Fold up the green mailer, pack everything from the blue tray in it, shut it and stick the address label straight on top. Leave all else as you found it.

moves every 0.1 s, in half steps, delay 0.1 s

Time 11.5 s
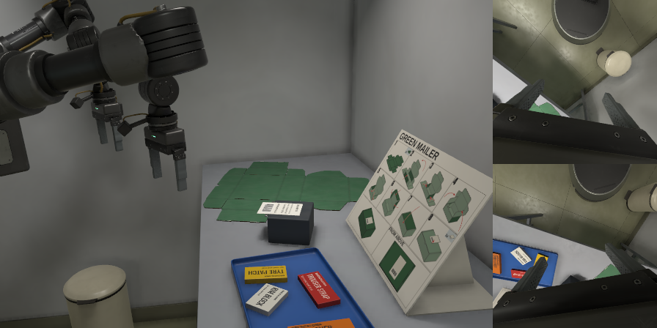C518 R451585478500600500438500579110e470506422 L397578546500600500439500579110e368480593

hold
B501500496
B505500486
B510500471
R503502498 B514499457
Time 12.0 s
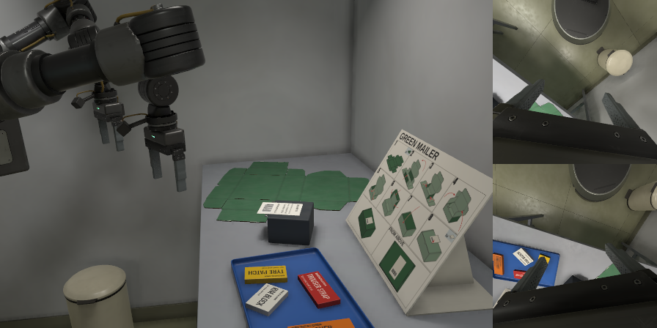C518 R452585476500600500440500580110e470506421 L399578545500600500441500581110e370480592

B518499445
L502500496 B522499436
R501500497 B524499431
L502500499 B525498426
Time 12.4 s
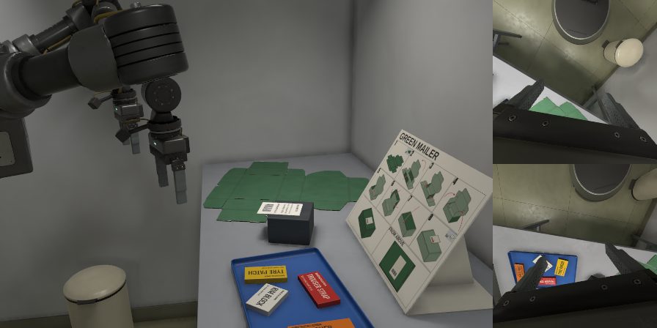C518 R457585456500600500457500590110e463506397 L419578534500600500458500591110e401480586

B525498424
L501500497 B524498429
B522499436
B520499443
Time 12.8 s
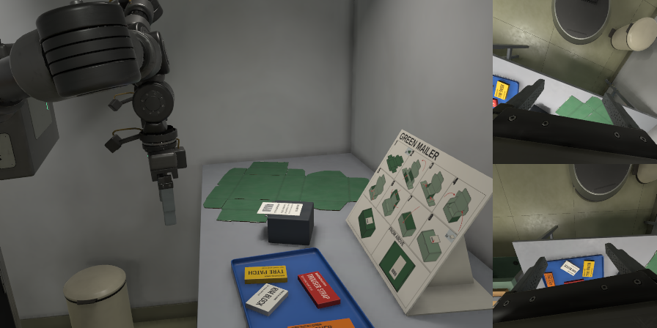C518 R457585433500600500478500597110e450506375 L437578518500600500478500598110e430480573

B517499451
B512499463
L498498501 B507500479
R497498502 L497498502 B504500493
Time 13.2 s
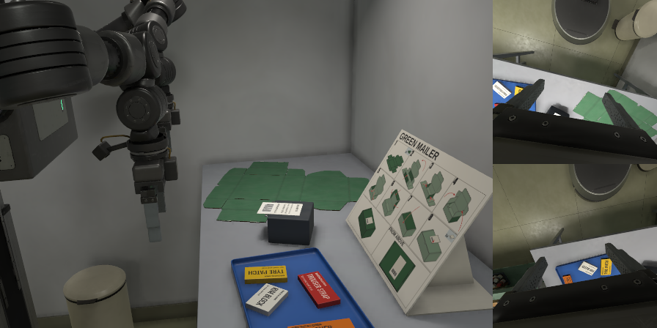C518 R455585422500600500489500599110e442506365 L445578508500600500489500599110e445480563

R499498505 L497498507 B511500499
B525500500
R507502503 B540500501
B551500501
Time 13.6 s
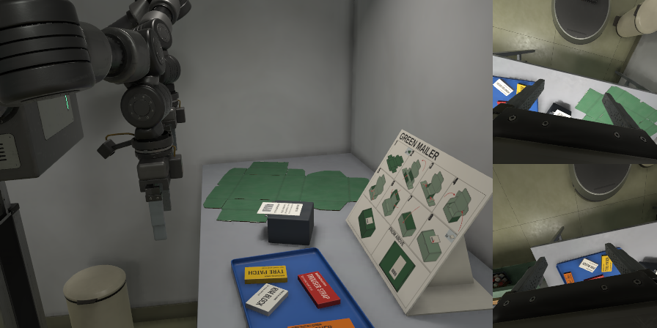C518 R461584423501600500489500599110e447506365 L450577509501600500490500599110e450480564

B557500501
B557500500
B552500500
B542500500
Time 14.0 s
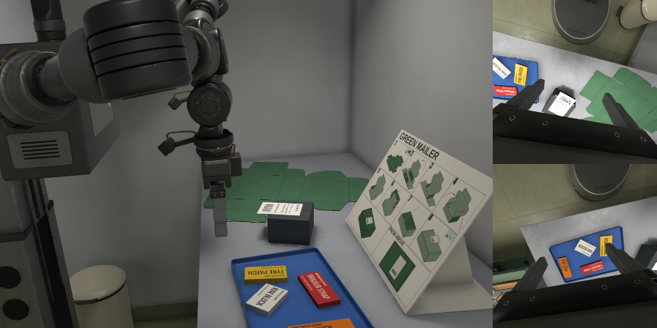C518 R486585426499600500489500599110e470506368 L476579512500600500489500599110e473480567

B529500500
L495498499 B513500500
hold
hold
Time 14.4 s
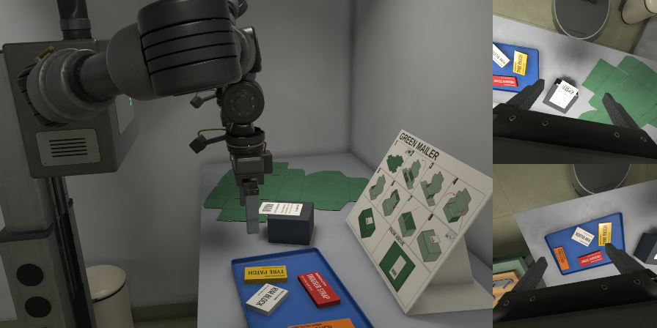C518 R497585427499600500489500599110e483506369 L487579513499600500489500599110e485480568

hold
hold
hold
B504500500
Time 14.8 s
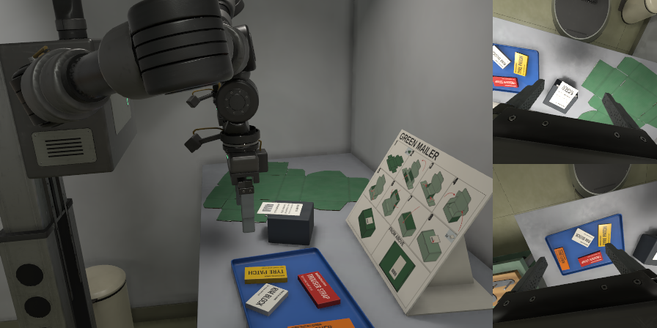C518 R496585427500600500489500599110e483506369 L485578513500600500489500599110e485480568

B514500500
B526500500
B530500500
B522500500
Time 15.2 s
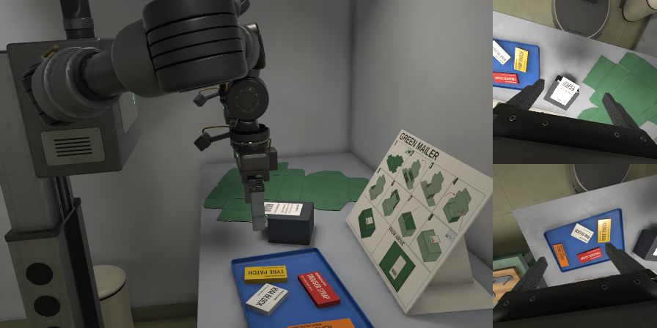C518 R502584427500600500489500599110e488506370 L492578513501600500489500599110e491480568

B509500502
B502500508
B501500518
B502500528
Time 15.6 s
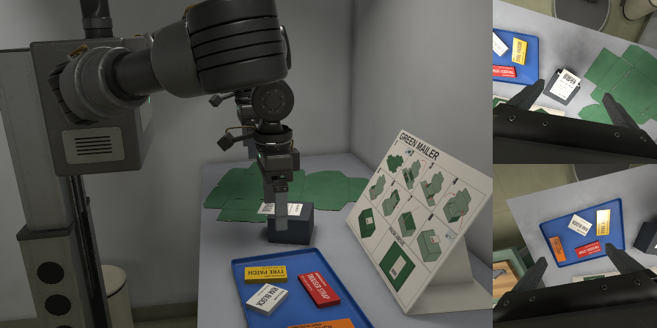C518 R508585430500600500487500599110e498506373 L496578516500600500487500599110e495480571

B504500538
R515506505 B506500547
L507504503 B508500556
L495498503 B508500562
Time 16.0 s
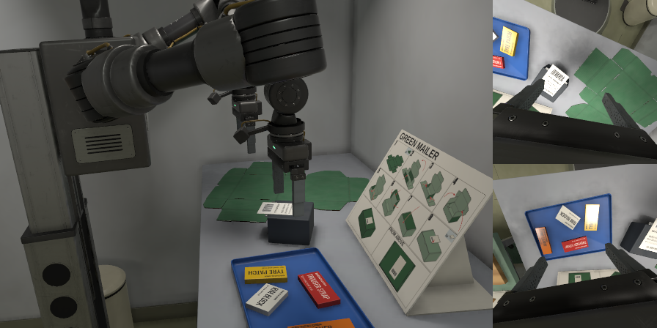C518 R520585446499600500474500596110e516506387 L497579529499600500474500596110e487480584

R492496502 B509501569
B509501573
R502500503 B509501576
B510501580
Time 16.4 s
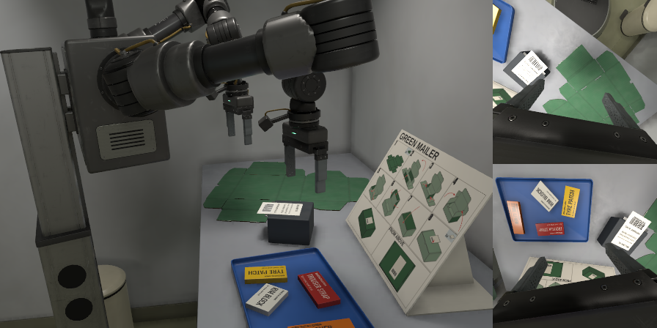C518 R531585473500600500453500589110e540506415 L490578550500600500454500589110e470480601

B511501582
R497498502 B511501581
B510501580
B509501577
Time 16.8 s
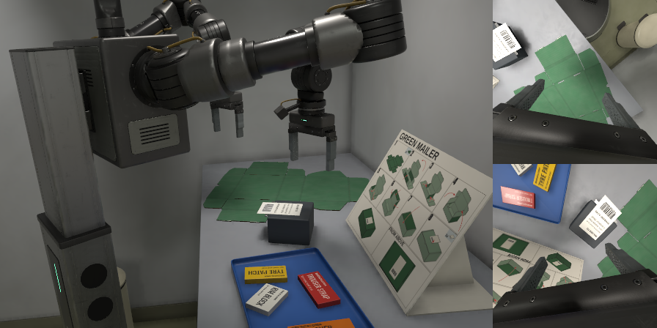C518 R537585503500600500436500577110e557506443 L481578568500600500436500577110e453480613

B509501574
B509501568
B508501563
B507501555
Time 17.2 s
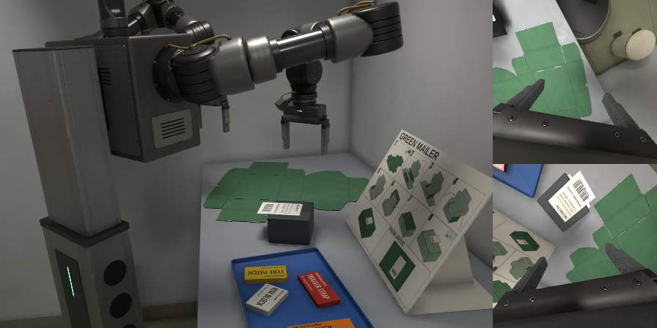C518 R536585536500600500419500559110e570506488 L466578586500600500419500559110e425480623

B506500547
R500500496 B505500539
B504500530
R502500496 B503500520
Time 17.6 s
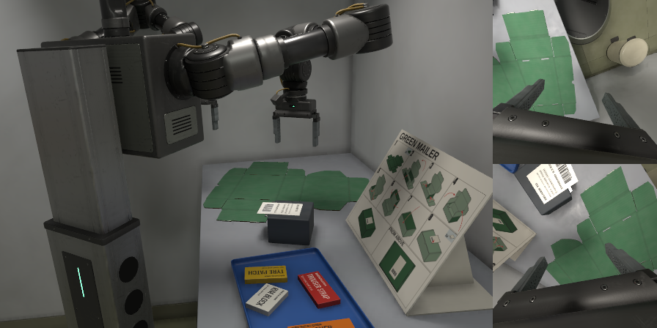C518 R532585552500600500413500549110e572506508 L456578593500600500413500549110e411480625

L502500499 B501500510
R501498497
L502498496
hold
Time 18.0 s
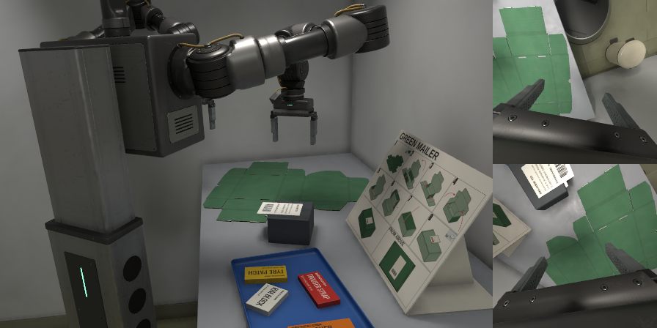C518 R532585554500600500412500547110e572506511 L455578594500600500412500547110e410480625

R500500500
hold
hold
hold
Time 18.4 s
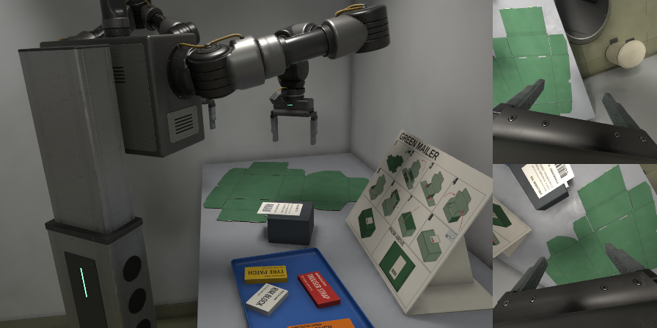C518 R532585554500600500412500547110e572506511 L455578594500600500412500547110e410480625

R481538519505478501460e496504524 L512518512497458499460
R463578539510458501460e491518552 L523536523496416498460
R451604550513444502460 L530548534495390499460
R450606553513442502500 L530550538493390500460
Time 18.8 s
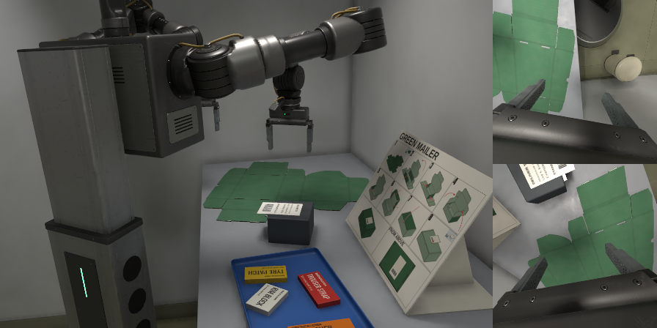C518 R527597560499600504404498526110e571510519 L459584598501600498400501505093e411487628

R449604552514442501500 L531548535493390500460
R450604549515444498500 L530546531494388501460
R450604549517444497500e476582554 L531546528494388501460
R453604547517448497460 L530546531492390502460
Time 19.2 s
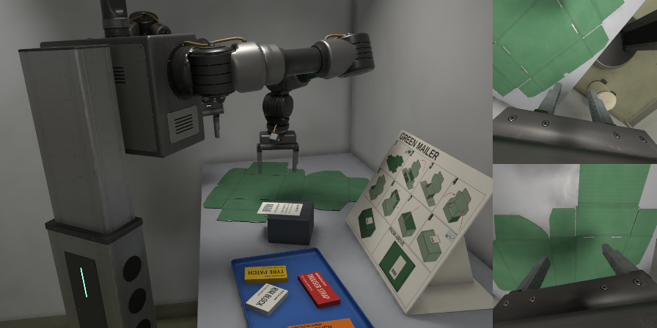C518 R518614568496599511400497493092e568522528 L464592603502600495418499442042e412496631

R465602535512462497460 L530548534490390503465
R479598520508478498460 L530548534491390505500
R491580508503490498460 L530548531490390506500
R497556502502496499460 L531546528491392508500
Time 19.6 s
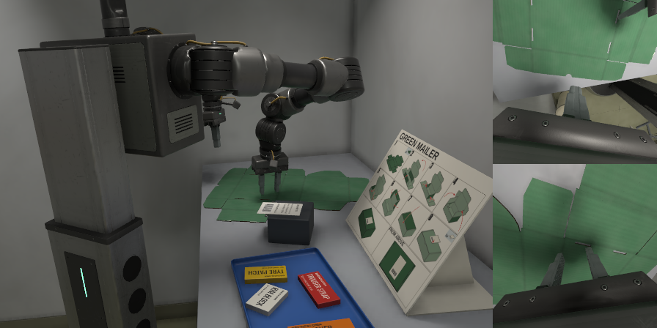C518 R512634574495599516404500470034e564538534 L470601610504599491479492403000e413508634

R498530501 L530546531491390508500
L531546533489390509500
L533550536487388510500
L534550538487390510500
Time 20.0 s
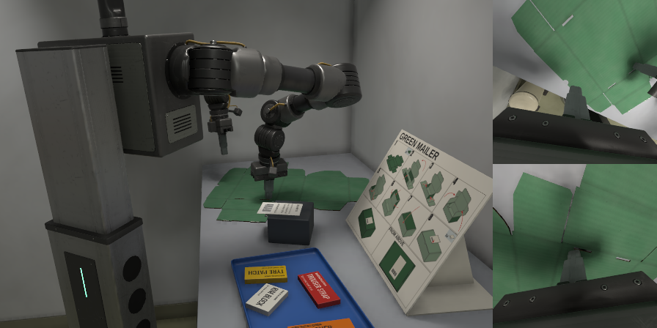C518 R512637574496598517405501470000e563542535 L476610616507599488551486415000e415521634

L532550534488390512500
L533548532487392513500
L534548533486392515500
L532550534486396515500
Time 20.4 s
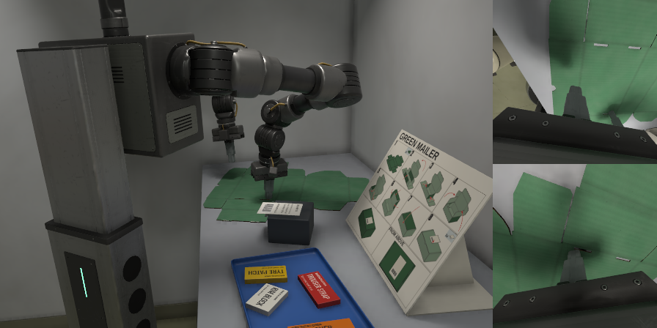C518 R512637574495598517405501469000e563542535 L483621623509598484598488483000e419535631

L526568528488412512500
L520582521492436510500
L512578512496466505500
L508560505
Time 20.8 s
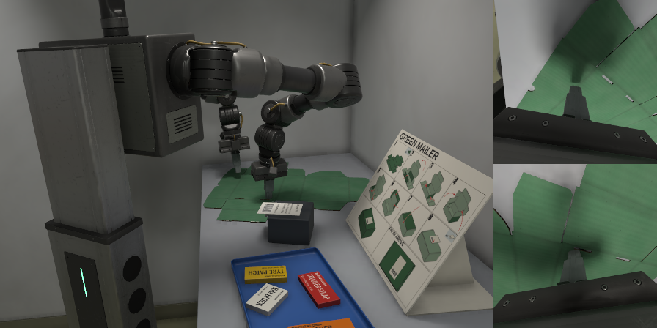C518 R512637574495598517405501469000e563542535 L486633627510598481596496528000e424544626

L504536502
hold
hold
hold
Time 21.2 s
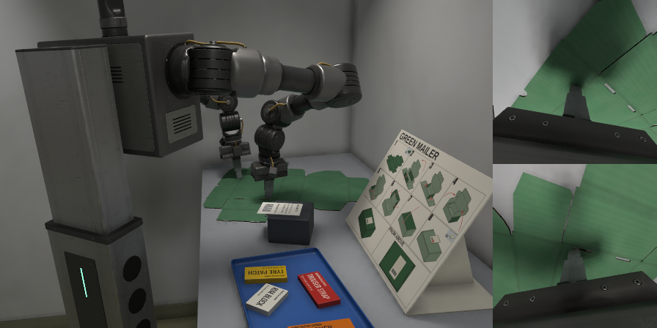C518 R512637574496598517405501469000e563542535 L486637627511598482595495531000e426547622

R503514501 L501514502
R504510502499498503500 L501510502500498500500
R511510507499488503500 L491510496500490500500
R523510514500478500500 L481510492500478500500
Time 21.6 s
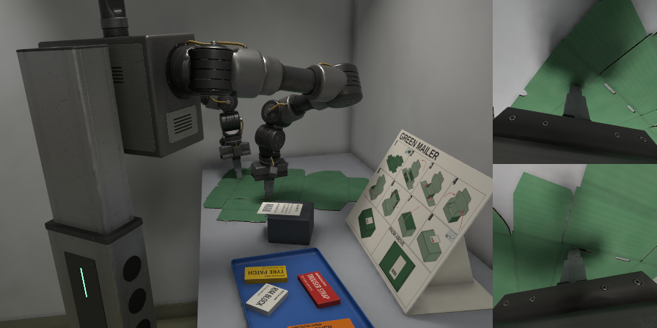C518 R512637574494598517406500467000e564542534 L486637627511598483594495533000e424548624

R531510521501472497500 L471510487498472501500e446514535
R532510525502470499500e504490495 L467510485498470501500
R530510526500468500500 L468508482498470501500
R528510527502470499500 L473510482498470501500
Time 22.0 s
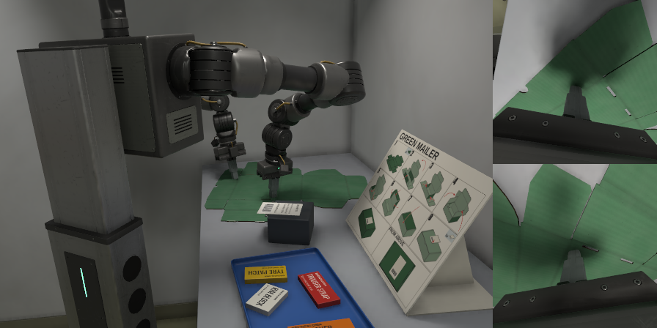C518 R517637578491598515414500449000e565539533 L481637624515598486585494552000e414550630

R527510530502470499500 L474510480498472501500
R527510533502470499500 L476510479498472501500
R525510534500468500500 L477510477498470501500
R522510533500468500500 L477510477497470502500
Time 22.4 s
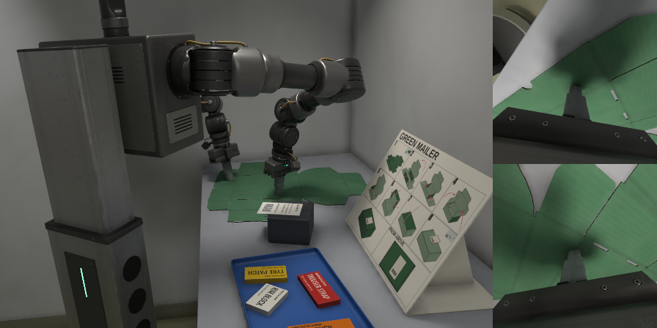C518 R521637583488598513426500432000e564538534 L477637621518598489573494568000e407554633

R521510534500470500500 L479510477497470502500
R521510534502472499500 L482510478498472501500
R515510526502482499500 L489510481498482501500
hold
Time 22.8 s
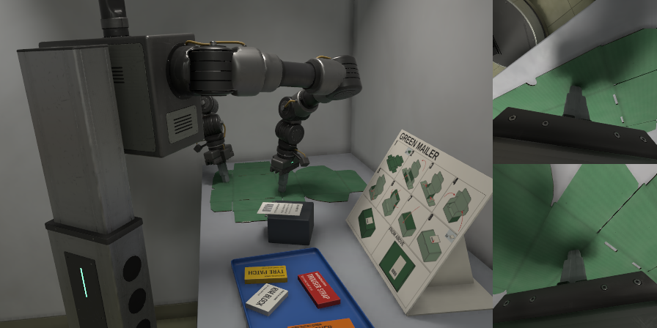C518 R524637588486598510440500420000e563537537 L474637618520598492559494580000e402557634

hold
hold
R498486480500518500500 L506486510503520501500
R490466452496540498500e519480470 L516466527507542503500e527446507
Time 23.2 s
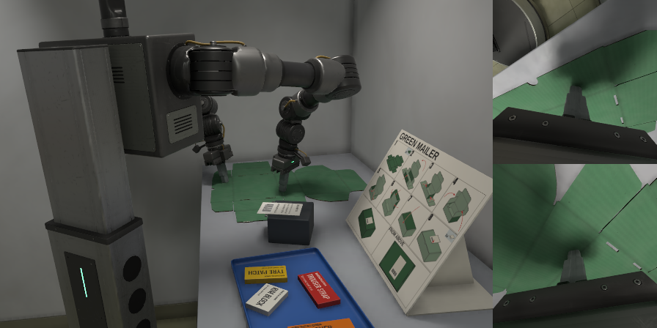C518 R524637588486599510440500420000e563537537 L474637617519598492560495580000e402557634

R479466410493568497500e525484457 L532464553513570502500e550420502
R471484382491588496500e522500454 L540482567517590501500e567428488
R468500365492600495500e516516457 L545500578517602501500e579444469
R470506376495598496500e509522472 L545508575515596502500
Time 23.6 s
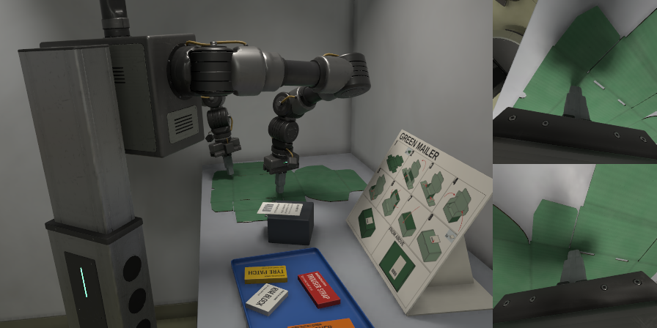C518 R520632567495599511406499465000e568536528 L481632630513599492594490534000e415543632

R480524416496566498500e501530486 L531524551510564501500
R492540463497532499500e499532494 L513534522506530499500
R497534490e495528499 L500530504
Re497512499
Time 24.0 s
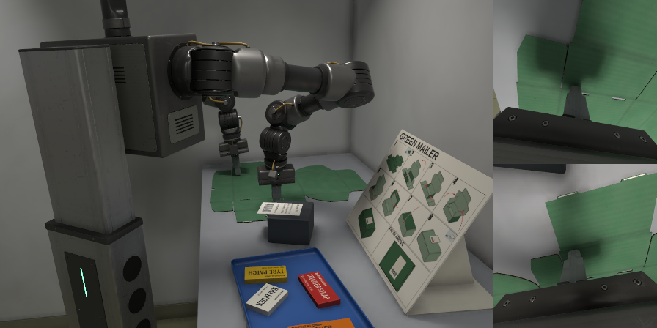C518 R517637556500599511400500495000e568540526 L485637636511599493599490505000e424542626

L498506501
hold
hold
R527506518500480500500 L477506493498480501500
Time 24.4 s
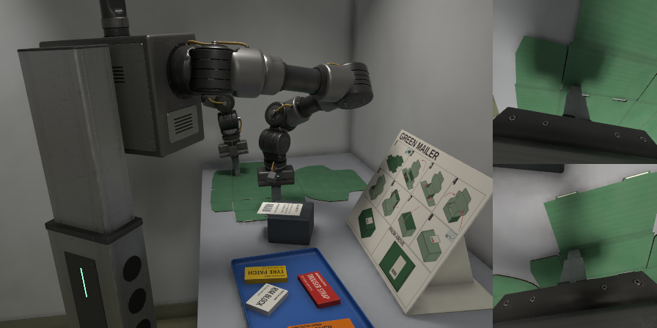C518 R517637556500599511400500495000e567541526 L485637636511599494599489504000e424543626

R555506537500462500500 L457506486498462501500
R575508555500452500500 L444508477498452501500
R573508563500450500500 L447508474500450500500
R572508569502450499500e501482506 L450508467498450501500
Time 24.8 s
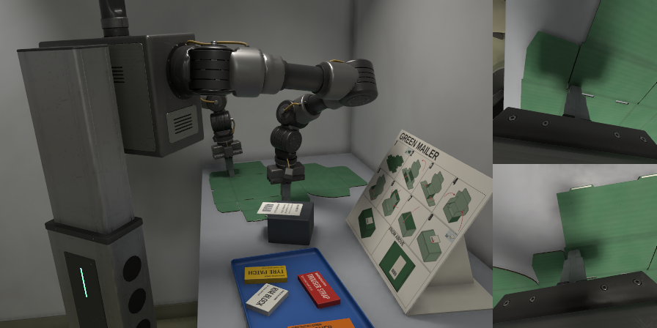C518 R528637564497600509405500468000e570538521 L476637633513599497594489532000e412545633

R566508570503454501500 L457508467498452501500
R543508549502470499500 L472506477498468501500
hold
R504508507502496499500 L496506498
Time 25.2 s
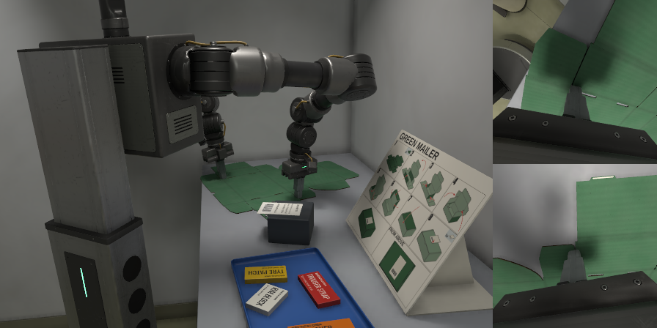C518 R537637573495600508415500448000e569536524 L471637629513599500585488552000e406548635

hold
hold
R519508512500482500500 L485506463498480501500
R537508522500462500500 L472506426498462501500e487522498
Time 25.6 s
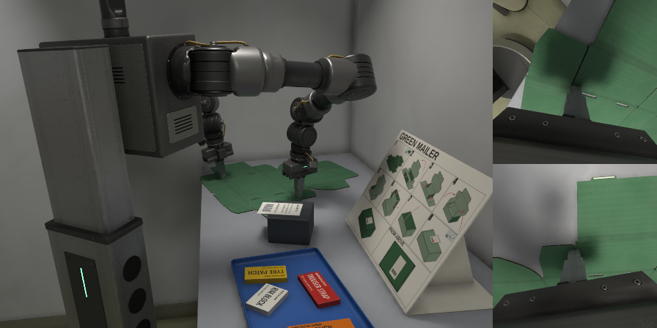C518 R537637574495599509415500447000e569536524 L471637628513599500584489553000e405548636

R545508532500452500500 L468508400498452501500e500512496
R542508535501450502500 L474508394500450500500e520500490
R536508537503450501500 L480506393498450501500e543482486
R529508541502450499500 L482508389497450502500e557482478
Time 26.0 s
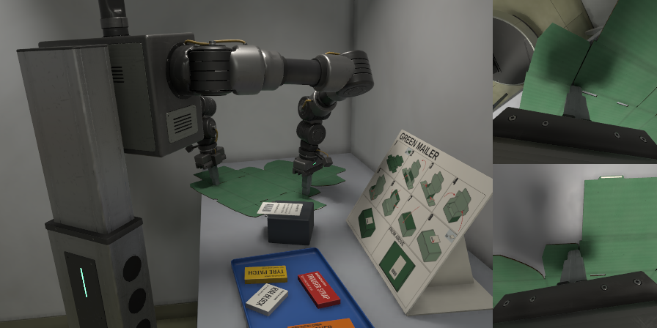C518 R545637579492599506436499423000e568534527 L465637611513599505563488576000e405550635

R520508544502450499500 L487508389496450500500e573478466
R512508547500450500500 L493508392497450499500e583476455
R504508549500450500500 L498508392498448501500e596478438
R496508544501452502500 L503508396498452501500e590490432
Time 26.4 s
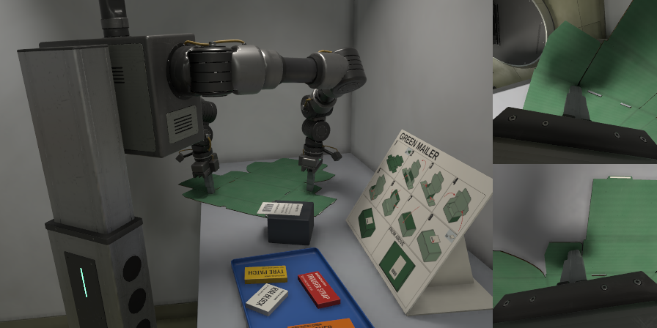C518 R548637587490599503466499406000e565532535 L462637590511599508534488593000e419545629

R494508529501468502500 L504506430498468501500e559498451
R498508515 L504508467e523504479
Le502504496
hold
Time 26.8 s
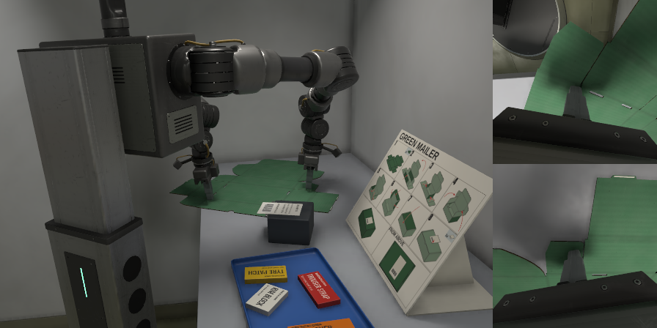C518 R548637592490599501483499401000e561531541 L463637578509599511517488598000e431542619

L502506499
R500508493502510499500 L499506522497510499500
R501508478502530499500 L498506562497530499500
R503508470500534500500 L496506582500534500500
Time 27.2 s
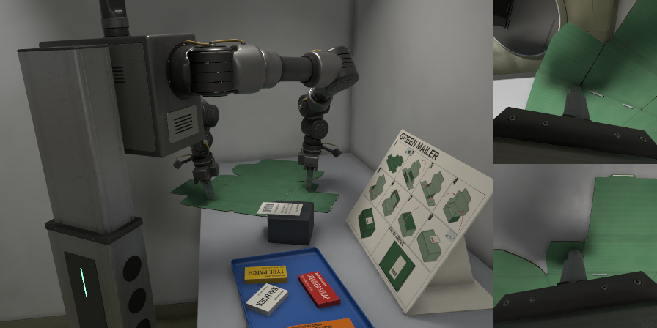C518 R548637592490599503480501402000e561532541 L462637580509599509521490597000e430542620

R501508478498522501500 L497506558500522500500
hold
hold
R500508496498502501500 L501506506
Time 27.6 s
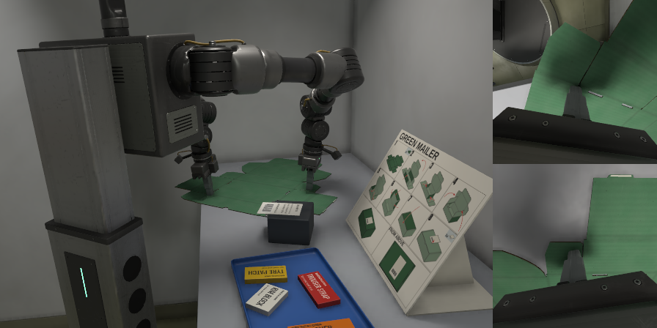C518 R548637589491599504467501405000e564532536 L462637589510599507533490594000e423540627

hold
hold
R510466505496522500500 L513468518503502498500
R522432517493546500500 L530434534506504494500
R538430540492576498500e493466516 L557434559510510489500e497438511
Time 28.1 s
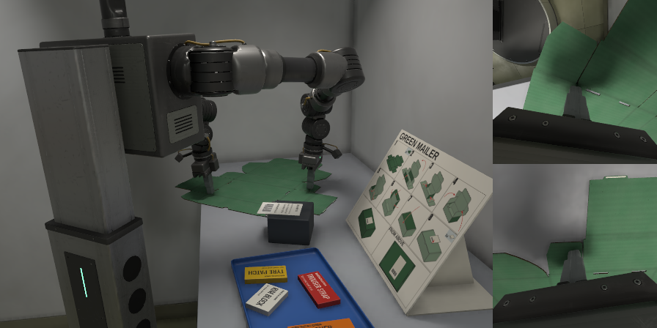C518 R550631590491600503455499411000e564529536 L464631591512599508534488593000e423536628

R546460549490600499500e479490536 L572466578514512485500e496462509
R552482560489614497500 L586488593516514484500
R554490563491616496500 L590494595516514484500
R556492562492618495500 L594494598517514482500
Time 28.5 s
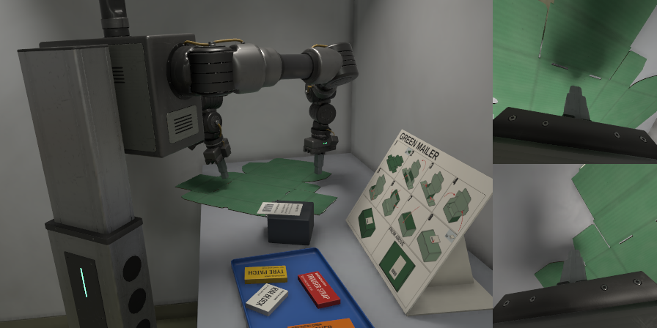C518 R560625601495600502407496463000e559530544 L480627608522596516540476588000e422530629

R556492558492616495500 L588494592517514482500e503498498
R547498551494604494500 L581492584517514482500e505498497
R542508547494596494500e415524584 L575492578516512484500e507502491
R534528538497576495500e405542578 L572496578515510486500e513508490
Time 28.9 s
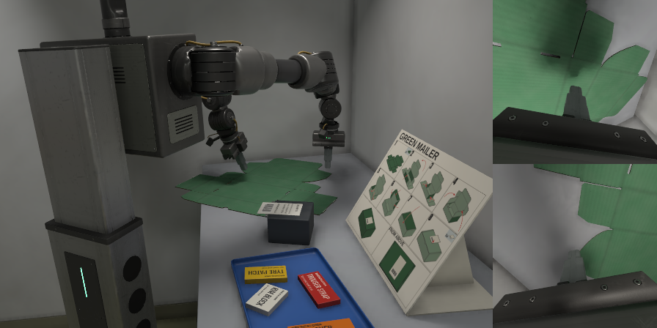C518 R569625610498600500404498527000e550534555 L494626623533592523544464582000e423530629

R522556529500544496500e408570560 L577498582517512485500e519514484
R508568514501518497500e432576531 L571514576515510486500
R502548503501504497500e465550512 L552548551513508490500
L526568524
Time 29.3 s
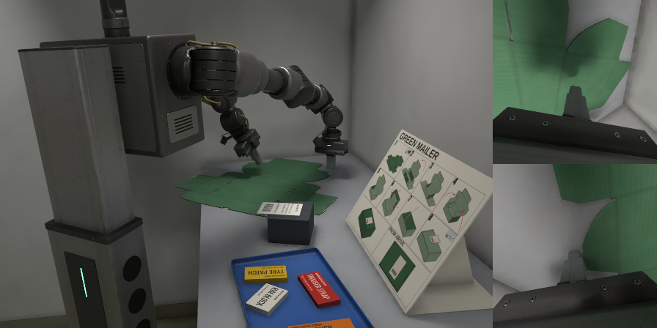C518 R572635614499600500416500554000e533546567 L509629639542586529546452574000e427535625

R500504500 L510562508
L502538503
R498500501 L500518500
hold
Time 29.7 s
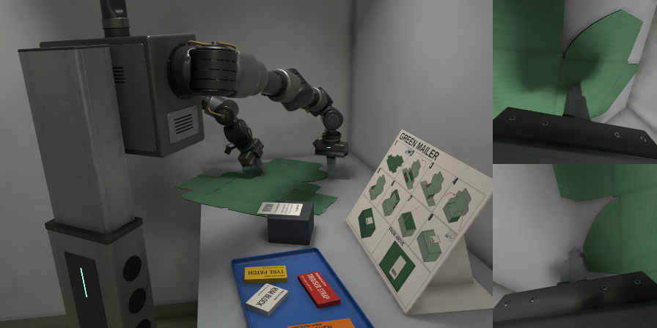C518 R572635614500600500416500554000e532547567 L510636640544585530546450573000e428542622

L499510498500500500500
hold
hold
R499512503
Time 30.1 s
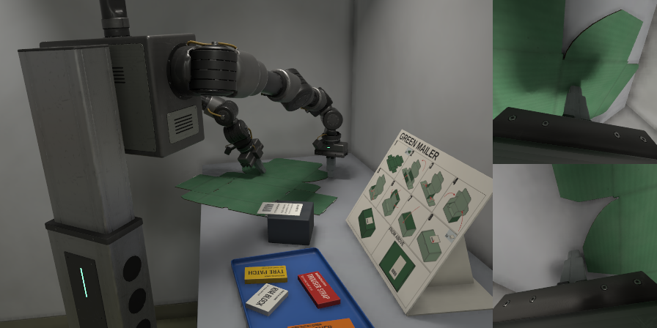C518 R572636615500600500415500553000e532547567 L510636640544584531546449573000e428542622

R497524507
R492524510
R490510511
hold
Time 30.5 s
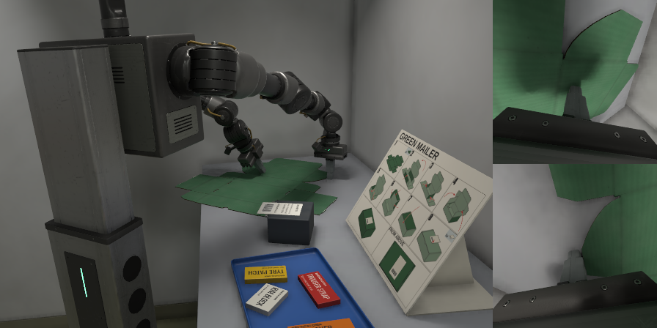C518 R571638615501600500416501554000e531549567 L510636640544584531546449573000e428543622

R491506508
R491494508
R491480508 L499510498
R492468507
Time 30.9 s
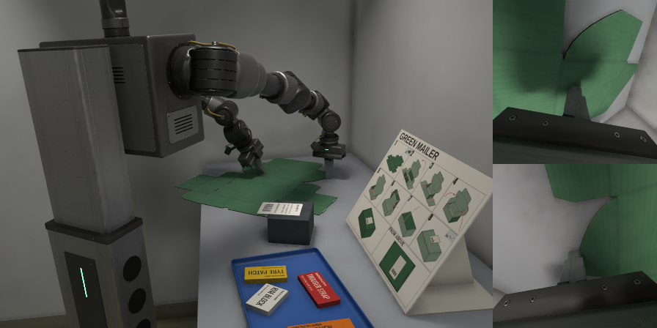C518 R570637616501600500416501554000e531548568 L510636640544584531546449573000e428542622

R488464507
R485464509 L501510497
R479466512
R470470520
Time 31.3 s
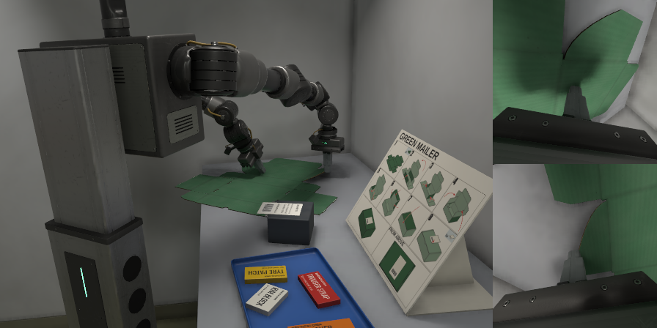C518 R569631617501600500416501554000e531544568 L510636640544584531546449573000e428542622

R462474525
R453482531
R452486529501500506540 L500504496496502500540
R469478519507498515540e522476489 L489472486489504497540
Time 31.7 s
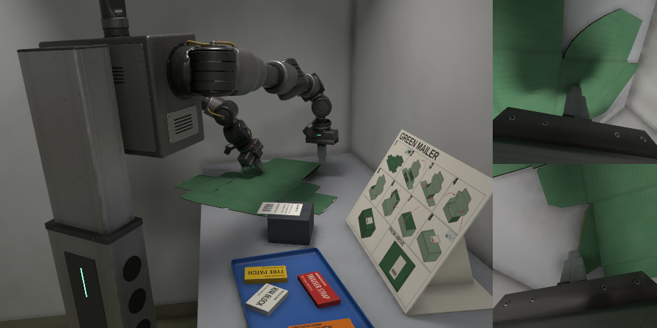C518 R562624621501600500416501554000e529539571 L510636640543584531546449573000e428542622

R496464505513500525540e568458462 L467442473480504494540
R517466494524500539540e589468442 L434444453468506489532
R520484490535500554540e574504441 L405466431456510485500
R521502492540502562540 L387488421449512482500
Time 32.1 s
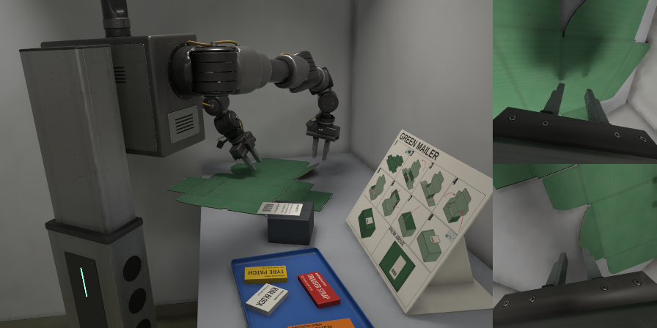C518 R563620622478597514418474552044e542535563 L499627632550586513546461579042e412535635

R521504497540502562540 L385496422445512479500
R514504496527500542534 L385498422444514480500
L387496421445514479500
L385494417445514479500
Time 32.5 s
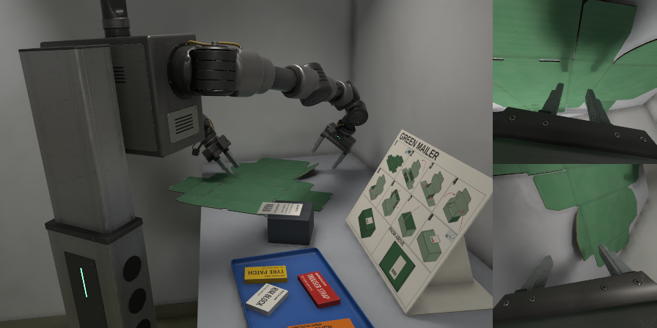C518 R566621621452582530431443545092e546543557 L480627619559579484549481585042e390540643

L394494424449512482500
R498498501500500500500 L427496448464508487500
L470498478
hold
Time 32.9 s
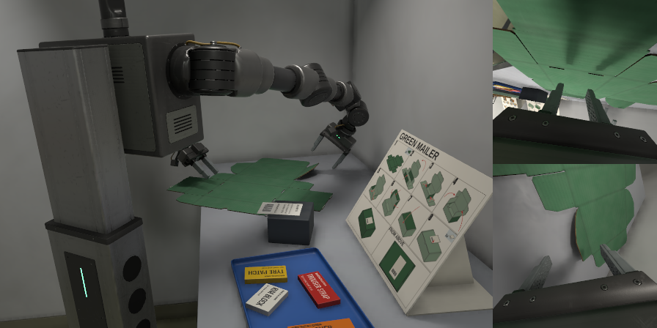C518 R565620621452582531431443544092e546543557 L462626607565564460553499585042e364549644

R503502498
hold
hold
L497500499
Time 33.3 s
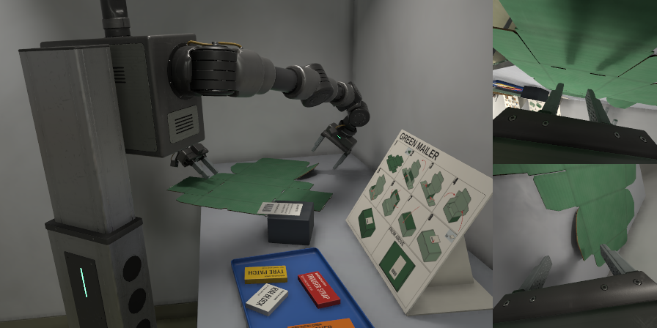C518 R566620621452582531431443544092e546543557 L463626607565564459554500584042e364549644

hold
L499502498
hold
hold
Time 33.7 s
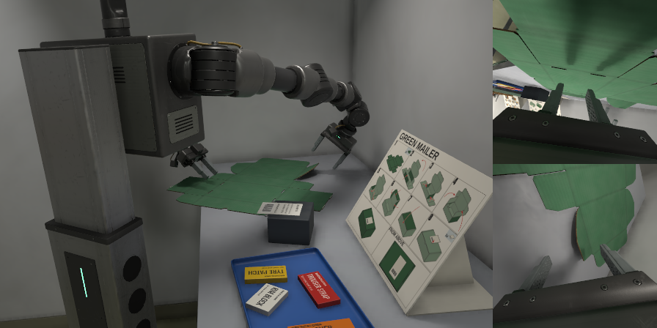C518 R566620621452582531431443544092e546543557 L463626607565564459554500584042e364549644

hold
hold
hold
R476506519500492500476 L490530499e501510497
R454510539500484500500 L483558499
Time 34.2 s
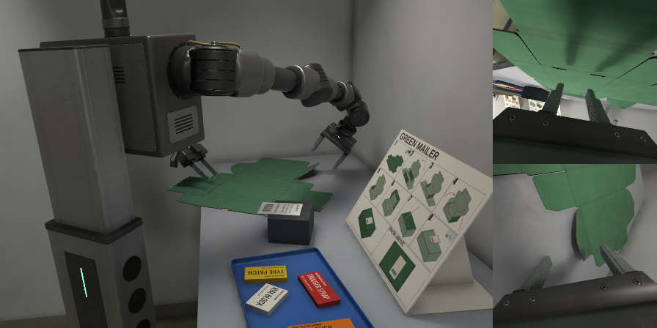C518 R566620621452582531431443544092e546543557 L462626607565564459554500584042e364549644

R442518547500482500500 L482562497
R448524541500486500500e468528517 L490542499
R460532526e481526507 L496520498
R471536518e487528501 L499512498
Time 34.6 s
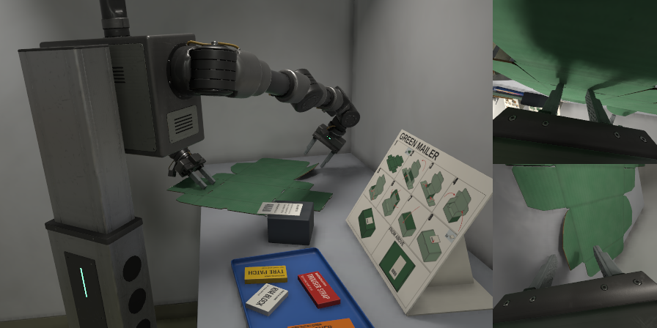C518 R556623628449582525427443537068e539548562 L460635606565564459554500584042e363554642

R479538512
R482534513
R487522510
hold
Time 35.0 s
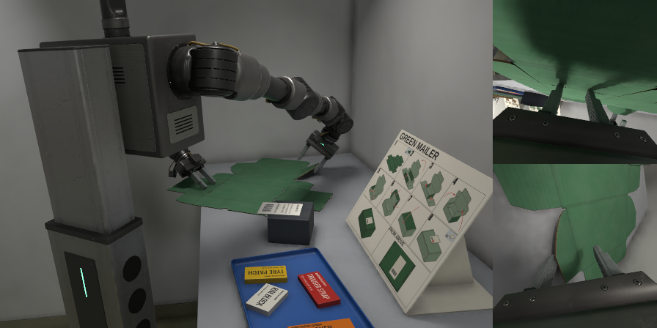C518 R551630631448582525426443536068e536554562 L460635606566563459554500584042e363555642

hold
R503502501500500500460
R501502502500500500460
R499502503500500500460
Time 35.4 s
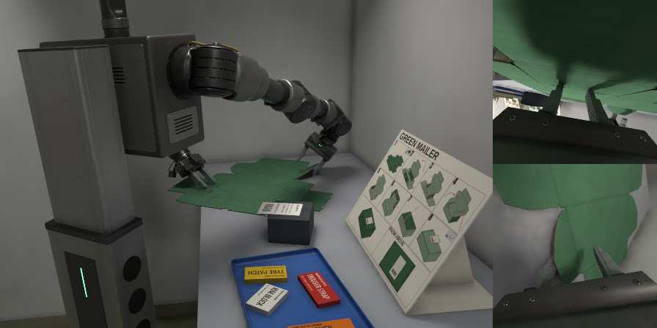C518 R551631631448582525426443536068e535556562 L460635606566563459554500584042e363555642

hold
R500500500500500500460
R500500500500500500462
hold
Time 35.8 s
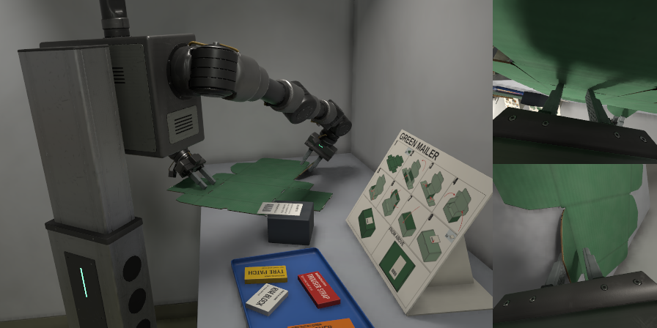C518 R551631631449582525426443536028e535555562 L460635606566563459554500584042e363555642

hold
hold
R501502502500500500500
L497510499
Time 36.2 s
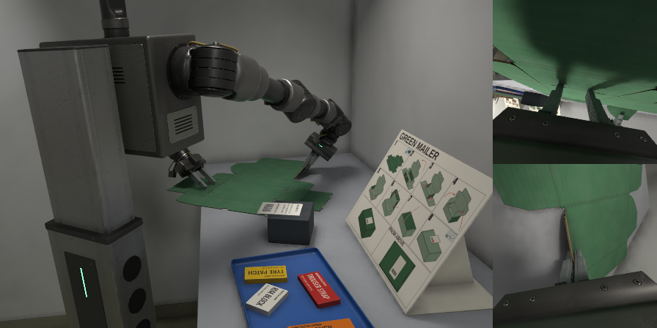C518 R550631632448582525426442536003e535555562 L460635606566563459554500584042e363555642

L500498500
L501488502
L504486502
R504502500
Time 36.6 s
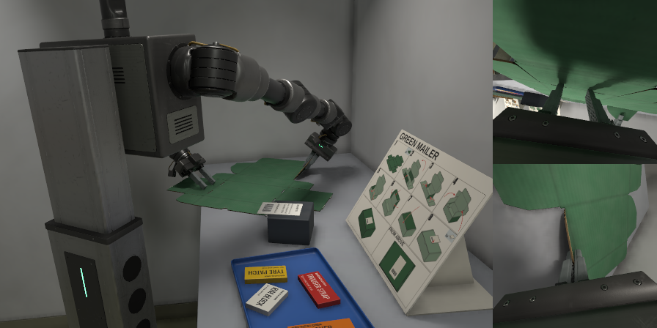C518 R550631632448581525427442536002e535555562 L460634606565564459553500584042e363553642

R519502489499506498500
R534502475499512498500
R545502466499516498500
R543502467499514498500
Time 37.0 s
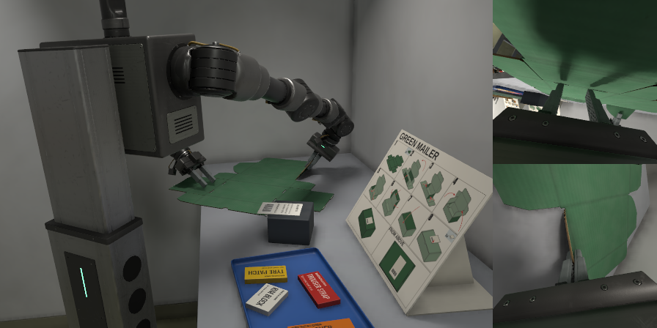C518 R553631630449582527428442538002e538553561 L460634607565564459553500584042e363553643

R531502477 L500500500
hold
hold
hold
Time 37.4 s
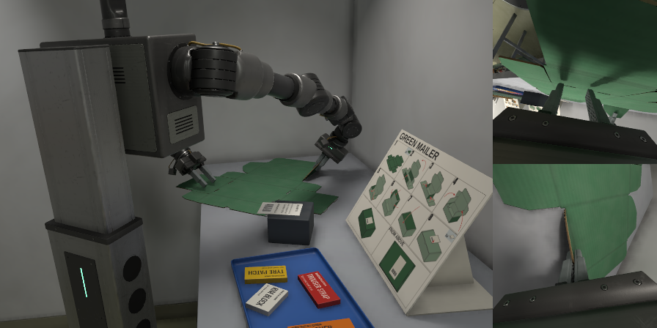C518 R559631625451581531431442543002e543550557 L460634606565564459554500584042e363553643

hold
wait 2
L503500501
hold
hold
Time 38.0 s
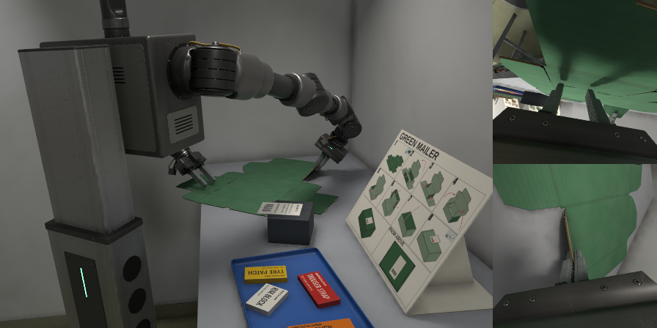C518 R559631625451582531431442543002e543550557 L460634607565564459554500584042e363553643

hold
L501514497
L502526496
L502524496
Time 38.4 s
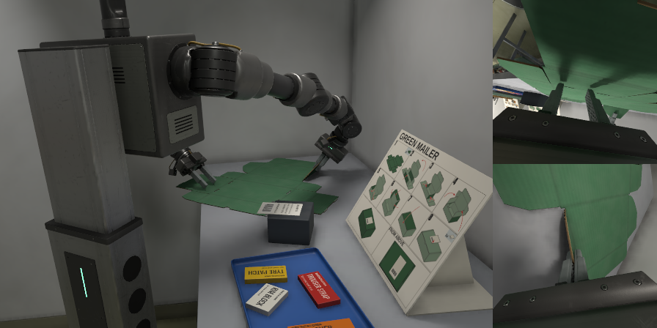C518 R559631625451582531431442543002e543550557 L461635606565564459554500584042e364554642

R499500498503500501500
R500488493517500501500e559468451 L497516499
R500470488533498501500
R500452484544494499500
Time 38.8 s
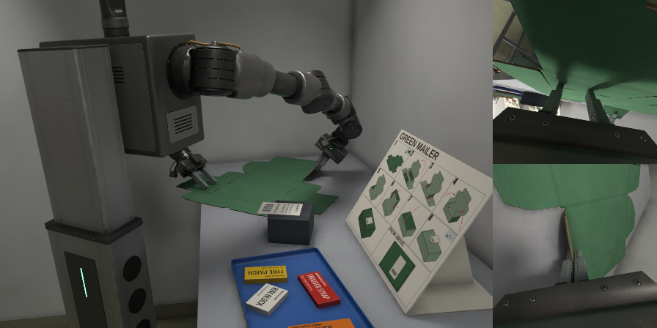C518 R560630624451579536431440540002e547548554 L461635606566563458554500584042e364555642

R497440479554492500500
R490428468567486499500
R484420458581480498500
R477418446587474497500
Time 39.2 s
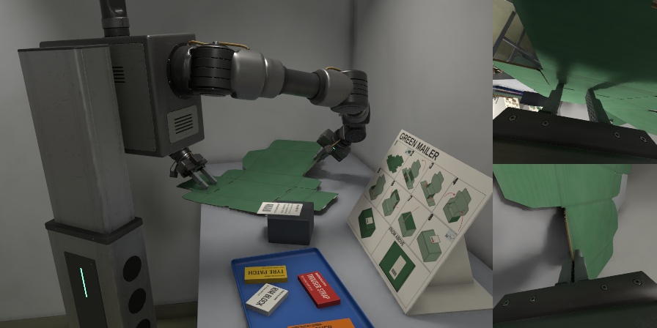C518 R558616618449557565428430504002e569546519 L461635606566563458554500584042e364555642

R472424438587468494500
R464432433587462490500
R459444429585456486500
R455456425582452481500
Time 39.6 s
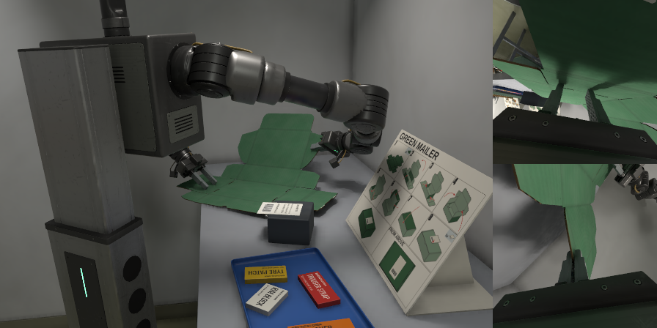C518 R552603606436519574429448452002e571554500 L461635606566563458554500584042e364555642

R451468422576450475500
R447478420572448468500
R445490416569448463500
R443502417568448457500
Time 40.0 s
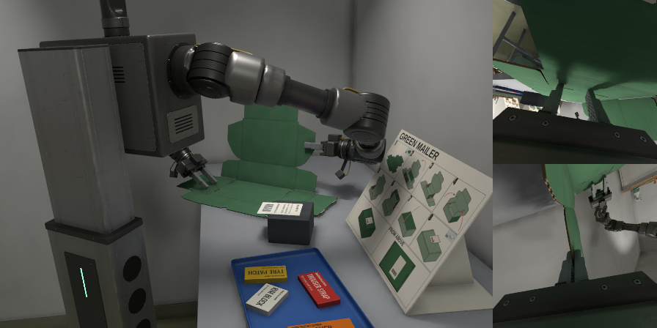C518 R544598590417501555445495417002e570556498 L461635606566563459554500584042e364555642

R443514420564452452500
R442526423558458449500
R446542425555462448500
R449556430551466446500
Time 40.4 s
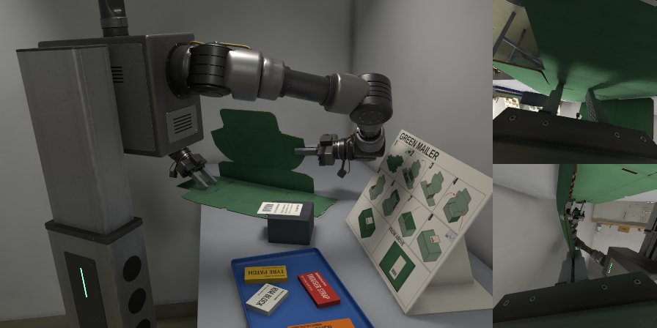C518 R533599574406513533476545414003e574542500 L461635605566563459554499584042e364555642

R456568438549470442500e510416524
R462578444549472438500e506432513
R469566453541478445500e504448500
R481542469521488464500e502470496
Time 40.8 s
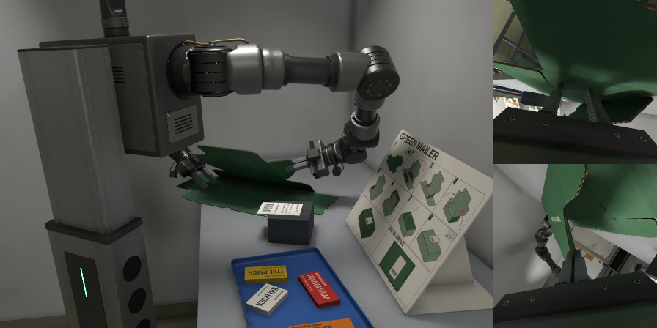C518 R525610564410534526508572432003e575531503 L461635606566563459554500584042e364555642

R492524484502492485500e500488507
hold
R508502505481496507500
R523480531454498525500e494528532
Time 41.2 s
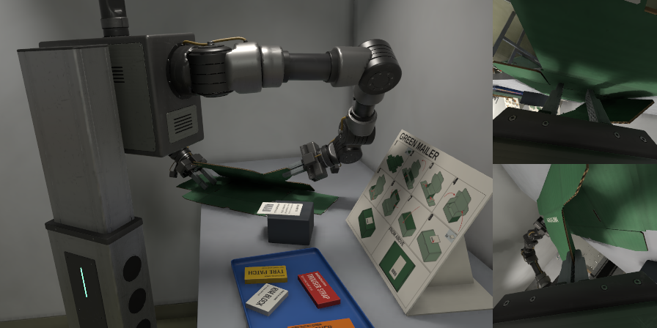C518 R524612562413541527517576438003e575527501 L461635606566563459554500584042e364555642

R540460558428500543500e486552555
R553452576416506551500
R555456584414514552500
R558468589412524555500
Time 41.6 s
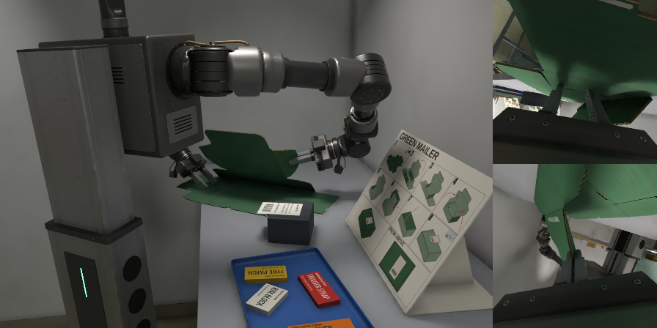C518 R532602575403519512496539408003e572539513 L461635606566563459554500584042e364555642

R560484588411536554500
R560500585405544548500
R556514581402548543500
R554524577399550542500
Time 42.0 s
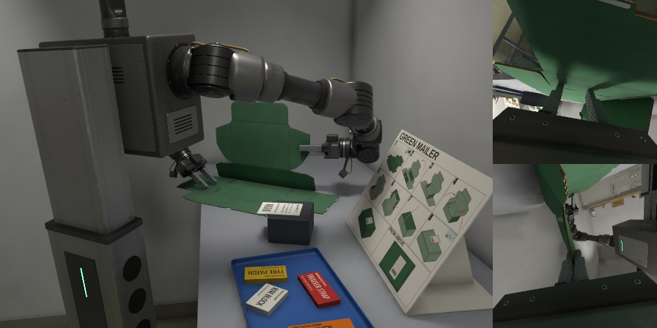C518 R541599589405499530471485406003e567552519 L461635606566563459554500584042e364555642

R545526564415544537500
R528520535449528524500
R516510519480514510500
R514506527498508497500
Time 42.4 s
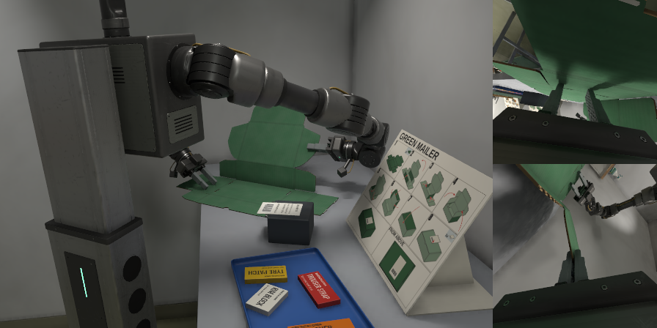C518 R549602599415501553457440433002e564560520 L461635606566563459554500584042e364555642

R516504535504508491500
R512502528
hold
hold
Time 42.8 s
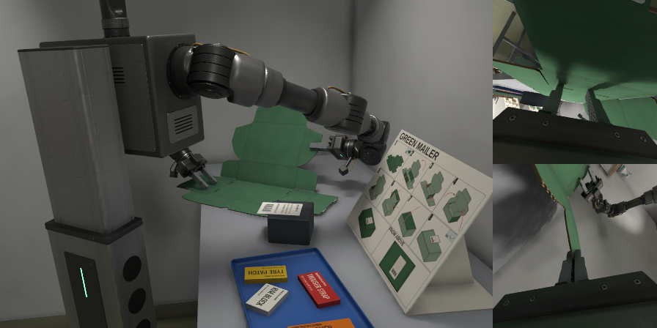C518 R552602604417504556453442433002e563559523 L461635606566563458554500584042e364555642

hold
R500500504503502501528
hold
hold
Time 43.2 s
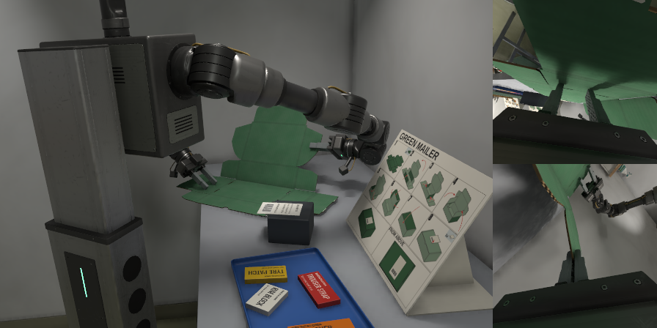C518 R552602604417504556452443433002e563559523 L461635606566563459554500584042e364555642

hold
hold
hold
R512508488500500500470
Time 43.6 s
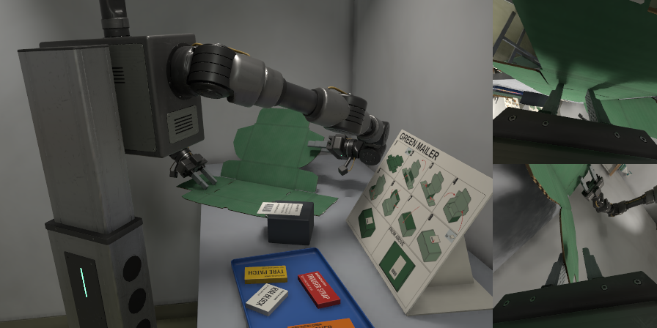C518 R552602604417503556452443433030e563559523 L461635606566563459554500584042e364555642

R539520456499500498500
R557526428498500485500
R547516427498498457500
R526502438496492432500
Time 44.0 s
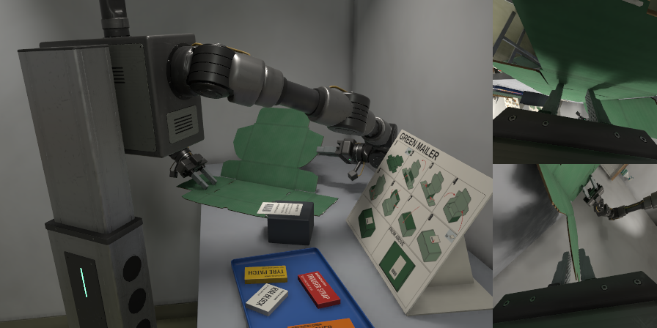C518 R559606595418509557448446434009e565558520 L461635606566563458554500584042e364555642

R511494444495486421500
R507494446493482418500
R509496448490478422500
R510498447487474424500
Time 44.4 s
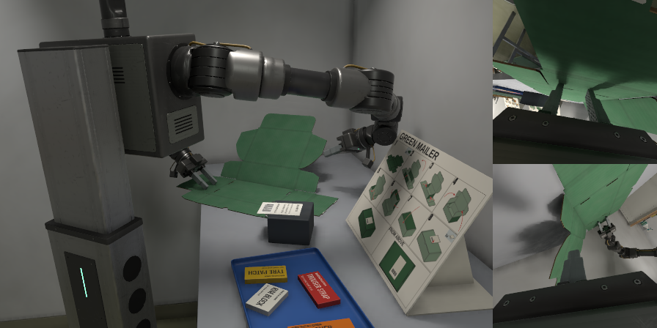C518 R561605583431556547434479428000e575538499 L461635606566563459554500584042e364555642

R510502443483470426500
R509514437478470429500
R503534424471476433500
R499556412468484440500
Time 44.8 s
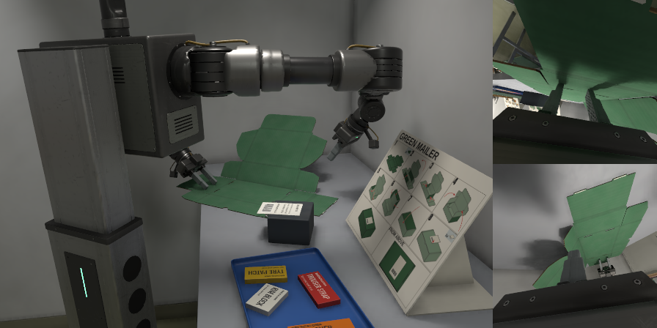C518 R563606572455584530441497419000e576529495 L461635606566563459554500584042e364555642

R496572404467492445500e501492490
R495580407468498451500
R496582416473500458500
R496588435478500467500
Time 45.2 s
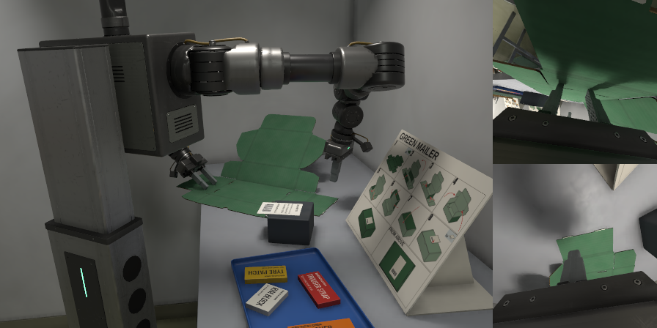C518 R562620553488599508445500416000e576527492 L461635606566563459554500584042e364555642

R498590462486500480500
R498580485
R501548497
hold
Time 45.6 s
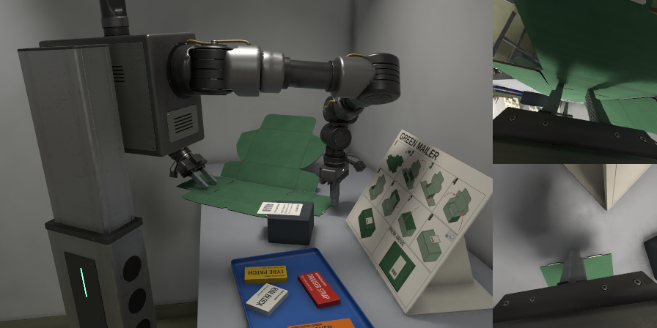C518 R561636546500600500445500416000e575535496 L461635606566563458554500584042e364555642

hold
hold
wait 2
R500500504
hold
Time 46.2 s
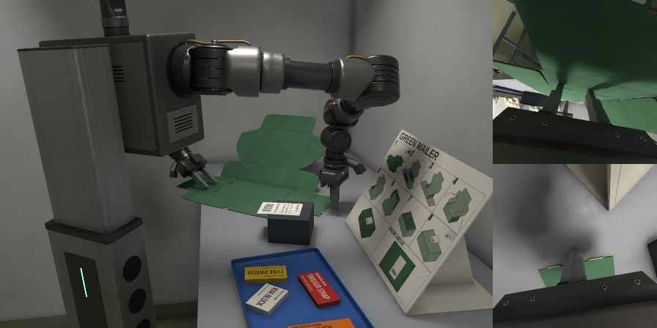C518 R561637546500600500445500416000e575535496 L461635606566563459554500584042e364555642

hold
hold
R497510502
R492518502499502498500
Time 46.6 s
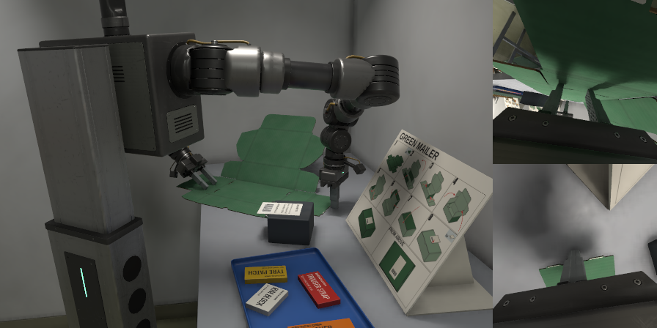C518 R561637547500600500445500416000e575535497 L461635606566563459554500584042e364555642

R489516504
R488508507
R485508509
R483508510
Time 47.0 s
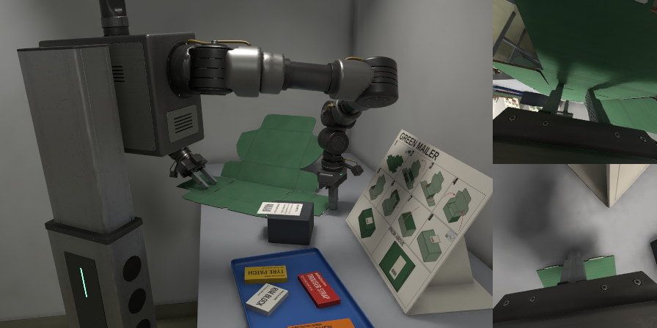C518 R560638547501600500444500417000e575536498 L461635606566563459554500584042e364555642

hold
R491506508
R493494509
R492482507
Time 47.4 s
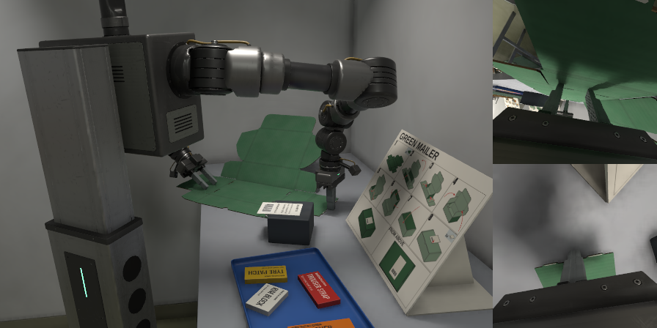C518 R559638547501600499444500417000e575536499 L461635606566563459554500584042e364555642

R491470508
R487464510
R485464514
R484464512e502476508
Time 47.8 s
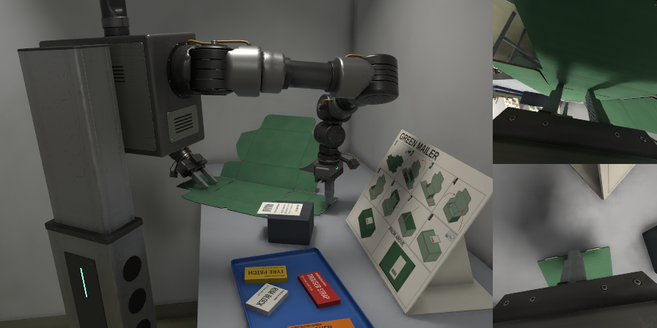C518 R557632549501600500444500417000e575534499 L461635606566563459554500584042e364555642

R479462515
R472458519
R463458527
R461464528
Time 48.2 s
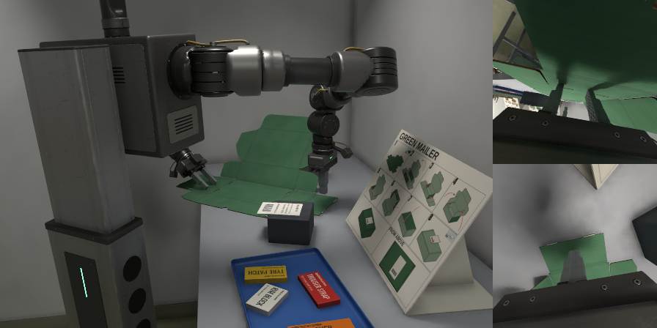C518 R553625551501600500444500417000e575530501 L461635606566563459554500584042e364555642

R473480521
R492492507
R525496487
R546490472
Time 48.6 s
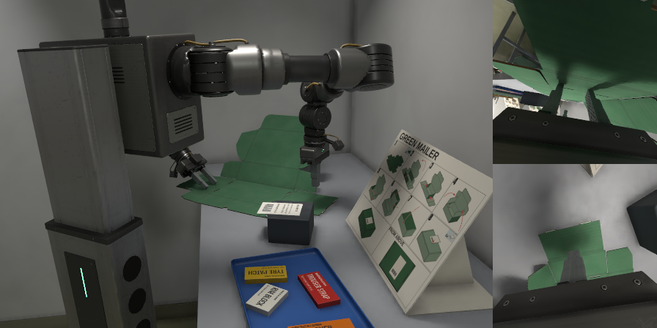C518 R550620554500600500444500417000e575528505 L461635606566563458554500584042e364555642

R539470476e506474456
R517452490e503458477
R503460501e501466495
Re502482499
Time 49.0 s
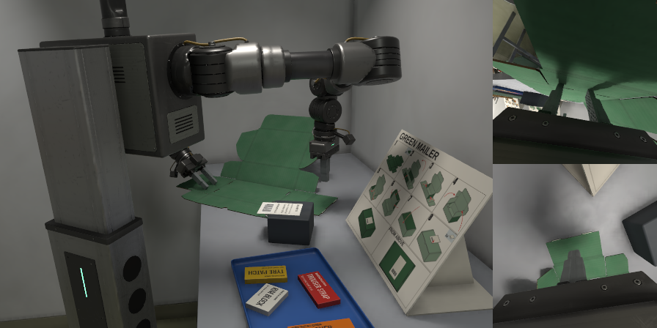C518 R555614550500600500444500417000e576524499 L461635606566563459554500584042e364555642

hold
hold
hold
hold
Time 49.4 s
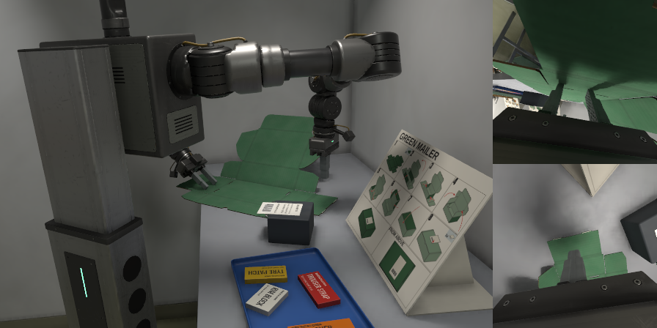C518 R555613550500600500444500417000e576522499 L461635606566563459554500584042e364555642

R515532491
R530566480
R535584477
R527582484
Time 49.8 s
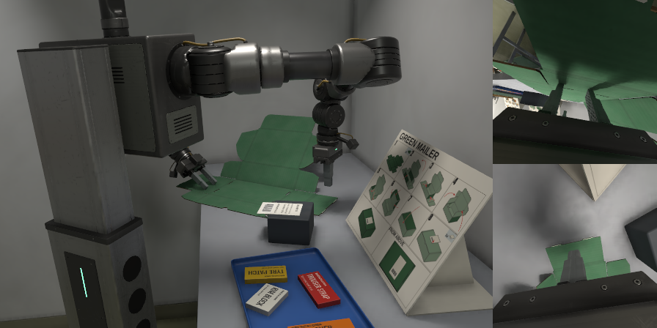C518 R558621548500600500444500417000e576525497 L461635606566563459554500584042e364555642

R514578492
R503570498
R501546502
hold
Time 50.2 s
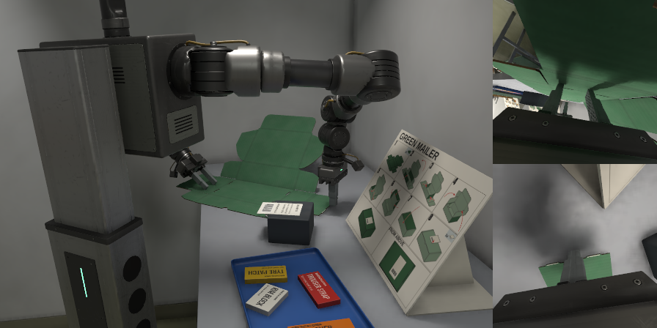C518 R560635546500600500444500417000e575532497 L461635606566563459554500584042e364555642

hold
hold
hold
R498508504
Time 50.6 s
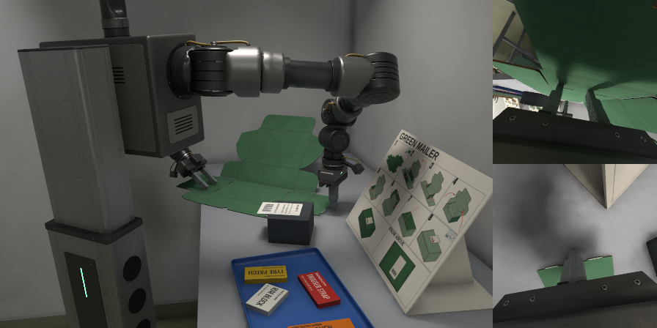C518 R561636546500600500444500417000e575534498 L461635606566563459554500584042e364555642

R494516506501498502500
R490516506
R490508506e498500513
R486506508
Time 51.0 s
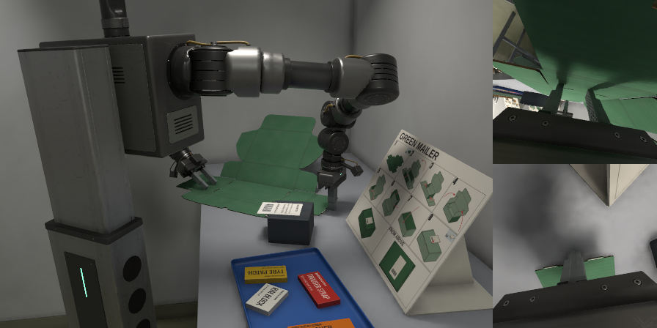C518 R560638547500600500445500417000e575535498 L461635606566563459554500584042e364555642

R486506511
R486506511
R491504508
R491492508
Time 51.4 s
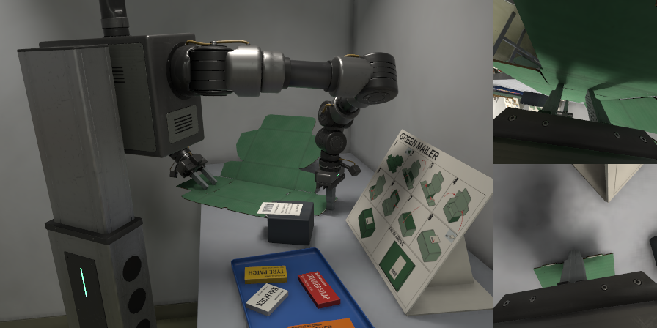C518 R559638547501600500445500417000e575534500 L461635606566563459554500584042e364555642

R489480509 L494516501
R488468512 L494516501
R486464511
R484462512
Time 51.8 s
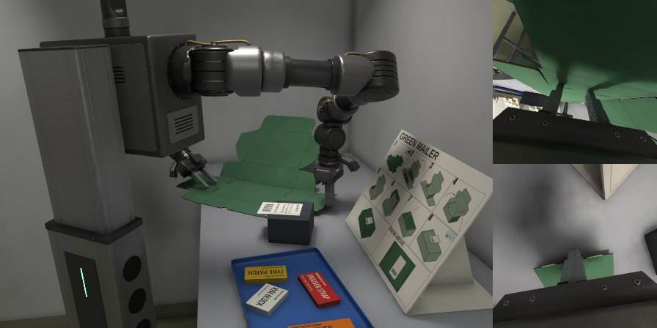C518 R557633548501600500445500416000e575532500 L461635606566563459554500584042e364555642

R481462516 L497516499
R471458522
R461456528
R452458533
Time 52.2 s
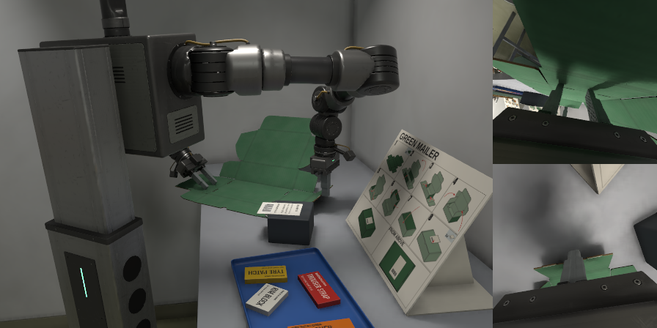C518 R553625551500600500445500417000e575528502 L461635606566563459554500584042e364555642

R452466533
R468480524
R487492510
R521498488e503492482
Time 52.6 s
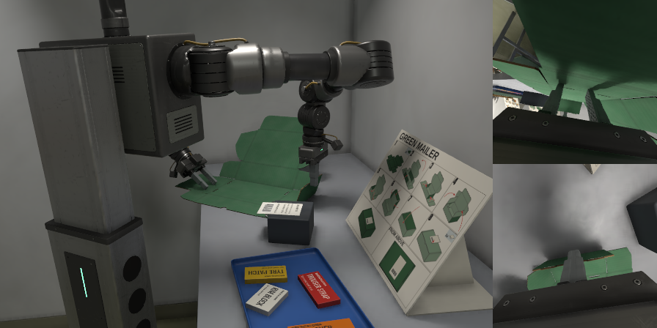C518 R547620555500600500445500416000e574527507 L461635606566563459554500584042e364555642

R545492473e508484458
R539470476e507478454
R516450492
R501458502
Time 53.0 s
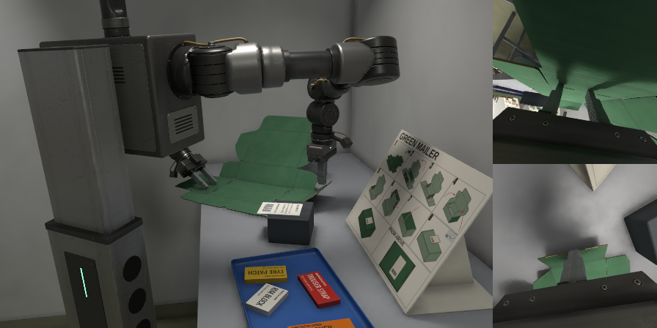C518 R553617551500600501445500416000e575524501 L461635606566563459554500584042e364555642

hold
hold
hold
hold
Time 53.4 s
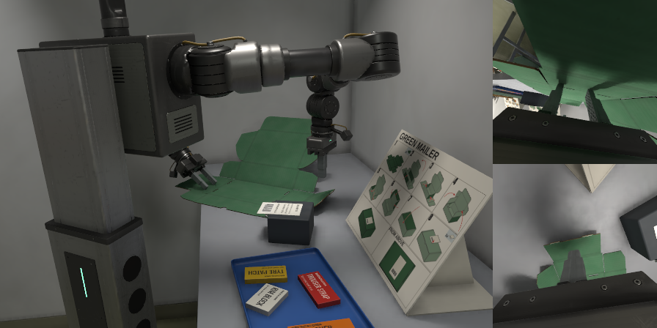C518 R553613551500600501445500416000e576522500 L461635606566563459554500584042e364555642

hold
R461504535506500510500 L487474482505498504460
R421506571512502521500 L476438461512498504460
R394506592516502527500 L465438426524498502460e476466510
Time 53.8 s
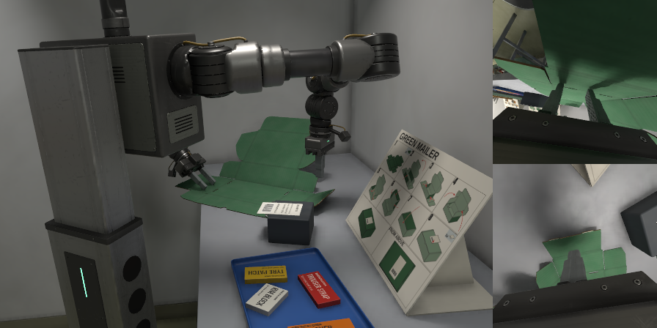C518 R546614558493600504445500417000e575523504 L459630603565565461553498585037e361552643

R394506592519502528500 L449478395534498503463e491500501
R393510590519500528500e487526557 L441506375540500504500
R397514588518500526500e483530561 L445512377542500503500
R395524589516500523500e479538566 L453524386539498502500
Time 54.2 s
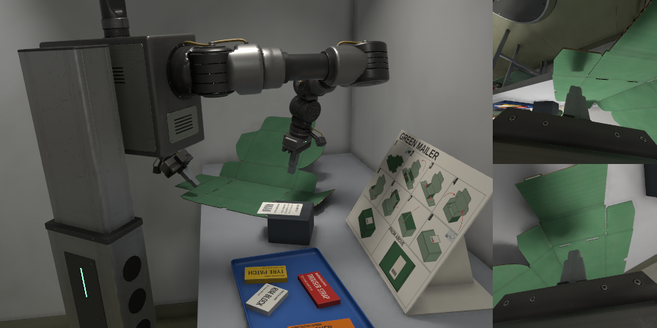C518 R526615575476596516444500417000e573528515 L449628581564574479553478582000e362557641

R395536586515500521500e472552570 L467540403532498502500
R396544583513500518500e465558574 L494562436520498502500
R405552578512500516500e463562567 L516574469
R430572558508502514500e464568549 L518558491
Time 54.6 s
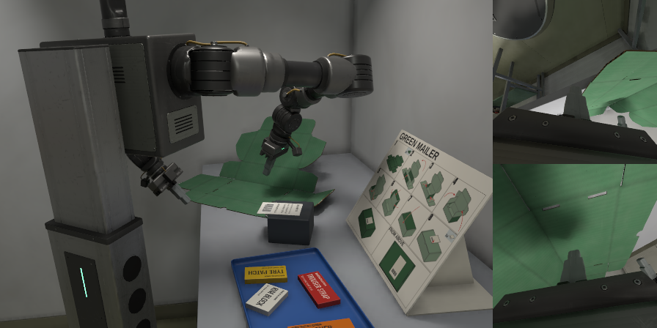C518 R506623591464590523445500417000e566538530 L446639567563577491552466578000e363579629

R458588535505502509500
R480580514 L503504501
R489554504503500501500
R483528503
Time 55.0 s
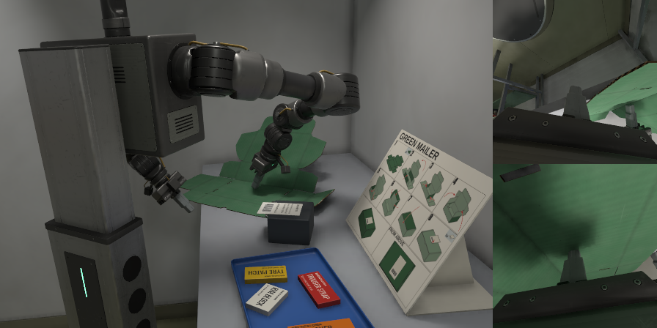C518 R500636596461588525444499417000e562548534 L448642566563577491552466578000e363581628

R499502503500500500514
R498504501500500500505
L500500500
hold
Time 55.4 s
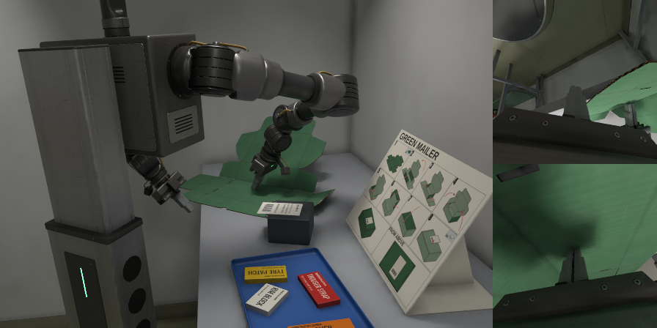C518 R500636596461588525444499417002e562548534 L448642567563577491552466578000e362581628

R500500500
hold
R500506500
R498510501
hold
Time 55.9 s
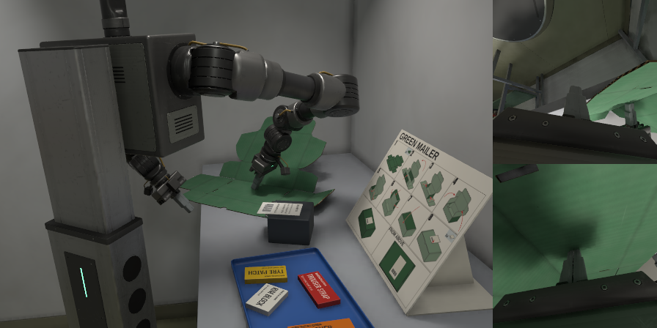C518 R500636596461588526444499417000e562548534 L448642566563577491552466578000e362581628

hold
hold
R482510501
R466510502
R453512503
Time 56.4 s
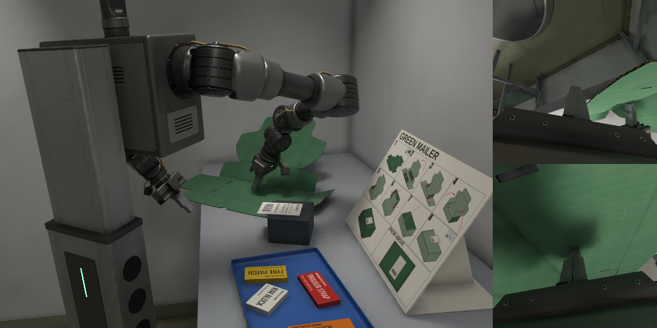C518 R500636596461588526444500417000e562549534 L448642566563577491552466578000e362581628

R453512500
R465514500
R479516501
hold
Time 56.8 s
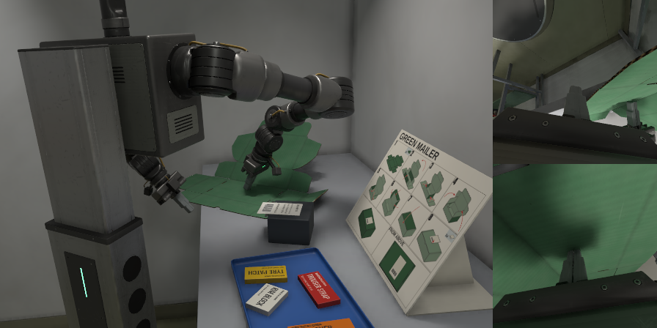C518 R492636597461588526444500417000e559550538 L448642566563577491552466578000e362581628

R502500503500500500500
hold
hold
hold
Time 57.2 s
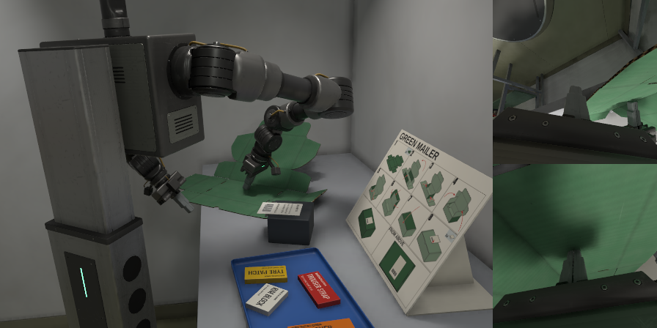C518 R493636597462589526444500417000e559550538 L448642566563577491552466579000e362581628

hold
R497508499
R497514502
hold
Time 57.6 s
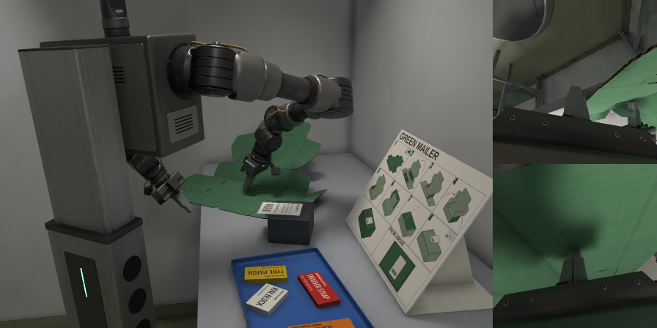C518 R493636597461588526444500417000e559551538 L448642566563577491552466578000e362581628

hold
hold
L512506521
L522504536500502500500
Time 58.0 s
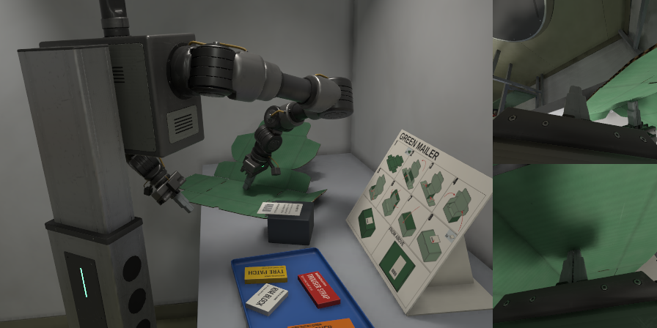C518 R493636597461588526444500417000e559551538 L448642566563577491552466578000e363580628

L523486535
L518466522
L521454511
L532450506
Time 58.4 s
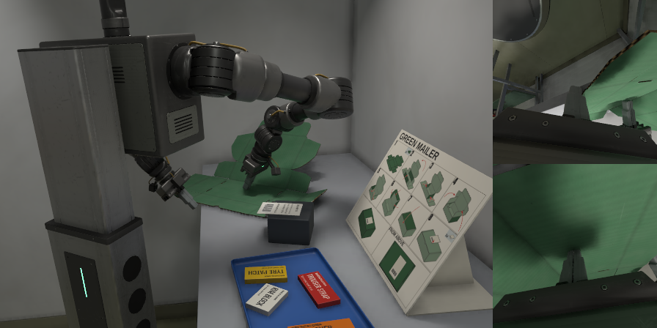C518 R493636597462588526444500417000e559551538 L451640571563577491553466578000e366575632

L543452505502500499500e578446525
L547454504
L550458510
L552462513
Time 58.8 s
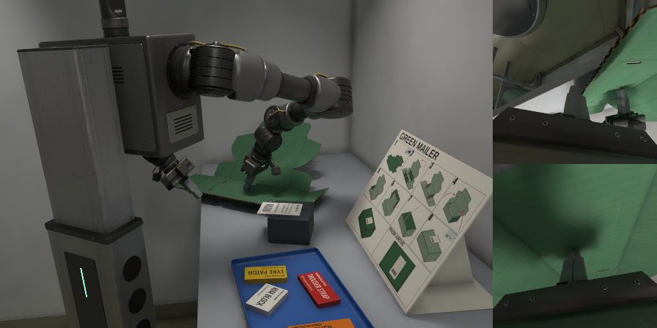C518 R493636598462589527444501417000e559551538 L456631572563577491553466578000e379566637

L554466516
L555472521
L548476534
L539482546
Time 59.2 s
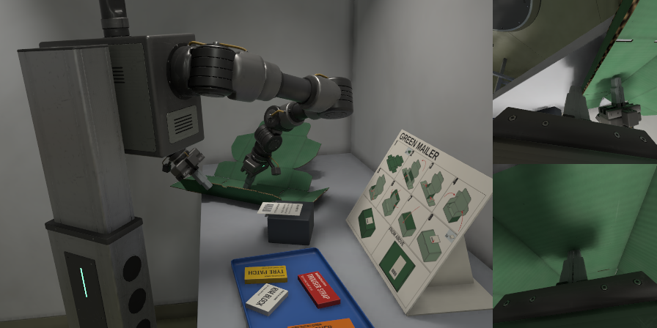C518 R493636598462589527444501417000e559551538 L465624574563577491553466578000e391555638

L536490556
L538498559e493476509
L538510559e494486506
L537516554
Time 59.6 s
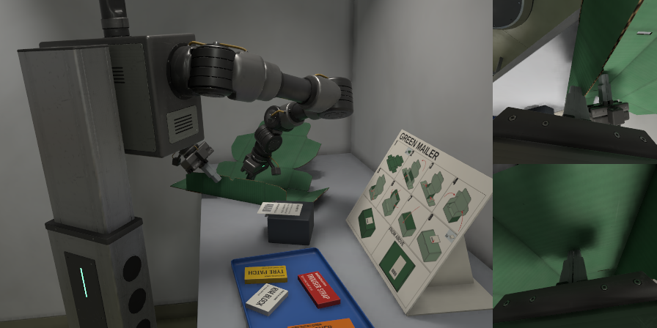C518 R493636598462588527444501417000e559551538 L472622583563577491553466578000e391550640

L524514537
L511506519
hold
L498498504
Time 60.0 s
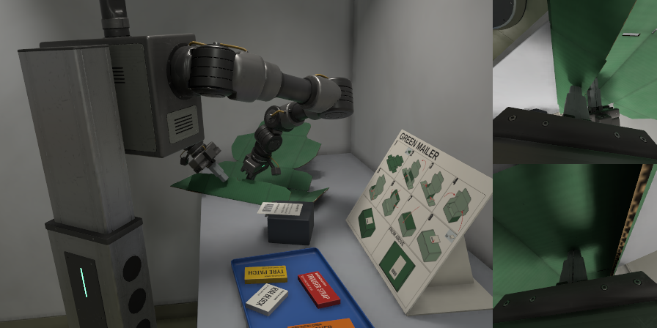C518 R493636598462588527444501417000e559551538 L476625589563577490553466577000e391549641

L472490489
L440482471
L417492459
L411508460498500504500e454518502
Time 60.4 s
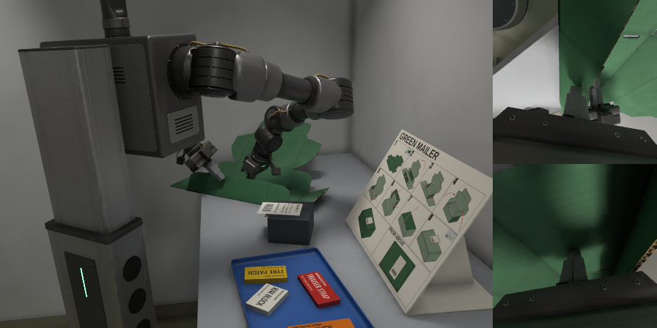C518 R493636598462588527444501417000e559551538 L471623587563577491553466578000e388549641

L399526488489498521500e465484507
L390536522482496539500e472442519
L383540547478494553500e476426522
L387540552477494556500e475438517
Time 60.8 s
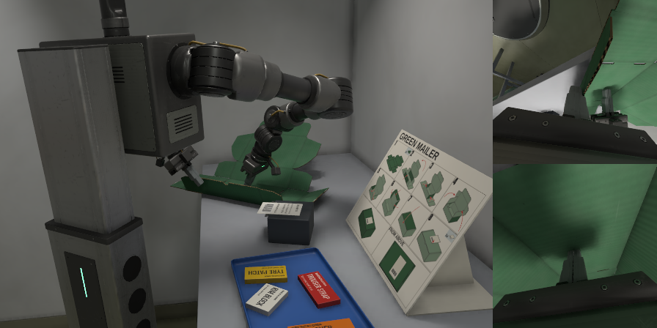C518 R493636598462588527444501417000e559551538 L450626584551585486556480580000e379543644

L419532544485494542500e486458511
Le498484504
hold
L501502502
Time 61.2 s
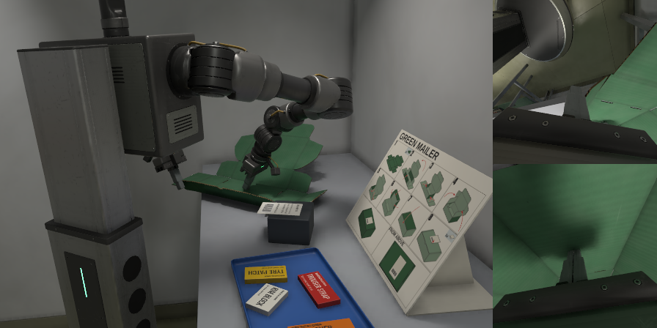C518 R492636598461588527444500417000e559551538 L437631591531593479556499583000e376538646

hold
L503474501
L504424500499500498500
L521400480503504486500
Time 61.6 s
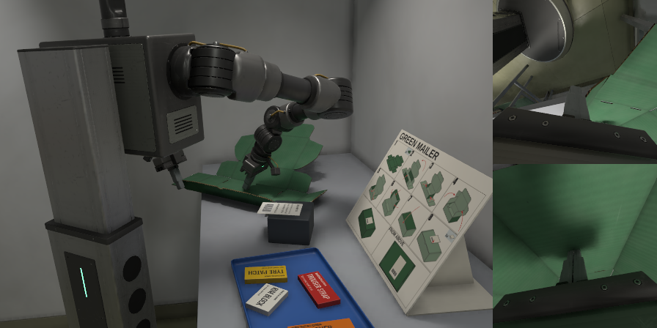C518 R492636598461588526444500417000e559551538 L437628591531593479556500583000e377533646

L549418450513508464500e527478498
L574460425519512451500e543552490
L583496420520510448500e533620478
L574530437516508460500
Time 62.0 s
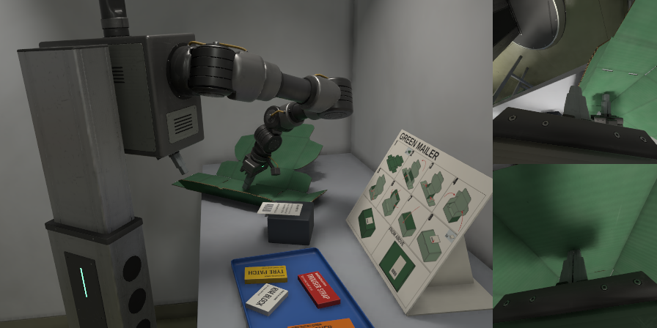C518 R492636598461588527444500417000e559551538 L445615582548586484558483580000e382532646

L558562460509502476500
L536564483504500491500
L516540495
hold
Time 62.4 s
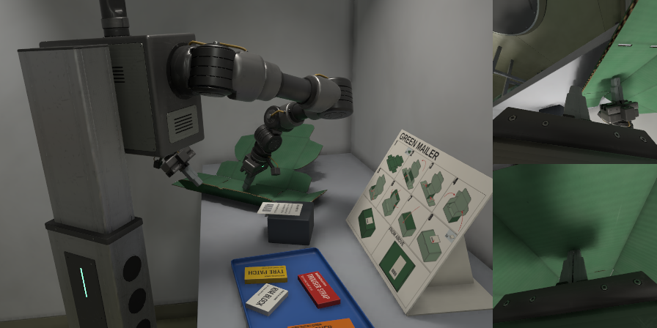C518 R492636598461588526444500417000e559551538 L457624573562577489556466576000e380560639

hold
hold
L515506517
L531508528
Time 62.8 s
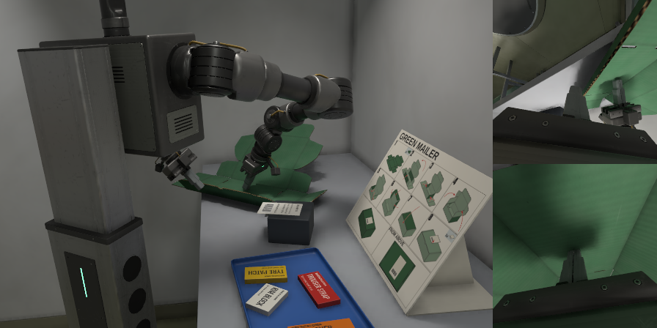C518 R492636598461588527444500417000e559551538 L457625573562577489556466576000e380561639

L546500526
L550488514
L548482522
L542482538e518466510
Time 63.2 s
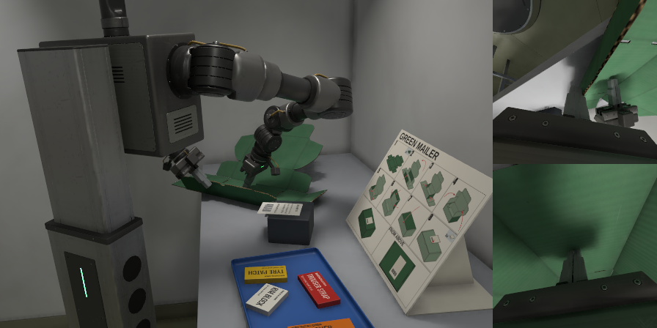C518 R492636598461588527444500417000e559551538 L465624577563577488556466576000e386557639

L538488552e504468511
L537496554e501478509
L538510556e499492503
L537518554e498500501
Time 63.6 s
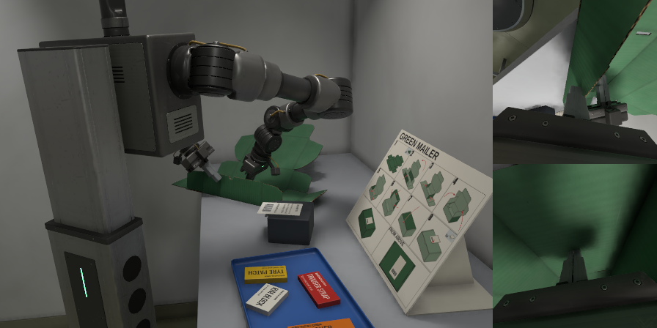C518 R492636598461588527444500417000e559551538 L473623586562577488556467576000e387552641

L525514538e497502499
L511508519e497504499
L505502509501498497500e498500501
L497500502
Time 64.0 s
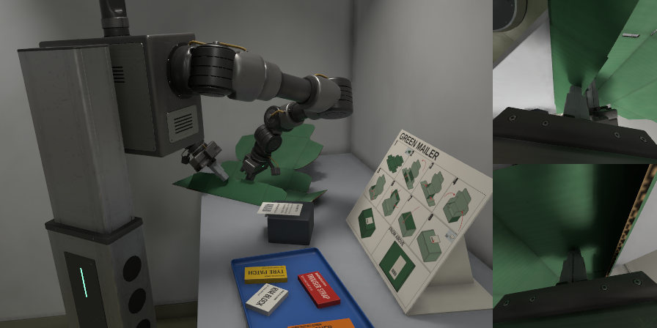C518 R492636598461588527444501417000e559551538 L477625592562577488556467576000e387552640

L469490488
L439484472
L416494462
L410510463499500505500
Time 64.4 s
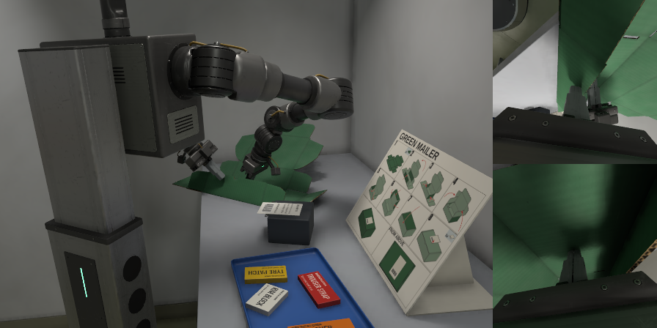C518 R492636598461588527444501417000e559551538 L469622588563577488555466576000e380553642

L402528492492498521500e461482509
L391538524484496540500
L382542552479494555500
L383548561478494557500
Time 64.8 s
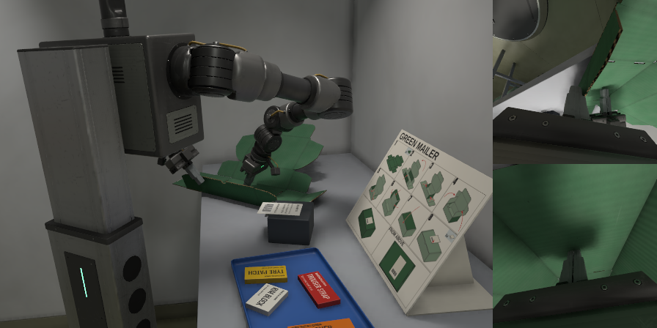C518 R492636598461588527444501417000e559551538 L453625586554583485558476578000e375549643

L423532546486496539500
L463514520494498520500
hold
hold
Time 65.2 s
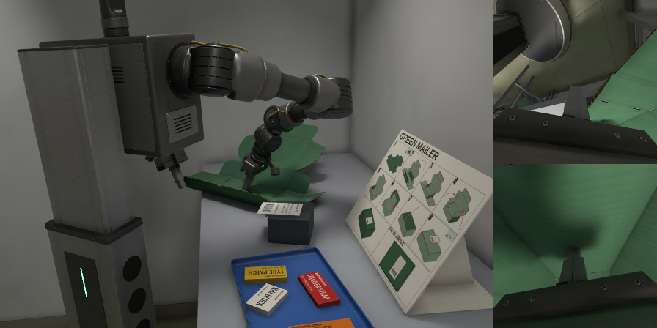C518 R492636598461588526444500417000e559551538 L437632594531592478559499581000e371542645

hold
hold
hold
L504502502
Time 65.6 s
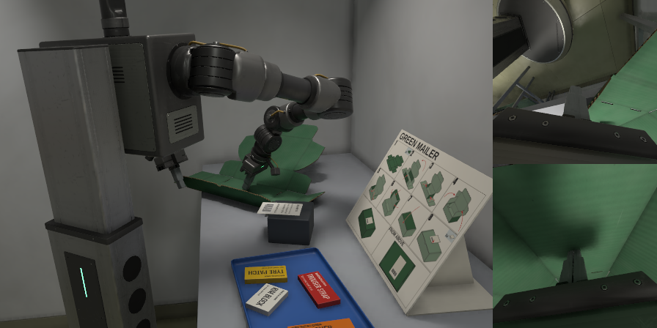C518 R492636598461588527444500417000e559551538 L437632594530593478558500581000e372541645

hold
L502502503
hold
hold
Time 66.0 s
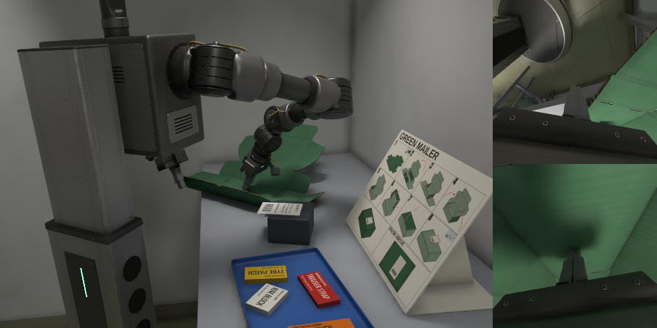C518 R492636598461588527444500417000e559551538 L437632594530593478559500581000e372542645

hold
L496452493
L497408495e506422510
L524410525505504504500e531406509
L558448561506506510500e555424502
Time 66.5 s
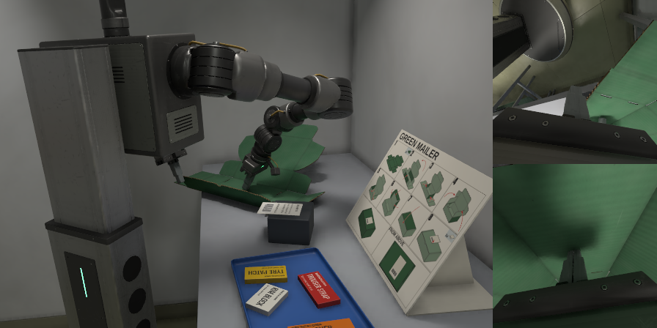C518 R492636598461588527444500417000e559551538 L437621594531593478559500581000e374530647

L583480588507506512500e573448493
L590496595507506512500
L591504597510506513500
L590510595510506513500
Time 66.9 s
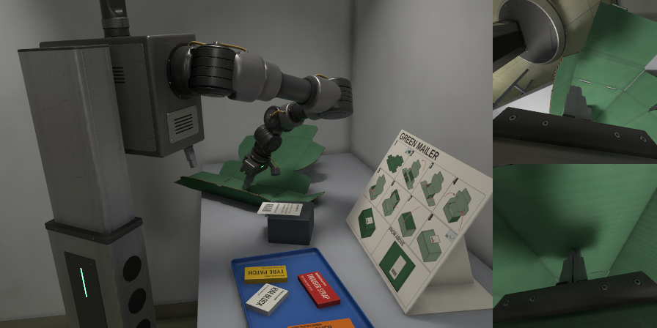C518 R492636598461588527444500417000e559551538 L452617610522596482562500578000e388523645

L587530586508504509500
L580554571506502506500
L566578551
L553588538e563558469
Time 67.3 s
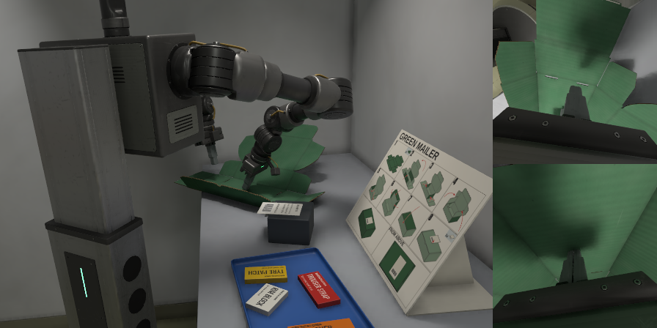C518 R492636598461588527444500417000e559551538 L468624625516598485564501577000e405528639

R502510499 L528580520
R502506496 L510562505
R502506492499492498500 L491536489502492499500
R501506486499482498500 L478514476502482499500
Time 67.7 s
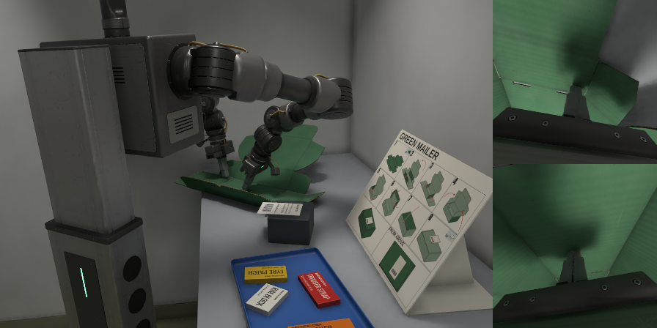C518 R492636598461588526444500417000e559551538 L474636629516598486564501577000e410535636

R499506482499476498500 L467512464501476502500
R498504480498478501500 L465504461498476501500
R497496483500498500500 L466468467
R498488485500520500540 L463428473496494498500e456450524
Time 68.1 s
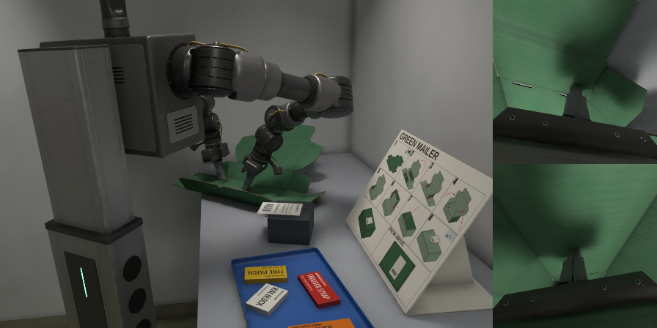C518 R492636595458588521456500410000e559550537 L468637623518598489552500585000e403536639

R497486490500522500540 L450410460495500491500
R500492496500510500540 L429422436492502486500
R499498498500502500540 L414438419488504484500
R498500501500500500540 L410452416488504484500
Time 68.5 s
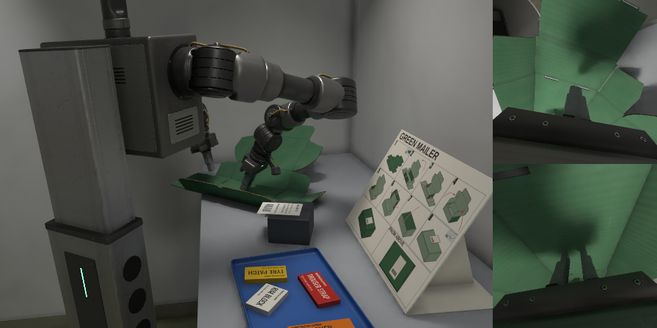C518 R492634593460588526446500416029e561550535 L460623615523596487551500586000e392528644

R498500501500500500533 L413478410490504487500e418510512
R500502500 L416506403493502492500e443528506
R500508500 L420534399495502496500e468552498
R500516500 L429548410e483566494
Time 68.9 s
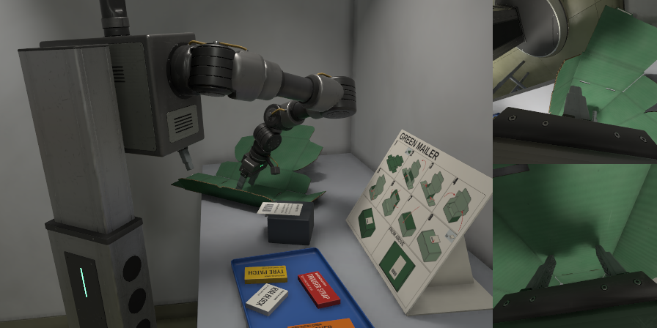C518 R491634593460588526446500416076e560550535 L443618598531593481553500585000e376530647

R499518503 L452536440e494546494
R498518501
R500514500 L497502495500500500500
hold
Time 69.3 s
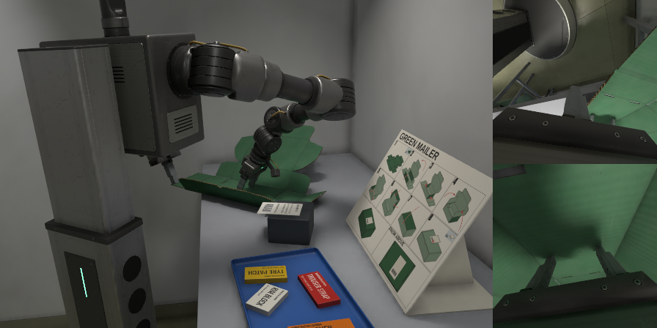C518 R491636593460588526447500416076e560551535 L433624586532593480553500584000e374538646

hold
hold
L512534532500508500500
L523560561500516500500
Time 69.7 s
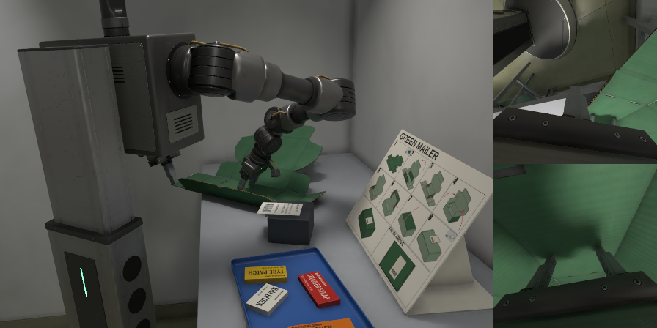C518 R491636593460588526447500416076e560551535 L433625586532593480554500584000e373540646

L529544576
L535502570500506500500
L548476560
L558472547
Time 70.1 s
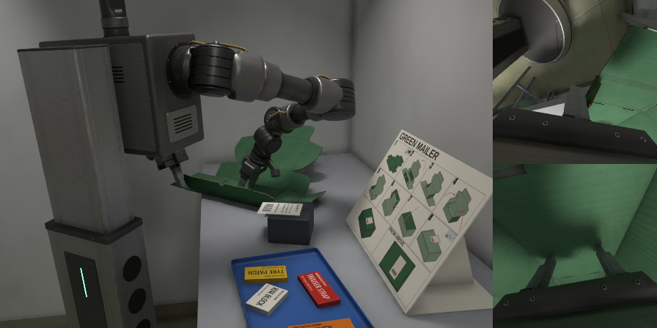C518 R491636593460588526447500416076e560551535 L438631598530593477560500580000e370541646

L571474529e554472500
L575480513e571476494
L578488493502500503500
L573498477506500506500
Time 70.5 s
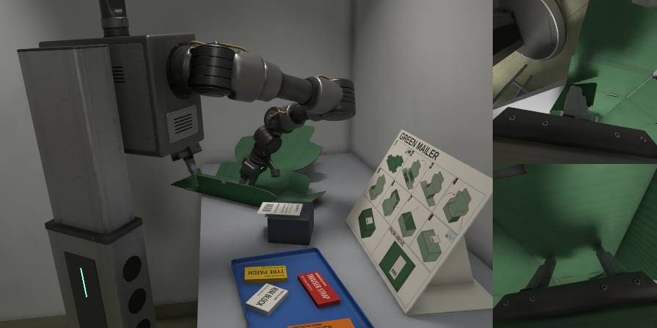C518 R491636593460588526447500416076e560551535 L450626604530593477560500580000e380536646

L561508458509500511500
L546518444511500514500
L531526435512500516500
L519530435511500514500
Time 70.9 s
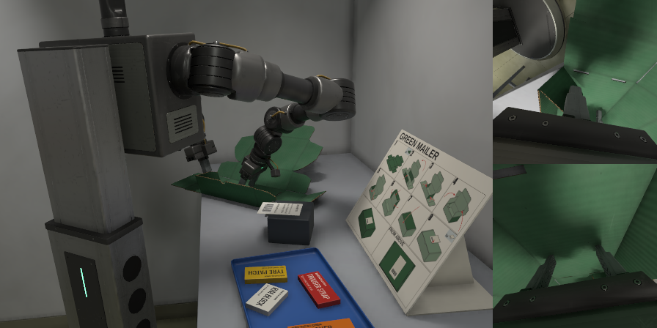C518 R491636593460588526447500416076e560551535 L462627597523596482560500580000e400535641

L510522454508500509500
L502508487
L494484532498500497500
R498514501499500498500 L485464565492500491500e430466540
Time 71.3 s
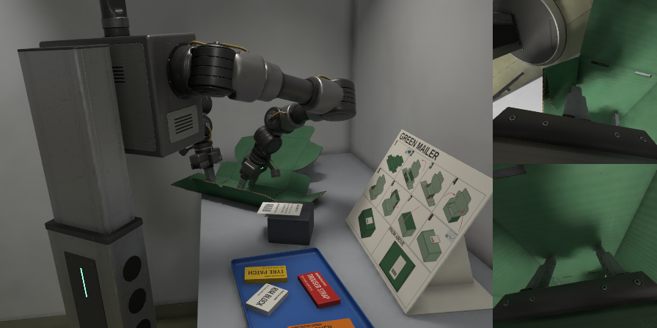C518 R491636593460588526447500416076e560551535 L465631588517598488560500580000e412538634

L469446577490500487500
L454436572490500487500
L455422565491500489500
L461418568492500491500
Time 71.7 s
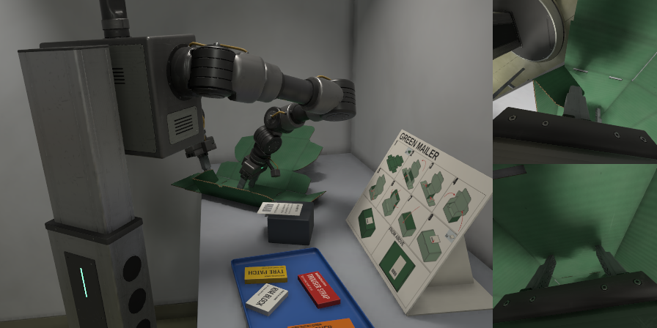C518 R491636593460588525447500416076e560552535 L460622600523596483560500580000e396530643

L470440590490500487500
L476470612485500483500
L486496628484500481500e412510509
L501506630487500482500e451514504
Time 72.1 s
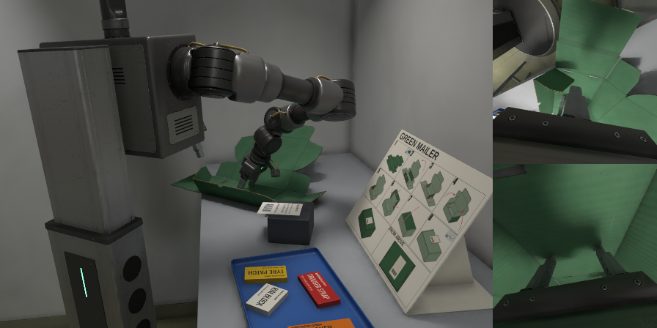C518 R491636593460588526447500416076e560552535 L453609620533591475560500580000e371525647

L535516617490500487500e510516497
L566526602e566518493
L584536589e606522490
L591542581e618526478
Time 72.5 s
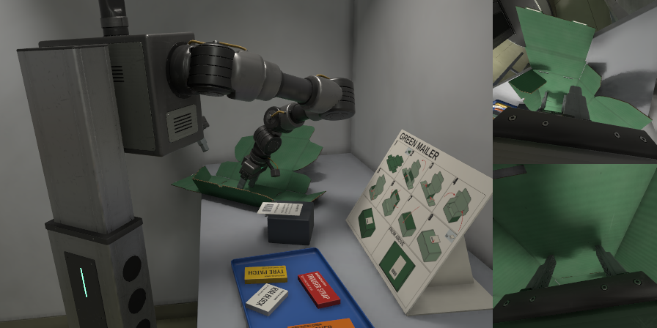C518 R491636593460588525447500416076e560551535 L458612640540586469560501580000e374527647

L574558553502498499500e600540477
L557574524
L536586497
L522582482
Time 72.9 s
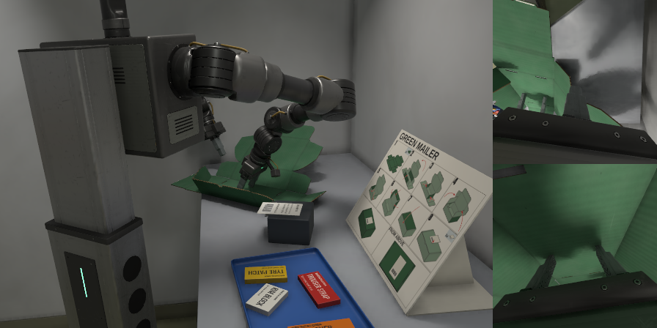C518 R491636593460588526447500416076e560551535 L472622651540586469560500580000e394534643

L498540469507500496500
L477488458513500490500
L471456448519500484500
L481456434519500481500e415482521
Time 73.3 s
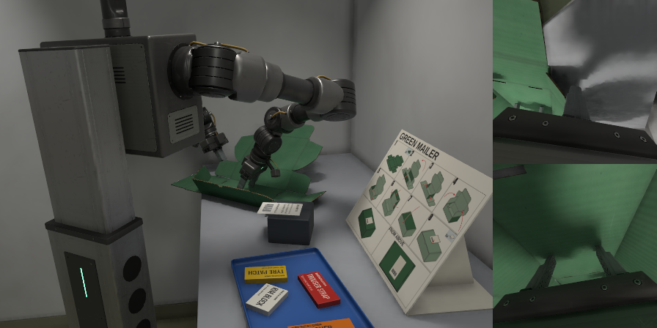C518 R491636593460588526447500416076e560551535 L473630646543586473560495580000e391540643

L501470427518500480500
L516486422516502481500
L529500424520500483500
L543508432527498486500
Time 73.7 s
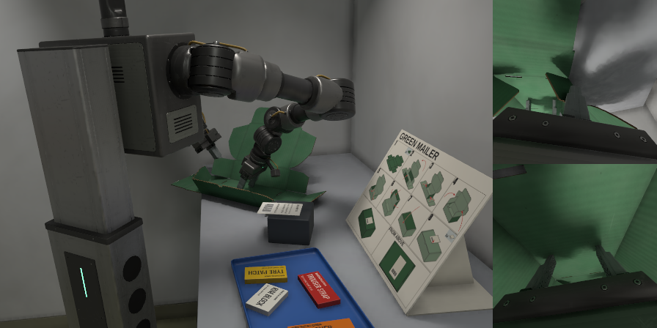C518 R491636593460588525447500416076e560551535 L471623632554583484558477578000e378539645

L559516451531496493500
L570526469533492501500e594516478
L574538488530490508500
L570542500525490511500
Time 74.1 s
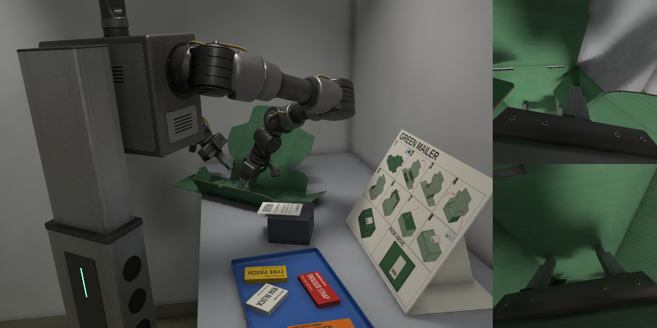C518 R491636593460588525447500416076e560551535 L481626622558581502554459573000e387544643

L545532505515492510500
L515510505
L472480503497498507500
L437454500487500510500
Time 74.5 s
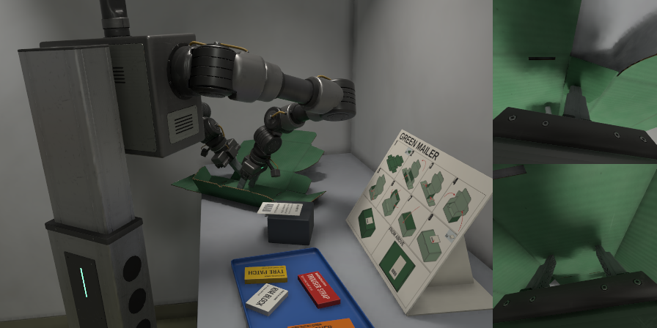C518 R491636593460588526447500416076e560551535 L490631621554583515553453571000e402546638

L417438501483500518500e453428531
L413434499482498520500
L419424474487498517500
L429422452494498513540
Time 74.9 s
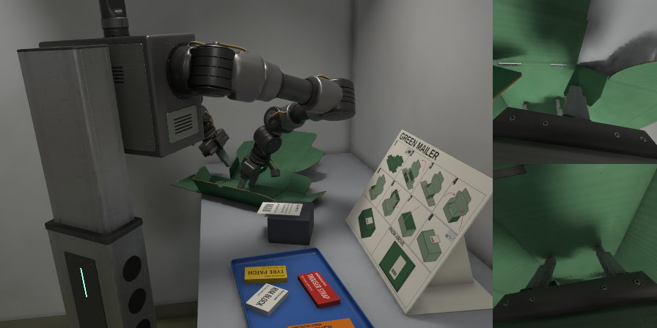C518 R491636593460588525447500416076e560551535 L476620621546589507556465575000e394535643

L451448457493498527540
L474480480491496547540
L489500497489494563540
R500514500 L491502501491492563540e620446444
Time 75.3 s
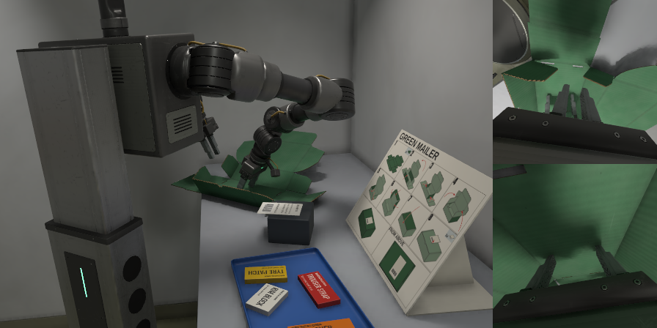C518 R491636593460588525447500416076e560551535 L466610614530595503559479578029e397522642

L494500501495494545540
L497498502498498520540
L499500503500500504538
L499502503500500500500
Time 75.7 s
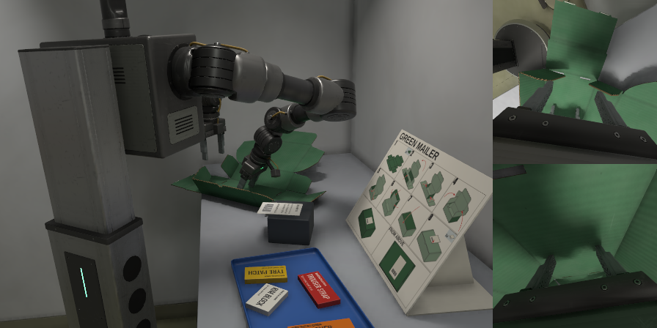C518 R491636593460588526447500416076e560552535 L465610613500600500560500580087e413516635

L501502502
L505504509498500501500
L517510525497500502500
L527518537494500506500
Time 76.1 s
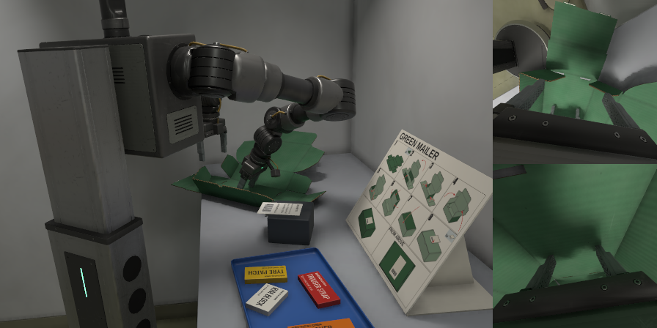C518 R491636593460588526447500416076e560552535 L465610614500600500560500580110e414516635

L527520537494500506500
L521520527
L511518514498500501500
L503514505
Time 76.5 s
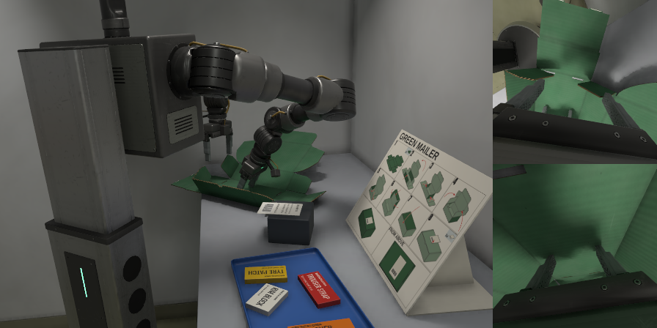C518 R491636593460588526447500416076e560552535 L469613620497600496560505580110e417518633

L494508494
L490508487502500499500
L488508484
L488508484
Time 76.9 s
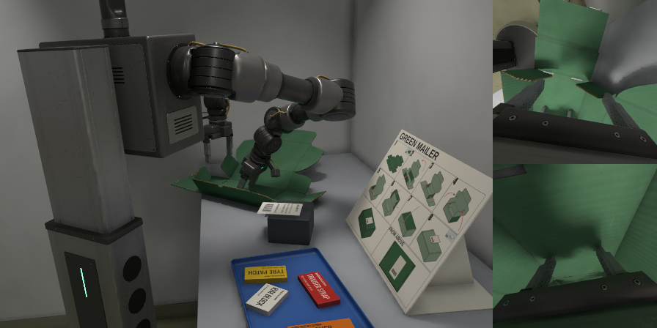C518 R491636593460588526447500416076e560552535 L469614620498600497560503580110e417519633

L488506484
L488508484
L488508484495500503500
L486508485
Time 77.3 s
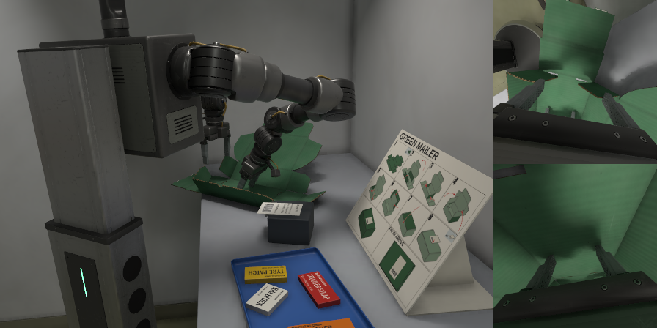C518 R491636593460588526447500416076e560552535 L467614616498600498560502580110e415519634

L486508485493500504500
L489510486497500502500
L492512491505500497500e498498501
L497516495510500494500
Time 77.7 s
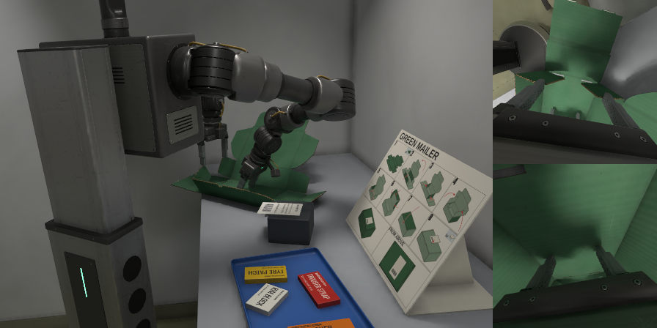C518 R491636593460588526447500416076e560552535 L465614614498600497560504580110e415520634

L499518498507500496500
L499520498502500499485
L498524497
R503500498499500498460 L500528496502500499463
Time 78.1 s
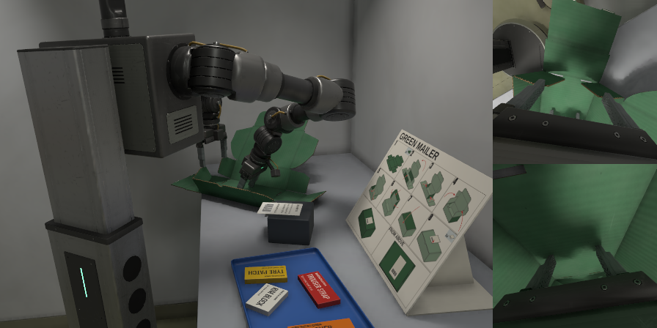C518 R491636593460588526447500416076e560552535 L465615613501600501560499580103e415519634

R514464489499500498460e518468487 L500528496
R529424478500500500460e531440474 L500526496500500500476
R538392470500500500460 L499526494
R538400451498500501460 L501522495498500501486
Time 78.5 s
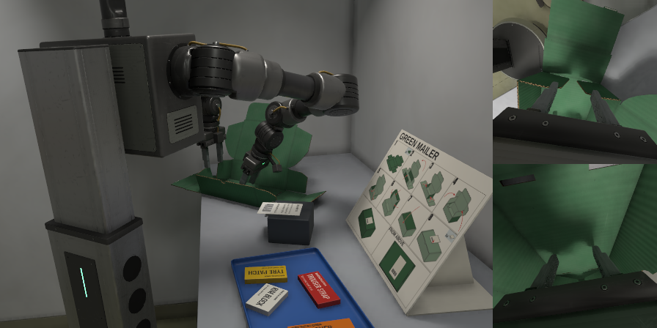C518 R494630591461588525446500416058e563546533 L465618613501600502560498580055e415521634

R537428422496502505460 L501526495497500502500
R535460395495504508471 L501522497497500502490
R532484378493506509500 L501524497
R530494372492506510500 L499520498
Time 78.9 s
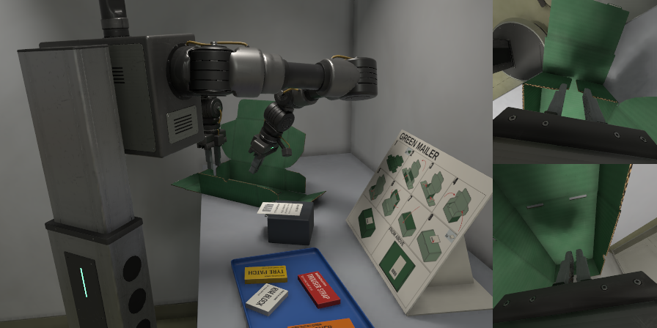C518 R501615577459588525445498416000e571536518 L465620612500600500560500580028e416523634

R529500373491506508500e521486368
R528500376491504508500
R528500376491504508500
R524500392493504509500
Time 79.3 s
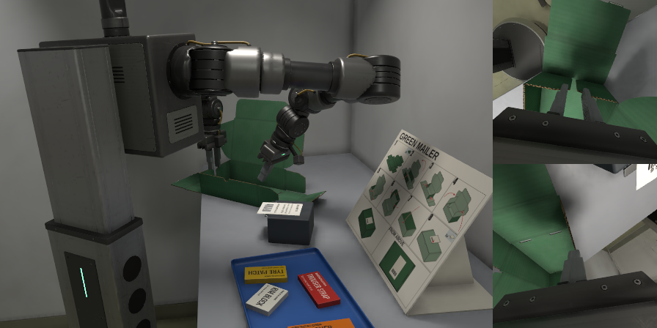C518 R506613552455587523442491419000e575534492 L465620612500600500560500580027e416523634

R514500438496504505500
hold
L498518501
hold
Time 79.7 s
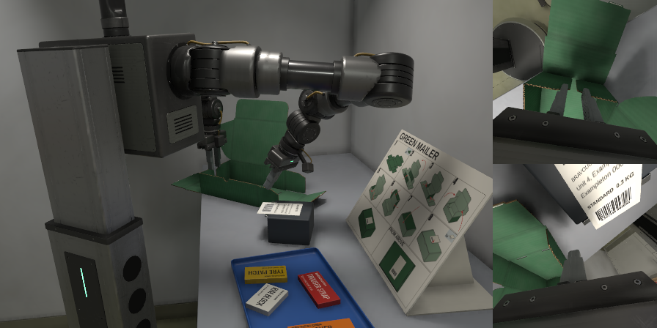C518 R509613537453586521440487421000e574532475 L465620612500600500560499580027e416523634

hold
hold
hold
R504502502
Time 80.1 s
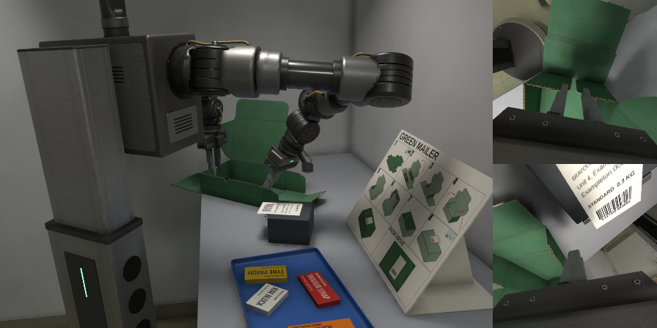C518 R509613538453586521440487421000e574532475 L465620612500600500560499580027e416523634

hold
hold
hold
R494550517502498480500
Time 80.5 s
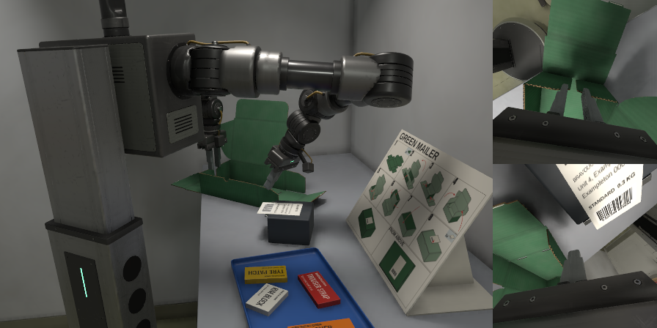C518 R510614538453586521440487421000e574532475 L465620612500600500560500580027e416523634

R492594533503496463500
R508588549504496467500
R535552558e498518559
R546522565500500493500
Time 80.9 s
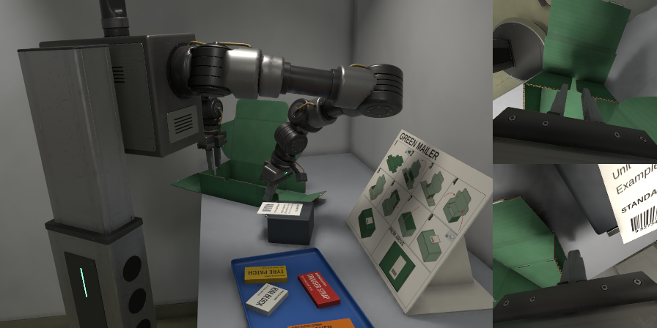C518 R512628546469592522441499420000e575540490 L465620612500600500560500580027e416523634

R539512572
R517514583
R499518584
R474514581498500497500
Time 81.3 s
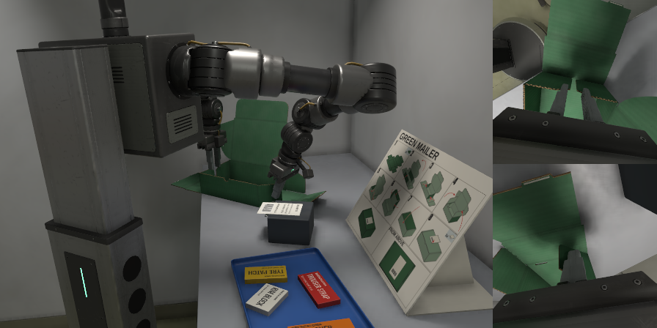C518 R516630560470593522441499419000e574541502 L465620612500600500560499580026e416523634

R455510569496502493500
R437508547493502488500
R427508525489500486500
R419506505488500484500e449504624
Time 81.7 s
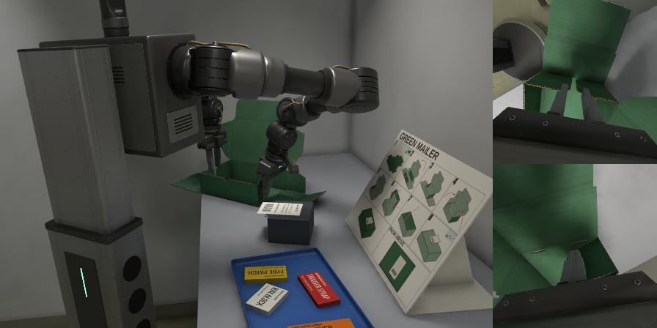C518 R507631569475595518440500420000e570543518 L465620612500600500560499580027e416523634

R423506493488500484500
R448504491
R485502498
R536496509502500503500
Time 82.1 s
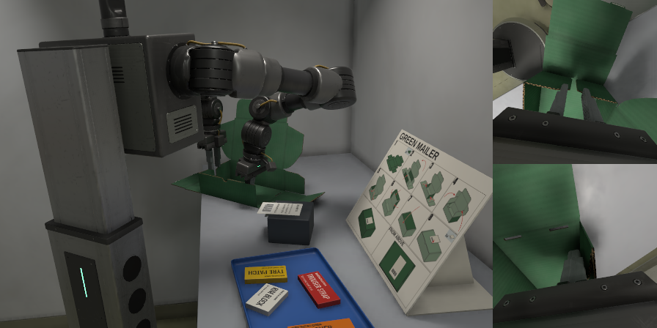C518 R494632569483598513440500420000e560544538 L465620612500600500560500580027e416523634

R576488517506500510500
R593468507510500513500
R587446490510500513500
R568412480508500509500
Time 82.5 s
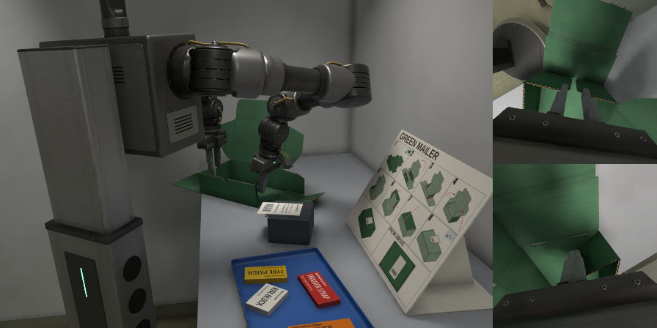C518 R508628570478596517440500420000e567541526 L465620612500600500560500580027e416523634

R557394482505500509500
R576414487510500517500e528444380
R605452493519500528500
R629480509525500534500
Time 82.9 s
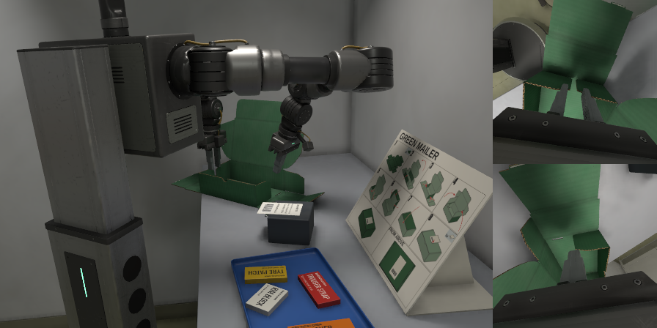C518 R524610566466591525440500420000e576529497 L465620612501600500560499580027e416523634

R630492529524500532500
R606496572515500521500
R577504601
R537526604501500502500e494510599
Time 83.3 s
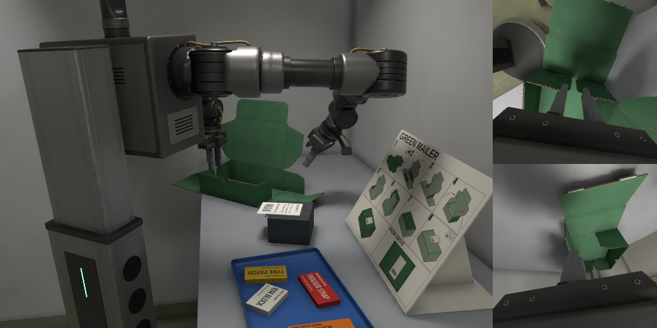C518 R544609574453581535440500420000e576530489 L465620611500600501560499580027e416523634

R511554584
R488576554
R475584524
R463562485506500494500
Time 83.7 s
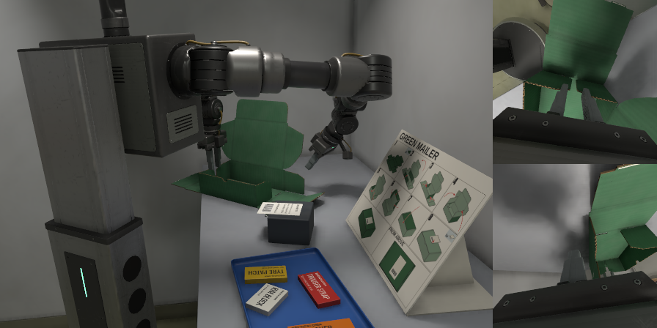C518 R545621588452581535441500420000e574537507 L465620612500600500560500580027e416523634

R458532453514500489500
R449510442525502483500
R436506448532500479500
R426504470531500474500
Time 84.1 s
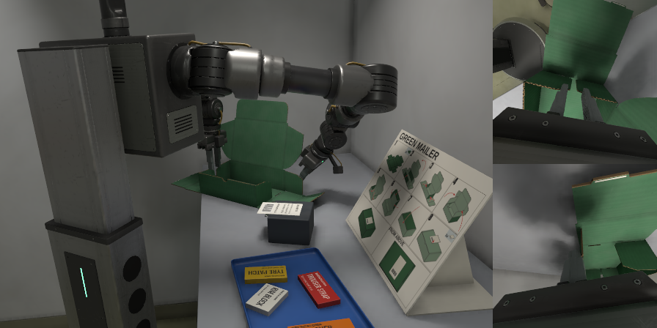C518 R536625579461579547441517421000e574540493 L465620612500600500560499580027e416523634

R419504490525502471500
R420504515519506470500e495528522
R424504532517508466500
R440504552512510465500
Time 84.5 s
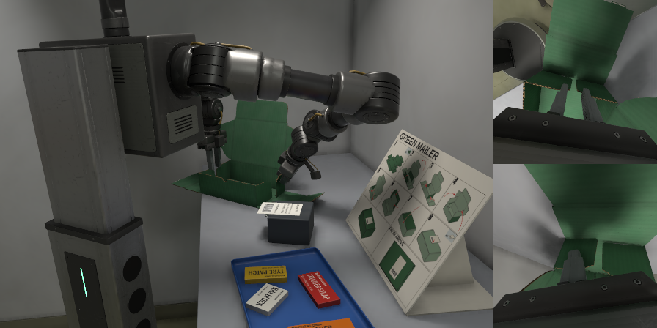C518 R523625579477578558445538426000e574544491 L465620612500600500560500580027e416523634

R459502567506510468500
R477502582501512471500
R487504583497512476500
R496502559498508485500
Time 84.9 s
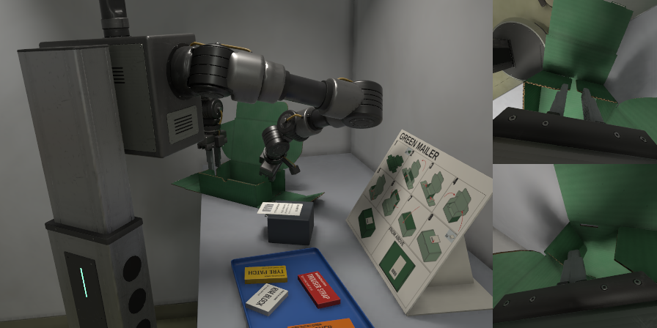C518 R515626591498578562449553432000e570551509 L465620612500600500560500580027e416523634

R500500523
R503498470494502501500
R504494430488500507500e516472469
R517480413478502511500
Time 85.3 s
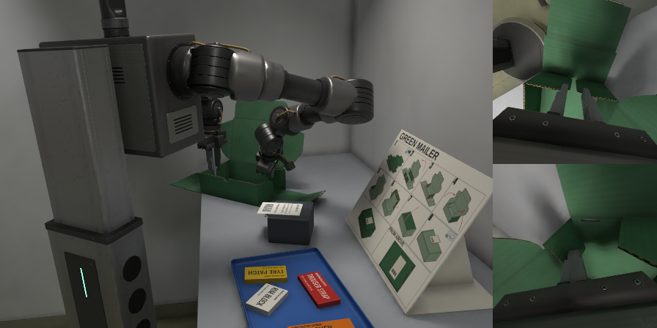C518 R515625592502580560449552432000e568550519 L465620612500600500560499580027e416523634

R529462417474502511500
R536436427475492506500
R535422434481478495500
R553442433480448486500
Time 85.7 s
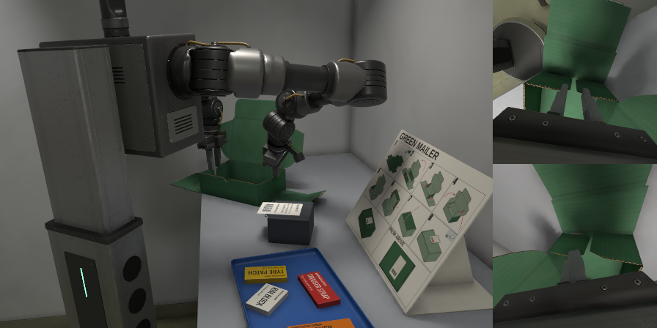C518 R521614574496588547451539422000e574534508 L465620612500600500560500580027e416523634

R572480429474420480500
R587508424474400483500e507468411
R588518426478394487500e503478428
R584534431490396492500e500494434
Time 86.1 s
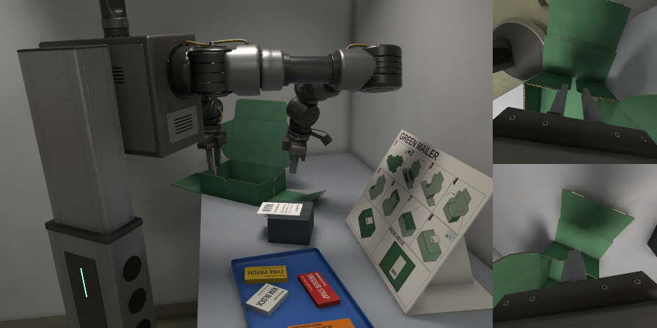C518 R536613560484595526510528405000e576527492 L465620612500600500560500580027e416523634

R577548437501400495500e498504443
R572570445516404495500
R563580457526412496500
R541584471527440502500
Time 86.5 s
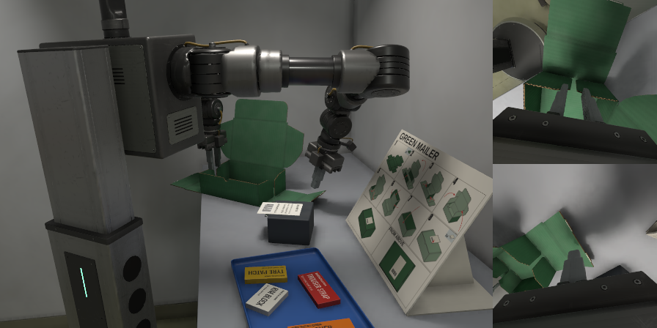C518 R548622550474595519560531427000e576528483 L465620612500600500560499580027e416523634

R519576489523468507500
R502550499
R499520503507498503500
hold
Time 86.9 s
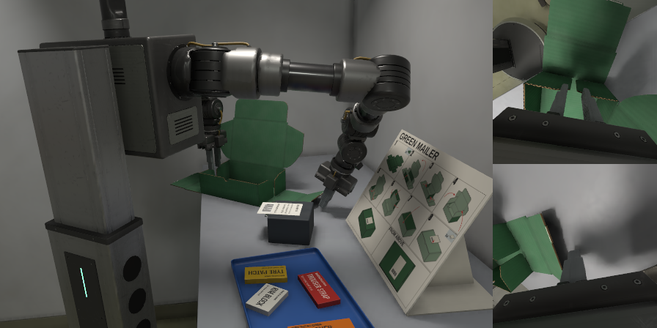C518 R552635547466591525573542446000e575534480 L465620612500600500560499580027e416523634

R499500503500500500500
R499502503
hold
R497502507
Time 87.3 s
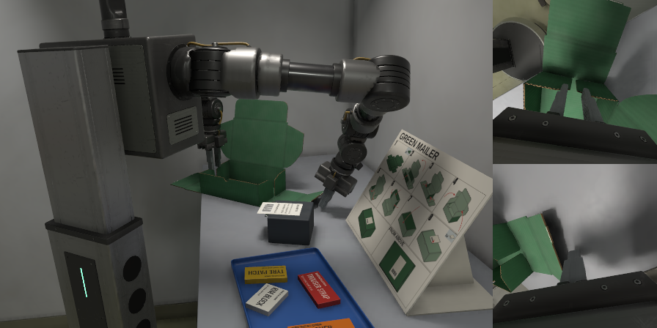C518 R552635547466591525573542446000e575534479 L465620612500600500560499580027e416523634

R487500517
R479500524
R475500529500498500500
R476492526
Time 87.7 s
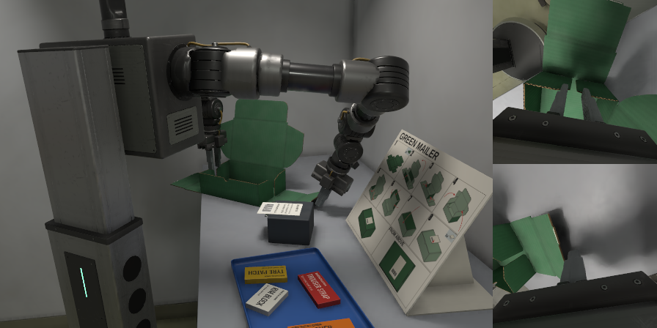C518 R549635550466591525573542446000e575535481 L465620612500600500560499580027e416523634

R477472523
R472456524501500502500
R467452527502500503500
R464454529503500505500
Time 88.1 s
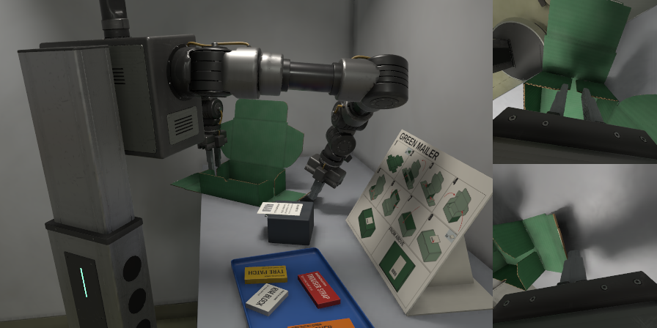C518 R543628554465590526573543447000e575533484 L465620612500600500560499580027e416523634

R464454529505500501500e502482511
R465454528506500499514
R465452528509500495512
R465454528509500492524
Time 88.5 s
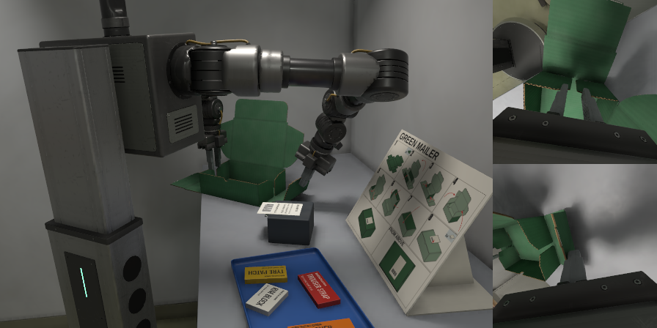C518 R537620559466589529573545448005e576531485 L465620612500600500560500580027e416523634

R462458530511500487500
R458466535514500485533
R454476537516500484500
R450486537517498485523
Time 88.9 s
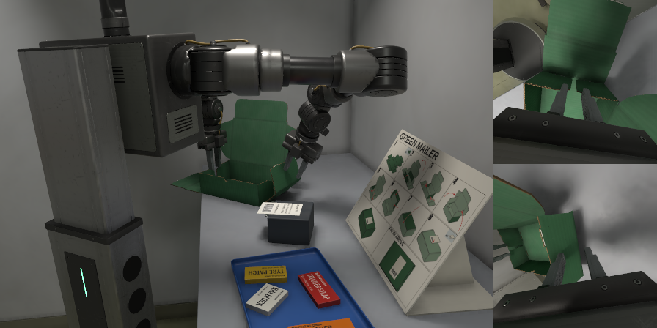C518 R529611565475589538577542452045e576529489 L465620612500600500560499580027e416523634

R448496538518498487500
R448504538516500488509
R452510536514500489500e494518560
R460516531513500487503
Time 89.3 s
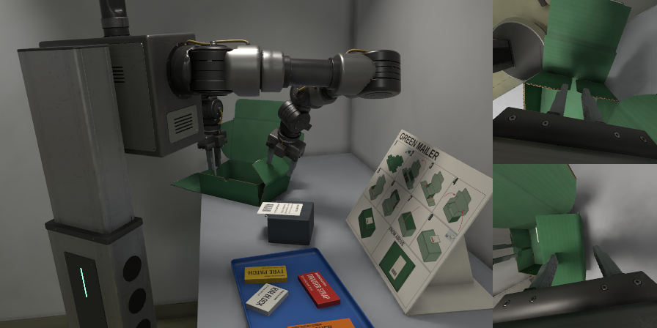C518 R520611572482587547581540457068e576531496 L465620612500600500560499580027e416523634

R471522525511502484500
R478528518505504481500
R482532513497508479500
R486534511488510477500
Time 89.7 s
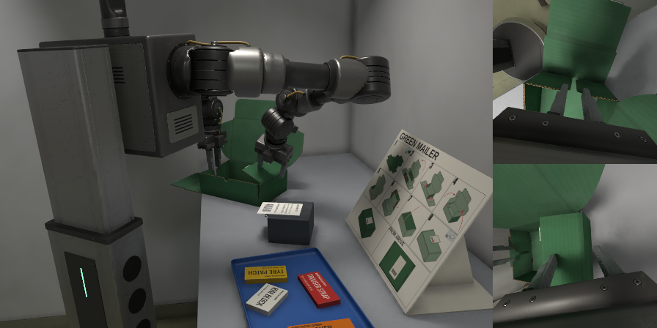C518 R514616576495585552584532456071e572536513 L465620612500600500560499580027e416523634

R487536510481514472500
R492534510477516469484
R498532508477516469500e384456691
R507532503478516471471e382464653
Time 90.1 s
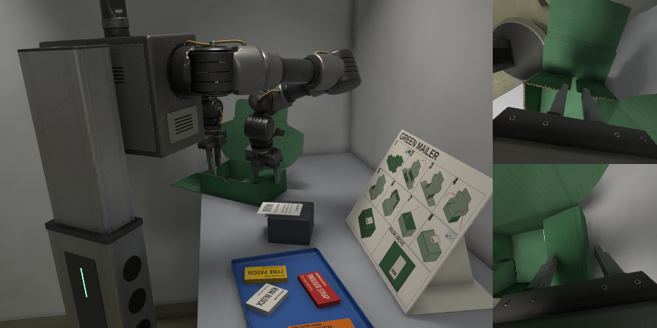C518 R511622577514590541583511446061e557531547 L465620612501600500560500580027e416523634

R515532498482514474500e397472616
R516534495485512479500e417488583
R512536497489508486500e440506548
R510538497491508489500
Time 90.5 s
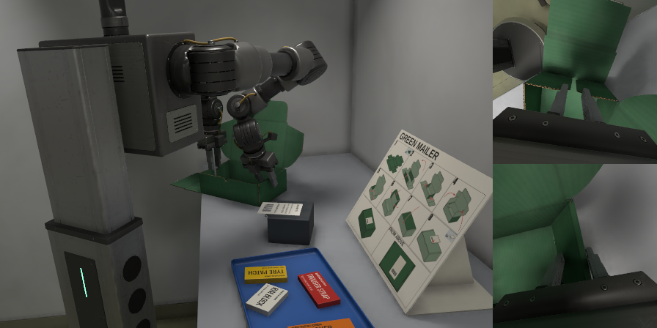C518 R513628576530590531579494439042e540528565 L465620612501600500560499580027e416523634

R506538499491506489500
R508532498492504491482
R510520494
R512510493501500502460
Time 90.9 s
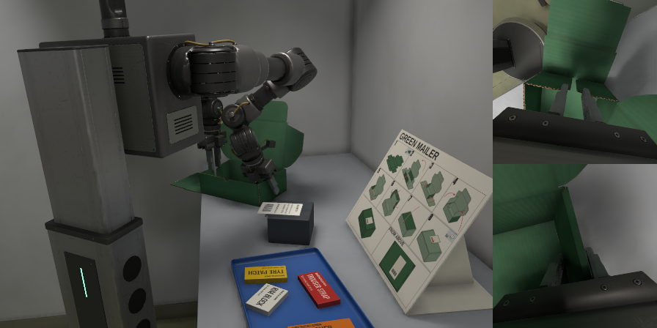C518 R514633576535590526577488437039e536533568 L465620612501600500560499580027e416523634

R511506496505496509490
R506508499506494513490
R505510504506494510491e552516450
R505508504506496506481e535518461
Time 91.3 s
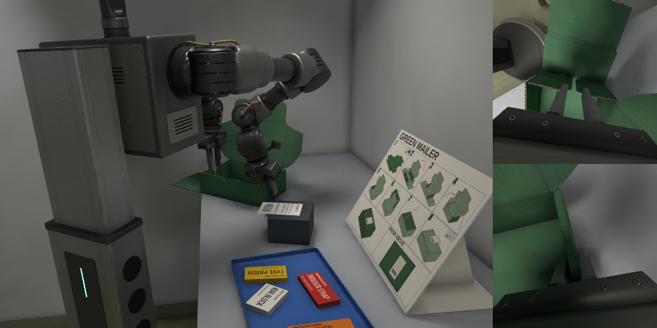C518 R515633575526591532580498440019e547534558 L465620612501600500560499580028e416523634

R507504503e521516476
Re507510491
hold
hold
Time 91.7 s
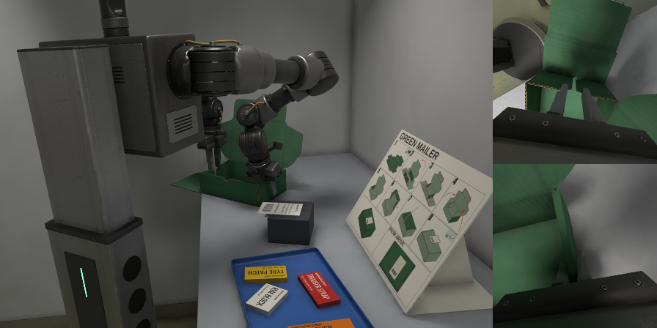C518 R515633574524591533580500440009e550535555 L465620612500600500560499580027e416523634

R506504506502498499507
R506506506
R503514505
R503522505
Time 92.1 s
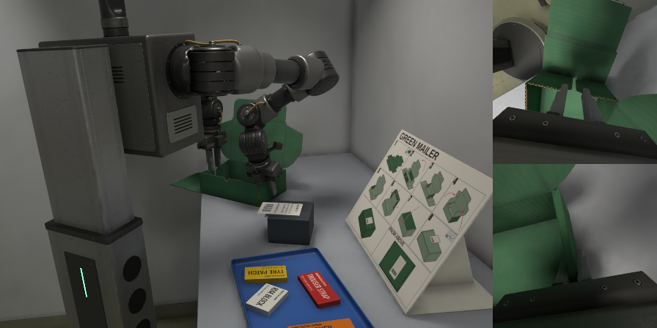C518 R515633575524591533581500441009e550535555 L465620612501600500560499580027e416523634

R503528505
R501532506502500499515e501536490
R504526507505498497514e500532493
R506518506506502494500e485524509
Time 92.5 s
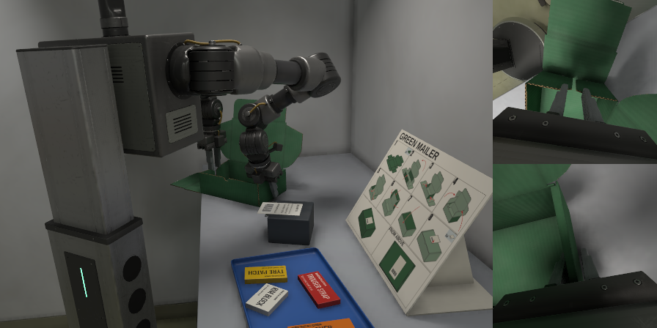C518 R514635574522592531581500442025e551536553 L465620612501600501560499580027e416523634

R511516503499508482500
R516516500492512472500e410506587
R515518502496512474500e412506579
R511524507e433512552
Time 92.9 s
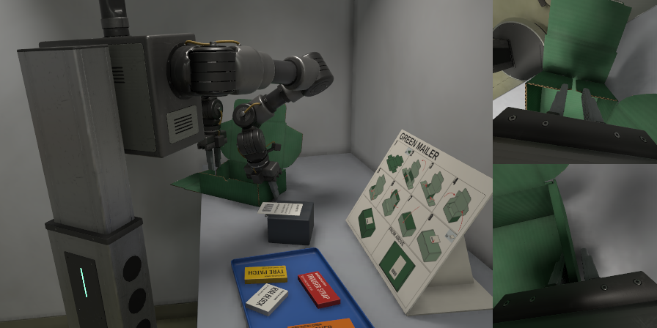C518 R515635573530592524579490440024e546536558 L465620612500600501560499580027e416523634

R509530511e459522529
R509534511
hold
hold
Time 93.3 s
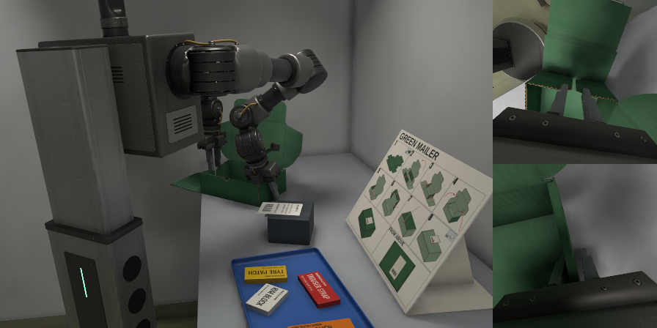C518 R515635573530592523579489439024e543534562 L465620612501600501560499580027e416523634

hold
R502514515518500499500 L498508501
R498500520524496509476e538518463 L498496501
R501496518522498505500e532520467 L495466503
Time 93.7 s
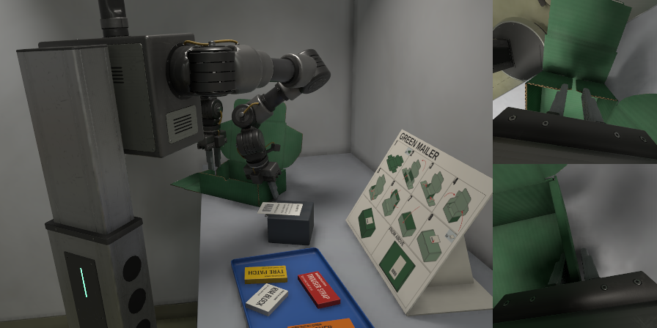C518 R514635574524593528581497441024e548534557 L465620612500600500560500580029e416523634

Re507516491 L486436508498506501471
R503502505509500495500 L461428524500536500500
L432446538500568500500
R501504502 L417472552500592500500
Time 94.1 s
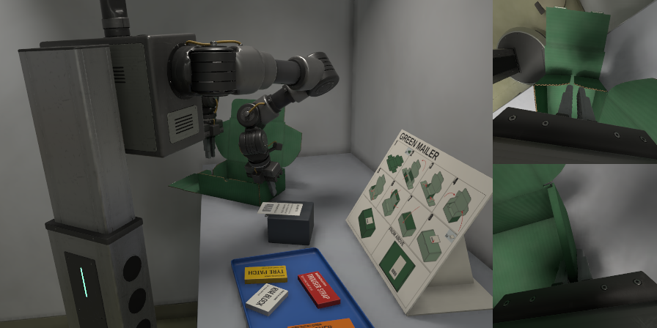C518 R515634575524591533581500441010e550535555 L460609615500600500571500570002e411515636

R505504504 L417492559498600501500
R520504506 L429516564498606501500e430486523
R538504512e534510459 L442536567500606500500e448500518
R550504517e547516439 L455556573500608500500e459516513
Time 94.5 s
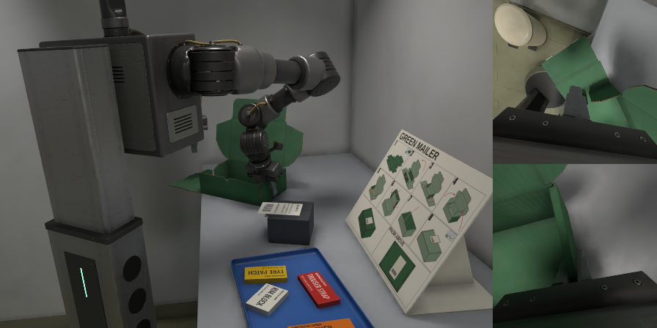C518 R516634576524591533581500441009e551535554 L445609626500600500599500510000e396509642

R550504514e544514441 L466570572500604500500e474532511
R537510511 L474584562500586500500e492544507
R517514506 L482590544502562499500e494564506
L491594524502534499500e496588505
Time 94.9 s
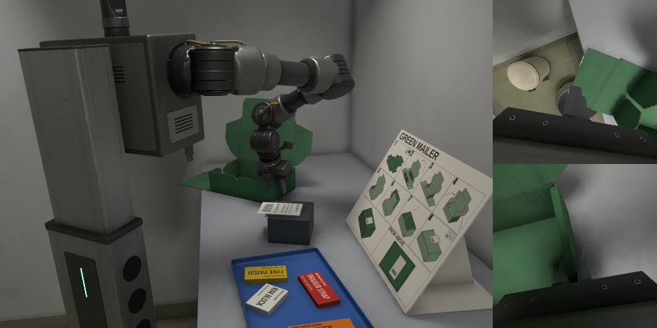C518 R523634578523592533581500441009e559536544 L438623639500600499586500449000e390514644

L496588509e492594502
L502558503e493566500
L502528499
hold
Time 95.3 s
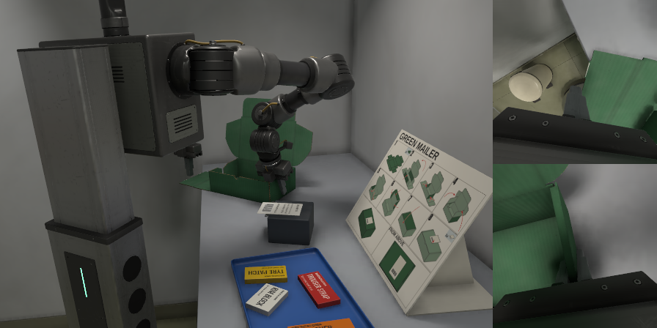C518 R523634578524592532581500441009e559537543 L437637641500600500581500441000e389531644

hold
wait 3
L505500501
hold
hold
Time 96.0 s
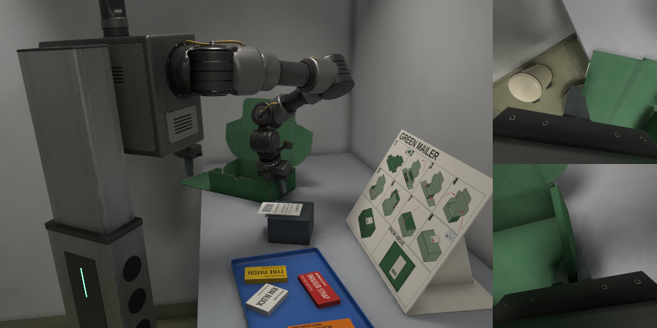C518 R523634578524592532581500441009e559537543 L438637641500600500581500441000e389530644

hold
L500512500
L500520500499500503500
L503518498
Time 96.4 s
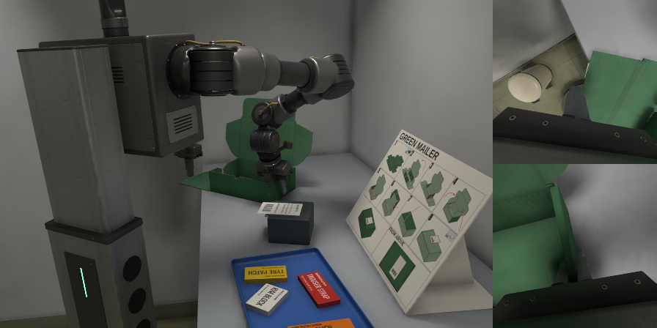C518 R523634578524592532581500441009e559537543 L437638641500600500581500441000e389531644

L510508497
L511502496
L510500494
hold
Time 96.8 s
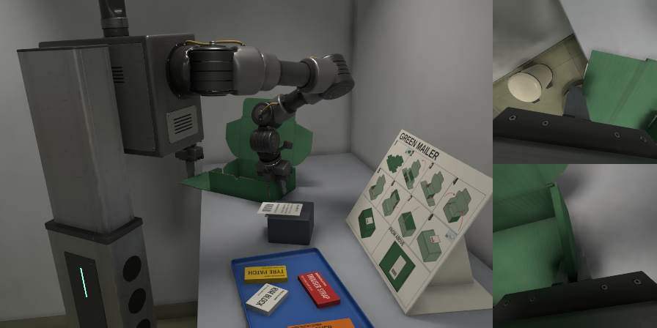C518 R523634578524592532581500441009e559537543 L438639640499600500581501441000e391532644

L509498495
L511488496
L511474496
L514466492
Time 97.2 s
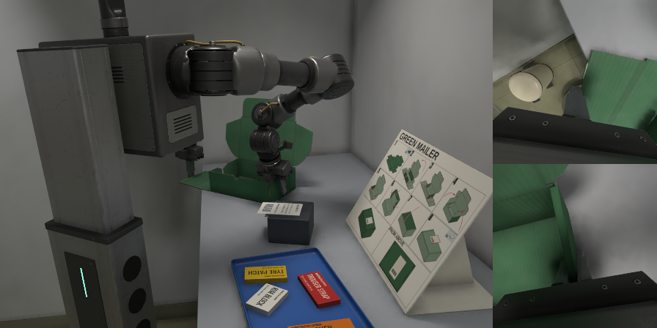C518 R523634578524592532581499441009e559537544 L438637640498600501581502442000e391531644

L515464491
L517466490
L521464488
L528460481
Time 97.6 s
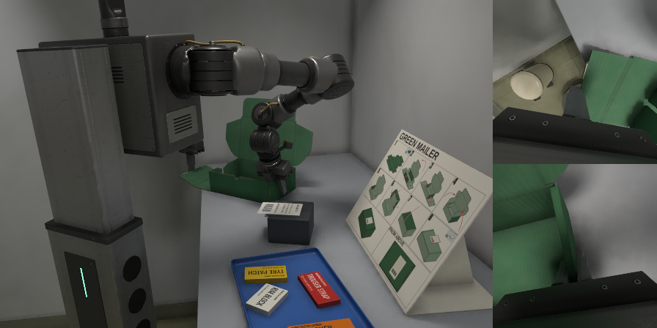C518 R523634578524591532581499441009e559537543 L440630639498600501581502441000e392526644

L537456476
L545458470
L549464468
L535480477
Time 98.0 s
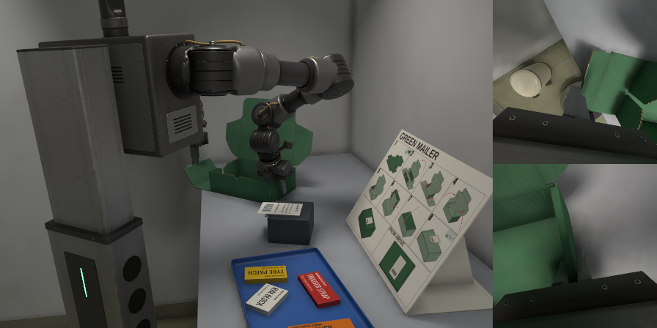C518 R523634578524591532581500441009e559537543 L447622634499600500581501441000e396521643

L514492492
L478498518498500497500
L452500536494500494500e432494520
L441510545483500480500e382506529
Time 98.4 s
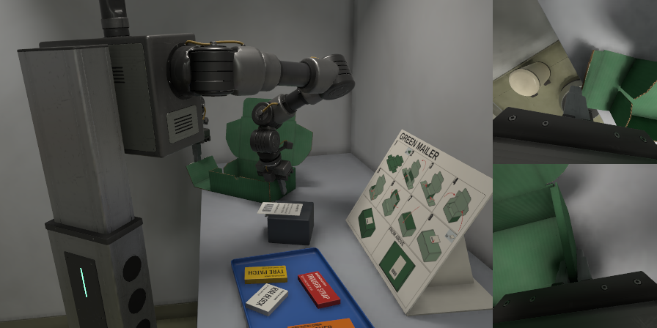C518 R523634577524591533581500441009e559537543 L444620636501600499581499441000e392520644

L449524540474500464500
L462550530470500458500
L476570519472500461500
L493574509479500468500
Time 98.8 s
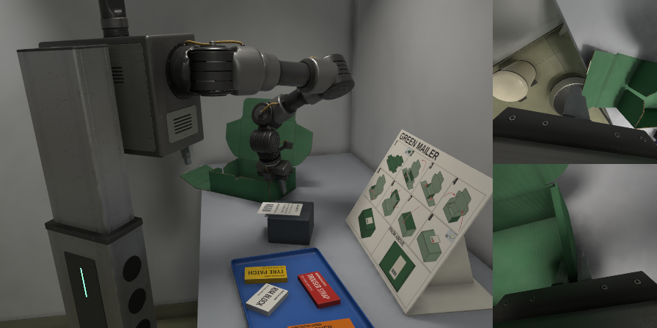C518 R523634577524591532581499441009e559537543 L436628642524595481577470444000e367530647

L503564501485500479500
L506540499493500488500
hold
hold
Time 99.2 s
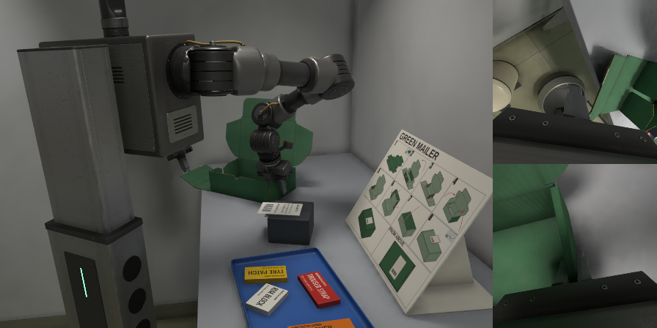C518 R523634577524591533581500441009e559537543 L436637642533591475573458446000e363538646

hold
hold
L516498492
L527494484
L535490477497498499500
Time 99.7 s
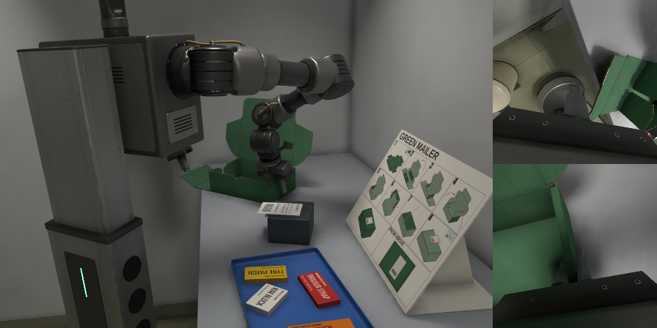C518 R523634577524591533581500441009e559537543 L436637642534591475573458446000e363538646

L534488479
L531474481
L527458484
L534450479498500497500e512470504
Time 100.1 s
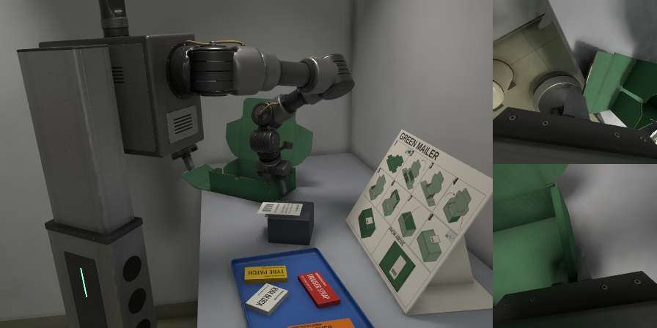C518 R523634577524591533581500441009e559537543 L442634638534591475574458448000e366538646

L539454476497500495500
L540456474500500496500
L538454475501500495514
L538452477506500494512
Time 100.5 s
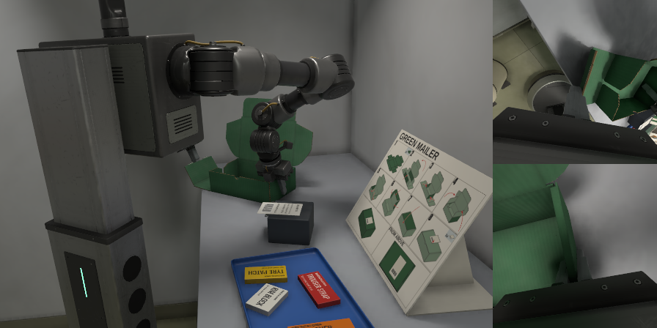C518 R523634577524591532581500441009e559537543 L449623632537589475573455448000e369531647

L538452477510500494524
L540456474515500493500
R505514504 L544462471517500494533
L549470468521500492500
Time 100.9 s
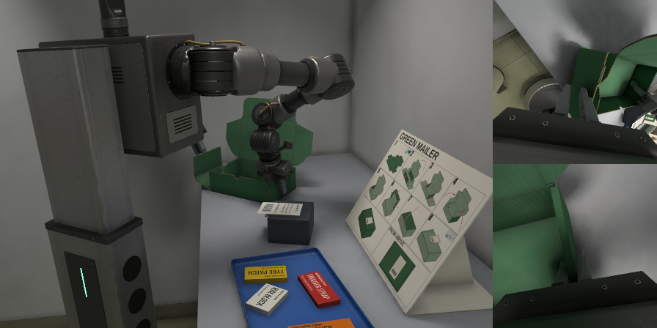C518 R523634577524592532581500441009e559537543 L455615628540589480571456445023e371528647

L552480466522500489523
L554490465520500486500
L553500464518500487509e545510494
L549510466516500488500e550510491
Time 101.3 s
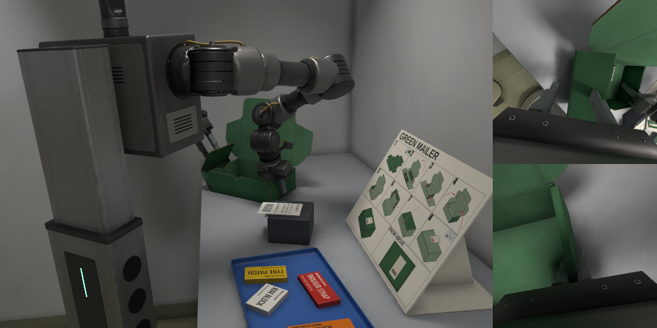C518 R523634577524592532581500441009e559537543 L466610621548588494568459439066e381527646

L546516468515500491503e552514490
L537522476517500494500e548520490
L527526484518498499500
L519530489520494506500
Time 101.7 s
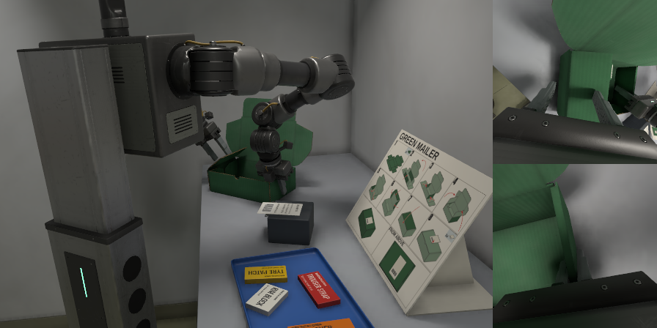C518 R523634578524592532581500441009e559537543 L473612615553585503566461435070e388529645

L516534492519490516500
L515536491520488525500
L515534493522484529484
L510532497523484531500
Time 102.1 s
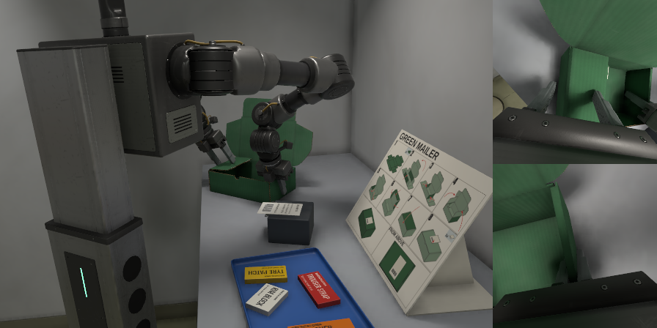C518 R523634578524592532581500441009e559537543 L477619613543588519573478435070e409530637

L504532502522484529476
L496534509518486526500
L495534508512488521500
L495540508510490517500
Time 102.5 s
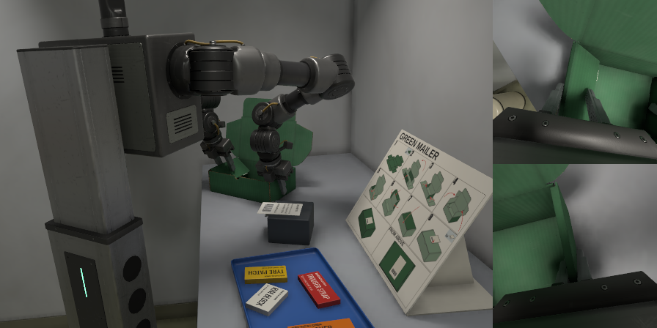C518 R523634577524592532581500441009e559537543 L477623613526591533581498441042e423530628

L497538507508492514500
L498540504506494510500
L498536504507494508482
L494526506506496506500
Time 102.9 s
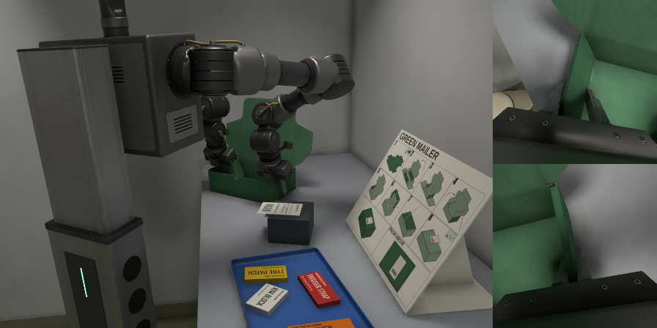C518 R523634577524592532581500441009e559537543 L476631614515590540584510446042e431536622

L491514508501500502460
L499510503494504494490
L506512499491506489490
R505514504 L506512499493506488491
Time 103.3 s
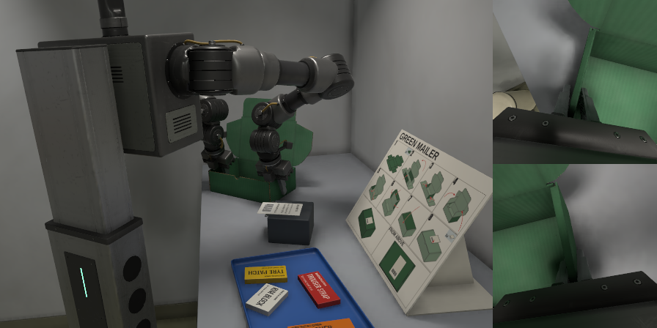C518 R523634577524592532581499441009e559537543 L474633615518591538583507444022e426536625

L502508503496506489478
L502508503497504490500
hold
L505508501
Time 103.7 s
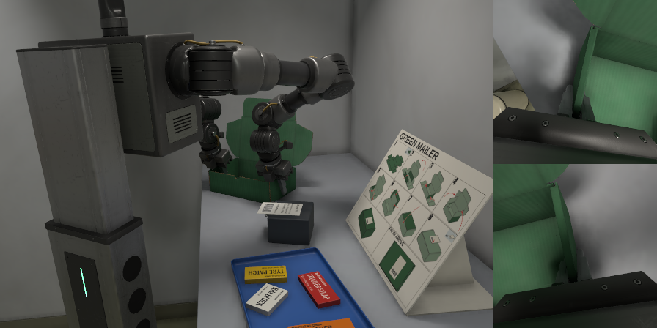C518 R524634577524592532581499441009e559537543 L474633615524591533581500442009e421536629

hold
hold
L505508501502500499507
hold
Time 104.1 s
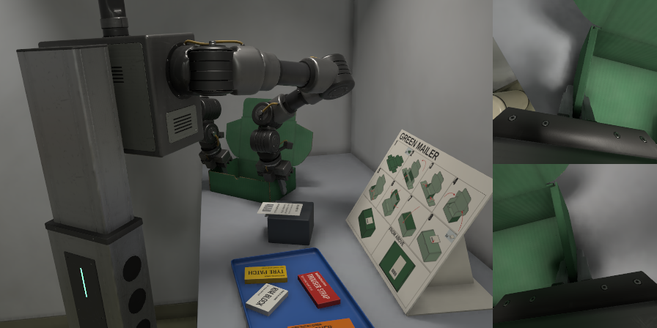C518 R524634577524592532581500441009e559537543 L474633615524591533581500442008e421536629

L505516501
L505524501
L504532502e505518492
L505536501502500499515
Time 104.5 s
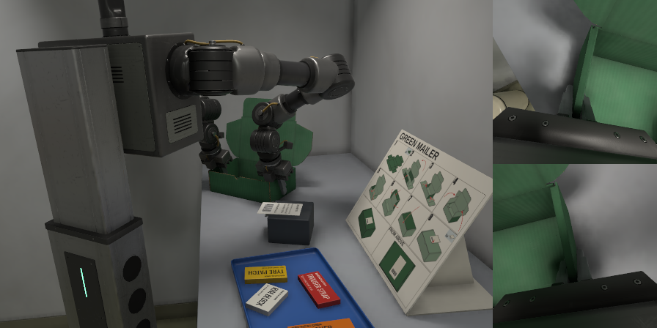C518 R524634577524592532581500441009e559537543 L473633615523592533581500442009e421537629

L505528504
L506518506508500498500
L500516512517494506500
L497516514523488514500
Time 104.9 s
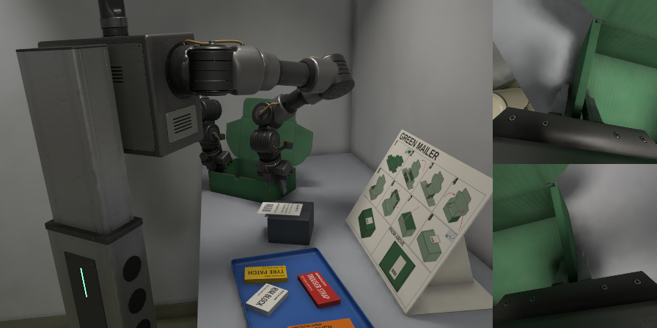C518 R524634577524591533581500441009e559537543 L473635614522593531581500442024e421536629

L498520513522488513500
L504526507
L506532506
L506536506
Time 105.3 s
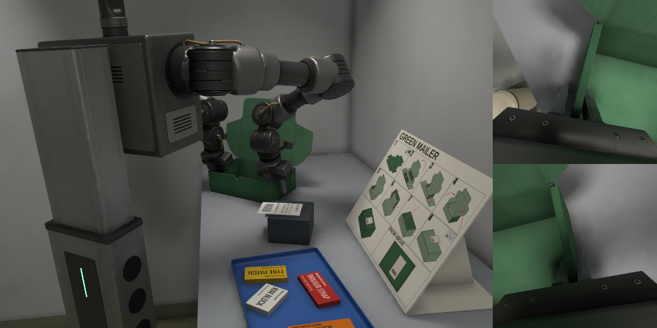C518 R524634577524591533581500441009e559537543 L472634615513592537583511445025e427537624

L504536507
hold
hold
hold
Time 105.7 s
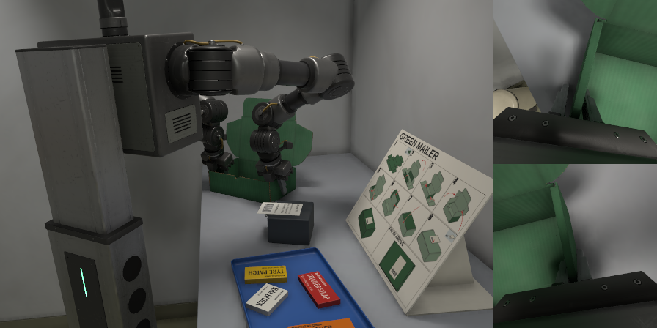C518 R524634577524591532581500441009e559537543 L472635615512592536582511444025e427537624

L512516504505500485500
L516502500499506475475
R505508504 L514498501500504477500
R505502504 L508502505506502487500
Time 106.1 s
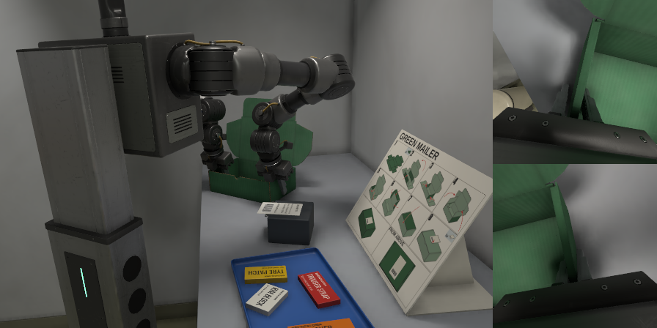C518 R524634577524592533581500441009e559537543 L474634614521593531581501442024e422536629

hold
R503502498 L506506499
R500502472502506499500 L509508480507506496500
R495504442502510499500 L512508458504510495500
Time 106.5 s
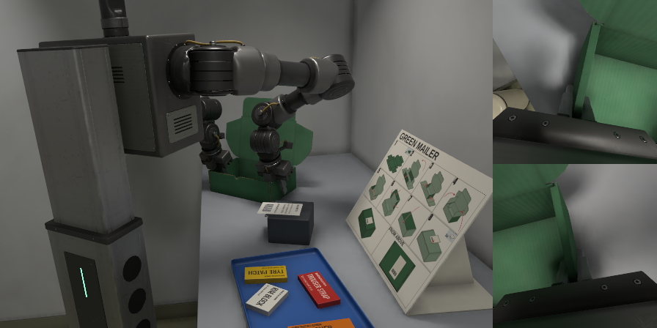C518 R524634577525591533581500441009e559537543 L474634614523592532581500442009e422536629

R490504422502514499500 L512508442504512495500
R489504416502514499500e473516533 L511508437504514495500
R487504417500512500500e452502559 L510508438504514495500
R490504425500510500500e431494579 L510508443504512495500
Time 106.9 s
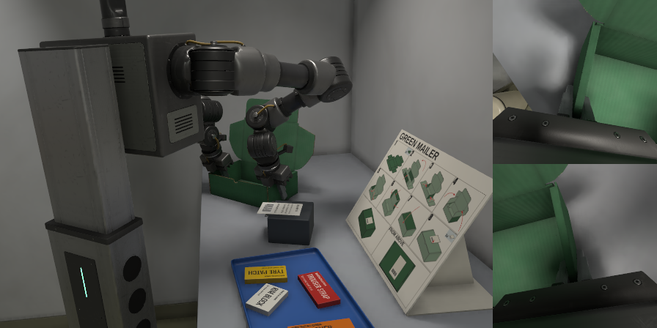C518 R522634564527591531575500434009e557539546 L475634605526592531576500436009e426537625

R493504450499506498500e441498566 L507508461504508495500
R498504478501502497521 L506508483504504495521
hold
hold
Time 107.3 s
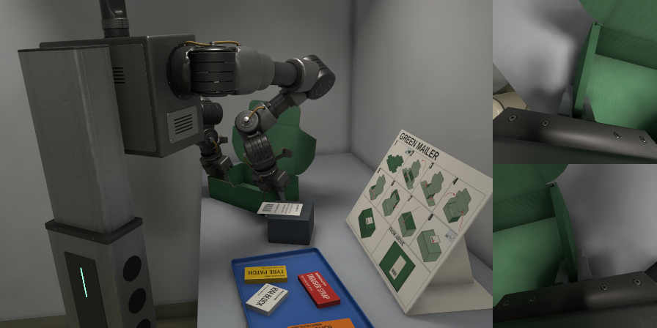C518 R521634554529591530572500430009e547538558 L476633598528592529572500431009e430538622

hold
hold
hold
R504504502
hold
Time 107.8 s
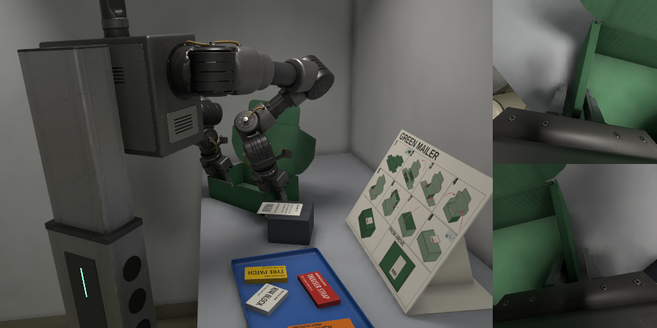C518 R521634553529591530572499431030e547538558 L476634597528592529572500431030e429538622

hold
R504500502 L502504499
R504492502e501490497 L502496499e509492492
R504478502e502478496 L502482499e509476492
R501462502e502462496 L501466502e506462494
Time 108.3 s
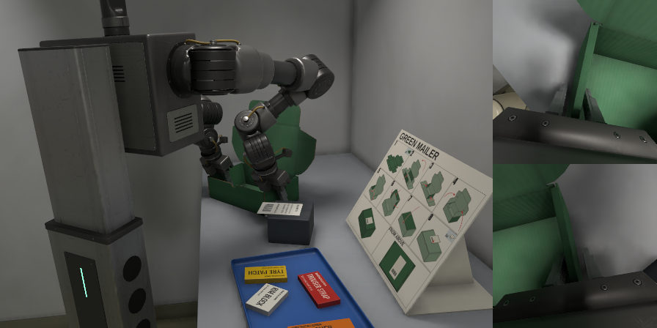C518 R521632554529591530572500431030e547535557 L477632597528591529572500431030e430536622

R499452498e498452501 L500452500e503454498
R498438501500500500500e496440505 L500438500e502442499
R497436499e493438509 L500434500e503438501
R500442500e496442505 L500440500e501442502
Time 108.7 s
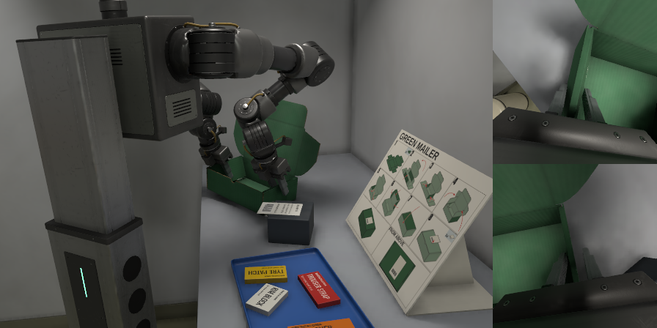C518 R521621554529591530572500431030e546525558 L477621597529591530572500431030e430525621

R500450500e499450503 L500450500e500450500
R500454500e500456500 L500456500e500456500
R500458500e500458500 L500458500e500458500
R500458500e500458500 L500456500e500458500
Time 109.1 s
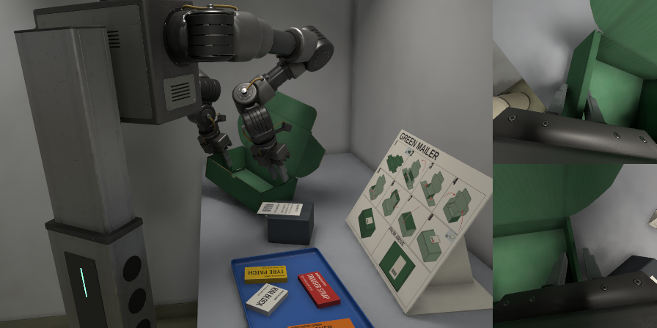C518 R521612554529591530572500431030e546517559 L477613597529591530572500431030e430518621

R500460500e500460500 L500460500e500460500
R500460500e500460500 L500460500e500458500
R500460500e500460500 L498460501e500460500
R500464500e500464500 L500462500e498462501
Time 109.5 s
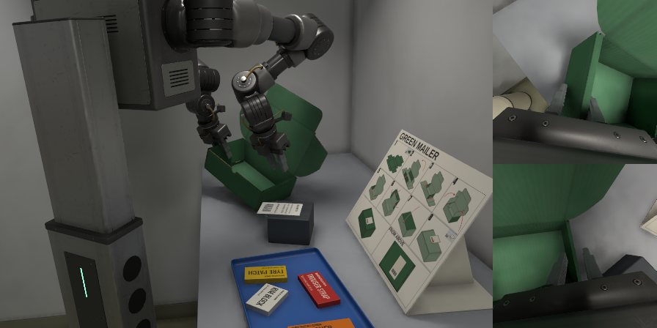C518 R521604554529591530572500431030e546509559 L477605597529591530572500431031e431510621

R497464499e500464500 L500462500e498464501
R497460499e501460497 L500460500e498460501
R500460500e503460493 L500460500e498458501
R500470500e507470491 L499470498e497468499
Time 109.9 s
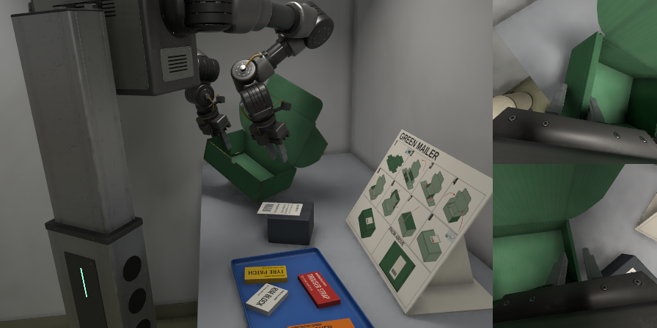C518 R521597554529591530572500431030e546501559 L477597597529591531572500431031e431502621

L499482498
hold
hold
hold
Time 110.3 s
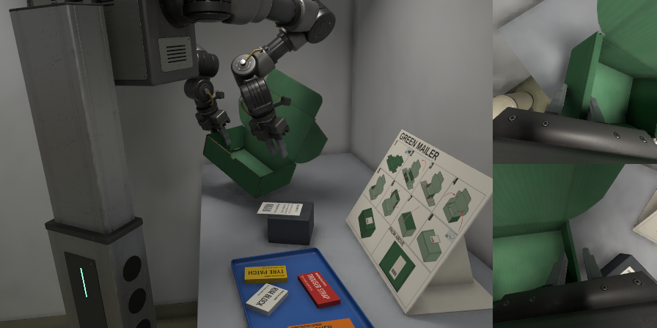C518 R521594554529591530572500430030e547498557 L477594597529591531572500431031e430498621

hold
R499498498
R499498498500500500540
R500498500500500500540
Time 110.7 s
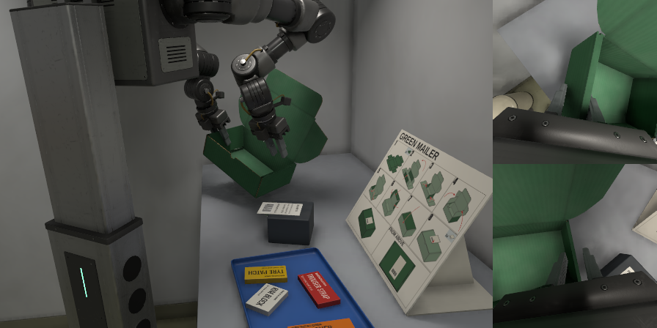C518 R521594554529591530572500431033e547498558 L477594597529591531572500431031e430498621

R500500500500500500540
hold
hold
hold
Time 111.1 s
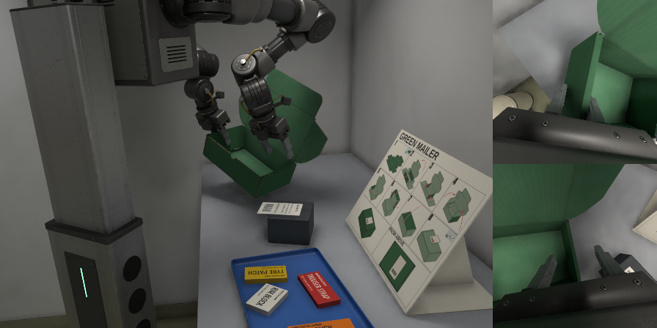C518 R521594554529591530572500431073e547498557 L477594597529591531572500431031e430498621

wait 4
R499498498
R496498498
hold
hold
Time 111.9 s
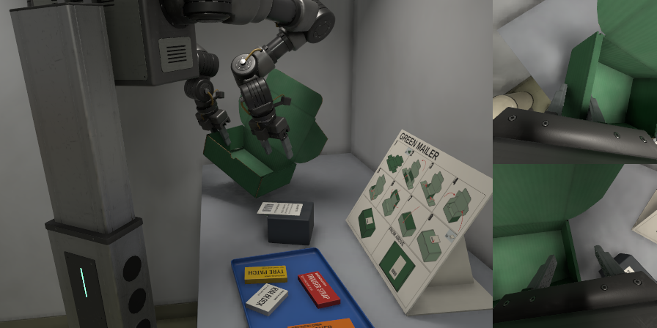C518 R521594554529591530572500430073e546498558 L477594597529591531572500431031e430498621

hold
L500502500
R502508499e502508499 L502508499e498508501
R500520500e502520499 L500520500e500520500
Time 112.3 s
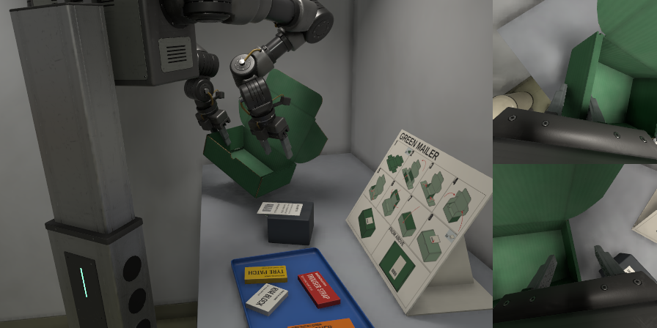C518 R521594553529591530572500431073e546498559 L477594597529591531572500431031e430498621

R500534500e500534500 L499532498e500534500
R500544500e500544500 L500544500e498546501
R500556500e506556494 L500556500e498556501
R500562500e508562490 L500562500e497560499
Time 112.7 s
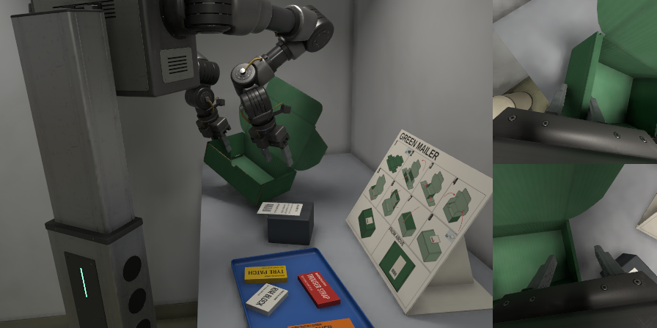C518 R521601553529591530572500431073e546504558 L477602597529591531572500431031e430504621

R500556500e506556494 L500556500499500498500e498554501
R500550500e501550497 L500550500e498550501
R500544500e500544500 L498544501e498546501
R500544500e498544501 L498544501500500500500e500546500
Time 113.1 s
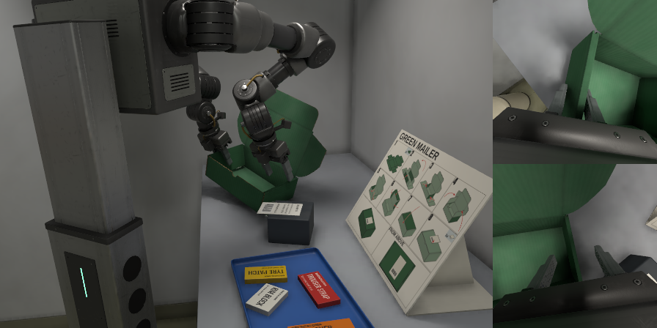C518 R521612553529591530572500431073e547515557 L477613597529591530572500431030e430515621

R500546500e500546500 L500546500e500548500
R500548500e500548500 L500548500e502550499
R500550500e502550499 L502550499e500550500
R500548500e500550500 L500548500e500548500
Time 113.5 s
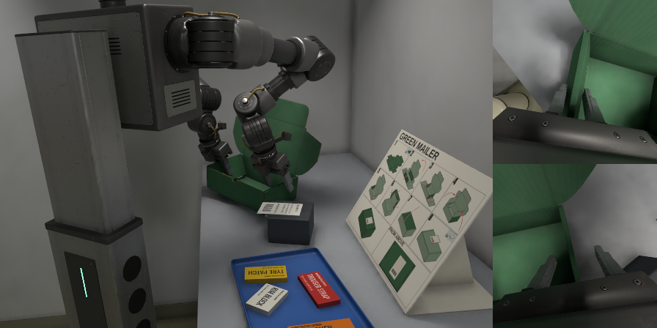C518 R521622553529591530572500431073e547524557 L477622597529591530572500431030e430524621

R500548500e500550500 L500548500e500548500
R500546500e498546504 L500546500e500548500
R500540500e493540509 L500538500e502542499
R500530500e493530509 L497528499e503532501
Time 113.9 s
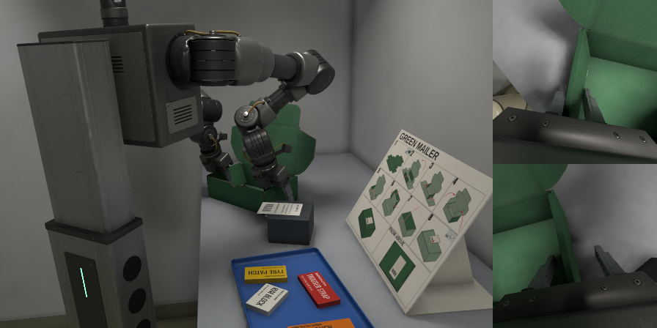C518 R521631553529591530572500431073e547534557 L477631597529591530572500431030e430534621

R500514500e495516503 L498514501
Re498504501
hold
L501508502
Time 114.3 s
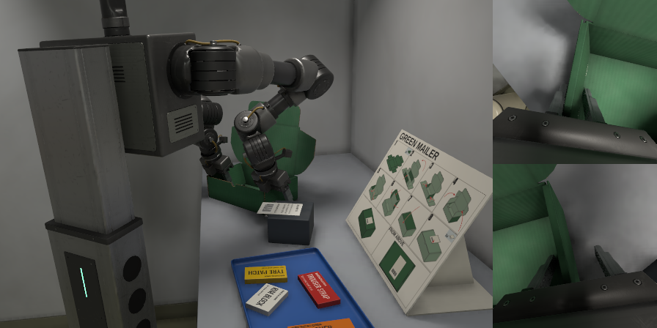C518 R521634553529591530572500430073e546537558 L477633597528591530572500431030e430537621

hold
hold
R500502507500500500460
R502502515500498500460 L499508503502498499491
R502502520500496500460 L499508505507496503500
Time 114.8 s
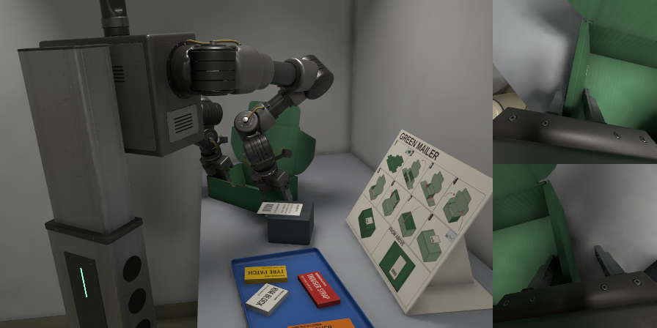C518 R521634554529591530572499431063e547537557 L477633597528591530573500431030e430537621

R504502519501496502460 L496508509514492508494
R504504514501498502460 L497510511517492509500
R504504507502500499466 L497510511514490508490
L499510510504496500476
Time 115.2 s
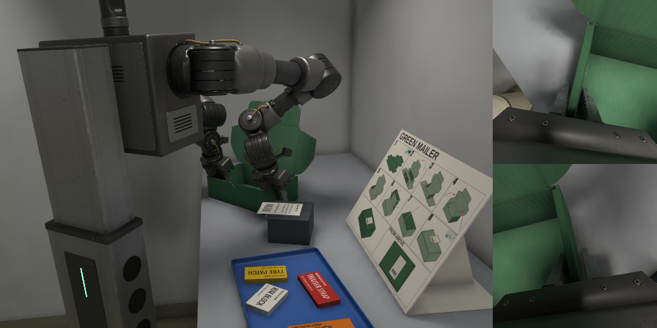C518 R521634557528591531573500432014e551536554 L475633599521591537576509435024e435537617

L501510509497502490500
L503510505494506487500
L501510506497504490500
hold
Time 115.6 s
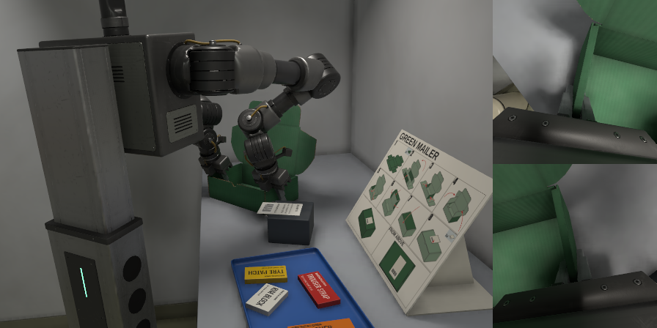C518 R521634557529591531573500432009e550536554 L475633599528591531574500432009e429537623

hold
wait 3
L500512504503500498515
L500512504503500498512
hold
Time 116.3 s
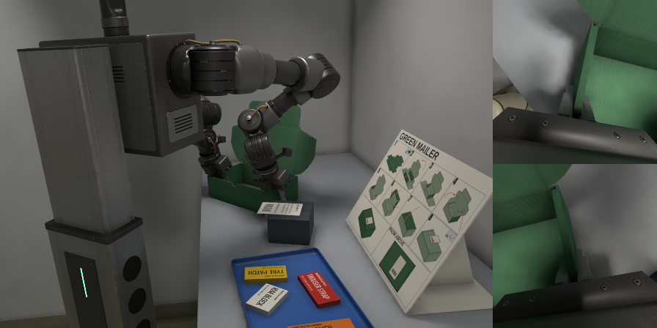C518 R521634557529591531573500432009e550536554 L475633599528591531574500432008e429537623

hold
hold
hold
L499510510509496504500
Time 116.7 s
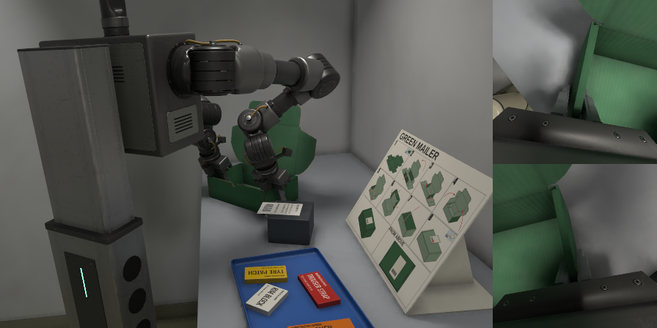C518 R521634557529591531573500432009e550536555 L475633599528591531574500432021e429537623

L495510515519488516500
L494508517524486521500
L496508516520488514500
L499512514
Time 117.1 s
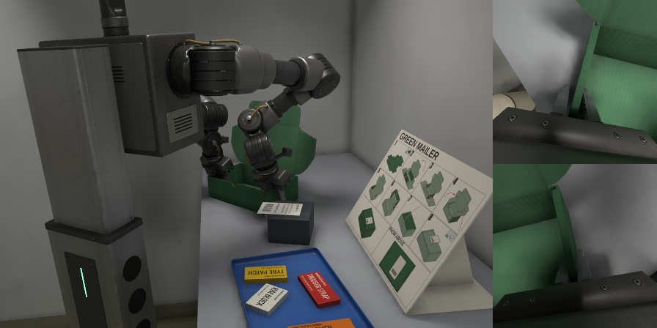C518 R521634557529591531573500432009e550536554 L474633600517590540576513437021e435537617

R499504503500500500500 L500518512
L499522510
L499526510
L499530510
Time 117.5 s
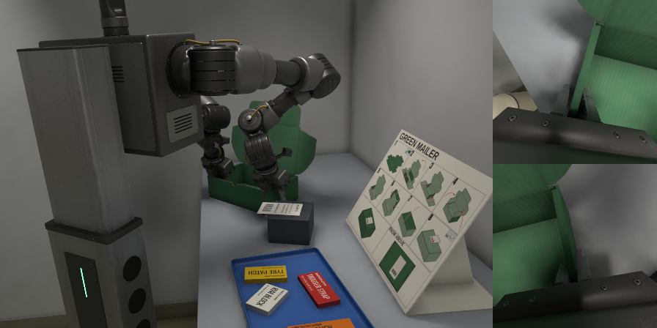C518 R521634557529591531573500432009e550536554 L474634600516590541577515438021e437538614

L499534510
L500536512
L500540512507498496500
L501540513
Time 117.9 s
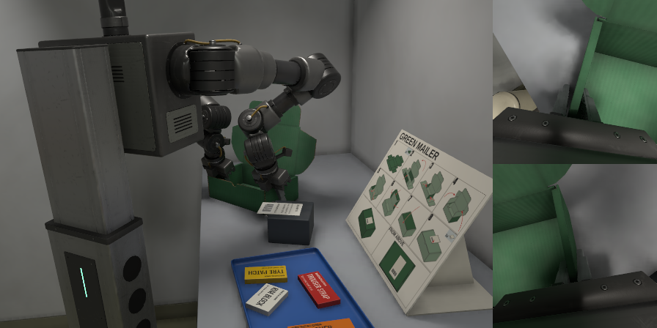C518 R521634557529591531573500432009e551537554 L474635600514591539576515437022e437539615

hold
hold
L502536515
hold
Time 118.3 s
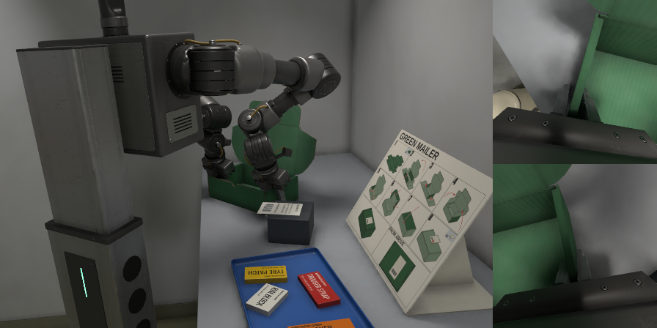C518 R521634557529591531573500432009e551537554 L474635600513592538576515437021e436539615

hold
L506526513511500487522
R502504503500500500535 L509514511506504483500
L511504510504506479500
L512498509502506480500
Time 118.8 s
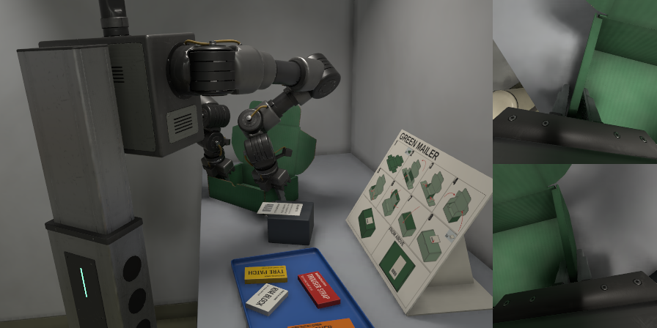C518 R521634557529591531573500432019e550537554 L475635599517592535576510436021e434538617

L510498505499508479500
L508500502496510481500
R501502502
hold
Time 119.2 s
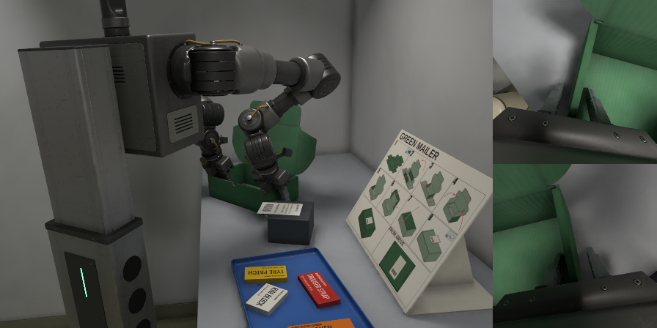C518 R521634557529591530573500432044e550536554 L476634599527591531574501433043e430538622

L502506503501502495500
hold
hold
hold
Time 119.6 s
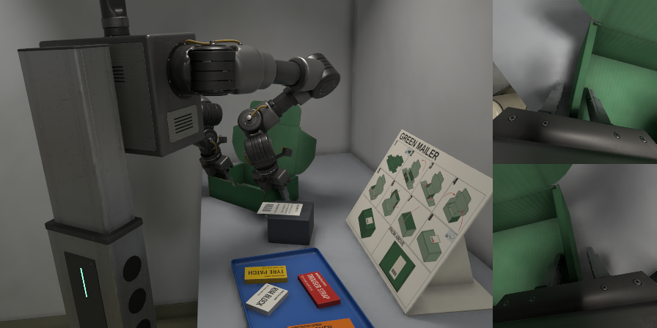C518 R521634557529591531573500432044e550536554 L476634600529591531574500432043e429538622

R501496502e502498496 L499500503e500494500
R501486502e502486496 L499488503e500482500
R500470500e501470497 L501472502e500470500
R499456498e500458500 L499458498e500458500
R499444498e498448504 L499446498e500448500
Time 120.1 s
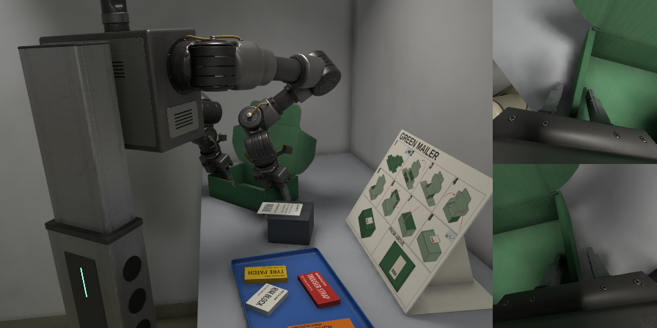C518 R521630557529591531573500432044e550531554 L476630600529590532573500432043e429532622

R500440500e495442508 L499440498e501444502
R498448501e496448505 L500448500e500450500
R500454500e498452504 L500454500e500454500
R500454500e498454501 L501454502e500454500
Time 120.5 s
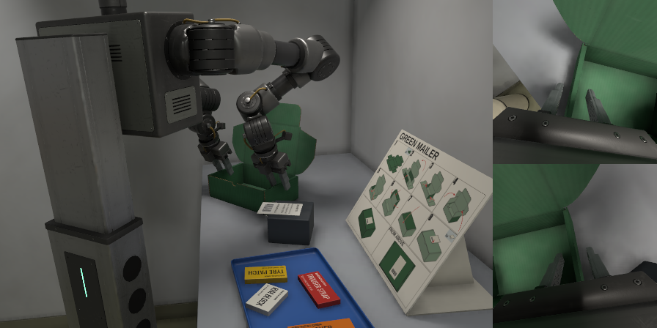C518 R521620557529591531573500432044e550523555 L476620600530590532573500432043e429524623

R500454500e500454500 L500454500e500454500
R498454501e502454499 L500454500e500454500
R500452500e502454499 L500452500e500454500
R500456500e502456499 L500456500e500456500
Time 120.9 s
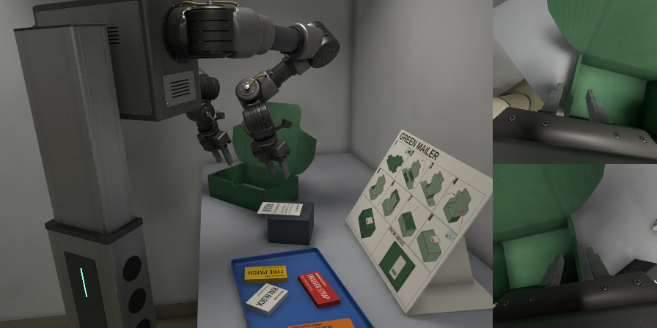C518 R521609557529591531573500432044e550511555 L476610600530590532573500432043e429513623

R500458500e502456499 L500458500e500456500
R500454500e500454500 L500454500e500454500
R500452500e500454500 L499452498e500452500
R499454498e500456500 L499454498e500456500
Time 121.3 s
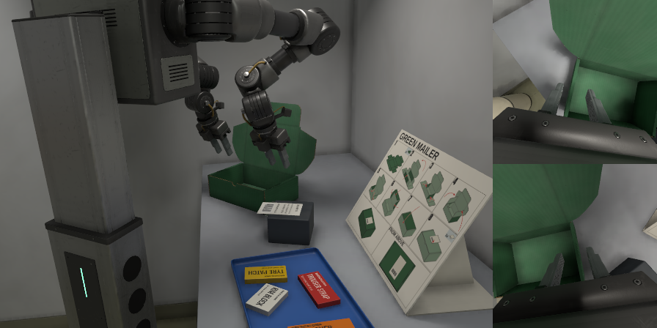C518 R521602557529591531573500432044e550505555 L476602600530590532573500432043e429506622

R500464500e504464495 L500464500e499462498
R500476500e505474492 L500476500e499472498
hold
hold
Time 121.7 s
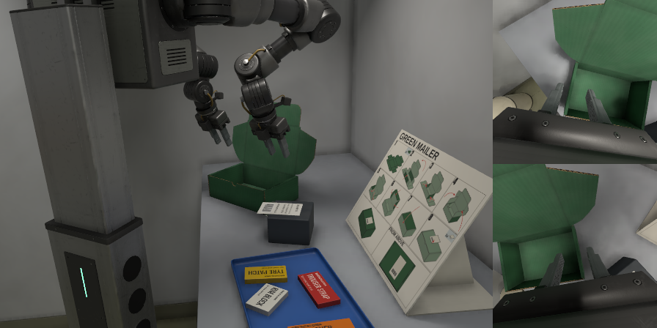C518 R521594557529591531573500432044e550497554 L476594600530590532573500432043e429498622

R500500500
hold
hold
L500498500
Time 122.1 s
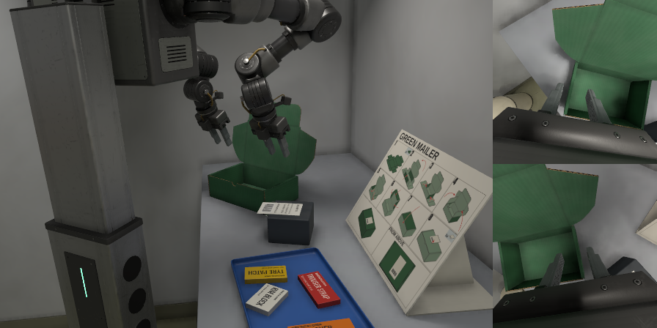C518 R521594557529591531573500432044e550497554 L476595600530590532573500432043e429498622

B498500494
B493500480
B487500461
R500498493 B482501447
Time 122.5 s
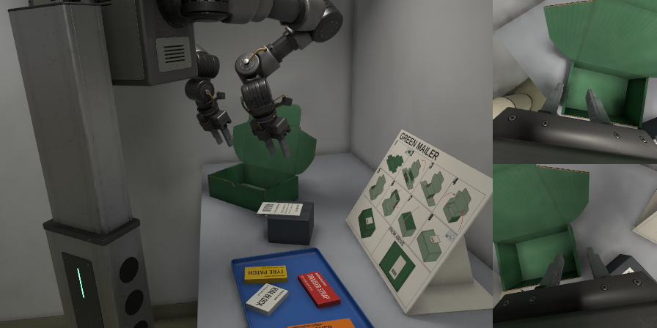C518 R522594552530591529571500429044e551497550 L479595597531590530571500429043e431498621

R501498490 L501496490 B479501440
B479501442
B483501453
B489500469
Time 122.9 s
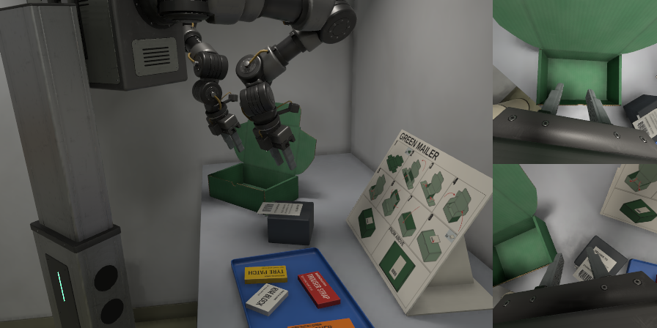C518 R524594524534591525558500418044e552497520 L489594575535590525558500418043e446498609

B495500487
R499500510 L499504510
hold
hold
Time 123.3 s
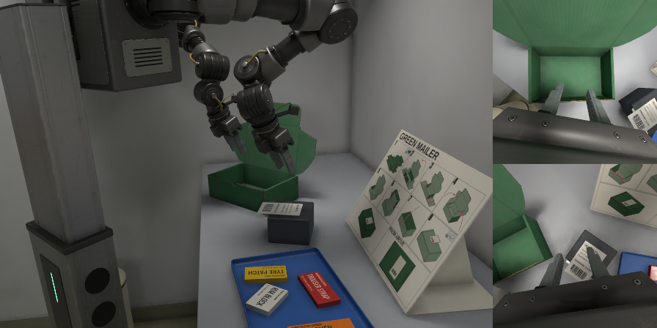C518 R523594520535591523554500416044e551497509 L490595572536590524554500416043e450498605

hold
R500500488501506502526 L495492496500500500496
R505510450507532515500 L479462496499502503500
R511522405514560527500e565516325 L461432500499506505500
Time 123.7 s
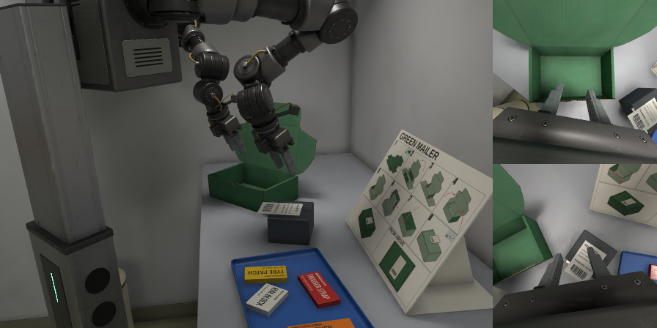C518 R523595517534591522548503412061e553497506 L488592572536590523554500416039e450496606

R515528374515580533500e570516255 L444444527498514513500
R514528368515584533500e540516221 L434482556498520520500
R512526369513588534500e497516201 L425512585497526525500
R513526371511590531500e459512210 L416522602495528526500
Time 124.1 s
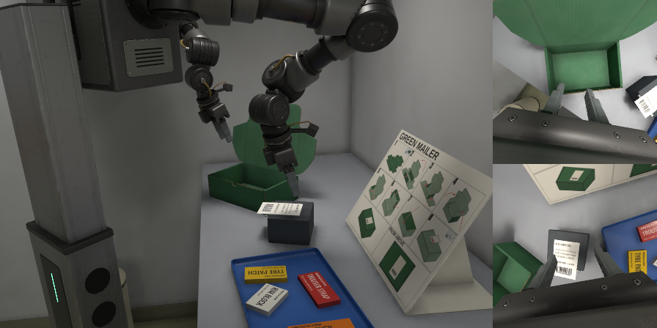C518 R526600495525596515501516401070e561500471 L479586579530594519546504411039e445489614

R516524367508592528500e436490258 L417524606492530526500
R518526363505594527500e434466316 L417524603491530524500
R519528360502596527500 L419524602491530524500
R517530361501596525500 L420522600491530524500
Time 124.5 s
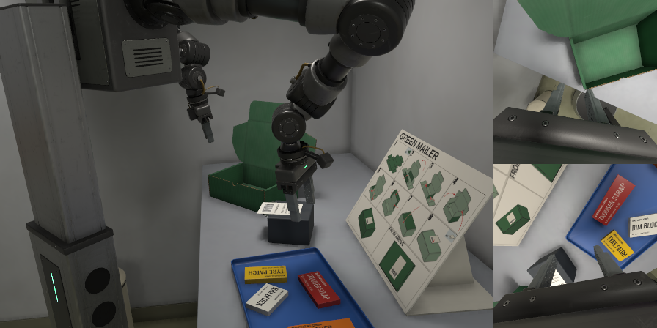C518 R529605469513599507440514422070e552499424 L462591599516598510526506404039e424488632

R516536371496590521500 L421522601488530523500
R513546385494580517500 L421522601488530523500e411504537
R509564422496554512500 L440518576490522515500e433512524
R504578460497526507500 L471510536495512508500
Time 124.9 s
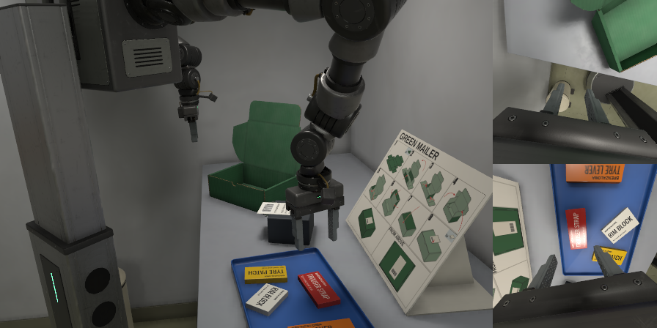C518 R532614445502600501405502468070e543493408 L447595618502600501506501400039e405488642

R501564490
R502536499
hold
hold
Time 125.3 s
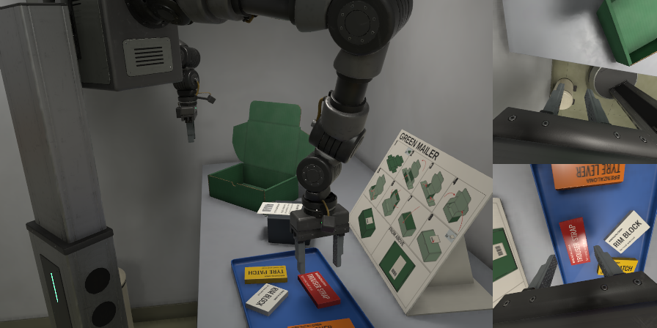C518 R532624442500600500403500474070e546499413 L446596621500600500503500400039e401489643

R496496500
hold
hold
R502500499500502500500 L500500500
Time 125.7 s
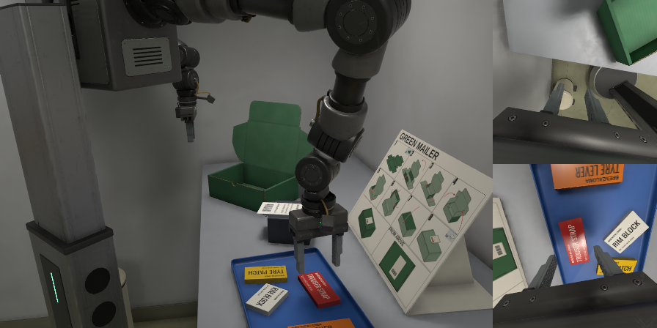C518 R532624442500600500403500474070e546499413 L445596621500600500503500400039e401489643

hold
hold
R498500501
hold
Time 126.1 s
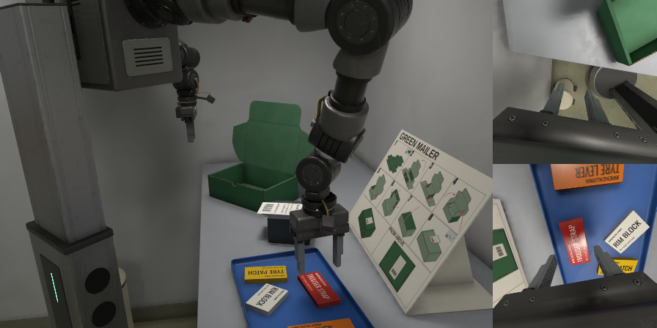C518 R532624442500600500403500475070e546499413 L445595621500600500503500400039e401489643

hold
R497532495e502526511
R492562491e501552521
R493570492
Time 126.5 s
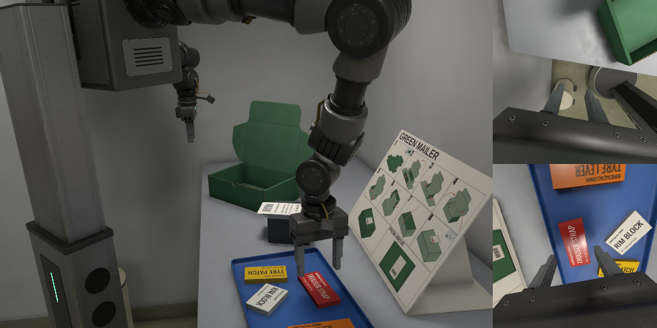C518 R531630441500600500403500475070e546503415 L445596621500600500503500400039e401489643

R498552497 L500498500
R500528500
R498512501
hold
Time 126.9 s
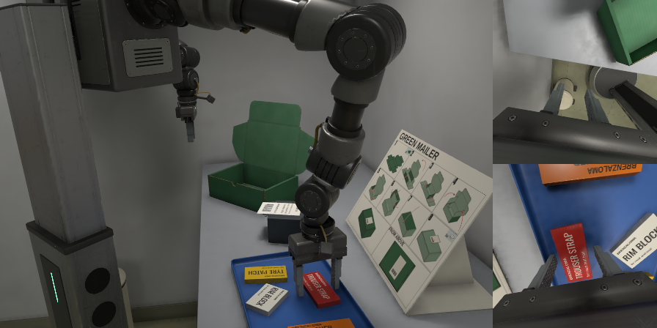C518 R531637441500600500403500475070e546509418 L445595621500600500503500400039e401489643

R500500500500500500460
R500498500500500500460
R500498500500500500460
R500500500500500500460
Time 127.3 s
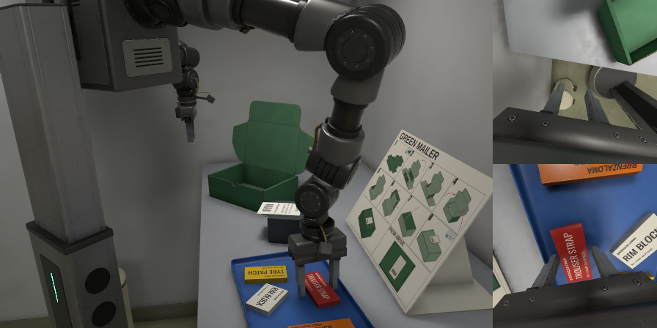C518 R531637441500600500403500475055e546509418 L445595621500600500503500400039e401489643

R500500500500500500460
R500500500500500500490
R500500500500500500490
R499500498500500500490
hold
hold
R500500500
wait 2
R500454500
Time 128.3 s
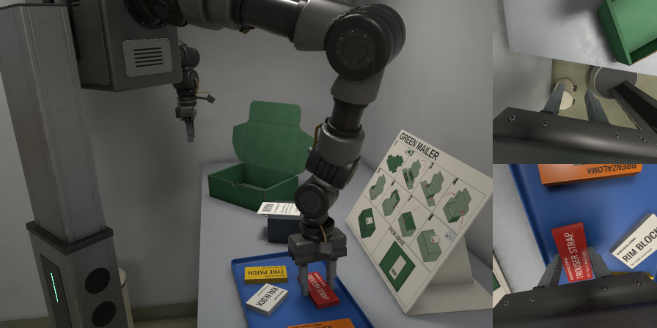C518 R531637441500600500403500475048e546509418 L445595621500600500503500400039e401489643

R501408502
R500378507500498500500
R499386522500496500500
R501412560500490500500
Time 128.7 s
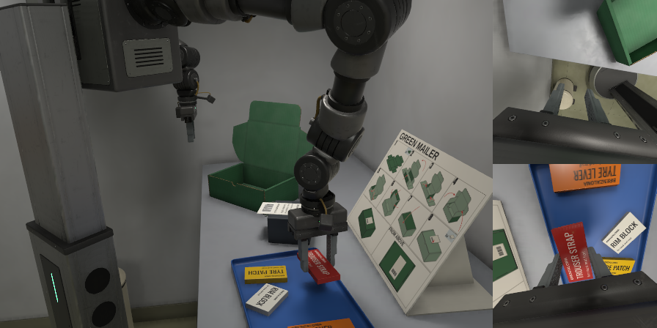C518 R531617442500600500404500474048e543495408 L445595621500600500503500400039e401489643

R505444602500484500500
R508474633498478501500
R510492645498478501500e560550616
R507500647498478501500
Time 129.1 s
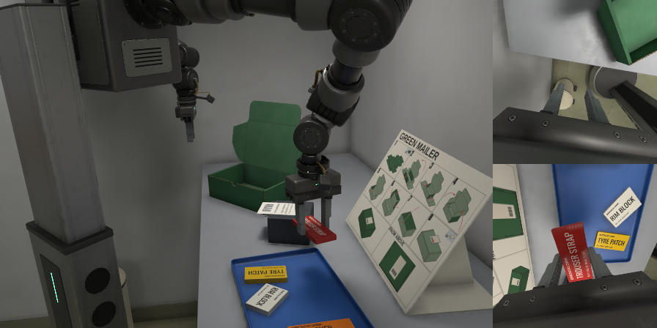C518 R532610461500600500407500463048e547497414 L445595621500600500503500400039e401489643

R507500647500476500500
R504498647500476500500
R506498646499476498500
R507498643499478498500
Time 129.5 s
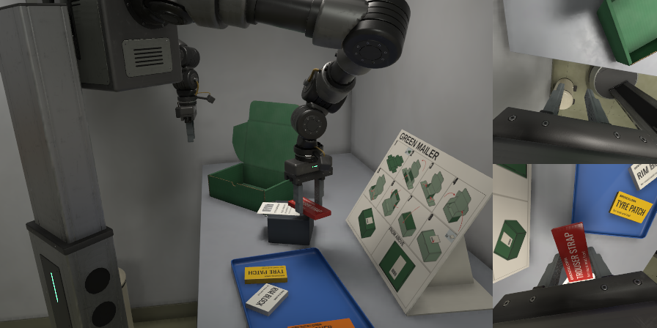C518 R533610490500600500414500449048e557506440 L445595621500600500503500400039e401489643

R508500645500478500500e510514641
R508500645500478500500e502506639
R504500642500478500500
R493500640502480499500
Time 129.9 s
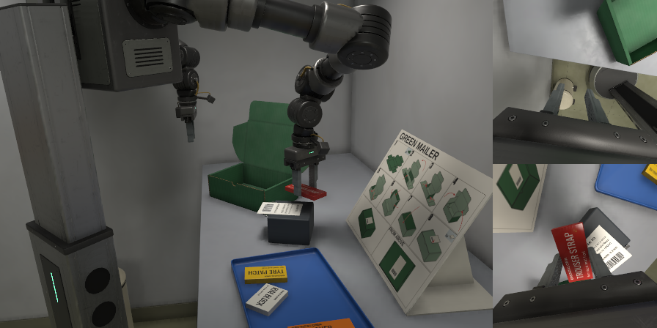C518 R535610518500600499423499437048e559509468 L445595621500600500503500400039e401489643

R479500636502482499500
R458502628500486500500
R439504620500490500500
R423506612e443514618
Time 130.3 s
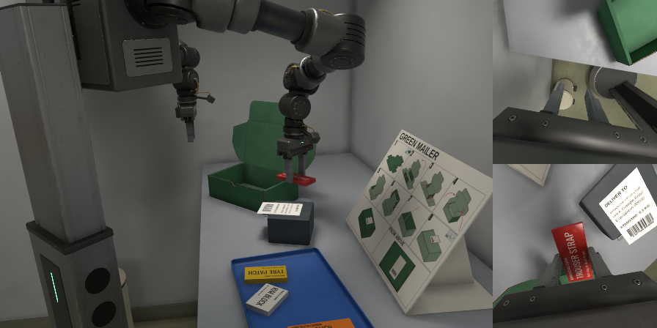C518 R530610544500600499430499429048e554512493 L445595621500600500503500400039e401489643

R413508604e435514614
R408508600
R406508596
R406508596
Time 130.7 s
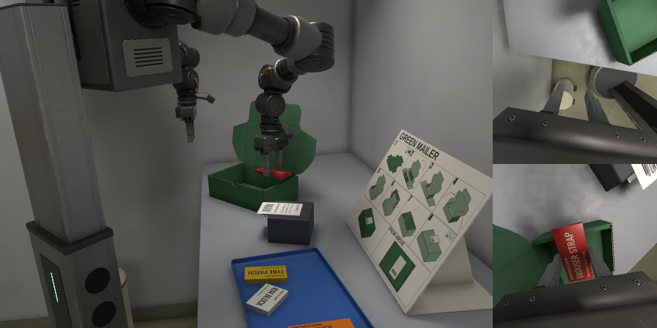C518 R511612567500600499431499428048e538516521 L445595621500600500503500400039e401489643

R414508589
R440506559
hold
R498500504502500499500
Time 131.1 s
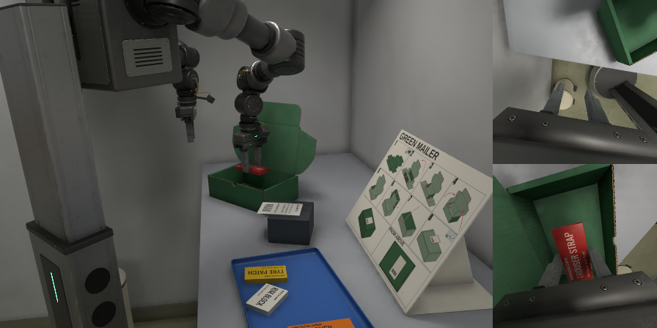C518 R499613580500600499431499427048e526518532 L445596621500600500503500400039e401489643

hold
hold
hold
R498536497
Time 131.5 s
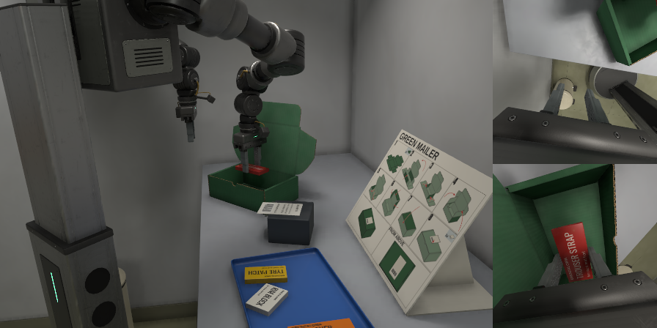C518 R499613579500600500431500428048e525518532 L445595621500600500503500400039e401489643

R497572495
R499598494
R501594497e457548502
R500578500
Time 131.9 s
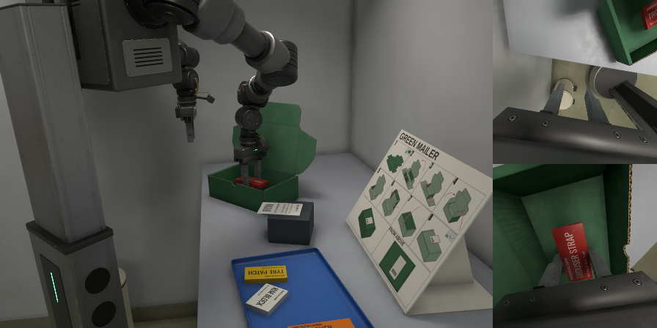C518 R499629579500600499431499428048e519527532 L445595621500600500503500400039e401489643

R498556501
R499532498
R499512498
hold
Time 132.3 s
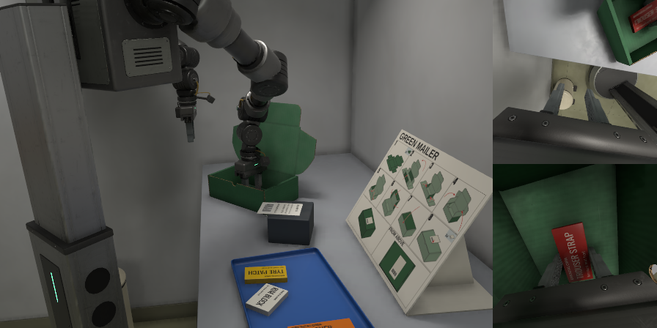C518 R499637579500600500431500427048e514531532 L445595621500600500503500400039e401489643

hold
hold
R500502500500500500519
hold
hold
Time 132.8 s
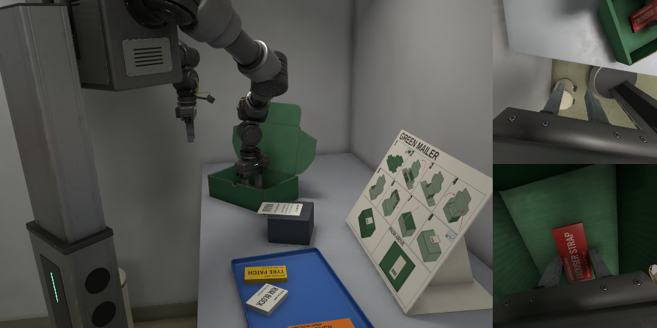C518 R499637579500600500431500427051e514531532 L445595621500600500503500400039e401489643

hold
hold
R500498500
R500470500
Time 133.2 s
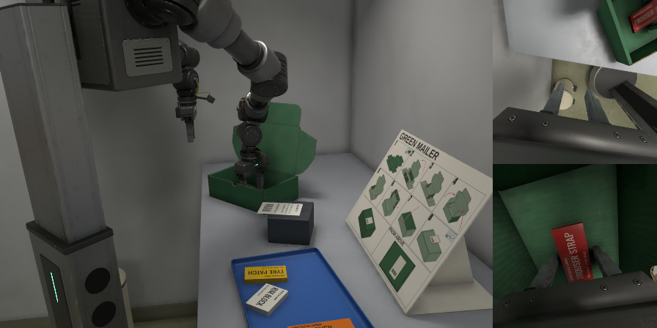C518 R499637579500600500431500427067e514531532 L445595621500600500503500400039e401489643

R502418499
R509378495500502500508
R516368484500506500500e575424485
R540398457498516501500
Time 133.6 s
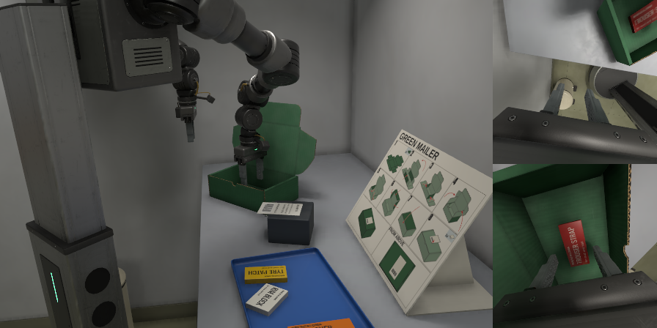C518 R499621578501600500431501428070e522524531 L445595621500600500503500400039e401489643

R571444424498528501500
R597482397498536501500
R607500387499540503500
R604502382499542503500e581492372
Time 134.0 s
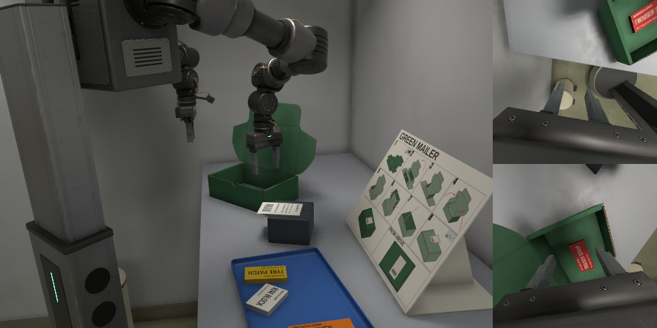C518 R516610561500600500416500445075e543517513 L445595621500600500503500400039e401489643

R596502380500542500500
R573502372500542500500
R543506362500542500500
R511508351498542501500
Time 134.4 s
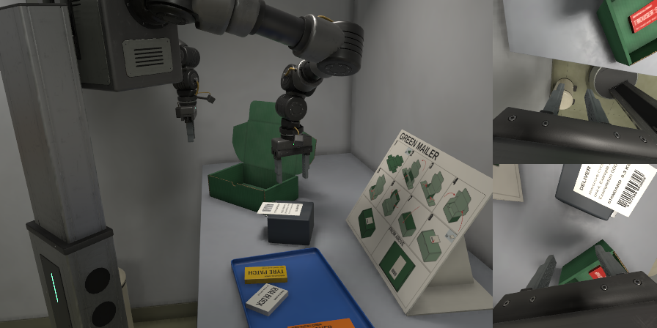C518 R530611540500600500405500468075e553515493 L445595621500600500503500400039e401489643

R482508350498540501500e519502372
R462510352498540501500e509502380
R454510357500538500500
R451510357500538500500
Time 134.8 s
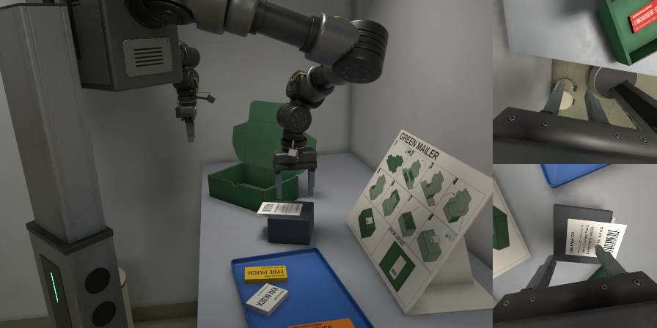C518 R527613511500600500400500495075e557516468 L445595621500600500503500400039e401489643

R452510354500538500500
R453510356498538501500
R452512354498538501500
R453510356501536502500
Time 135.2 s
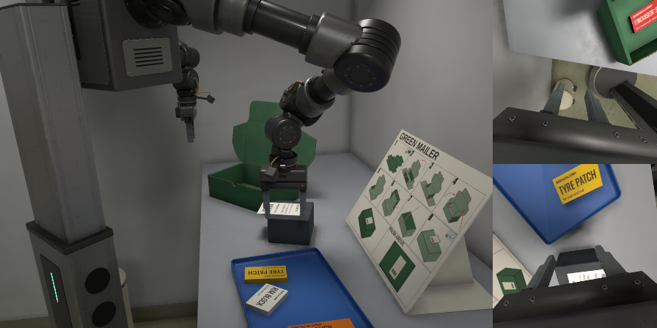C518 R516615479500600500403500524075e552516437 L445595621500600500503500400039e401489643

R452510354501536502500e457454367
R453510356500536500500
R450510355500538500500
R466520369500532500500
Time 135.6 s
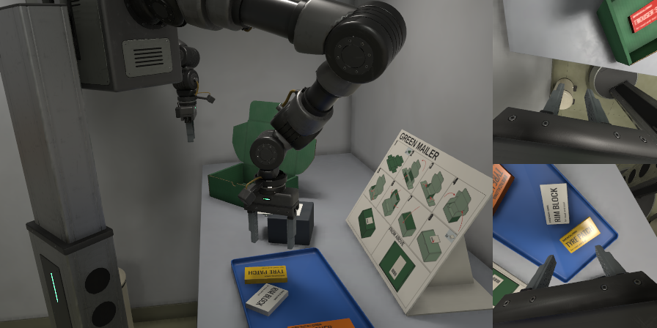C518 R508617454499600500411500545075e546509418 L445595621500600500503500400039e401489643

R490540394502524499500
R506546433502512499500
R508530467
hold
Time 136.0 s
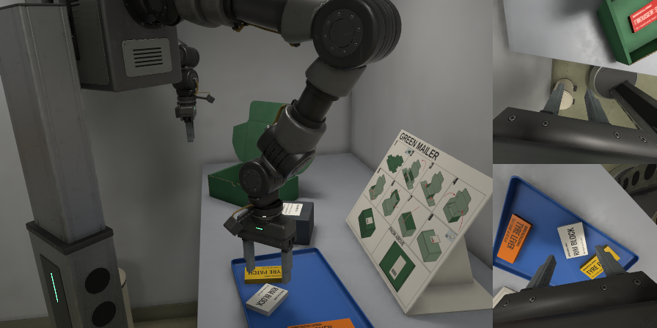C518 R506624435500600500418500557075e540505407 L445595621500600500503500400039e401489643

hold
hold
hold
hold
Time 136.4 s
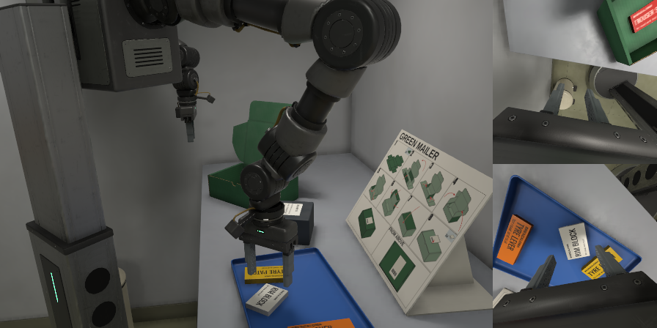C518 R505624435500600500418500557075e540505407 L445595621500600500503500400039e401489643

R498532501500502500500
R497560502
R497566502
R500550500
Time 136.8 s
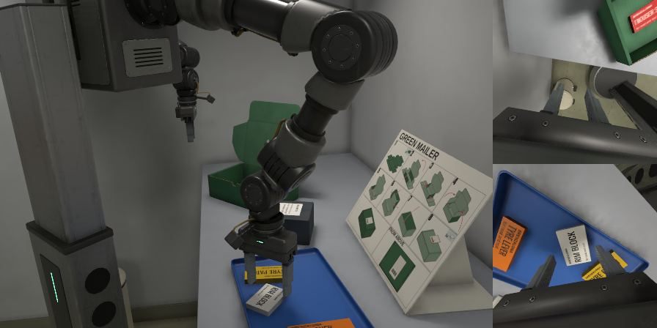C518 R505632436500600500418500558075e540510409 L445595621500600500503500400039e401489643

R499528498
hold
hold
R501500502500500500460
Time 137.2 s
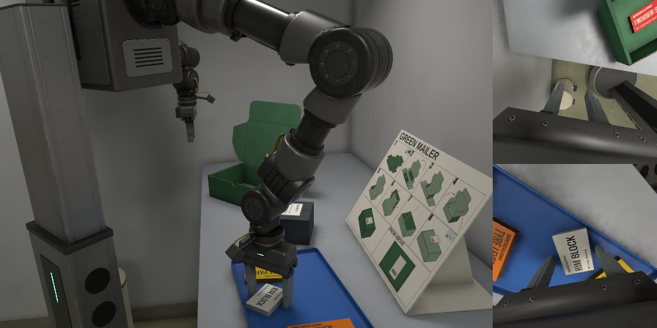C518 R505637435500600500418500558075e539516411 L445595621500600500503500400039e401489643

R501500502500500500460
R501500502500500500460
R500500500500500500460
R500500500500500500490
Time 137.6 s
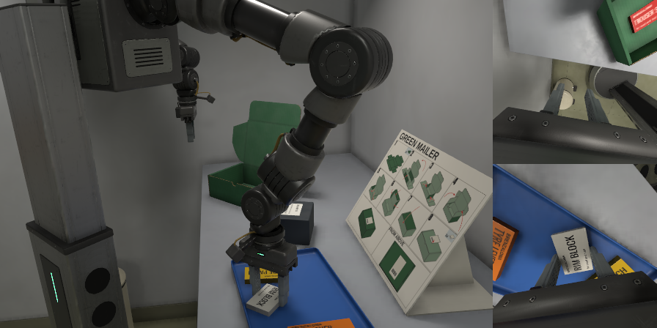C518 R505637436500600500418500558054e539516412 L445595621500600500503500400039e401489643

R500500500500500500490
R500500500500500500490
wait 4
R500452500
R500404500
R502374508500496500500
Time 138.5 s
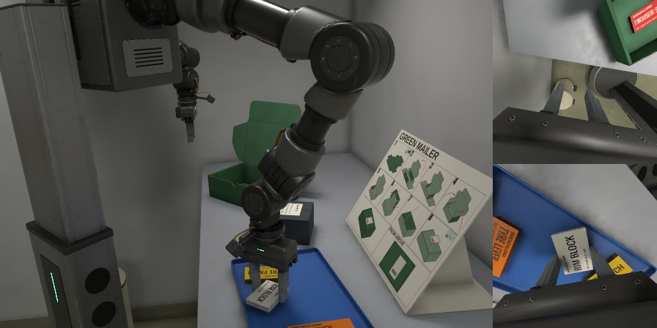C518 R505628436500600500418500558054e540509408 L445595621500600500503500400039e401489643

R504380526500490500500
R516412570500474500500
R528450609500458500500
R540480637500446500500e547556582
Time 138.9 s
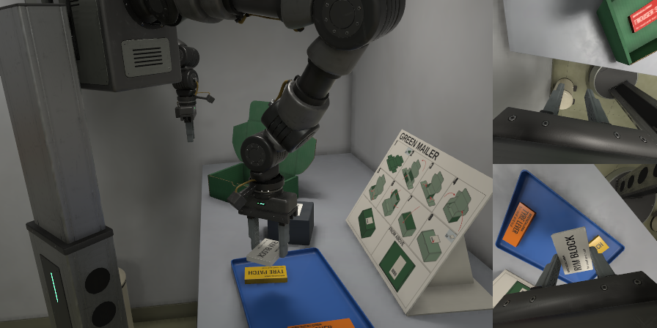C518 R508610447500600500410500544054e542499407 L445595621500600500503500400039e401489643

R547494644500442500500
R550498649499442498500
R546498650499442498500
R543498649499442498500
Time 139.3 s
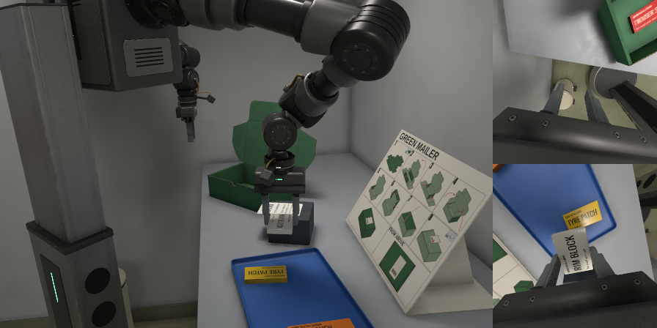C518 R516609472500600501401499512054e549509423 L445595621500600500503500400039e401489643

R543498649499442498500e534528650
R542500647499442498500
R544498646499442498500
R542498647500442500500
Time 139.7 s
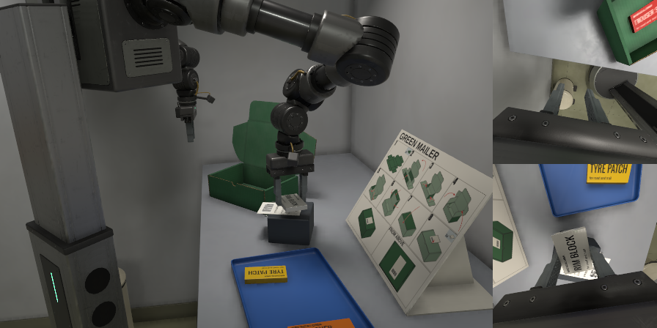C518 R525609504500600500405500468054e557516457 L445595621500600500503500400039e401489643

R539498647500444500500
R527500645500448500500e491496629
R511500647502452499500
R484500640501464497500
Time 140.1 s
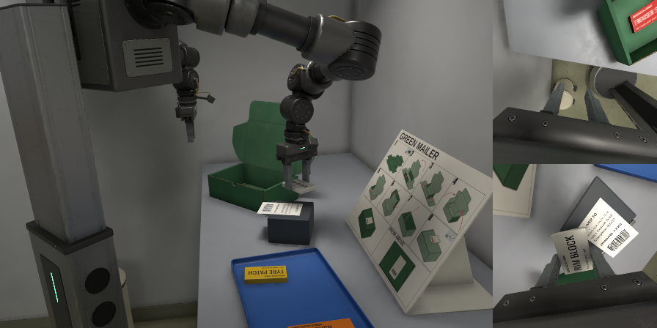C518 R531609533499600500423499436054e555516483 L445595621500600500503500400039e401489643

R456504632501476497500
R428506620502486499500e446508628
R410508610e440498625
R405506602e429500619
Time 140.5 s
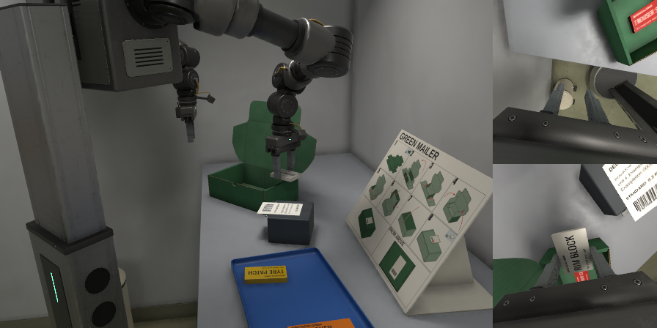C518 R519611557500600500431500428054e545517508 L445595621500600500503500400039e401489643

R402508601e418508612
R400508602
R406508596
R438504563
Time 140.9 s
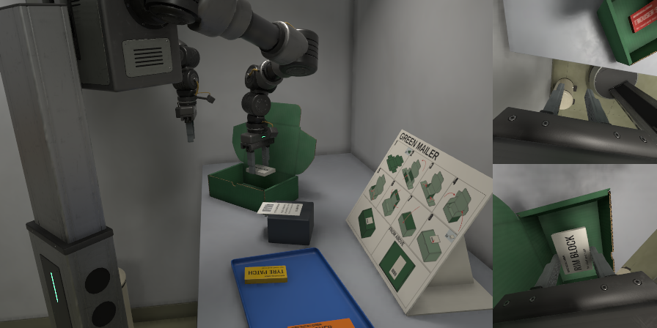C518 R503612574500600500431500428054e533518525 L445595621500600500503500400039e401489643

R472500526
hold
hold
hold
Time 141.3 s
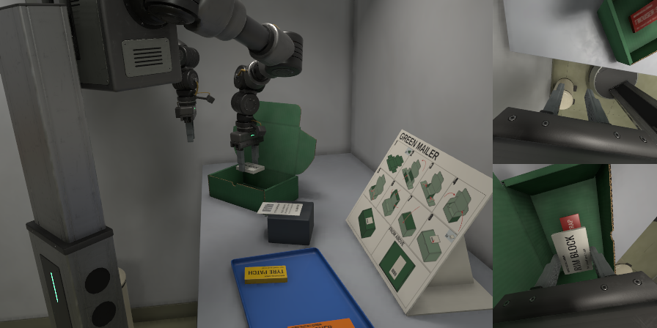C518 R497612580500600501431500428054e525519532 L445595621500600500503500400039e401489643

hold
R501534502
R503570501497500499500
R503592498
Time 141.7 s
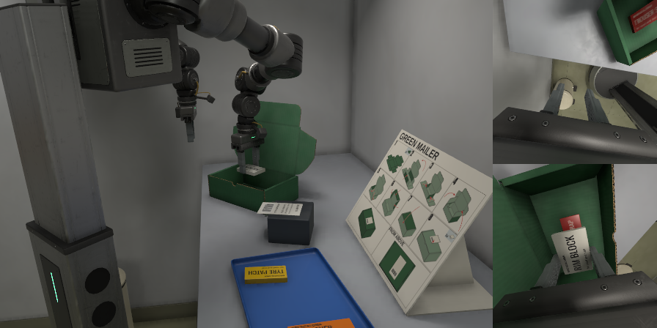C518 R497619580500600499431500428054e522522532 L445595621500600500503500400039e401489643

R502586499
R500572500
R500552500
R500528500
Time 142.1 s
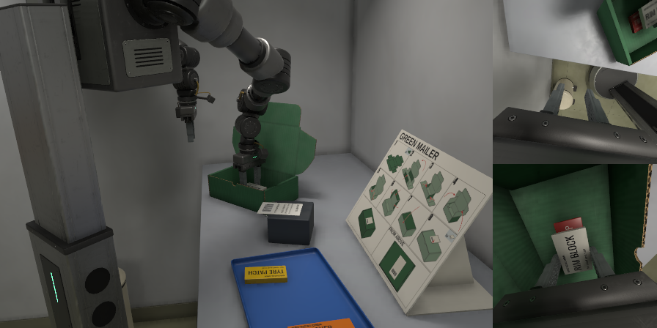C518 R498632580500600499431499428054e516529533 L445595621500600500503500400039e401489643

R499510498
hold
hold
hold
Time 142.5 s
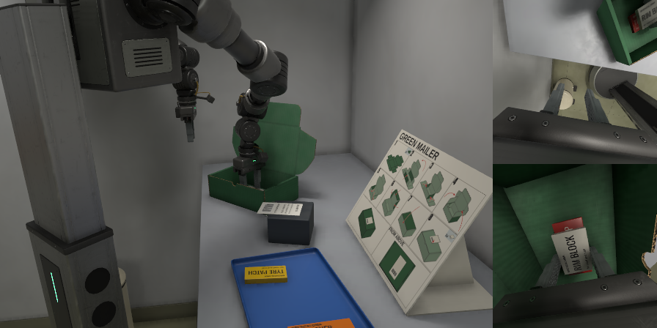C518 R497634580500600500431500428054e514531533 L445595621500600500503500400039e401489643

R500504500500500500517
hold
hold
hold
hold
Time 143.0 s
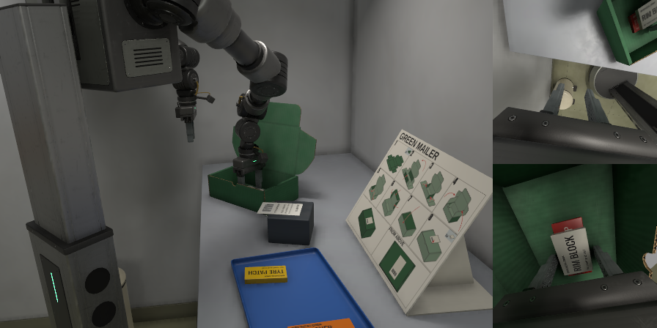C518 R497634580500600500431500428071e514531533 L445595621500600500503500400039e401489643

hold
R499470498
R500422500e544454499
R509388492500498500504e566434493
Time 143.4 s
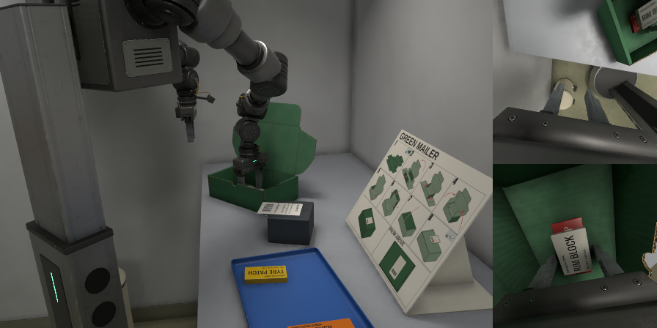C518 R497631580500600500431500428071e518528532 L445595621500600500503500400039e401489643

R523384477500494500500e575430481
R546412449498490501500
R575454422498486501500
R594486399498482501500
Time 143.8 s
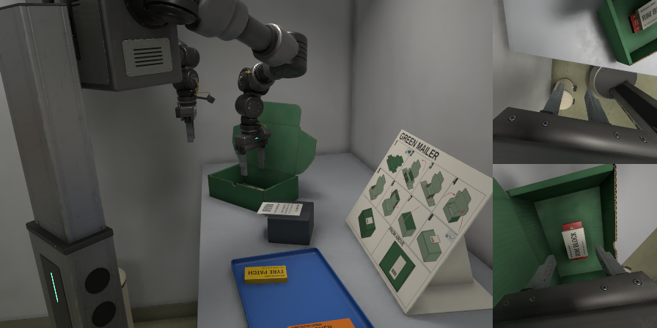C518 R501612576501600500433501425075e529518529 L445595621500600500503500400039e401489643

R603498392500480500500
R600500391501480502500
R592502389499480503500e570476388
R573502381498478501500e559478385
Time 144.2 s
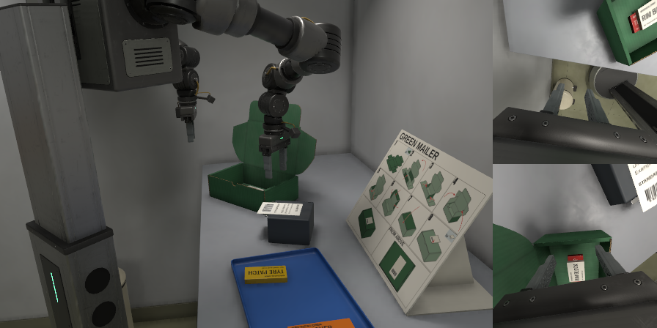C518 R523611553500600500445500417075e549514503 L445595621500600500503500400039e401489643

R547504369500476500500e549484380
R513508362500474500500
R481512360500476500500
R460512363500476500500
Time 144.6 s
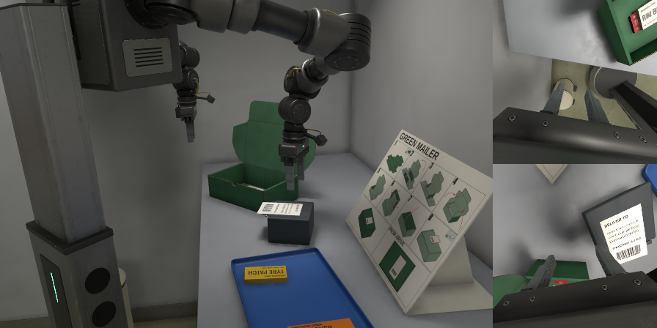C518 R531612531500600500457500410075e556512485 L445595621500600500503500400039e401489643

R447512366500476500500
R443512366500476500500
R443512366498476501500e496508404
R445512365498476501500
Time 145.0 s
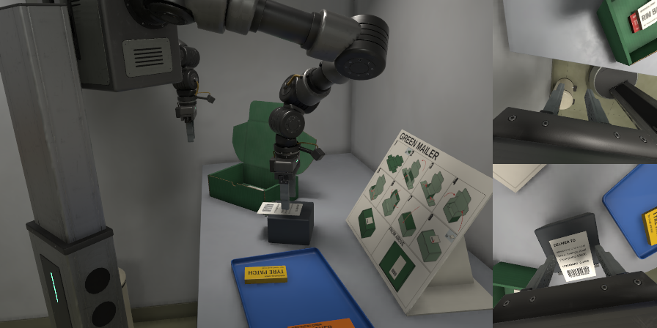C518 R521614505500600501473501404075e558514464 L445595621500600500503500400039e401489643

R445512365500476500500
R445512365500478500500
R443512366500478500500
R456524380500480500500
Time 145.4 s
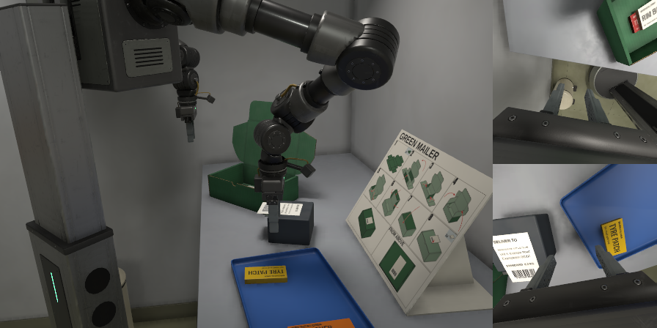C518 R511616479500600500489500401075e554516443 L445595621500600500503500400039e401489643

R481542402500486500500
R502546438500492500500
R507528473
hold
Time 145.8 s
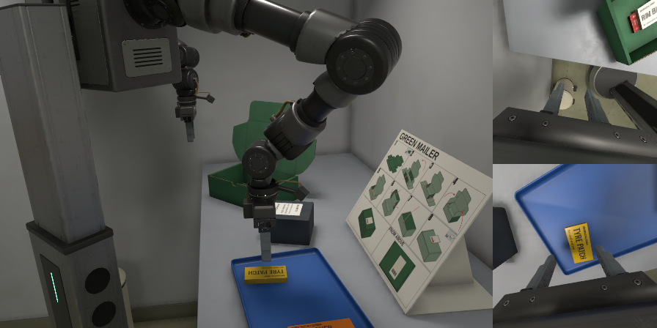C518 R505623459500600499499499400075e547515424 L445595621500600500503500400039e401489643

R501500502
hold
R499504498
R495530496e500516512
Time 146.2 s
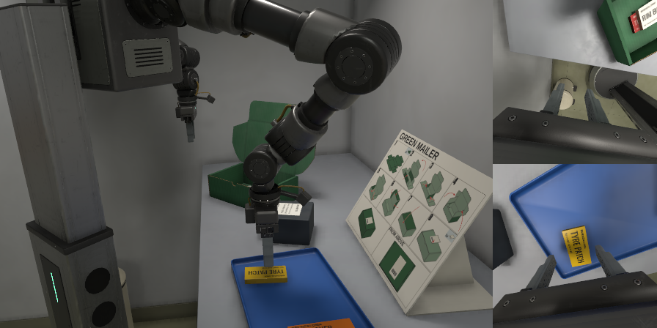C518 R506624458500600500499500400075e547515423 L445595621500600500503500400039e401489643

R491556493e494534517
R492564495e492540519
R495552496e492534514
R498528501e495518508
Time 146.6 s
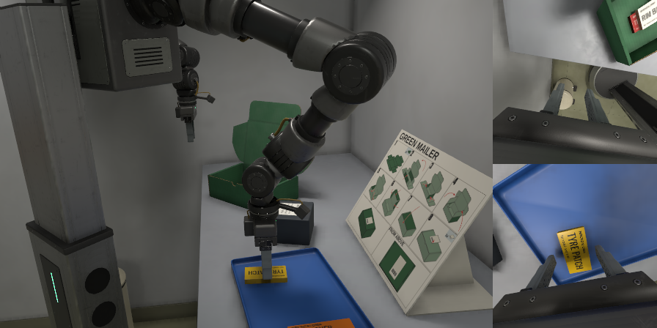C518 R505634457500600500499500400075e546522427 L445595621500600500503500400039e401489643

R500510500e498504501
Re500500500
R500500500503500501460
R500500500503500501460
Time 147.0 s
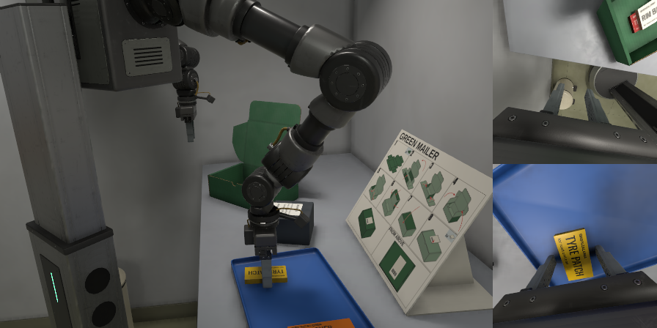C518 R505637457500600500499500400075e545523427 L445595621500600500503500400039e401489643

R499498498500500500460
R498500501500500500460
R498500501500500500460
R500500500500500500490
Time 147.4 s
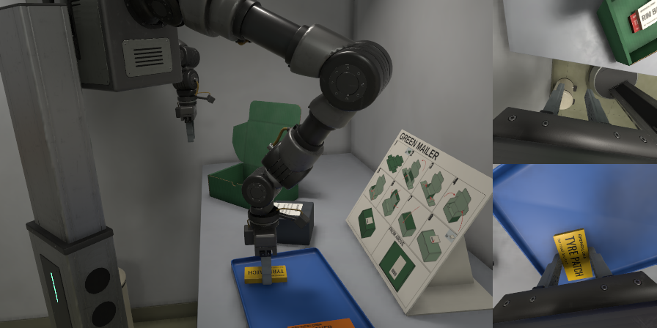C518 R505637457500600501499501400048e545523427 L445595621500600500503500400039e401489643

R500498500500500500490
R500500500500500500490
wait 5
R500454500
R501408502
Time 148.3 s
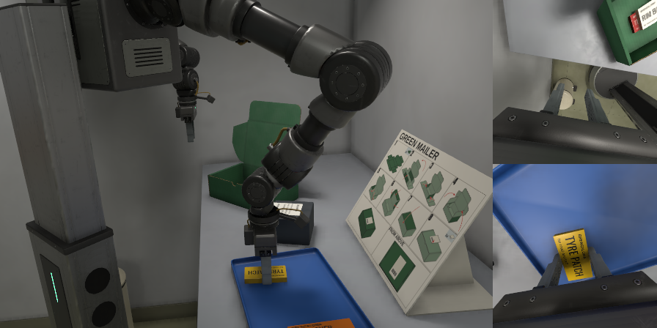C518 R505637457500600501499501400048e545523427 L445595621500600500503500400039e401489643

R504380507500502500500
R505382520500506500500
R518410557500516500500e534464540
R536444595498524501500
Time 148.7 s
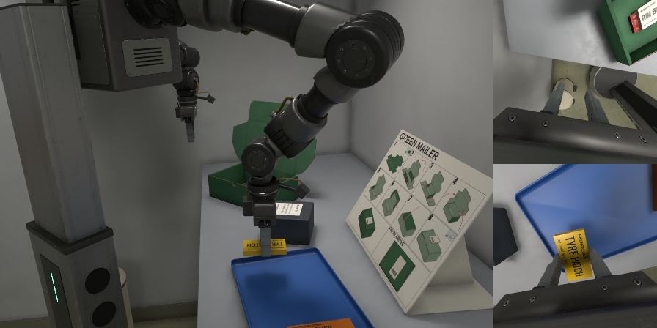C518 R505617459500600501498501400048e547511421 L445595621500600500503500400039e401489643

R551476623497532499500
R557492634496534500500
R556498639497536499500
R552498637497536499500
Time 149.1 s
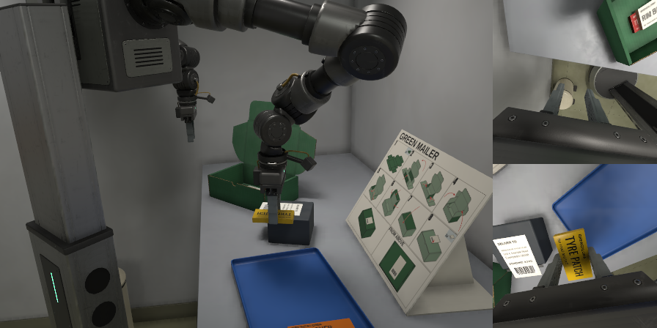C518 R515610483499600501476500403048e557511448 L445596621500600500503500400039e401489643

R550498633499536498500e513494623
R552498637499536498500
R553498639499536498500
R549500639500536500500
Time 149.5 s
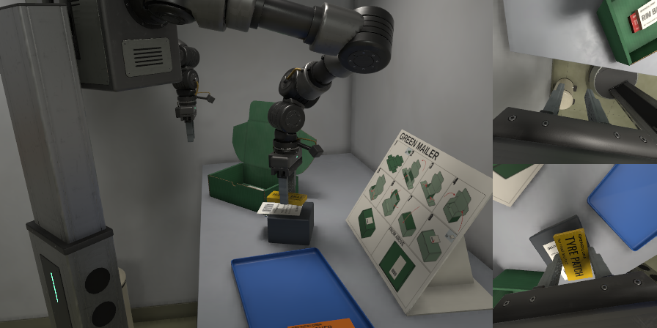C518 R525609510500600499453499412048e559510471 L445595621500600500503500400039e401489643

R537500639502534499500
R521500639502530499500
R490502634502522499500e465508621
R459504625500514500500e456510620
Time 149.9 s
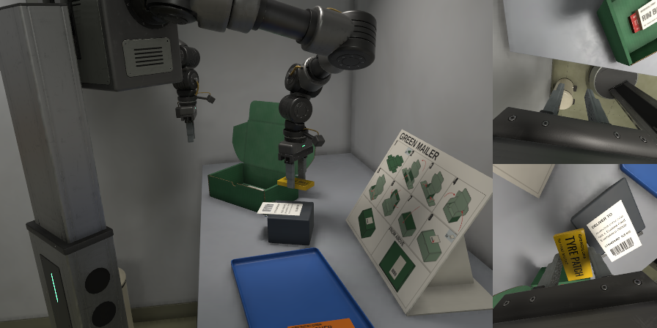C518 R531610537499600500435499424048e554512492 L445595621500600500503500400039e401489643

R432506616501508497500e445516617
R417506606e436518611
R408508600
R409508597500500500500
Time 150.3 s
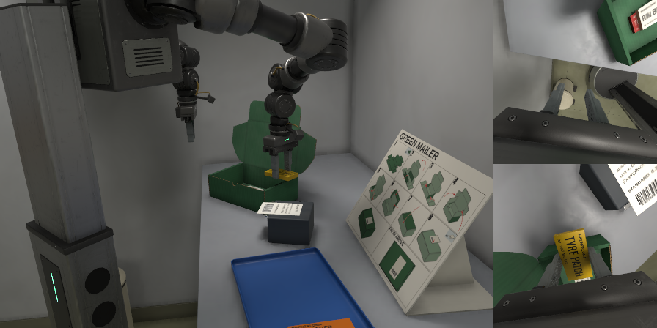C518 R518611559500600500431500428048e542515515 L445595621500600500503500400039e401489643

R408508595
R412508590
R440504559
hold
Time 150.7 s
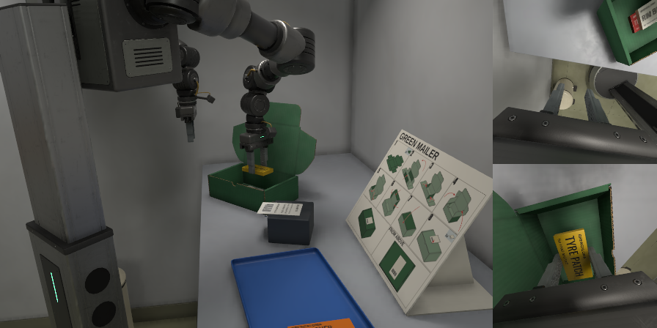C518 R500613577500600499431499428048e526518531 L445595621500600500503500400039e401489643

R498500504
hold
hold
R500530500501500502500
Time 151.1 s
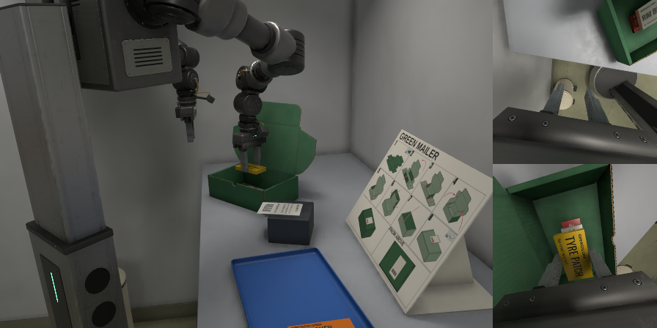C518 R499613579500600500431500428048e526518532 L445595621500600500503500400039e401489643

R498558501
R497578499
R500574500502500499500
R499560498
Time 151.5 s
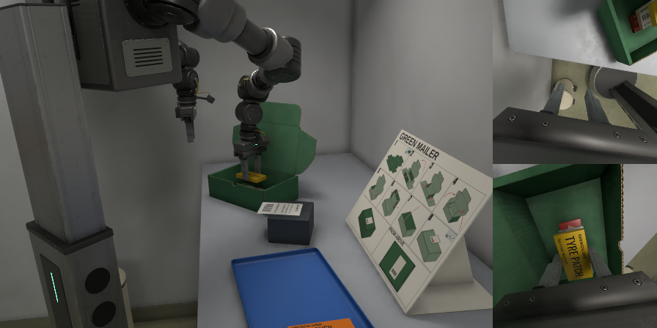C518 R499624579499600499431499428048e521525532 L445595621500600500503500400039e401489643

R500538500
R500518500
hold
hold
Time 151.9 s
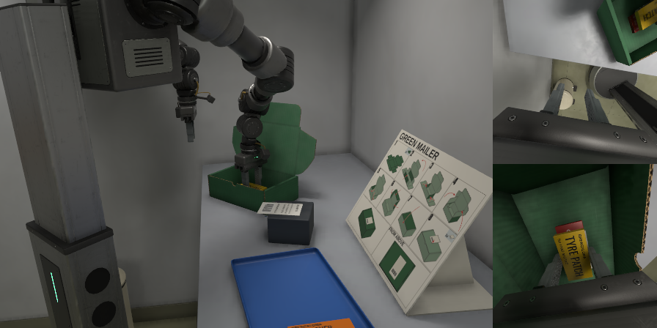C518 R499631579500600500431500428048e518528531 L445595621500600500503500400039e401489643

hold
R500502500500500500519
hold
hold
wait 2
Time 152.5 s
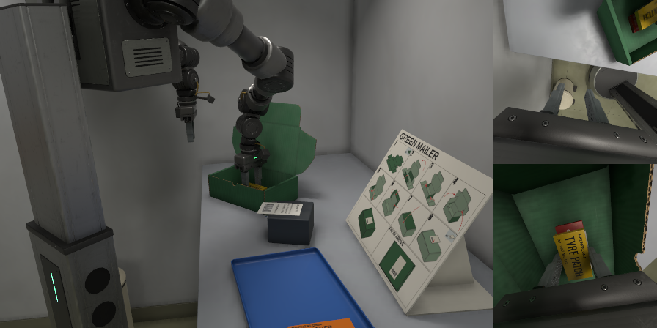C518 R499631579500600500431501428048e518528531 L445595621500600500503500400039e401489643

hold
hold
hold
R500490500e507488503
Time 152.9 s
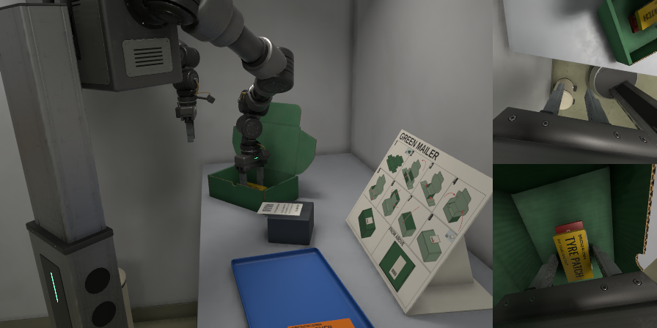C518 R499631579500600500431500428067e518529531 L445595621500600500503500400039e401489643

R500444500e529462501
R504400495500498500460e552436497
R529392471500492500460e575436474
R557416440498486501460e589446446
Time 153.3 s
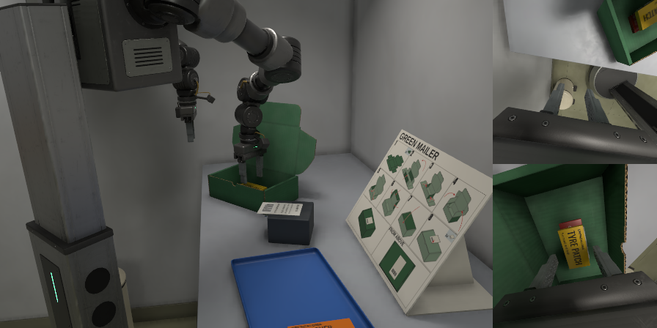C518 R500616578500600501432501426063e527519530 L445595621500600500503500400039e401489643

R585454412498480501460e596462419
R598482395498476501460e592474400
R604498386498474501466e586478387
R603500384498472501500e577478384
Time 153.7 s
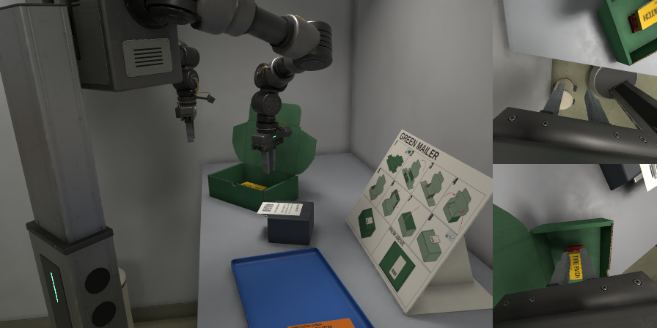C518 R518611559500600500444500417006e545513512 L445595621500600500503500400039e401489643

R589502376500472500500e568478377
R571504366500472500500e558480372
R547504357500474500500
R525506355500476500500
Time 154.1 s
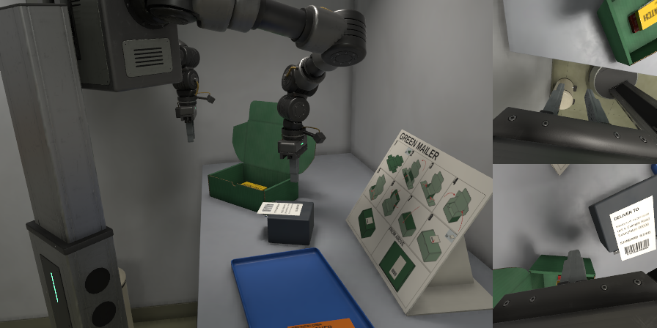C518 R533611534500600501461500408000e557509487 L445595621500600500503500400039e401489643

R503508346498478501500
R491508349498480501500
R486508349500480500500
R486508349500478500500e495486363
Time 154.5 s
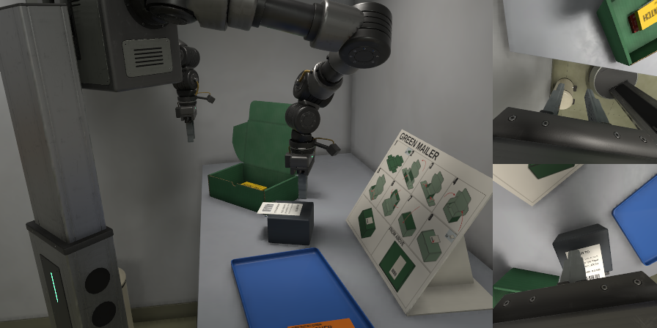C518 R532613504500600500475500403000e559508461 L445595621500600500503500400039e401489643

R485508348500478500500e485480359
R485508348500480500500e474476357
R485508348500480500500
R485508348500480500500
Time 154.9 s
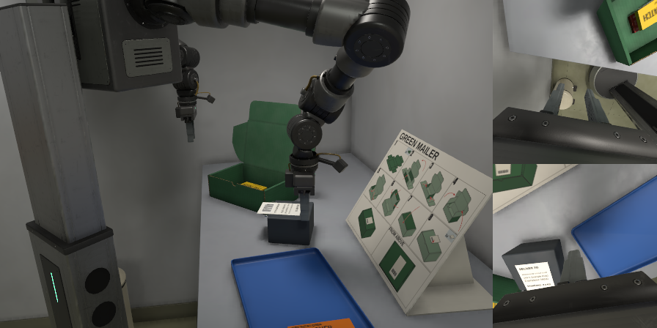C518 R530614478500600500487500401000e557505440 L445595621500600500503500400039e401489643

R485510348500478500500
R488508348500478500500
R486508349500478500500
R485508348500478500500
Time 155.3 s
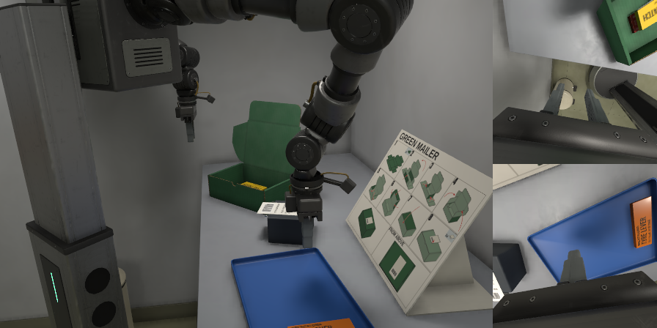C518 R527616448500600500501500400000e547498414 L445595621500600500503500400039e401489643

R485508348500478500500
R490510352502480499500
R503528377502484499500
R514546410502490499500
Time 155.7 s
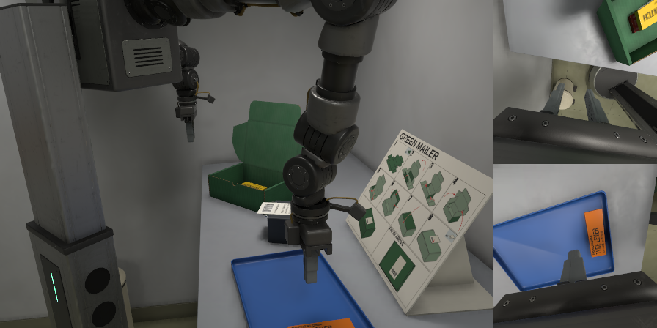C518 R525619416500600500516500401000e537489400 L445595621500600500503500400039e401489643

R513540452500494500500
hold
hold
hold
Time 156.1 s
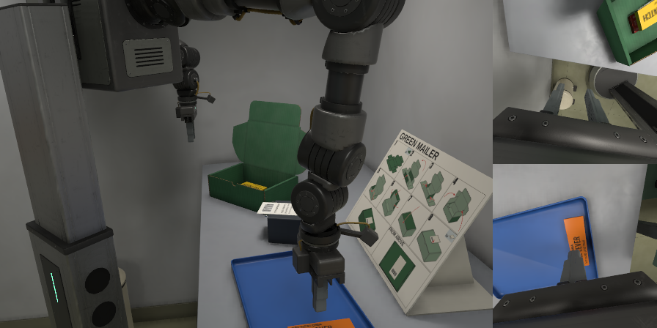C518 R527624410500600500519500402000e539493402 L445595621500600500503500400039e401489643

hold
hold
R503532493
R504560488e512560528
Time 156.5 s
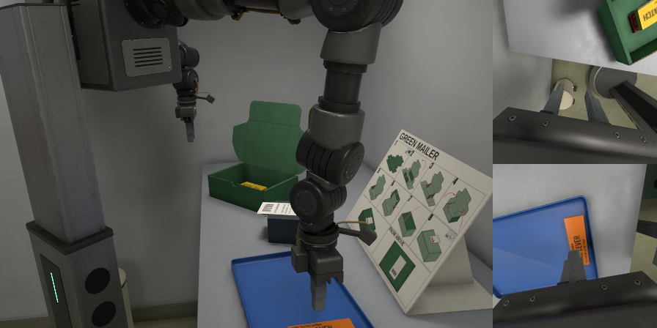C518 R527624410500600500519500402000e539493402 L445595621500600500503500400039e401489643

R503562489e508562525
R500540496e500538512
R504520511e499520505
R508508525e499508503
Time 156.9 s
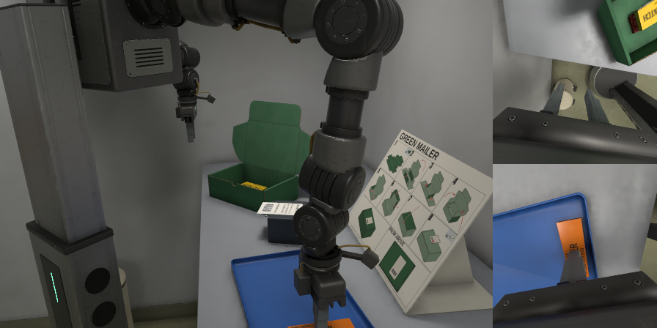C518 R527634408500600500519500402000e540503407 L445595621500600500503500400039e401489643

R514508538
R513504534501500502540
R512490528501502502540
R506474513500504500540
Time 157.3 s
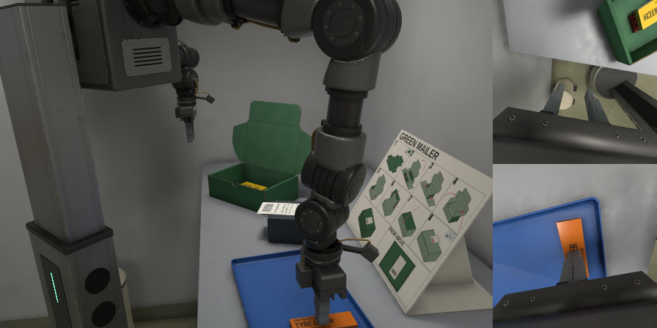C518 R529634414500600500519500402008e540503407 L445596621500600500503500400039e401489643

R500458500500508500540
R496454500500510500533
R496468500500508500500
hold
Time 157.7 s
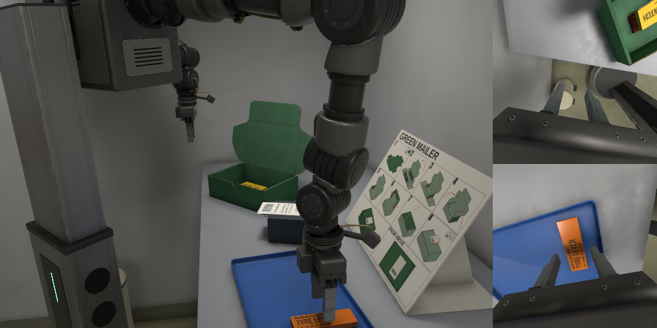C518 R529627415500600500513500401062e540496404 L445595621500600500503500400039e401489643

hold
hold
hold
hold
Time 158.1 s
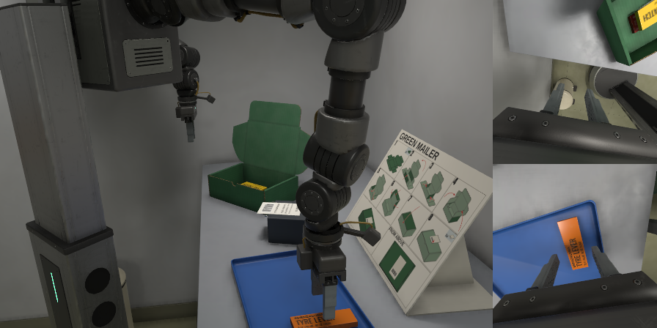C518 R529626415499600500513500401062e540495404 L445595621500600500503500400039e401489643

hold
hold
R504526502
R507550503500498500500
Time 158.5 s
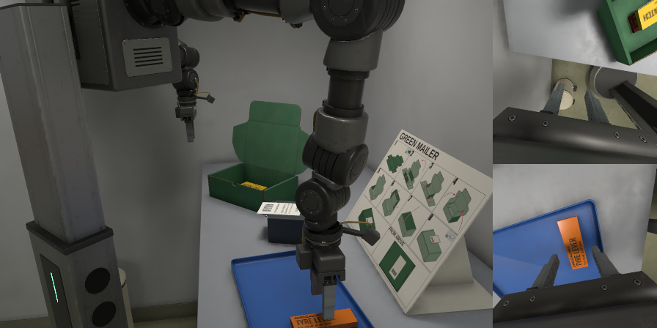C518 R529626415500600500513500401062e540495404 L445595621500600500503500400039e401489643

R504558502500496500500
R502544499
R500524500
hold
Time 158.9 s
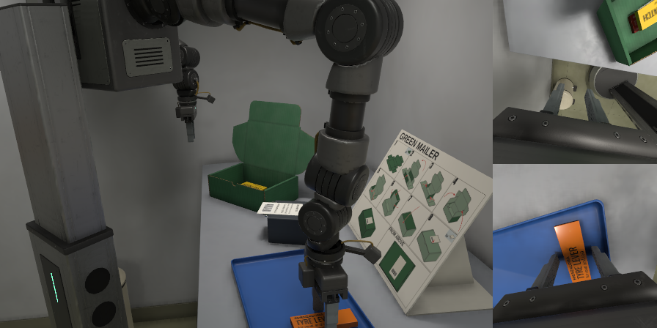C518 R530637415499600500514500401062e541505408 L445595621500600500503500400039e401489643

hold
R500498500499500498460
R500500500500500500460
R500500500500500500460
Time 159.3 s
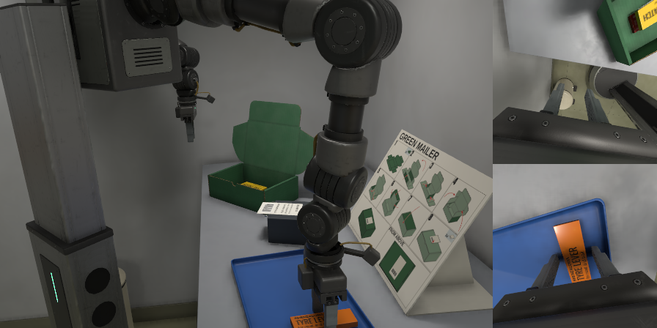C518 R530637415500600500514500401050e541505408 L445595621500600500503500400039e401489643

R500500500500500500460
R500500500500500500490
R500500500500500500490
R500500500500500500490
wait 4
R500450500
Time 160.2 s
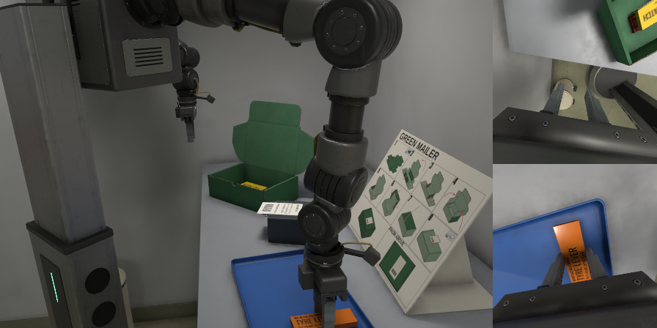C518 R530637415500600500514500401039e541505408 L445595621500600500503500400039e401489643

R499402503
R499374510502502499500
R497382530502506499500
R500410570500516500500
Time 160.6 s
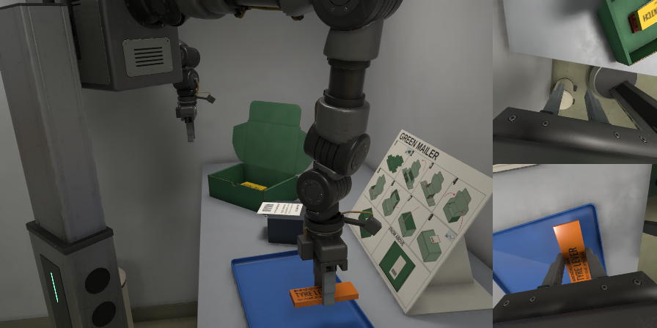C518 R530619416500600500513500401039e539491402 L445595621500600500503500400039e401489643

R504450615501524502500
R508480645501530502500
R511494654500530500500
R509500655500532500500
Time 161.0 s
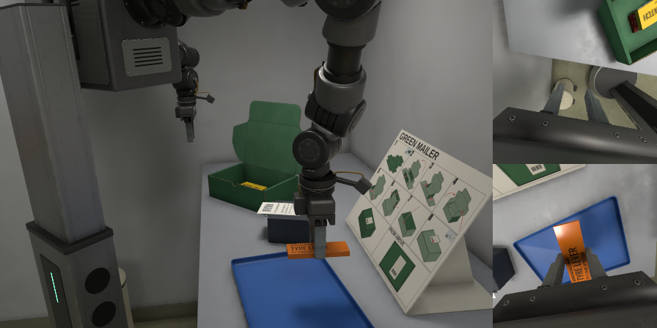C518 R531609438500600500497500400039e538486401 L445595621500600500503500400039e401489643

R507500652500532500500
R506498653500532500500e557574610
R506498653498532501500e556570628
R508498654497532499500e550564641
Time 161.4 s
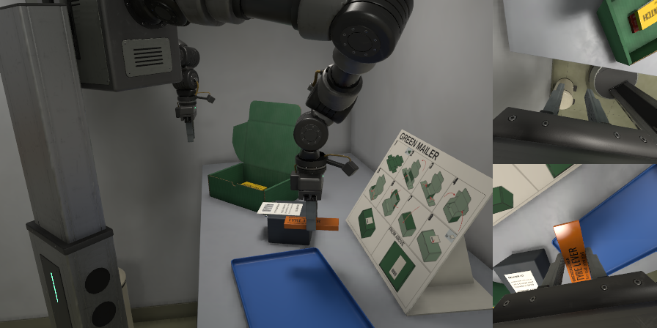C518 R532609472500600501473501404039e551504424 L445595621500600500503500400039e401489643

R506500653498532501500e537558643
R507500652500532500500e529542646
R506498653500532500500e519536647
R506498653499532498500e509530646
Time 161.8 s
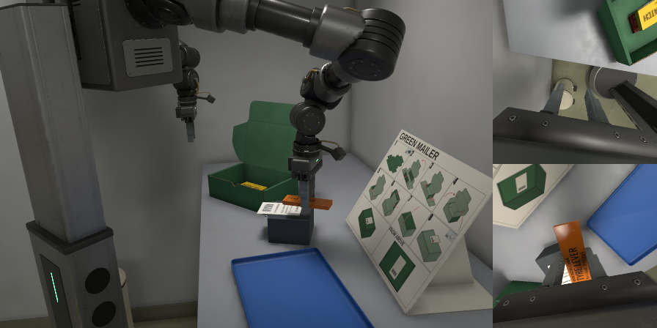C518 R534609498500600500456500410039e556512444 L445595621500600500503500400039e401489643

R504498654499532498500e498526644
R496500649500530500500e492508645
R486500648502526499500e484498648
R468502641502520499500e472502643
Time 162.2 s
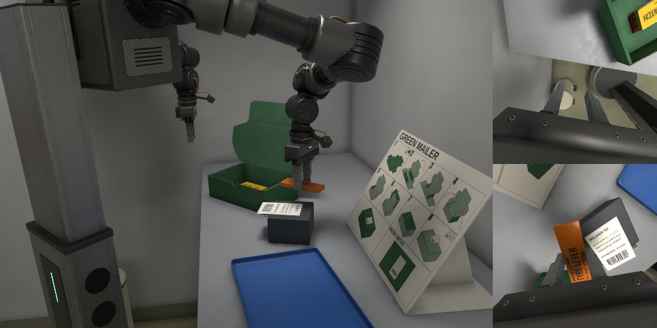C518 R534609528500600500438500422039e556517473 L445595621500600500503500400039e401489643

R448502634502516499500e461498640
R426506622e449502636
R413506611e438506626
R404508604
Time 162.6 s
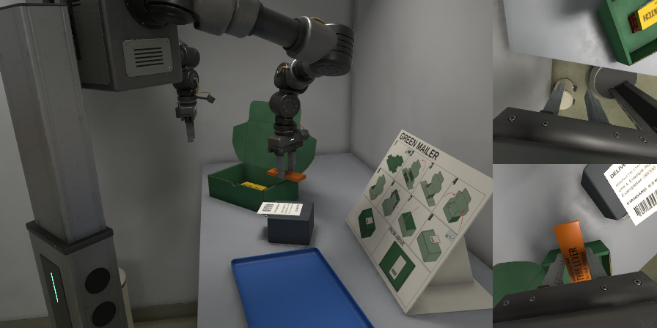C518 R523610553500600500431500428039e549516501 L445595621500600500503500400039e401489643

R403508603
R401510604500500500500
R407508598
R438504563
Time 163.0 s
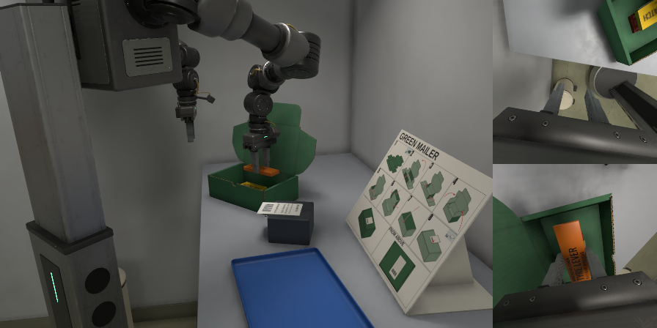C518 R504612574500600500431500428039e534519523 L445595621500600500503500400039e401489643

R472502526
hold
hold
hold
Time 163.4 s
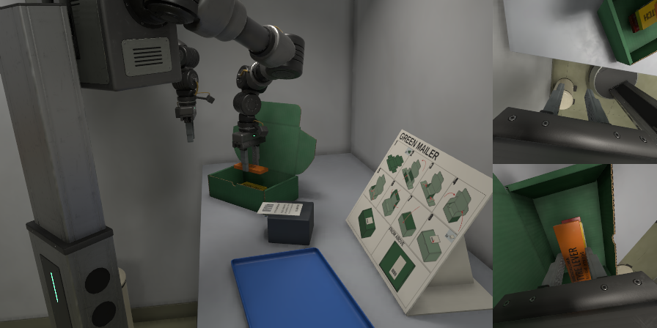C518 R499613579500600500431500428039e525520531 L445595621500600500503500400039e401489643

hold
R497536499
R498572497
R499582494
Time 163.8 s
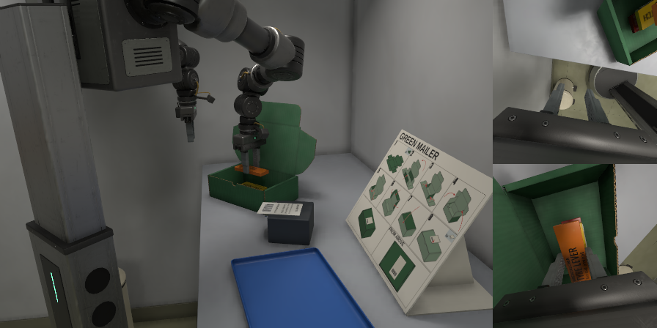C518 R498617579500600500431500428039e525521531 L445595621500600500503500400039e401489643

R502562499
R500534500
hold
R500500500
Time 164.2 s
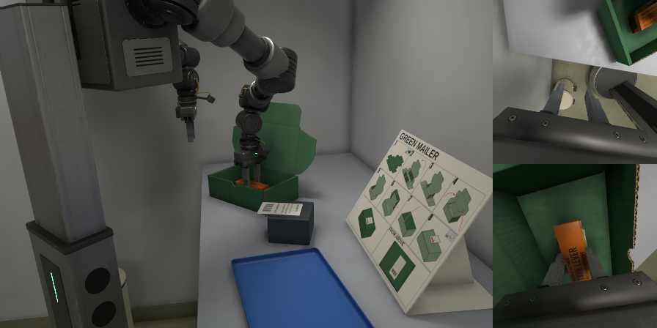C518 R499627579500600500431500428039e519528530 L445595621500600500503500400039e401489643

hold
hold
hold
R500500500500500500518
hold
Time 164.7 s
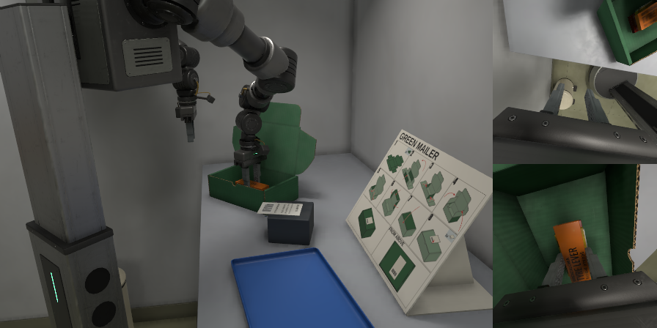C518 R499627579500600500431500428039e520529530 L445595621500600500503500400039e401489643

hold
hold
R502490499
R502446499e527466502
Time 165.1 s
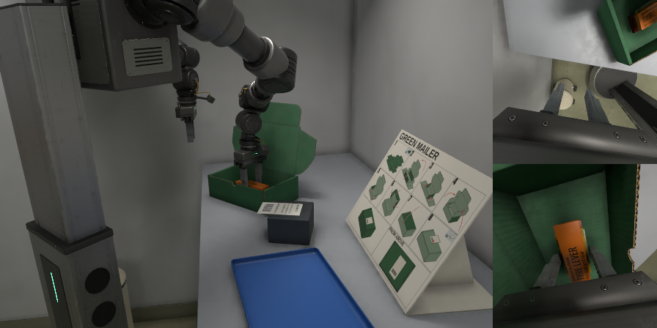C518 R498627579500600500431500428057e520528530 L445595621500600500503500400039e401489643

R504396495500492500487
R517376471500462500500e573410489
R535384437500430500500e588400468
R550402412498404501500e593384453
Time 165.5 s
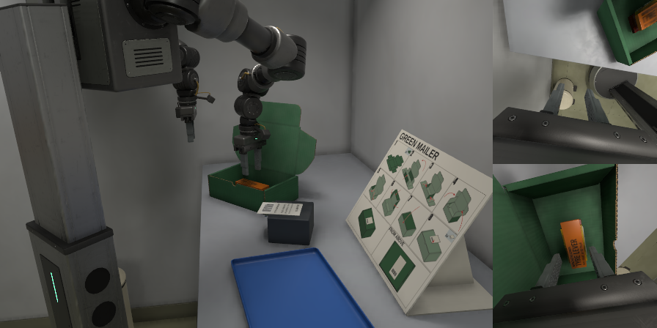C518 R500612577500600501438501422046e528518529 L445595621500600500503500400039e401489643

R555410402498388501500e585388444 L507494500497506499504
R558418407499382503500e579400429 L543468509487530494500
R558426418500380504500e569416421 L581440519474558488500
R562436440502380508500 L608420524465576481500
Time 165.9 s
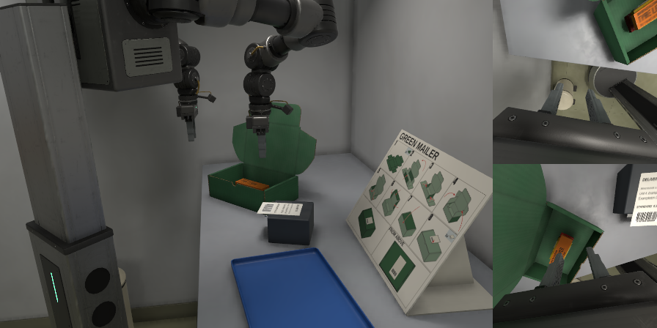C518 R510594560500600501503501400044e545498518 L448594621501600497496497400043e401488643

R569446459504380511500 L616420526465580477500
R570460481509384515500 L614434527471570475500
R571468497515384517500 L608456528477556477500
R570472507520384518500e521462453 L599490529485536486500
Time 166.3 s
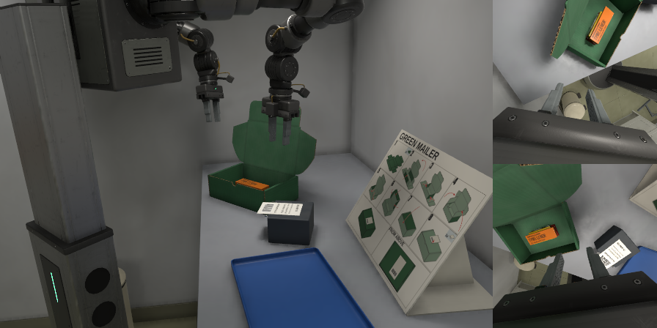C518 R522583551492600502573507432044e555486503 L469579626507596473447480418043e410480640

R571474513525384518500 L587516529493516492500
R573476517529386517500 L556520520
R572478519533388515500
R570484528536394513500
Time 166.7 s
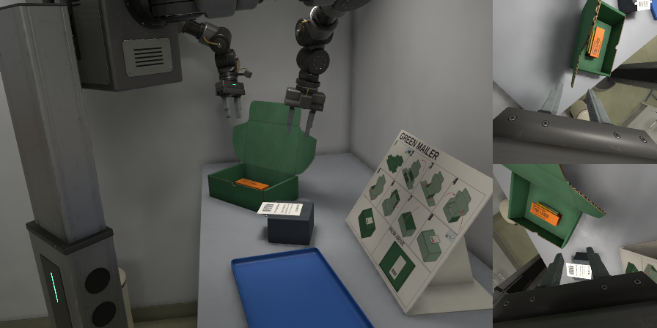C518 R538578554475597506596524514044e558479496 L486579632508593464433479429043e428484630

R565490542535404512500
R554510563525436506500
R540526574513470502500 L501502502
R521526555
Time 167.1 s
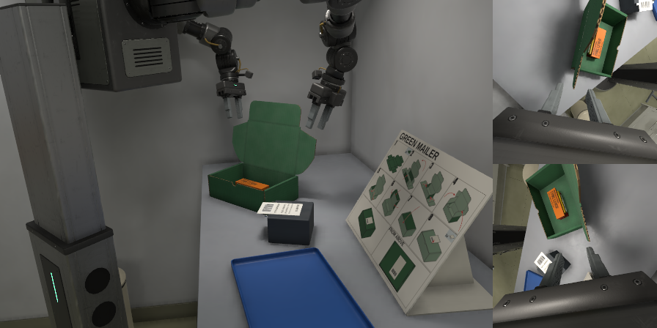C518 R549576561465593508573522565044e555479503 L486579631509593465433479429043e427484630

hold
hold
hold
hold
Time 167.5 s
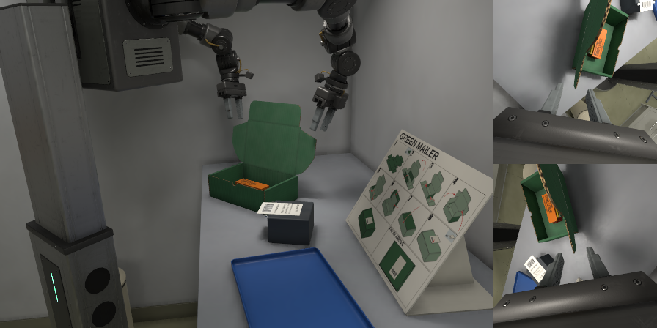C518 R552579568465593508571521568044e551482511 L486579632509593465433479429043e427485630

hold
hold
R502502503
hold
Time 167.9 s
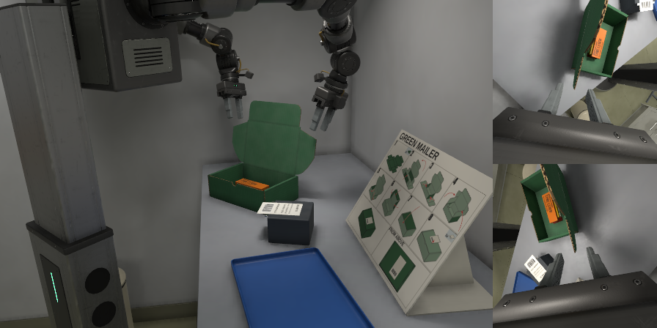C518 R552579568465593508571521568044e551482511 L486579632509593465433479429043e427485630

hold
hold
hold
hold
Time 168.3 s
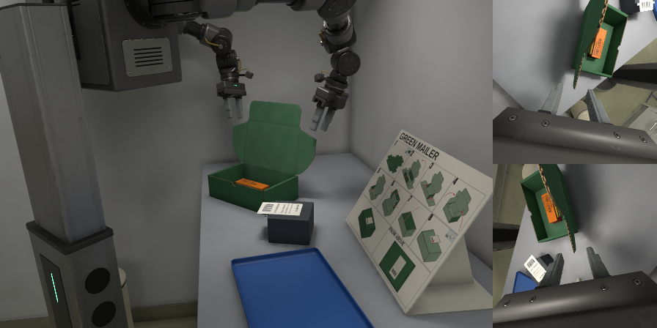C518 R552580568465593508571521567044e551483511 L486579632509593465433479429043e427485630

R483528503 L501530490
R471556506500498500500 L502558480499502498500
R466570506 L502572473
R476560507500500500460 L504560479500500500460
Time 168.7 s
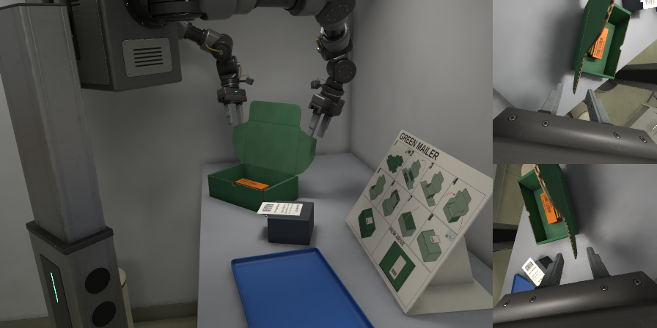C518 R549586569465593508570521568044e550486512 L486586629509593464433479429043e428488629

R486538504500500500460 L503538486500500500460
R493516500502500499460 L500516493502500499460
R497500499502500499463 L499500498502500499469
R499498498
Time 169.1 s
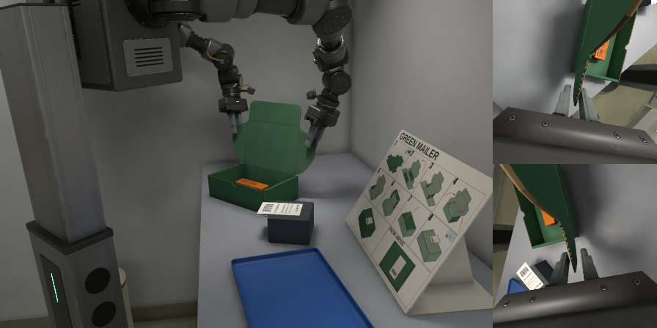C518 R546593570465593508570521568016e549492514 L487593627509593465432480429009e430494627

hold
R497500499499506498500 L499500498500494500500
R484498489495542491500 L490498483508458505500
R466494478492580484500e542494423 L479494466516418507500
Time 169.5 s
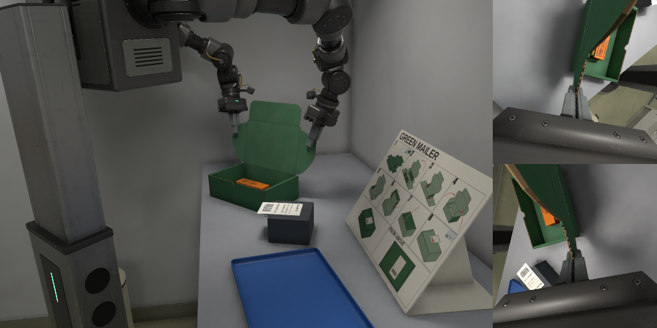C518 R546593569468594510577520561002e551491511 L486593626511594467440480423002e426494630

R453492477493604481500e540502422 L478492452520392509500
R448494483493610481500 L484494447519386508500e456514524
R448496494492612484500 L497496448516384507500
R450498502493612485500 L506498448515386505500
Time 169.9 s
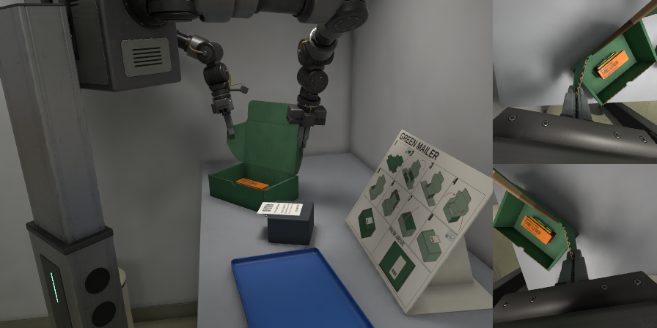C518 R537591565490597520599510502002e556492500 L483591618521597490500489401002e416495636

R451500511496612486500 L514500450515386505500
R454502516496610486500 L519502454514388503500
R456502524497610488500e440518602 L526504458514386503500e598506427
R463504527497604488500e429498608 L529504466513390502500e607482417
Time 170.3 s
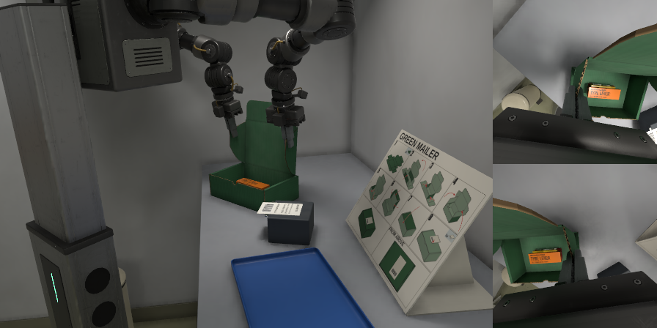C518 R528591568516598514567499426002e548497514 L486591607514598517577500436002e430499626

R477502521500568493500e448490576 L521504480507428500500e573474440
R491502508501524497500 L508502493504474500500e526484477
R505500492501476502500 L490502506499524498500
R512500481502442503500 L478500513498558497500
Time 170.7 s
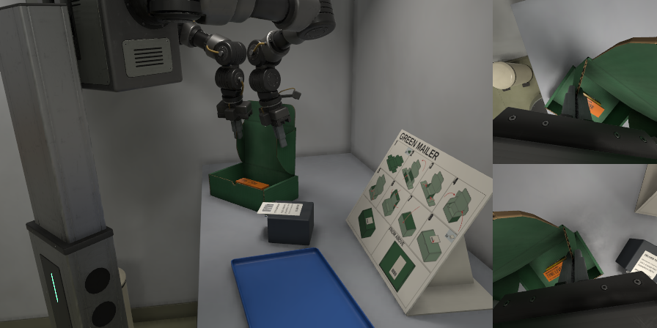C518 R525592570523597509544498410002e542495523 L489591605508597523592502460002e440496618

R521500476503422505500 L473500521495578496500e427492565
R523500477503420505500e549496419 L474502523495582496500
R527500479503420505500 L479502527495580496500
R527500484505426504528 L482502525497574495528
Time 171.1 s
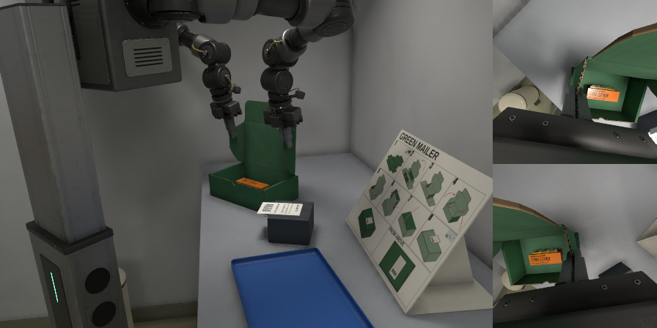C518 R529592566512597520583501444002e551494511 L484591609520597514560499420002e428494629

R519500489504450502500 L490502518498550497500
hold
L499500503500504500500
hold
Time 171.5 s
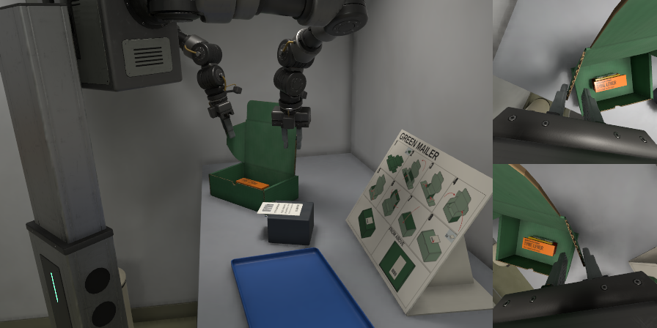C518 R532592564504597525595503470030e555493501 L482592612525597506535497406030e419493635

hold
R501494497 L497492499
R500462488499498503500 L490460499500502500500
R504428476501502506520 L480426502495498499514
R518428468505530527500 L471416513477470497500
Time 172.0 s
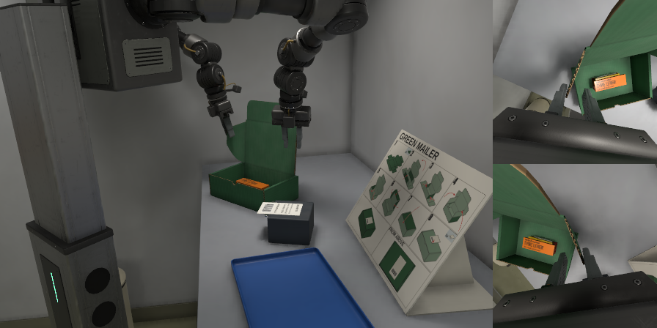C518 R532587563503597525595504470030e557489498 L481587612525597505534497406030e417488637

R529454464508564551500 L465424523458438497500
R539478465504584568500e526514384 L466438532446416500500
R546488468499586573500 L472448535441408503500
R546492472492584575500 L479454536440406508500e426504524
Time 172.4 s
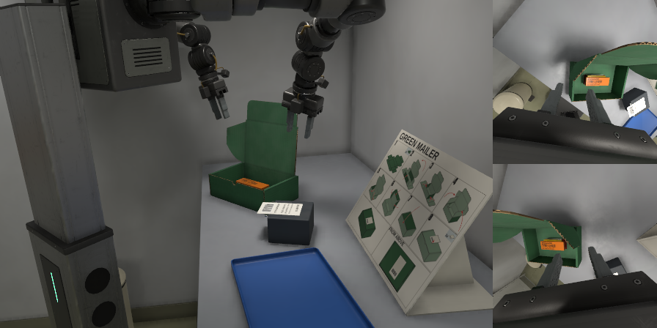C518 R537579557486594530575530441050e561489482 L475574616527596492563476426044e404485642

R541496475484580578506 L489454532440408513500e444504515
R535500493472572582500 L512454523440410517500e476508507
R530508508464560584500 L535460512441412522500e506514499
R524514528458548581500e482528606 L560464503443418522500
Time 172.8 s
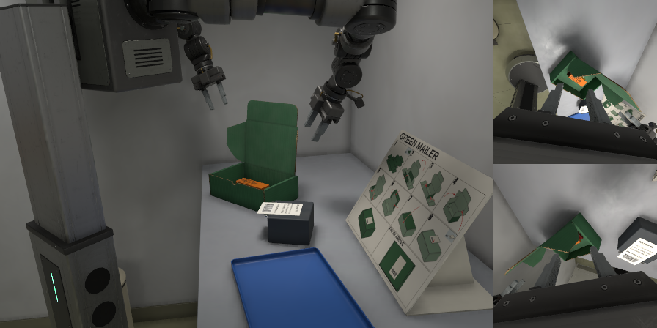C518 R546578553453580536504543410056e562497474 L474564622532590470594466499044e393487645

R519520535453540577500e469526642 L572470499447422525500
R515516537458528562500e459526641 L566478498457438521500
R511508526468518545500e457530610 L546482495468456517500
R507504515476512531500e461534579 L532486495478468513500
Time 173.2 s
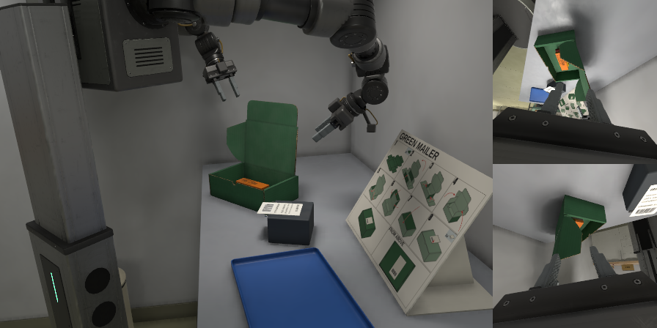C518 R549581558429562532469512406056e557500494 L486559622536584458587487547044e400489643

R504502511479510527500e460544561 L526486493481474511500
R506506513479510527500e452562557 L528488492483474510500
R509508518482510527500e443584548 L530490496481474511500
R507508515482508525500e437598535 L528492500483478510500
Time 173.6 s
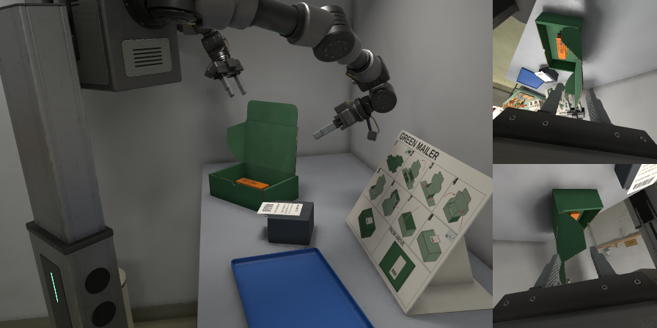C518 R551582561419552528462490408056e549509508 L492556621538580454576502565044e405491642

R500506504488504514500e457568519 L517494501489486504500
hold
hold
hold
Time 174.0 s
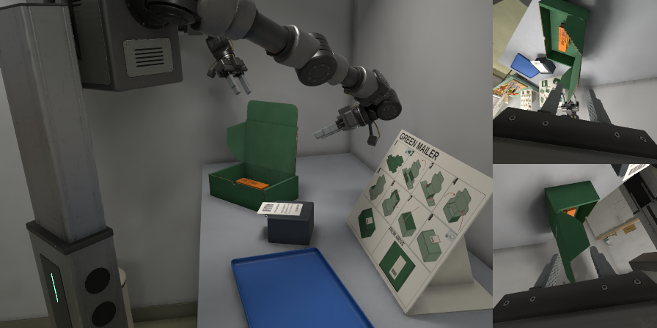C518 R552583563415545526460477411056e540522513 L496555621539578451568511572044e408492640

hold
hold
L518526491499502503500
R500498500 L533550478499504503500
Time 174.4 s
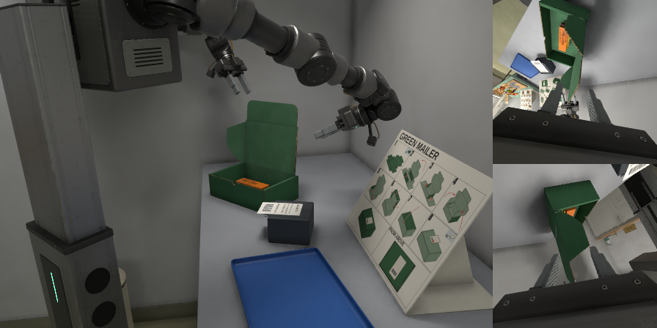C518 R551583563415545527460478411056e540522513 L495555621539578451568511572044e408492640

L539560467499504503500
L531552470501502502460
L516534481501500502460
L505514492500500500460
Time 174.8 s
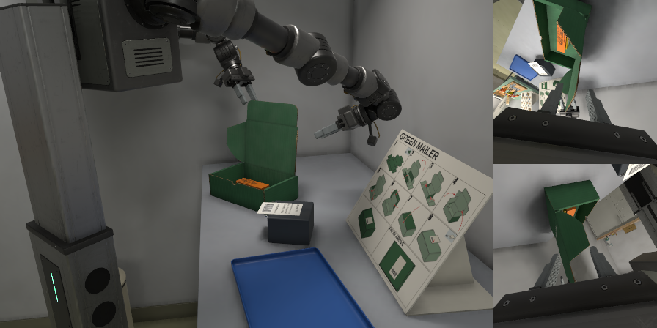C518 R552583563415545527460478411056e540522513 L502565616537578450570512570044e417496636

L497500499499500498461
L497498499
hold
L501500497505500497500
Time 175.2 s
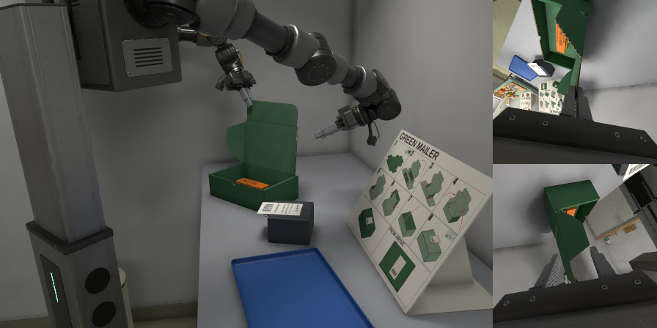C518 R551583563415545527460478411056e540522513 L502566615537578450570512570002e417498635

L497504495524500478500e443530522
L494508494546500456500
L490512495558500442500
L489518493561500435500
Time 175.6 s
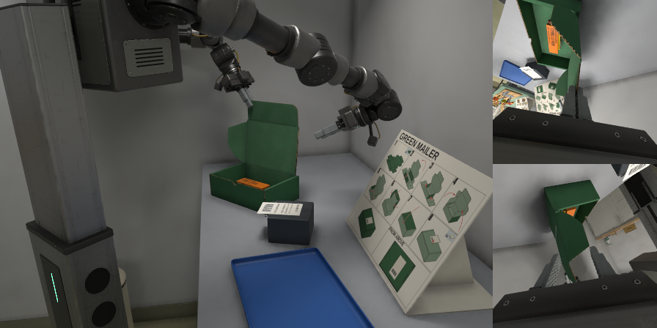C518 R552583563415545527460478411056e540522513 L502567614551579466570485570002e402505640

L494526494563500434500
L496534493563500434500
L500540496562500437500
L500546500560500441500e435622443
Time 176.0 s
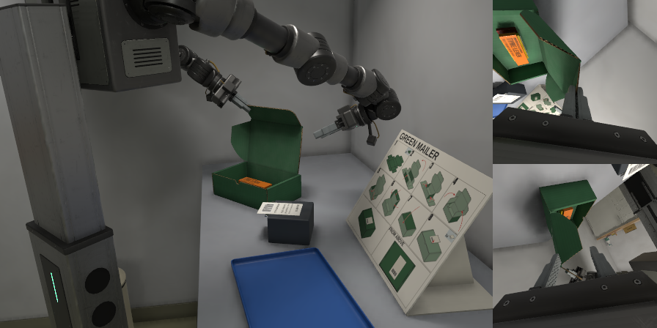C518 R551583563415545527460478411056e540522513 L501569613580560493554435554002e387518640

L503554505560500441500e464620428
L505558509562500440500e490616417
L508562514562498440500e519610407
L509562515559496446500e541600398
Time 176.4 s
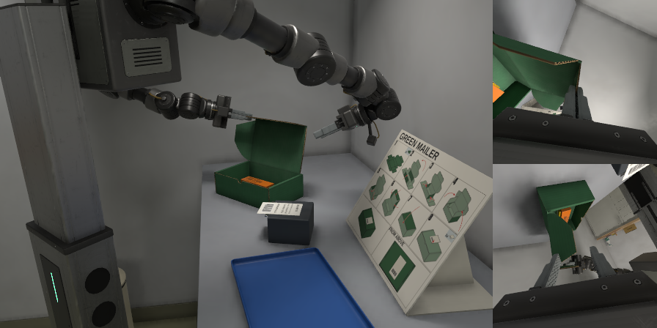C518 R551583563415545527460478411056e540522513 L502578614599513510511401513002e379547622

L506548510540496466500e535568423
L497530502e510532462
L479504485491498512500e464498510
L459484464474498527500
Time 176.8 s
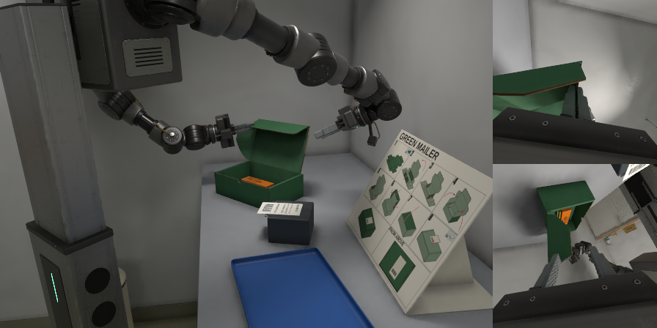C518 R552583563415545527460478411056e540522513 L504583615598487511488401488002e384555612

L447474450467498534500
L441474444467500534500
L441478444467502534500
L444482445467502534532
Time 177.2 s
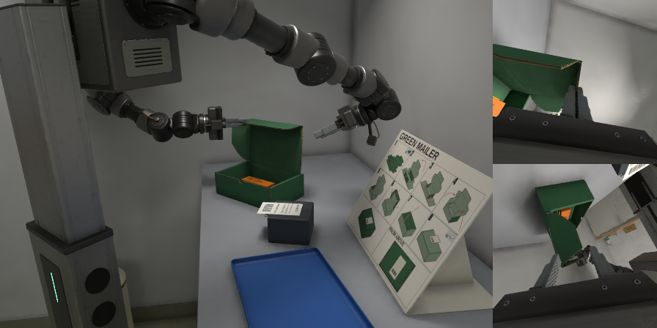C518 R551583563415545527460478411056e540522513 L495577607599507513506400506002e372551619

L461490463477502523500
L480496482
hold
hold
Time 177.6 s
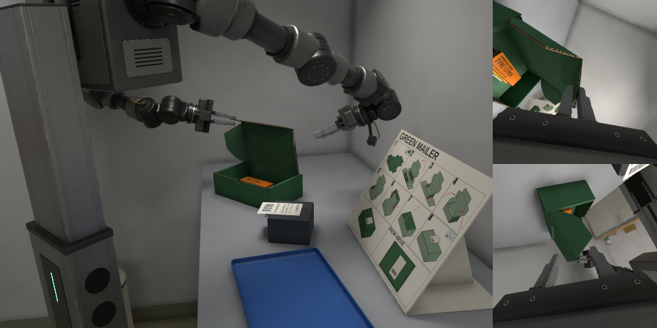C518 R551583563415545527460478411056e540522513 L487575600596525510522405522017e365546623

hold
L496498500498500501500
L464486503496500505500
L429472510491500508516e439454527
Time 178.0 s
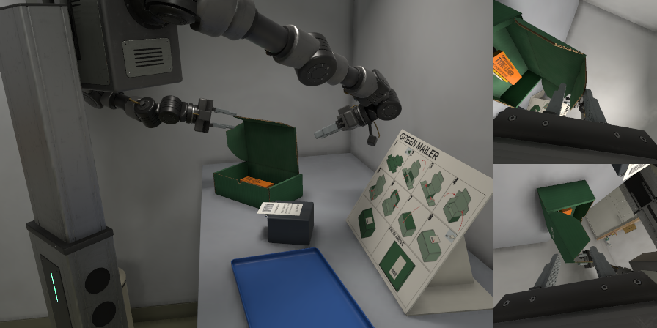C518 R551583563415545527460478411056e540522513 L487575599596525510522405522034e365546623

L411472542492500507500e416430539
L415482577494500506522
L441502596485508514500
L469516596471516525500
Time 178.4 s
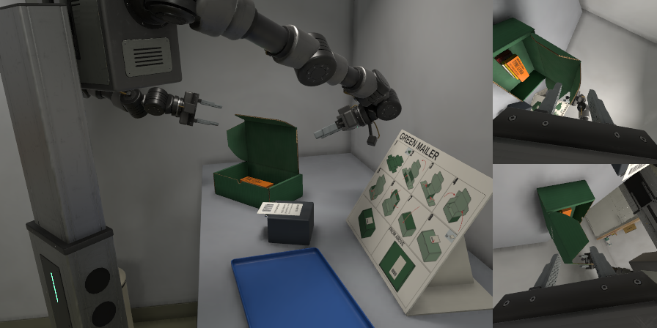C518 R551583563415545527460478411056e540522513 L470571609595530508527408527056e348530632

L505532574453522538500
L529540548440526548500
L544542530434530554500
L545542524434530556500
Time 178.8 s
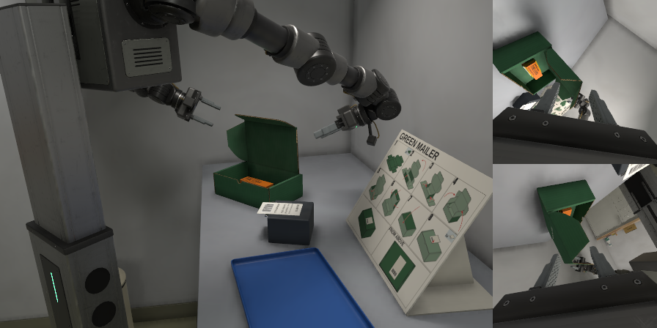C518 R551583563415545527460478411056e540522513 L472577622584551481553430547056e358516640

L540536520440528552500e657466520
L536532518446524546500e664470504
L533524515455520538500
L521512508472512524500
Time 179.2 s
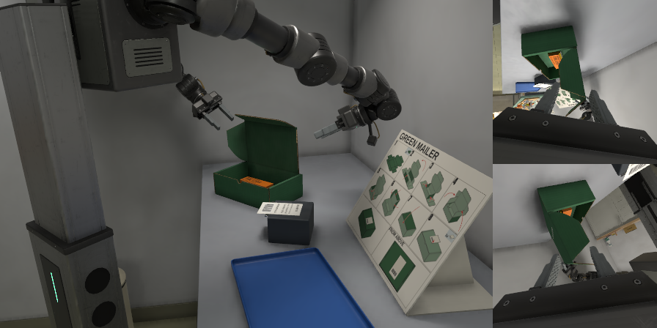C518 R551583563415545527460478411056e540522513 L478583626561560448577468555056e381512643

hold
L499502498
hold
hold
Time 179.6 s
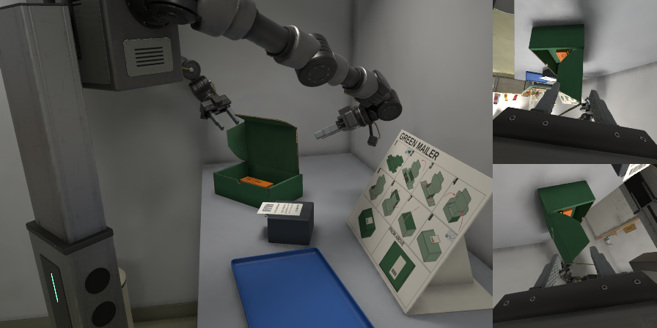C518 R551583563415545527460478411056e540522513 L481585627552559438583484554056e394511641

hold
hold
L503500498
hold
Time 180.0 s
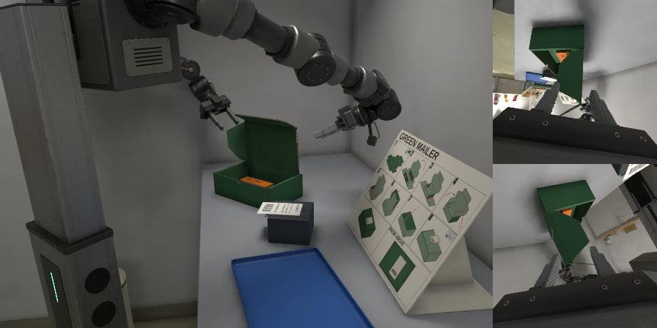C518 R552583563415545527460478411056e540522513 L481585627552559438583484554056e394511641

hold
hold
hold
R498502501 L501502497497500502500
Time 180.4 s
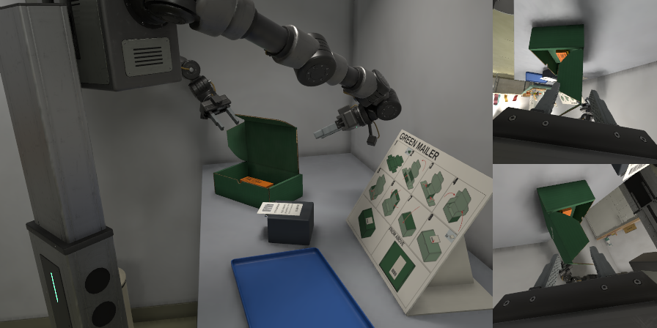C518 R551583563415545527460478411056e540522513 L481585627552559438583483554056e394511641

R482512513505500497500e522474489 L510508489486506511500
R465522523509500492500e531458486 L521516480473512521500
R457526526511500491500 L531516477466514525500
R461528524508502490500 L534516479466514525500e648536409
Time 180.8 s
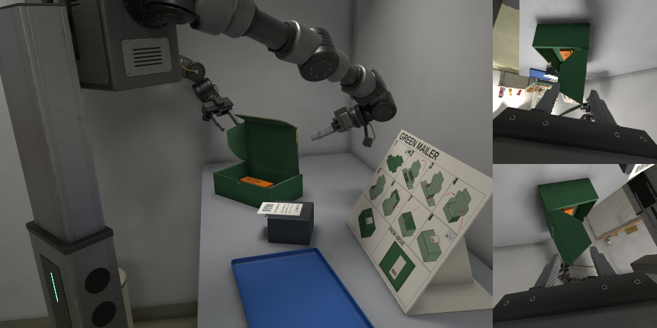C518 R548585566416546529459481410056e543518512 L483587625546556431585494552056e405512637

R461522524506502494500 L533510473475512517500e605540418
R458512527502500496500 L527508463e557528447
R454506528501500497500 L525506459
R453504531501500497500 L526506458
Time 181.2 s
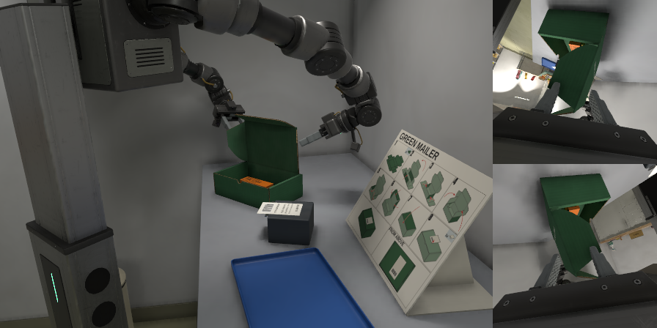C518 R540590570418548531458487410056e545515510 L489589620533549419589513544056e426518623

R455508518508500493500 L518512456508498493500
R455516499515500486500 L503518451515498486500
R457522479527500475500 L484522454527500475500
R458524469536500467500 L471522456536502467500
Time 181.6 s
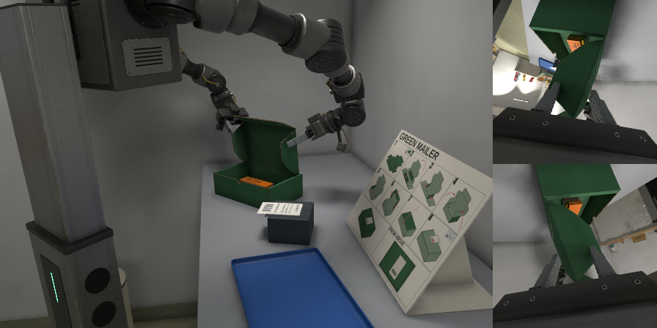C518 R531592574420550533458493410057e548514506 L492592611536550422589507546056e422517626

R461528465542500461500 L466526462542500461500e364540545
R463532466544502457500 L464530463544500457500
R466536467544502457500 L465538465546500456500
R470542466546502456500 L469542467546500456500
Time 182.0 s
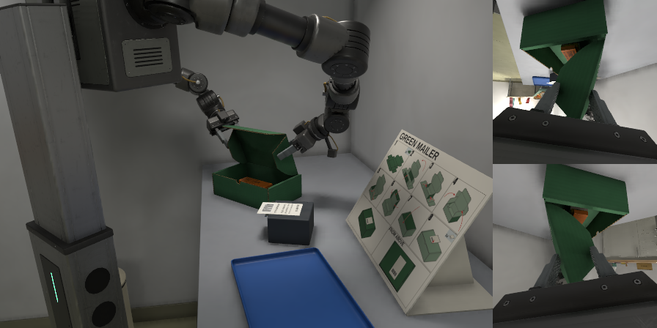C518 R523597568434558547461527412057e555516484 L487597603549558436587474542056e398523635

R473548467544500457500 L471548471544500457500
R478550467544500457500 L468550475542500458500
R485538474533502469500 L463534492531498470500
R492520486 L458506516513498487523
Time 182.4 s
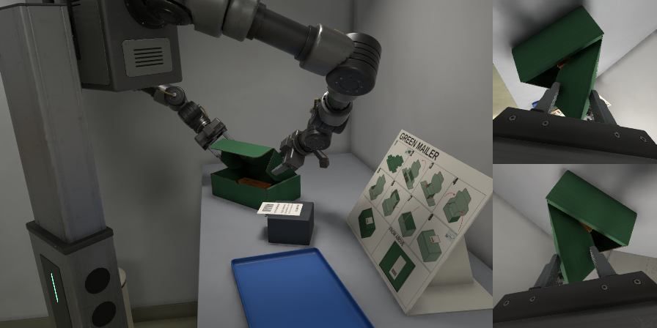C518 R518605562452558565474562426057e554523467 L481605598567558454573438528056e380532633

L450474533502494503500
R500506500500500500500 L442448535498488515500
L448432522497468534500e455432534
L462420502500448554500
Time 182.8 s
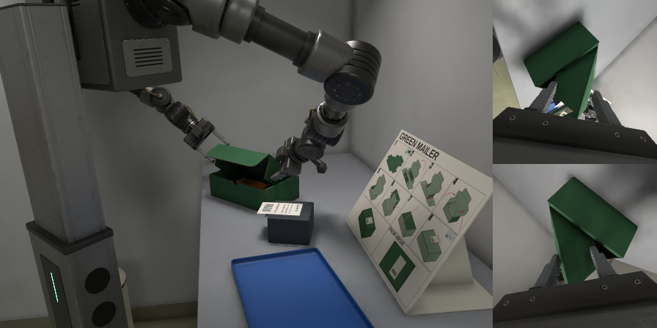C518 R517608560456556570478569431057e553526463 L470600603569562462572437529079e366525637

L477426486505436558500
L491438482508438549500e578466516
L501450478509444539500e606488502
L522472463508458525500e629504485
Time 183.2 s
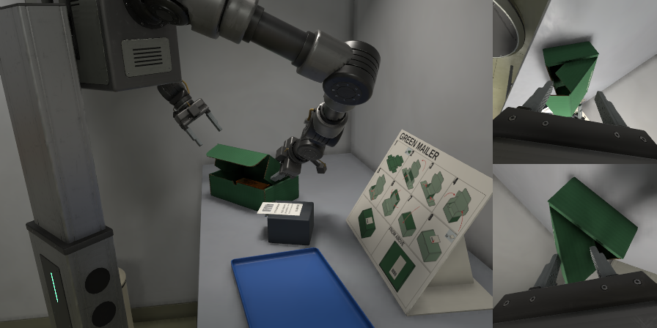C518 R517608560456556570478569431057e552526464 L465587601554583488572461558079e377517641

L553498438507474515500
L574522418
L582530411
L579532410
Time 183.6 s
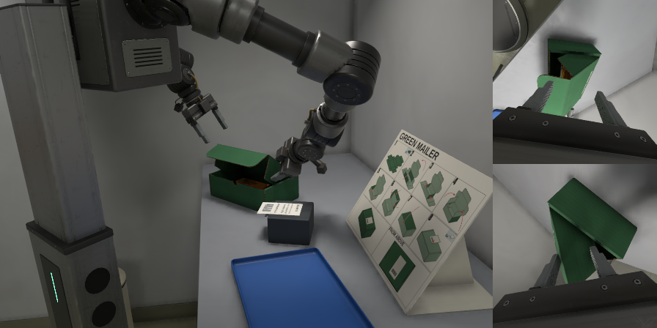C518 R517608560456556570478569431057e553526463 L473586591548588499565465567079e398520636

L577530414
L557522435
L529510466
hold
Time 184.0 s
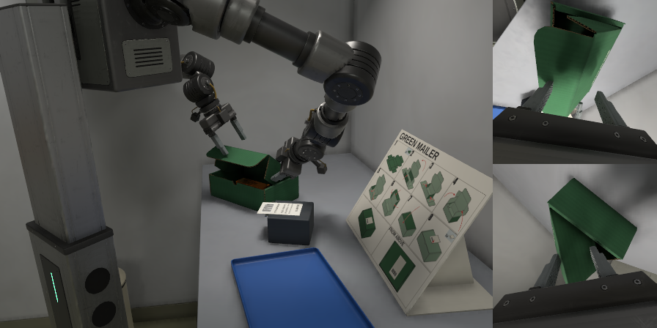C518 R517608560456556570478569431057e553526464 L488592575547588499566466567079e417526624

hold
hold
hold
hold
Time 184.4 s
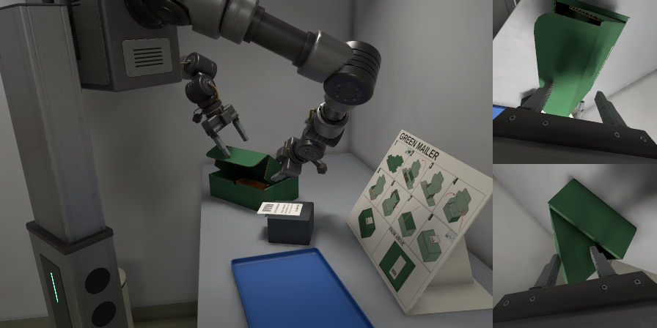C518 R517608560456556570478569431057e553526464 L489592574547588499566466567079e418527623

L498500501
L497500502
hold
hold
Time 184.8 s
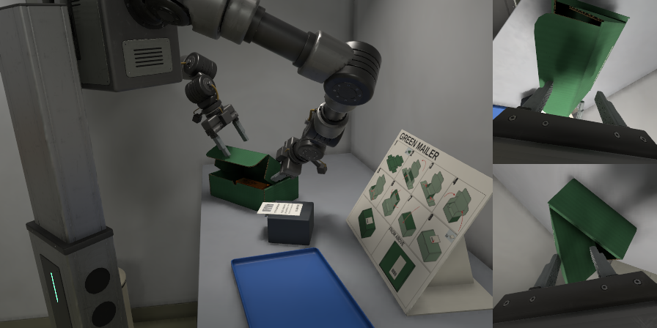C518 R517608560456556570478569431057e553526464 L488592574547588499566466567079e417527624

hold
L491498496
R502500499 L484500493
R512496486 L488508496
R529486471499498498523 L497516502
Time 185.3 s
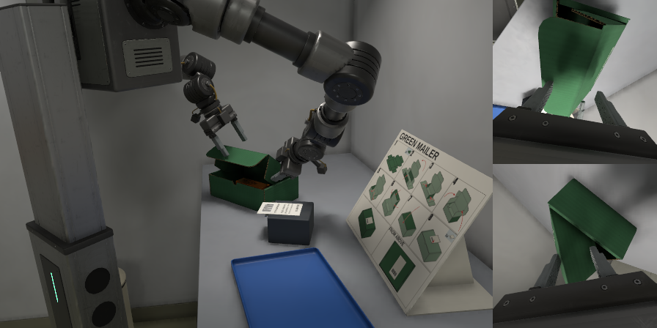C518 R517608560456556570478569431057e553526464 L487592573547588499565466567079e417527624

R549468461495496496500 L501514502
R565452468488492491500
R581452507474480480500
R588460550465470470500
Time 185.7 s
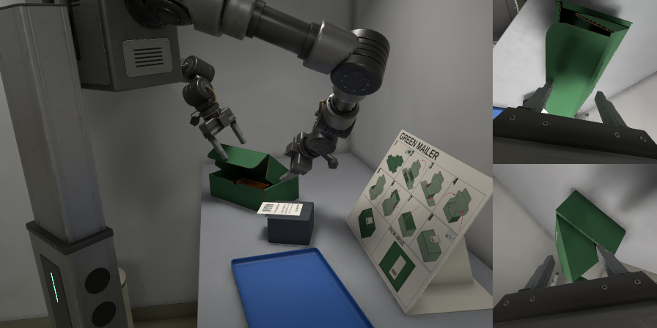C518 R528601553456562565483566427080e557515461 L487594573547588499566466567079e416529624

R567474593466460460500
R529494614474452457500
R481516619487448459500e459466688
R448528615498450462500e443488665
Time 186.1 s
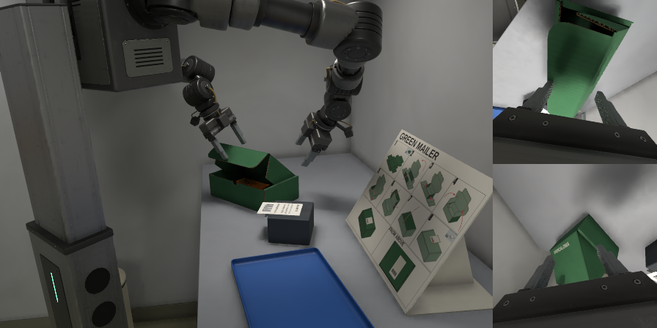C518 R538598570460583540520550416080e556504494 L487594573547588499566466567080e416529624

R430538609504452465500e430504647
R430542605506454468500e418514636
R439558585506460475500
R450578560505470481500 L502502503
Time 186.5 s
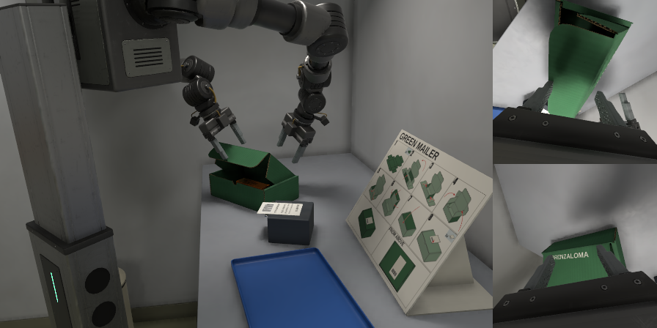C518 R528604589467589531552545427080e545506515 L486594573547588499566466567079e416529624

R466592525503484489500 L507514508
R479592503 L514528512498500501500e491506501
R487580489 L519534516497500502500
R487564487 L522534522496500505500
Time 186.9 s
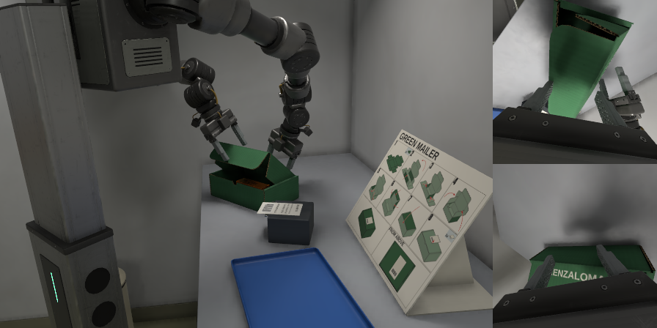C518 R520622596470591528565541436080e529520527 L488598575546589498566467568079e415529624

R492538491 L521532523492500507500
L520534521490500511500
L514534515488500512500
L509532507488500512500
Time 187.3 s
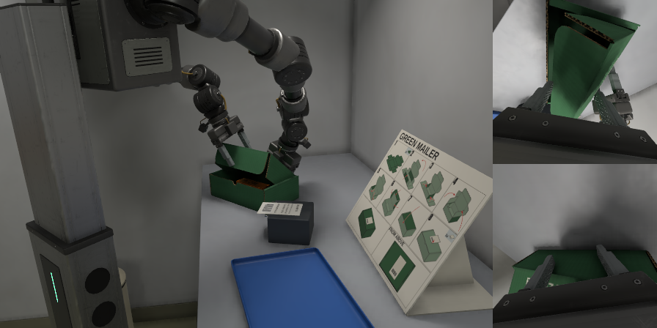C518 R519628594471591529565541436080e527523527 L492603578542591494567473569080e415530623

L500532500489500509500
L495532496491500508500
L489534490490500511500
L488530488490500511500
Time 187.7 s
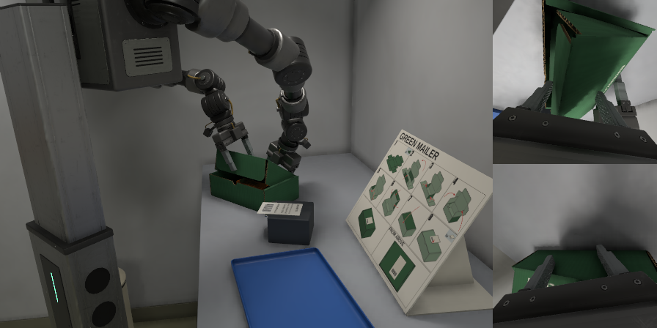C518 R519629594471591529565541436080e527523527 L492609579536592487569484571081e416532621

L489524490
L494514494494500506500
hold
hold
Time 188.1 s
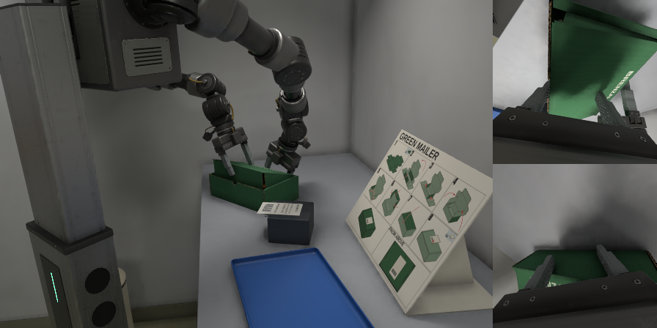C518 R518629594471591529565541436080e527523527 L491612578532593484569488571081e417533620

hold
hold
L494508494494502506516
L489510490490502511525
L485512486487502513500
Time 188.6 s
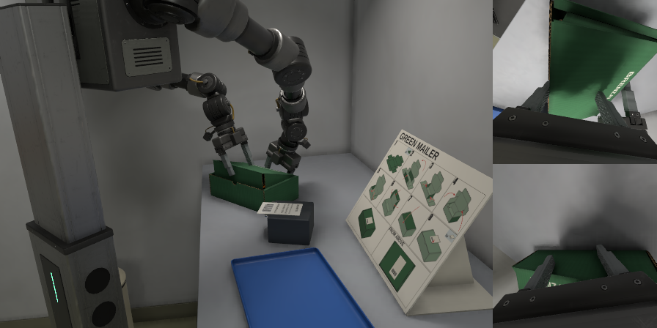C518 R518629594471591529565541436080e527523527 L491612578532593483569489571081e417533620

L487514487488500514500
L492524491
L494532494496502505500
L495526496
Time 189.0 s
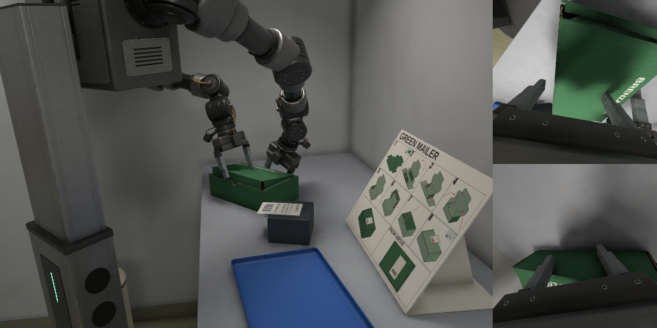C518 R519629594471591529565541436080e527523527 L489616576525594477570499571106e418534618

hold
hold
L498506497
hold
hold
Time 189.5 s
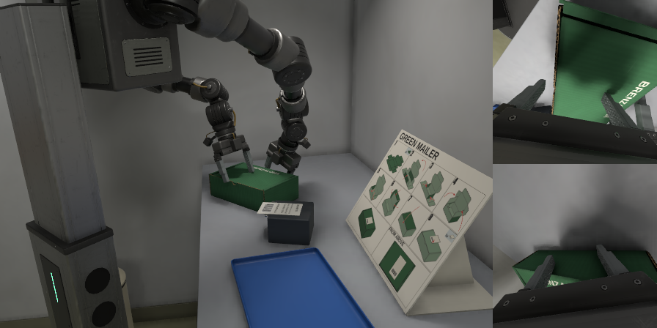C518 R519629594471591529565541436080e527523527 L489618576525594476571499571106e418535617

R503454505 L497470495
R508410505 L497436488498506497460
R514378492 L500420458501522474460
R511378468498500501500 L498432419504542453460e453506526
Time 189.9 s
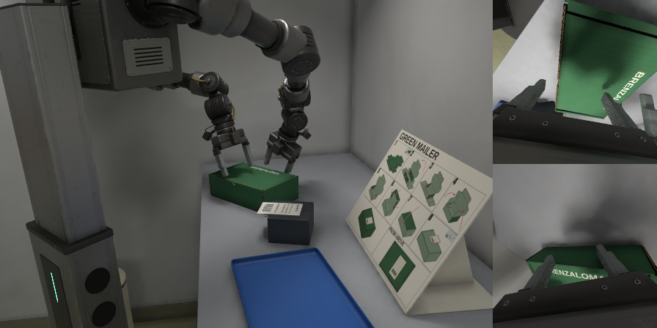C518 R520615595471591529565541436080e536513524 L489608573529592475574495567098e416532620

R513378448497506502500e579402441 L497446390509554434460e436532513
R513384436494518506460e572410426 L500454379515558423460
R514406433486544515460e560434422 L501472378520554420471
R514428438478566522460 L505486385523550421500
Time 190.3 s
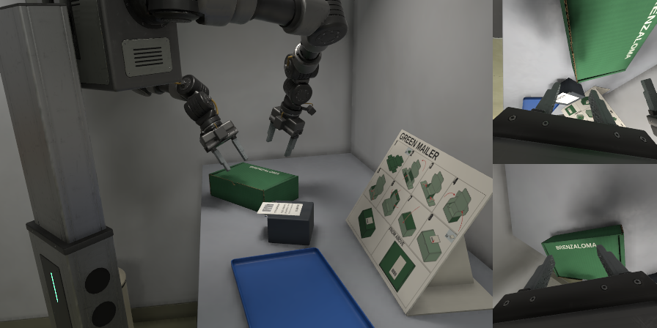C518 R522595585472591529559541430073e547499515 L489600553554577467582459539047e407538622

R515450447474582527460 L508502390527544421500
R512464458474586527460 L513514397531536420500
R510476462473588528463 L518528405531526423500
R510476462471592529500 L527544416525518429500
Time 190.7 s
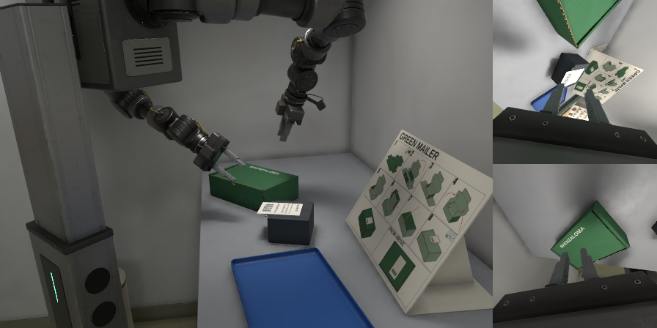C518 R524586575472591530506533406015e555494501 L491601532577550460556418506040e396554610

R513476460470598532500 L534558433517510439500
R512474458468602533500e516502449 L540570455506504452500
R511478463473588528500e512496462 L536566471500500465500
R505486478483552518500 L521540488
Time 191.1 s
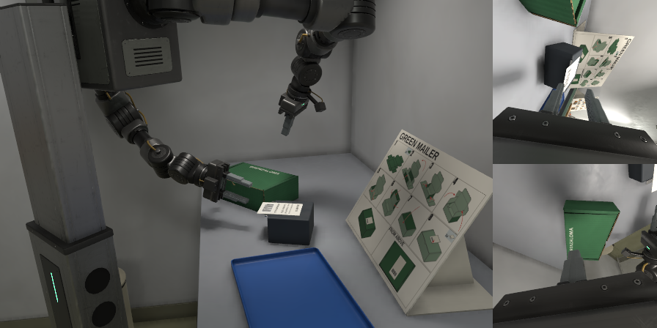C518 R527580567473591530436506423000e559496489 L499614520588520458520402495040e396568586

hold
hold
R498500504500500500500 L499500503500500500500
hold
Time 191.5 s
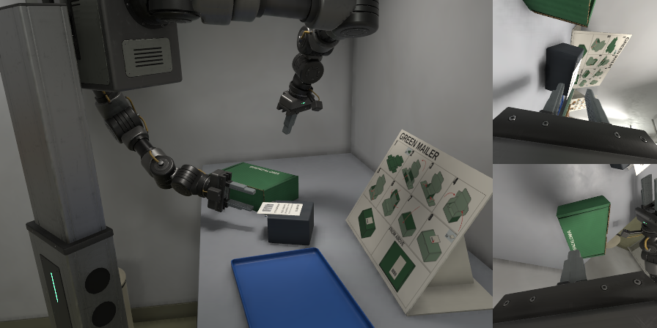C518 R527580566472591530430502429000e559495488 L499616520589517458517402496040e397569583

hold
L501500497
hold
hold
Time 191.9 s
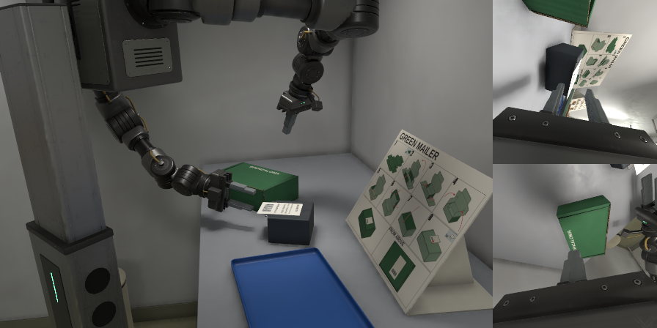C518 R527580566472591530430502429000e559495488 L499616519589517458517402496040e397569583

R499500498
hold
hold
hold
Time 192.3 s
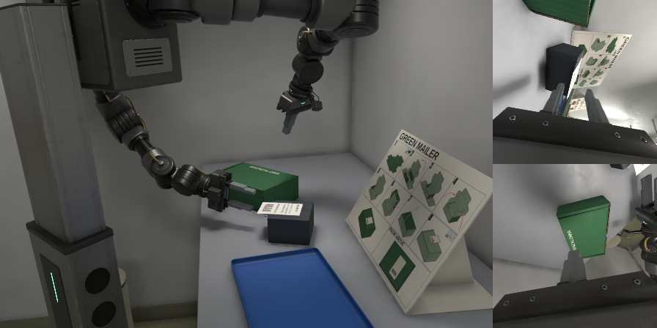C518 R527580566472591530430502429000e559495488 L499616519589517458517402496040e397569583

hold
L520504490
L540506481499500498500
L550506475
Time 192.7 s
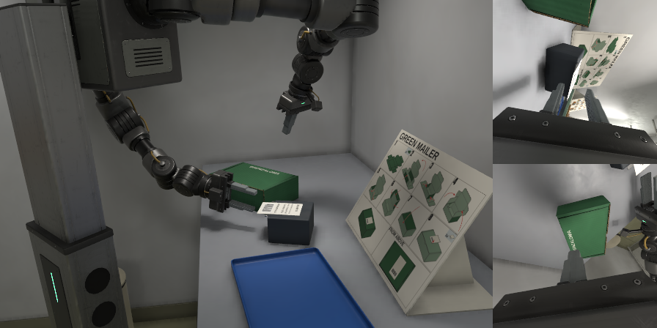C518 R527580566472591530430502429000e559495488 L502616518589517458517402496040e398569582

L543508479
L525504487
R498498501
hold
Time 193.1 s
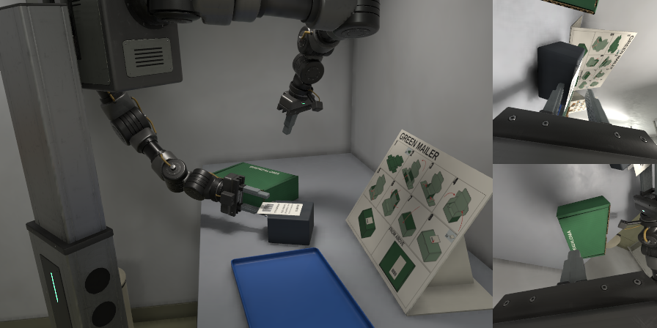C518 R527580565472591530430502429000e559495488 L509617515589516458516401496040e405569574

L498500501500500500460
hold
hold
hold
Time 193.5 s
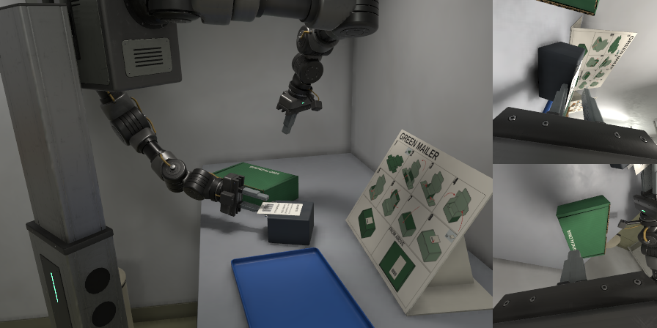C518 R527579566472591530430502429000e559495488 L509617515589516458516401496013e405569574

hold
hold
hold
hold
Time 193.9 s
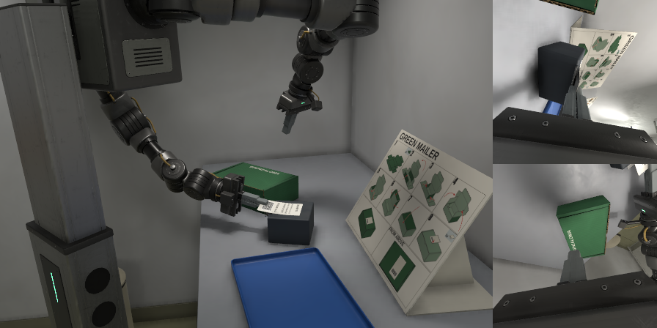C518 R527579566472591530430502429000e559495488 L509617515589516458516401496000e405569574

L489492504
L475482508
L462474511e473496544
L460464510500500500500
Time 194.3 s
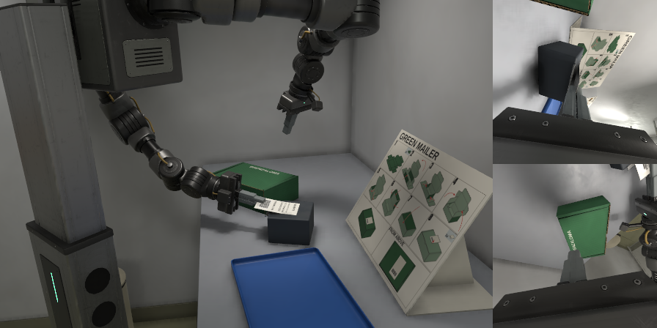C518 R527579566472591530430502429000e559495488 L505615516589517458517401496000e401569579

L457448510
L456436517501496502500
L463438539502486511500
L471450564503470517500
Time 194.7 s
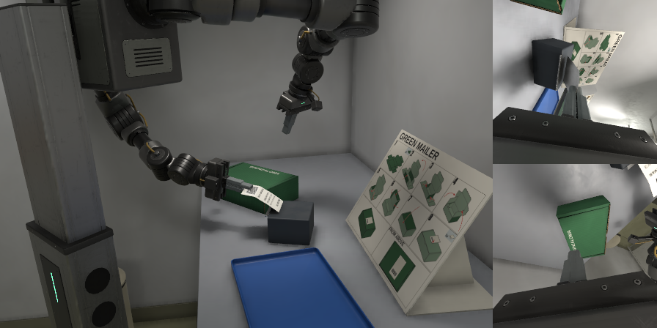C518 R527579566472591530430502429000e559495488 L497605519590518460518402496000e396568587

L486470590503454521500
L496490603503442521500e464516479
L504500612505434516500e476524452
L504504612505430509500e486530429
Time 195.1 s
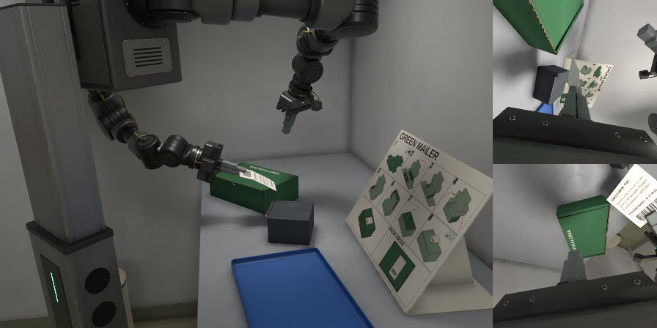C518 R527579566472591530430502429000e559495488 L495600537594532490532405502000e387568591

L504506612506430499500
L504504615507430489500
L503504617510432478500
L500502609511438472500
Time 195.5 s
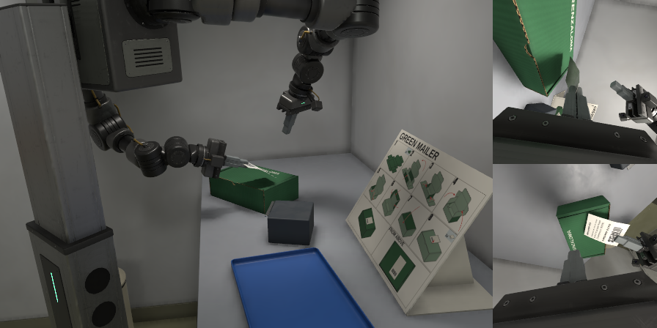C518 R527579566472591530430502429000e559495488 L496600559590529533527404512000e386573577

L500502570509458480500
L499500529
L499500505
hold
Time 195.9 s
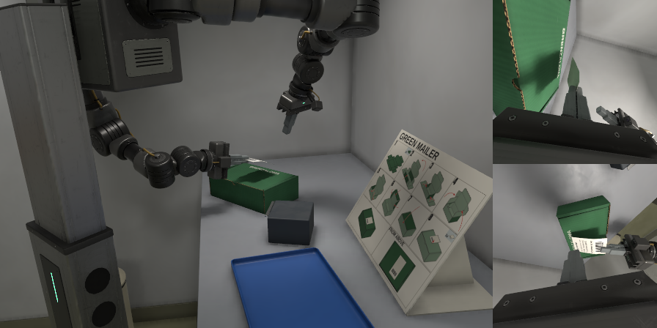C518 R527580566472591530430502429000e559495488 L496601571582518554513402513000e390575566

hold
R473530514 L501514502
R448562529 L503528501498498501500
R431582537 L504538502497498502500
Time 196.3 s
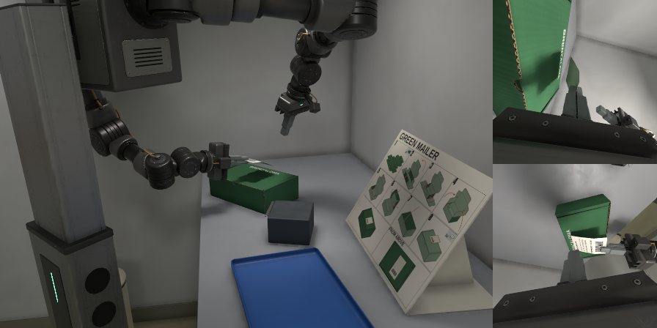C518 R522585568472591530430502429000e558499492 L496603571581518555513402513000e390575564

R429582541 L502538503493498504500
R429580538 L499538503487500513500
R433580536 L499536498479500520500
R451574527e461550544 L500536500473500525500
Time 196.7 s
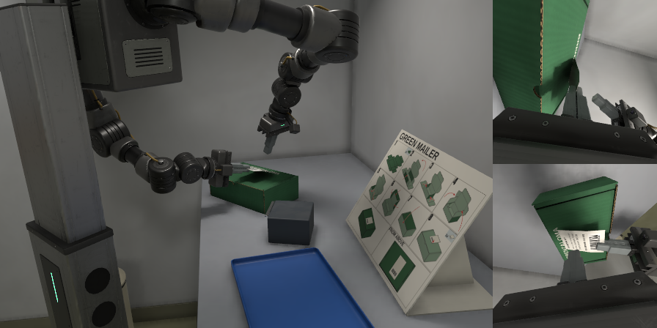C518 R510599575472591530430502429000e552509500 L496610571580526554518404519000e391575563

R470570520 L500536500473500528500
R485564514 L501524502480500521500
R488560512 L500510500
R494548506
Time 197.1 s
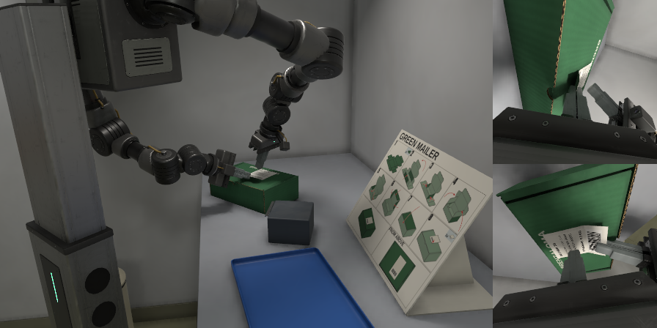C518 R505613579472591530430502429000e545518507 L496616571574546549532411533000e390575566

R497534502
R500516500
R500514500
hold
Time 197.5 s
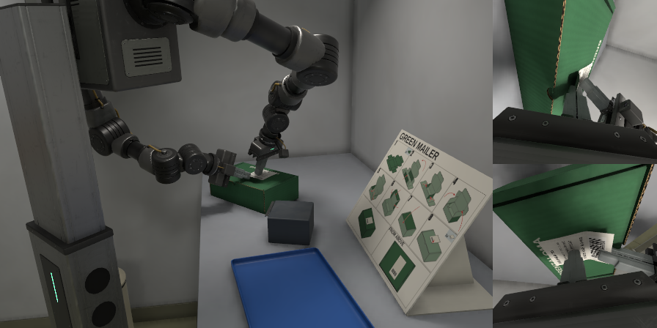C518 R504617579472591530430502429000e543522508 L496616571574546549533412533000e390575566

hold
L499494498500502500514
L498488497
L483478487
L461470482499500498540
L437464503499500498540
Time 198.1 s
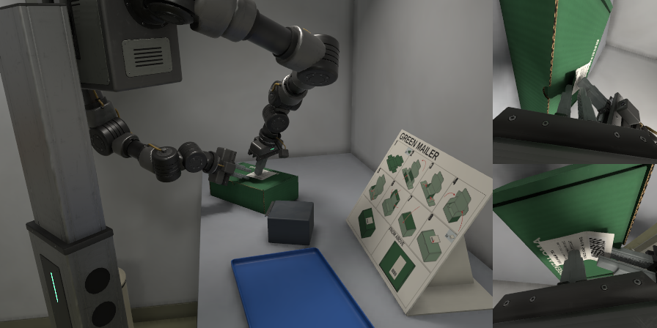C518 R504617579472591530430502429000e543522508 L496614571574546549533412533015e389575566

R502508499 L419460544502500499540
R501496497 L415462584502500499537
R500484496497500499540 L413462604e410478599
R499482498500500500540 L412460609e408466607
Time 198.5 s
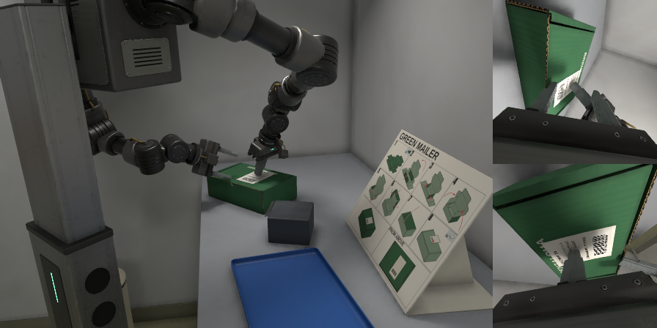C518 R504617579472591530430502429000e543522508 L480606580575546548533412533079e371574579

R499488498500500500540 L410460606e407454605
R499496498500500500540 L409460604e404442600
R500498500500500500540 L417462599
R500500500500500500532 L447476567
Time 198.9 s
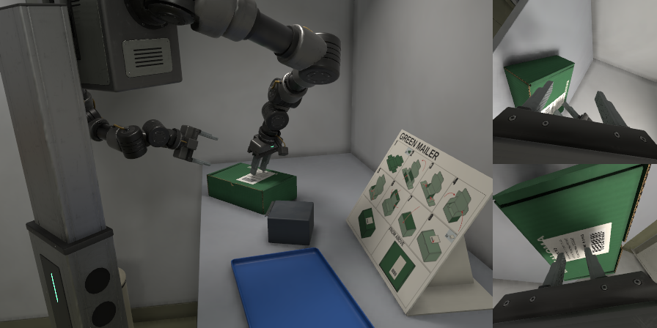C518 R504615579472591530430502429051e544521508 L462598600575545548532411533080e353563599

R500502500 L478490530
R499508498
R501514497
R500518496 L501500497
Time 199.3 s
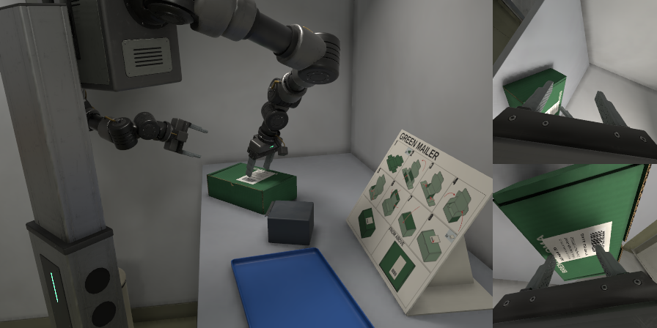C518 R503615579472591530430502429076e543521508 L457596607575545548532411533080e350560602

R499518498
R497512499
hold
hold
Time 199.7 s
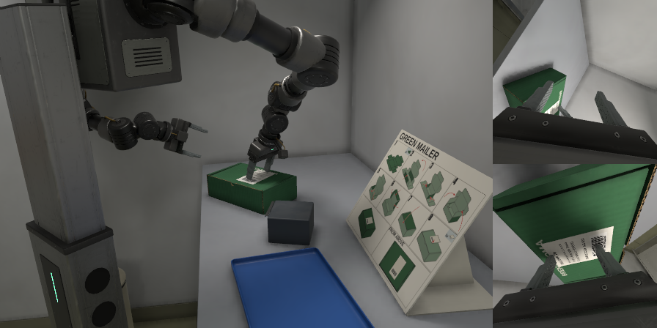C518 R504617579473591531429503429075e543523508 L457596606575545549532411533080e350560602

hold
hold
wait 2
L502502503
hold
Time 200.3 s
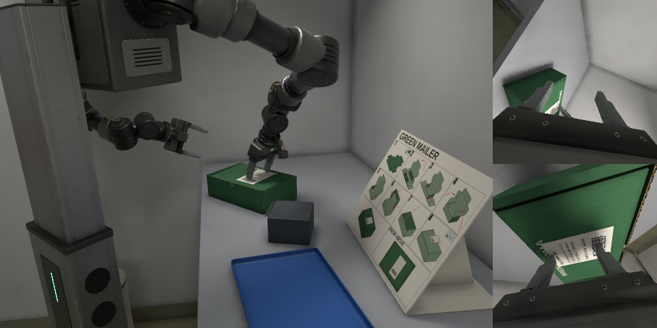C518 R504617579473591531429503429075e543523508 L457596606575545549532411533080e350561602

hold
hold
R501474495498498501525
R510442482e530456484
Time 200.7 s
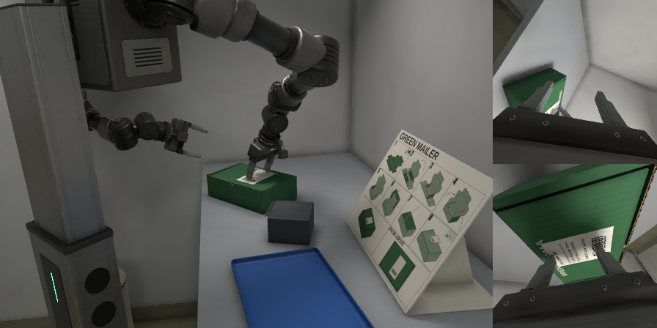C518 R504617578473591531429503429076e543522507 L457596606575545549532411533080e350561602

R536424455500500500500
R558436421
R572444403
R576448398
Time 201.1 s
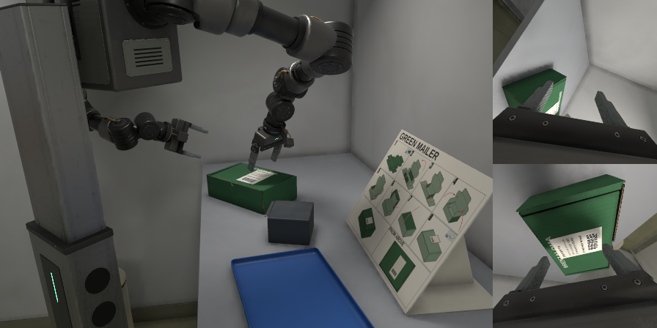C518 R511605568473591530430503429100e554512494 L457596607575545548532411533080e350561602

R576450401
R569454409e532450399
R544470441 L498500501
R518486475
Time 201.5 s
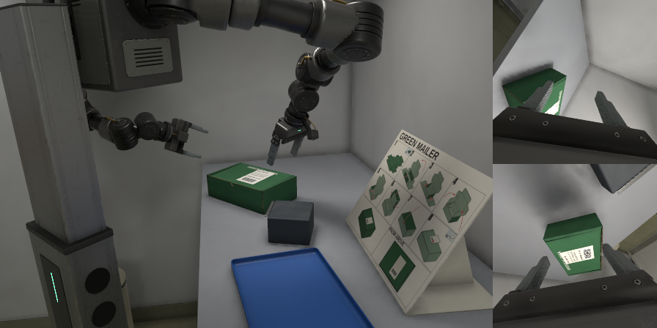C518 R524596551473591530430503429100e560505477 L458596606575545548532411533080e350561602

hold
hold
hold
hold
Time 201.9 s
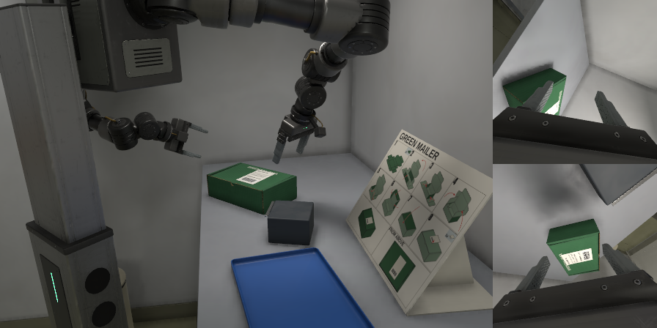C518 R526594548473591530430502429100e560503474 L457596607575545548532411533080e350561602

hold
hold
hold
hold
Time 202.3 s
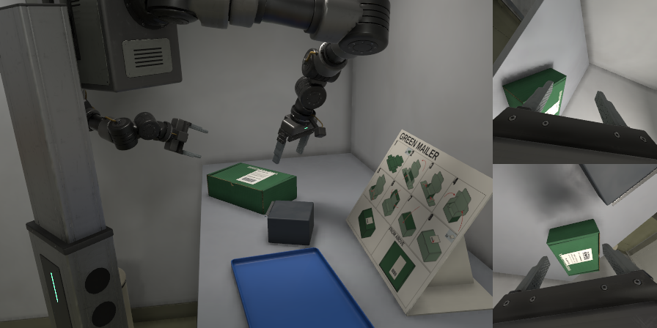C518 R526594548473591530430502429100e560503474 L457596606575545549532411533080e350561602

hold
hold
hold
hold
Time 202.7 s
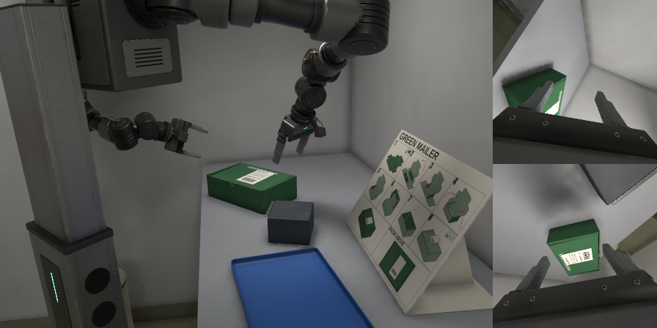C518 R526594548473591530430502429100e560503474 L457596606575545549532411533080e350561602

hold
hold
hold
hold
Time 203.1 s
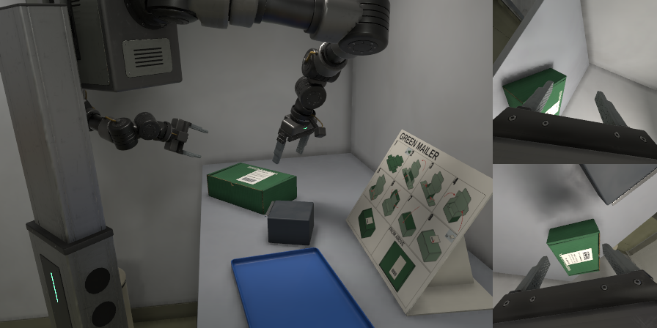C518 R526594548473591530430502429100e560503474 L457596606575545548532411533080e350561602

done
